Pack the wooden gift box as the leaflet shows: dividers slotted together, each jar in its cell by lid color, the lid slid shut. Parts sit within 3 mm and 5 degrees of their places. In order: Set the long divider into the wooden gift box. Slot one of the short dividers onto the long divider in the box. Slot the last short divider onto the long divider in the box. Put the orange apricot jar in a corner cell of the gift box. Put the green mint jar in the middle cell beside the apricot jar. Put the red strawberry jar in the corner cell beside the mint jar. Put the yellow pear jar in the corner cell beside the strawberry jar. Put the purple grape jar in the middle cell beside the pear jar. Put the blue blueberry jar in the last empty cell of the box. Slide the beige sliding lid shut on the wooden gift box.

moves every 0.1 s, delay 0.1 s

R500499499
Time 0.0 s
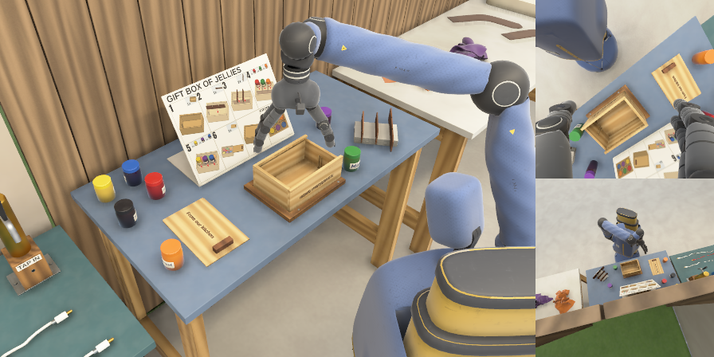C541 R512674480500600500400500497152t500408677i515590678m485590678e626634474

R500498499
R500496499e500497501
R500493499e500493500
R500489499e500489500
R500486499e500487501
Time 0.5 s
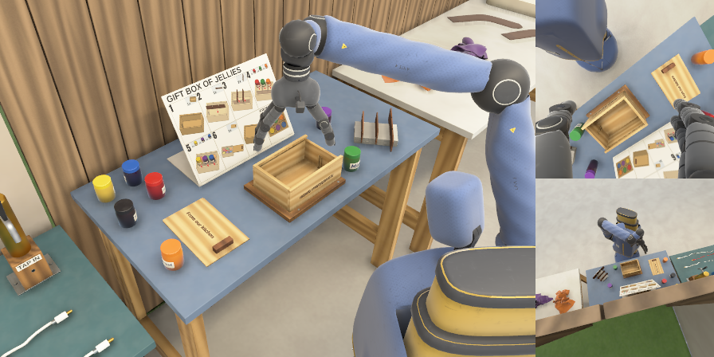C541 R512673480500600500400500497152t500408677i515590678m485590678e626632474

R500483499e500484501
R500481498e500482501
R500477498e500481502
R500474499e501481504
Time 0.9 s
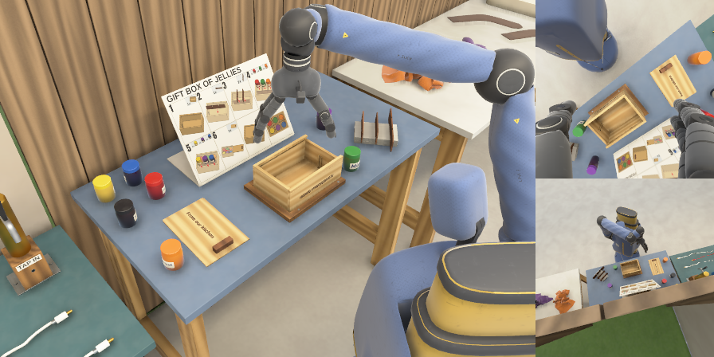C541 R512665480500600500400500497152t500408677i515590678m485590678e626626474

R501476500e500481504
R500479499e500480502
R500478498e500479501
R500478498e500479500
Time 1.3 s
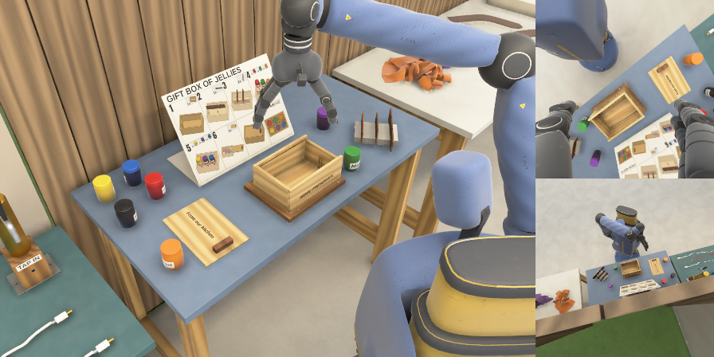C541 R512655480500600500400500497152t500408677i515590678m485590678e626617476

R500479499e500480500
R500479499e500480501
R500479499e500480502
R500477499e500480502
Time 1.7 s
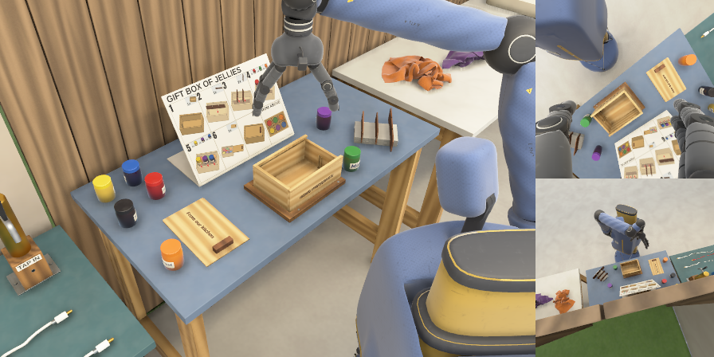C541 R512646480500600500400500497152t500408677i515590678m485590678e626608475

R500479498e500480501
R500480498e500480500
R500479499e500480501
R500478499e500480502
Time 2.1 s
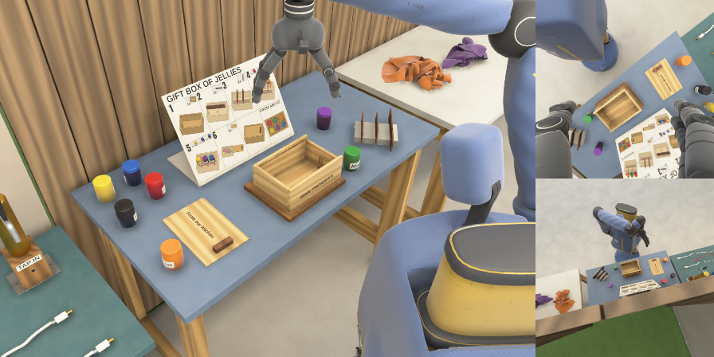C541 R512637480500600500400500497152t500408677i515590678m485590678e626599475

R500479499e500480501
R500480498e500480501
R500480498e500480501
R500480499e500480501
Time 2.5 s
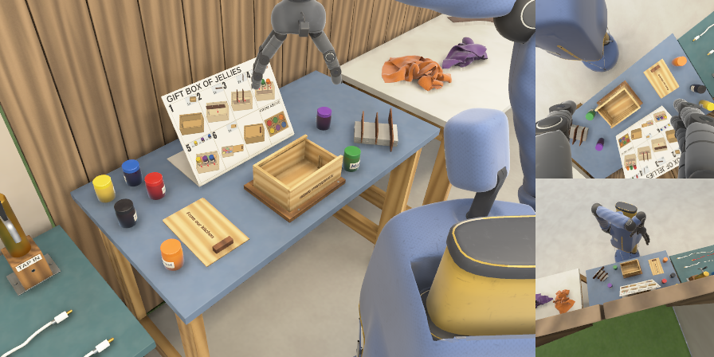C541 R512628480500600500400500497152t500408677i515590678m485590678e626590475

R500478499e500480502
R500478499e500480501
R500478499e500480501
R500479498e500480501
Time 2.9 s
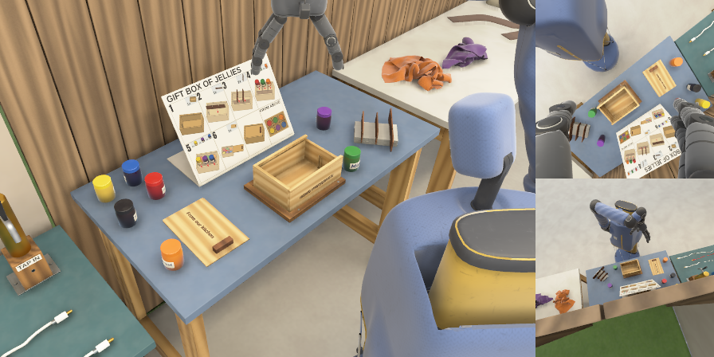C541 R512620480500600500400500497152t500408677i515590678m485590678e626581475

R500480498e500480501
R500479499e500480501
R501479499e500480501
R501478499e500480502
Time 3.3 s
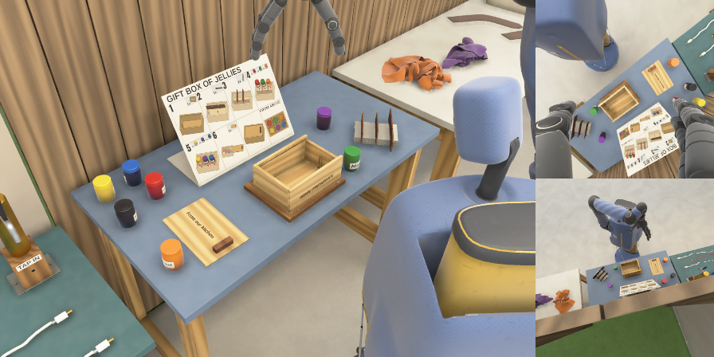C541 R512610480500600500400500497152t500408677i515590678m485590678e626572475

R500479498e500480501
R500479498e500480501
R500479498e500481501
R500478499e500481502
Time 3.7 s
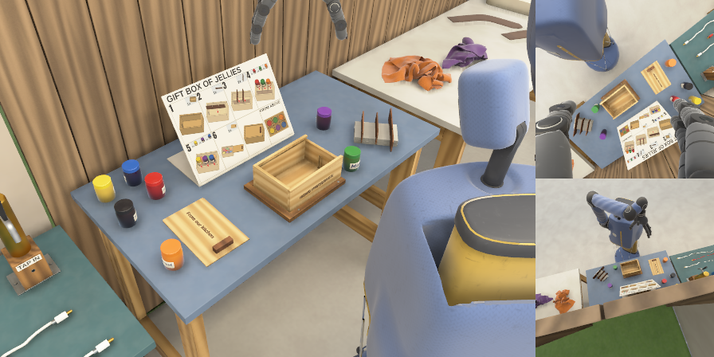C541 R512601480500600500400500497152t500408677i515590678m485590678e626563475

R500479499e500481502
R500480499e500481501
R500481498e500480500
R500480498e500480501
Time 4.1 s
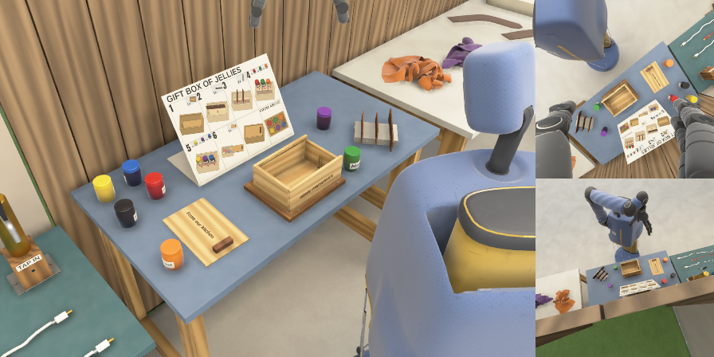C541 R512594480500600500400500497152t500408677i515590678m485590678e626555475

R500479498e500480502
R500478499e500480502
R500479499e500480501
R500479499e500480501
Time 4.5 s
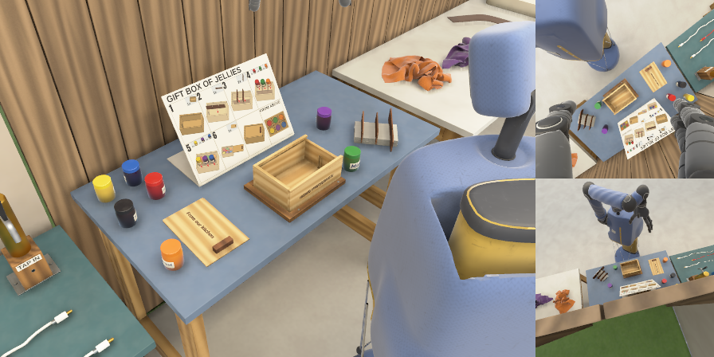C541 R512585480500600500400500497152t500408677i515590678m485590678e626546475

R500481498e500479500
R500485498e499479498
R500487499e499483499
R500490499e500491501
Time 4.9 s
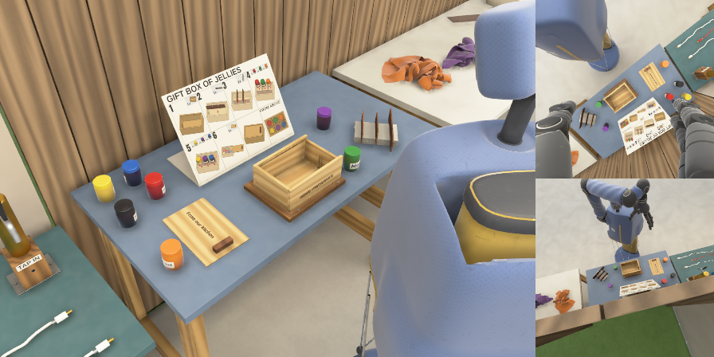C541 R512576480500600500400500497152t500408677i515590678m485590678e626537474

R500494499e500496502
Re500499502
hold
hold
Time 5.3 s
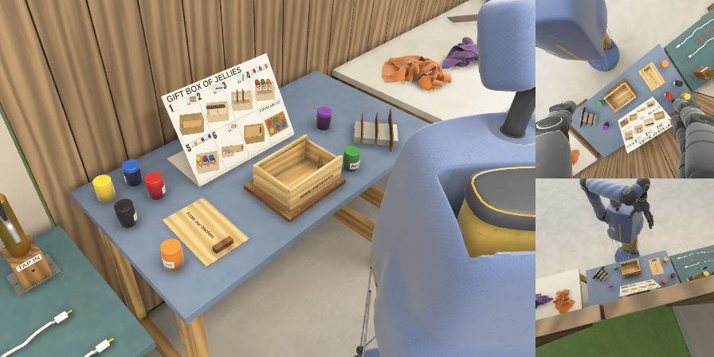C541 R512574480500600500400500497152t500408677i515590678m485590678e625534474

hold
B499500502
B496502511
B491505526
R498499496 B485508541
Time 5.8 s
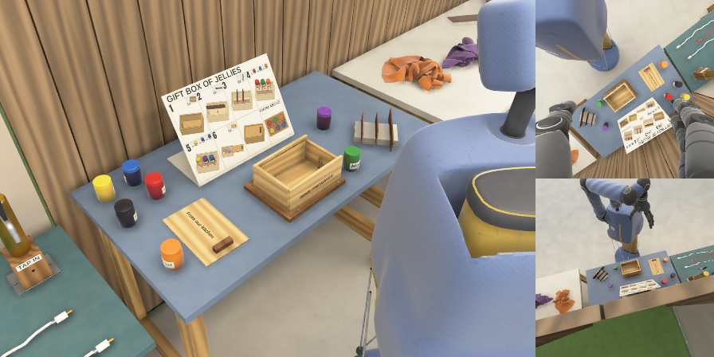C541 R511574478500600500400500496152t500408677i515590678m485590678e624534474

B479510554
B476512563
B474513569
B474512569
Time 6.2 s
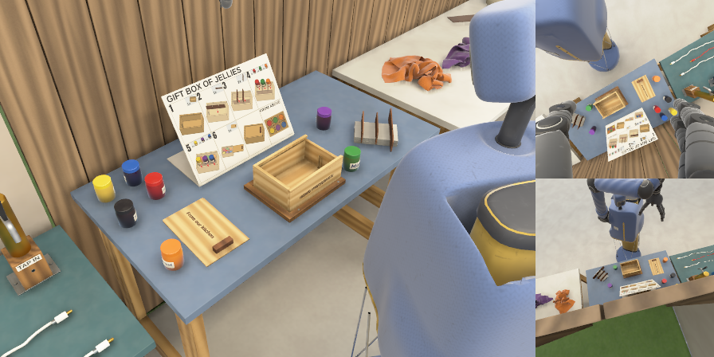C541 R498574453500600500402500480152t500408677i515590678m485590678e611534466

B475512566
B477511559
B482509547
B488506533
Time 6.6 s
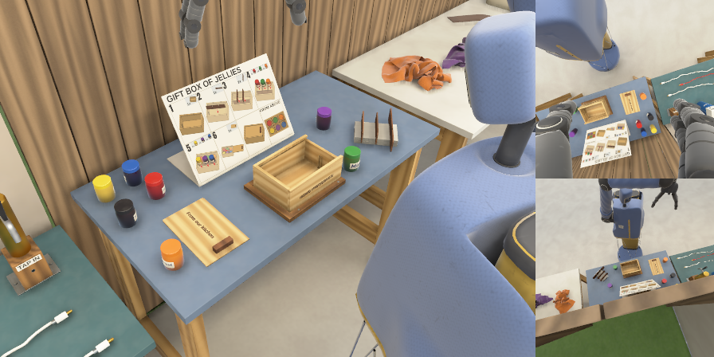C541 R487574419500600500408500462152t500408677i515590678m485590678e595534455

B494503517
hold
hold
hold
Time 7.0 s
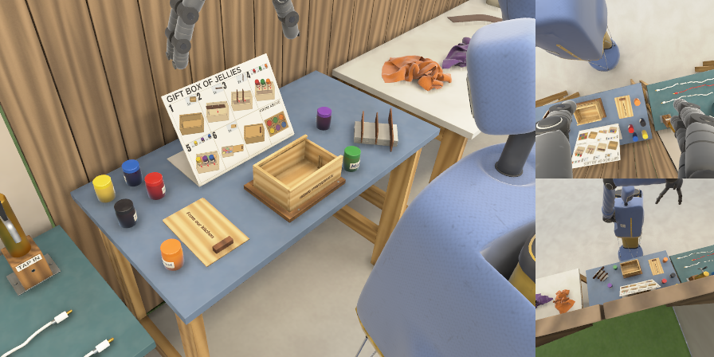C541 R485574408500600500410500456152t500408677i515590678m485590678e591534451

hold
hold
hold
hold
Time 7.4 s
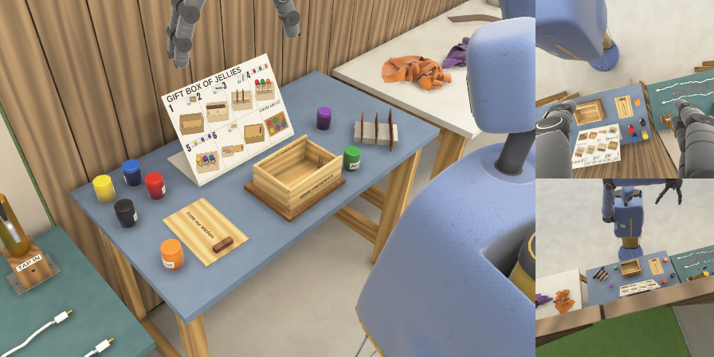C541 R485574409500600500410500456152t500408677i515590678m485590678e591534450

R502501505498507498500t500501500i500499500m500499500
R503504511497514496500t500510500i500490500m500490500
R504507518496520495500t500512500i500488500m500488500
R505508521495525493500t500511499i500489499m500489499
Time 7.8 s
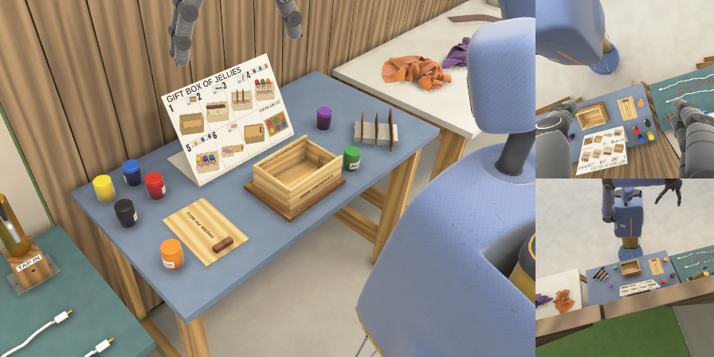C541 R485575411503600498406502466152t500411677i515587679m485587679e591534454

R506509522494528491500t500508499i500490499m500490499e509504527
R507511523495529490500t500507500i500489500m500489500e510504528
R508512523496529490500t500506500i500488500m500488500
R508511522496529490500t500506500i500488500m500488500
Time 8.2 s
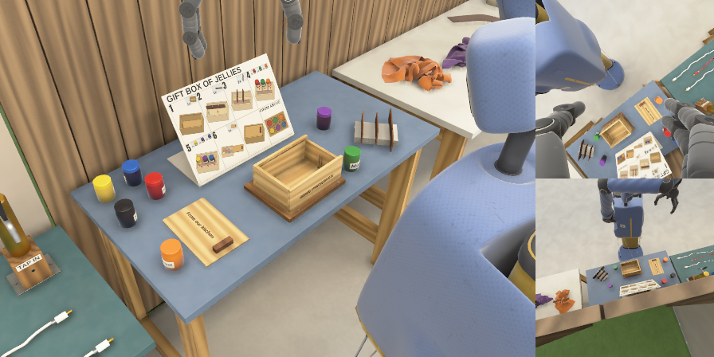C541 R487579420512599488401512500128t500423676i515574678m485574678e594536465

R508511522497529489500t500507500i500488500m500488500
R509512522498528488500t500508500i500488500m500488500
R510513522498528487500t500508500i500488500m500488500
R511513521498529487500t500509500i500488500m500488500
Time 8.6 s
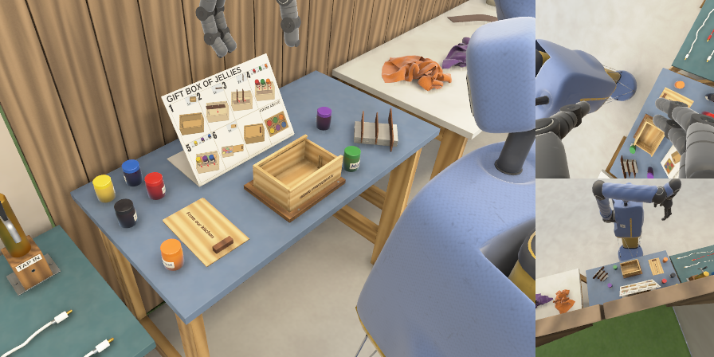C541 R491585431522594475417531545103t500432677i515558678m485558678e598539477

R512514521499529487500t500509500i500488500m500488500
R513514520500528487500t500510500i500488500m500488500e518504521
R513513519501528487500t500510500i500488500m500488500e519503519
R513513518501528487500t500510500i500488500m500488500e521504520
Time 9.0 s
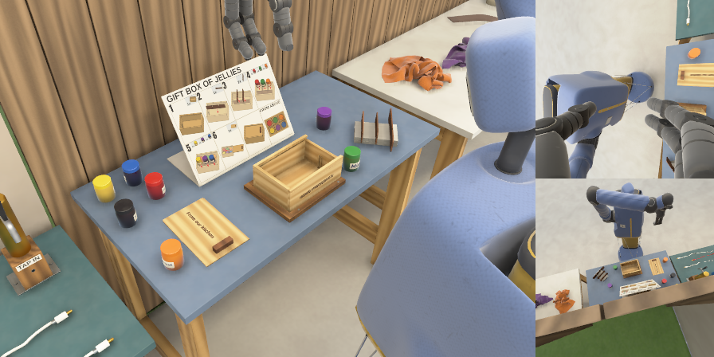C541 R496591441527589462451546574078t500443677i515544678m485544678e605542489

R514515519501528487500t500511500i500488500m500488500
R515516520501529487500t500512500i500488500m500488500
R516515519502529487500t500512500i500488500m500488500
R517515519502529488500t500512500i500488500m500488500
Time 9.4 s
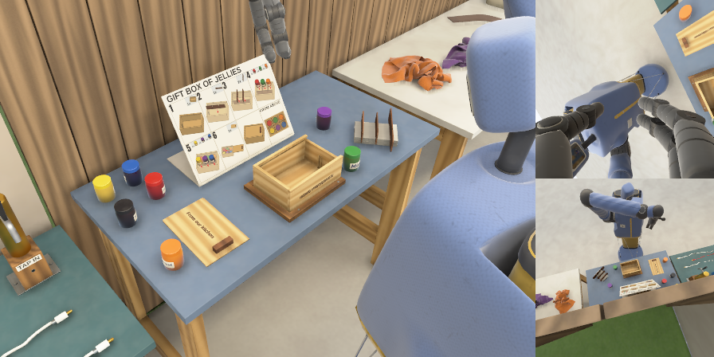C541 R502598450526584452497551586051t500456677i515530678m485530678e614544498

R518516519502529488500t500512500i500495500m500495500
R519517520502529488500t500512500i500495500m500495500
R519517521502529489500t500513500
R519518521502529490500t500502499i500497499m500497499
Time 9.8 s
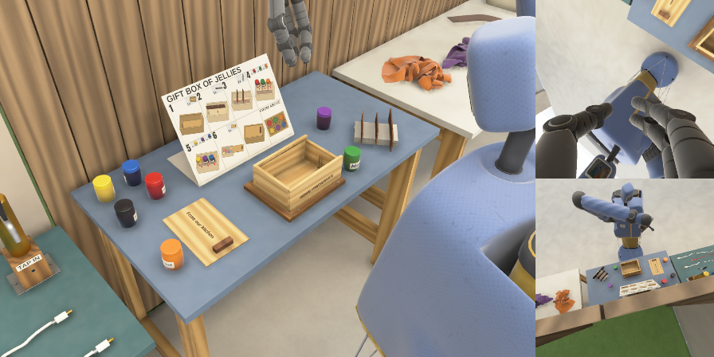C541 R510605459518581444543545578027t500471677i515520678m485520678e628546506

R521519521502530490500t500510496i500490497m500490497
R522519521502530491500t500502500i500499500m500499500
R522519522502530491500t500511497i500494498m500494498
R522519522501530492500t500515495i500491496m500491496
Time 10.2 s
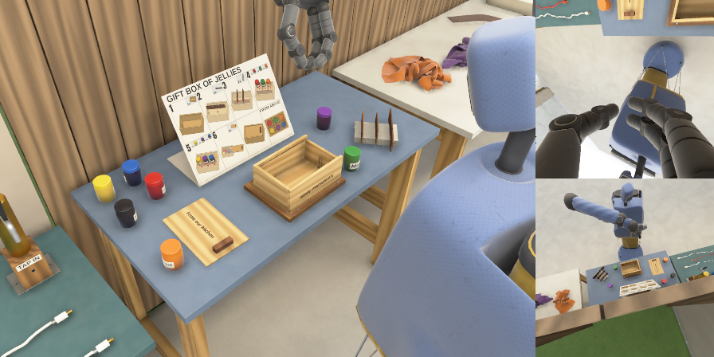C541 R518613470503580440579534550010t500480675i515513677m485513677e646549513

R522521523501531492500t500498501i500502501m500502501
R523521524500530493500t500494503i500507502m500507502
R524522524500531493500
R525523525500531493500t500497502
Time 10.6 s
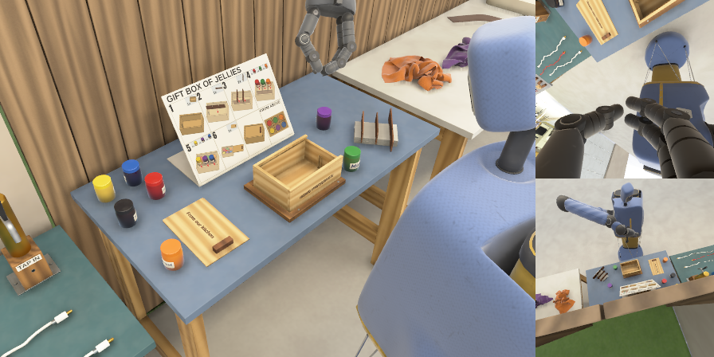C541 R527623481485581443597524509007t500484675i515513677m485513677e665555519

R525524525499531494500
R524524524499531494500
R524525525498531494500
R523526525498531495500e542518497
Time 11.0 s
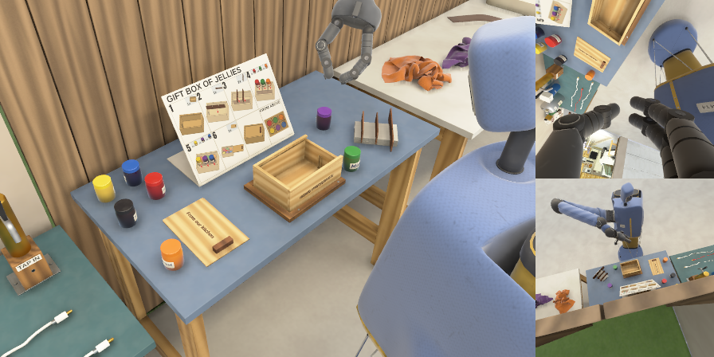C541 R537632492470581450593515468015t500481677i515518678m485518678e686564522

R523528526498531495500
R523527526497531495500
R522528526496531495500e532519498
R522529527496531495500e529516495
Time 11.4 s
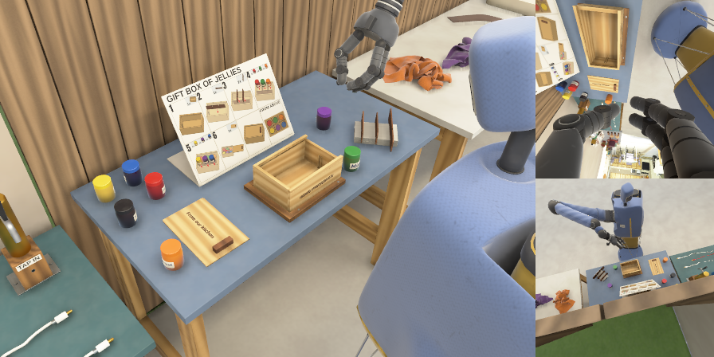C541 R548646506454582466565505424015t500481677i515518678m485518678e703573523

R521529527496530495500
R521529528496530494500
R522530529496531494500e519521504
R522531530496531495500e516526508
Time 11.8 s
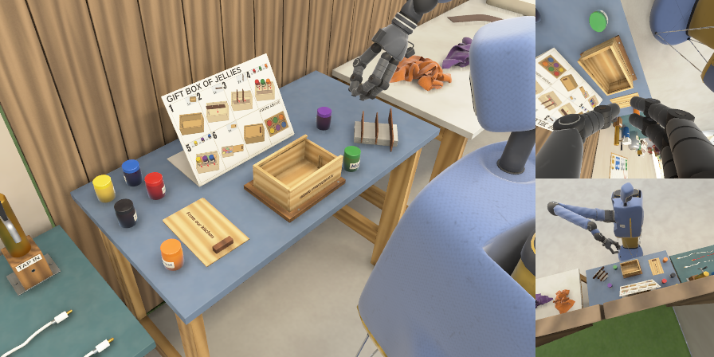C541 R557659520448583482524495403015t500481677i515518678m485518678e714580522

R522532531496531495500
R522532531496531494500
R522532531496531494500
R523532532497531494500e499504503
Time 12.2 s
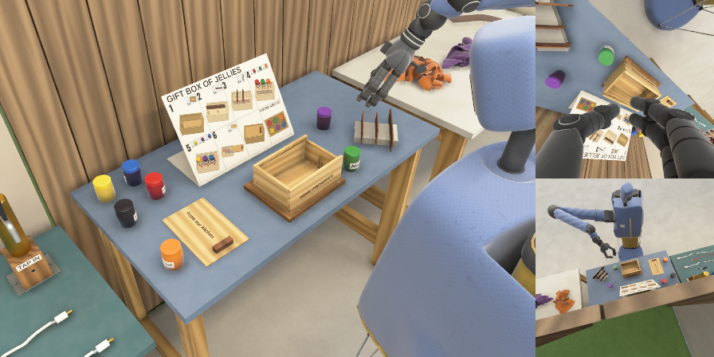C541 R567674535450586500477487403015t500481677i515518678m485518678e719589525

R524531533498531494500e497508508
R525531533498532493500e494515515
R525532533498532494500e491512514
R525532532499531494500
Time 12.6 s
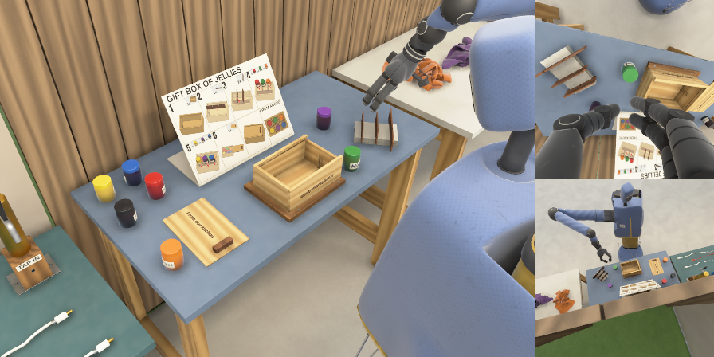C541 R576687548459590514440485422015t500481677i515518678m485518678e718594529

R526532532500532493500
R526532531501532493500e476498514
R526531530503531494500e474497514
R527531529504531494500e471499516
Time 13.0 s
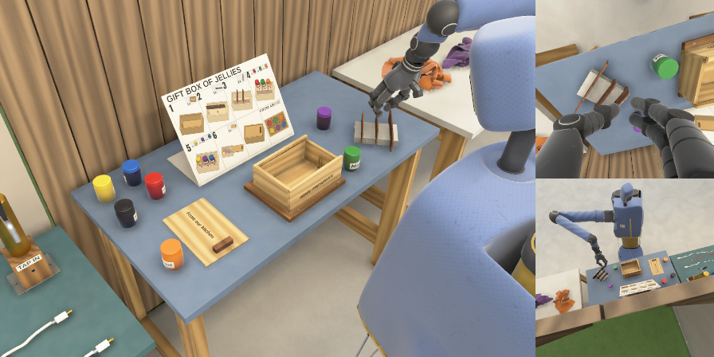C541 R589703566479593529407490464015t500481677i515518678m485518678e711595534

R524527525505528494500e471500516
R519522521505523495500e472501514
R515516515504518496500e478501512
R510511509504512497500
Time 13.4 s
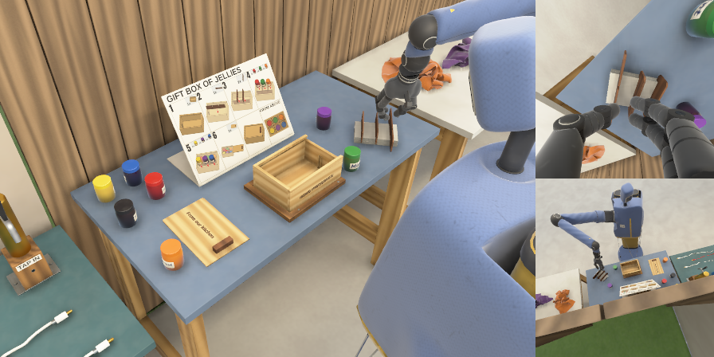C541 R600716578499592538400498504015t500481677i515518678m485518678e700594540

R505505504503506498500
R500501500501502499500
hold
hold
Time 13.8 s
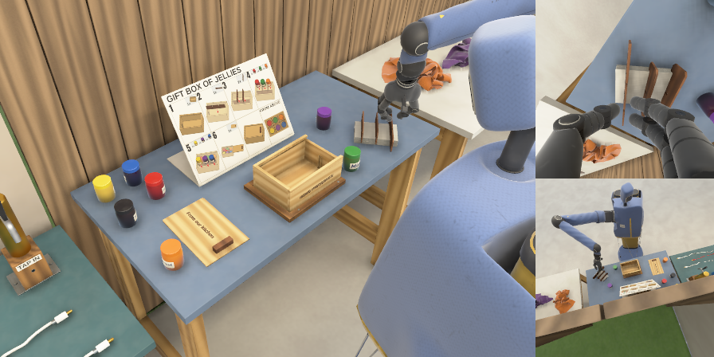C541 R603719581506591541401500515015t500481677i515518678m485518678e695594542

hold
hold
hold
R499497497
hold
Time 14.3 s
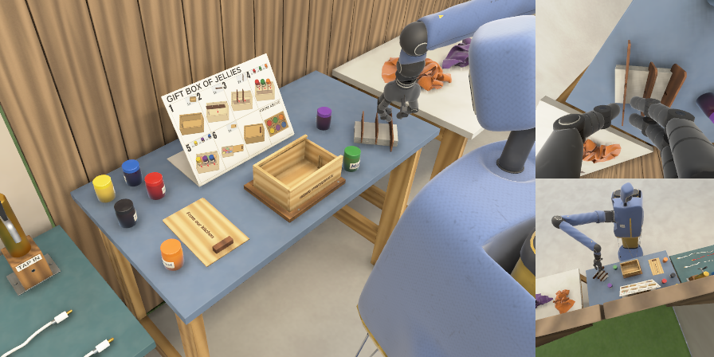C541 R603719581506591541401500515015t500481677i515518678m485518678e695594542

hold
hold
R500507499500500502500
R501516500501499504500
R502522500501499504500
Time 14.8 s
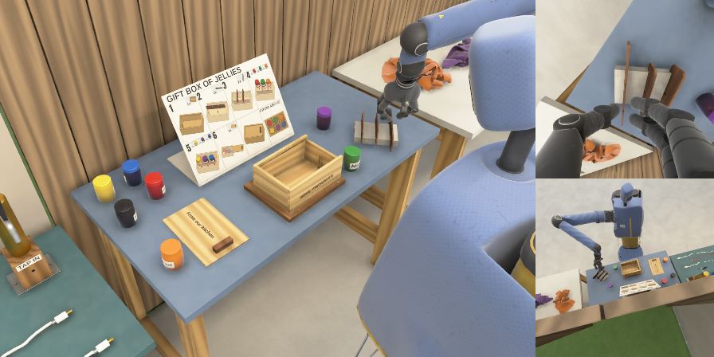C541 R603719581506591541401500515015t500481677i515518678m485518678e695595542

R501522499501499503500e514527507
R500519498e513530509
R500513498e509523507
R499506499
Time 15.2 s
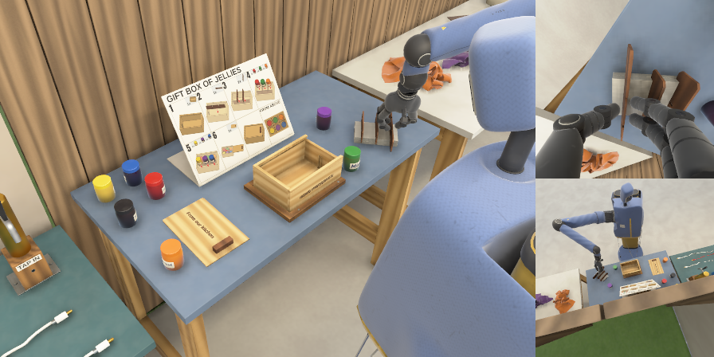C541 R604729581501591542401495514015t500481677i515518678m485518678e700605545

R499501499
hold
hold
hold
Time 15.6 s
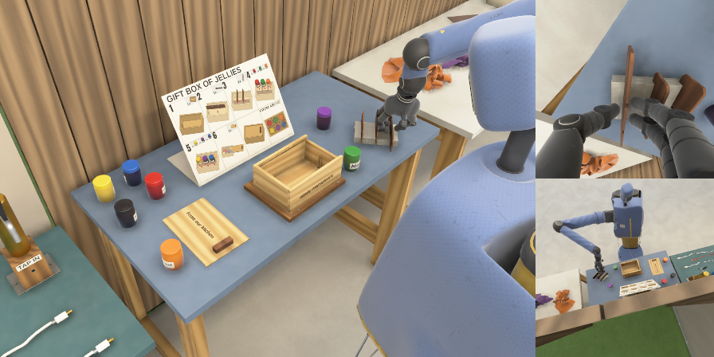C541 R604732581501591542401495514015t500481677i515518678m485518678e700608546

Rt500506500i500496501m500496501
hold
Ri500496500m500496500
Rt500506500i500494500m500494500
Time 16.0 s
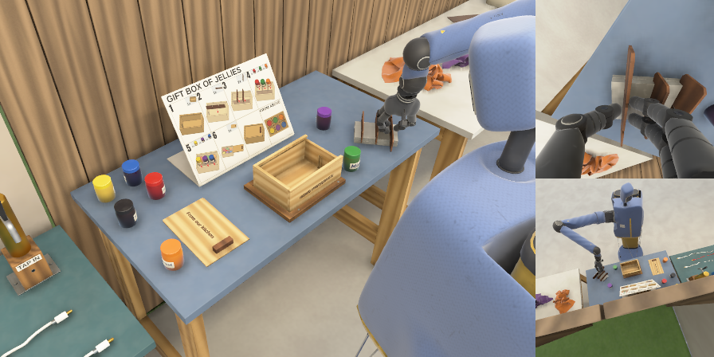C541 R604732581501591542401495514009t500485677i515516678m485516678e700608546

Rt500505500i500494500m500494500
Rt500505500
R499491498500499500500t500505497i500496498m500496498
R498479498t500516492i500488494m500489494
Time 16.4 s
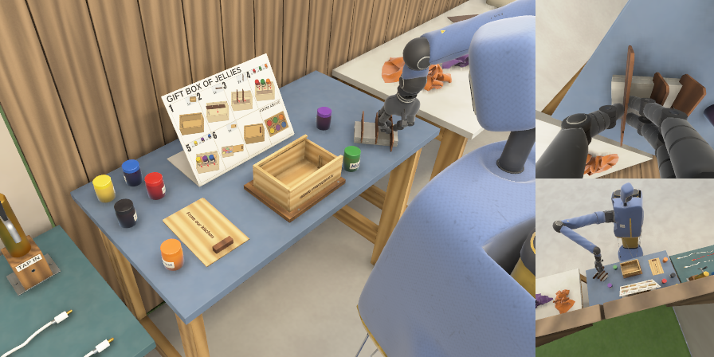C541 R604732581501591542401494514001t500488678i515512679m485512679e700608546

R493467494498494498500t500525486i500481490m500481490
R483460488495486496500t500527485i500479490m500479490e498478490
R474458484493480494500i500479490m500479490
R469458481492475494500
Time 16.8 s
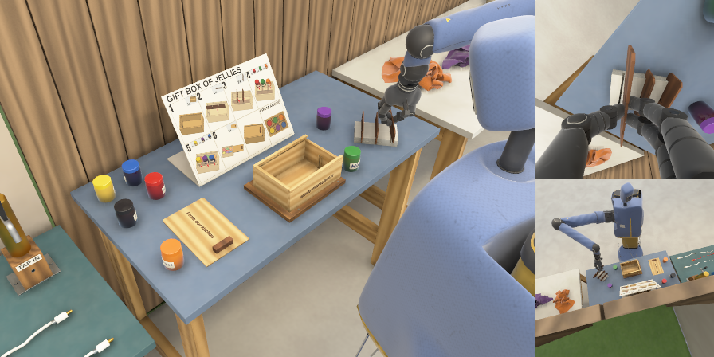C541 R600720579499592539400497503000t500490676i515510678m485511678e701601543

R467462479492473494500
R468469479492473495500e485483496
R467477479492472496500e484486498
R467483480492472497500e484492502
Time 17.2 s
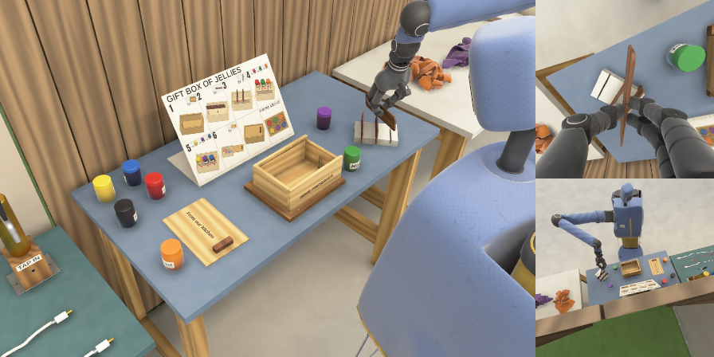C541 R587704570495596527406505465000t500490676i515510678m485511678e695591540

R467490479493471498500e484496504
R467496479493471499500
R467498479494471500500
R467498479494471501500
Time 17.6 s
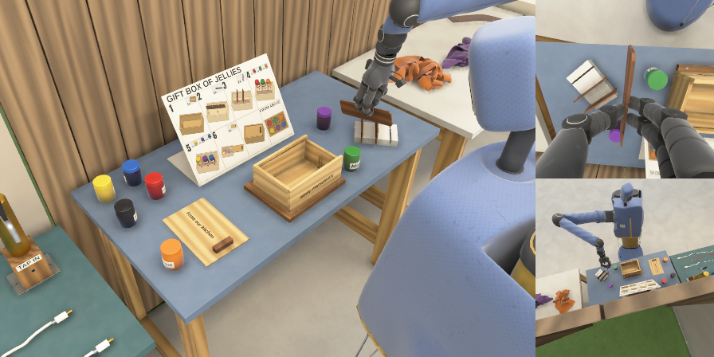C541 R575700562491598516426504433000t500490676i515510678m485511678e687588541

R468498479494471502500e483502507
R467499478495471503500e483501506
R468499478495472504500e483504507
R467499479495472505500e483507508
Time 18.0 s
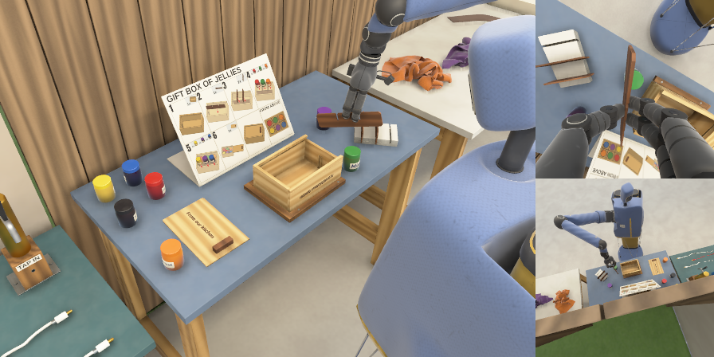C541 R559700551486599501466496406000t500490676i515510678m485511678e678587543

R468499480496472506500e484507508
R468500479496471507500e483508508
R468500479497472508500e484509508
R467502479497473508500e483510509
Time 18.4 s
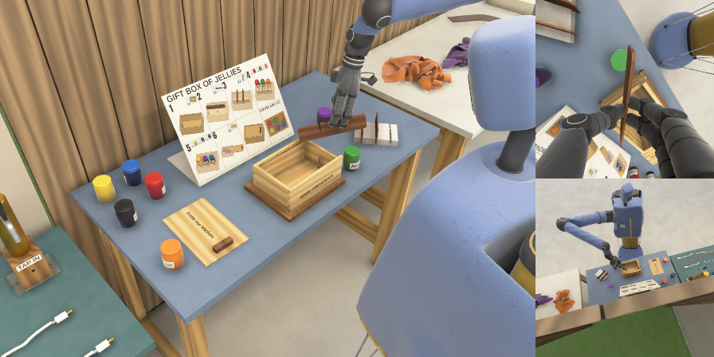C541 R546700542481597488509489401000t500490676i515510678m485511678e669588546

R468504479497473509500e483511509
R469505480498474510500e483512509
R472506481498476510500e485513509
R476506484498480509500e487513509
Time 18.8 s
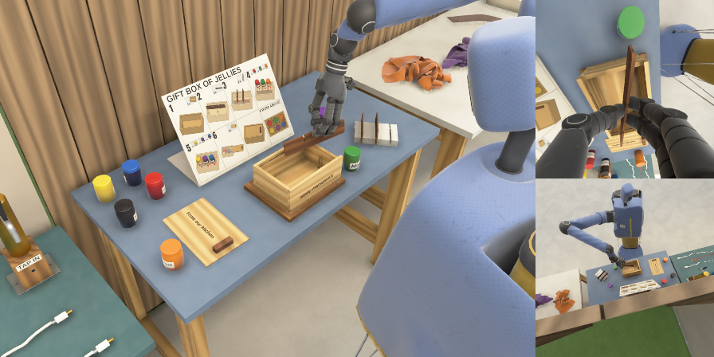C541 R532702532477594475549489414000t500490676i515510678m485511678e660591549

R481508487499485508500e490514508
R488510491499491506500e495512507
R494508495500495503500e497509505
R498503498
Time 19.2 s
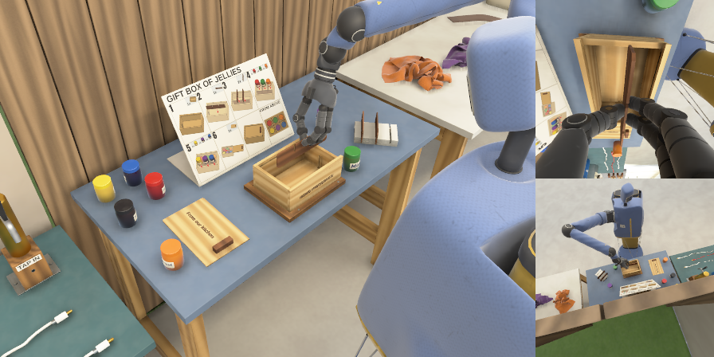C541 R524706527474591467569494428000t500490676i515510678m485511678e654595551

R499500498500500501500
hold
hold
hold
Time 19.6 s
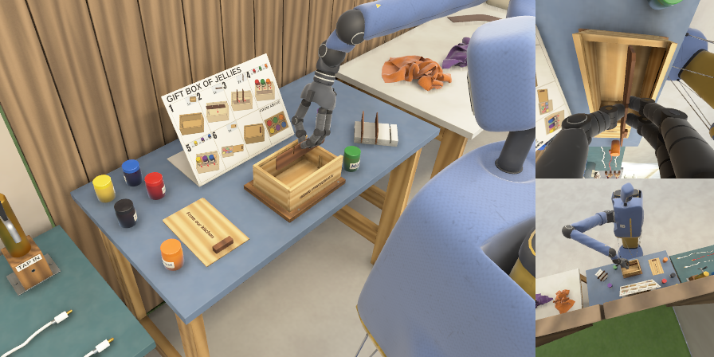C541 R523707526474591467570495429000t500490676i515510678m485511678e654597552

R496504499500501499500
R494509499
R495511499
R498510498
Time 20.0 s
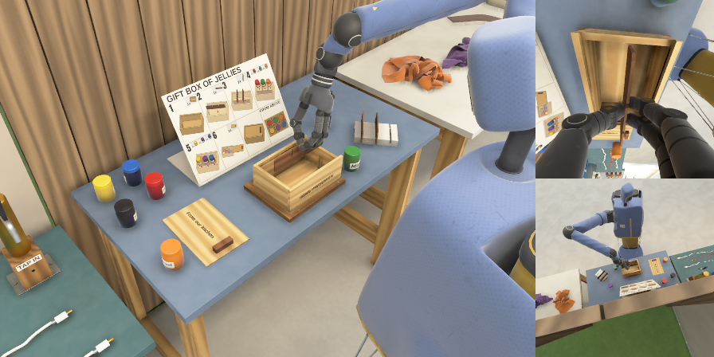C541 R522709526474591467570494428000t500490676i515510678m485511678e652598553

R498509497
R497510496
R498511497
R499512498
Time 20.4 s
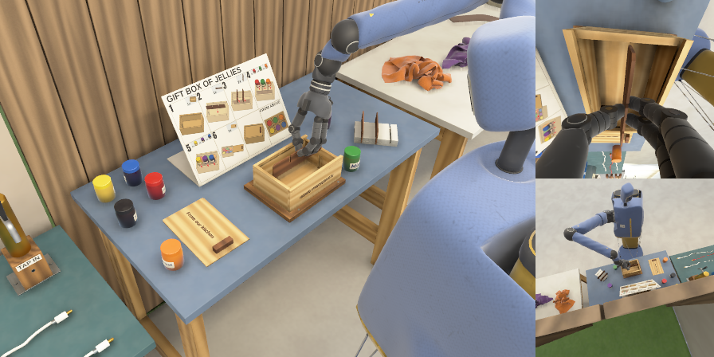C541 R521715526474591467570494428000t500491676i515510678m485511678e650601554

R500510499e497505502
R500507499
hold
hold
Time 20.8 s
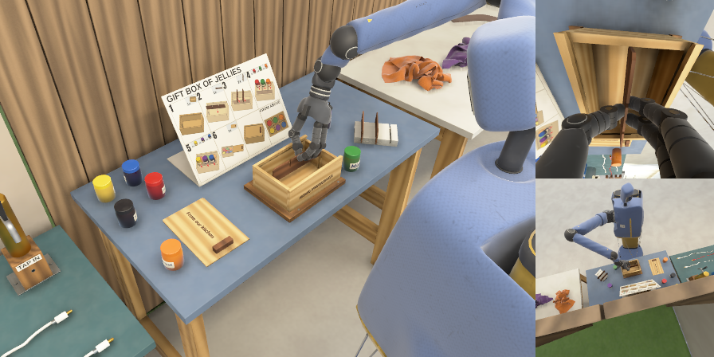C541 R521719526474591467570494428000t500491676i515511678m485511678e650603555

hold
R499503498
R499507498501499499500
R500510498
R500512498500500500500
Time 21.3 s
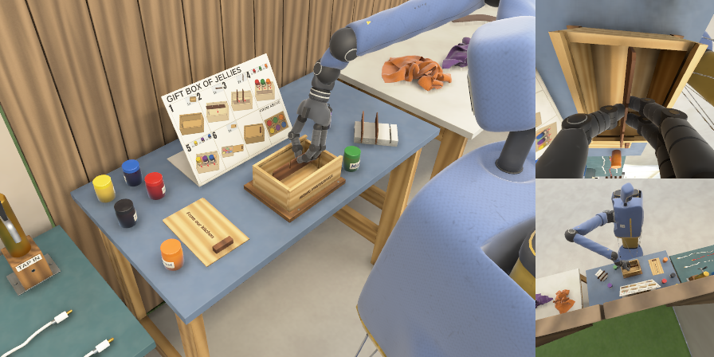C541 R521721526474591467570494429000t500491676i515511678m485511678e648603555

R500515498
R500517498501501501500
R500517498503501502500
R500516498504502503500
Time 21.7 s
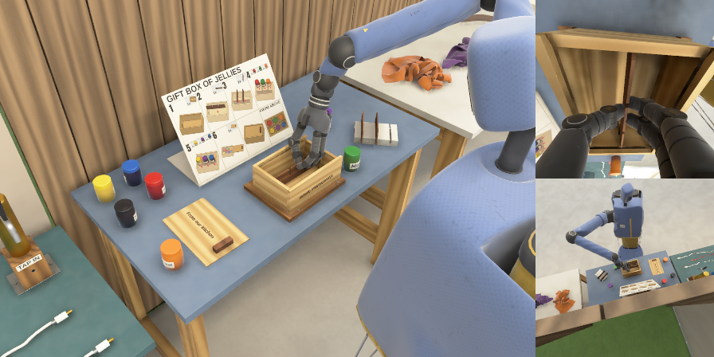C541 R521728526474591468570495428000t500491676i515511678m485511678e647607557

R500513498e503508503
R500510499e499505502
R500506499
R499503498
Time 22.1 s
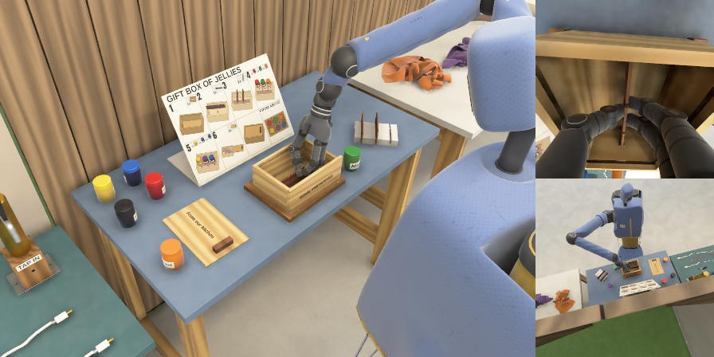C541 R521734525471591471569499427000t500490676i515510678m485511678e647610558

hold
hold
hold
R499499499
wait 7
Rt500518491i500485493m500485493
Rt500505497i500495498m500495498
Rt500499500i500501500m500501500
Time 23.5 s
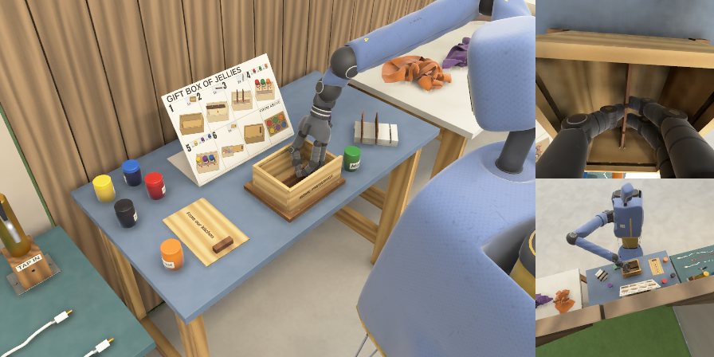C541 R521734526471591471569499427000t500490676i515510678m485511678e647610558

Rt500498500i500502500m500502500
Rt500497500i500503500m500503500
Rt500495500i500504500m500504500
Rt500493500i500506500m500506500
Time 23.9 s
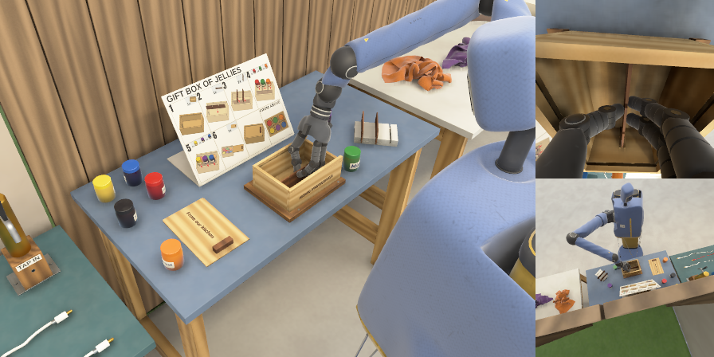C541 R521734526471591471568499427003t500488676i515513678m485513678e647611558

Rt500495500i500504500m500503500
R500498499i500502500
Rt500498500
R499496499
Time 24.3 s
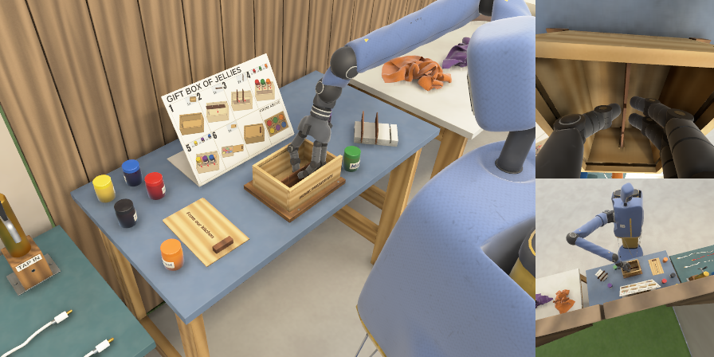C541 R521734525471591471568499427013t500482676i515518678m485517678e647611558

R499488498
R501478499501501500500
R506467503503506498500
R512464508506512496500e513471487
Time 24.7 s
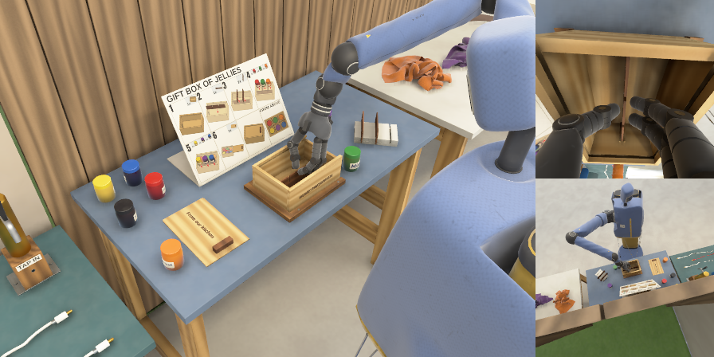C541 R521729526470591472568500427014t500481676i515518678m485517678e649608557

R517472514510518495500
R521485517513522495500t500501500
R523493520513525496500
R524495521512527498500e507484490
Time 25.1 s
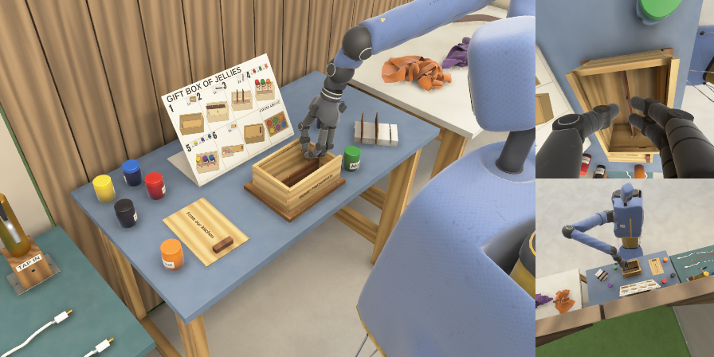C541 R527718531471595488551505414015t500480676i515518678m485517678e655596552

R526496523510528499500e508487492
R528497524508529500500e511492495
R530498525506530502500e516498497
R530499526504530504500e520502498
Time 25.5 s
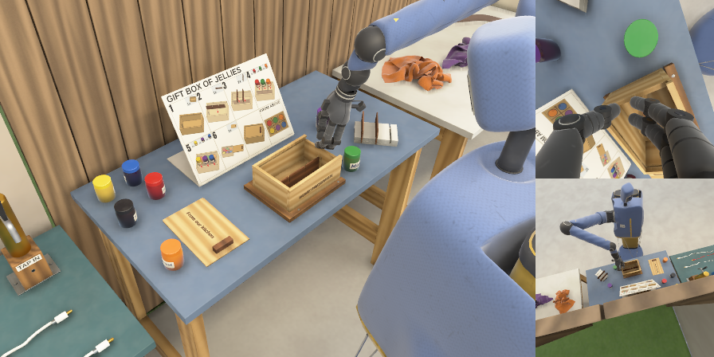C541 R538717542473595514514519403014t500481676i515518678m485517678e660591548

R531500527501530505500e523504499
R530500528500529505500
R530499528499530505500
R530499528499530504500
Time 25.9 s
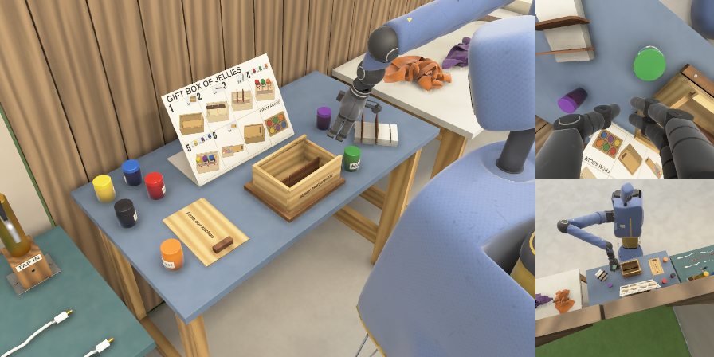C541 R553716556477593529464520409014t500481676i515518678m485517678e670592548

R530499528499530504500e517505498
R530499528499530504500e515504498
R530498528499529504500e513504498
R529499528499529503500
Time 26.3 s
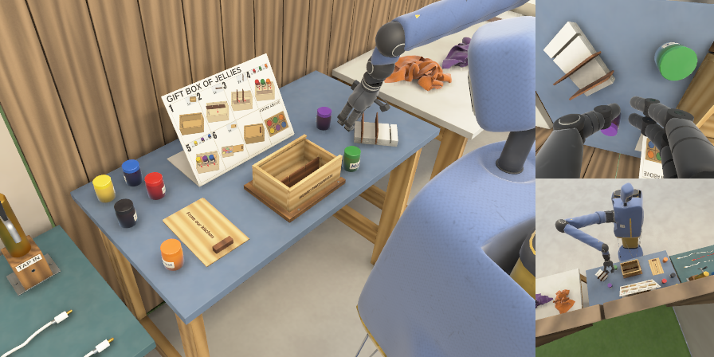C541 R566717570485592535427513433014t500481676i515518678m485517678e678594547

R529499527500530503500
R529499527501530504500
R529499527502529504500e509507501
R528500527502528504500e506505501
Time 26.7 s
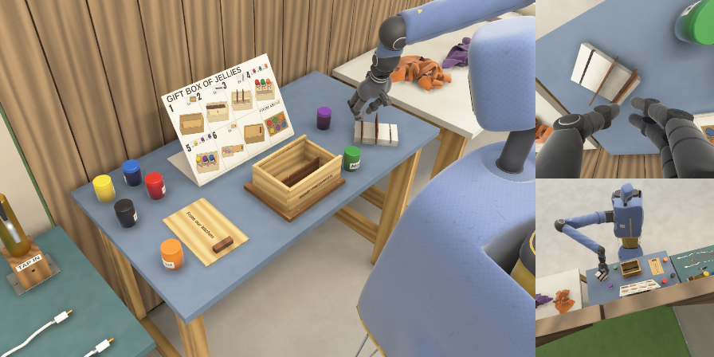C541 R579717583495592539404507472014t500481676i515518678m485517678e683596547

R525501524503524503500e504505501
R520503519503520503500e503507502
R514505512502514502500
R507506506502508501500
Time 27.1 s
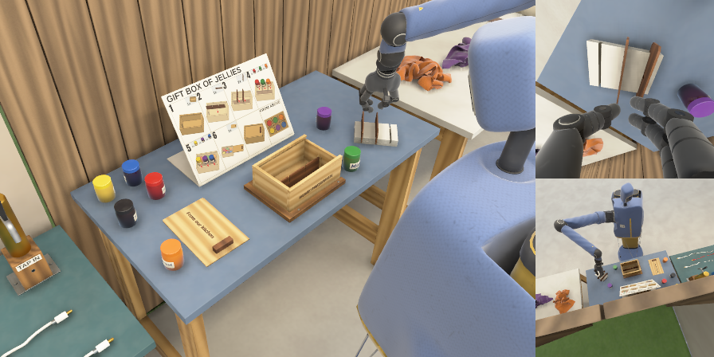C541 R590718594504591541400501509014t500481676i515518678m485517678e685598547

R503504502
hold
hold
hold
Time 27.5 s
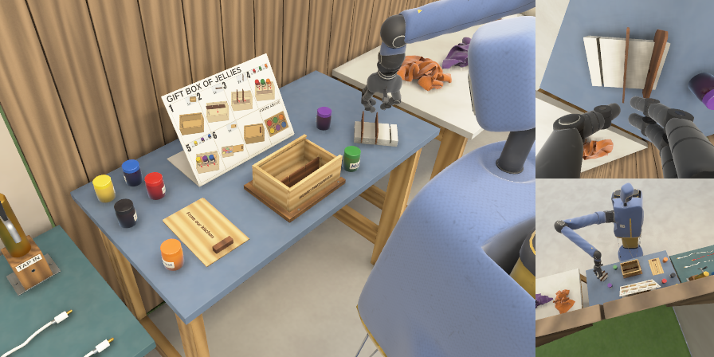C541 R592720597506591542401499516014t500481676i515518678m485517678e685599548

hold
R501506499500500502500
R502514499500499503500
R503519499500498503500
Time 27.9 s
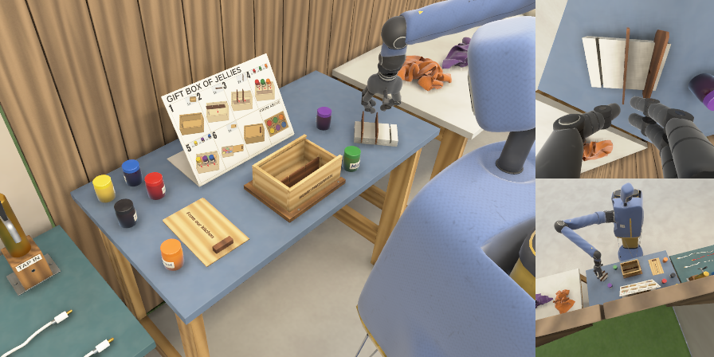C541 R593722597505591542401498516014t500481676i515518678m485517678e686600548

R502519498500498503500
R500517498e505512504
R500512498
R499505498501500500500
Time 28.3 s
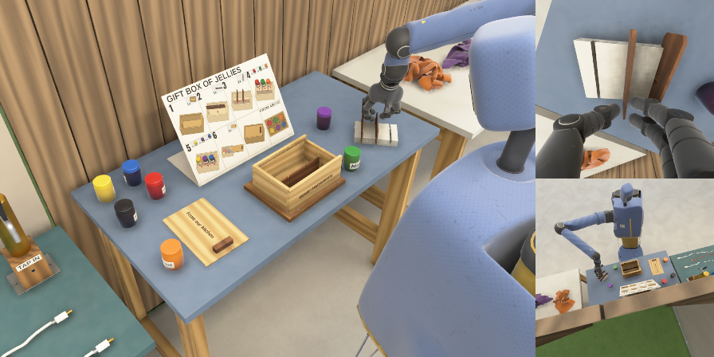C541 R593730597501591541401495514014t500481676i515518678m485517678e690606550

hold
hold
hold
hold
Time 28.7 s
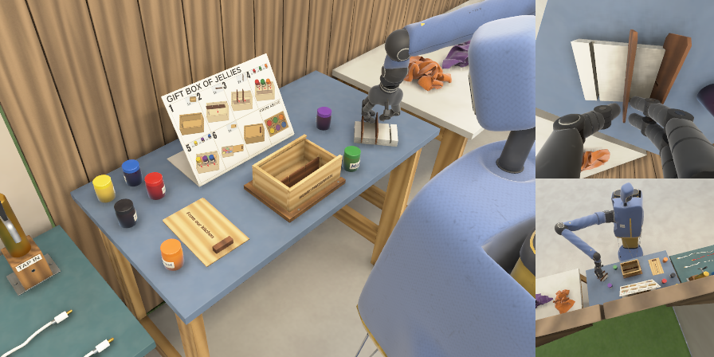C541 R593732597501591542401495514014t500481676i515518678m485517678e690607550

R499499499t500504500i500495500m500495500
hold
Rt500504500i500495500m500495500
Rt500504500i500495500m500495500
Rt500504500i500495500m500495500
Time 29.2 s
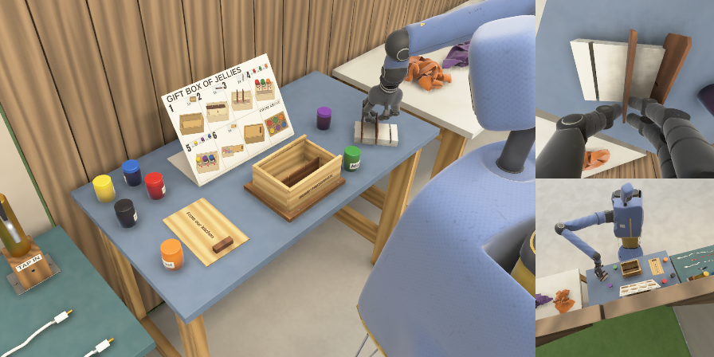C541 R593732597501591542401495514006t500485676i515513678m485513678e689607550

Rt500504500i500495500m500495500
R499491498t500504498i500496498m500496498
R498479498t500514492i500489494m500489494
R492467493499497500500t500524486i500482490m500482490
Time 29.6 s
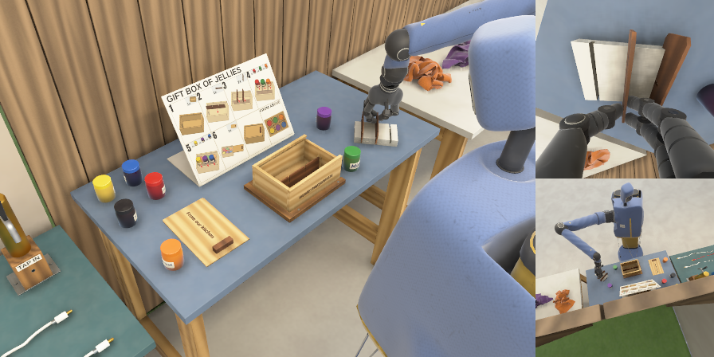C541 R593731597501591542401495514001t500487677i515510679m485510679e690607550

R482460485499494500500t500526486i500480490m500481490e497480491
R472458478499491499500e490476492
R464459473498488499500t500524487e486477493
R459464469498486499500m500481491e484480495
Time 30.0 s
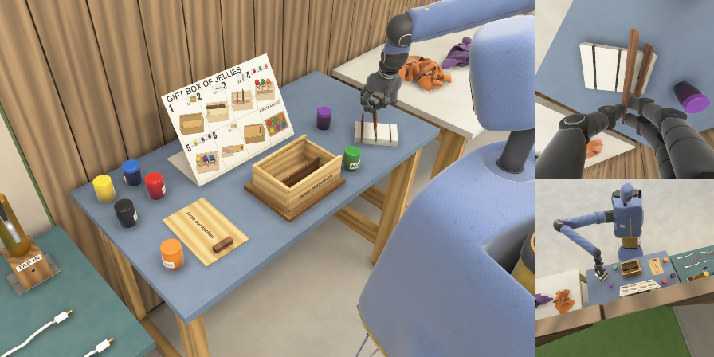C541 R586715591498591541400495505000t500489675i515509677m485509677e688598546

R456474466498485500500e480484497
R453483463498484500500e477489501
R452492462498483500500e474494504
R452498462499483500500e472496505
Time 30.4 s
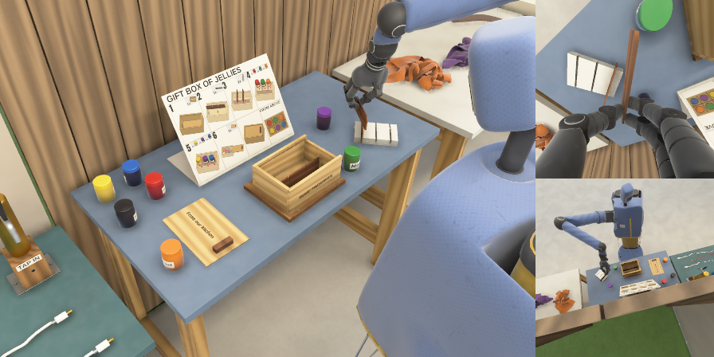C541 R571704578491592538401496486000t500489675i515509677m485509677e679589544

R451499462499483501500e471498505
R451499461499483501500e471499505
R451498461500482502500e470499504
R451499461501482502500e469500504
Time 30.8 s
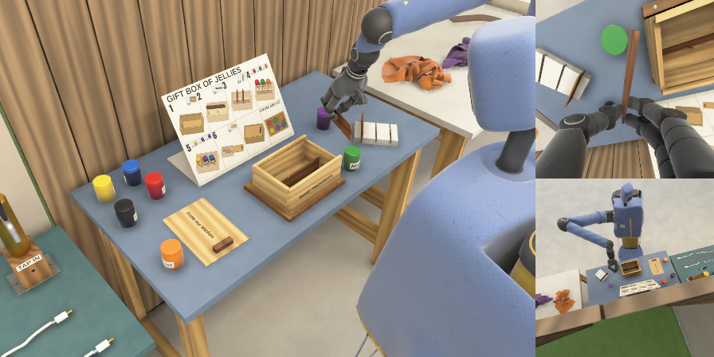C541 R547704559481592533409496459000t500489675i515509677m485509677e664586545

R453499463501483502500e468501503
R455500465501484502500e470503503
R463501471501487502500e475504503
R473504478501490502500e481506504
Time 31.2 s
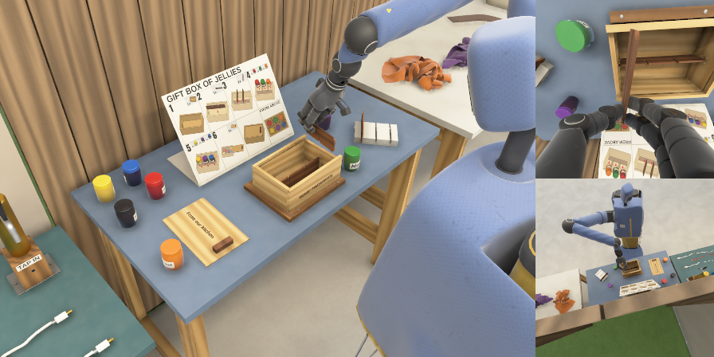C541 R527704543472591529422496438000t500489675i515509677m485509677e648584545

R484507486500494501500
R492508492500497501500
hold
hold
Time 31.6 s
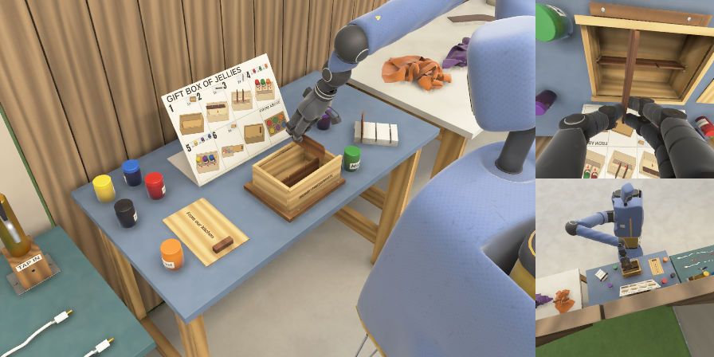C541 R519707536468591527429495430000t500489675i515509677m485509677e641586546

hold
hold
hold
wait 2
R500499499
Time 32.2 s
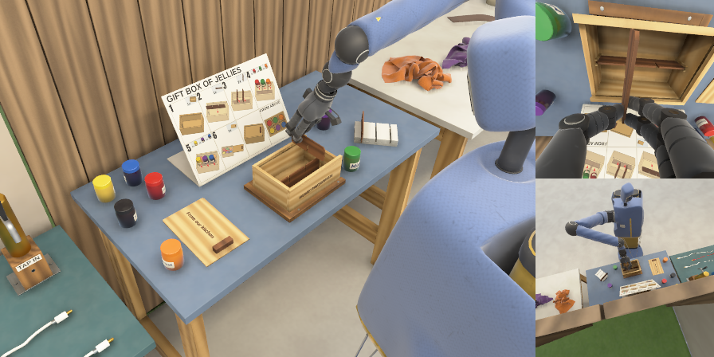C541 R519707536467591527429495430000t500489675i515509677m485509677e641586546

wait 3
R498504499499499501500
R496509499498498501500
R497514499499498501500
R498516498
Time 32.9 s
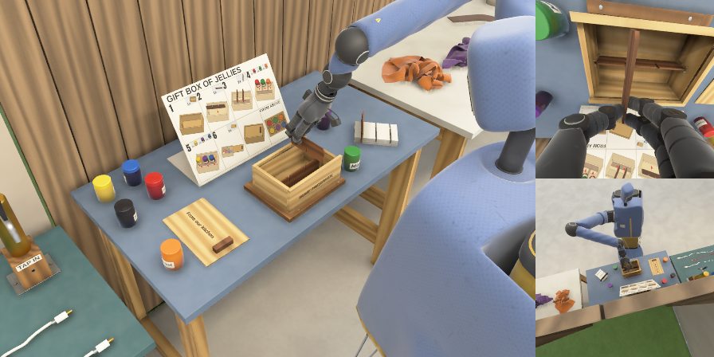C541 R518709536466591525430493429000t500489675i515509677m485509677e642589548

R499516498e497511506
R500515498e497509505
R500510498
R500505499
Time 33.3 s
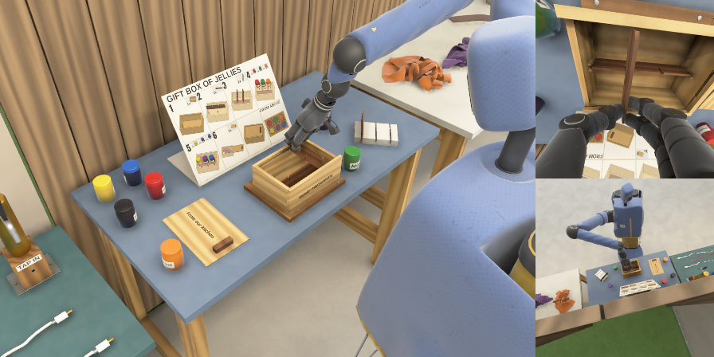C541 R518716536465591524431493428000t500489675i515509677m485509677e640593550

R499502499
hold
hold
hold
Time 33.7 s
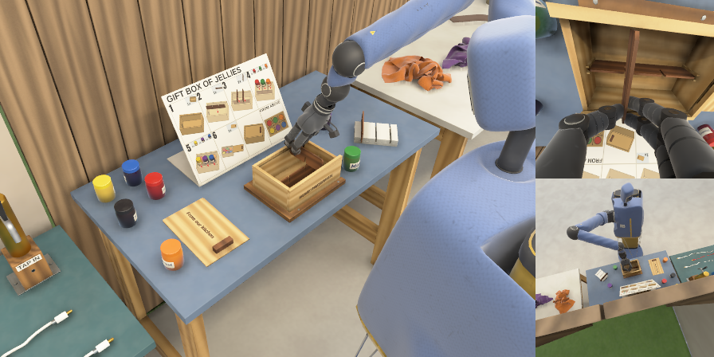C541 R518718536465591524431493428000t500489675i515509677m485509677e639594551

R500503498
R500507498
R499510499
R499512499
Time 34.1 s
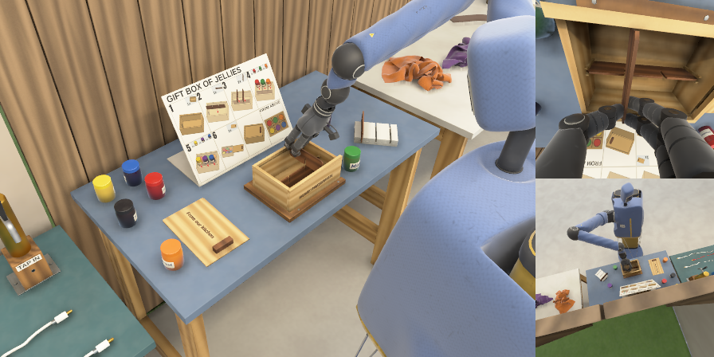C541 R518720536465591524431493428000t500489675i515509677m485509677e639595551

R500515498
R500517498e496512505
R500517498
R499516499
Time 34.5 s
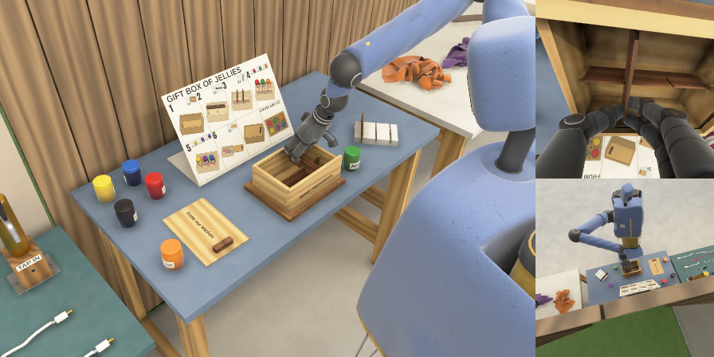C541 R518728536465591524431493428000t500489675i515509677m485509677e636599553

R499513499
R500510498
R500506498
R499502499
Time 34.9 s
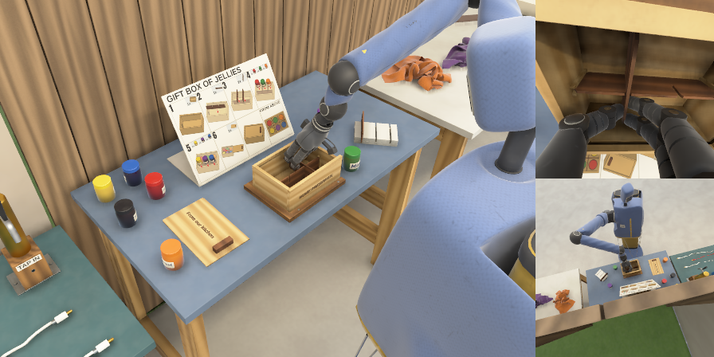C541 R518734536465591524431493428000t500489675i515509677m485509677e635604555

R499500499
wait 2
Rt500512495i500490496m500490496
Rt500499500i500499500m500499500
Rt500498500i500501500m500501500
Rt500498500i500503500m500503500
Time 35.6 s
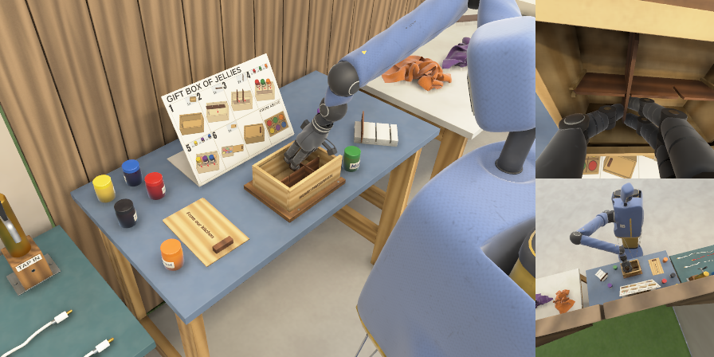C541 R518734536465591524431493428000t500488676i515510678m485509678e634604555

Rt500497500i500504500m500504500
Ri500504500m500504500
Rt500497500i500504500m500504500
hold
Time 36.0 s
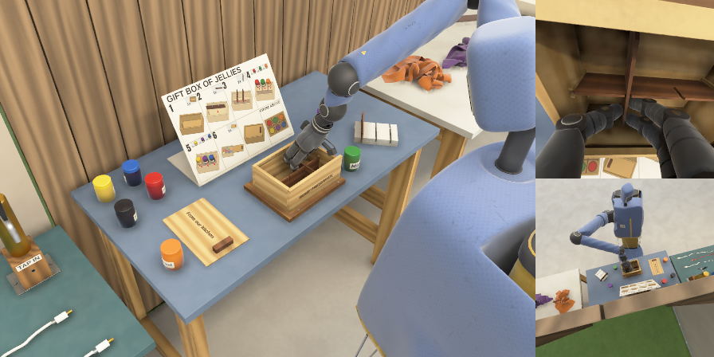C541 R518734536465591524431493428006t500485676i515513678m485513678e634605555

hold
hold
R500493499
R500484499e506491497
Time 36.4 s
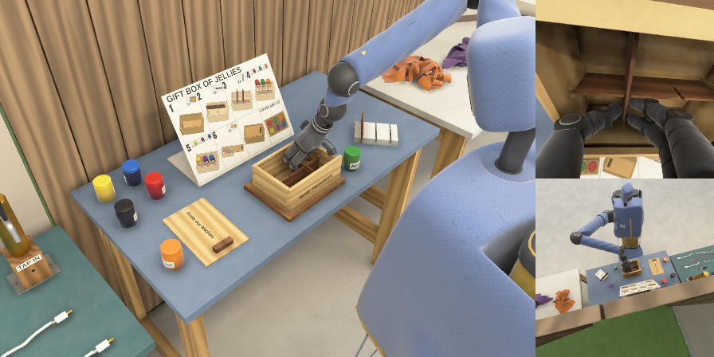C541 R518734536465591525431493428010t500483676i515516678m485516678e634605555

R502472501500501500500m500501500e511483493
R505462503500503500500t500499500i500501500e517479491
R514461512499507499500m500501500e525480491
R527468525499512498500m500501500e532484493
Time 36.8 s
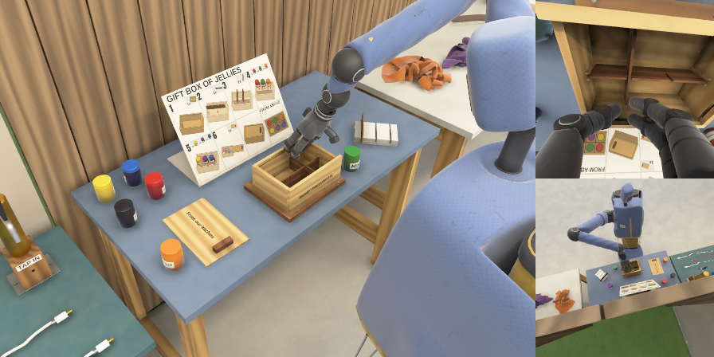C541 R520721537466591525428493431012t500482676i515516678m485516678e638597552

R537477535498516499500t500499501e538491495
R541486538498517500500e541498497
R542492539499517501500e540503498
R542496538499518501500e539507499
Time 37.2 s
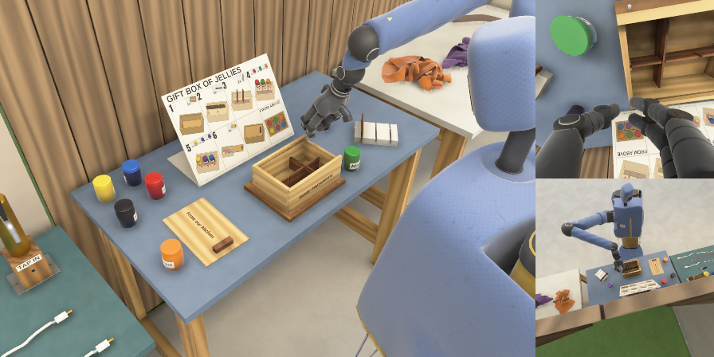C541 R534713551472591529416491446013t500481676i515517678m485517678e655592550

R542498539499518501500i500501500e538511500
R542499539499518501500e536511499
R543499539500519501500e532508497
R543499539500519499500e526506497
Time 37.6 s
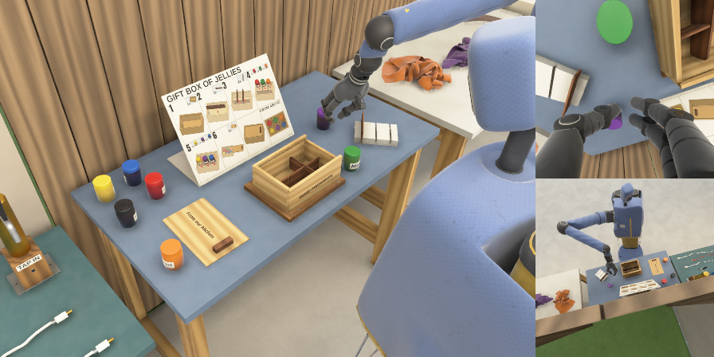C541 R554712572479592534404488474014t500481677i515518678m485517678e672595549

R541501538501519497500e515505499
R539503538502519494500e502503501
R535507534502518492500e492501503
R529508529503515492500e485501505
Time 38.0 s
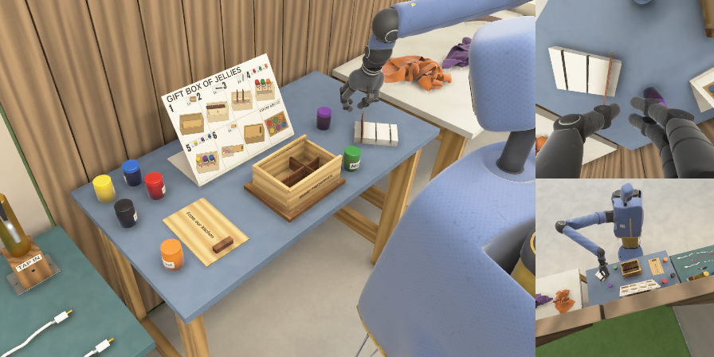C541 R572714590493592539400492502014t500481677i515518678m485517678e679597548

R521509520503511493500e485501505
R512510511503507495500
R505508504
R501503500
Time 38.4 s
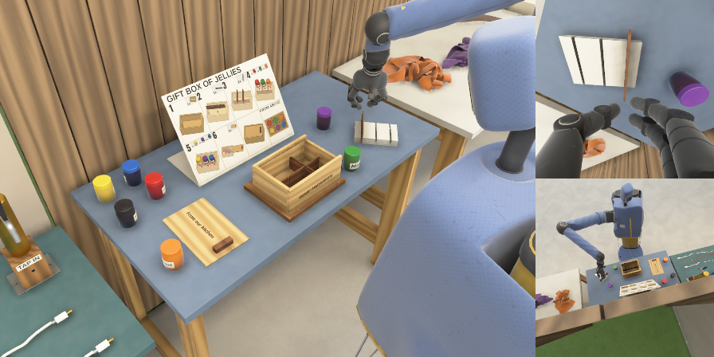C541 R581719598506591541401499516014t500481677i515518678m485517678e674597550

hold
hold
hold
R499499499
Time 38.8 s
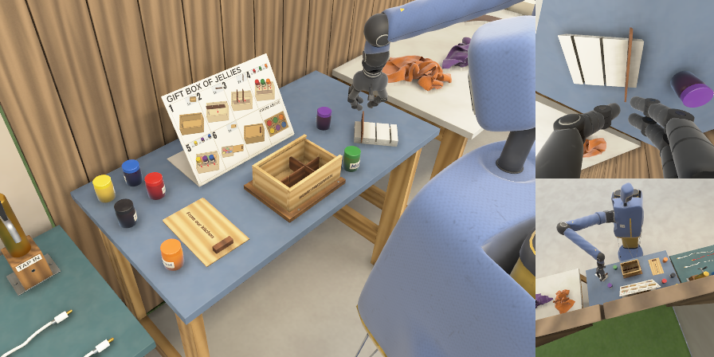C541 R581719598506591542401500516014t500481677i515518678m485517678e674598550

hold
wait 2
R500507499500499502500
R500515500500499504500
R501521500501499504500
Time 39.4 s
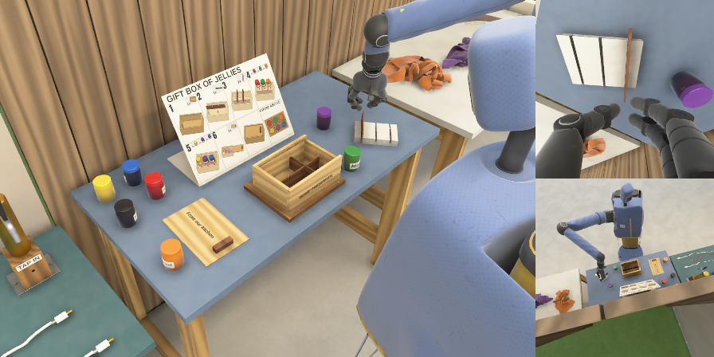C541 R581721598505591542401499515014t500481677i515518678m485517678e674599551

R500521499501498503500
R500519498
R500513498e500507503
R499506498e499504502
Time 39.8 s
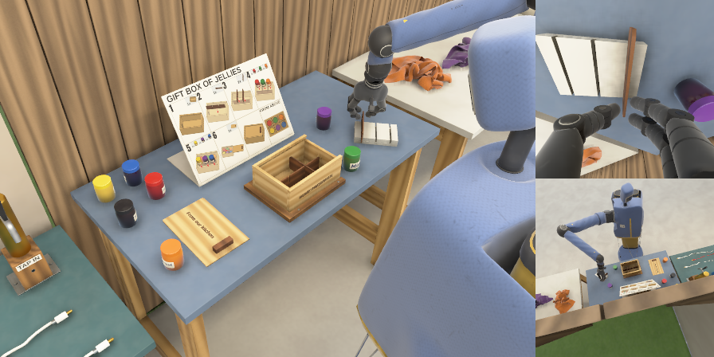C541 R581730599501591542401495514014t500481677i515518678m485517678e678606553

hold
hold
hold
hold
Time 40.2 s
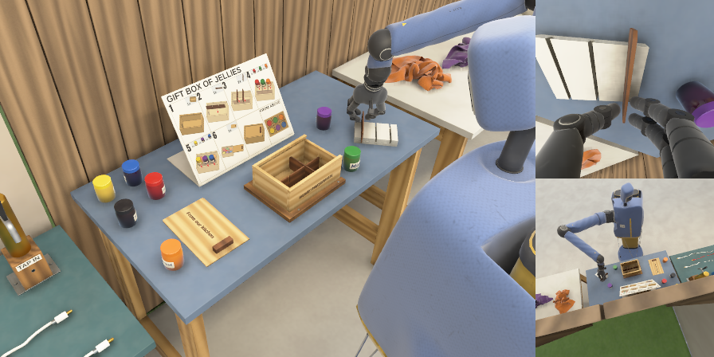C541 R581732599501591542401494513014t500481677i515518678m485517678e677606553

Rt500504500i500497500m500497500
Rt500505500i500496500m500496500
Rt500505500i500496500
Rt500505500i500496500m500496500
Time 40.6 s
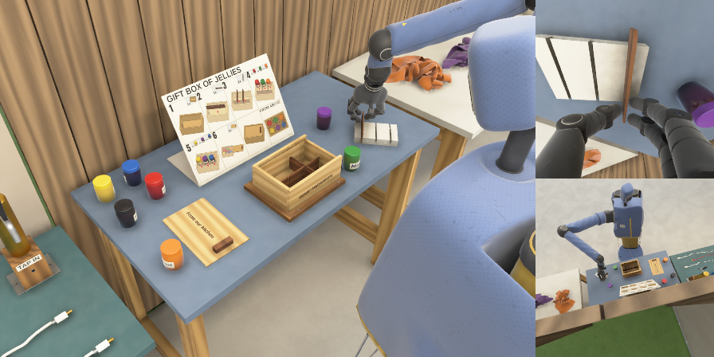C541 R581732599501591542401494513009t500484677i515516678m485515678e677606553

Rt500505500i500496500m500496500
Rt500505500i500496500m500496500
Rt500500499i500495500m500501500
Rt500510495i500493497m500493497
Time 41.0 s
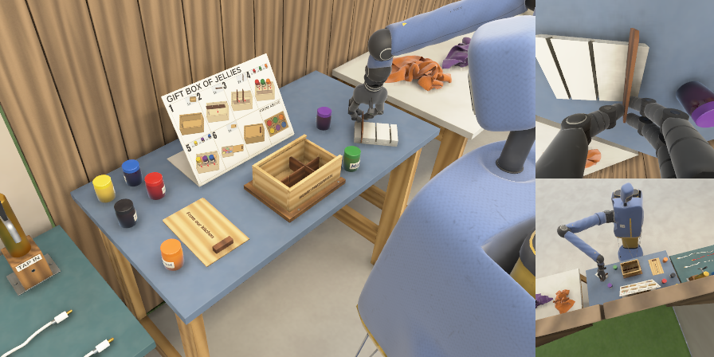C541 R581732599501591542401494513001t500488677i515512678m485512678e677606553

Rt500520489i500486493m500485493
Rt500528485i500481490m500479490
R500496498t500526486
R499485498
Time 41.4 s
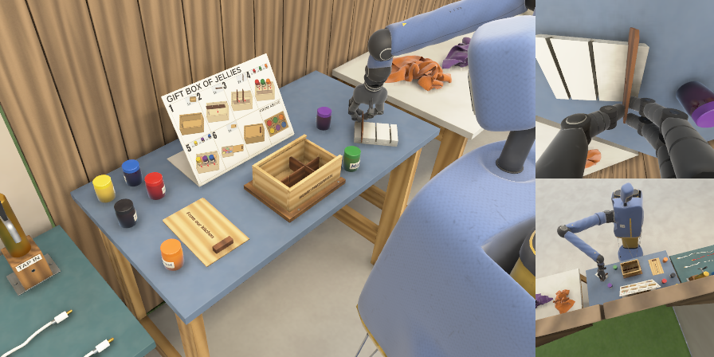C541 R581732599501591542401494513000t500491676i515511677m485511677e677606553

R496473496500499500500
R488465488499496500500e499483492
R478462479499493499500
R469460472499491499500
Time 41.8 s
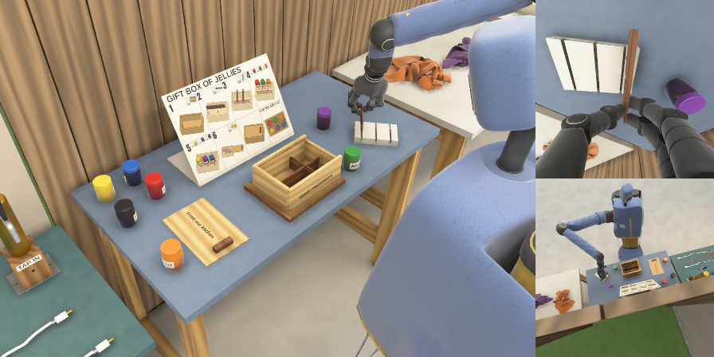C541 R578721595499591542401494509000t500491676i515511678m485511677e678601551

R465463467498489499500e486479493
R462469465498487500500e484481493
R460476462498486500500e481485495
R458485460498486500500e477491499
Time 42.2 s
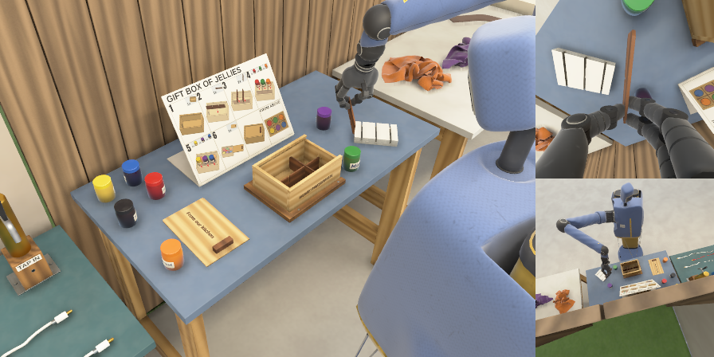C541 R563706581492592539400495492000t500491676i515511678m485511677e671591547

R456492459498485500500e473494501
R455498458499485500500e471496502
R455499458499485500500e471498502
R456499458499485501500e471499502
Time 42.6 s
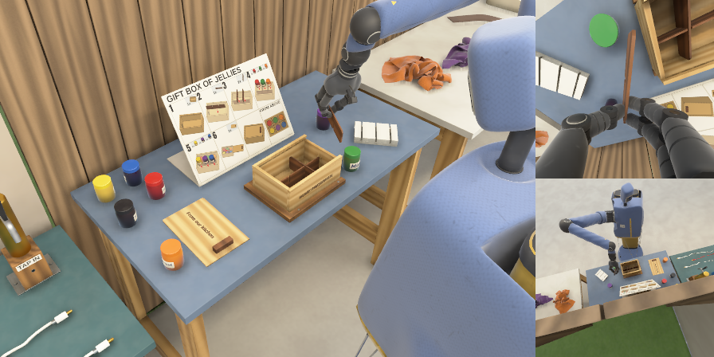C541 R546704565486592536404496473000t500491676i515511678m485511677e659586546

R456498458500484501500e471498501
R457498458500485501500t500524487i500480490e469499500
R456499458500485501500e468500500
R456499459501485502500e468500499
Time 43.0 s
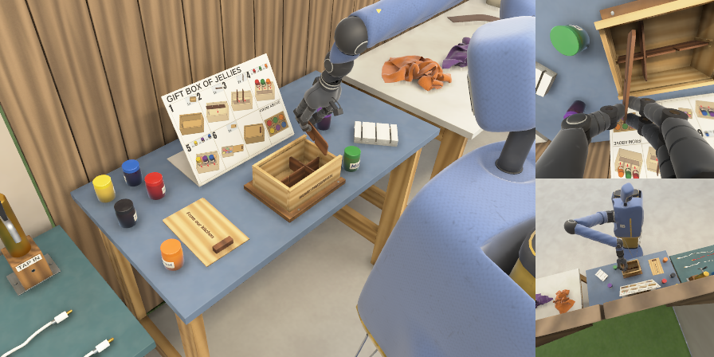C541 R525704544477592531414495450000t500491676i515511677m485511677e644584545

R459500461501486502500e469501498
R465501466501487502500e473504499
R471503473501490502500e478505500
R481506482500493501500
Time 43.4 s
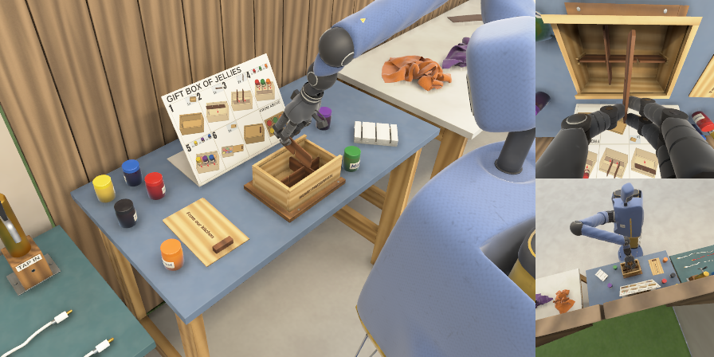C541 R509705528469591528426495433000t500491676i515511677m485511677e628583542

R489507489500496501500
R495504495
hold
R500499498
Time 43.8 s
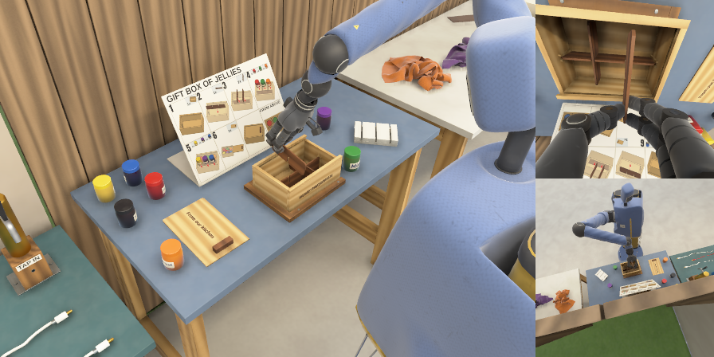C541 R505707524467591526429495430000t500491676i515511677m485511677e623585542

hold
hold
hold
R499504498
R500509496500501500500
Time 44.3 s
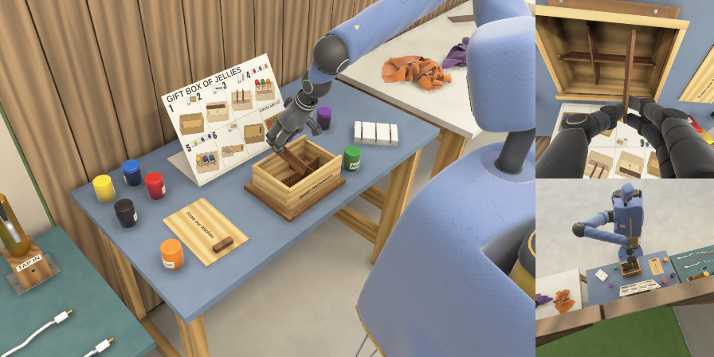C541 R505707524467591526429494430000t500491676i515511677m485511677e623585543

R500514497
R499516498
R499516498
R500516499e496511506
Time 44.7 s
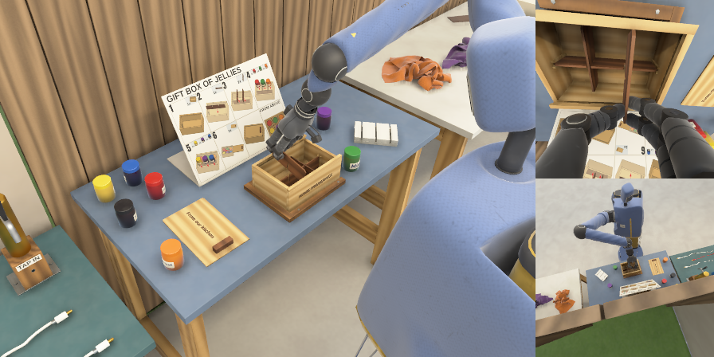C541 R505713523467591526428494430000t500491676i515511677m485511677e621588544

R499516501e496510505
R498514501e497509505
R499510500e498508504
Re499506503
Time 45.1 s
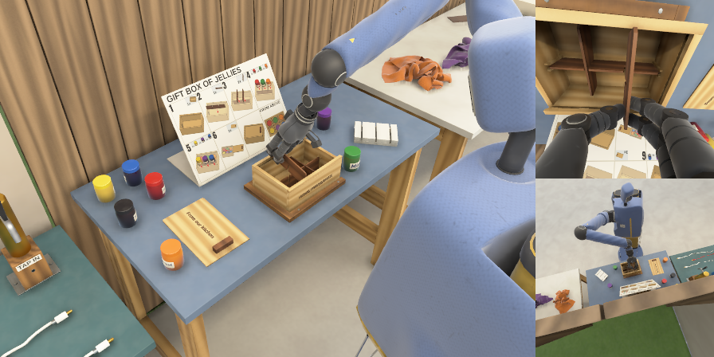C541 R505717523467590526428494430000t500491675i515511677m485511677e619590545

hold
hold
R498513500501501498500
R497520500502501496500
R497523500
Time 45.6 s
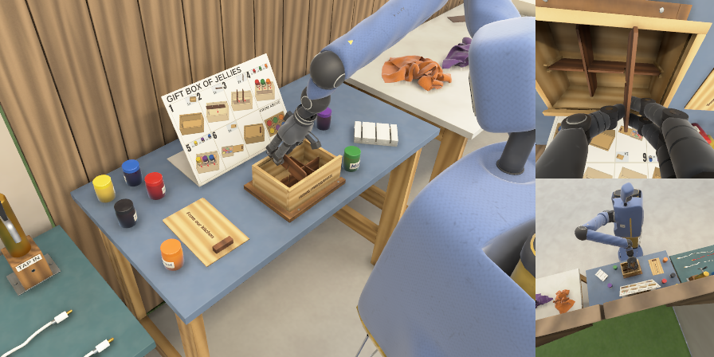C541 R505719523468591528428496431000t500491675i515511677m485511677e618591545

R498521499e488511503
R499522498
R500524498
R500524498t500524487i500482492
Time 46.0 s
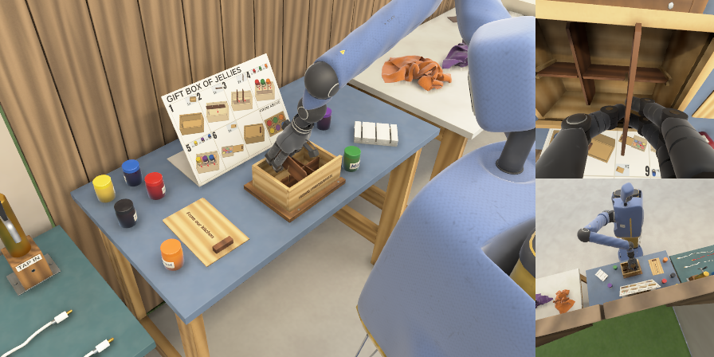C541 R504727524470591528428497431000t500497673i515505675m485506675e613594546

R500517499m500485493
R500512498
Ri500485493
R500501498
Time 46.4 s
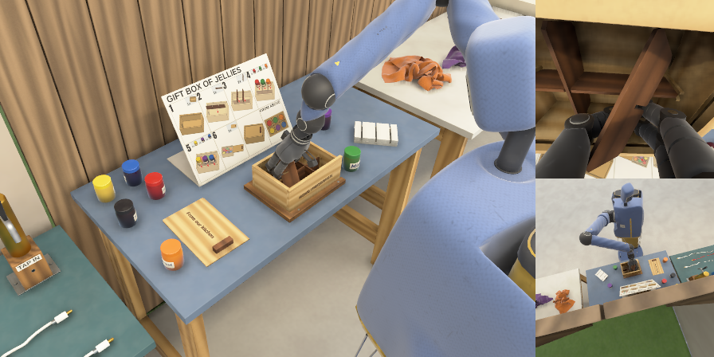C541 R504734524470591528428497431000t500497673i515506675m485506675e609600548

R500499499
Rt500517490i500487494m500486493
R500497499t500505496i500497498m500496497
R501497499t500485502i500513502m500512502
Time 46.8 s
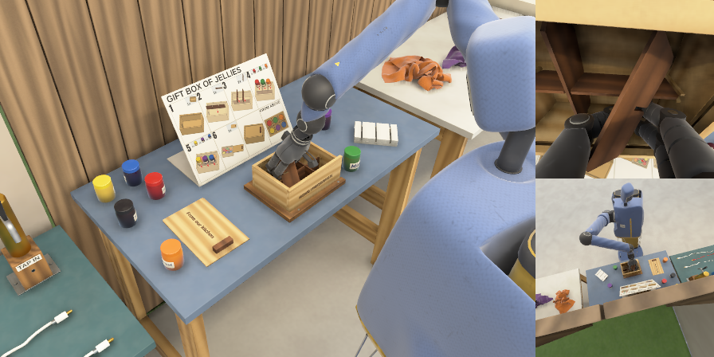C541 R504734524470591528428498431000t500497673i515506675m485506675e609600548

R503497499t500479503i500518502m500518502
R503497499t500478504i500520503m500519503
R503496499t500484503m500514502
R502496499t500492501
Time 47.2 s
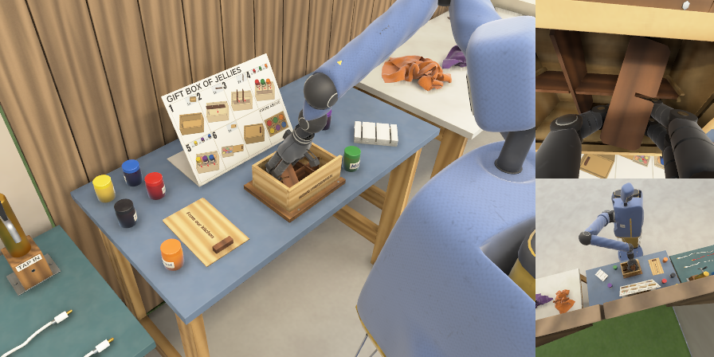C541 R506733524470591528428497431023t500477676i515523678m485523678e611600548

R502497500
R502497500m500501500
R502497499i500501500
hold
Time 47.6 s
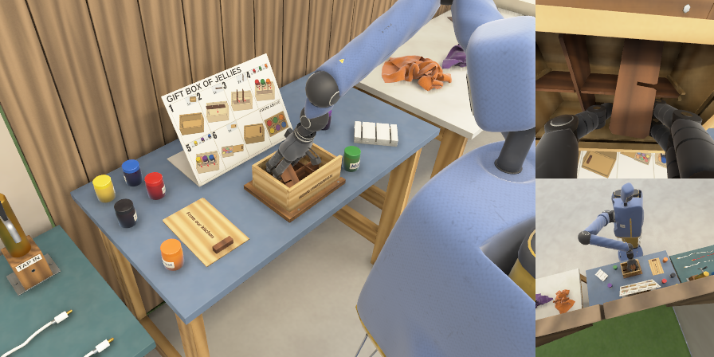C541 R507732524470591528428497431033t500471677i515527678m485527678e612599548

hold
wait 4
Rt500494500i500505500m500506500
R500498498500500501500t500486500i500514500m500514500
R501498497501501502500i500513500
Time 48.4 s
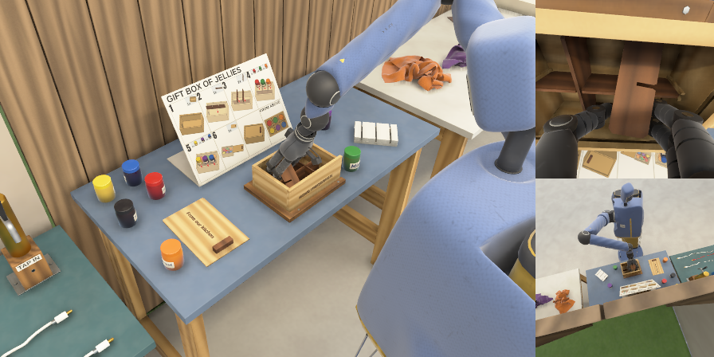C541 R507732524470591528428497431039t500469677i515530678m485530678e613599548

R501498497501501502500
R500497496502501502500
R501496496502501503500
R501495495502501505500
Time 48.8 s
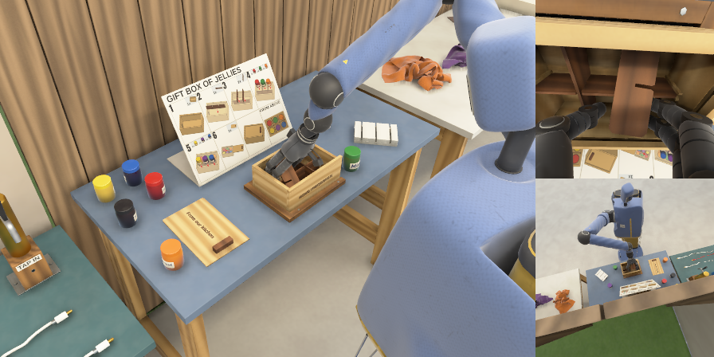C541 R507731523467589530427496432061t500458677i515541678m485541678e613599548

R502495494502502506500
R503495494503502507500
R503494494504502507500
R502494494504503507500e500498499
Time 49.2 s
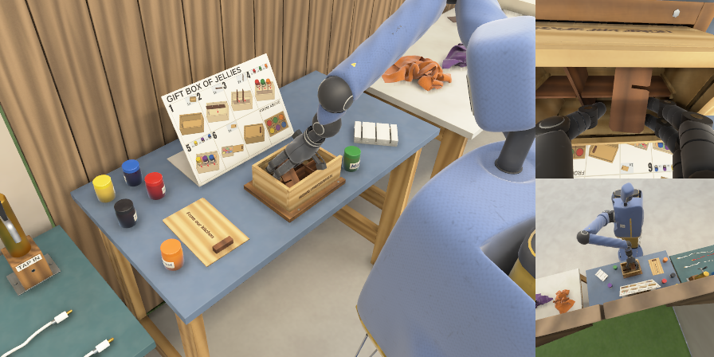C541 R508729521460585534426491434061t500458677i515541678m485541678e615599549

R502495493503503506500e499498499
R502496494502502505500e502500501
R501496495502501504500
R500497497
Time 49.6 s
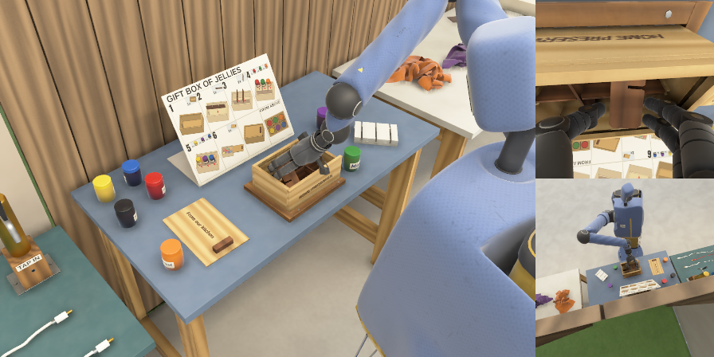C541 R509728519454580539424487436061t500458677i515541678m485541678e615597548

R500498498501500501500
R500499498
hold
hold
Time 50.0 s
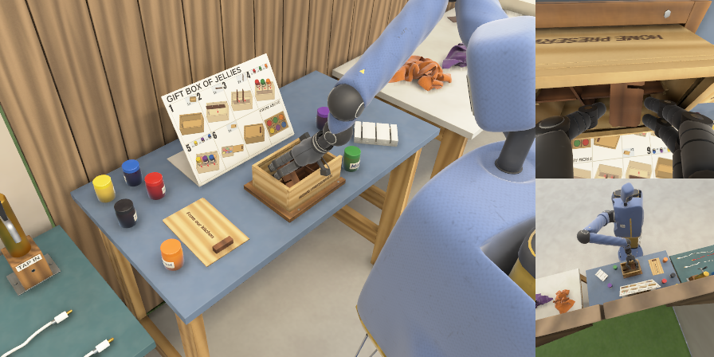C541 R510727519452578540424486436061t500458677i515541678m485541678e614597548

hold
Rt500505500i500495500m500494500
hold
Rt500505500i500495500
Rt500505500i500495500m500494500
Rt500505500i500495500
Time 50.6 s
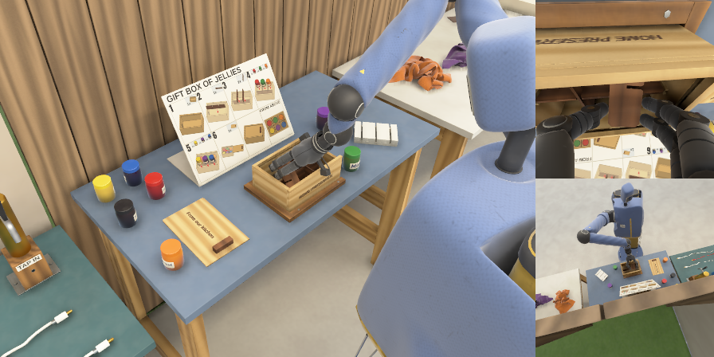C541 R509727519452578540424486436052t500462677i515537678m485536679e614597548

Rt500503499i500498499m500497499
Rt500506498i500496498m500495498
Rt500509497i500494498m500493498
Rt500509498
Rt500509498i500494499
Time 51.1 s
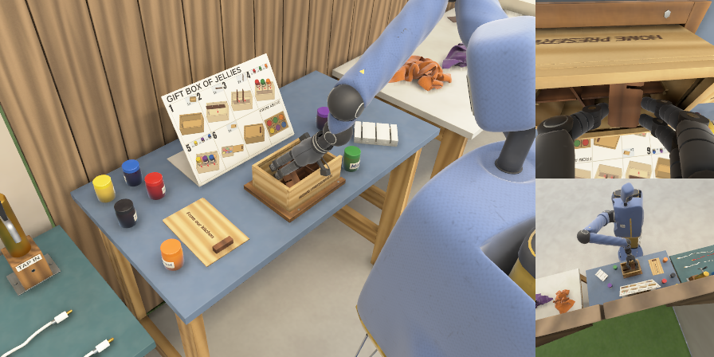C541 R509727519452578540424486436048t500464676i515535677m485534678e614597548

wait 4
R499498499
R498497500
R498495501
R499493501
R499490502
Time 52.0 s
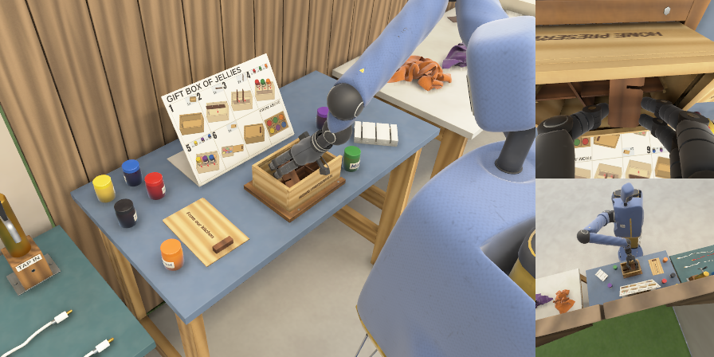C541 R509727519452578540424486436048t500464676i515535677m485534678e615597548

R498488502
R498489502
R498491501
R499493500
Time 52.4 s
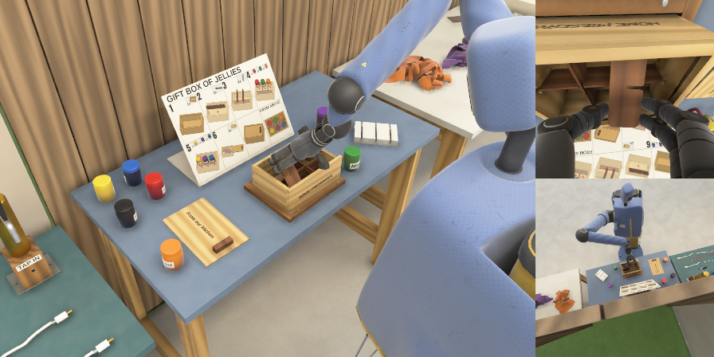C541 R509723521452578540424486436048t500464676i515535677m485534678e617595547

R499495499
hold
hold
hold
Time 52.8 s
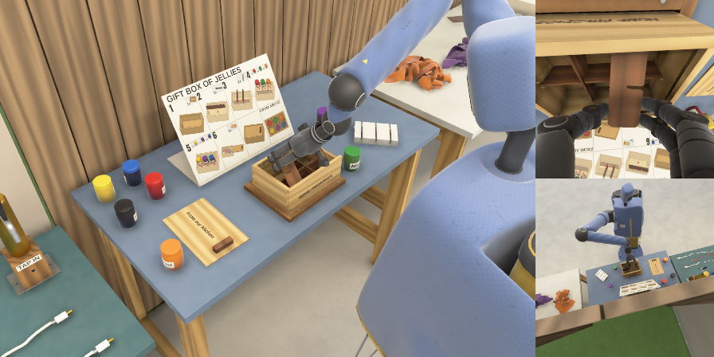C541 R508720521452578540424486436048t500464676i515535677m485534678e618594547

hold
R499489499
R499478500e512487495
R501469502498500498500e520482493
R506465505496500495500e529482494
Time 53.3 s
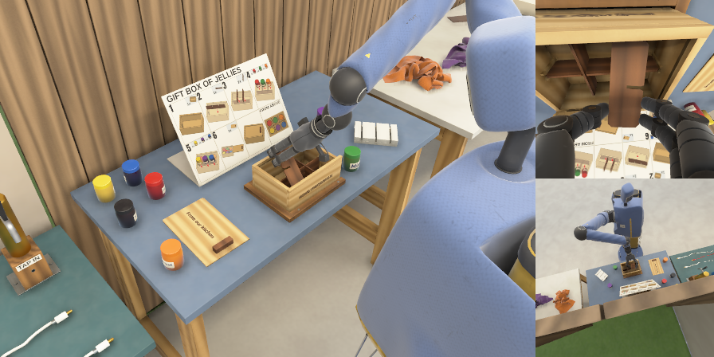C541 R508716522452578540424486436048t500464676i515535677m485534678e620590546

R514469510492501492500e536486497
R521475513489501489500e538490499
R526483515488501488500e535497501
R529491517487502487500e531502503
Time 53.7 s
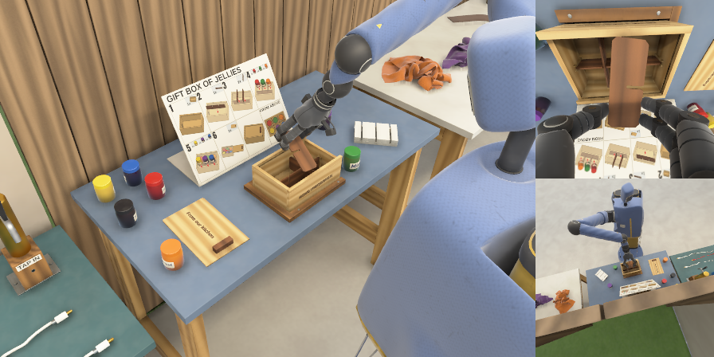C541 R514704526462587532422488438048t500464676i515535677m485534678e634583544

R533501519487502487500e528508506
R536509522487502488500e527513509
R538514523487502489500e525516510
R538517523488502489500e521517510
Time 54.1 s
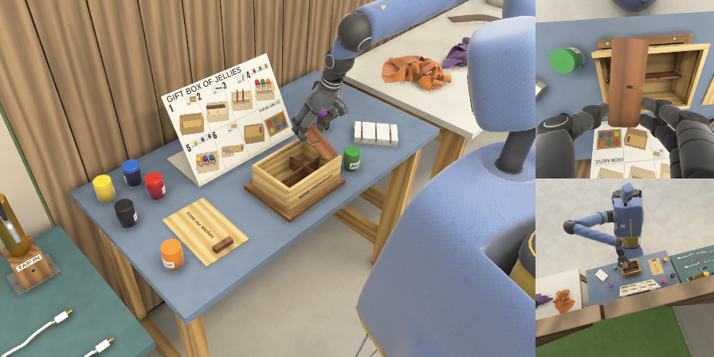C541 R531705536481597513419492442048t500464676i515535678m485534678e647585546

R537518523489502490500e517517509
R537519522490502491500e515516508
R535520520493502493500e516515507
R531521517496501495500e518516507
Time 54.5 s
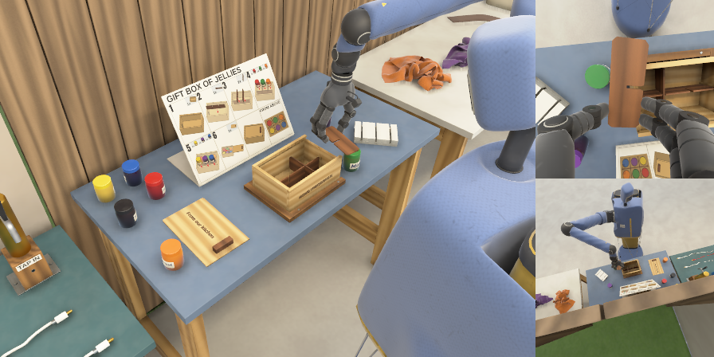C541 R547713546494600498416494445048t500464676i515535678m485534678e655592549

R524520514499501498500e515515506
R517518509500501499500e511512505
R510516504
R504512501
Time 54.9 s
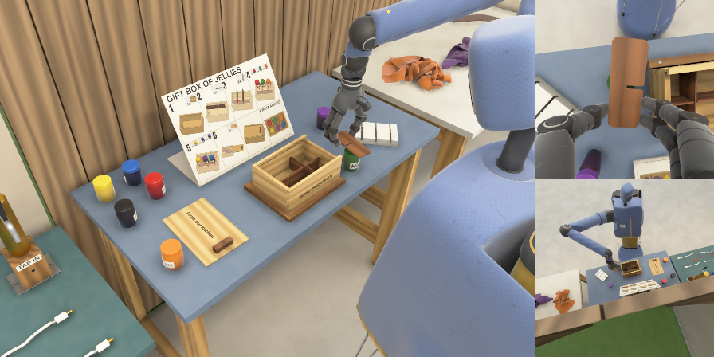C541 R556721552497600495416495447048t500464676i515535678m485534678e662597552

R500505499
R499500499
hold
R500499499
hold
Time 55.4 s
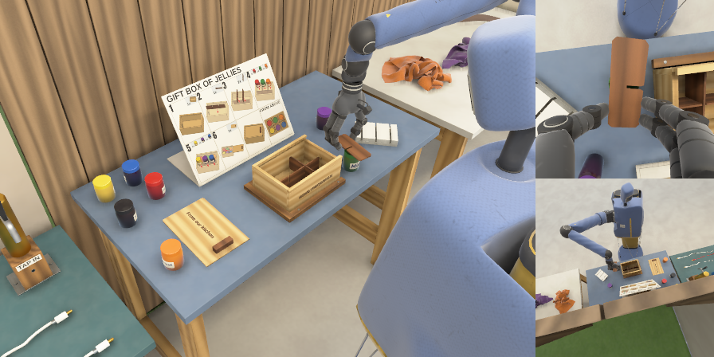C541 R557725553497600496416495447048t500464676i515535678m485534678e662599553

hold
hold
R500501499501500501500
R501503500
R502504500500500501500
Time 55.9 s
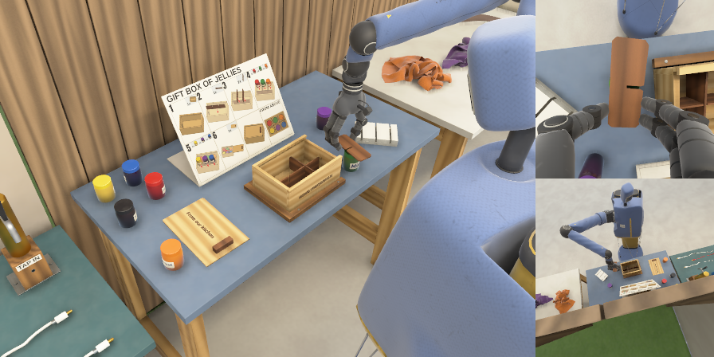C541 R558725553496600496416495447048t500464676i515535678m485534678e663600553

R500503499
R500503499
hold
R499500499
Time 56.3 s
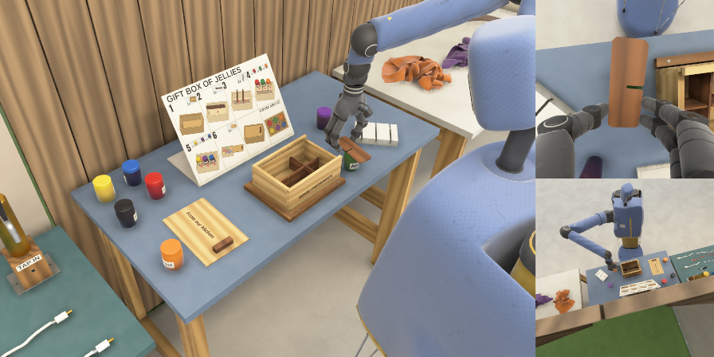C541 R558727553496600496416494447048t500464676i515535678m485534678e664601554

R499500498
hold
hold
R500499499
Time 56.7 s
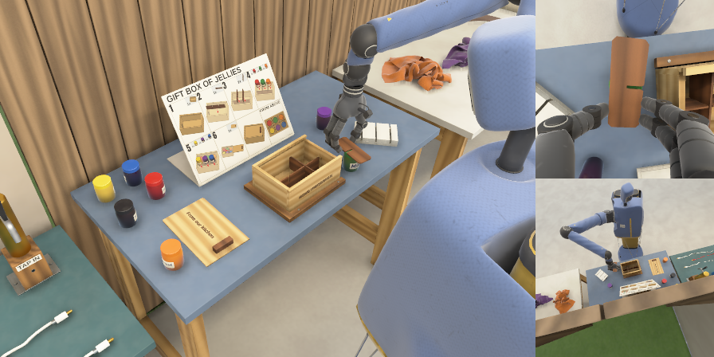C541 R558728553496600496416494447048t500464676i515535677m485534678e664602554

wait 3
Rt500504499i500497500m500496499
Rt500500499i500499500m500499500
Rt500498500i500502500m500502500
Rt500497500i500503500m500503500
Rt500497500i500504500m500504500
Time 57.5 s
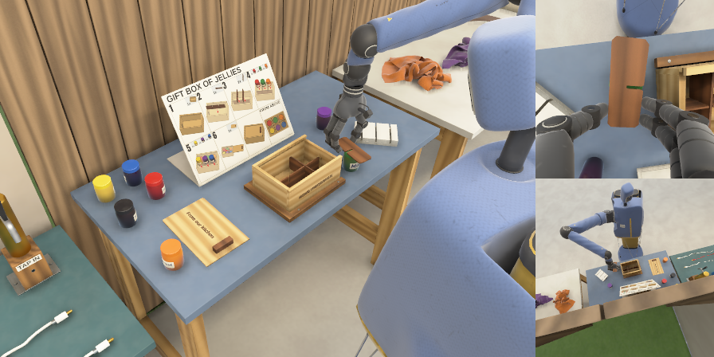C541 R558728553496600496416494447050t500463676i515535678m485535678e664602554

Rt500497500m500504500
Rt500497500m500504500
Ri500502500
hold
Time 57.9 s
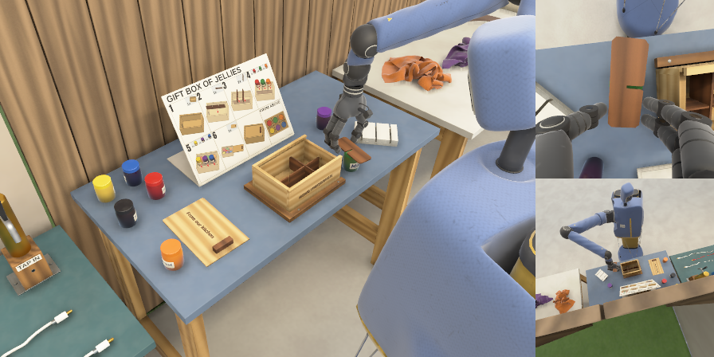C541 R558728553496600496416494447057t500459676i515539678m485539678e664602554

hold
R500493499500500501500
R501482499500501502500
R504479499499503507500e529494491
R509486500498505513500e553504490
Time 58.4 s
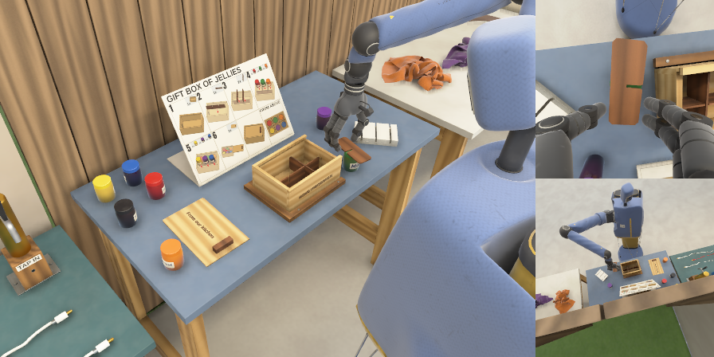C541 R558725553494600496415493447059t500458676i515540678m485540678e666601553

R512493500498506518500
R513497501497506520500
R512499501496506520500
R512500500495507520500
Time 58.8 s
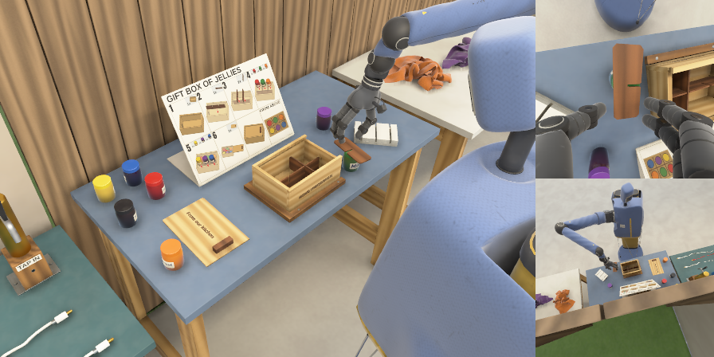C541 R562721554475597494415475453060t500458676i515540678m485540678e692608550

R512501500495507521500e571548479
R512501500494506522500e568549475
R513501501494506522500
R514504501493506524500
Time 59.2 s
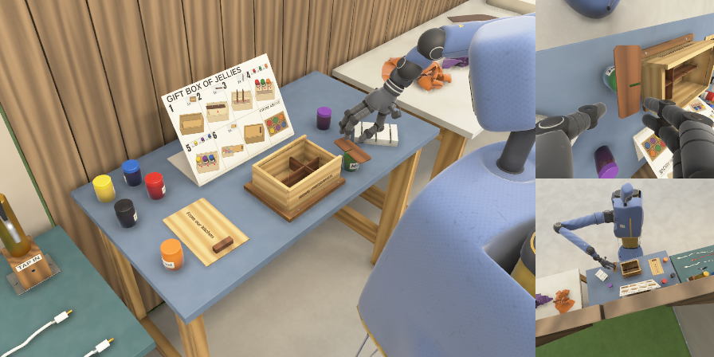C541 R567721555444582490424444466060t500458676i515540678m485541678e720626542

R514506501492506525500
R516506502490506526500
R516507502489506528500
R513508502490505527500e530535472
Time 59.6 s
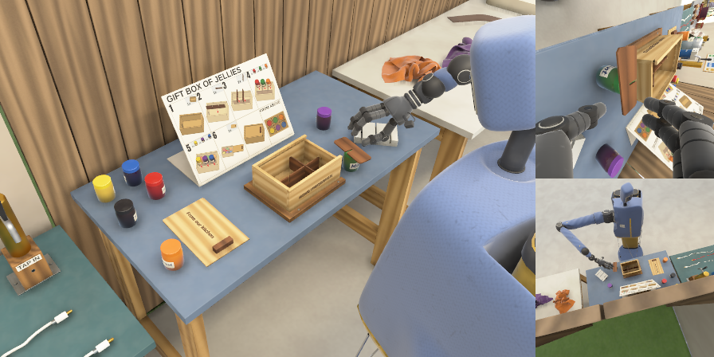C541 R573723556419557487446418481060t500458676i515540678m485541678e744648529

R507509501491504523500
R497508499494502516500
R489507498497501509500
R489504498499501504500
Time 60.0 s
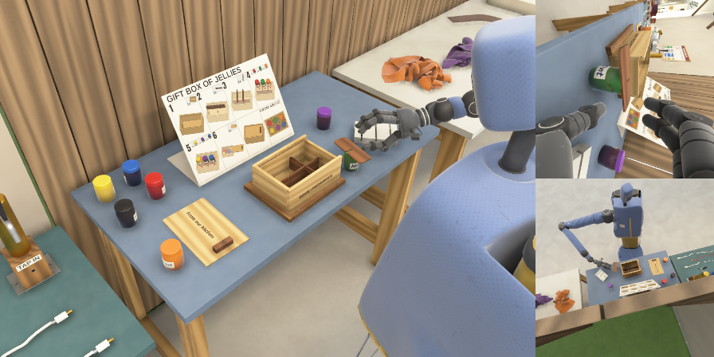C541 R575726557405528486473404495060t500458676i515540678m485541678e751659523

hold
hold
R500498498
hold
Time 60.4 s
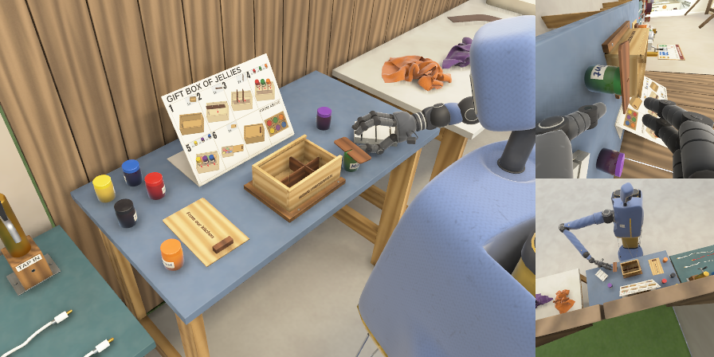C541 R573727557404524487476403496060t500458676i515540678m485541678e749660525

hold
hold
hold
R498499499t500502500i500498500m500498500
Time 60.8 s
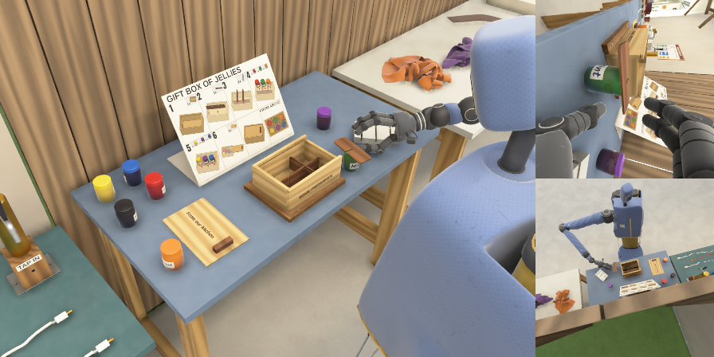C541 R573727557404524487476403496060t500458676i515540678m485541678e749660525

R497500499t500510500i500490500m500489500
R495500498t500511500i500489500m500488500
R493500498t500511500i500489500m500488500
R491501498t500511500i500489500m500488500
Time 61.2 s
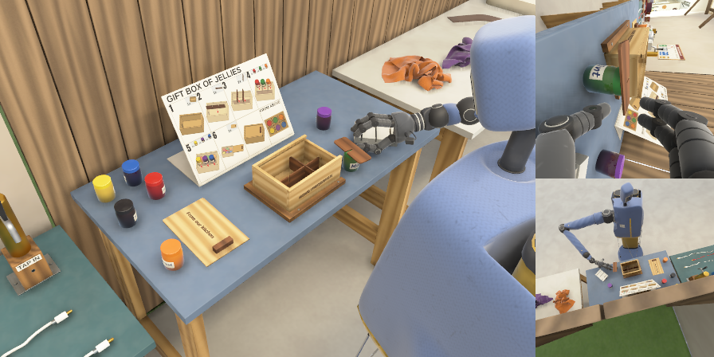C541 R571727557404524487476403496045t500466676i515533678m485533678e748660526

R490501498t500511500i500489500m500489500
R490501498t500505499i500496499m500495499
R491501498500499500500t500501500i500498500m500497500
R492500499t500503499i500497499m500496499
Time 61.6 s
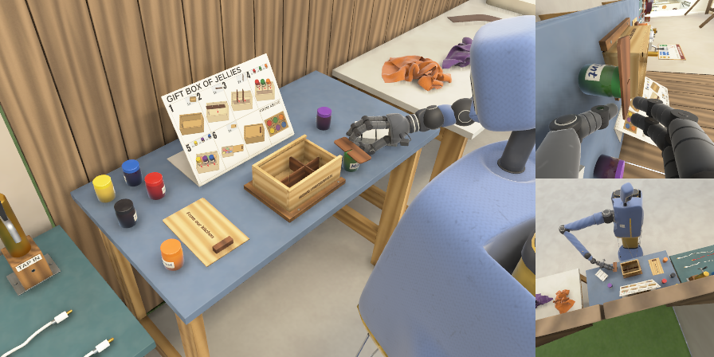C541 R567729556404524487476403497022t500477676i515522677m485521678e745661529

R492500499t500513496i500489497m500489497
R493500498t500500501i500500501m500500501
R495500498t500506498i500495499m500494498
R497499499t500495503i500503502m500505502
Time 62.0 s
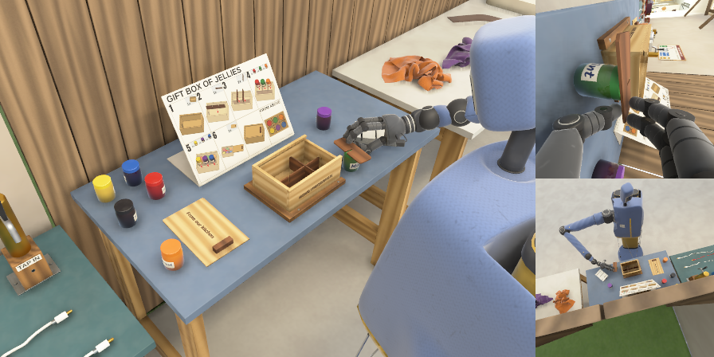C541 R564729556404524486476403496011t500483675i515517677m485516677e742661531

R498499499m500503501
R499499499501500499500e499496502
hold
R499498499500500500500
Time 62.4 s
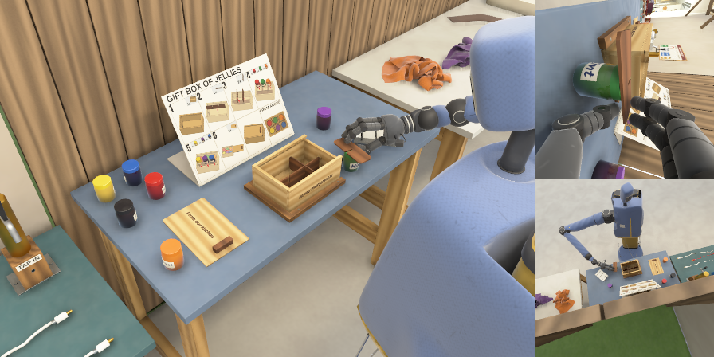C541 R563729556404525486475403496016t500480677i515519678m485518678e741660532

hold
hold
R498499497t500505500i500496500m500495500
R497499496
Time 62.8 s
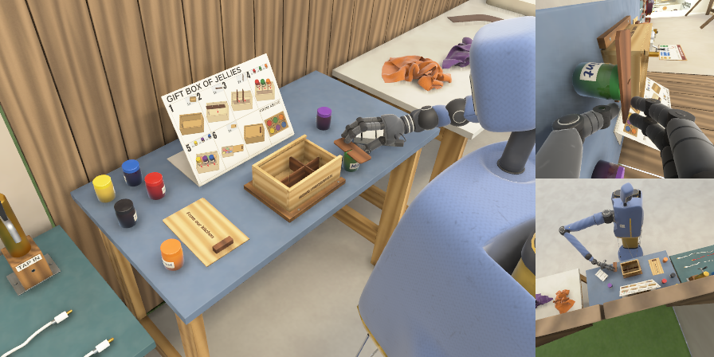C541 R563729556404525486476403496016t500480677i515519678m485519678e741660532

Rt500505500i500495500m500495500
R499498498t500505500i500495500m500495500
Rt500505500i500495500m500495500
Rt500505500i500495500m500495500
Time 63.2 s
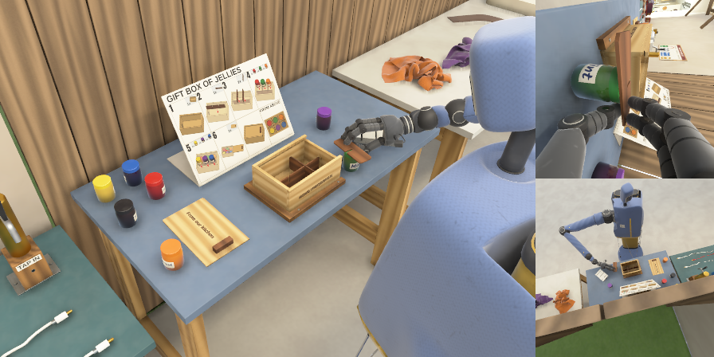C541 R563729555404525486476403496004t500486677i515513678m485513678e741660533

Rt500501500i500499500m500499500
Rt500503498i500497498m500497498
R499497499t500506497i500495498m500496498
R499495499
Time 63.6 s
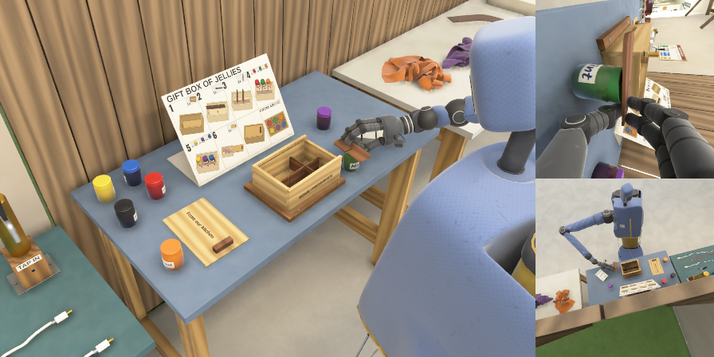C541 R563729555404525486476403496002t500488677i515512678m485511678e741660533

R500492498i500495498m500496498
R500490498m500495498
R499488498
R499486499
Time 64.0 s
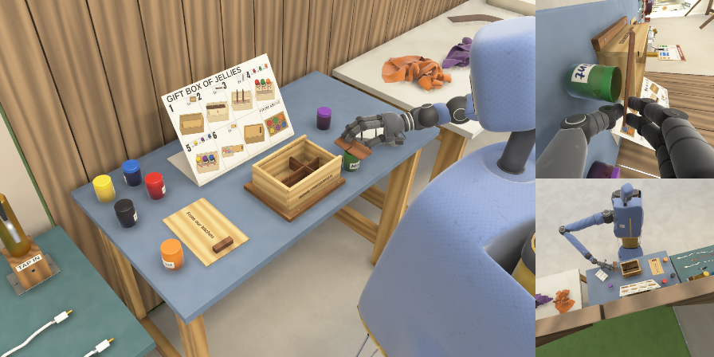C541 R563726555404524486476403496000t500488676i515511678m485511678e741660532

R500486499
R500488499
R499492499
R499495499
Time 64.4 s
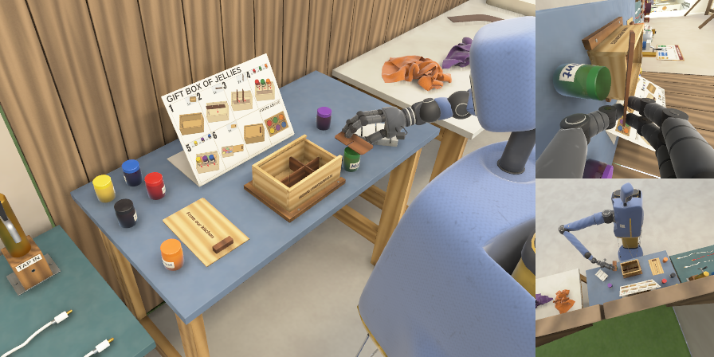C541 R563721555404525486476403496000t500488676i515511678m485511678e743658531

hold
hold
hold
R497486498501500499500t500512495i500491496m500490496
R492473495504500497500t500520490i500484493m500484493e501486499
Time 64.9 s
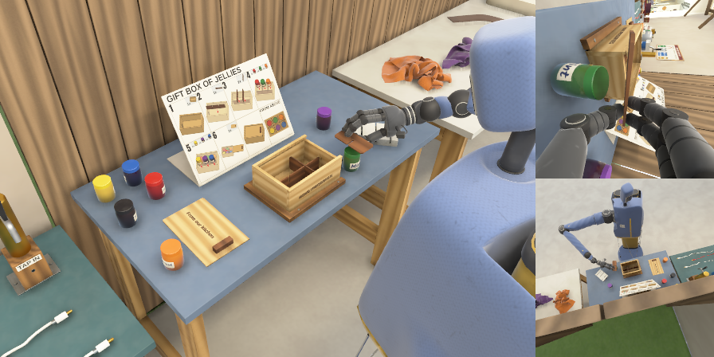C541 R563721555404525486476403496000t500488676i515511678m485511678e743658531

R479466487510500490500t500526486i500480490m500479490
R465467480516500483500
R459475478519499479500i500480490m500479490
R459483478520499479500e449464534
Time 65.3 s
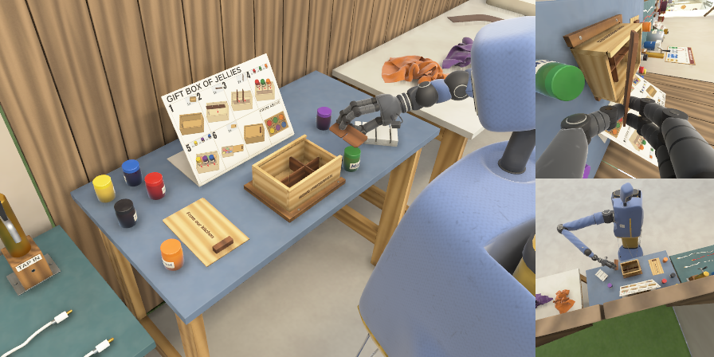C541 R557710552407535489467407486000t500490676i515511677m485510678e737648535

R464489480518499481500e446475533
R469494482515498482500e443479532
R471496484513498483500e439470528
R471497484513498485500e435459522
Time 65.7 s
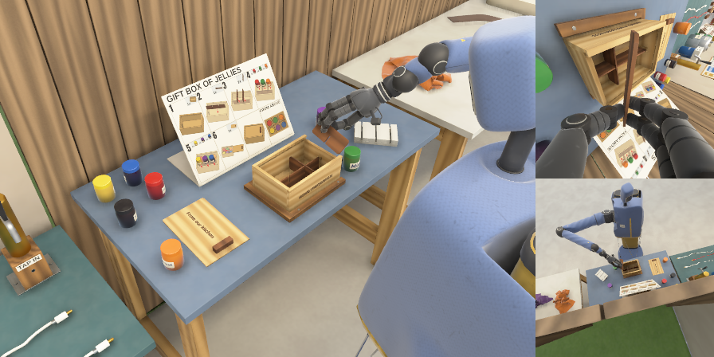C541 R539705542422563502442429460000t500490676i515511677m485510678e714635548

R472497484512497485500
R473497485511497485500
R474498486511498485500
R474498486511498485500e427456501
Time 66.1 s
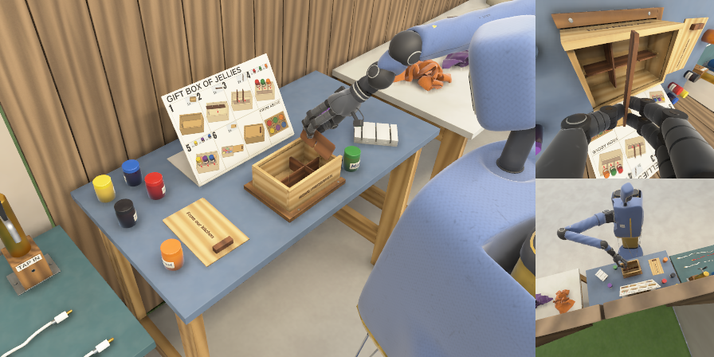C541 R528704536437576512431451446000t500490676i515511677m485510678e684617555

R474498485510497485500e426457495
R474498485509497485500e425460490
R474498485509497485500e424463485
R474499486509497485500
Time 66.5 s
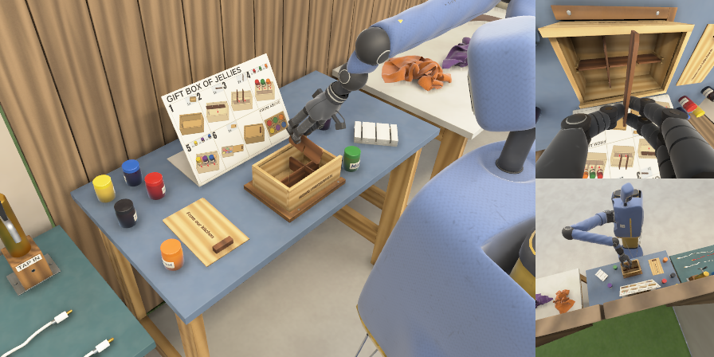C541 R517704530453585522426475437000t500490676i515511677m485510678e652598553

R474500486509497485500
R479504488508498488500
R486508491505498492500
R494507496502499496500
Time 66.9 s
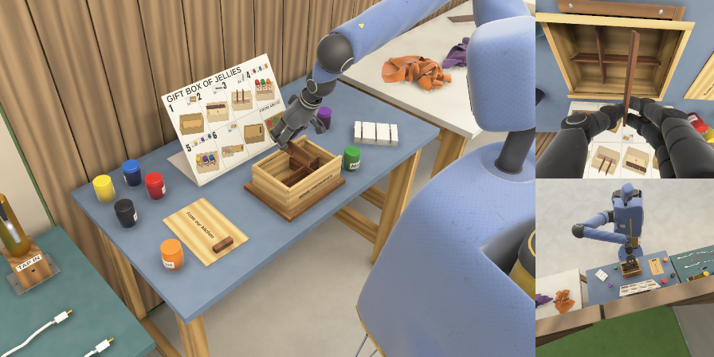C541 R507705525470590532426499432000t500490676i515511677m485510678e622587544

R498502499501500498500
hold
hold
hold
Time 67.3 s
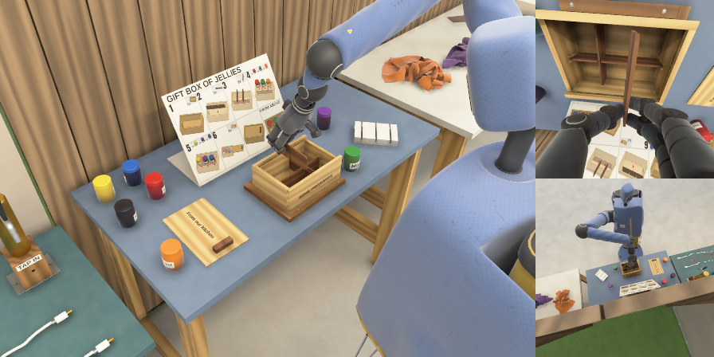C541 R506707524473590533427503432000t500490676i515511677m485510678e616586542

R499499498
hold
hold
R499503497497499503500
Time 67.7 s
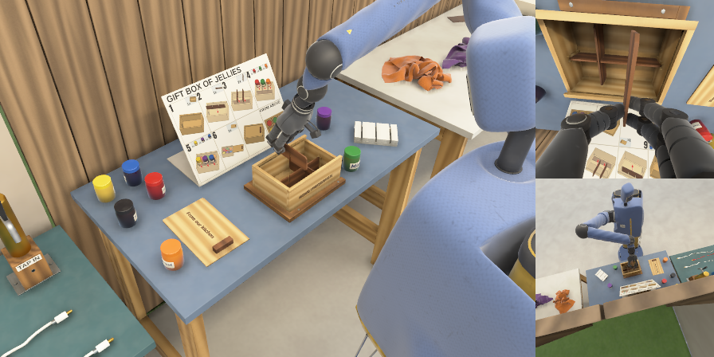C541 R506707524473590533427503432000t500490676i515511677m485510678e616586542

R499506496494497506500e525517516
R500507498495498505500
R500507498
R498508497
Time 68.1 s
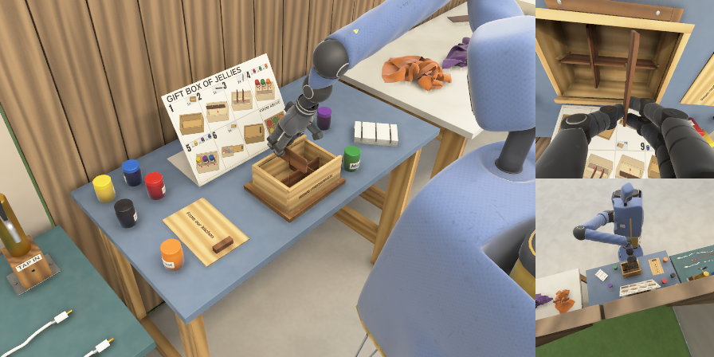C541 R505710523467590527429495430000t500490676i515511677m485510678e622590546

R499509498
R500511499
R500513499
R500513499
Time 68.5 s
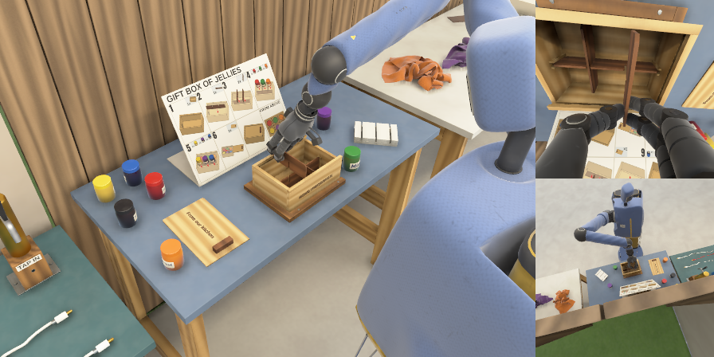C541 R505715523467590527429495430000t500490676i515511677m485510678e621594548

R500511498
R500507498
hold
R499500499
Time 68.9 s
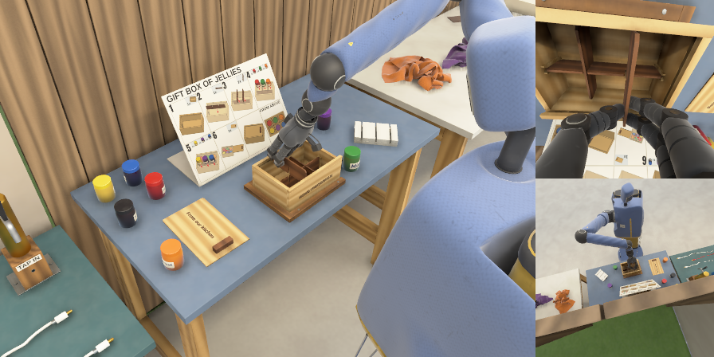C541 R505720523467590527429495430000t500490676i515511677m485510678e619597549

hold
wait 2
R500502499e500501500
R500506499
R500508498
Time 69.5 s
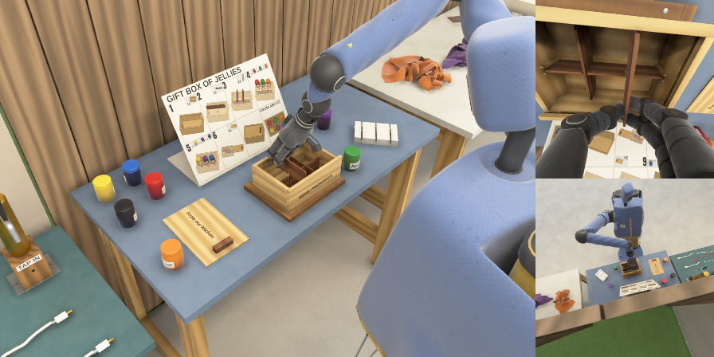C541 R505721523467590527429495430000t500490676i515511677m485510678e619597549

R499510498
R499511498t500523487i500479490m500478489
R500512498
R500512499
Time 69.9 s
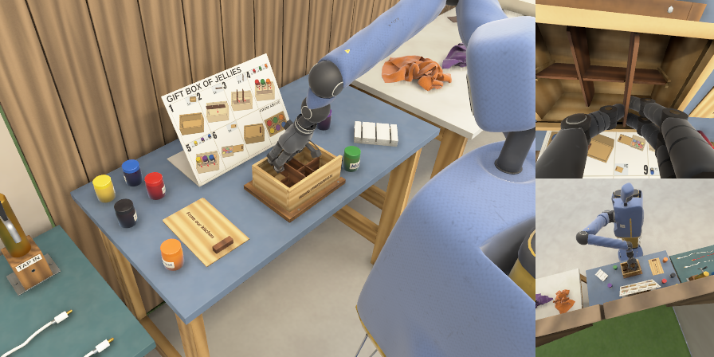C541 R505725523467590527429495430000t500490676i515511677m485510678e617600550

R500511499
R500511499
R500512499e497508503
R500511498
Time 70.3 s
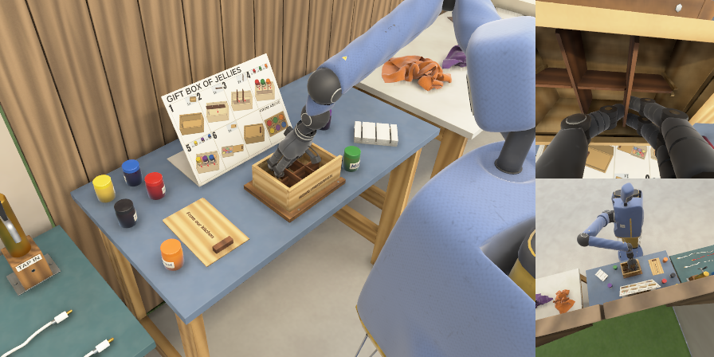C541 R505731523467590527429495430000t500490676i515510677m485510678e616604551

R499508498
R500505499
R500503499
hold
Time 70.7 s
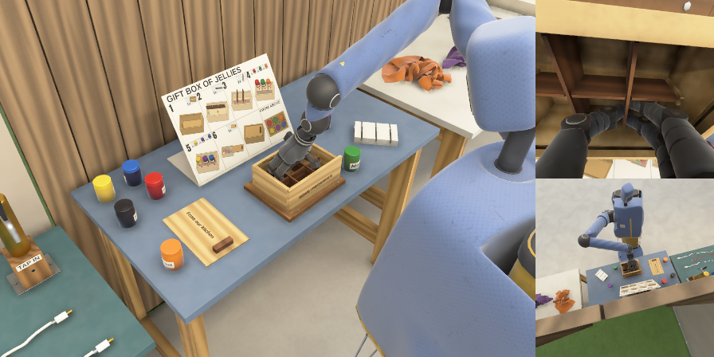C541 R505735523467590527429495430000t500490676i515510677m485510678e614606552

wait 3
Rt500518491i500484493m500483492
Rt500506498i500495498m500494498
Rt500499500i500501500m500501500
Rt500498500i500502500m500502500
Rt500497500i500503500m500503500
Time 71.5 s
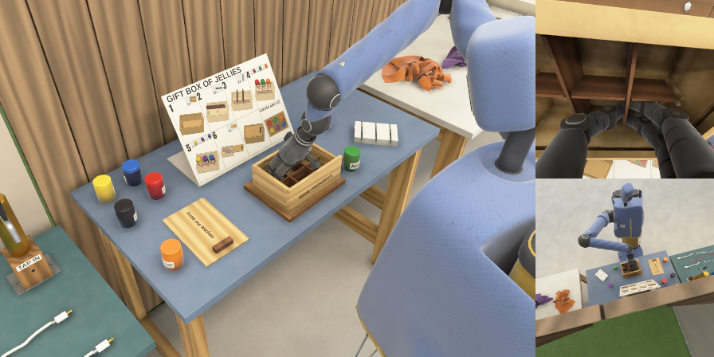C541 R505735523467590527429495430000t500489676i515511678m485511678e614607552

Rt500496500i500504500m500504500
Rt500494500i500505500m500505500
Ri500503500
hold
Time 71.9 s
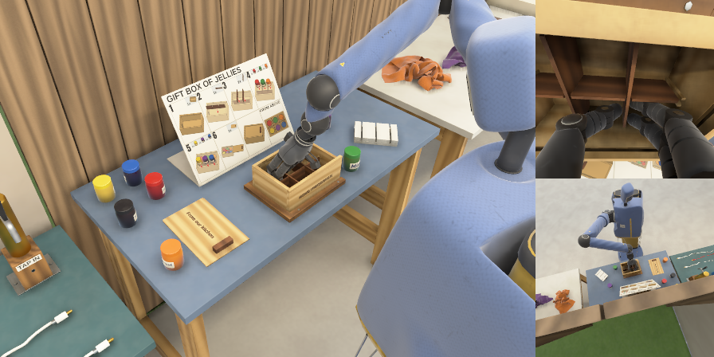C541 R505735523467590527429495430008t500484676i515515678m485515678e614607552

hold
R499498499
R499492499i500501500
R500485499
R500478499
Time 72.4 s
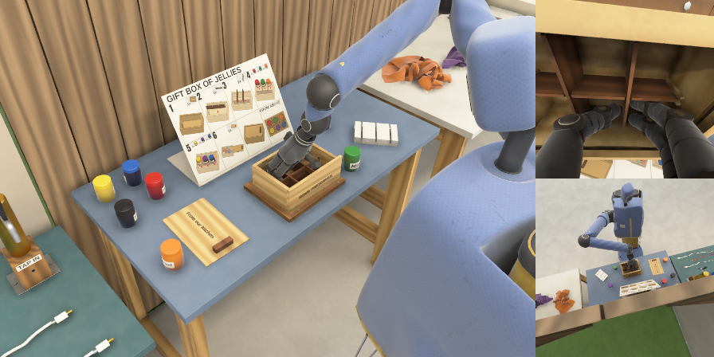C541 R505734523467590527429495430013t500481676i515517678m485517678e614606552

R499474499
R499473499e508483494
R499475498
R499478498
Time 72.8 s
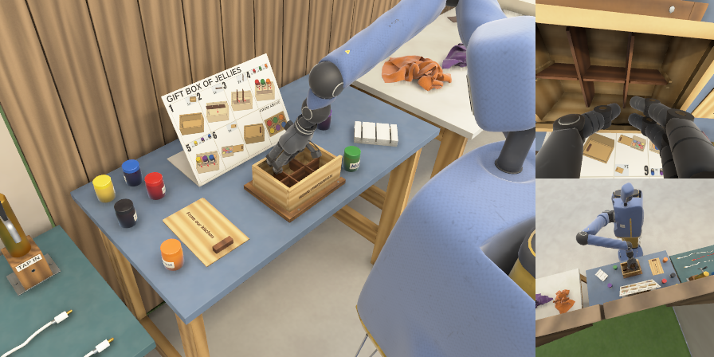C541 R505724523467590527429495430014t500481676i515518678m485517678e618600550

R499484499
R499491499
R500497499
hold
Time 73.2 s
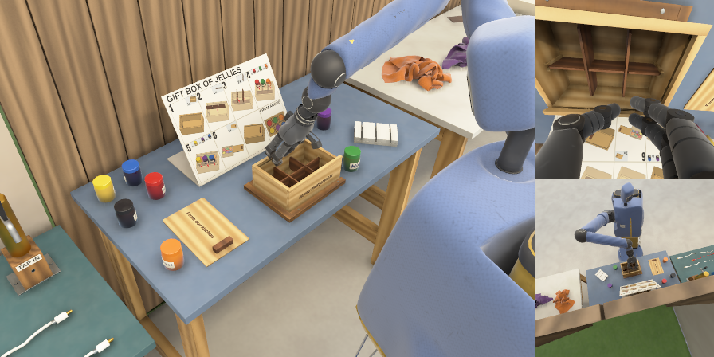C541 R505717523467590527429495430014t500481676i515518678m485517678e620595548

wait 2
R499498498
R499495498e501497500
R500490499e501492501
R500485499e501488502
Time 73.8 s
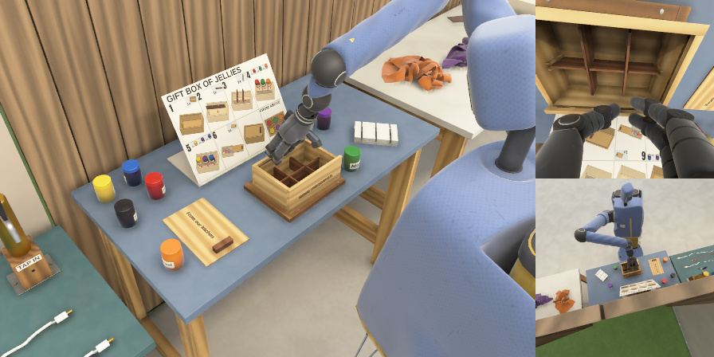C541 R505717523467590527429495430014t500481676i515518678m485517678e620595548

R499482498e501485502
R499478498e501482501
R500474499e503479501
R500472499e503478501
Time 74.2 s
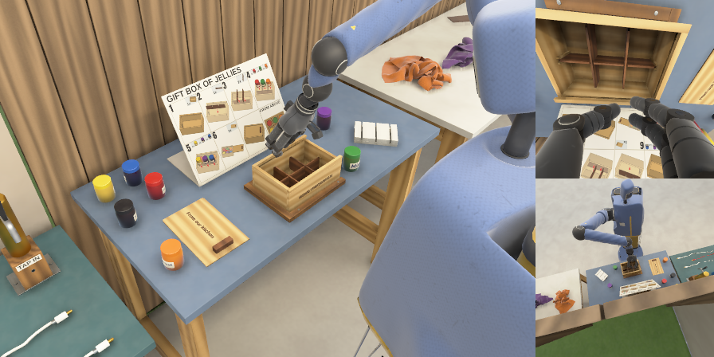C541 R505708523467590527429495430014t500481676i515518678m485517678e620587548

R499473499e502479501
R499477499e501481501
R499478498e501482501
R500479498e501483502
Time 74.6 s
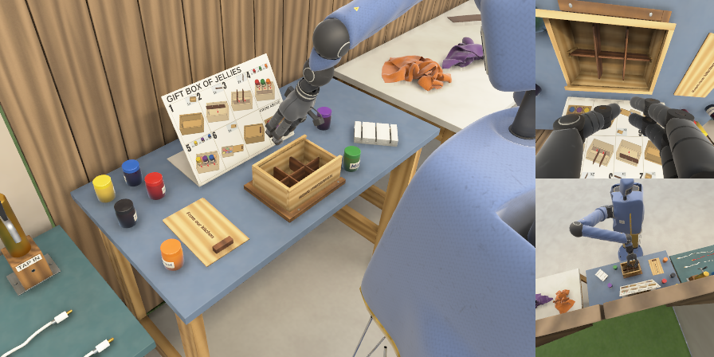C541 R505698523467590527429495430014t500481676i515518678m485517678e620577548

R500477499e502481502
R500476499e502480501
R499478498e501481501
R499480498e501483502
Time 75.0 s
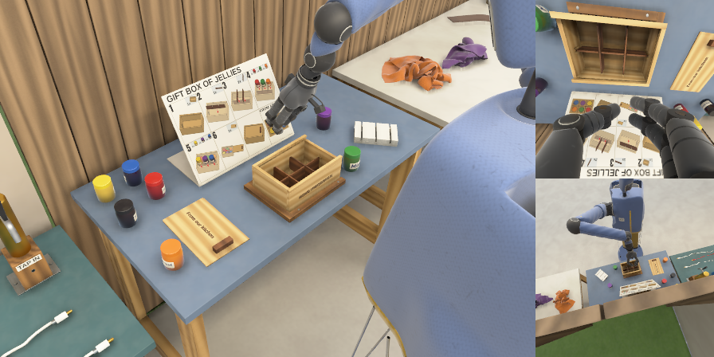C541 R505687523467590527429495430014t500481676i515518678m485517678e620567548

R499480499e501483502
R500478499e502482502
R500477498e502481502
R499477498e501481502
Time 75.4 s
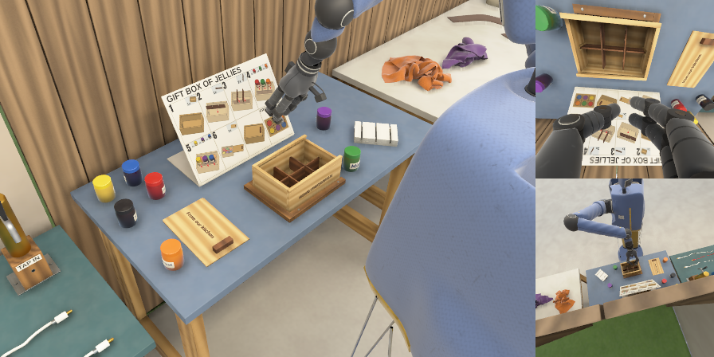C541 R505680523467590527429495430014t500481676i515518678m485517678e620558548

R499478498e501481502
R499477499e502480501
R500479499e502482502
R500479498e501482502
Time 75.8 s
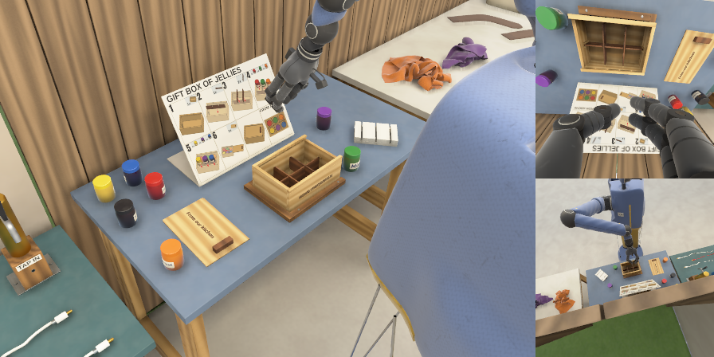C541 R505669523467590527429495430014t500481676i515518678m485517678e620549548

R499477498e501481502
R499477498e501481502
R499476498e502480502
R500478498e501481502
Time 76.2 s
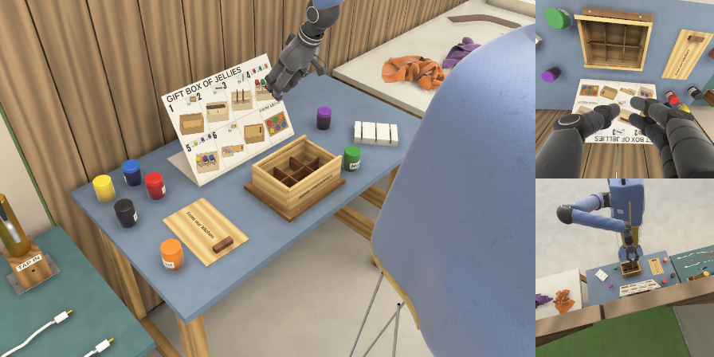C541 R505660523467590527429495430014t500481676i515518678m485517678e620540548

R500481499e500483502
R499486499e500487503
R499490498e501493502
Re502498502
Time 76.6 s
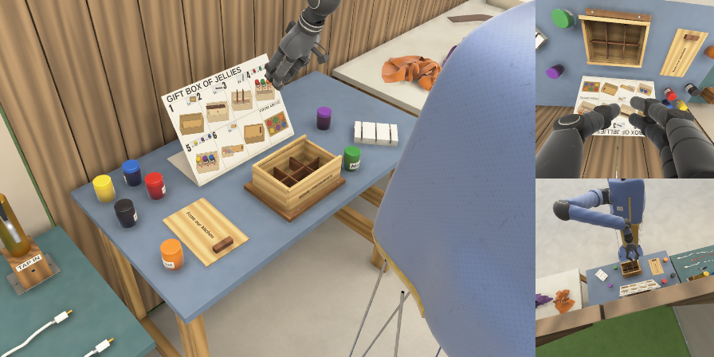C541 R505653523467590527429495430014t500481676i515518678m485517678e620531548

hold
hold
hold
B500501502
B500505512
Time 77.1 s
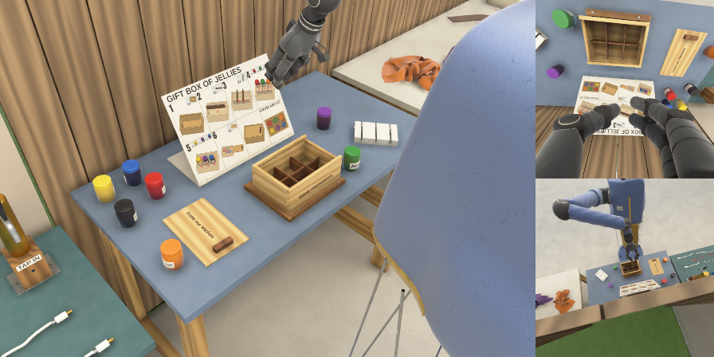C541 R505652523467590527429495430014t500481676i515518678m485517678e619530548

B501511527
R496499498500500499500 B501516542
B501521555
B501525564
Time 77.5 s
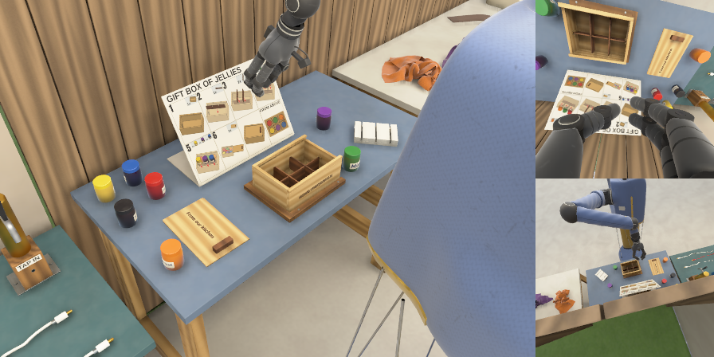C541 R487652511464591523436494423014t500481676i515518678m485517678e603530547

B501527569
B501528570
B501527567
B500523558
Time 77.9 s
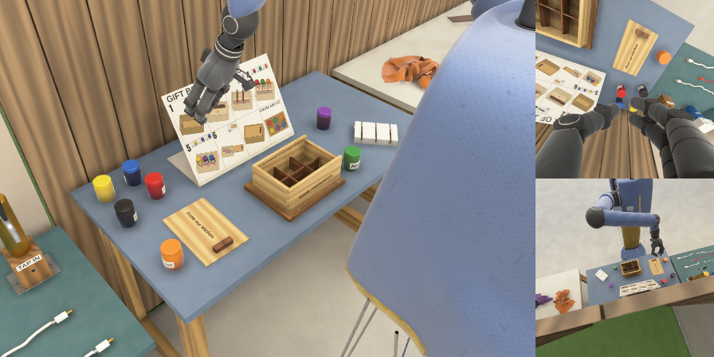C541 R453652479461591516453495412014t500481676i515518678m485518678e560530538

B500518547
B501513533
B501507516
R502499501
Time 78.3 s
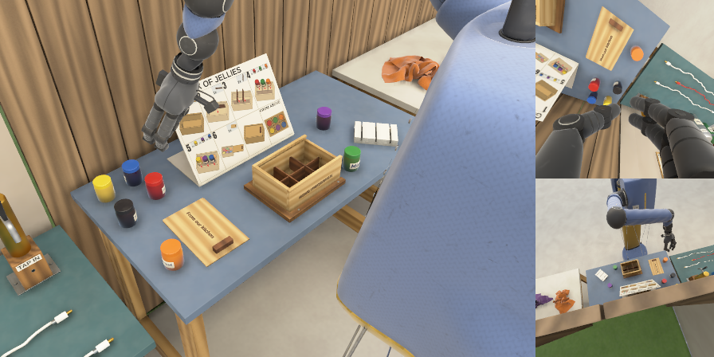C541 R436652456459591511464495407014t500481676i515518678m485518678e532530527

hold
hold
hold
hold
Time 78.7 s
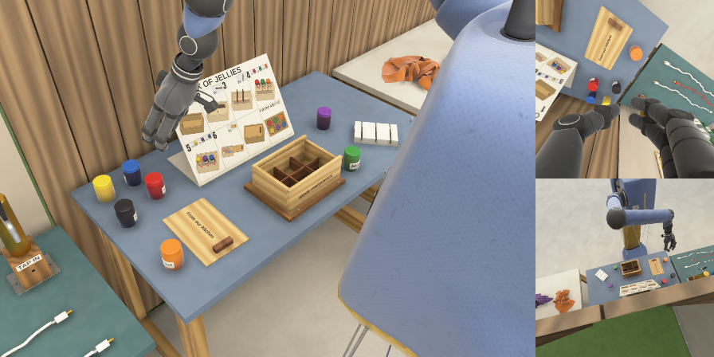C541 R437652457459591511465495407014t500481676i515518678m485518678e530530527

hold
hold
hold
R497499491499498494500t500497500i500502500m500502500
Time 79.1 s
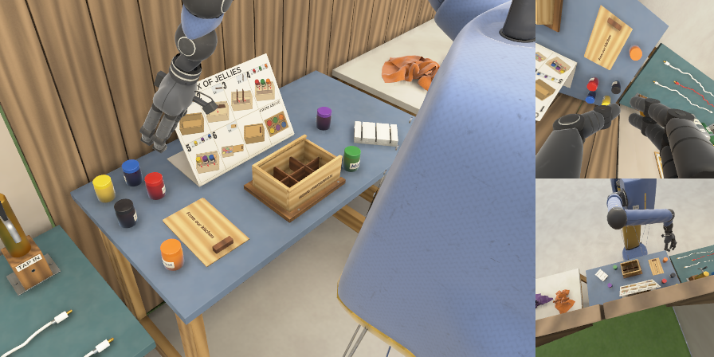C541 R436652457459591511464495407014t500481676i515518678m485518678e530530527

R493502483499495487500t500489500i500510500m500511500
R490518479498494485500t500481500i500519500m500519500
R491538480498494486500t500479500i500521500m500522500e466524486
R494554486498496489500i500516500e465533488
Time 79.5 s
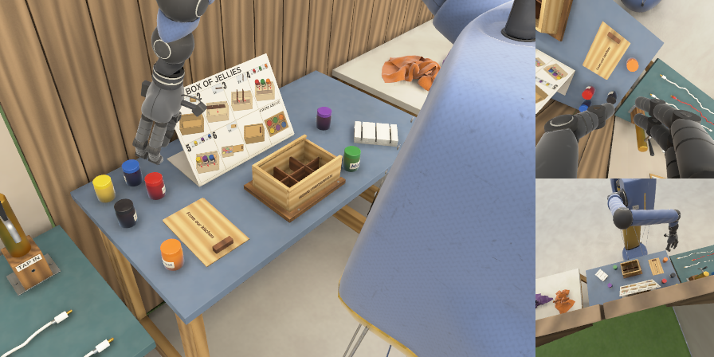C541 R434658450475597506470499405039t500468676i515530678m485530678e523532522

R496561490499497491500m500508500
R498562492499497493500
R499563492499497493500e471545492
R498562492499498493500e473544490
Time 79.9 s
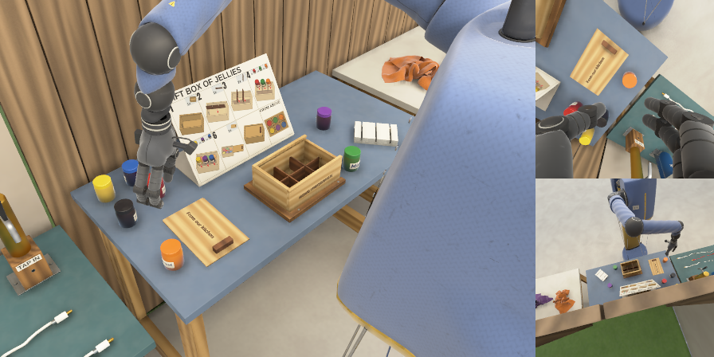C541 R433685447488599504475501403062t500457676i515541678m485541678e508548517

R497561491499499493500e475545490
R498554493499499494500e479541490
R499545495499498496500
R500532497500499498500
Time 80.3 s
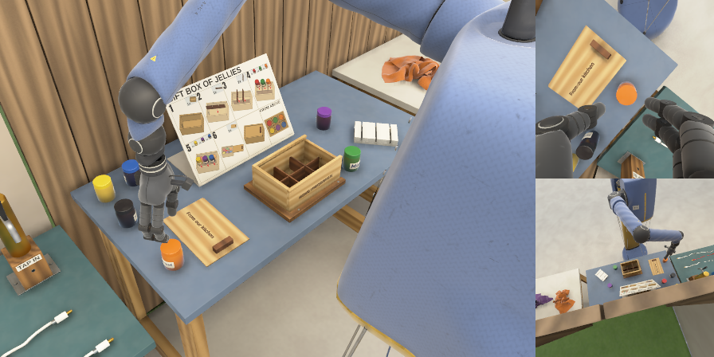C541 R432711444499600502478502402062t500457676i515542678m485541678e497566511

R501520498500500499500
R500508498
hold
hold
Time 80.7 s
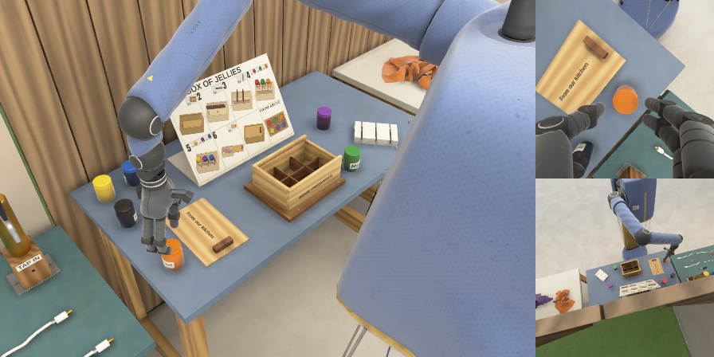C541 R432719443501600502478502402062t500457676i515542678m485541678e494574509

hold
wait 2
R501507499
R501515499500499500500
R501518499e497513499
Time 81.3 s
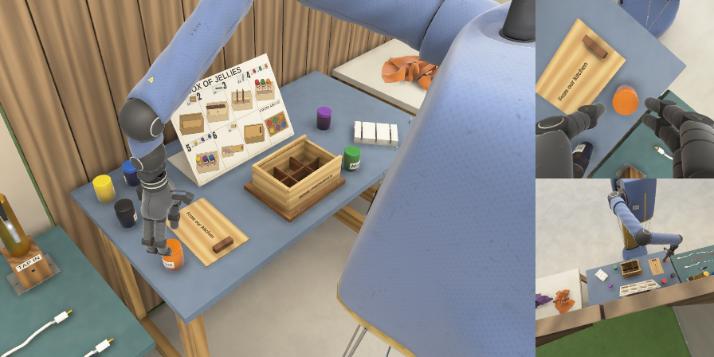C541 R432721443501600502479502402062t500457676i515542678m485541678e494575510

R500517500e498512500
R500515499500500501500e499512501
R501511499
R501505499
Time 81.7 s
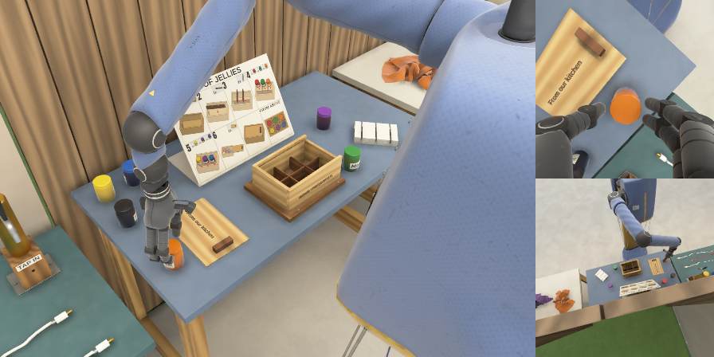C541 R432728444500600501479501402062t500457676i515542678m485541678e493580509

hold
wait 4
Rt500504500i500496500m500496500
Rt500511500i500489500m500489500
Rt500503500i500498500m500497500
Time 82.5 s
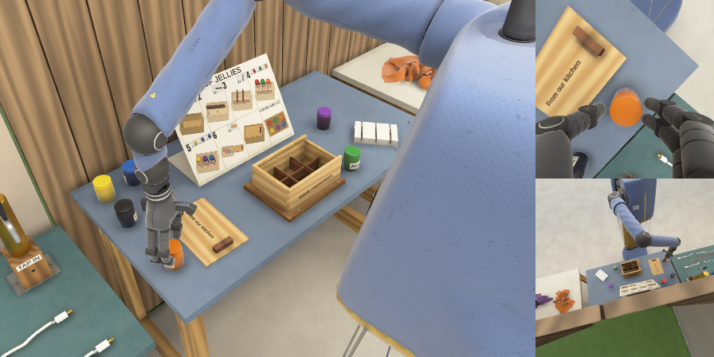C541 R432729444500600501479501402059t500459676i515540678m485540678e493581509

Rt500502500i500498500m500497500
Rt500501500i500499500m500499500
Rt500505499i500496499m500495499
Rt500508498i500493499m500493498
Rt500509498i500493499m500492498
R500496499
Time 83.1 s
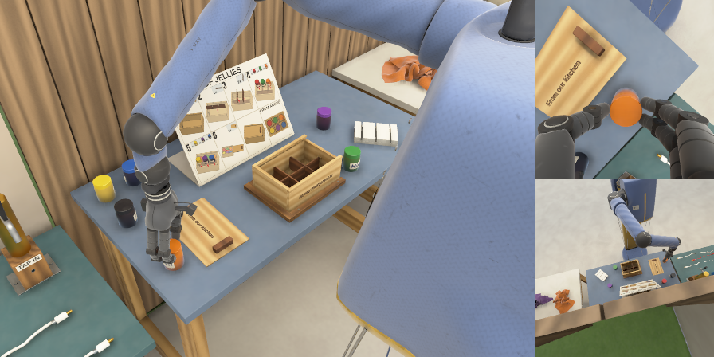C541 R432729444500600501479501402046t500465676i515534677m485534678e493581509

R501484500
R505471503m500492499
R515462513501499500500e516471514
R527459523e526466523
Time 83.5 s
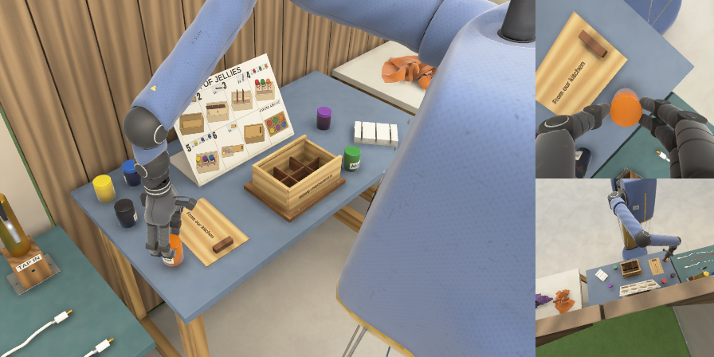C541 R433724445500600502479501402045t500466676i515533678m485533678e494577511

R534459532501499499500e534466529
R537461536501498499500e538468530
R540467538501498499500e542471531
R543473540502498499500e545476532
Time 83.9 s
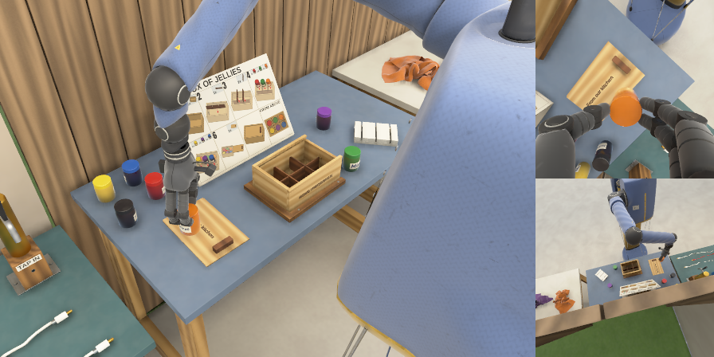C541 R446707458499600503481503402045t500466676i515533678m485533678e508562523

R544483541e545485531
R545490543502498499500e546489530
R548495545502498498500e549492530
R548497544502498498500e550494528
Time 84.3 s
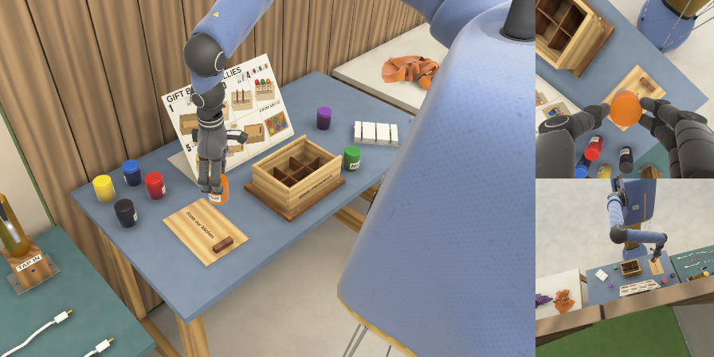C541 R464699477499600506484505401045t500466676i515533678m485533678e528553537

R547498544502498499500e553495527
R547498543502498499500e554497525
R546498542502498499500e555499523
R546498543502498499500e558500521
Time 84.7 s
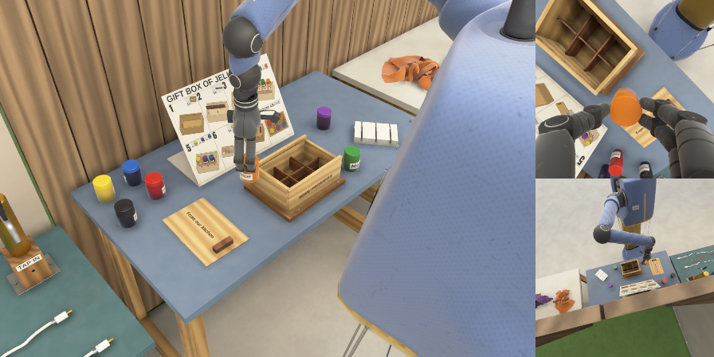C541 R485699498500600508487508401045t500466676i515533678m485533678e551551550

R546498543502498499500e560501518
R547498544502498499500e562502515
R546498542502499499500e563503513
R544498541502499499500
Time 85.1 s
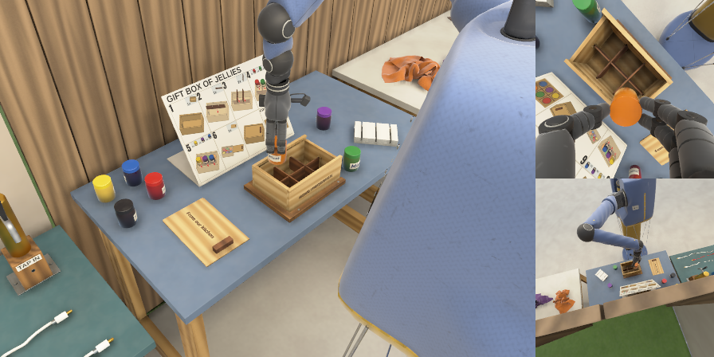C541 R504699518500600510491510401045t500466676i515533678m485533678e578550559

R539500536502498499500e562524512
R531502529e559540513
R521505520502499499500e543541510
R512507511e527533507
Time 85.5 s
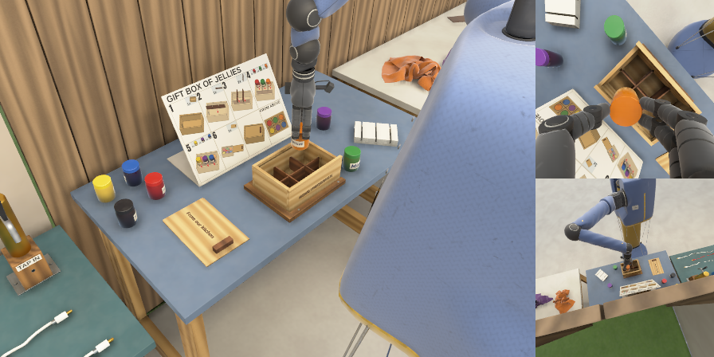C541 R521699535500599511493511401045t500466676i515533678m485533678e605560564

R504504503e513519504
hold
R500498498
hold
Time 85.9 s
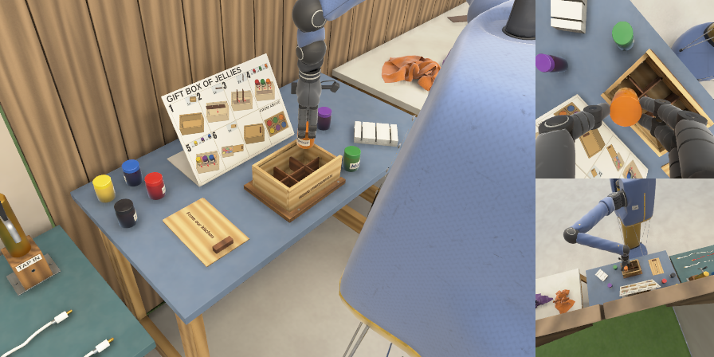C541 R524702539501599512494513401045t500466676i515533678m485533678e612568566

hold
hold
hold
hold
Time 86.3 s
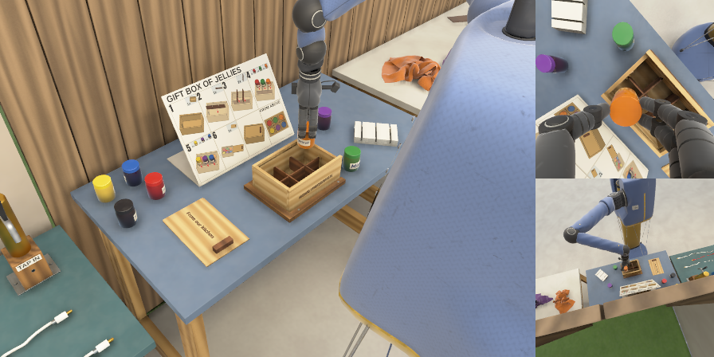C541 R525702539501599513493513401045t500466676i515533678m485533678e612568566

hold
hold
R499497498
R499497497
hold
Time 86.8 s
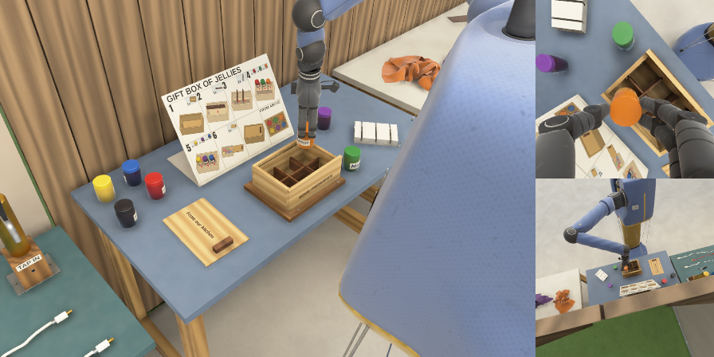C541 R524702539501599513493513401045t500466676i515533678m485533678e612568566

hold
hold
R500508501500501500500
R500519503499502500500
R500527503499502500500e502529504
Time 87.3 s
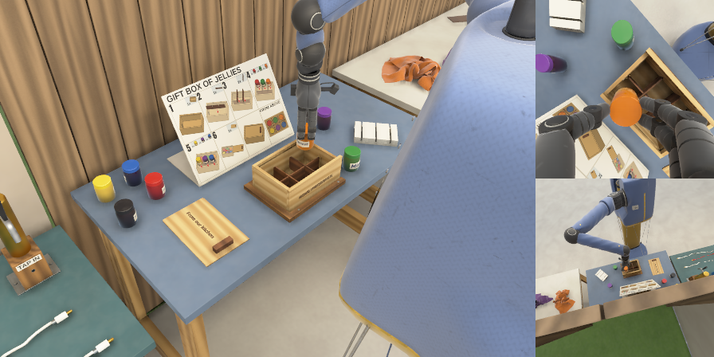C541 R524705539501599513493513401045t500466676i515533678m485533678e611569567

R500531501e504533505
R501530498
R501526497
R500522497
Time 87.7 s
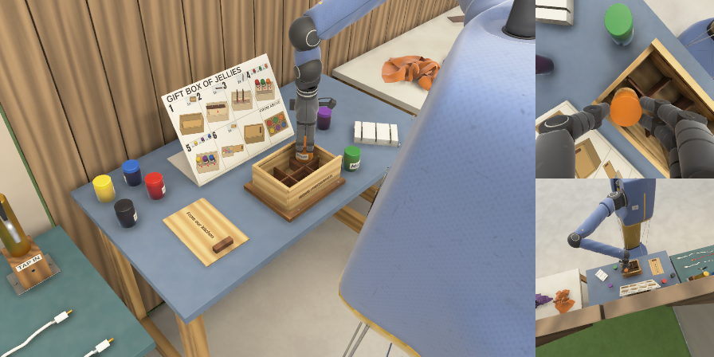C541 R524718540502599512491512401045t500466676i515533678m485533678e610580568

R500518498e501520501
R500512498e506520501
R501508498e507518501
R500502499e506509500
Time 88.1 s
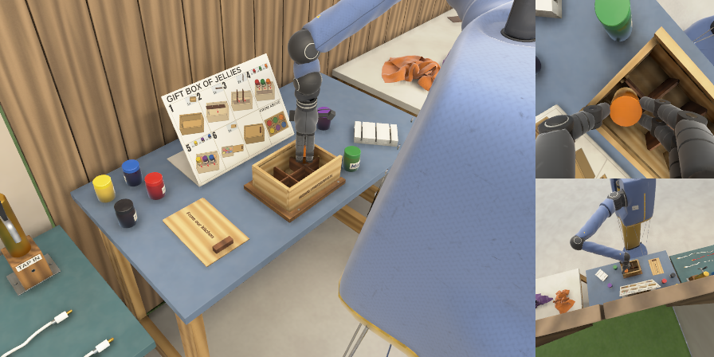C541 R524726540502599512491512401045t500466676i515533678m485533678e609588569

Re504504500
hold
hold
hold
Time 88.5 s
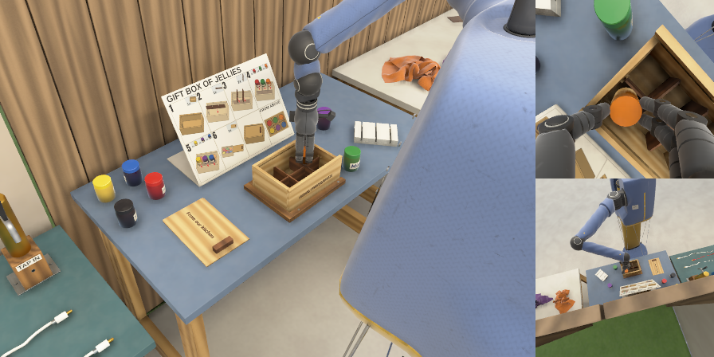C541 R524727540501599512491512401045t500466676i515533678m485533678e609589569

hold
R501498499
hold
hold
R500499499
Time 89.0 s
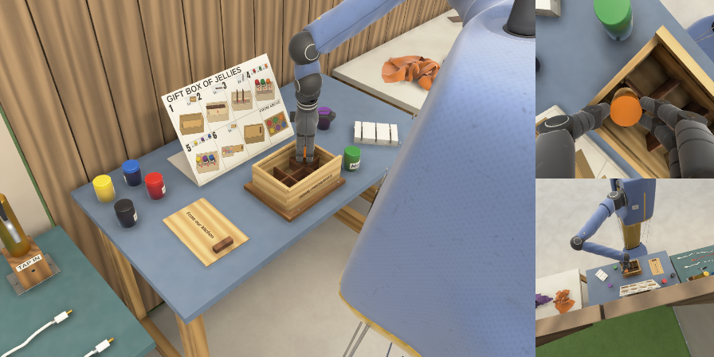C541 R524727540501599512491512401045t500466676i515533678m485533678e610590569

R500500499
R500500499
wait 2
R500501499t500504499i500497499m500496499
R500502499t500499500i500499500m500499500
Rt500498500i500502500m500502500
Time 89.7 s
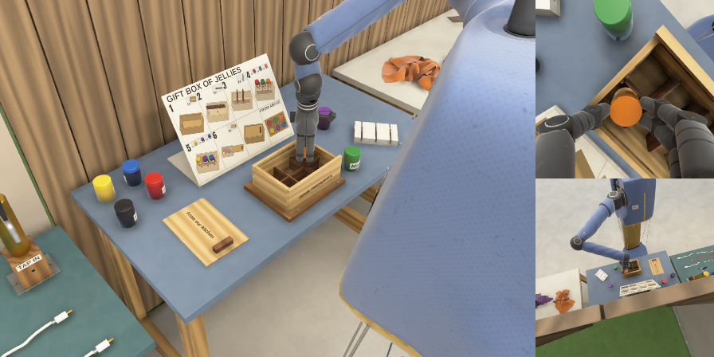C541 R524727540501599512491512401045t500466676i515533678m485533678e610590569

R500501500501500500500t500497500i500503500m500503500
R501499499504503499500
R502496498507507498500
R502494496509508497500i500502500m500502501
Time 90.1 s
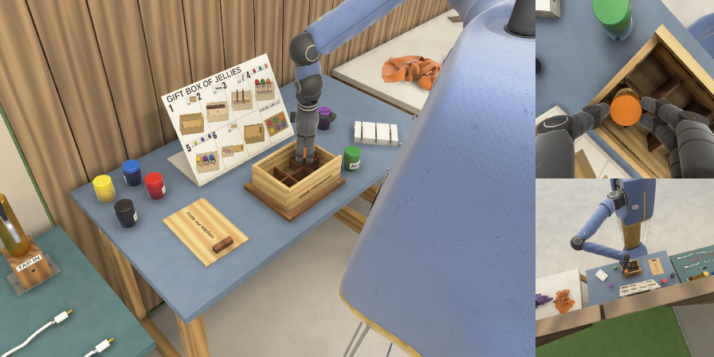C541 R524727540501599515489515402048t500465676i515535678m485535678e608590569

R502493496510508497500t500497500i500501500m500502501
R502494496508506498500e476495499
R502496497505504499500
R501498498t500497501m500499500
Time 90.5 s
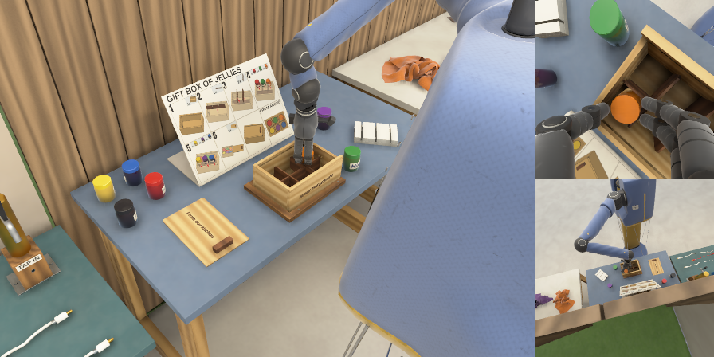C541 R525725539506596526479527406050t500464676i515536678m485537679e598588569

hold
Rt500500501m500500499
hold
Rt500501500m500501500
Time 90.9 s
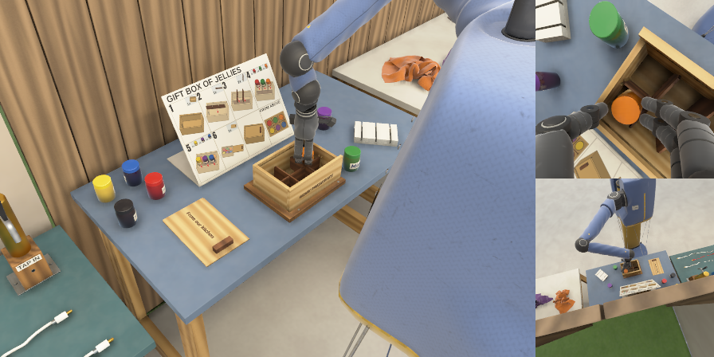C541 R526725539507596528477529407053t500461676i515536678m485536678e596588568

hold
hold
R499499501t500502499
R499499503
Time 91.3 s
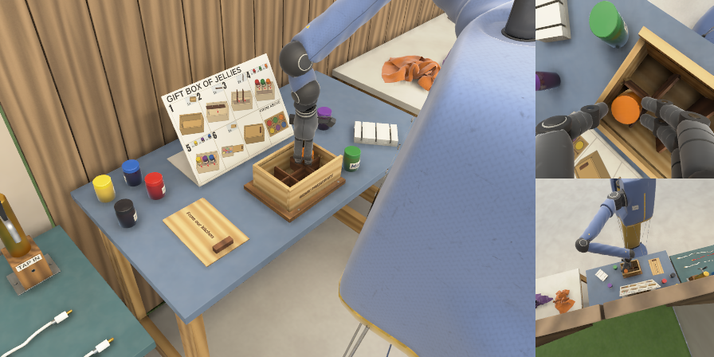C541 R525725539507596528477529407053t500461677i515536678m485537678e595588568

R499499504
R499499503
R500499503t500500501
R500499502
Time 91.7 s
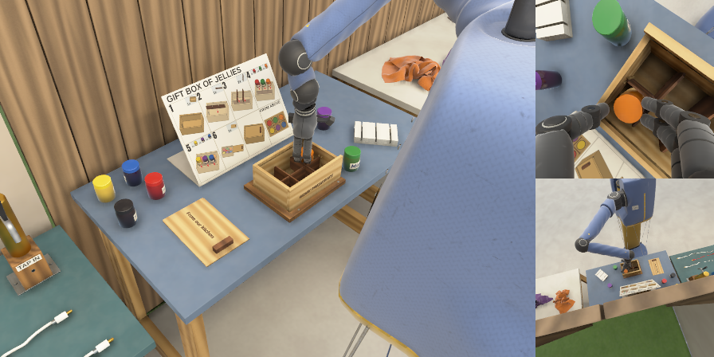C541 R525725541507596528477529407051t500463676i515536678m485538678e596588568

Rt500499501
Rm500499500
R501498499
R501494499
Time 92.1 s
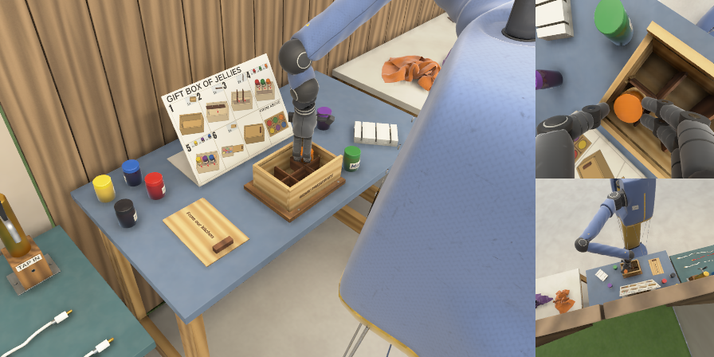C541 R525725542507596528477529407051t500464676i515537678m485537678e597588568

R502482499t500499500i500500501
R505472499500499501500e520484500
R517476498499496503500e538485499
R529487498498493505500e561494497
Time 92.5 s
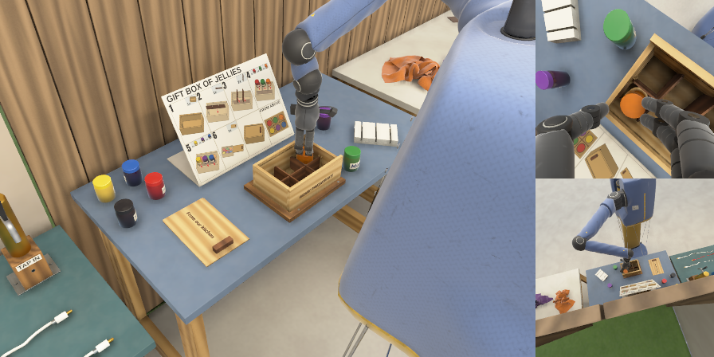C541 R526718542506596528478528407052t500462677i515537678m485537678e601584568

R536494499497491506500e577504494
R541495500495490504500
R546497500493490500500
R549500500490489497500
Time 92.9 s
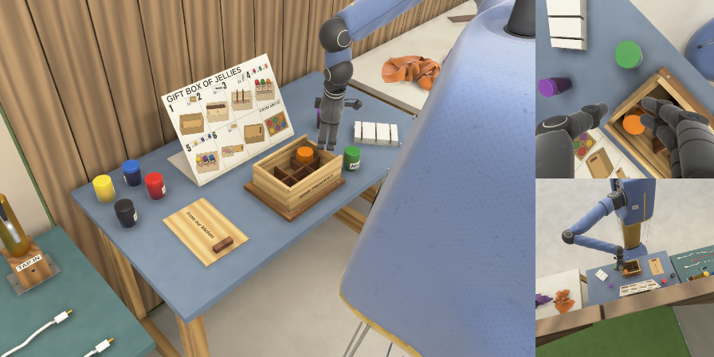C541 R543715543496598522490521403052t500462677i515537679m485537678e630583567

R545500501487490496500
R538502501487492496500
R523507500491495498500
R511509500495497499500
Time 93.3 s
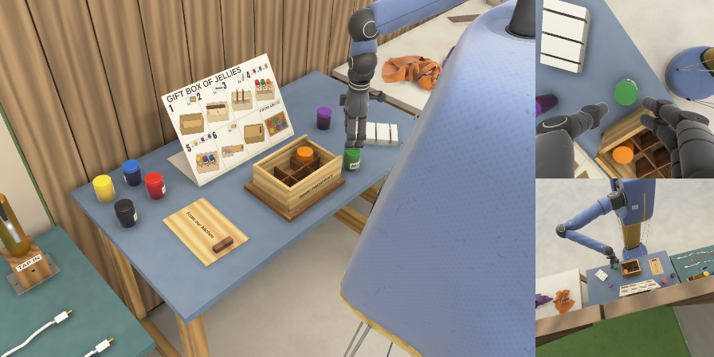C541 R561716544499600505504505400052t500462677i515537679m485537678e658588559

R503505499498499499500
hold
hold
hold
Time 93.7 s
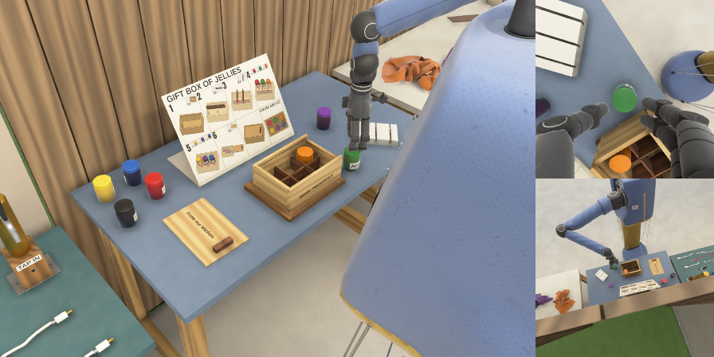C541 R563718544500600501506501400052t500462677i515537679m485537678e661590558

R501499499
hold
hold
hold
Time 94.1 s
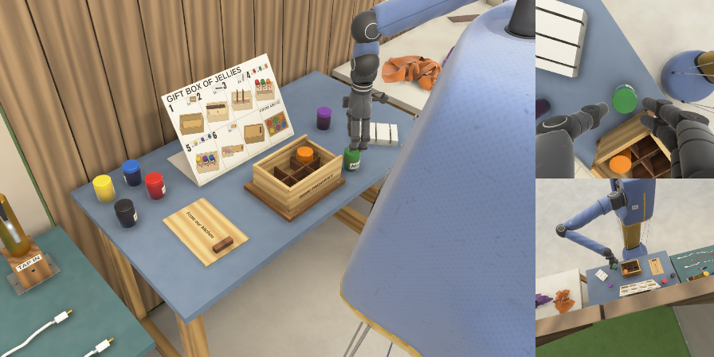C541 R563718544500600502506502400052t500462677i515537679m485537678e661590558

R501506500t500495500i500505500m500505500
R501513501e501511500
R501517501e500514501
R502517499e500512501
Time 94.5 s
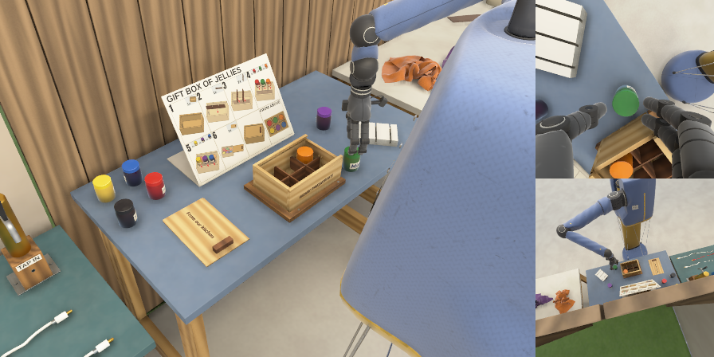C541 R563723545500600502506502400060t500458677i515540679m485540678e660592558

R501514499501500500500
R501511498
R500505498
hold
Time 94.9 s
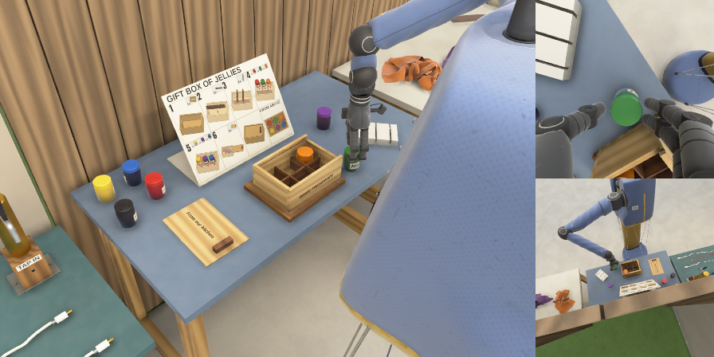C541 R564729545501600502506502400061t500458677i515541679m485541678e659595559

hold
hold
hold
Rt500508500i500491500m500491500
Rt500502500i500498500m500498500
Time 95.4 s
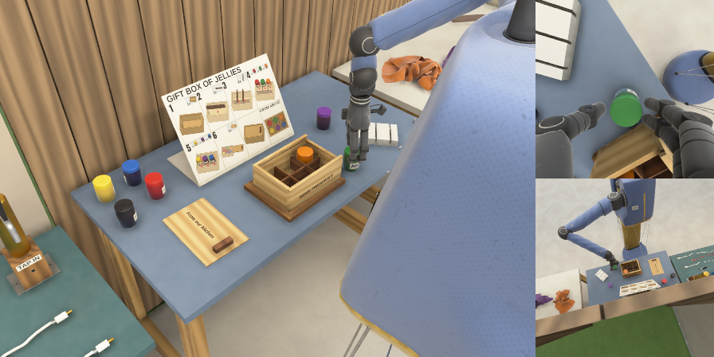C541 R564729545500600502506502400061t500458677i515541679m485541678e659595559

Rt500505499i500495499m500496499
Rt500505500i500494500m500494500
Rt500505500i500494500m500495500
Rt500504500i500495500m500495500
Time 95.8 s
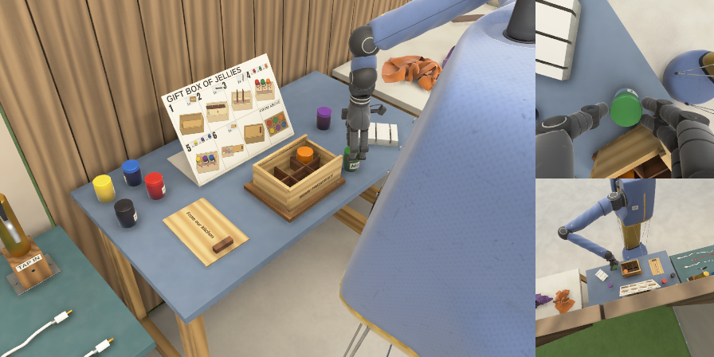C541 R564729545500600502506502400050t500463676i515536678m485536678e659595559

Rt500501499i500499499m500499499
Rt500504499i500497499m500496499
Rt500508498i500494498m500494498
hold
R499491499t500508498i500493498m500493498
R498477498i500493499m500493499
R493463497500501500500
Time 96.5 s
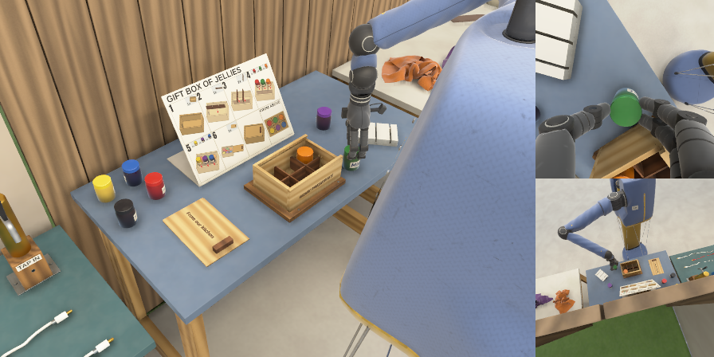C541 R564727545500600502506502400044t500466676i515532678m485533678e659595559

R485453494500503500500
R474449492500506499500e482484507
R465450490500508499500e470477512
R455460489500510499500e456479515
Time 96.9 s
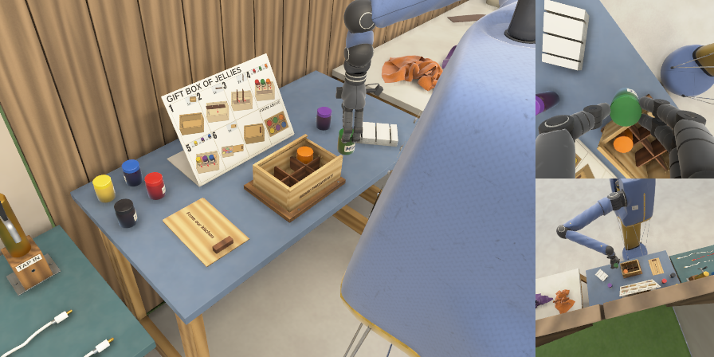C541 R556707543500600502500502400044t500466676i515532678m485533678e657590559

R446478486500512499500e442482518
R442492484500514499500e432489516
R438495483500514500500e430490513
R445499484500512500500e441495509
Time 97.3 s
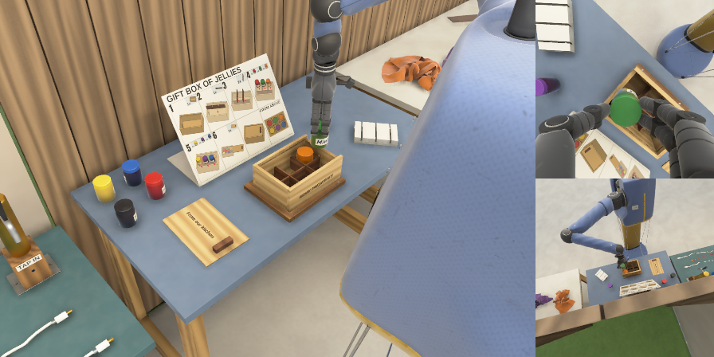C541 R532699536501600502480503402044t500466676i515532678m485533678e632581566

R454499486500511501500e449494504
R466502489500508501500e460489501
R480506493500505501500e474491499
R491506497e492499500
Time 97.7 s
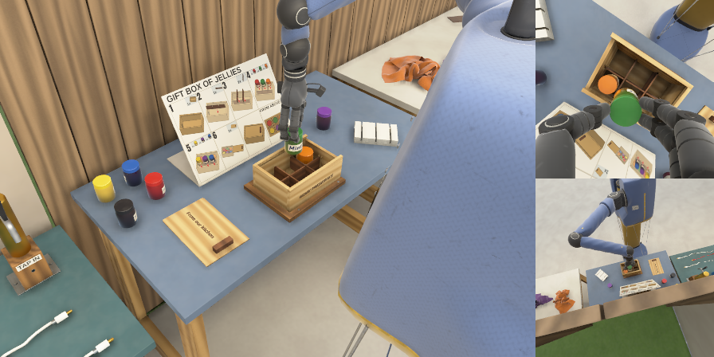C541 R514701531502600502467503406044t500466676i515532678m485533678e607577568

Re500503500
hold
hold
hold
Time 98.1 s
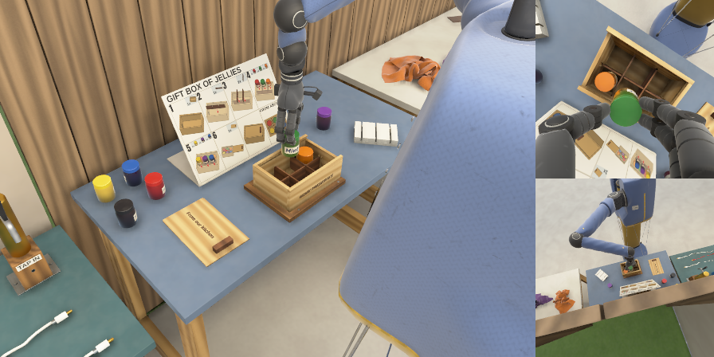C541 R512702531501600502466502406044t500466676i515532678m485533678e603576568

hold
R500509498
R500520497
R500527498500501500500
R500530498e493518501
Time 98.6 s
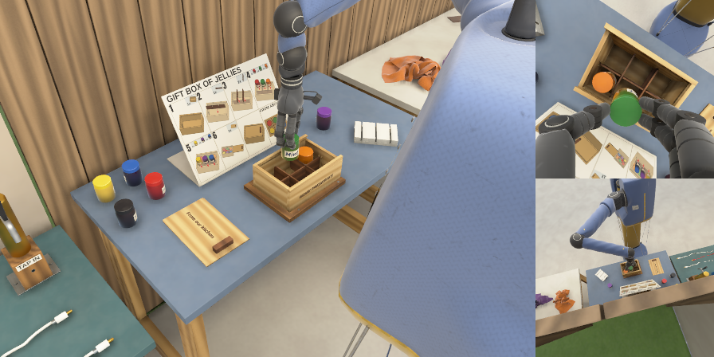C541 R512707530501600502466502406044t500466676i515532678m485533678e602579568

R500529498500500500500e493515501
R501526498
R500521498
R501518498
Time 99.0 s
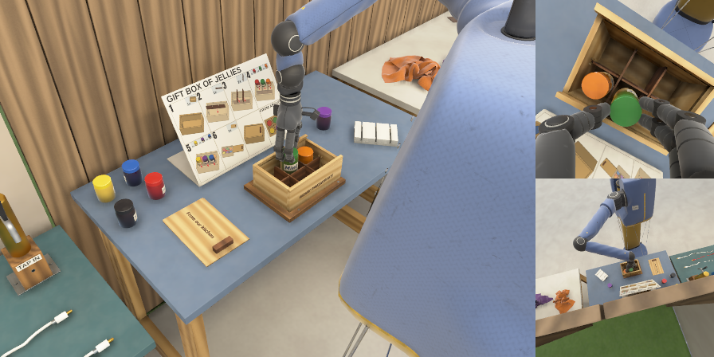C541 R512720530502600501465502406044t500466676i515532678m485533678e598586568

R500512499
R500507499
R500502499
hold
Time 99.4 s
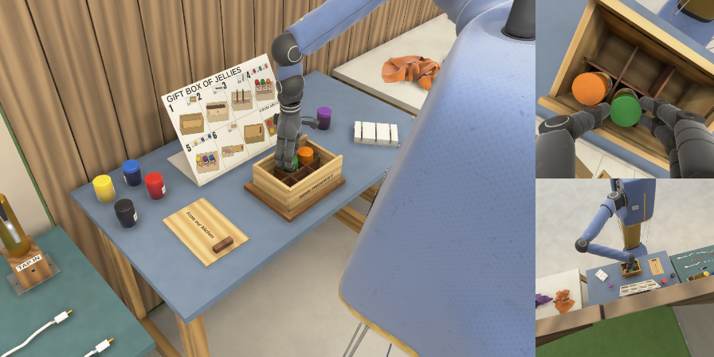C541 R512727530502600501465502406044t500466676i515532678m485533678e597590569

hold
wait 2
R500500498t500504499i500497499m500497499
Rt500499500i500499500m500499500
Rt500499500i500502500m500502500
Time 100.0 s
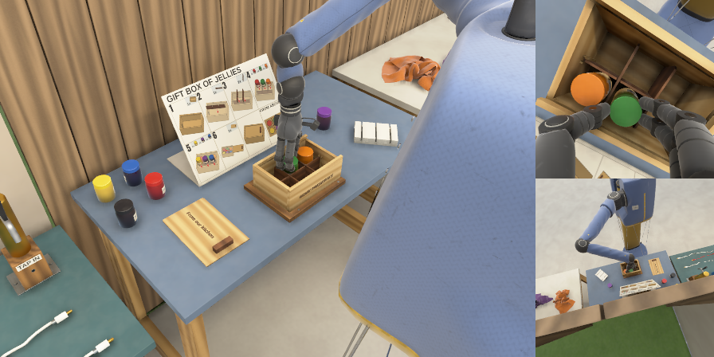C541 R512728530502600502465502406045t500465676i515532678m485533678e597590569

Rt500498500i500503500m500503500
hold
R500498499
R500490499t500498500
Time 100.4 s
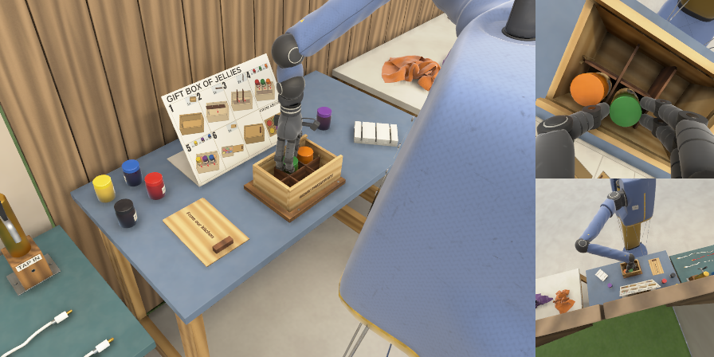C541 R512728530501600502465502406049t500464676i515535678m485535678e597590569

R499480499500499500500
R493470497502496502500i500501500e503482499
R483464495504492505500
R470467493507485508500
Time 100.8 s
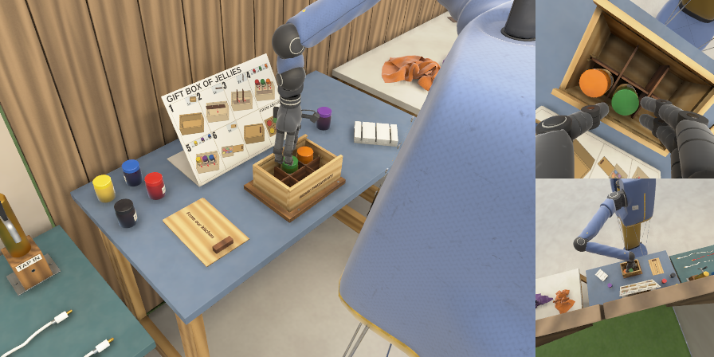C541 R510718530499600503469503405051t500462676i515535678m485536678e599586568

R460476491511479510500i500501500
R453483490512476510500
R450486490512475508500e471493497
R449490490512475506500e467494496
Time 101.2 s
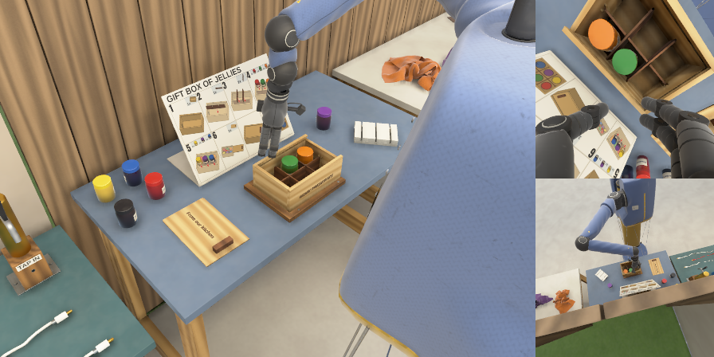C541 R495709527484598514494513401051t500462676i515536678m485536678e591581567

R447493489511474505500e466498495
R445497489510473503500e465502494
R444499490510473501500e461503492
R442500491509472498500e457500489
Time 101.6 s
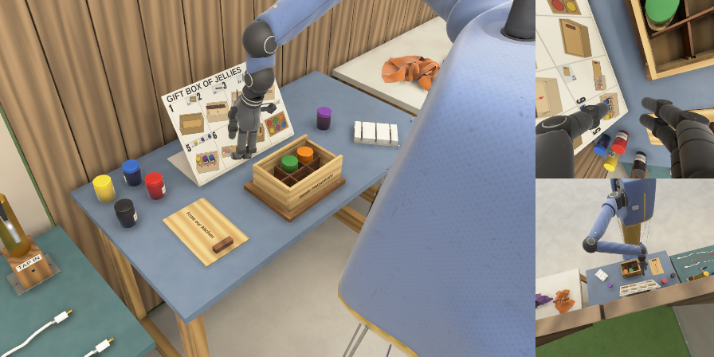C541 R468707522470593520535531411051t500462676i515536678m485536678e574578564

R442499490507472496500e455498486
R441499490506473494500e452497483
R443500491504474493500e451496480
R444503491502473490500
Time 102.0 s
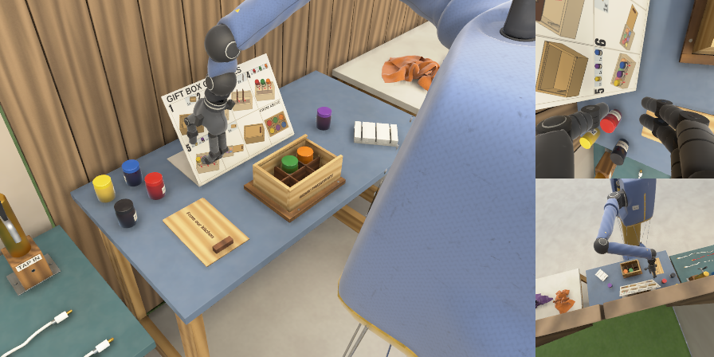C541 R443707517470594517569534437051t500462676i515536678m485536678e553576557

R446506492500474488500
R449510492498476486500
R454513494497479485500e441517464
R460513494496481487500e448526466
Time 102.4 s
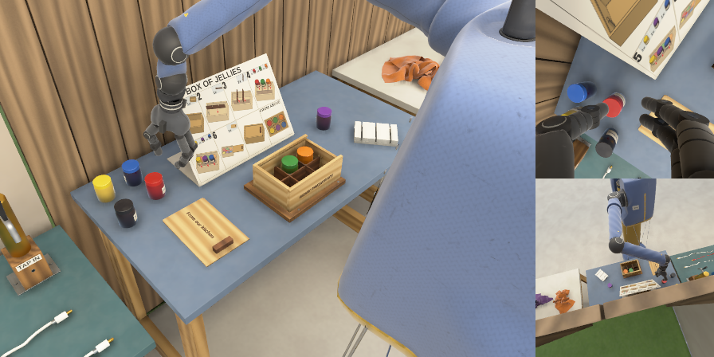C541 R420711514485599507593517468051t500462676i515536678m485536678e528576544

R469513494496485490500e458524469
R480513496497490494500
R489510497499495496500
R496504498500498499500
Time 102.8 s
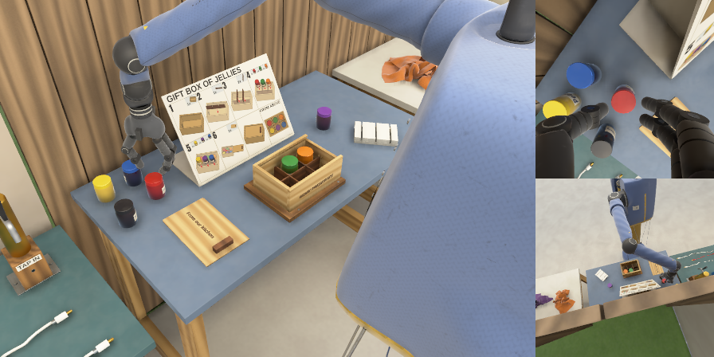C541 R409717512497600500599503486051t500462676i515536678m485536678e510585530

R499501498
hold
hold
hold
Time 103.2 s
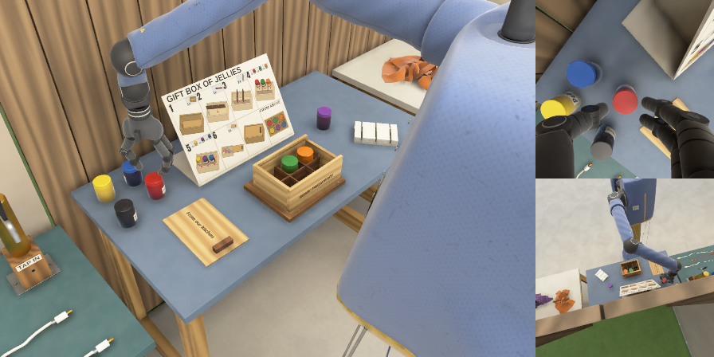C541 R408719511498600500599502488051t500462676i515536678m485536678e508586528

R499506498t500495501i500505500m500506500
R499514498501500500500
R500518498m500505500
R500516499t500498500
R500513500
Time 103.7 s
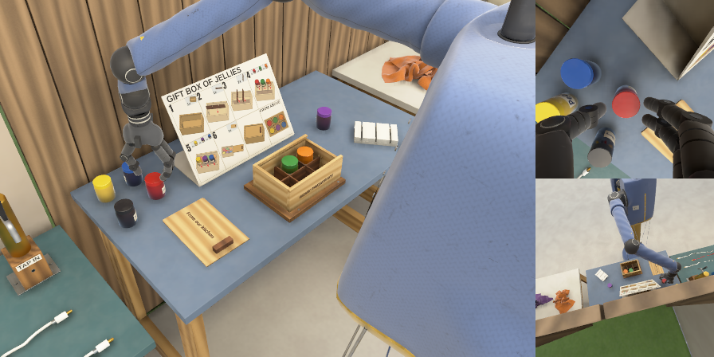C541 R408724511499600500599501488060t500458677i515540678m485541678e507589527

R501511499
hold
R501500499
hold
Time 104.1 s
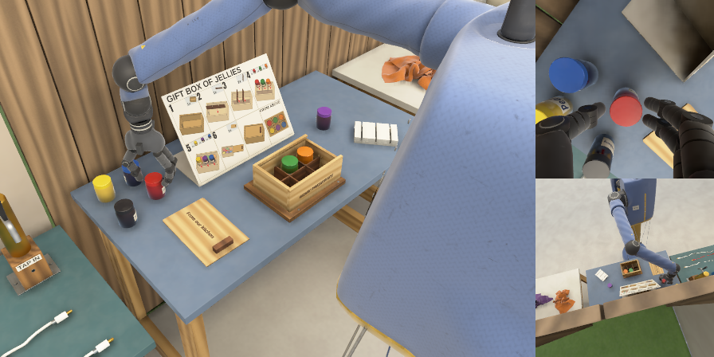C541 R408729511499600500599501488062t500457677i515541678m485541678e506593526

hold
R500499498
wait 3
Rt500509500i500492500m500492500
Rt500502500i500499500m500499500
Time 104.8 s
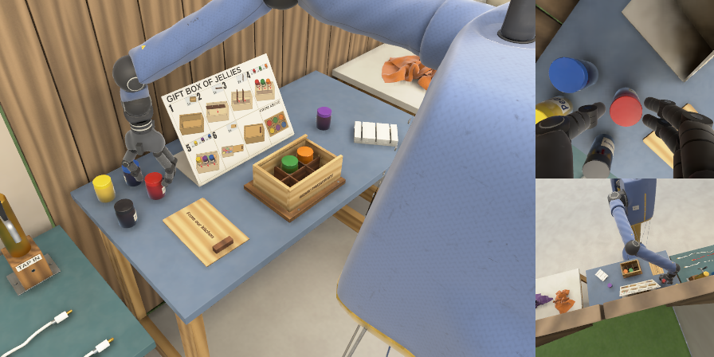C541 R408729511498600500599502488062t500457677i515541678m485541678e506593527

Rt500505499i500496500m500496500
Rt500506500i500495500m500495500
Rt500505500i500495500m500495500
Rt500505500i500495500m500495500
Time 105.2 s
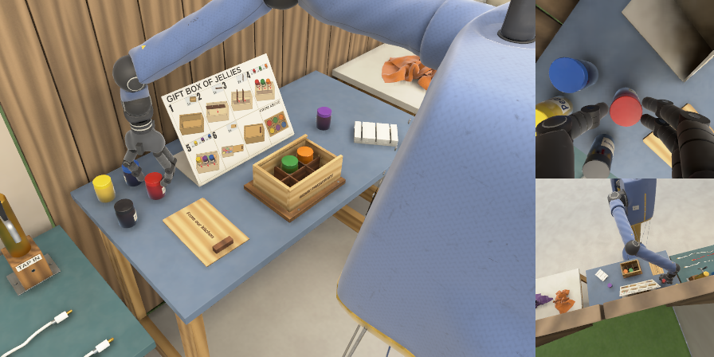C541 R408729511498600500599502488051t500463676i515536678m485537678e506593527

Rt500501500i500499500m500499500
Rt500505499i500497499m500498500
Rt500508498i500494499m500495499
Rt500510497i500493498m500494498
R501491499i500493498
R502479499t500509498i500492498m500493499
R510466499501500501500
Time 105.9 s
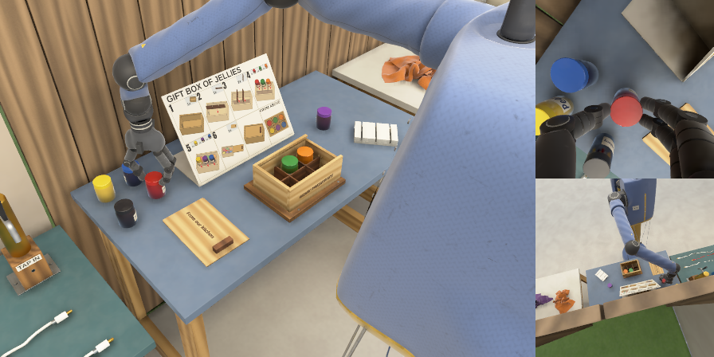C541 R408727511498600500599502488044t500467676i515534678m485534678e506592527

R522459499
R533454500500499501500e532468524
R541455500500499501500e538467526
R547461500500499501500e543472527
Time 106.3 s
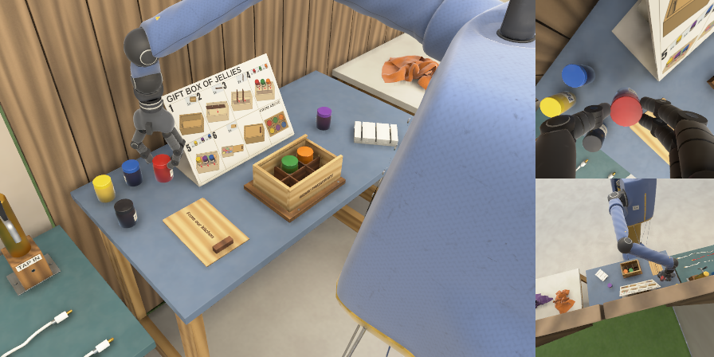C541 R416712512496600501599504488044t500467676i515534678m485534678e517580535

R553469500500498501500e548478528
R557480500500498501500e550485527
R559490500500499501500e551492526
R562497500500499501500e553498525
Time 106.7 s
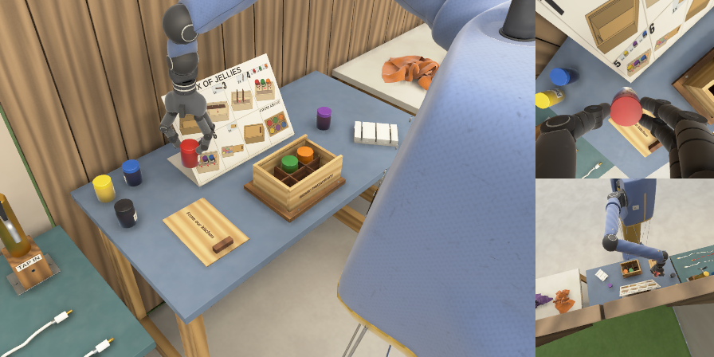C541 R442699514492600503599508491044t500467676i515534678m485534678e537569548

R561498500500499502500e555498523
R562499500500499502500
R562499500500498501500
R562499500500498501500
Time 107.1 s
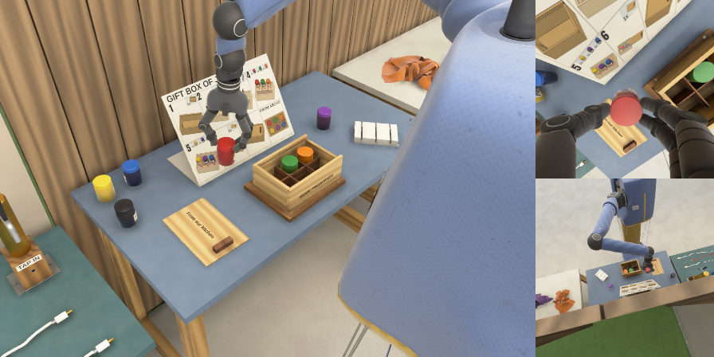C541 R468699515488599503599512492044t500467676i515534678m485534678e561567558

R559498500501499501500e557503513
R555500500501499501500e554504510
R546502499500499501500e548507507
R534505499e537508505
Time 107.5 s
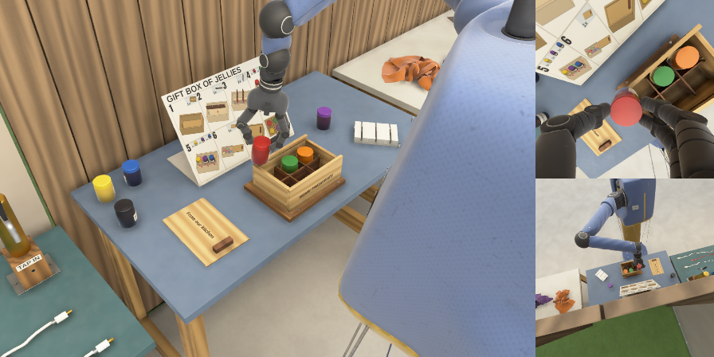C541 R491699516485599504599515494044t500467676i515534678m485534678e586568565

R521507499500499500500e523508503
R509505499
R503501499
hold
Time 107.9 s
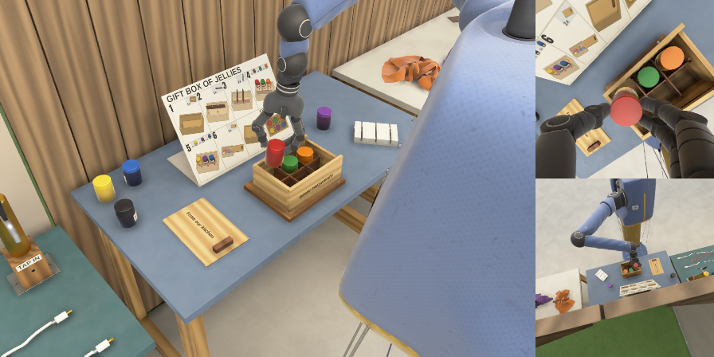C541 R501702517485599504599516495044t500467676i515534678m485534678e596571567

hold
hold
hold
R499509499500501499500
R497520499499502498500
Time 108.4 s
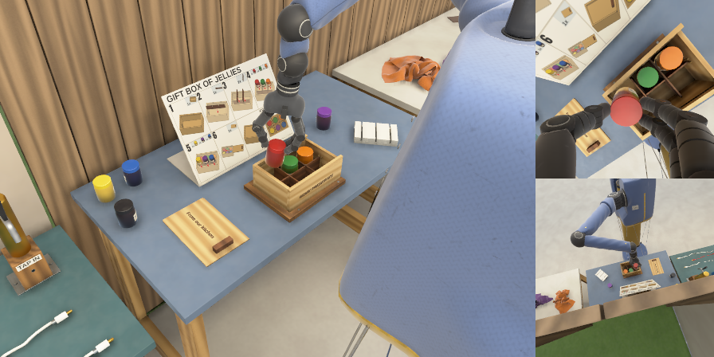C541 R501703517485599504599515495044t500467676i515534678m485534678e597571567

R498527499
R500529499e492518501
R502529499
R501526498
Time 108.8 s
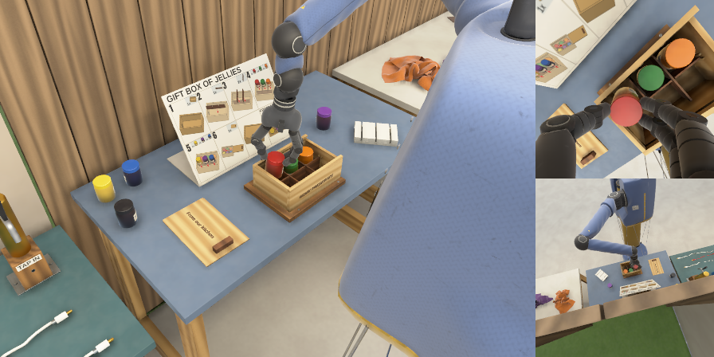C541 R500714517487599503599513494044t500467676i515534678m485534678e592577567

R501521498
R500516499e503521502
R500512499e506522502
R501508498e505518501
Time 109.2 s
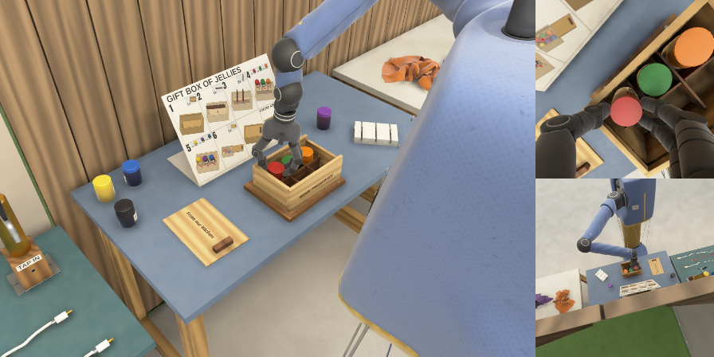C541 R501725517487599503599513493044t500467676i515534678m485534678e590585568

R501503498e506512501
hold
hold
hold
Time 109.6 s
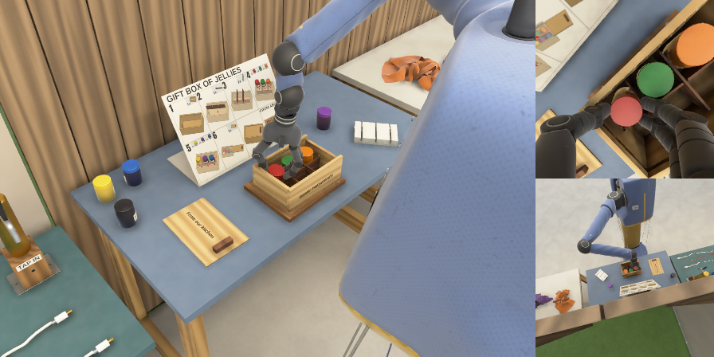C541 R501727517487599503599514494044t500467676i515534678m485534678e591590568

hold
R500500499t500506499i500494499m500494499
R500501499t500502500i500498500m500498500
Rt500499500i500501500m500501500
R500500499501501501500t500498500i500502500m500503500
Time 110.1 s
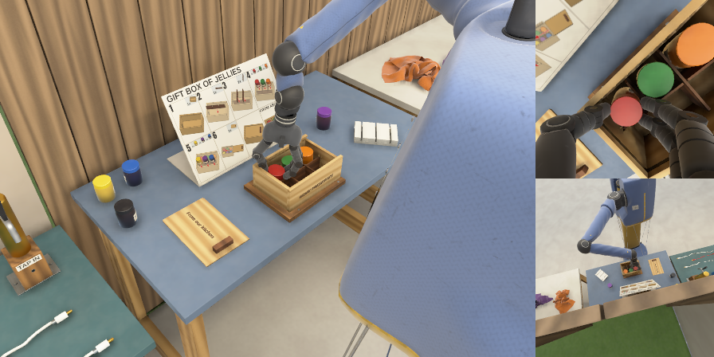C541 R501727517486599503599514494045t500467677i515534678m485534678e592590568

R501497499501501507500t500497500i500503500
R502494499501502514500t500498500
R504492498501502519500
R503491498501502520500m500502501
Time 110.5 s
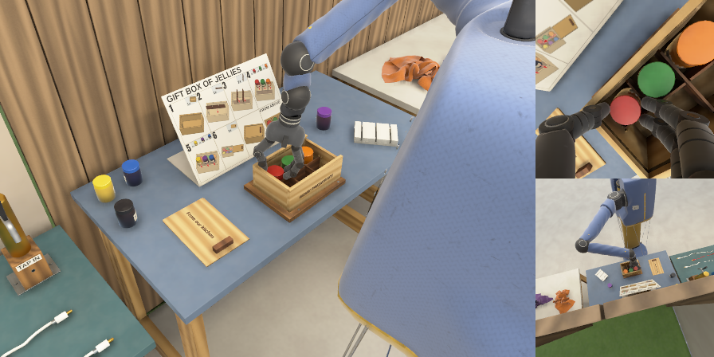C541 R501726518477597504597524492049t500464677i515536678m485536678e601592569

R501493498501502515500t500499500i500499500m500501500
R499495499501502510500m500499500
Rm500499500
R499499499500500502500t500499500
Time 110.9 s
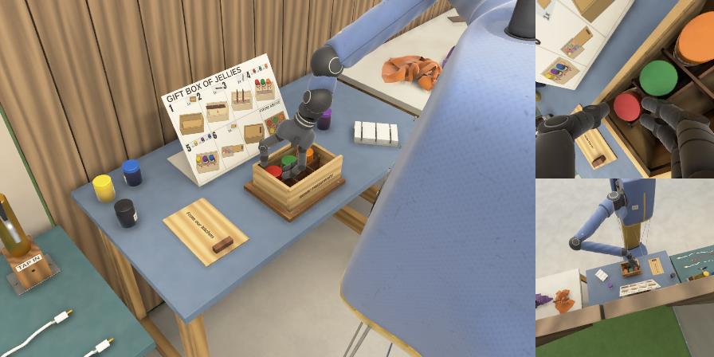C541 R501723517458591505590542490051t500464677i515537678m485537678e620598568

hold
hold
R501498499
Rt500498500
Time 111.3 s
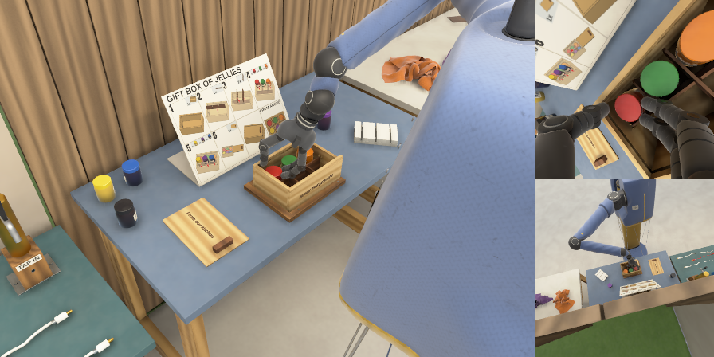C541 R501723518455589506589545490050t500463677i515536678m485536678e623599568

Rt500499500
R500499498
hold
R499499498
R497499498
R497498499
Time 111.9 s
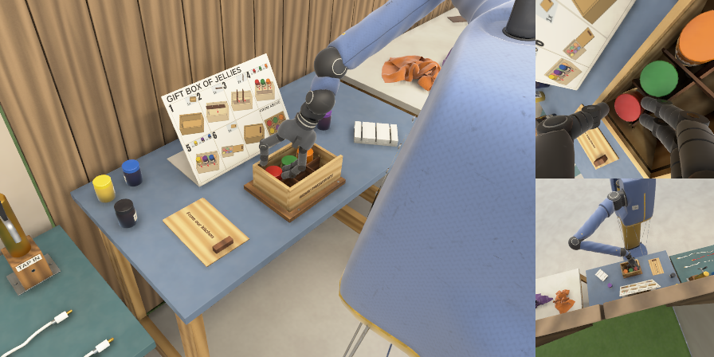C541 R501723518455589506589545490051t500463676i515536678m485536678e623599568

R497498500
hold
hold
R499497500t500497501
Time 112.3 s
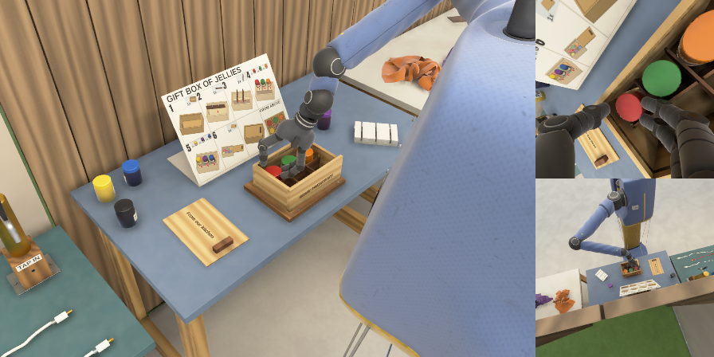C541 R500723518455589506589545490049t500465676i515536678m485536678e622599568

R499494500t500496501
R498482499m500499499e503488501
R494471498502499499500t500498500e497485500
R478468498506494497500e475492503
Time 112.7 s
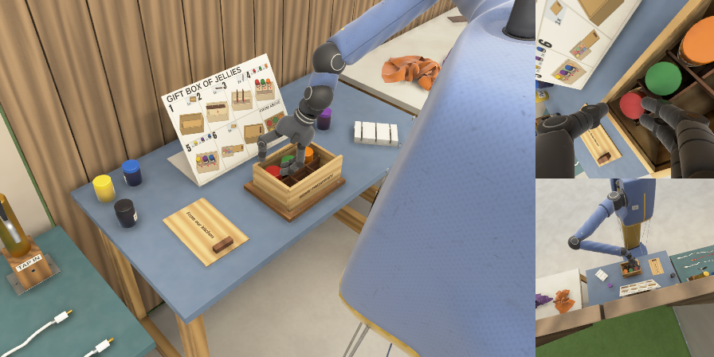C541 R499718518455589506589545490052t500462677i515536678m485536678e622597568

R460473496510490494500t500501500e446497504
R450479496512487493500e427492502
R446482496512486493500t500501500m500501501
R446488495512486493500
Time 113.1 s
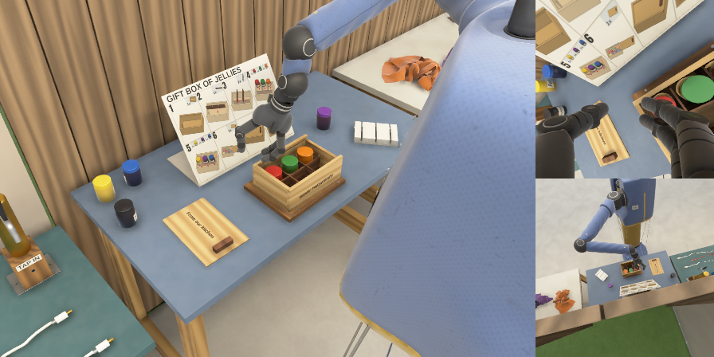C541 R483708517460591512592539511051t500462677i515536678m485535678e601592569

R441486495512484494500
R440491495512482495500e431487486
R438494495511482497500e441492485
R437497495509482498500e447497484
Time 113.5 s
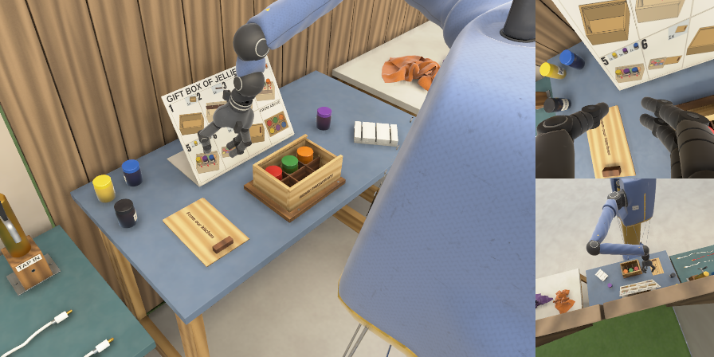C541 R457704515464592518588527539051t500462677i515536678m485536678e570586564

R437499496508481498500e452498483
R436498497507481498500
R436498496506481497500
R437499496506481496500
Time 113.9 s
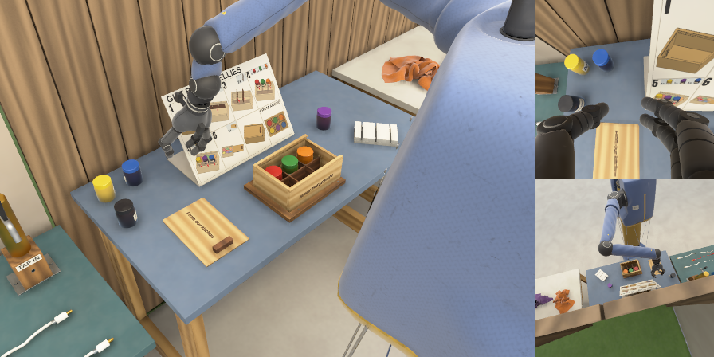C541 R429704513463591518574518564051t500462677i515536678m485536678e547583555

R437499496505481495500
R438501496503481493500
R439504497501481491500e444501461
R446507498500483489500
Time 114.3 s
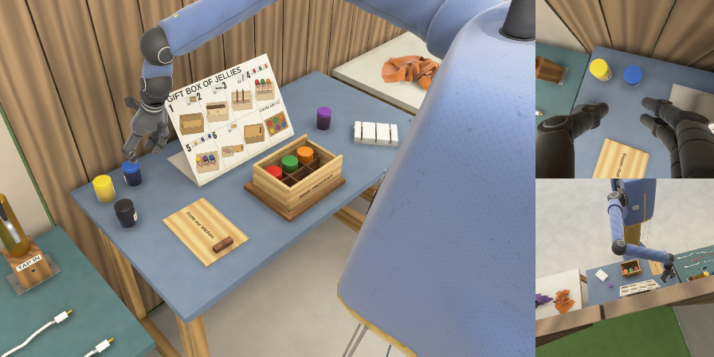C541 R402705510468594513554507584051t500462677i515536678m485536678e525583542

R455507498499486489500
R463508498498489490500
R468509499498490490500
R472509498499491491500
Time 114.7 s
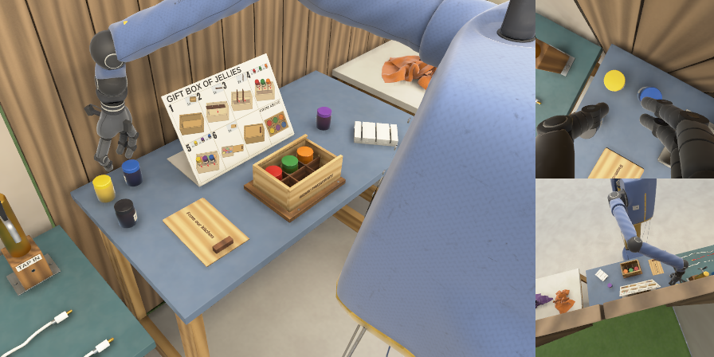C541 R384710510483598505536501593051t500462677i515536678m485536678e503585522

R477508497499493493500
R481508498499495494500
R483508499499495494500
R484509497499495495500e465530437
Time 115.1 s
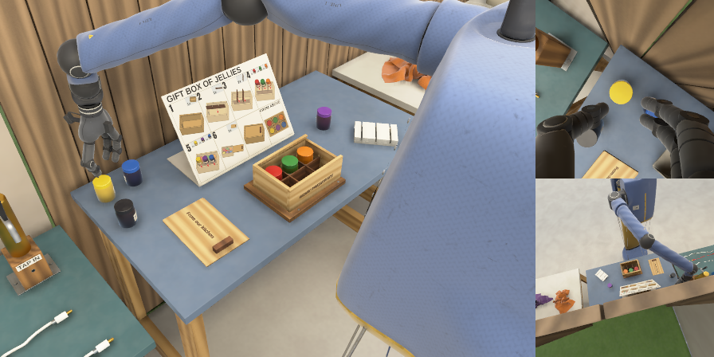C541 R374714509494600501527501596051t500462677i515536678m485536678e487592502

R487510497499496496500e471531439
R492506498
R497501498501499500500
hold
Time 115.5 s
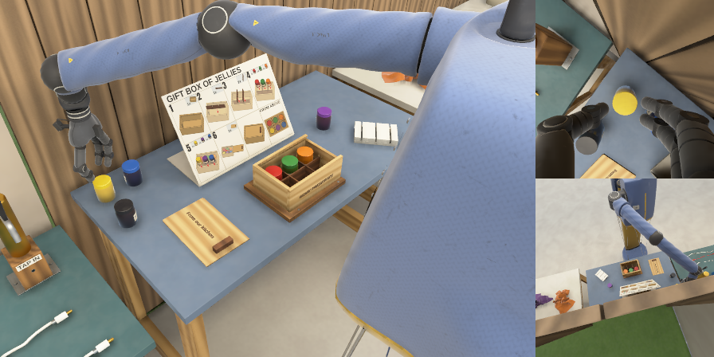C541 R369718508499600499522502598051t500462677i515536678m485536678e476602481

hold
hold
hold
hold
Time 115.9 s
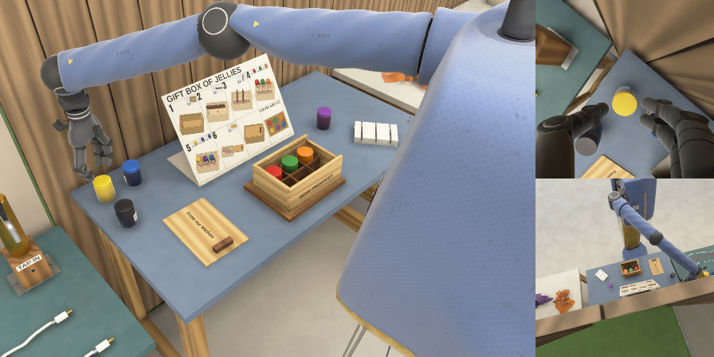C541 R369718508499600499521501598051t500462677i515536678m485536678e476602480

hold
hold
R505499499
R507499499
hold
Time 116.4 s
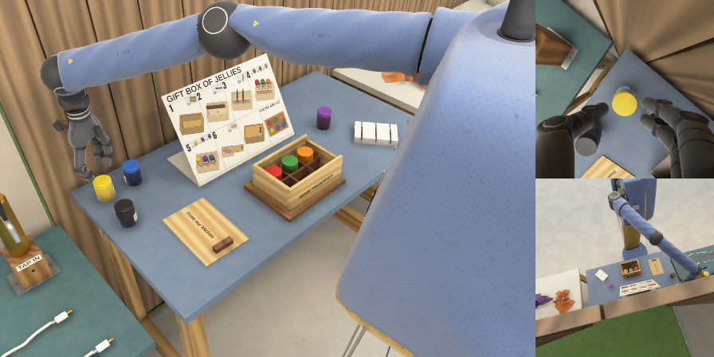C541 R369718508499600500521501598051t500462677i515536678m485536678e476601481

hold
hold
R503500497i500501500
R503506496t500495500i500506500m500505500
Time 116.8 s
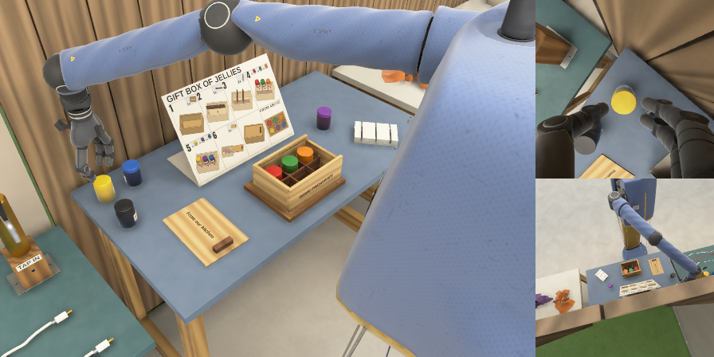C541 R370718509499600499521501598051t500462677i515536678m485536678e477600482

R504513496
R504518496t500495500
R503518497499500500500i500502500
R502514497
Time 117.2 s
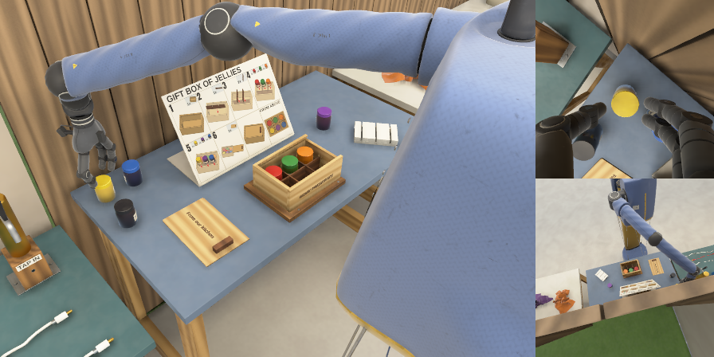C541 R370722508499600499521501598059t500459677i515541678m485540678e477604482

R502510498
R502504499
hold
hold
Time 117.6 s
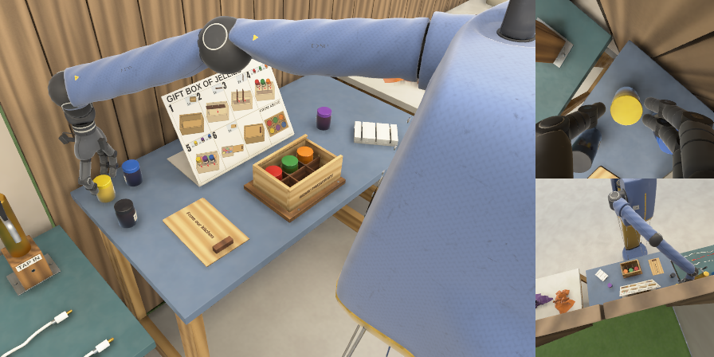C541 R370729507499600498521502598062t500457677i515541678m485541678e476609479

hold
hold
Rt500509500i500492500m500494500
Rt500511500i500489500
Rt500505500i500495500
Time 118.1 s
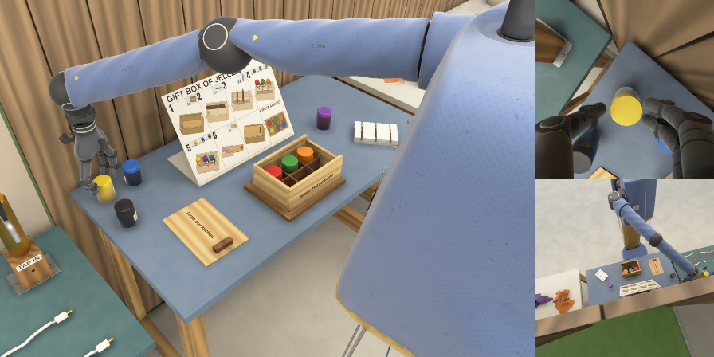C541 R370729507499600498521502598055t500461677i515538678m485539678e476609479

Rt500505500m500494500
Rt500502499i500498499m500498499
Rt500506499i500495499m500497499
Rt500508498i500492499m500495499
Rt500509498i500492499m500493499
R504491499t500509498i500492499
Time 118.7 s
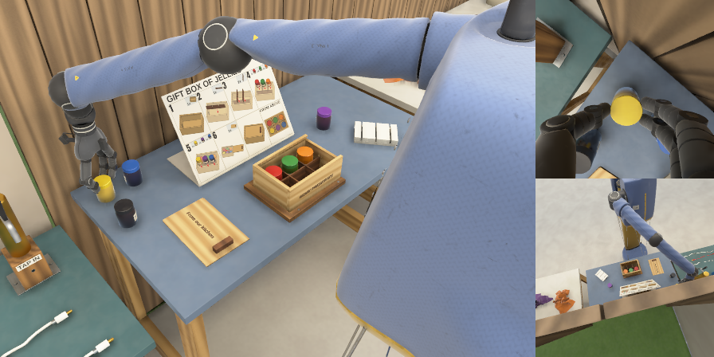C541 R370729507499600498521502598045t500467677i515534678m485534678e476609479

R506478498i500492498
R513470499
R524470499
R531471499499499500500e524470544
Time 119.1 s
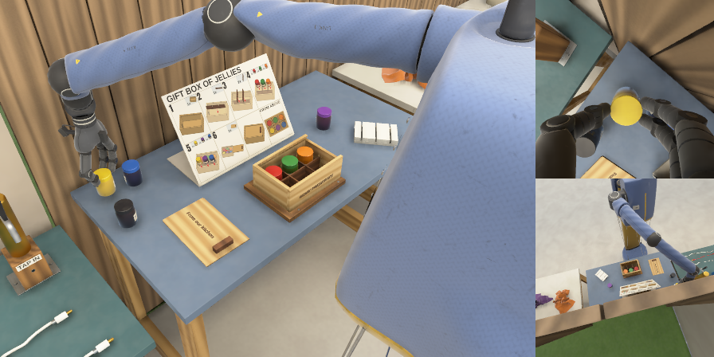C541 R373720507499600499521501598045t500467677i515534678m485534678e479600486

R537469498498499500500e529469546
R544467497498499499500e533467545
R550467497498498499500
R555470496497498499500
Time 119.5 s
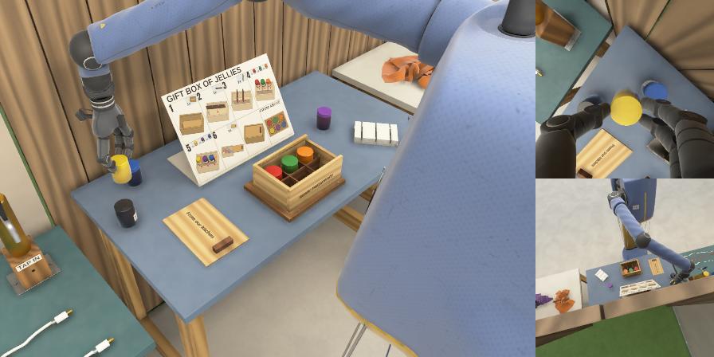C541 R390708507498600499520502598045t500467677i515534678m485534678e493582510

R558473497497498499500
R561483496497498499500
R563490496497498499500
R563494496496498499500
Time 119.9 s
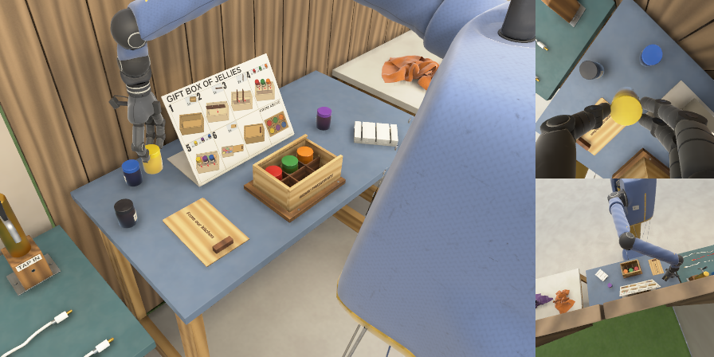C541 R415698507497600496517505598045t500467677i515534678m485534678e514570531

R564498496
R565499497497498498500
R564499496497498499500
R564499496497498499500
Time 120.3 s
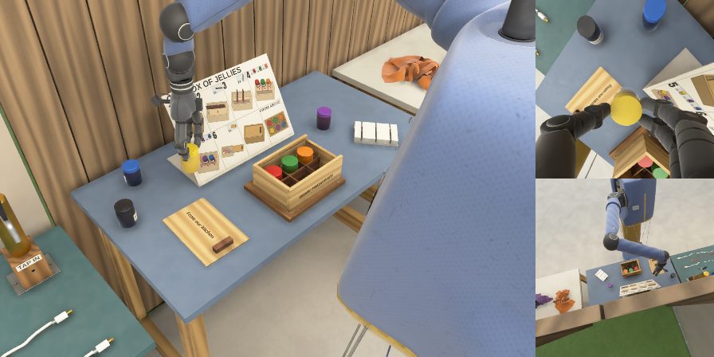C541 R442698507498600492514508599045t500467677i515534678m485534678e536567546

R566499496497498499500e552498523
R564499497498498499500
R563499496498498499500
R564499496497498499500
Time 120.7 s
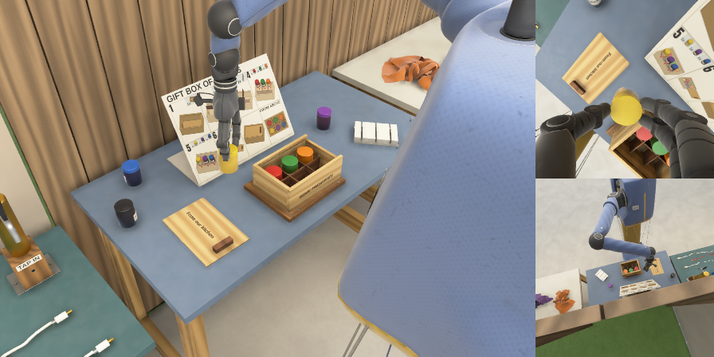C541 R471698506497599490511510599045t500467677i515534678m485534678e558565557

R563498496497498499500
R562499496498498499500e555503511
R558500496498498499500e553502508
R549501497498498499500
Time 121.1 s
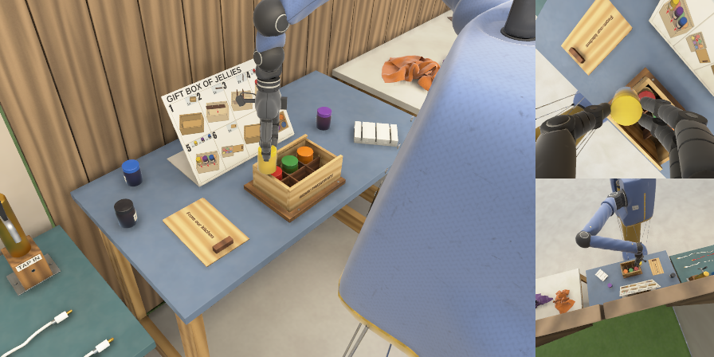C541 R498698506497599487508513599045t500467677i515534678m485534678e583567564

R537504497
R523506498499499499500
R512506498
R504503498
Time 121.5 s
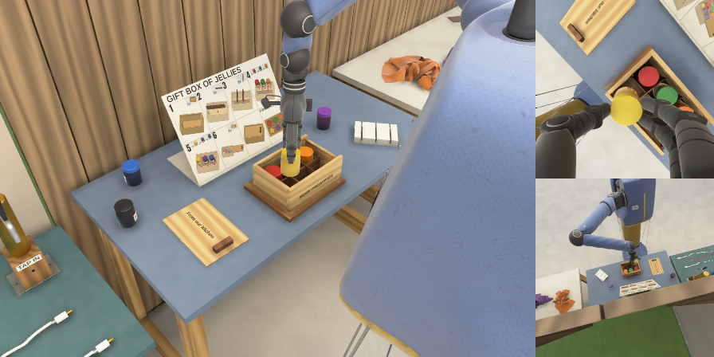C541 R512700506498599485506515599045t500467677i515534678m485534678e599569566

hold
hold
hold
hold
hold
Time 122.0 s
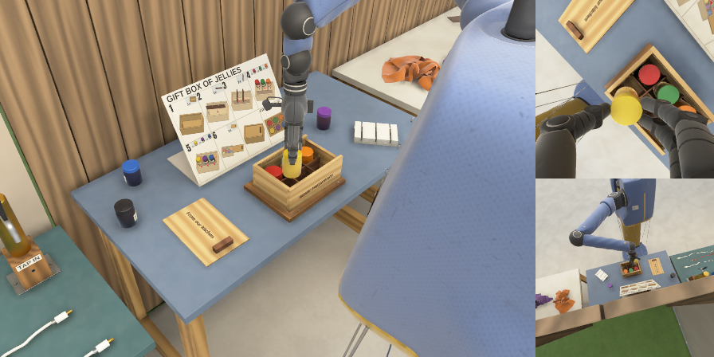C541 R513701506498599485507515599045t500467677i515534678m485534678e599570566

hold
R498498499
R497498499
R498498498
hold
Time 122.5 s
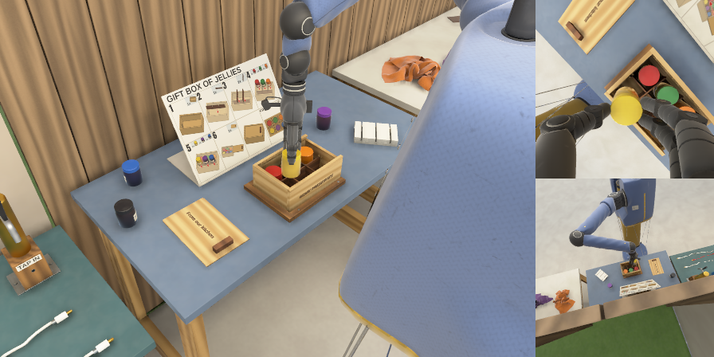C541 R512701506499599485507515599045t500467677i515534678m485534678e599570566

hold
R500500499
R499509499501501501500
R498519499501502501500
R499526499e494515502
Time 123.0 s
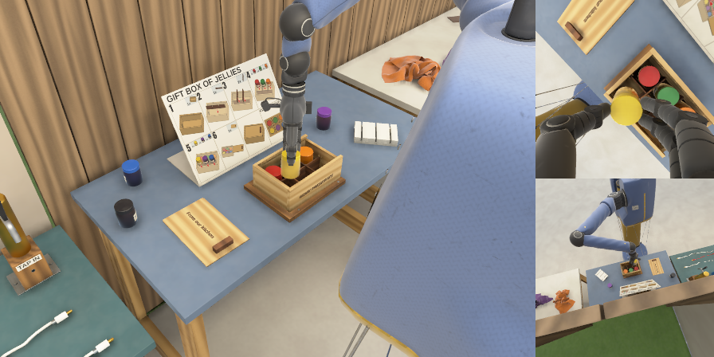C541 R512703506498599485507515599045t500467677i515534678m485534678e598571567

R500530499
R499529499e497523503
R500527499e502534503
R500522500e506530503
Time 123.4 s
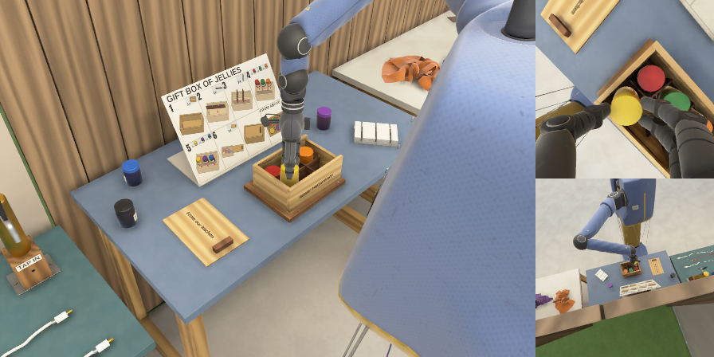C541 R511716506498599485508515599045t500467677i515534678m485534678e594579568

R502518499
R500511498
R500507498
R500503498
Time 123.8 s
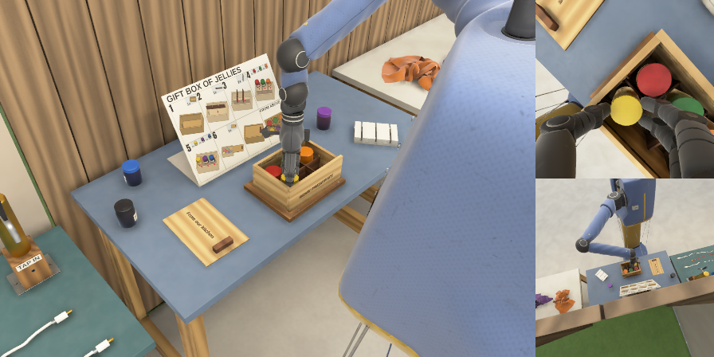C541 R511725506498599485508515599045t500467677i515534678m485534678e594588568

hold
hold
R499498499
hold
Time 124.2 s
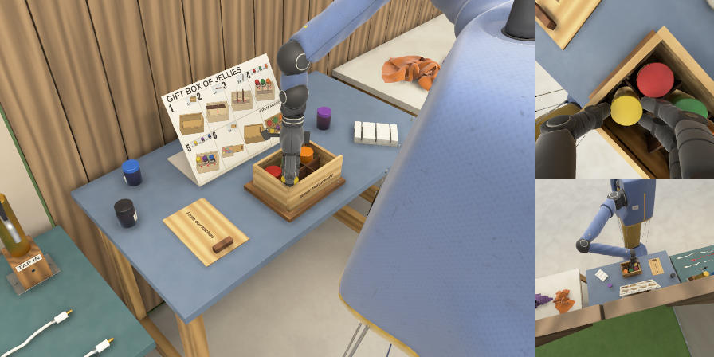C541 R511726506497599485508515599045t500467677i515534678m485534678e594589568

hold
R500498498
hold
R500499498t500507498i500494499m500495499
Rt500502500i500498500m500498500
R500500498t500499500i500501500m500501500
Rt500497500i500502500m500502500
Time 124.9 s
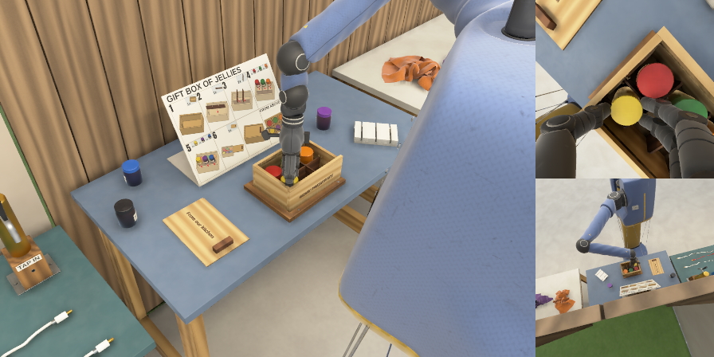C541 R511727506497599485508515599045t500467677i515535678m485534678e594589568

R500499499500501500500i500502500m500503500
R499496500493502501500m500502500
R499493501486502501500t500498500m500502500
R500491503482502502500t500497500i500499500
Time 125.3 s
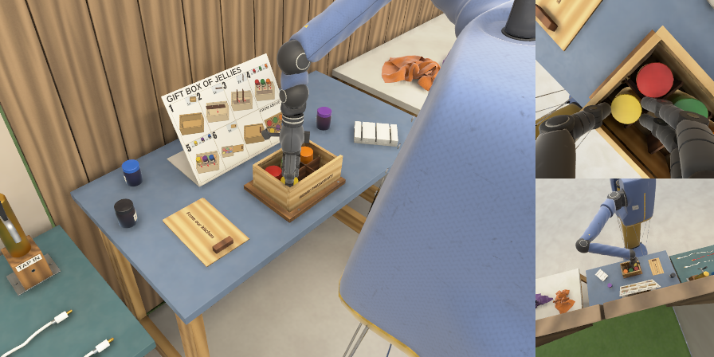C541 R511726507497598482509519598048t500466676i515536678m485536678e597590569

R500492503482503502500i500499500m500499500
R500494501486503502500m500499500
R500496499492501501500
R500498498497500500500
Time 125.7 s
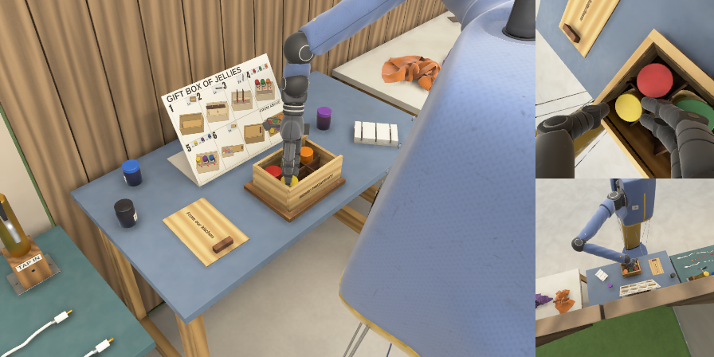C541 R511723507494591459512542590051t500463676i515536678m485537678e609593569

Rt500501500
R500499499
hold
hold
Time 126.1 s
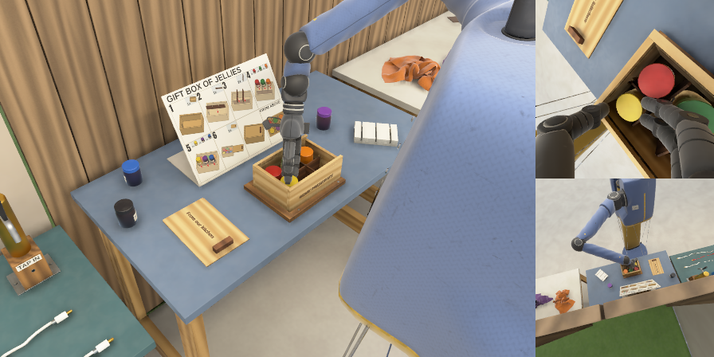C541 R511723507494590456512544589051t500463676i515536678m485537678e610593569

hold
hold
R501499498
R501499497
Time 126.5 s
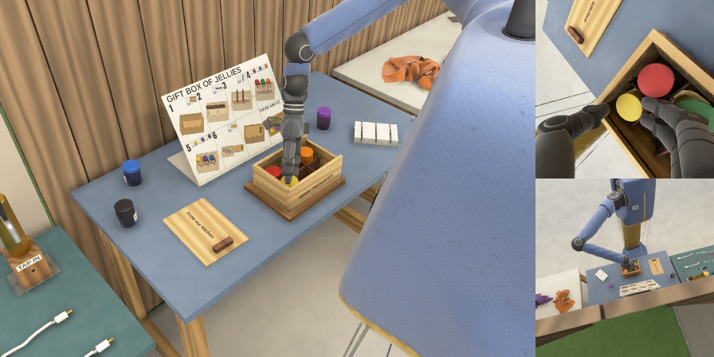C541 R511723507494590456512544589050t500464676i515536678m485537678e610593569

R501499496
R501499495
R501499495
R501498496m500499500
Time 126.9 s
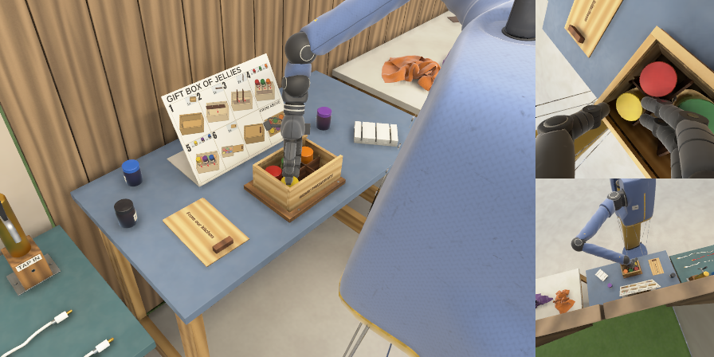C541 R511723506494590456512544589050t500464676i515536678m485537678e610593569

hold
Rt500499500i500500499
R500498498
R500494499
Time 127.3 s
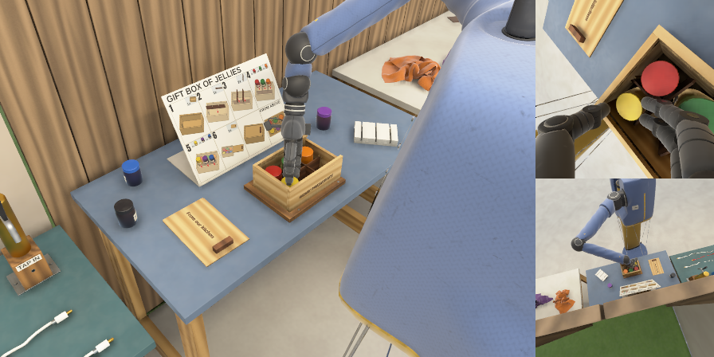C541 R511723506494590456512544589050t500464676i515536678m485536678e610594569

R500483500e507490499
R502473504502501500500e512485500
R509474519510505500500t500499501i500500501e521482498
R516483536519508501500
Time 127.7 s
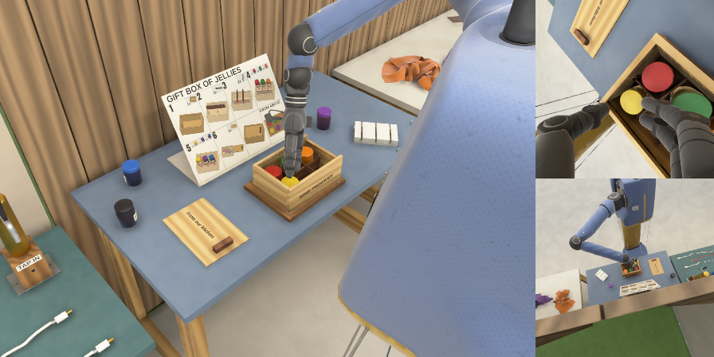C541 R512715508493591459513541590050t500464676i515536678m485536678e613590569

R522494546524510501500t500499500
R522497552526512502500
R522499554526512503500e527498495
R522500554526512504500e527499495
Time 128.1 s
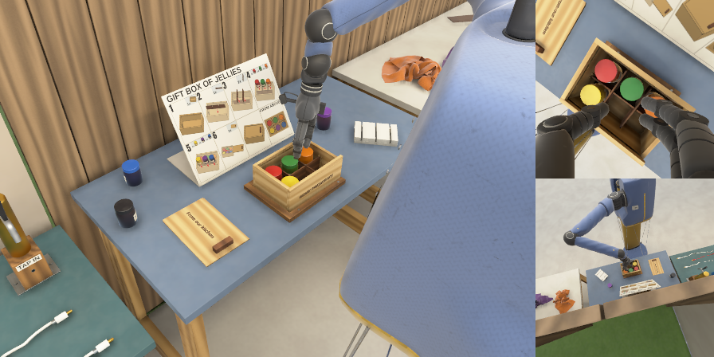C541 R520713530485599494528510596051t500462677i515536678m485536678e626585567

R523500554523512504500e529502494
R523500554518512503500
R523501555512511502500
R522501556506511501500
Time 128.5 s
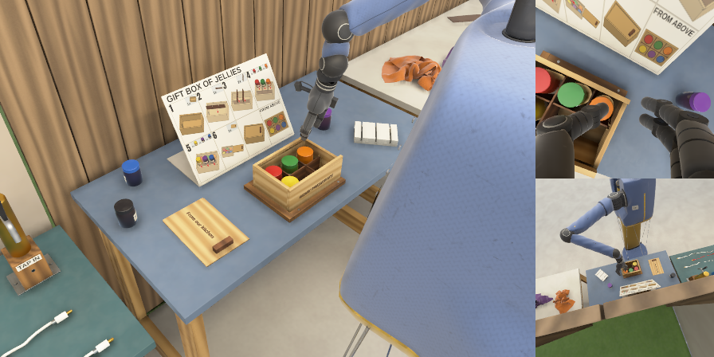C541 R529713555481595524544486589051t500462677i515536678m485536678e638585565

R522502557500510499500e524503493
R522502558495510497500e515498495
R521501557489510496500
R520502555486509495500
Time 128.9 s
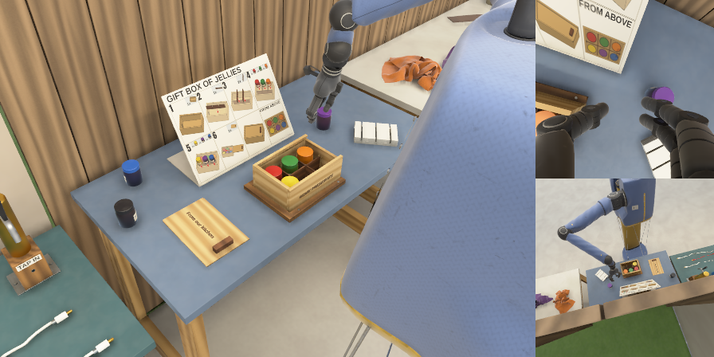C541 R538715581487596523556488582051t500462677i515536678m485536678e648586562

R517502548485508494500
R514504538486507494500
R509506524490505496500
R505507513495502497500
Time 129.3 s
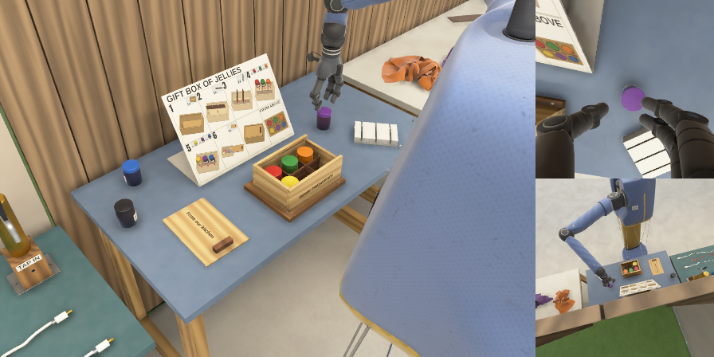C541 R545717601496600502565501576051t500462677i515536678m485536678e643586564

R503504504
hold
hold
hold
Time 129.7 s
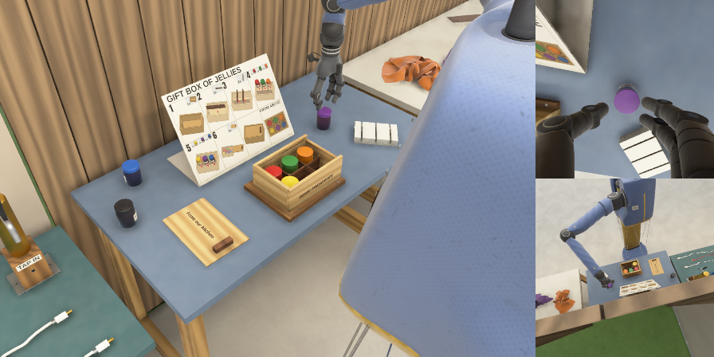C541 R546719603498600499566502575051t500462677i515536678m485536678e640587565

hold
R499506500t500496500i500504500m500504500e492500502
R499513500500501499500t500495500i500506500m500506500
R499515500t500495500
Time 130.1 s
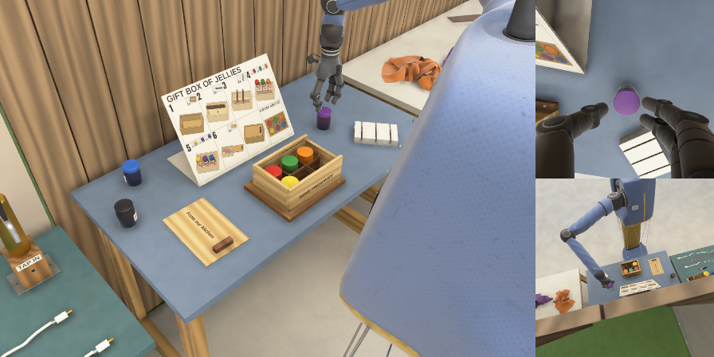C541 R546721603498600499566502575054t500461677i515537678m485537678e639587565

R500515500
R500512499500500500500
R500509498
R500504498
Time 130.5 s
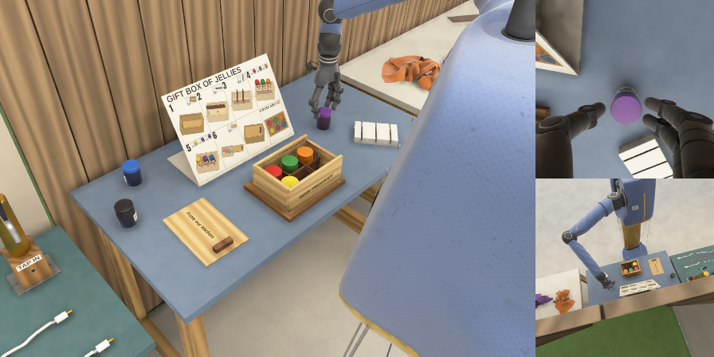C541 R546728603499600498566502575062t500457676i515542678m485541678e635589566

hold
hold
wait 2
R500498499t500508500i500491500m500491500
Rt500502500i500498500m500498500
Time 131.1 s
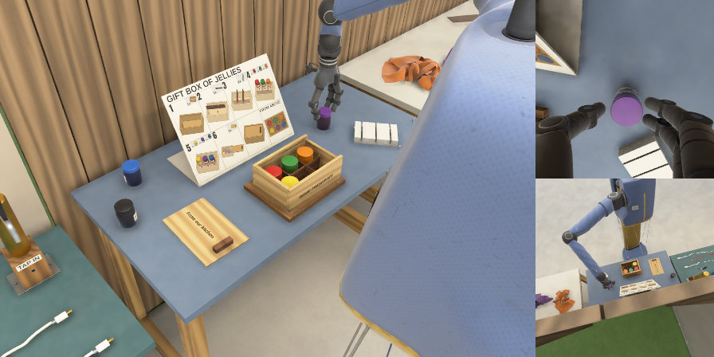C541 R546729603499600499566502575062t500457676i515542678m485541678e635590566

Rt500505499i500496499m500496499
Rt500505500i500494500m500494500
Rt500505500i500495500m500495500
Rt500504500i500495500m500495500
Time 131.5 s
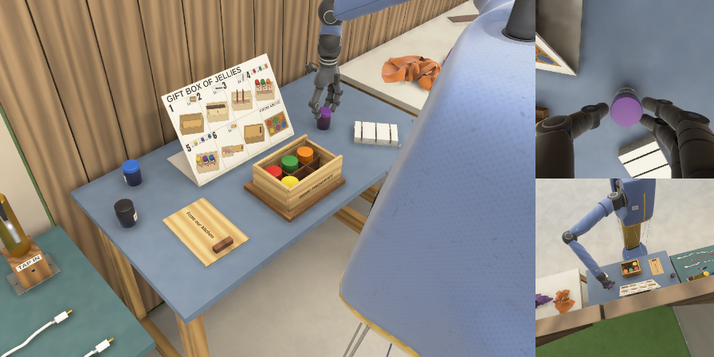C541 R546729603499600499566502575049t500464676i515535678m485535678e635590566

Rt500501500i500499500m500499500
Rt500504499i500497499m500497499
Rt500507498i500494498m500494498
Rt500508498m500493498
R500490498t500509498i500493498m500493498
R500476496i500494499m500493499
R497463488500498500500
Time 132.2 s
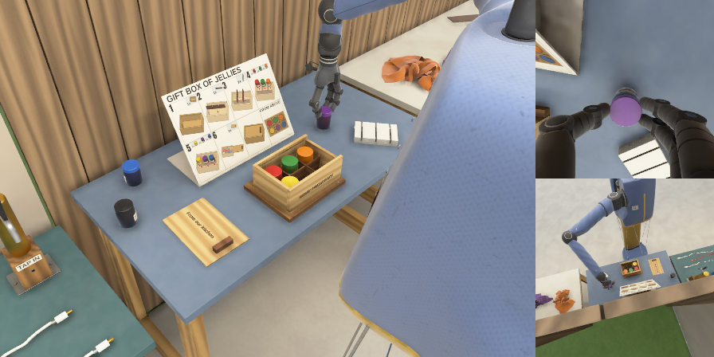C541 R546727603499600499566501575044t500466676i515532678m485533678e635589566

R493455474500497500500
R489452462500496500500e508486497
R487453454500495500500e506484497
R486462448499494499500e502486498
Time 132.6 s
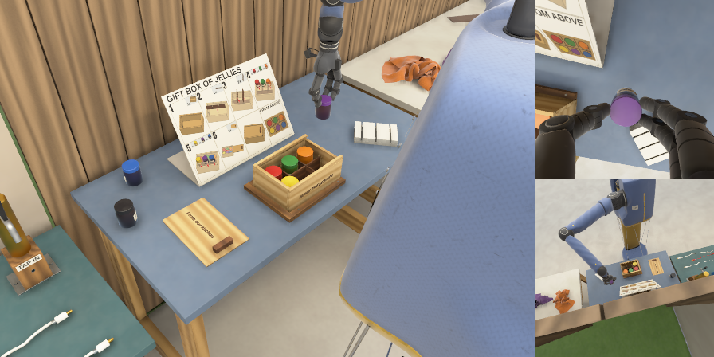C541 R543708591499600500562501578044t500466676i515533678m485533678e641584564

R484475442499493499500e497492500
R483485438499493499500e490495502
R482493435499493499500e485495504
R482498433499493500500e480498505
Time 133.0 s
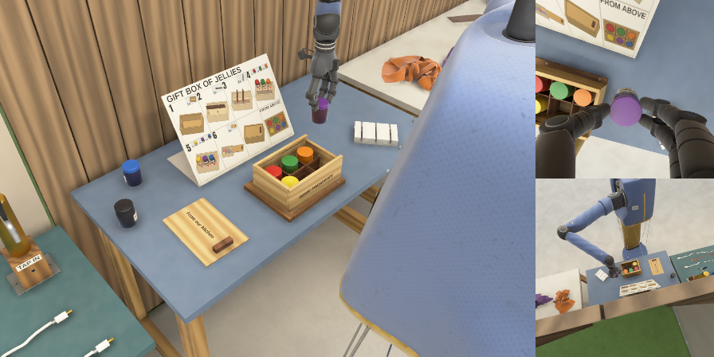C541 R537699567499600500554500584044t500466676i515533678m485533678e641579564

R482498433499492500500e477498506
R484498435498492500500e472497505
R483499435498493500500e467497505
R484499439499493500500e465498505
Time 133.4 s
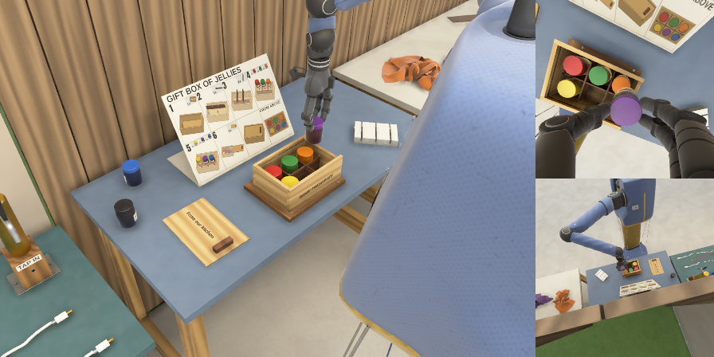C541 R530699539499600500545501590044t500466676i515533678m485533678e630577566

R486500447499494500500e467499504
R490503460499496500500e475502503
R494507475499497500500e484505502
R497507487
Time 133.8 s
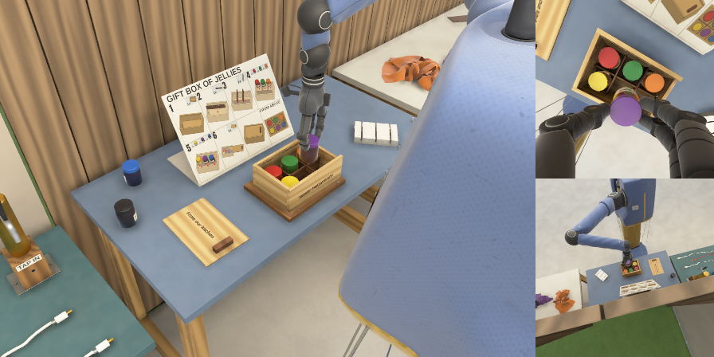C541 R525700519500600500538500593044t500466676i515533678m485533678e614575567

hold
R500499498
hold
hold
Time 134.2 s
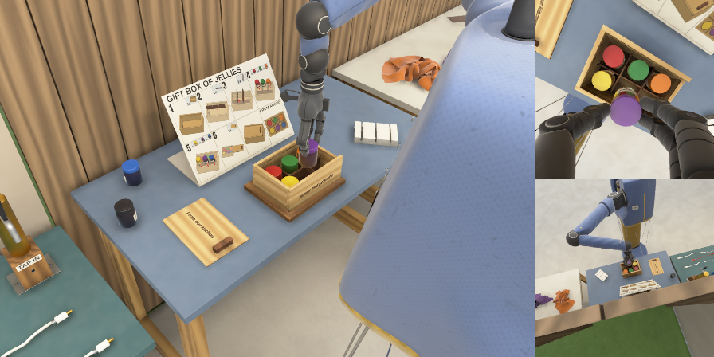C541 R524702517500600499537501593044t500466676i515533678m485533678e611576568

R500498498
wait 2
R499508497
R498520496
R498528497
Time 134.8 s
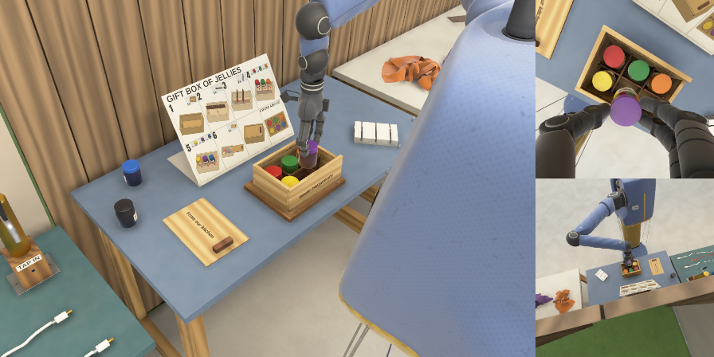C541 R524703517499600499537501593044t500466676i515533678m485533678e610577568

R499530498e498518503
R501529498e499517502
R501527498500500501500e499515501
R500522498
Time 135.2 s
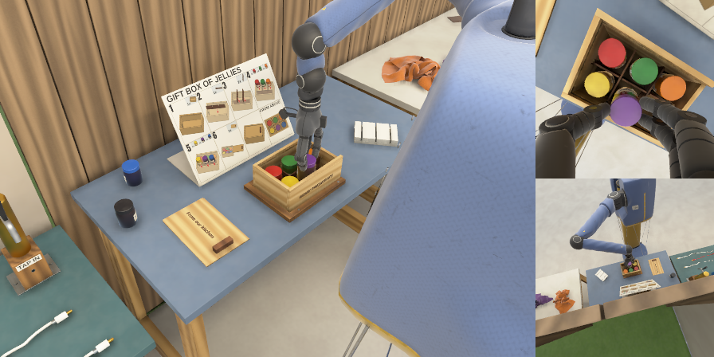C541 R524717516500600499537501593044t500466676i515533678m485533678e606585569

R500517498
R500512498
R501508499
R500502499
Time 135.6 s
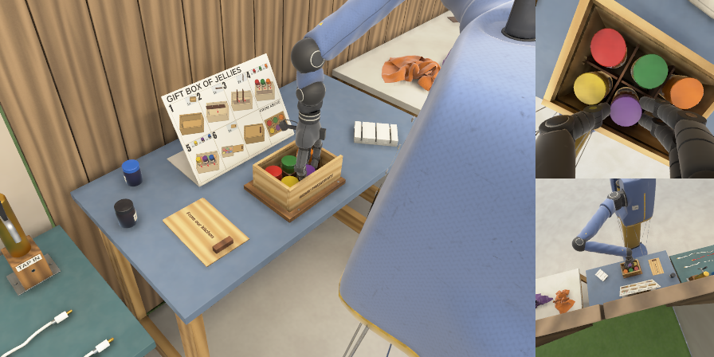C541 R524726516499600498537502593044t500466676i515533678m485533678e604590569

R500499498
hold
hold
hold
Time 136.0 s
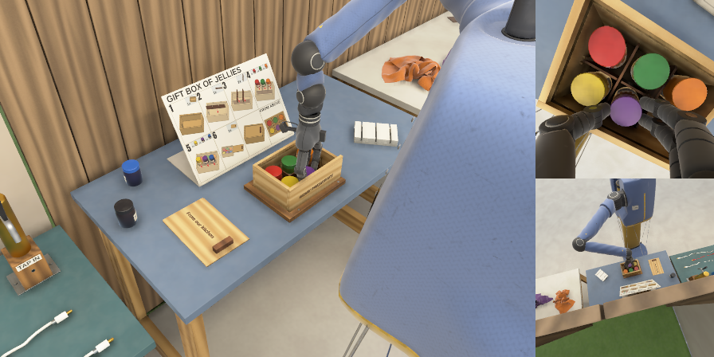C541 R524728516499600498537502593044t500466676i515533678m485533678e605591569

R500499499t500504499i500497499m500496499
R500500499t500499500i500499500m500499500
Rt500498500i500502500m500502500
Rt500498500i500503500m500503500
hold
R500497498
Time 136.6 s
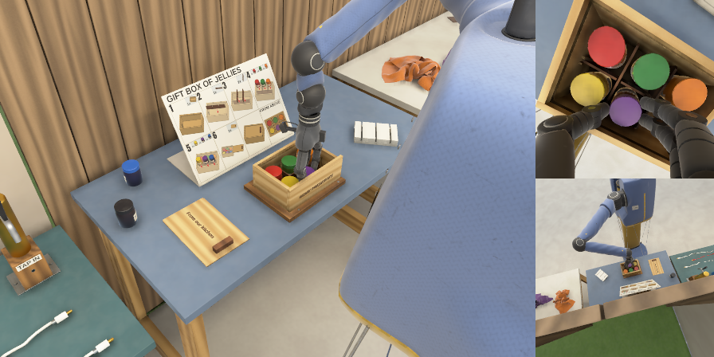C541 R524728516499600498537502593047t500464676i515534678m485534678e605591569

R500490498t500499500m500502500
R499480499500501500500
R491471499502505502500i500501500
R480468500504510504500
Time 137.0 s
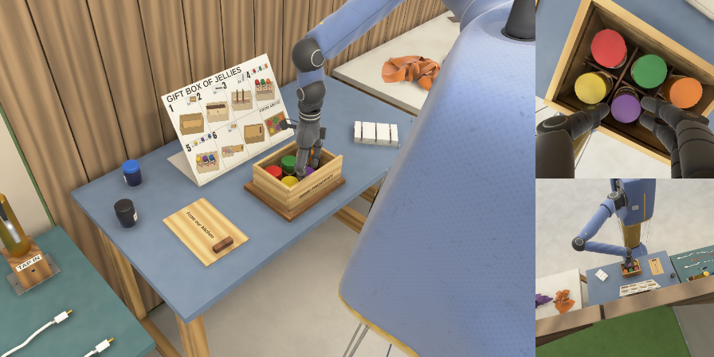C541 R524724516499600498537502593050t500463676i515536678m485536678e606589569

R466476501506516507500t500499500e483487499
R454486503507522510500
R449492503506525512500
R447493504505526513500
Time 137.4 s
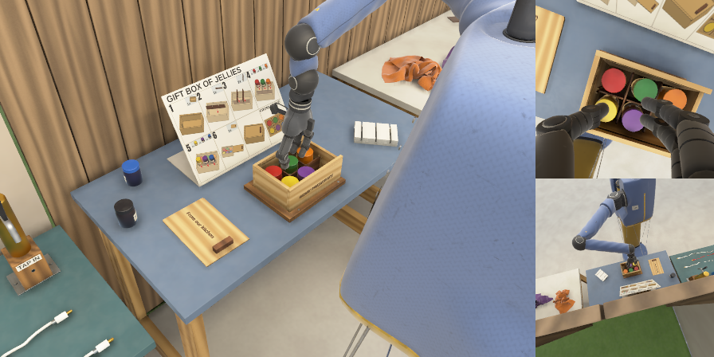C541 R510714517489599507558501582052t500463676i515536678m485537678e598584568

R447495504503526513500
R446496504501526513500e469507497
R443497504499526513500e469508496
R441499504496527513500e469510495
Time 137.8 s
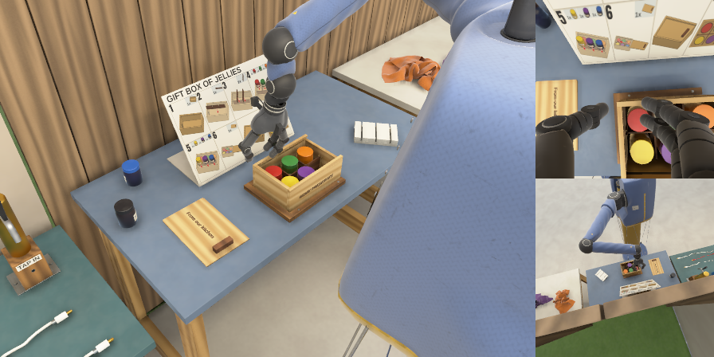C541 R486712519476596517584511554052t500462676i515536678m485537678e583586567

R441500504494527512500
R442499504493526511500
R441498505492526510500
R440499505491527508500
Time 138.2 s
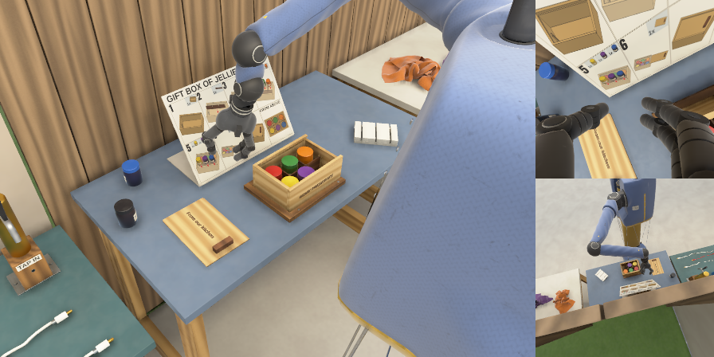C541 R460712521468593520594529515052t500462676i515536678m485537678e568590563

R440499505490527507500
R439499505489527505500e460515486
R440500506489526503500e457513483
R440500506488527500500e452513478
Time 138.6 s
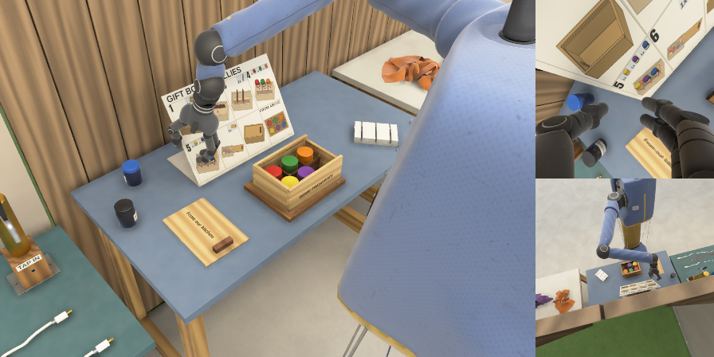C541 R437712523468593519590536477052t500462676i515536678m485537678e551596557

R443502506488526497500e447514472
R445502506489525495500
R452503504491522493500
R459503503493519492500
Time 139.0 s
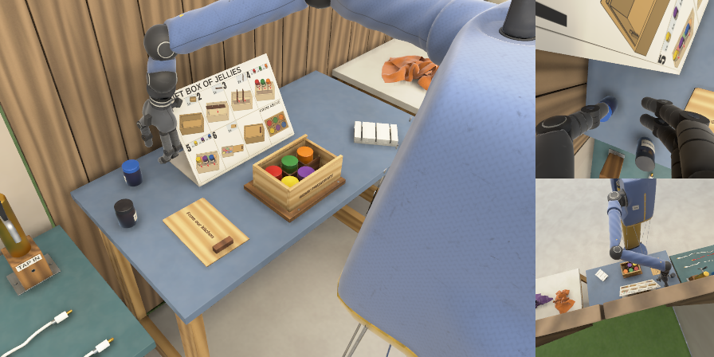C541 R409713525479597511572523434052t500462676i515536678m485537678e528601545

R465503502494517492500
R470504502496514493500e447507451
R475505502497512494500e449503449
R480505501498510495500e458502450
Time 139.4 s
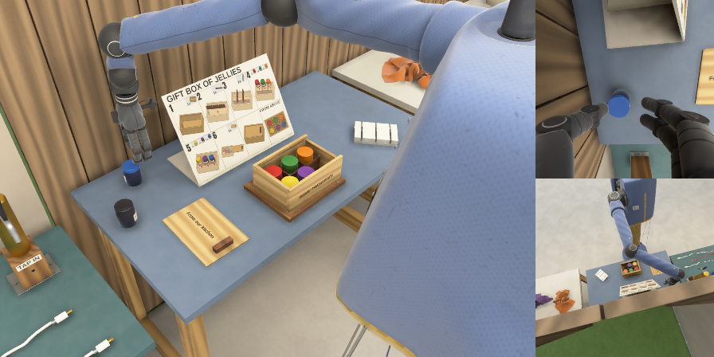C541 R395715526492600504556508417052t500462676i515536678m485537678e505604525

R486507500499507497500e465504458
R493505500e478505470
R498500500501501500500e487504485
hold
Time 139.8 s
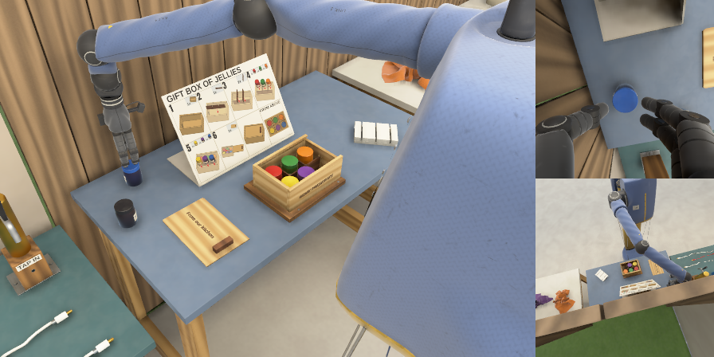C541 R386719527499600501545501411052t500462676i515536678m485537678e493604510

R502501498
hold
hold
R501499498
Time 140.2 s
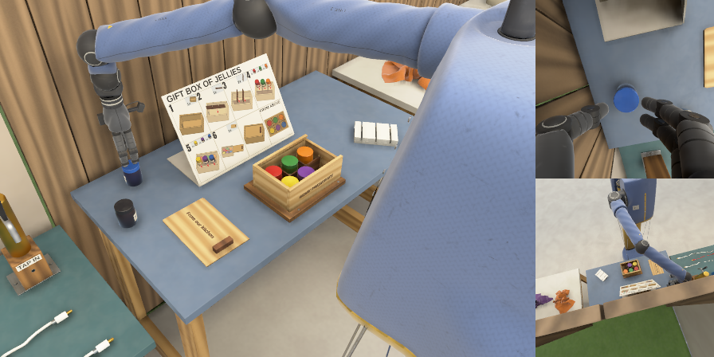C541 R386719527499600501545502411052t500462676i515536678m485537678e492604510

hold
hold
hold
hold
R502498498
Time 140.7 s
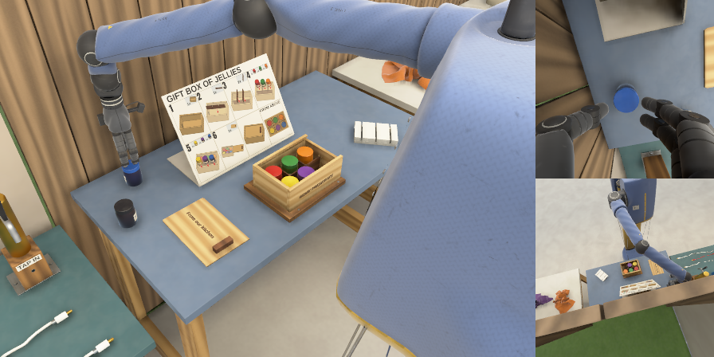C541 R386719527499600501545502411052t500462676i515536678m485537678e493604510

hold
R502498498
hold
hold
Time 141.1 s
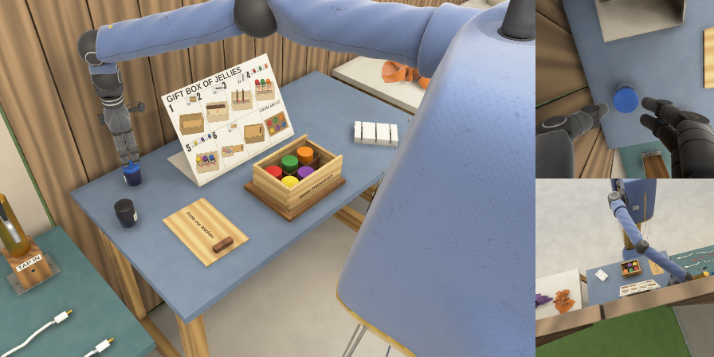C541 R387719527499600501545502411052t500462676i515536678m485537678e493603511

R502506499500500499500t500495500i500505500m500505500
R503514499
R503518499500500499500
R502516500
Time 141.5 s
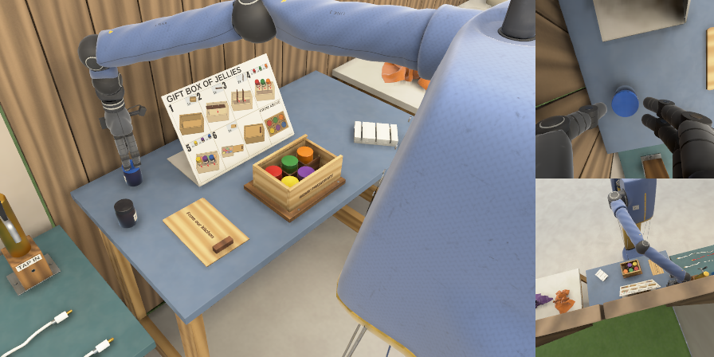C541 R387722527500600501545501411058t500459676i515539678m485540678e492606509

R502514499
R502510498500500500500
R502504498
hold
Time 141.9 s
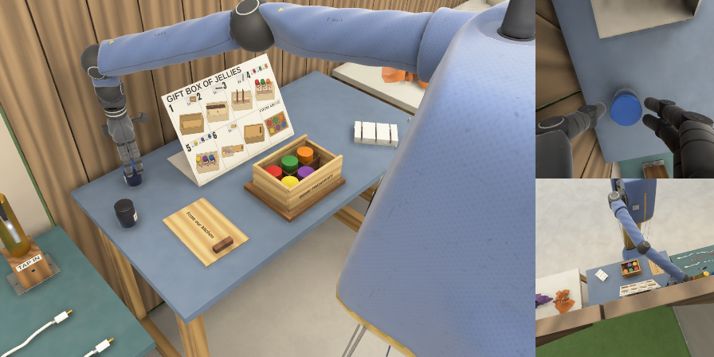C541 R387728527500600501545500411061t500458676i515541678m485541678e491610506

hold
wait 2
Rt500508500i500492500m500492500
Rt500501500i500499500m500499500
Rt500504500i500496500m500496500
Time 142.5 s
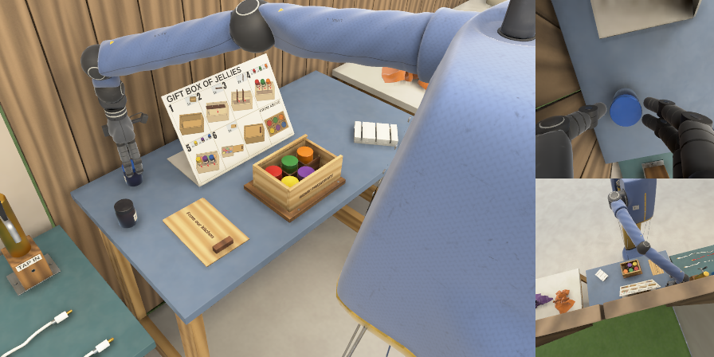C541 R388729527500600501545501411059t500459676i515540678m485540678e491610506

Rt500504500i500495500m500495500
Rt500504500i500495500m500495500
Rt500504500i500495500m500495500
Rt500500501i500499500m500499500
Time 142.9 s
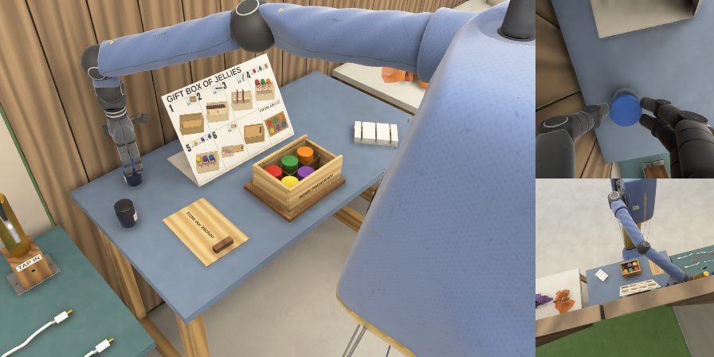C541 R388729527500600501545501411048t500464676i515534678m485535678e491610506

Rt500503499i500498499m500497499
Rt500507499i500496499m500495499
Rt500509498i500494499m500493499
R502491498m500494499
R504479497500501500500t500509498i500493499m500492499
R512470493500504500500m500492498
R524467488500509499500
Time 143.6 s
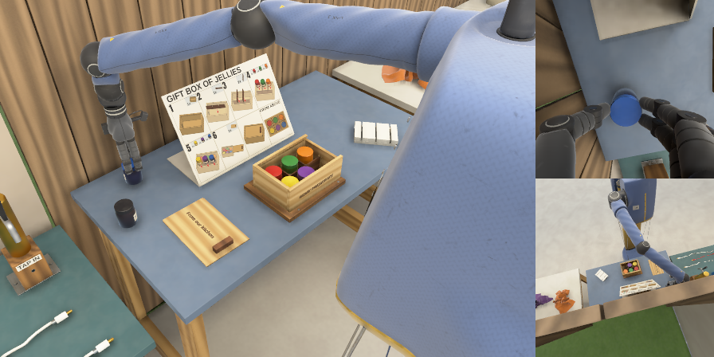C541 R388725527500600501544501410044t500466676i515532678m485534678e492608509

R534468483500513499500
R541466479500516499500e532478537
R546466476499518498500e531462532
R549467475499519498500e530449525
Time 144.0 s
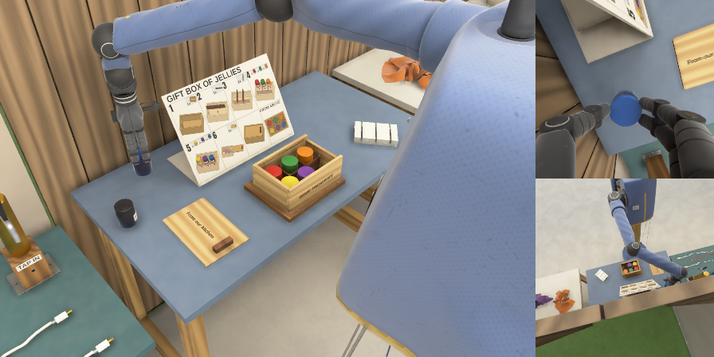C541 R399714522500600502531502405044t500466676i515532678m485533678e506598527

R553471476499521498500e528449520
R557479479498522497500e531458519
R560483483498524497500e536471522
R562492485499524497500e538490524
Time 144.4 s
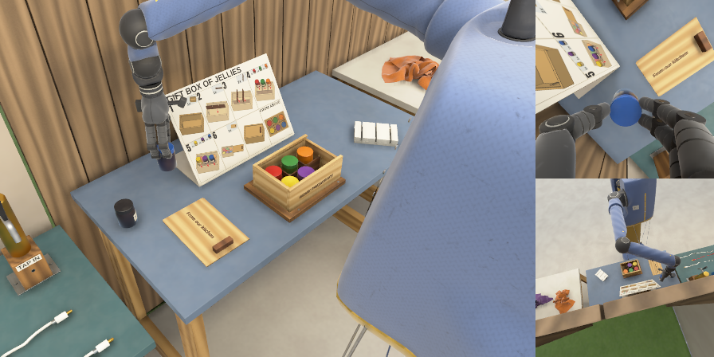C541 R424700512502600502498502400044t500466676i515532678m485533678e521576538

R562495488499525497500e537487521
R563498490499525497500e538490520
R563497493500525497500e541498521
R564499498500525497500e545506522
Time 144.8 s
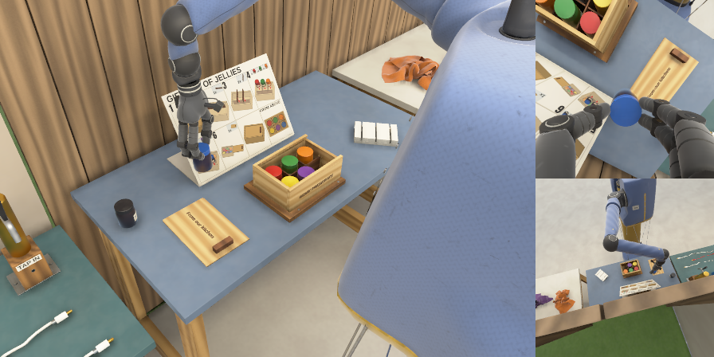C541 R451698508504600500462502408044t500466676i515532678m485533678e539569549

R563499504500525497500e551506523
R563499510500525497500e552506520
R562498514501524497500e553500517
R560498515501523497500e551489512
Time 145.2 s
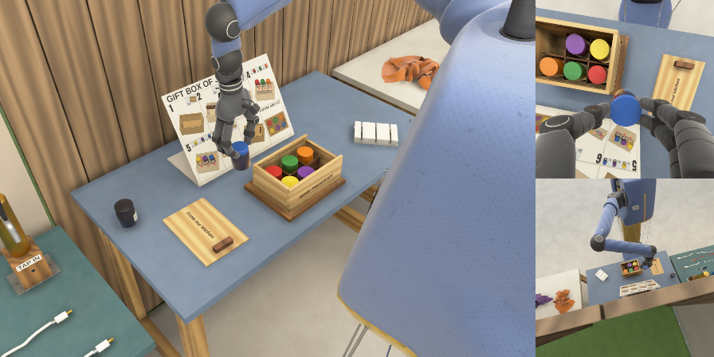C541 R478698511507600499431504428044t500466676i515532678m485533678e561570559

R560498516501524497500e553491510
R560498515501524496500e556500510
R561498515502524497500e561506509
R560499516502523497500e561507506
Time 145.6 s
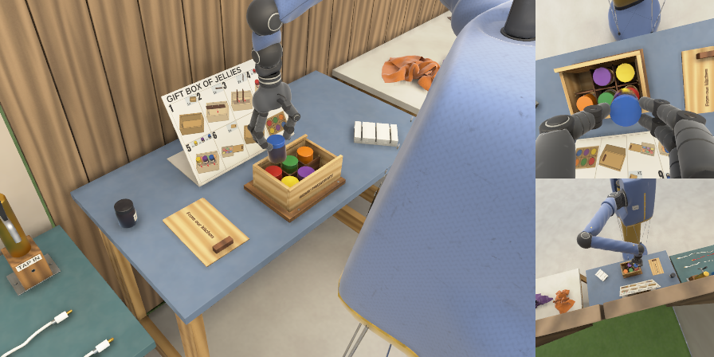C541 R504698519509600498410507457044t500466676i515532678m485533678e584568564

R556499515502522497500e560508504
R548501512502519497500e549508501
R540502510502515497500
R525505506501510498500
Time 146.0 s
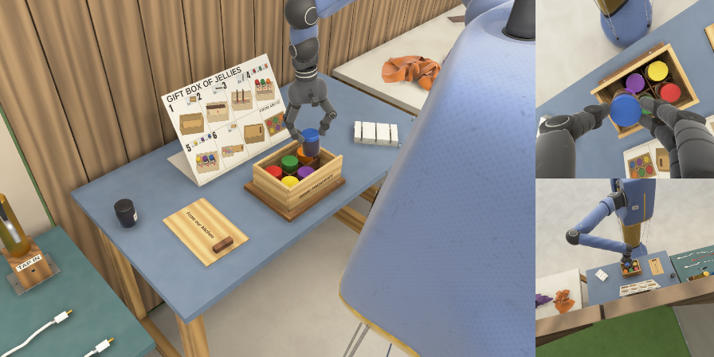C541 R529699527511599497401511488044t500466676i515532678m485533678e610571567

R514506503501506499500
R506503501
hold
R500498498500500499500
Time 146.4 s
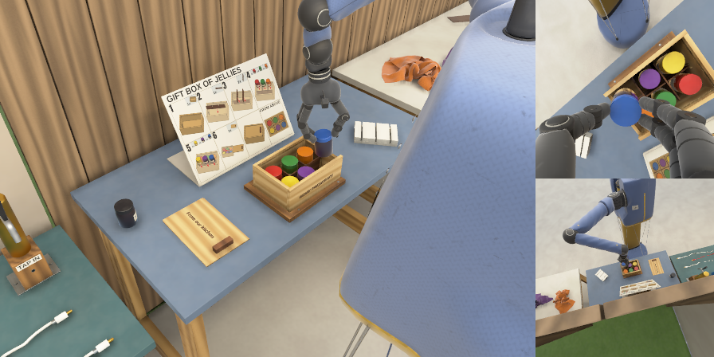C541 R536701529512599497401512499044t500466676i515532678m485533678e618573567

hold
hold
hold
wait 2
R498498499
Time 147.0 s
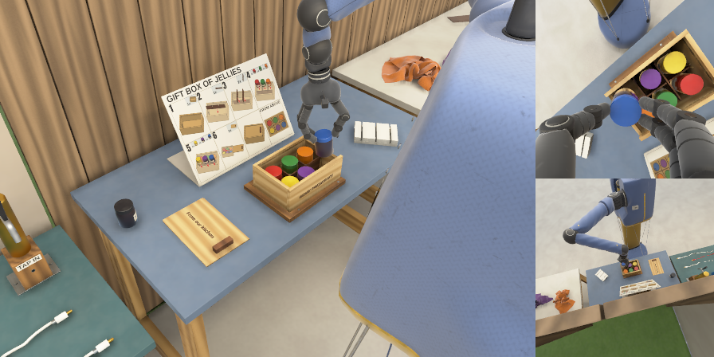C541 R536701529513599497401513499044t500466676i515532678m485533678e617573567

hold
hold
hold
R500509498501500502500
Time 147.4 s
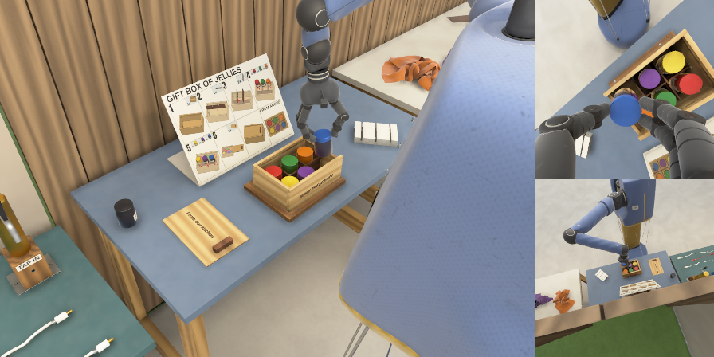C541 R536701529513599497401513499044t500466676i515532678m485533678e617573567

R500520498501500503500
R500527498501500502500e499515502
R499529499e494516502
R499530498e496516503
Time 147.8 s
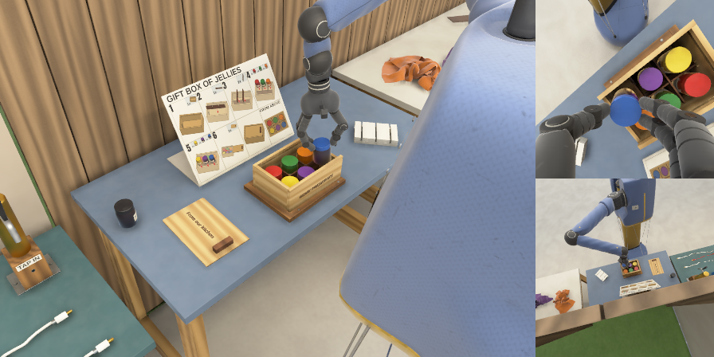C541 R535711529510599498401510499044t500466676i515532678m485533678e616577568

R500527498e496515502
R500521498e496514501
R500517498e499513501
R499511498e503512501
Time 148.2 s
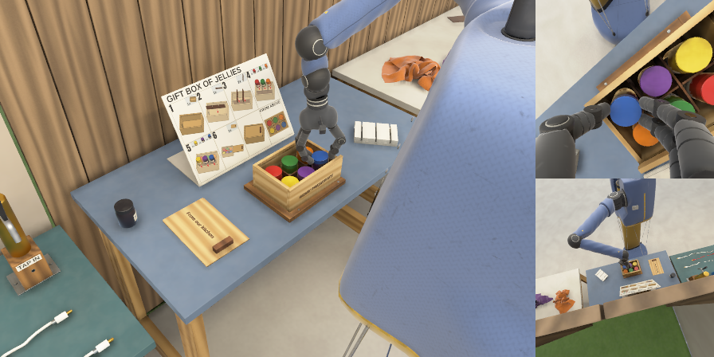C541 R535723529511599498401511499044t500466676i515532678m485533678e612584568

R500508499e506512501
hold
R501500498
hold
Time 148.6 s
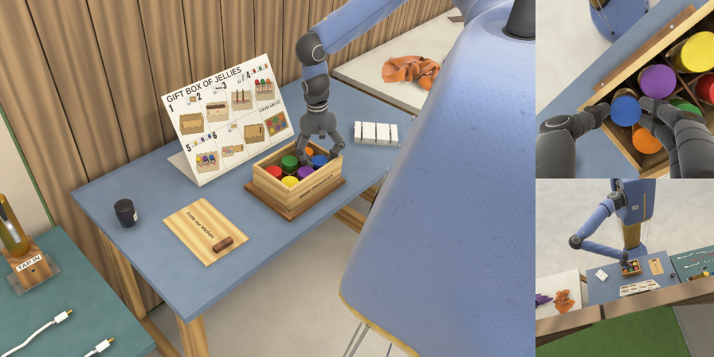C541 R535727529510599498401510499044t500466676i515532678m485533678e612588569

hold
hold
R500499498t500505499i500497499m500496499
R500500498t500501500i500499500m500499500
Rt500498500i500502500m500502500
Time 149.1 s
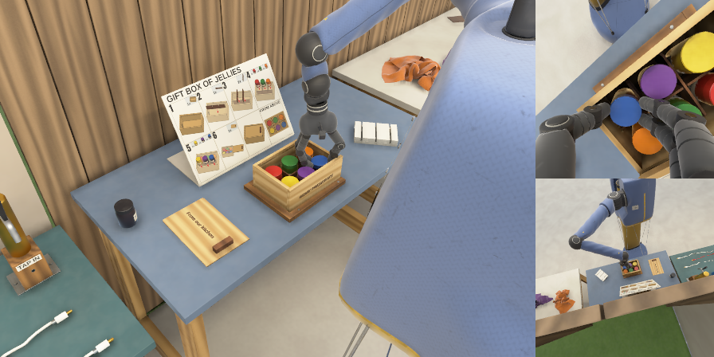C541 R535727529510599498401510499045t500466676i515532678m485533678e612588569

R500498499500500499500t500497500i500503500m500503500
R498494499501500493500
R497490498501500485500
R496489499501500481500
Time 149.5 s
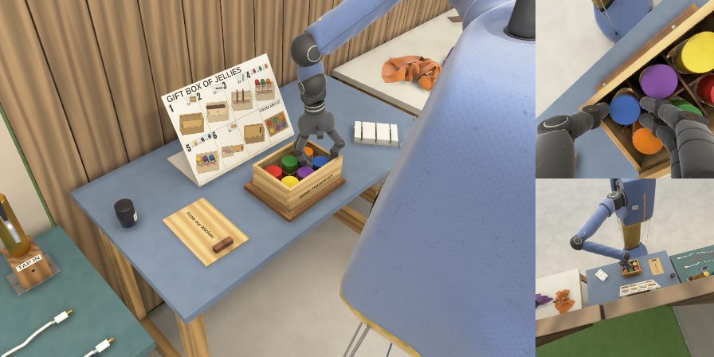C541 R535726529517599499401517499050t500463677i515535678m485536678e608587569

R497490498501499480500i500501500
R499492498502499485500e448491494
R499494498501500491500e465491494
Re484494497
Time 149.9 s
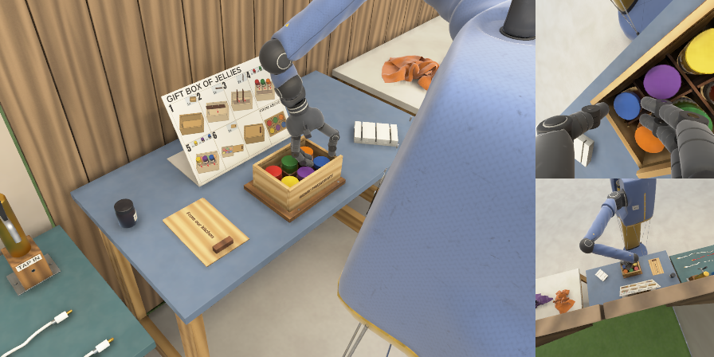C541 R535722529539592501408539499051t500463677i515535678m485536678e583583567

R501498499500500498500
hold
hold
hold
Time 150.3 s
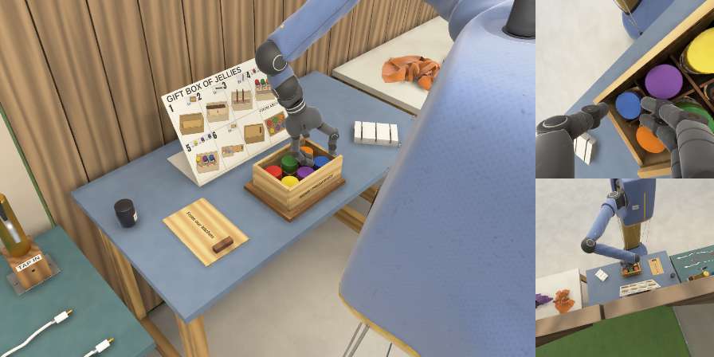C541 R535722529542591500409542499051t500463677i515536678m485536678e579582566

hold
hold
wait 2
R501499499
hold
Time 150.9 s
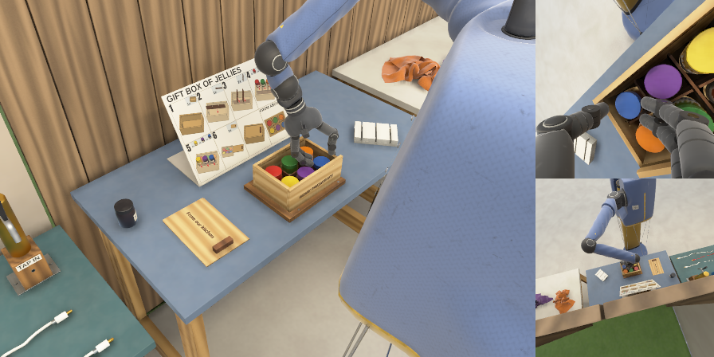C541 R535722529542591500409542499051t500463677i515536678m485536678e578582565

hold
hold
R503499498e502499500
R506499498e500493499
R506498498e500492499
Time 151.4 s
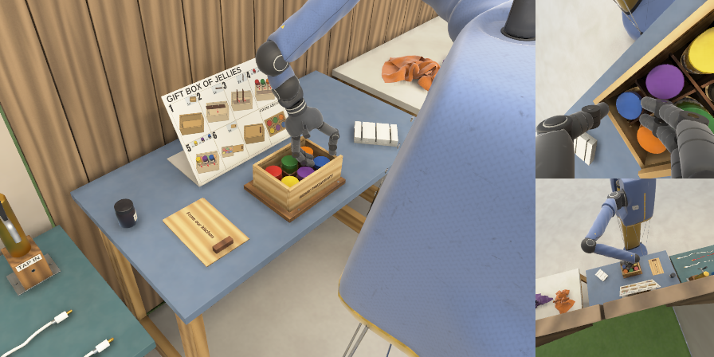C541 R536722529542591500409542499051t500463677i515536678m485536678e579581565

R504498499e499492499
Rm500499500e498497499
R500498499
R500497498
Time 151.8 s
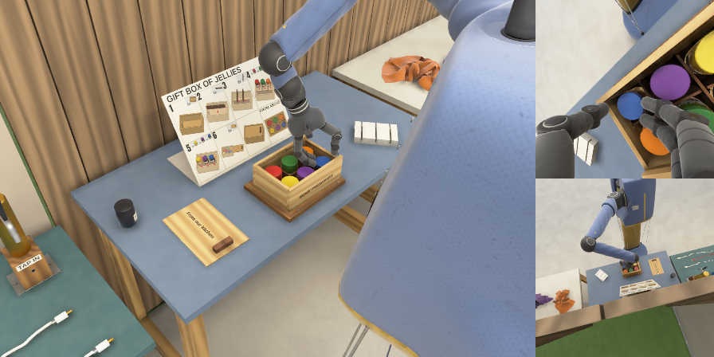C541 R537722529542591501409542499051t500463677i515536678m485536678e578578565

R500494499
R500483499
R499473500500498501500
R494475504499490503500e509482499
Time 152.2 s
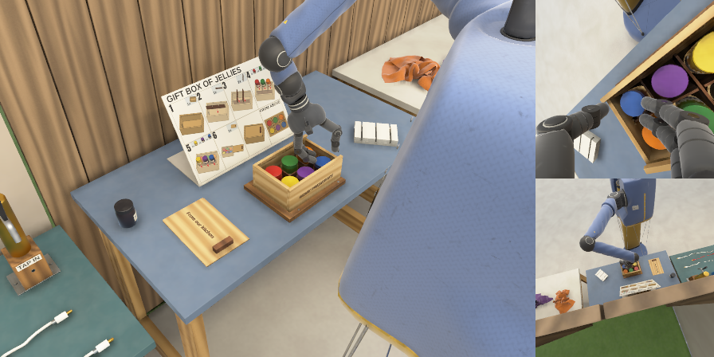C541 R537718529542591501409542498051t500463677i515536678m485536678e579576565

R490484509497482505500e508485499
R487492512497477506500e509490500
R486497513497475507500e512494501
R486499514498474507500e512497501
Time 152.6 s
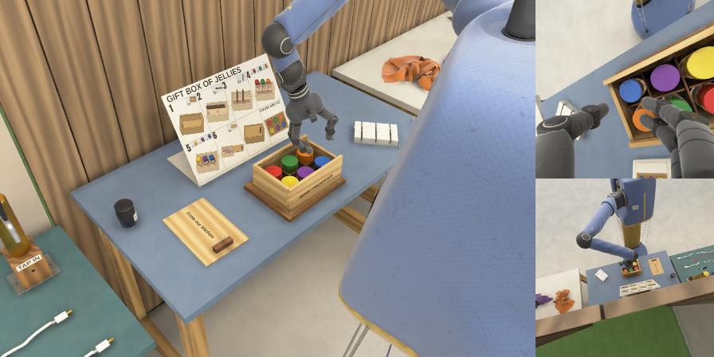C541 R533712533535594506409535476051t500463677i515536678m485536678e583569564

R487500513499476506500e515504503
R489502511500479505500e513508503
R491503508501483504500e508507502
R494506505501488502500
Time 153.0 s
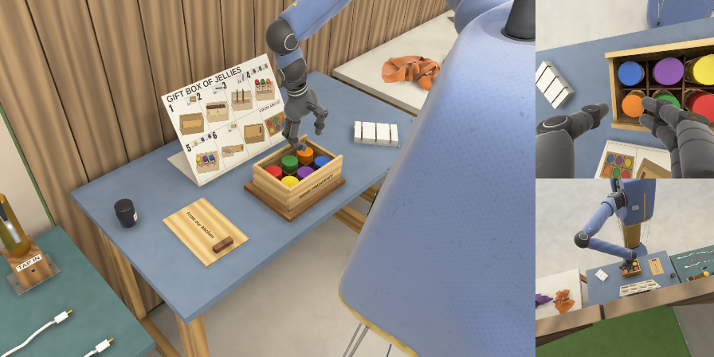C541 R526713540522596515423526442051t500463677i515536678m485536678e588569565

R497509502501493501500
R499506500
hold
hold
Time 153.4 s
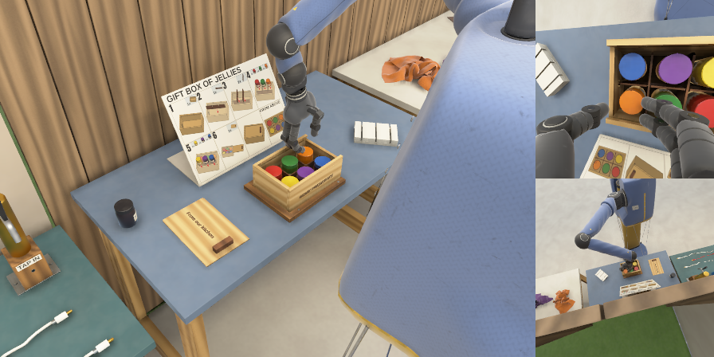C541 R525716542519597517428526435051t500463677i515536678m485536678e587571566

hold
R500499498
hold
hold
hold
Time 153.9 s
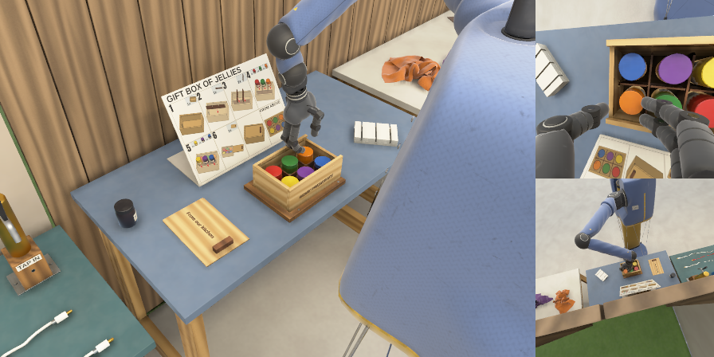C541 R525716541519597517428526435051t500463677i515536678m485536678e587571566

hold
R500503499
R500509499500500501500
R500512499
R500511499
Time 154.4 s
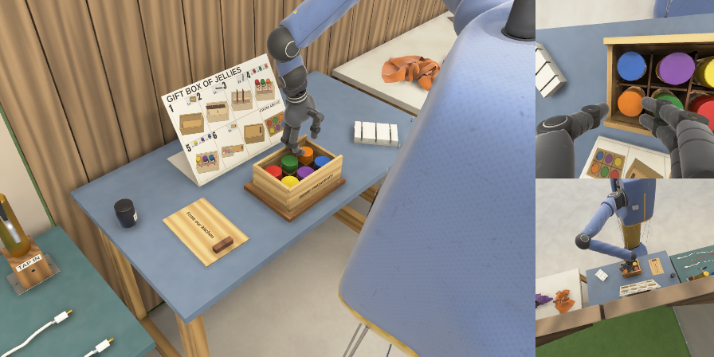C541 R525719541519597517428525435051t500463677i515536678m485536678e587573566

R499509499
R500507499
R501503499
R502499500
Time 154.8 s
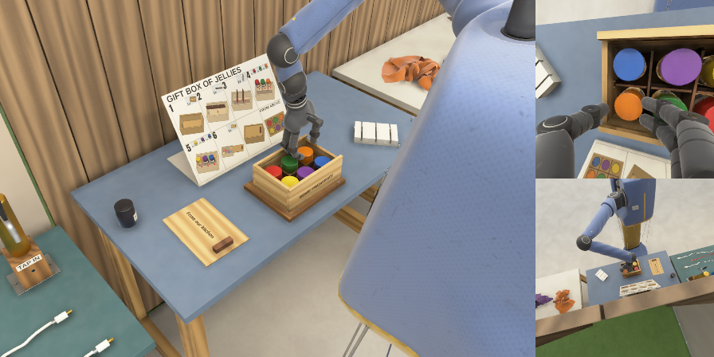C541 R525723542518597517428525435051t500463677i515536678m485536678e586576566

R502498500
R502499500
hold
R500497499
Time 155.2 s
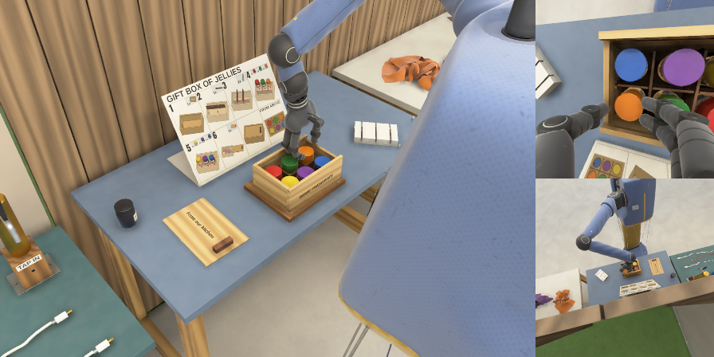C541 R525723542518597517428525435051t500463677i515536678m485536678e587576566

R500491498e503494500
R500483498e504489499
R499475498e508486499
R499472497e509487499
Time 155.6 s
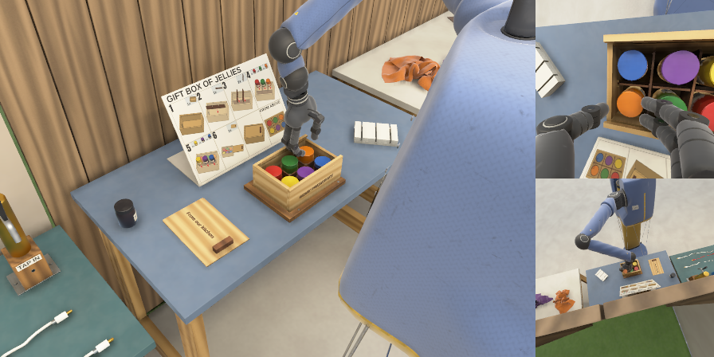C541 R525719542518597517428525435051t500463677i515536678m485536678e588573566

R499475498e508488499
R499482498e504491499
R500490499
hold
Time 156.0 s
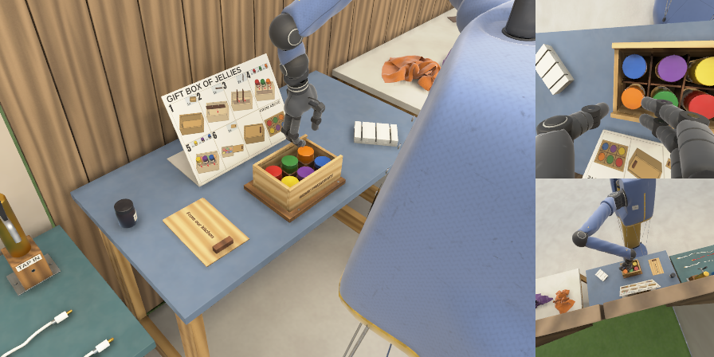C541 R525710542518597517428525435051t500463677i515536678m485536678e591568565

hold
R500499498
hold
hold
hold
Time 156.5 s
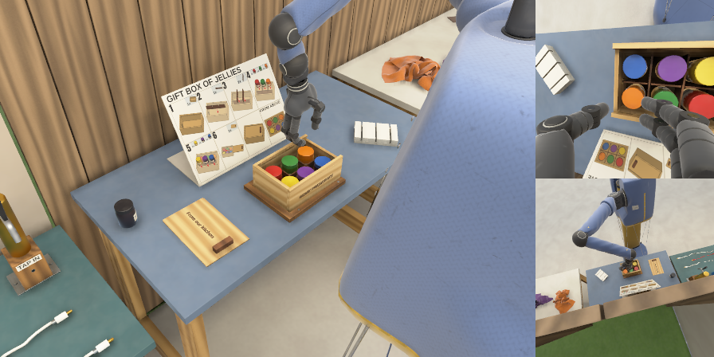C541 R525710542518597517428525435051t500463677i515536678m485536678e591567565

hold
Rt500503502i500507501m500507501
Rt500510498
Rt500511497i500507501m500507501
Rt500511497i500507501m500507501
Rt500511496i500507500m500507500
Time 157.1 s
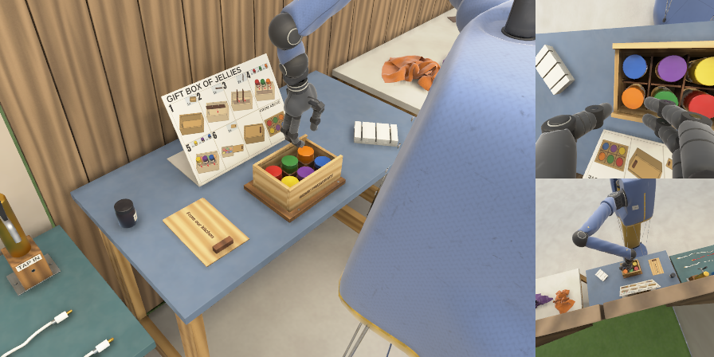C541 R525710542518597517428525435049t500470676i515542679m485542679e591567565

Rt500511496i500507500m500507500
Rt500510496i500508500m500508500
Rt500509497i500508500m500508500
Rt500507498i500508500m500508500
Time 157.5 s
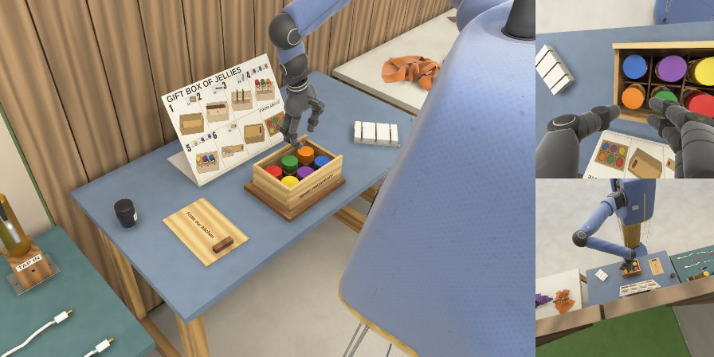C541 R525710542518597517428525435045t500482672i515549679m485549679e591567565

Rt500507498i500508500m500508500
Rt500507498i500507500m500507500
Rt500507498i500506500m500506500
R499498498499499500500t500507498i500505500m500505500
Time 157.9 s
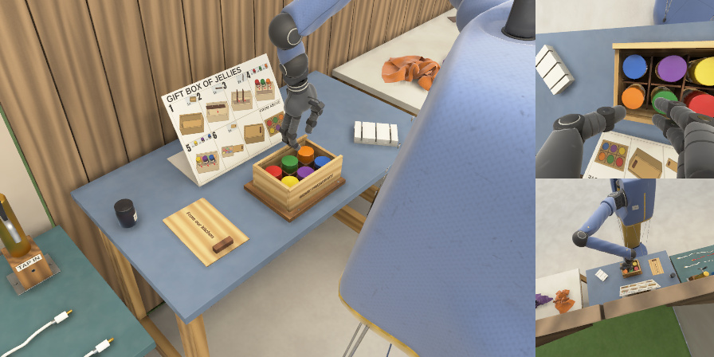C541 R525710542518597517428525435045t500492669i515560680m485559680e591567565

R497498497498494500500t500507497i500504500m500504500
R496499496497487500500t500507497i500503500m500504500
R494499495495481499500t500506497i500503500m500503500
R492498494493476499500t500506497m500503500e503499500
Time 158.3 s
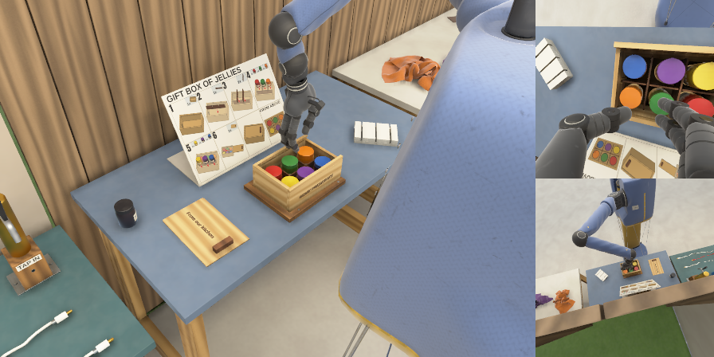C541 R524710541517597516435523428042t500500666i515565680m485565680e591567565

R489498493493473500500t500506497i500502500m500503500e504498500
R489498493493471500500t500506498i500502500e504499500
R489499493493471500500t500505498i500502500m500502500e509510503
R489499493493471501500t500505497i500502500m500502500e515518505
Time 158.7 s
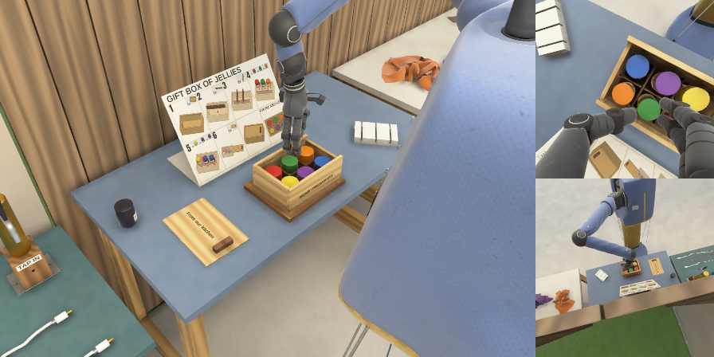C541 R519710539513598512468516406038t500507662i515567680m485568680e591566565

R490500493493471501500t500506497i500502500
R490500493494470501500t500506497m500502500
R489500493495470502500i500502500e507512502
R489501492495470503500m500502500e512518503
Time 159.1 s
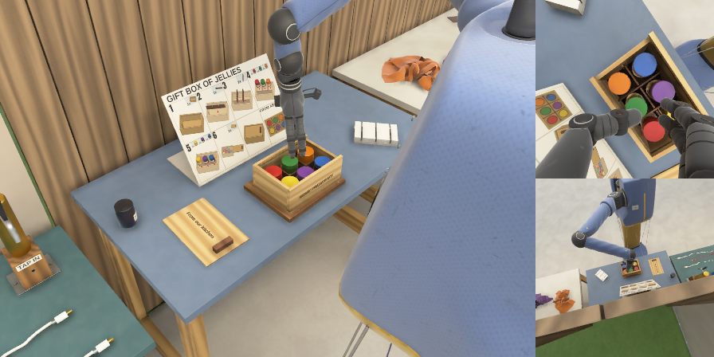C541 R515710536508599507512506401033t500514659i515569680m485570680e594571566

R490502493495471503500
R490501494496472503500i500502500m500502500
R491502494497476503500
R492504494497480503500t500501499m500502500
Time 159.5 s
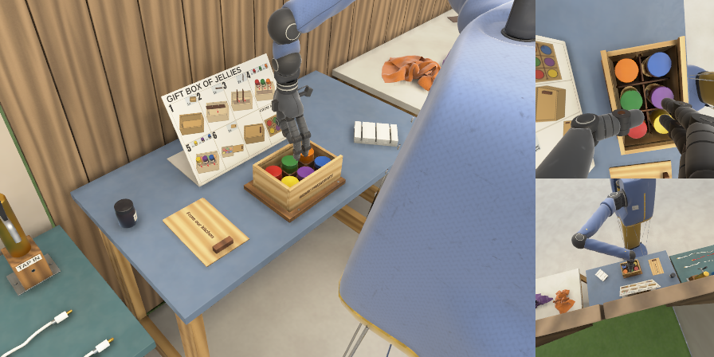C541 R510711534503600502554500416032t500516658i515570680m485571680e596575567

R495507495498486502500i500502500
R498508497499492501500m500502500e504513502
R499505498
R500501499i500502500m500502500
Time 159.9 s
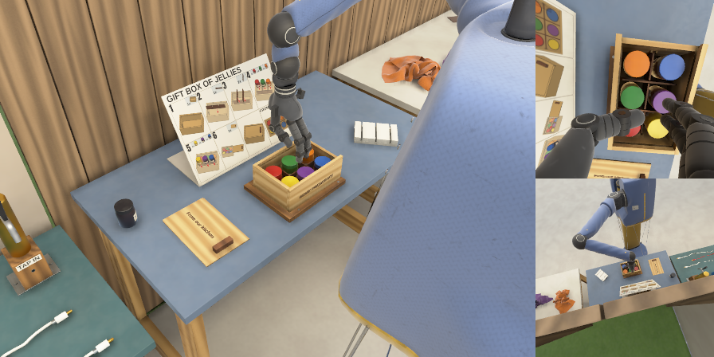C541 R508714532500600500571499430033t500517657i515572680m485573680e596578568

hold
Rm500502500
Ri500502500
Rm500502500
hold
Ri500502500m500502500
R500500498m500502500
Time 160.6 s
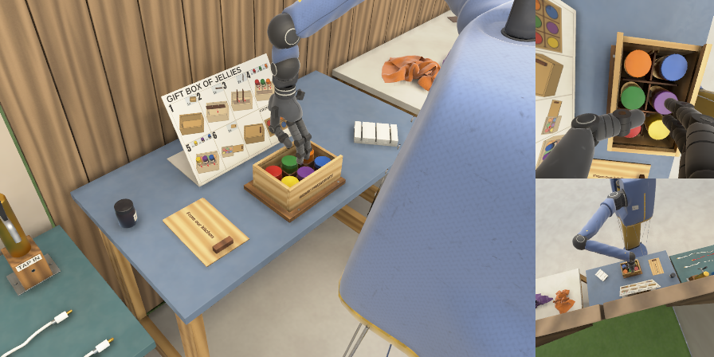C541 R508715532500600499571500430037t500517657i515575680m485576680e597579568

R500507499
R500515500501501501500i500502500m500502500
R500516501501502501500t500499501m500502500
R501514501501502500500
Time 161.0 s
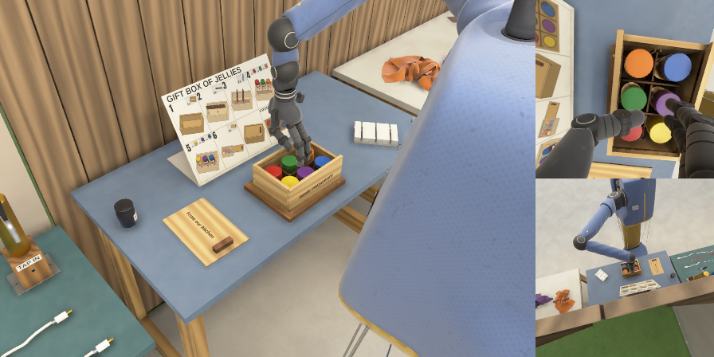C541 R507719532500600500571500430039t500517657i515577680m485579680e596581568

R501507499i500502500m500502500
R500501498m500502500
Ri500502500m500502500
Ri500502500m500502500
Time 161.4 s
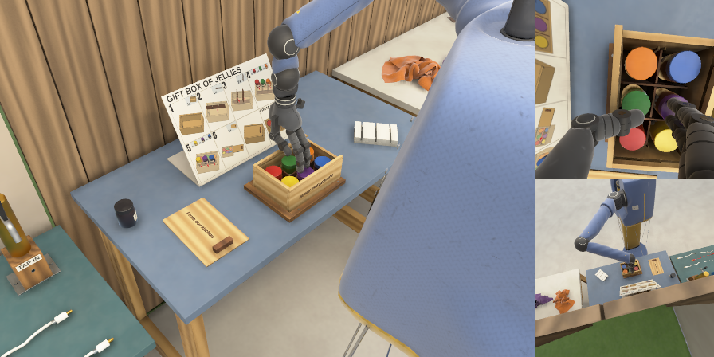C541 R507723533500600500570501428043t500516658i515581680m485583680e595584568

Ri500502500m500503500
R500501499500501500500i500502500m500503499
R500503499i500502500m500503499
R500503499i500503500m500504499
R501503499i500503499m500502499
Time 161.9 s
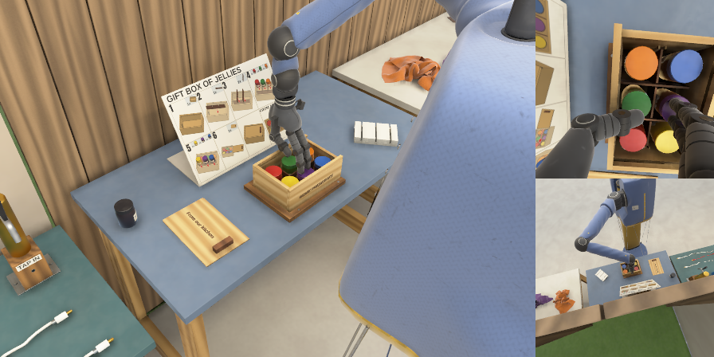C541 R507724533500600500569500428047t500516658i515584680m485586679e595584568

R500498498i500503499
Ri500504499m500501500
Ri500503499m500500501
hold
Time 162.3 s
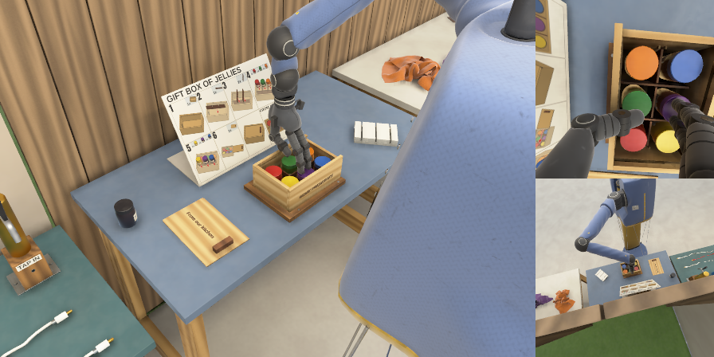C541 R507724533500600500569500428049t500516658i515587679m485588678e595585568

Ri500502500m500502500
Ri500501500m500503499
R500499498i500501500m500504498
R500501498m500502499
R500502499m500500499
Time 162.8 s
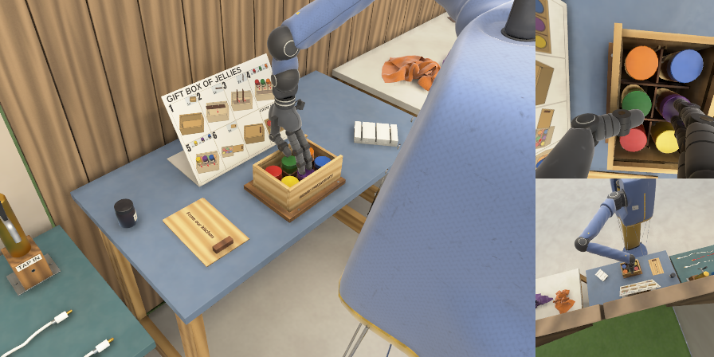C541 R507724533500600500569500428052t500516658i515590678m485591678e595585568

R500502499m500498501
R501502499m500497501
R501501500m500495502
R502500501m500494503
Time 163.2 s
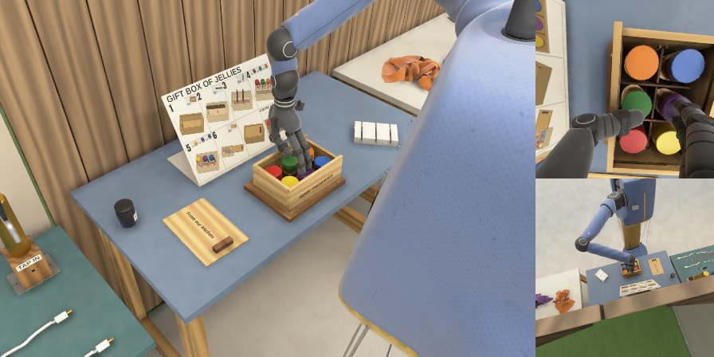C541 R507725533500600500569500428053t500516658i515591678m485592677e595585568

R502500502i500499501
R502501502i500498501
hold
hold
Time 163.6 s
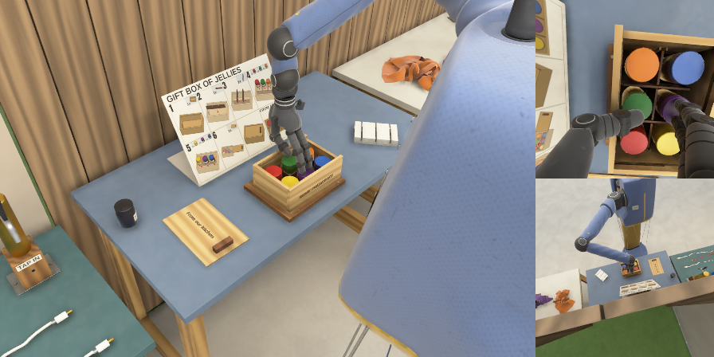C541 R508725534501600499569499427053t500516658i515592678m485591678e595585568

hold
R500496500
R501490500
R501483499502499502500i500500499
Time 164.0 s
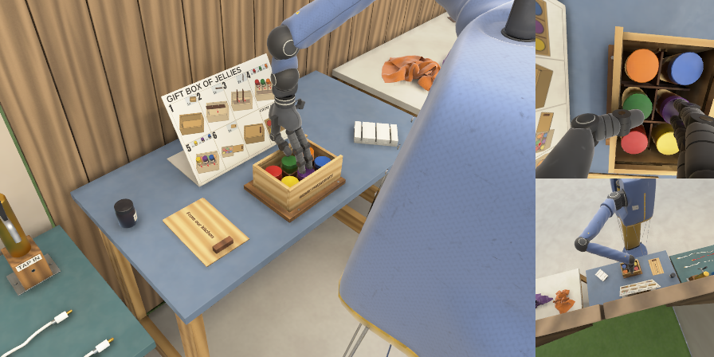C541 R508724534501600499569499427052t500516658i515591678m485590679e596585568

R501477498i500501500
R500477498
R499486498501500500500
hold
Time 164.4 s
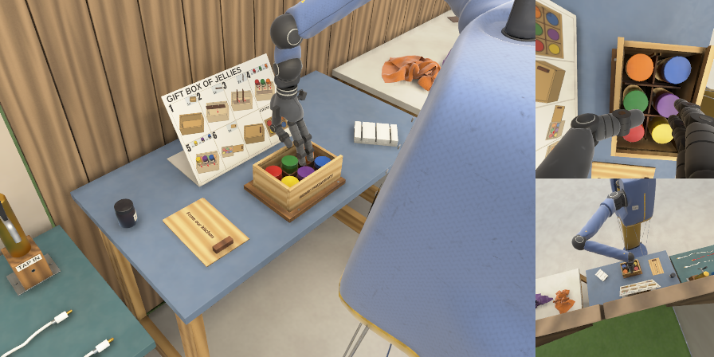C541 R508715534499600501569502428050t500516658i515591678m485587680e599581568

hold
R500494499499500499500
R500490499
R500492499
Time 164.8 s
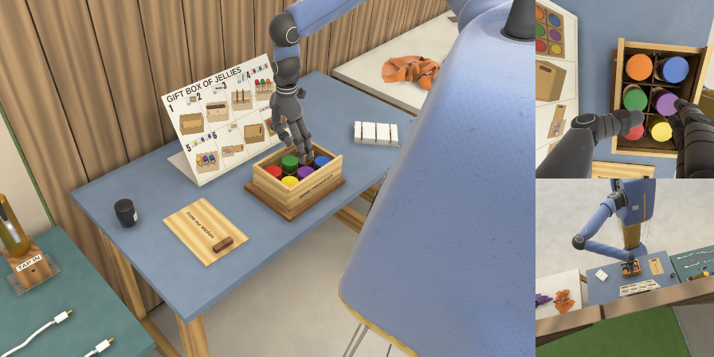C541 R508715534499600500569501428050t500516658i515591678m485587680e599581568

hold
hold
hold
hold
R492499491500498500500
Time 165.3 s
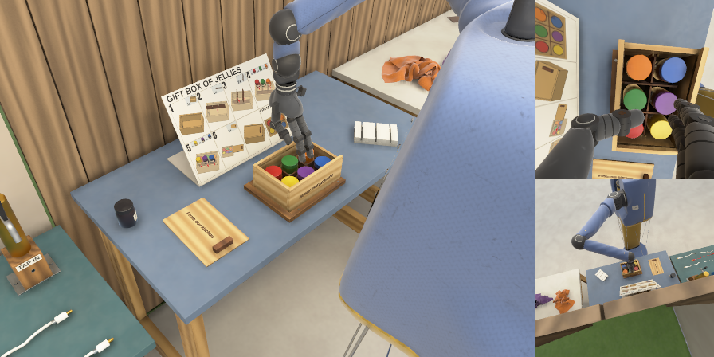C541 R508713534500600500569500428050t500516658i515591678m485587680e599580568

R484500483500496500500
R480500479500494500500
R479501478500494500500e471500497
R479502478500494500500
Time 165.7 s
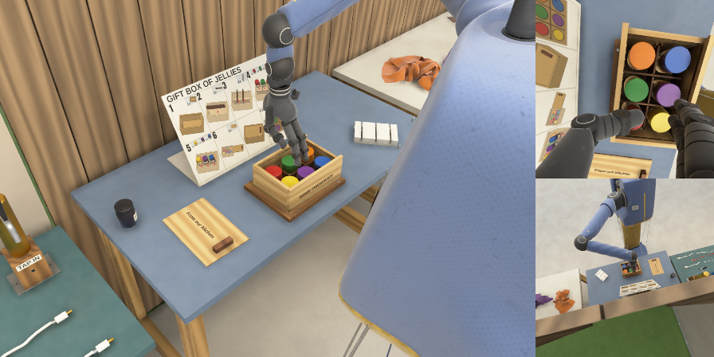C541 R502713529500600500573500432050t500516658i515591678m485587680e592580567

R480503480500494500500
R485510484500496500500
R491517489500497500500
R496518494
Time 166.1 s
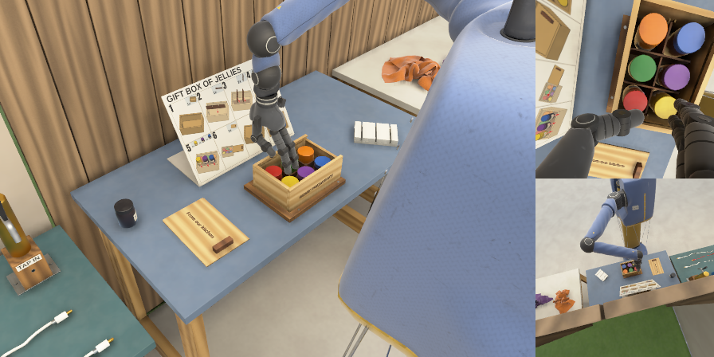C541 R494716520500600500578500438050t500516658i515591678m485587680e579581566

R499514497
R500506498
hold
hold
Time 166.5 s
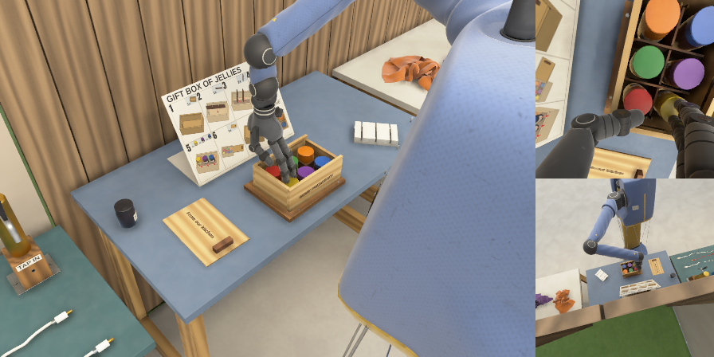C541 R493723519500600500579500439050t500516658i515591678m485587680e576585565

hold
R500499499
R500502499
R500504499
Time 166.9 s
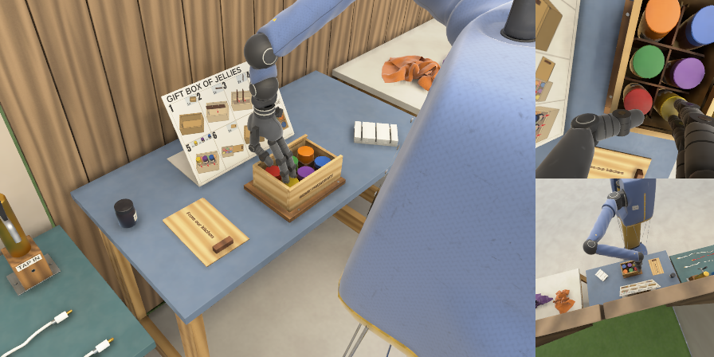C541 R493723519500600500579500439050t500516658i515591678m485587680e576585565

R500504498
R500503498
R500498499i500501499
Ri500503498
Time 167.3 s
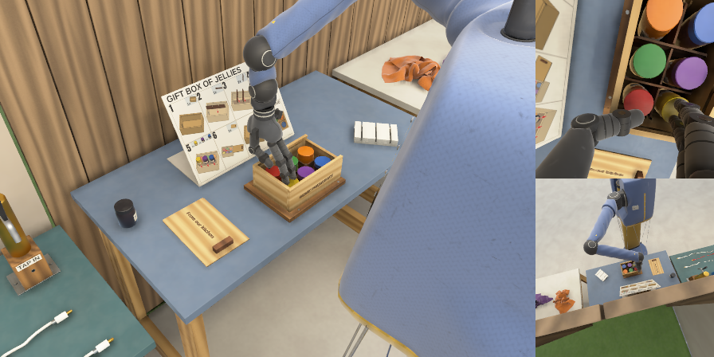C541 R493724519501600499579499439051t500516658i515591678m485587680e576586565

Ri500502499
Ri500499500
hold
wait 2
R501501498
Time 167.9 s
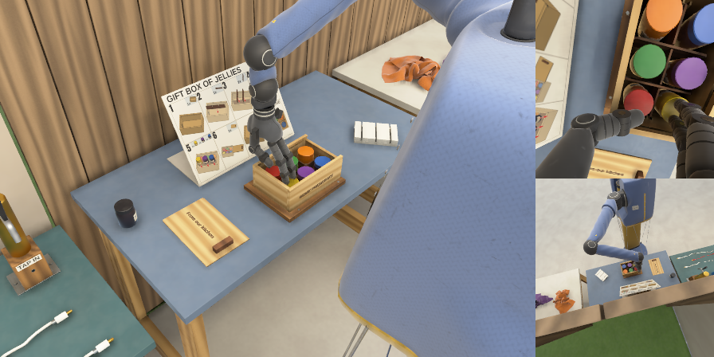C541 R493724519500600500579500439050t500516658i515590678m485587680e576586565

R501502498
hold
R500500498
R499500498501500501500
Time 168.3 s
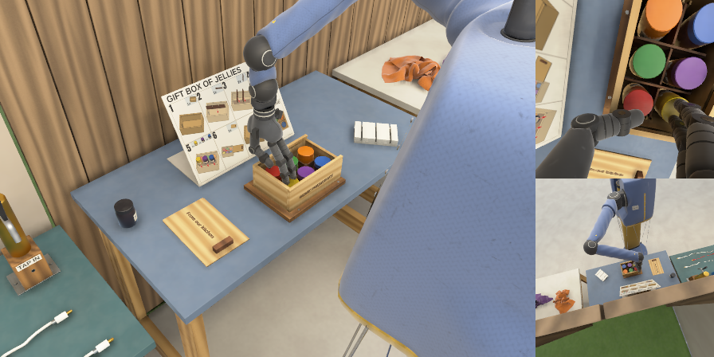C541 R493724519501600499579499439050t500516658i515590678m485587680e576587565

R498501497
R498501496
R498500497
Ri500499501m500499500
R499501498i500497502
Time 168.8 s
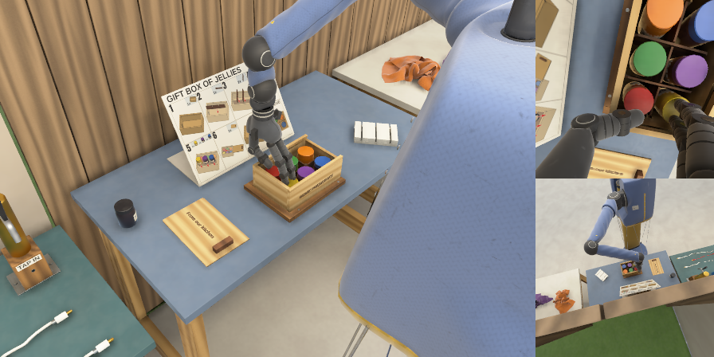C541 R492724518501600499579499439051t500516658i515591678m485588680e575587565

hold
R500500498
hold
hold
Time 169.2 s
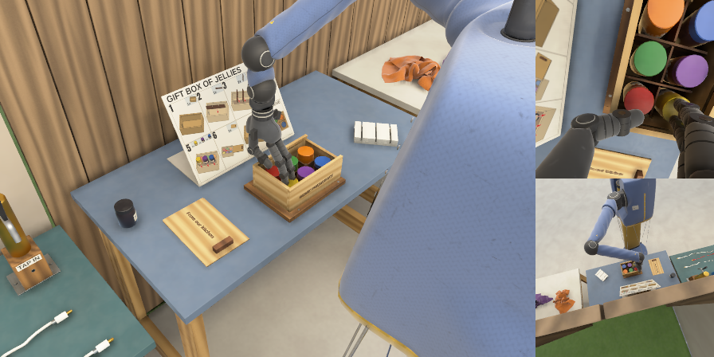C541 R492724518501600499579499439051t500516658i515590679m485588679e575587565

R500496498
R500490498
R500483499i500502499
R500479499
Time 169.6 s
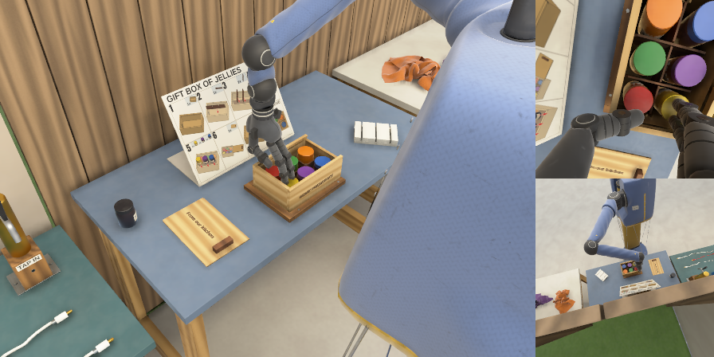C541 R492723518500600500579499439049t500516658i515588679m485587679e575586565

R500482498
R500490498
hold
hold
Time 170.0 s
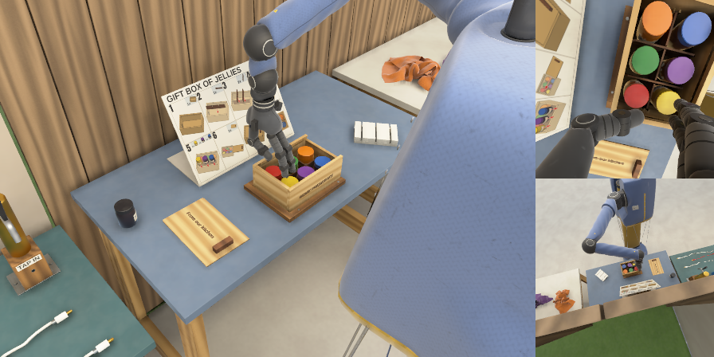C541 R492716518499600500579500439050t500516658i515591678m485587679e577583565

R497489493501501502500t500469516i500494500m500497499
R493480483502501504500t500459519i500488500m500491499
R486484467504503508500t500463515
R479495452506504511500i500490499m500491499e474504495
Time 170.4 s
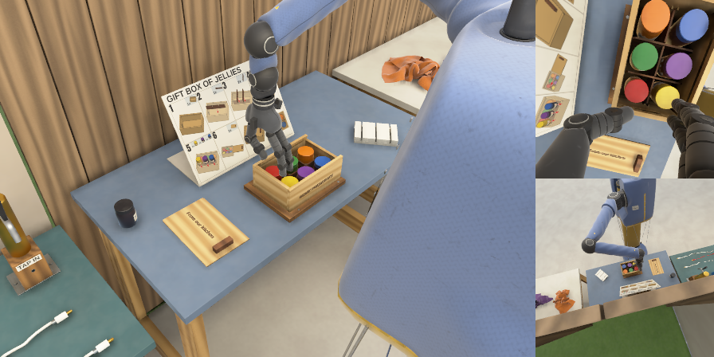C541 R491712515497600501579503438068t500493671i515584679m485583679e577581565

R474501443506505513500i500490499m500490499e460508491
R472503440505505512500i500489499m500490499e453512488
R472507441502505509500i500488500m500489500e448515484
R472512442499505504500i500487500m500488500e443516479
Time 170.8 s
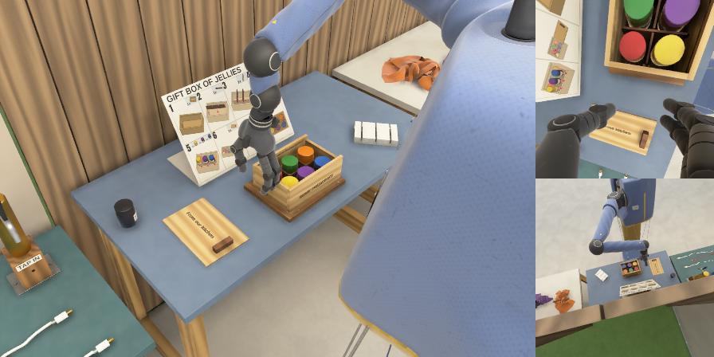C541 R480712493480597510572521434073t500475677i515571678m485570678e560583560

R472517445495505497500i500487500m500488500e442518475
R474521448493504491500i500487500m500488500
R476522455493504487500i500487500m500488500
R481521464494503485500i500487500m500488500
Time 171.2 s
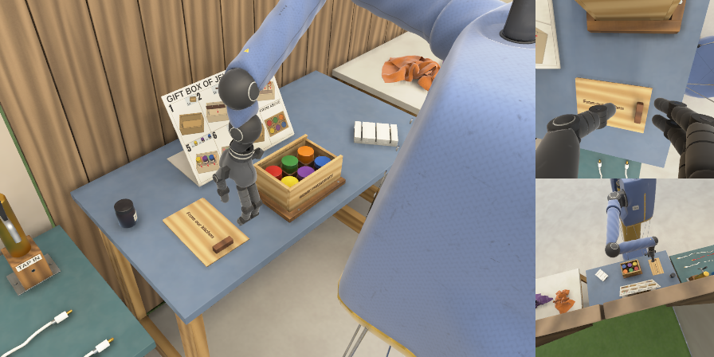C541 R469720469483598506567516427059t500474677i515556678m485556678e533590548

R487518476496502489500i500488500m500488500
R494515488498501494500i500488500m500488500
R499508495i500488500m500488500
Ri500488500m500488500
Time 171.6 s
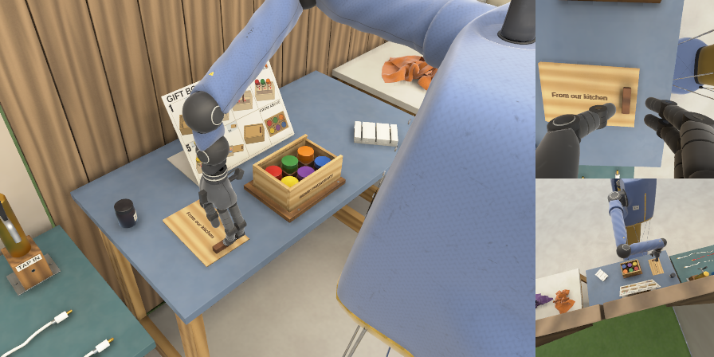C541 R464728458500600500566500425045t500474677i515541678m485542678e519598538

Ri500488500m500488500
R500499499500500500500t500501500i500498500m500497500
Rt500504499i500500499m500499500
Rt500501500i500497500m500497500
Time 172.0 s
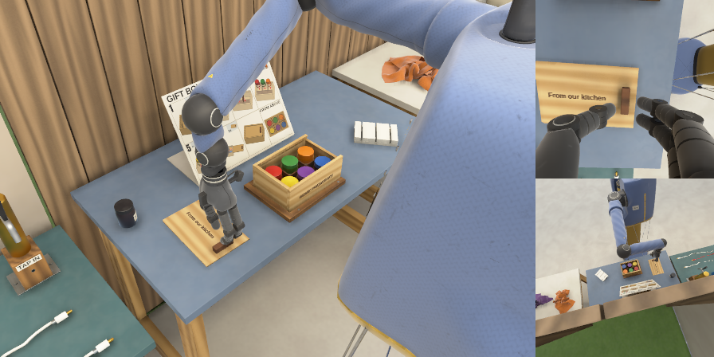C541 R464729457501600500566500425032t500474677i515528678m485530678e519599538

Rt500499500m500495500
Rm500495500
R500500498t500499500i500501500m500499500
R500508498t500504499i500499500m500498499
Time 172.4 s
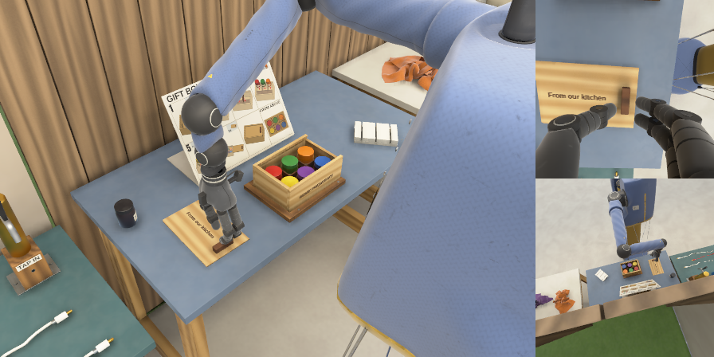C541 R464729457501600500566500425029t500475677i515526678m485527678e519599538

R500516498t500499500i500498500m500498500e499510499
R500521497t500502499m500497499
R500520497t500498500m500499500
R501517498500500501500
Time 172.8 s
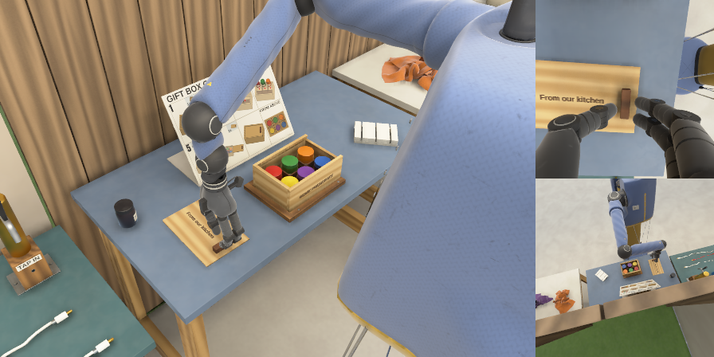C541 R464735457501600500566499425027t500475676i515525678m485525678e518602537

R500511499
R500505499
hold
hold
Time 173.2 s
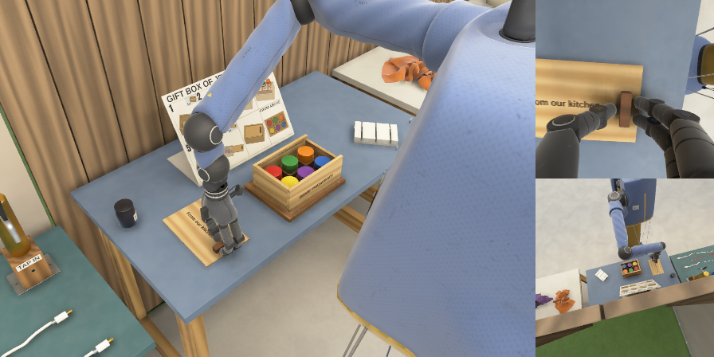C541 R464741457500600500566500425027t500475676i515524678m485524678e518607537

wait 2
Rt500504500i500496500m500496500
hold
Ri500496500
Rt500504500i500496500m500496500
Ri500496500m500496500
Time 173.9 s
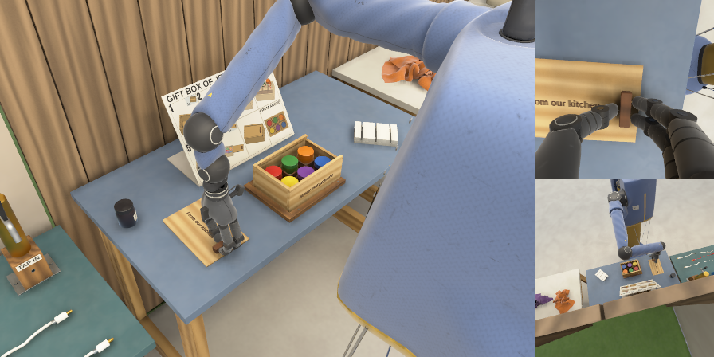C541 R464741457500600500566500425020t500478676i515521678m485521678e518607537

Rt500504500i500496500m500496500
Rt500499500i500500501m500501500
Rt500509497i500493498m500494498
Rt500519492i500485494m500486495
Rt500526487i500479490m500479491
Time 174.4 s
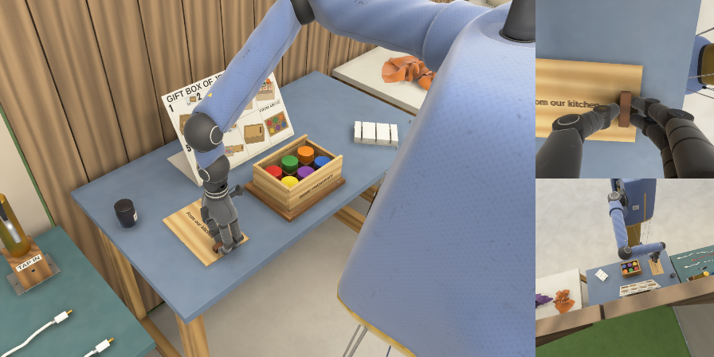C541 R464741457500600500566500425014t500481676i515518678m485518678e518607537

hold
Rt500525488i500479491m500479492
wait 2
R500494498
R500485499
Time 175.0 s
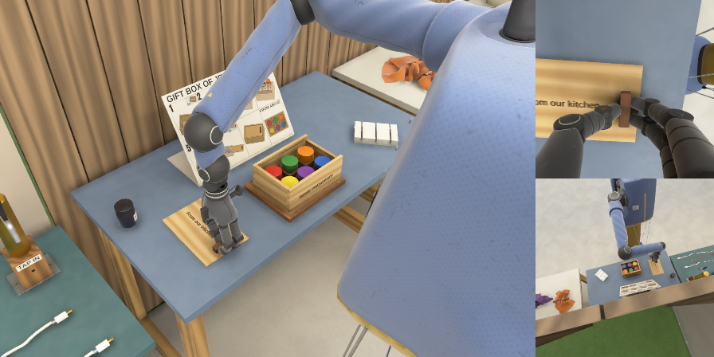C541 R464741457500600500566500425012t500483675i515517678m485517678e518607537

R504475503501499500500
R510466509501496500500e512472511
R519462517500493500500
R528462526500490499500
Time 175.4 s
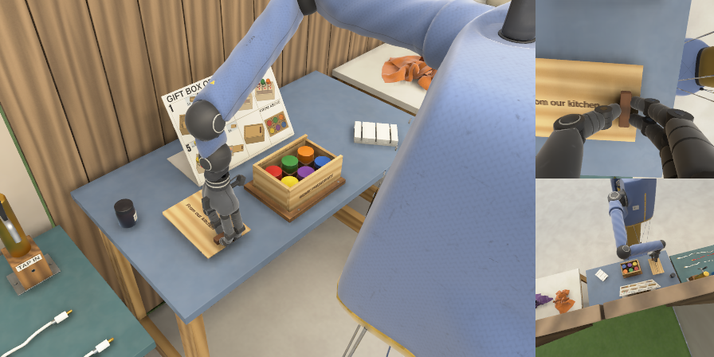C541 R466731459500600500568500426012t500483676i515517678m485517678e521599539

R534462533500487499500
R535462535500486499500e548466526
R536465534500487499500
R537468536500486500500
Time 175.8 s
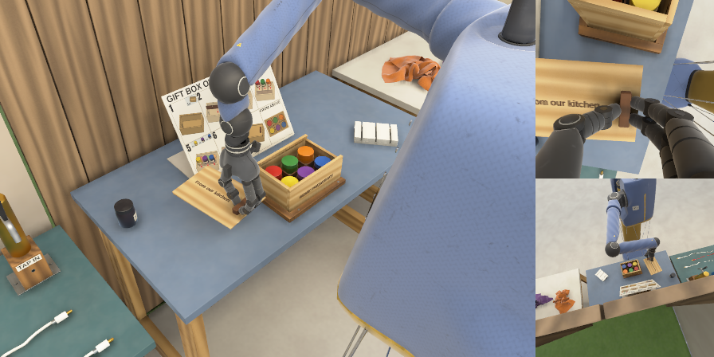C541 R479715473500600500580500440012t500483676i515517678m485517678e538585551

R540476538500485499500
R542481541501484499500e565484520
R543489541501484499500e566489517
R543494542500484499500e568495514
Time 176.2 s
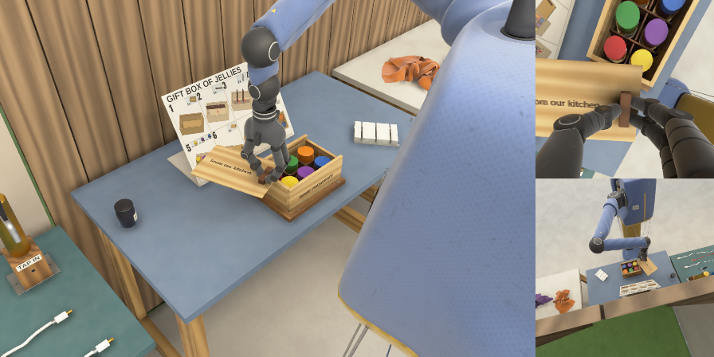C541 R493705488500600500590500456012t500483676i515517678m485517678e565576561

R543497542500484499500e569499511
R543499541501484499500e570502509
R543499541501484500500e570504504
R543498541501483500500e570505500
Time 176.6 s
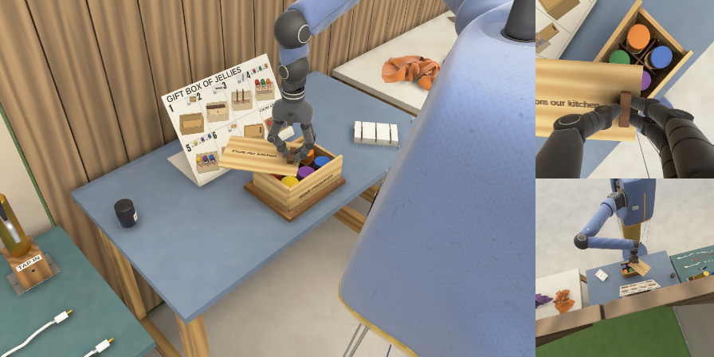C541 R514704511500600500598500483012t500483676i515517678m485517678e595575567

R544498542501483499500e570506497
R543498542500484499500e569508494
R542498541500484500500e567509490
R543498542501484500500e564510487
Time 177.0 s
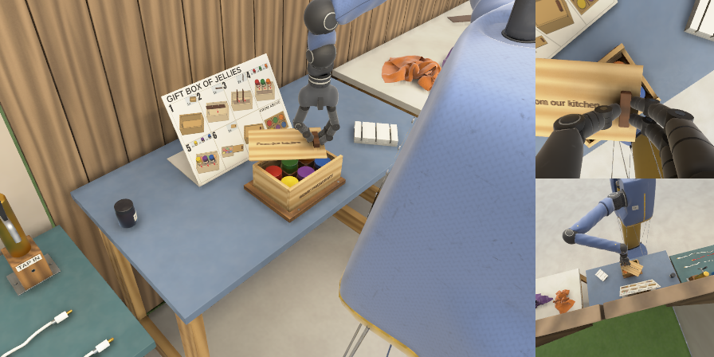C541 R533703530500600500600500508012t500483676i515517678m485517678e625577567

R544499542501484499500e560513485
R542498542501484499500e555513484
R543499542501483499500e554515482
R543498543501483500500e551515480
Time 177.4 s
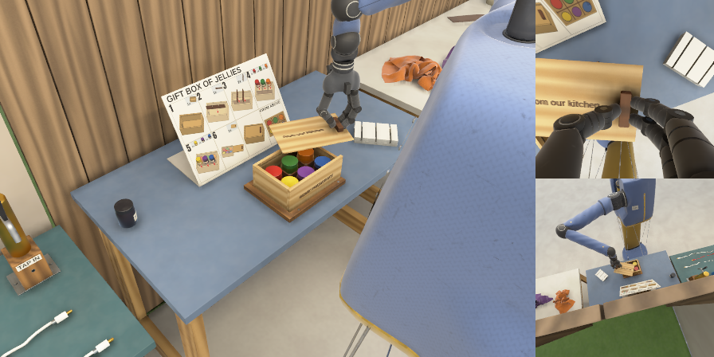C541 R551703550501600500595499532012t500483676i515517678m485517678e652582561

R544499543501483500500e547516479
R543498543501483499500
R541503540501484499500
R539511539501485499500
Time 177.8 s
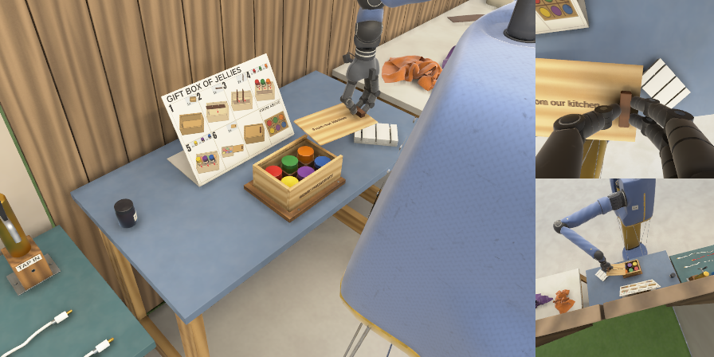C541 R570703570500600501584499555012t500483676i515517678m485517678e672588553

R529522529501489499500
R512531512501495500500
R499528499501498500500
R492516492
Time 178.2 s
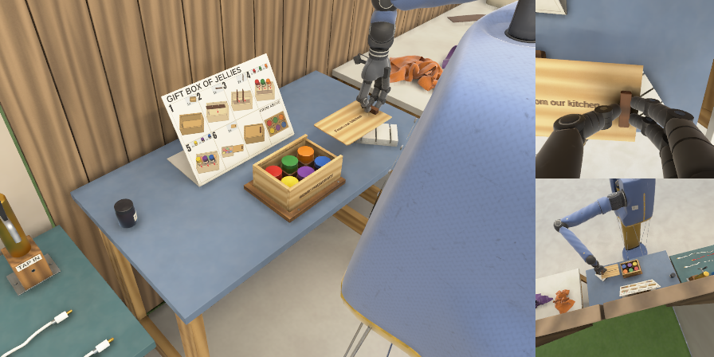C541 R582713582501600501574499568012t500483676i515517678m485517678e679593549

R491505492
hold
hold
hold
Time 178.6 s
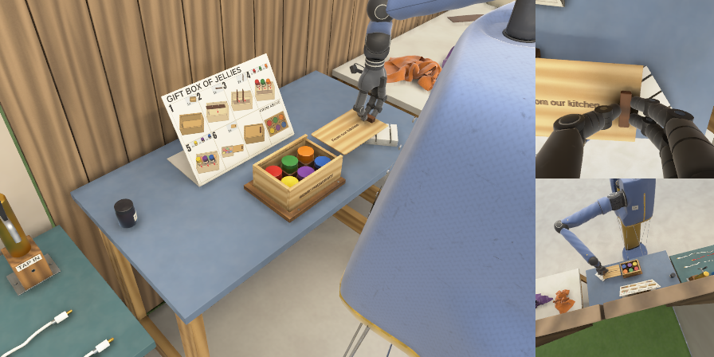C541 R580718580501600501573498568012t500483676i515517678m485517678e676593551

R500499499
hold
hold
hold
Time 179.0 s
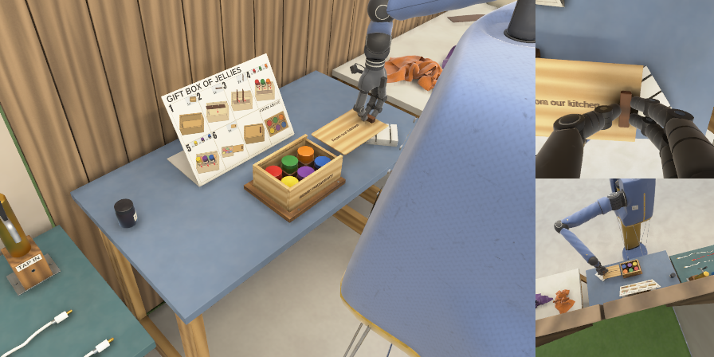C541 R580718581501600501573498568012t500483676i515517678m485517678e676593551

hold
R500498498
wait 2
R498499498499500500500
R497500497
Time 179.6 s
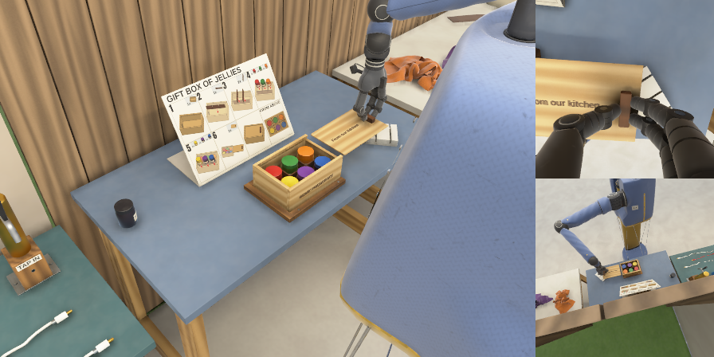C541 R580718580501600501573498568012t500483676i515517678m485517678e676593551

R497500496499500500500
R497499495
R497498495
R497498496
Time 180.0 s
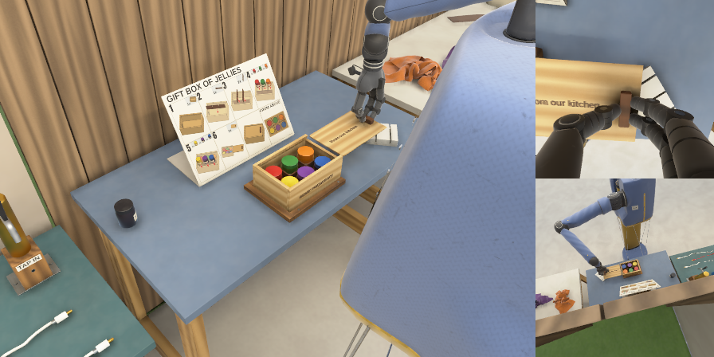C541 R578719579501600500573499568012t500483676i515517678m485517678e674592552

hold
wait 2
R500498497
R498497496
R497498495500500499500m500479490
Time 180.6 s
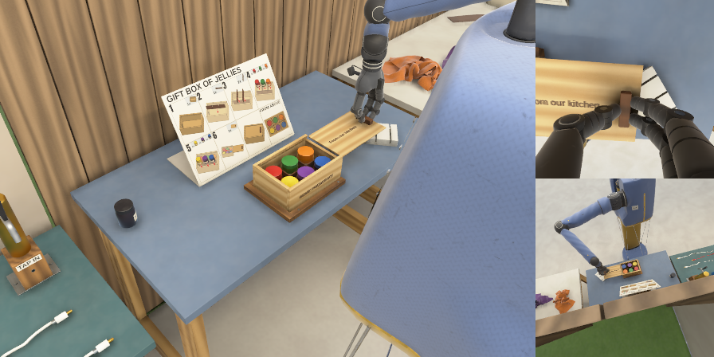C541 R578719578501600500573499568012t500483676i515517678m485517678e674592552

R496498495
R496498495
R496498495
R501498499
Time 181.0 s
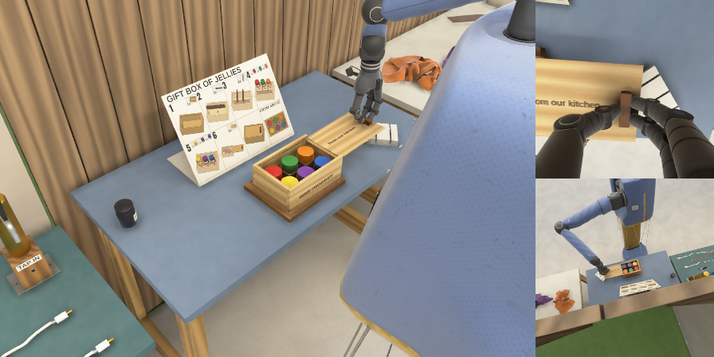C541 R576719577502600500573498568012t500483675i515517678m485517677e672592553

hold
hold
hold
hold
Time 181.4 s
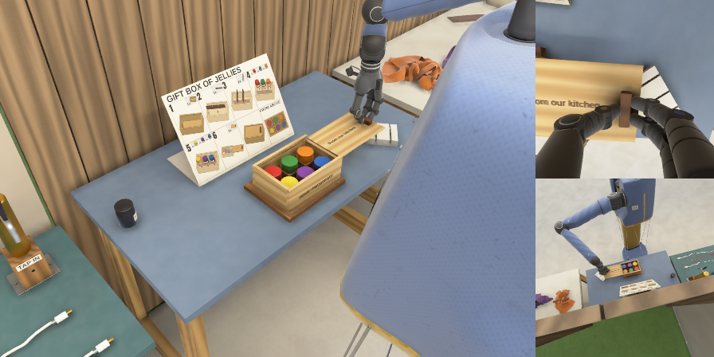C541 R576719577502600500573498568012t500483676i515517678m485517677e672592553

hold
R501498500500500501500
R502498501
R502498501499500502500
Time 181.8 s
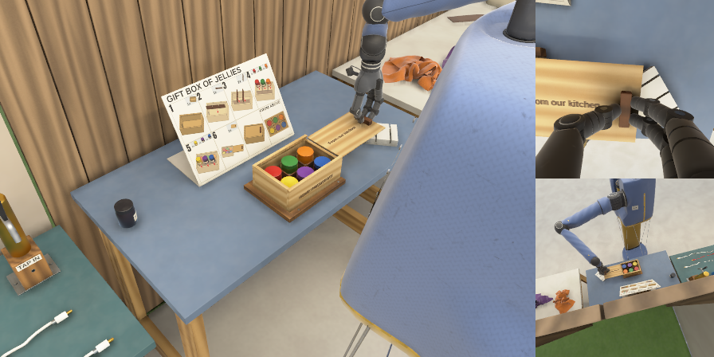C541 R577719578502600500573499568012t500483676i515517678m485517677e672592553

R502498500499500502500e508507496
hold
hold
hold
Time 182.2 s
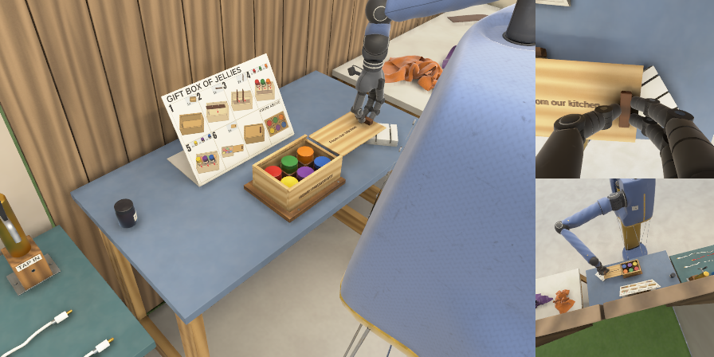C541 R578719578500600499573501568012t500483676i515517678m485517677e675594551

R499499499
hold
hold
hold
R499497497
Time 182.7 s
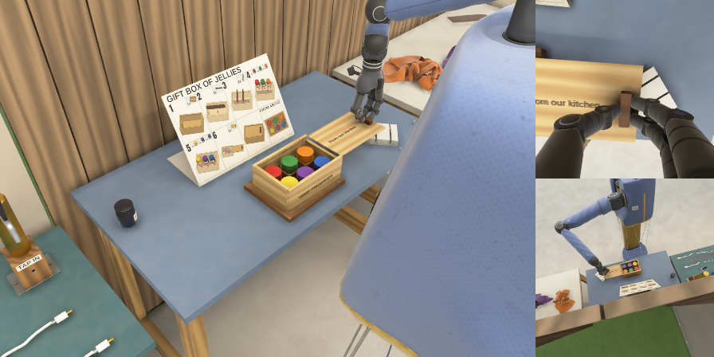C541 R577719579500600499573501568012t500483676i515517678m485517677e674594552

R498497496
R497497495501500501500
R496497495
R496498495500500500500
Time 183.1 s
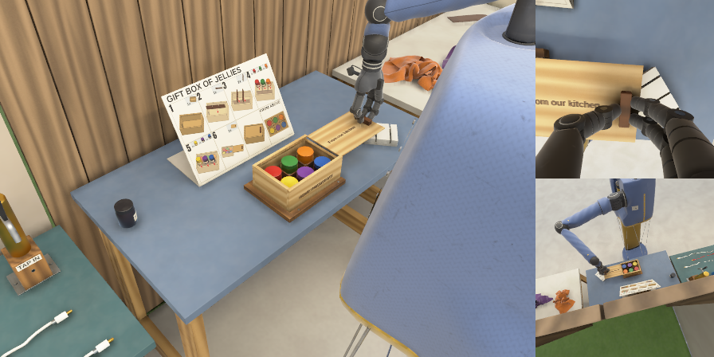C541 R576719578499600500573501568012t500483676i515517678m485517677e675594552

R500498499500500500500
R501498499
hold
hold
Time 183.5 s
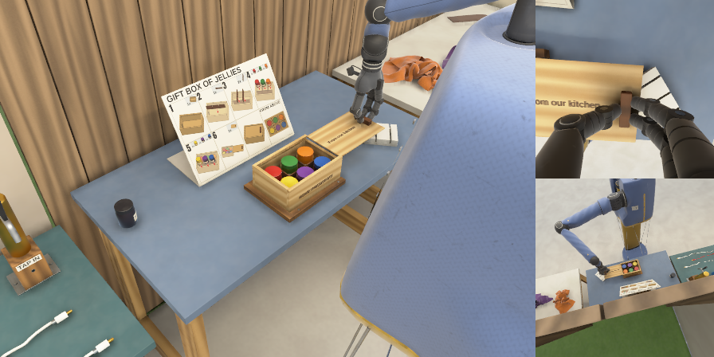C541 R576719577499600500573500568012t500483676i515518678m485517677e675594552

hold
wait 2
R500499499499500500500
R500500499
hold
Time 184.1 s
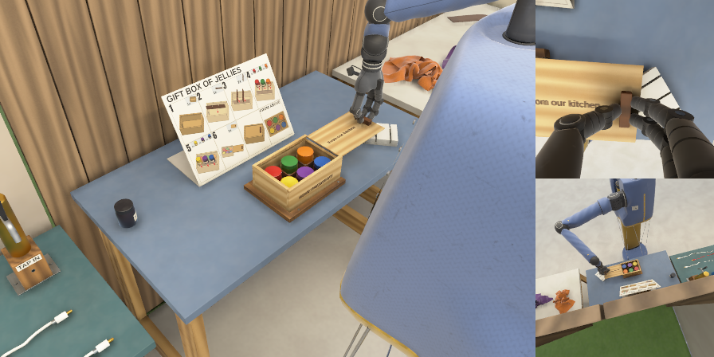C541 R576719577499600500573501568012t500483676i515518678m485517677e674594552

R500499499
R499498498
R497498496
R496498495
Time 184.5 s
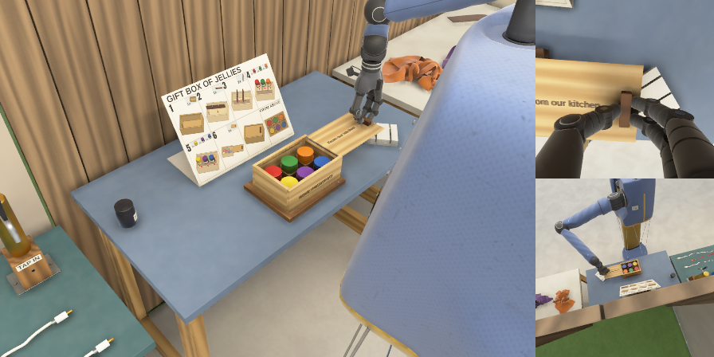C541 R576719577499600499573501568012t500483676i515518678m485517677e674594552

R496498495
R498498496
hold
R500498498
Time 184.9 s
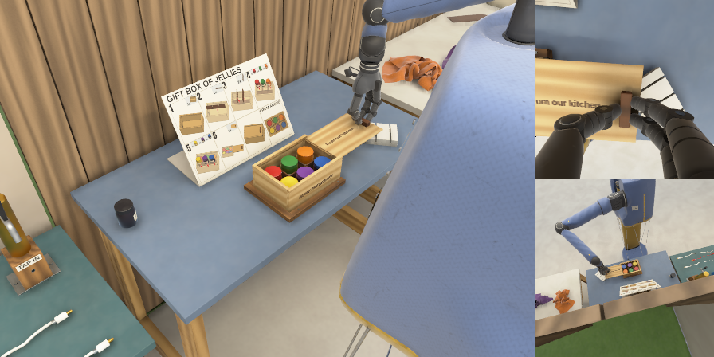C541 R574719576500600499573501568012t500483676i515518678m485517677e673594552

hold
hold
R496498495
R490498490500500499500
R485498486
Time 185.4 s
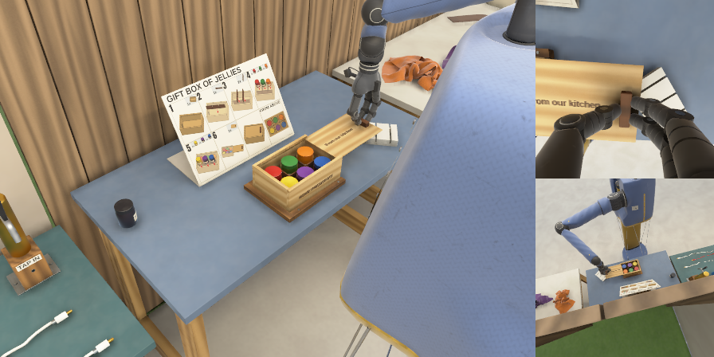C541 R574719575499600499573501568012t500483676i515518678m485517677e672594553

R481497483
R478497479
R475497477
R472498473e472492512
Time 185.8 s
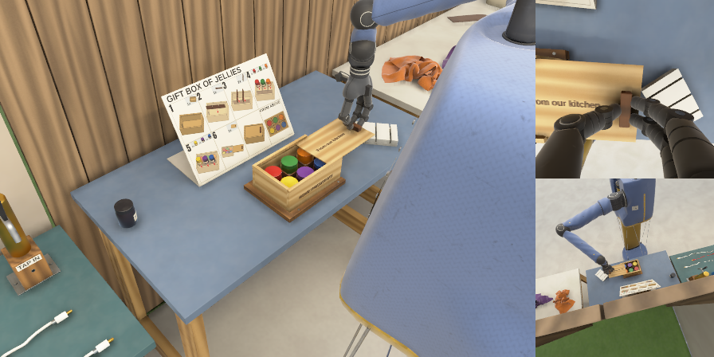C541 R565719567501600500573500568012t500483676i515518678m485517677e665592556

R468499470
R467498470
R468498470
R470497471
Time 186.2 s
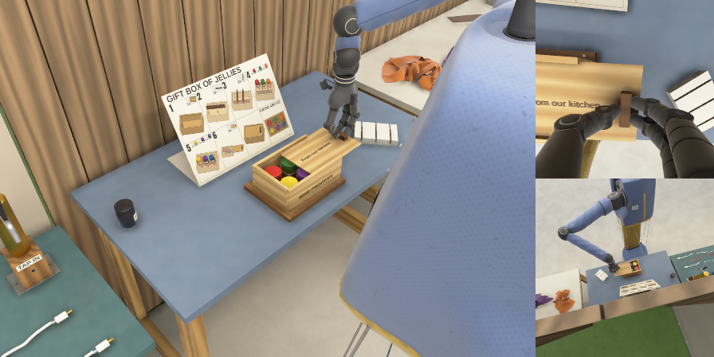C541 R552719555501600500573499568012t500483676i515518678m485518677e651589562

R472497474e468496508
R476497477e472494507
R479497480
R483497483
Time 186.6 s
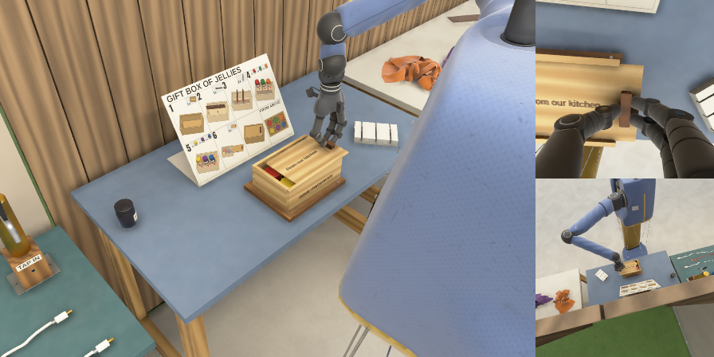C541 R540719544501600500573500568012t500483676i515518678m485518677e636587566

R486496486
R490495489
R493495492
R496495495
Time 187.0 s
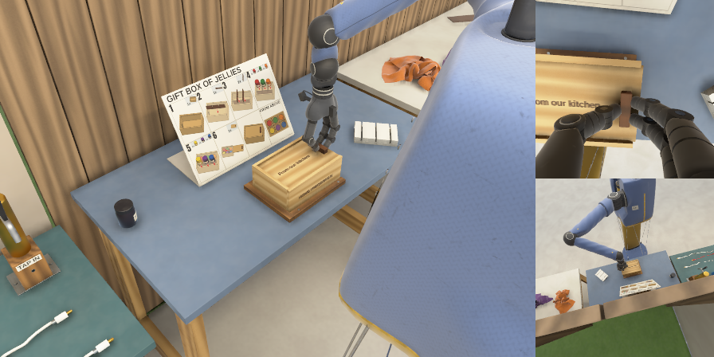C541 R535720539501600499573500568012t500483676i515518678m485518677e628587567

R498495497
Rt500523488i500478490m500478491
hold
hold
R499497498
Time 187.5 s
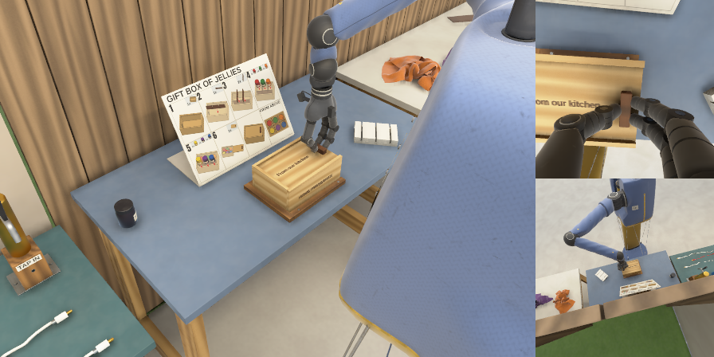C541 R534719538500600499573500568012t500483676i515518678m485518677e627587567

R498497497
R498497497
R498497497
hold
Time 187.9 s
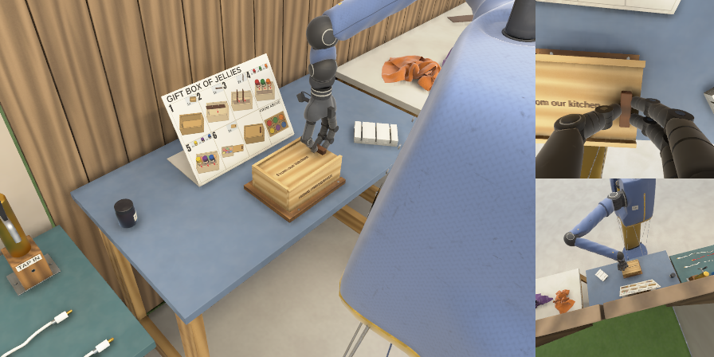C541 R534720538501600499573500568012t500484675i515518678m485518678e626587567

hold
R499499497t500512495i500488496m500488496
Rt500499500i500499500m500499500
Rt500498500i500501500m500501500
R499497498t500497500i500502500m500502500
R500491498t500496500i500502499m500502499
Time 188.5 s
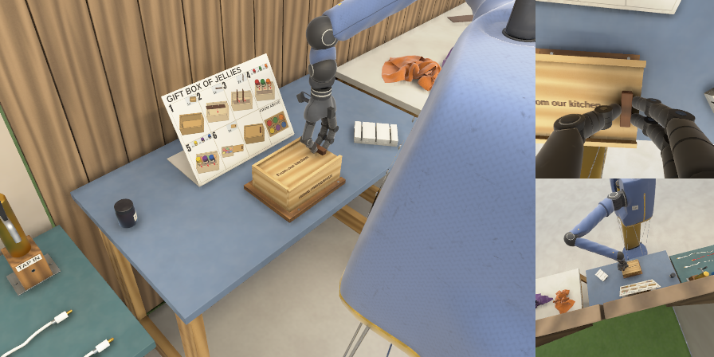C541 R534720538500600499573500568015t500482676i515520679m485520678e626587567

R501483499t500493500i500504499m500504499
R501472499501500500500i500504499m500505499
R501462498503500501500t500495501m500503500e512484496
R500456498504500502500t500497501i500501500e515482495
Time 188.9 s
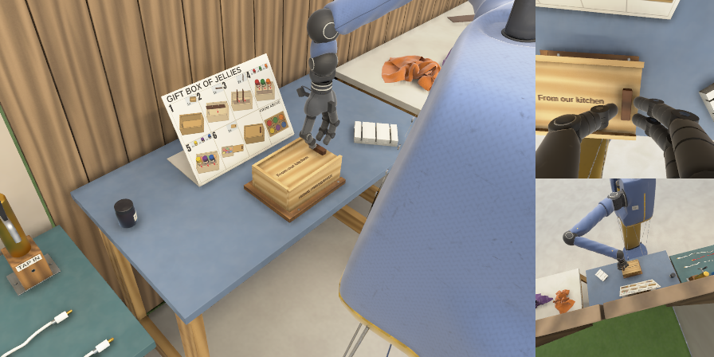C541 R534713538500600500573500568026t500476676i515524678m485524678e629585567

R500455498505500503500e516483494
R500464498505500503500
R500475498504500502500
R500487499
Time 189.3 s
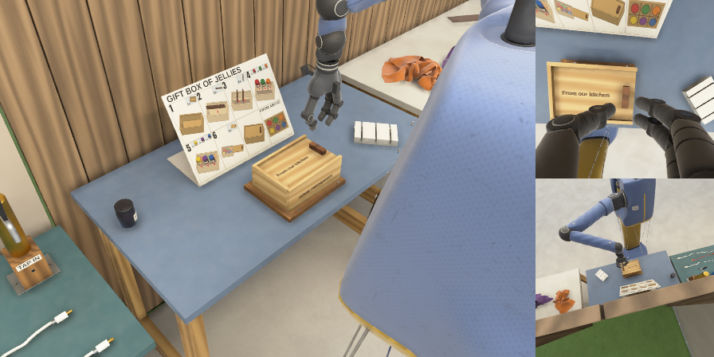C541 R534697538495600506573499568029t500474676i515526678m485526678e635577565

hold
hold
hold
hold
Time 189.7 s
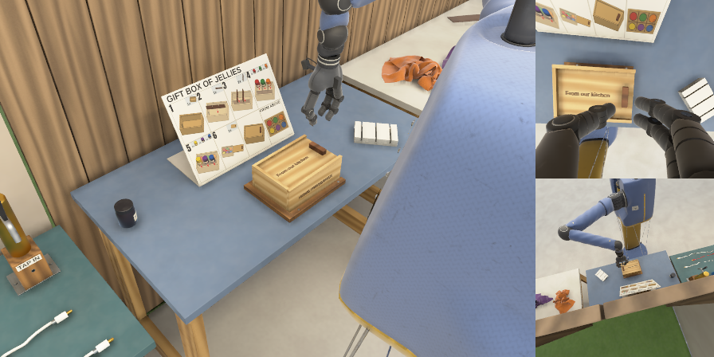C541 R534692538494600508573499568029t500474677i515525678m485526678e636576564

hold
hold
hold
hold
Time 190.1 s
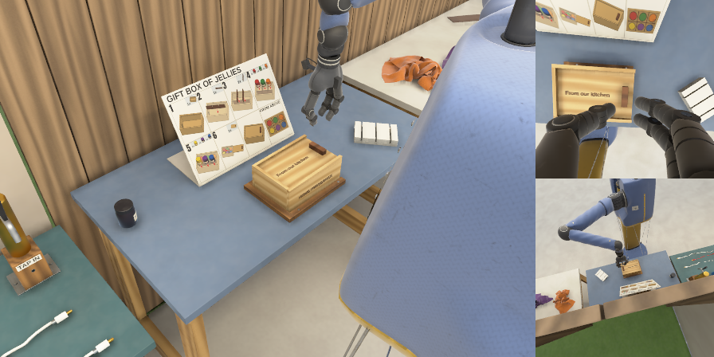C541 R534692538494600508573499568029t500474677i515525678m485526678e636576564

hold
hold
hold
hold
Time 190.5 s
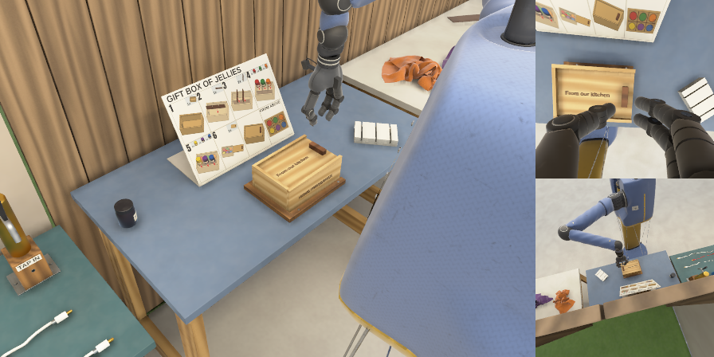C541 R534692538494600508573499568029t500474677i515525678m485526678e636576564

done
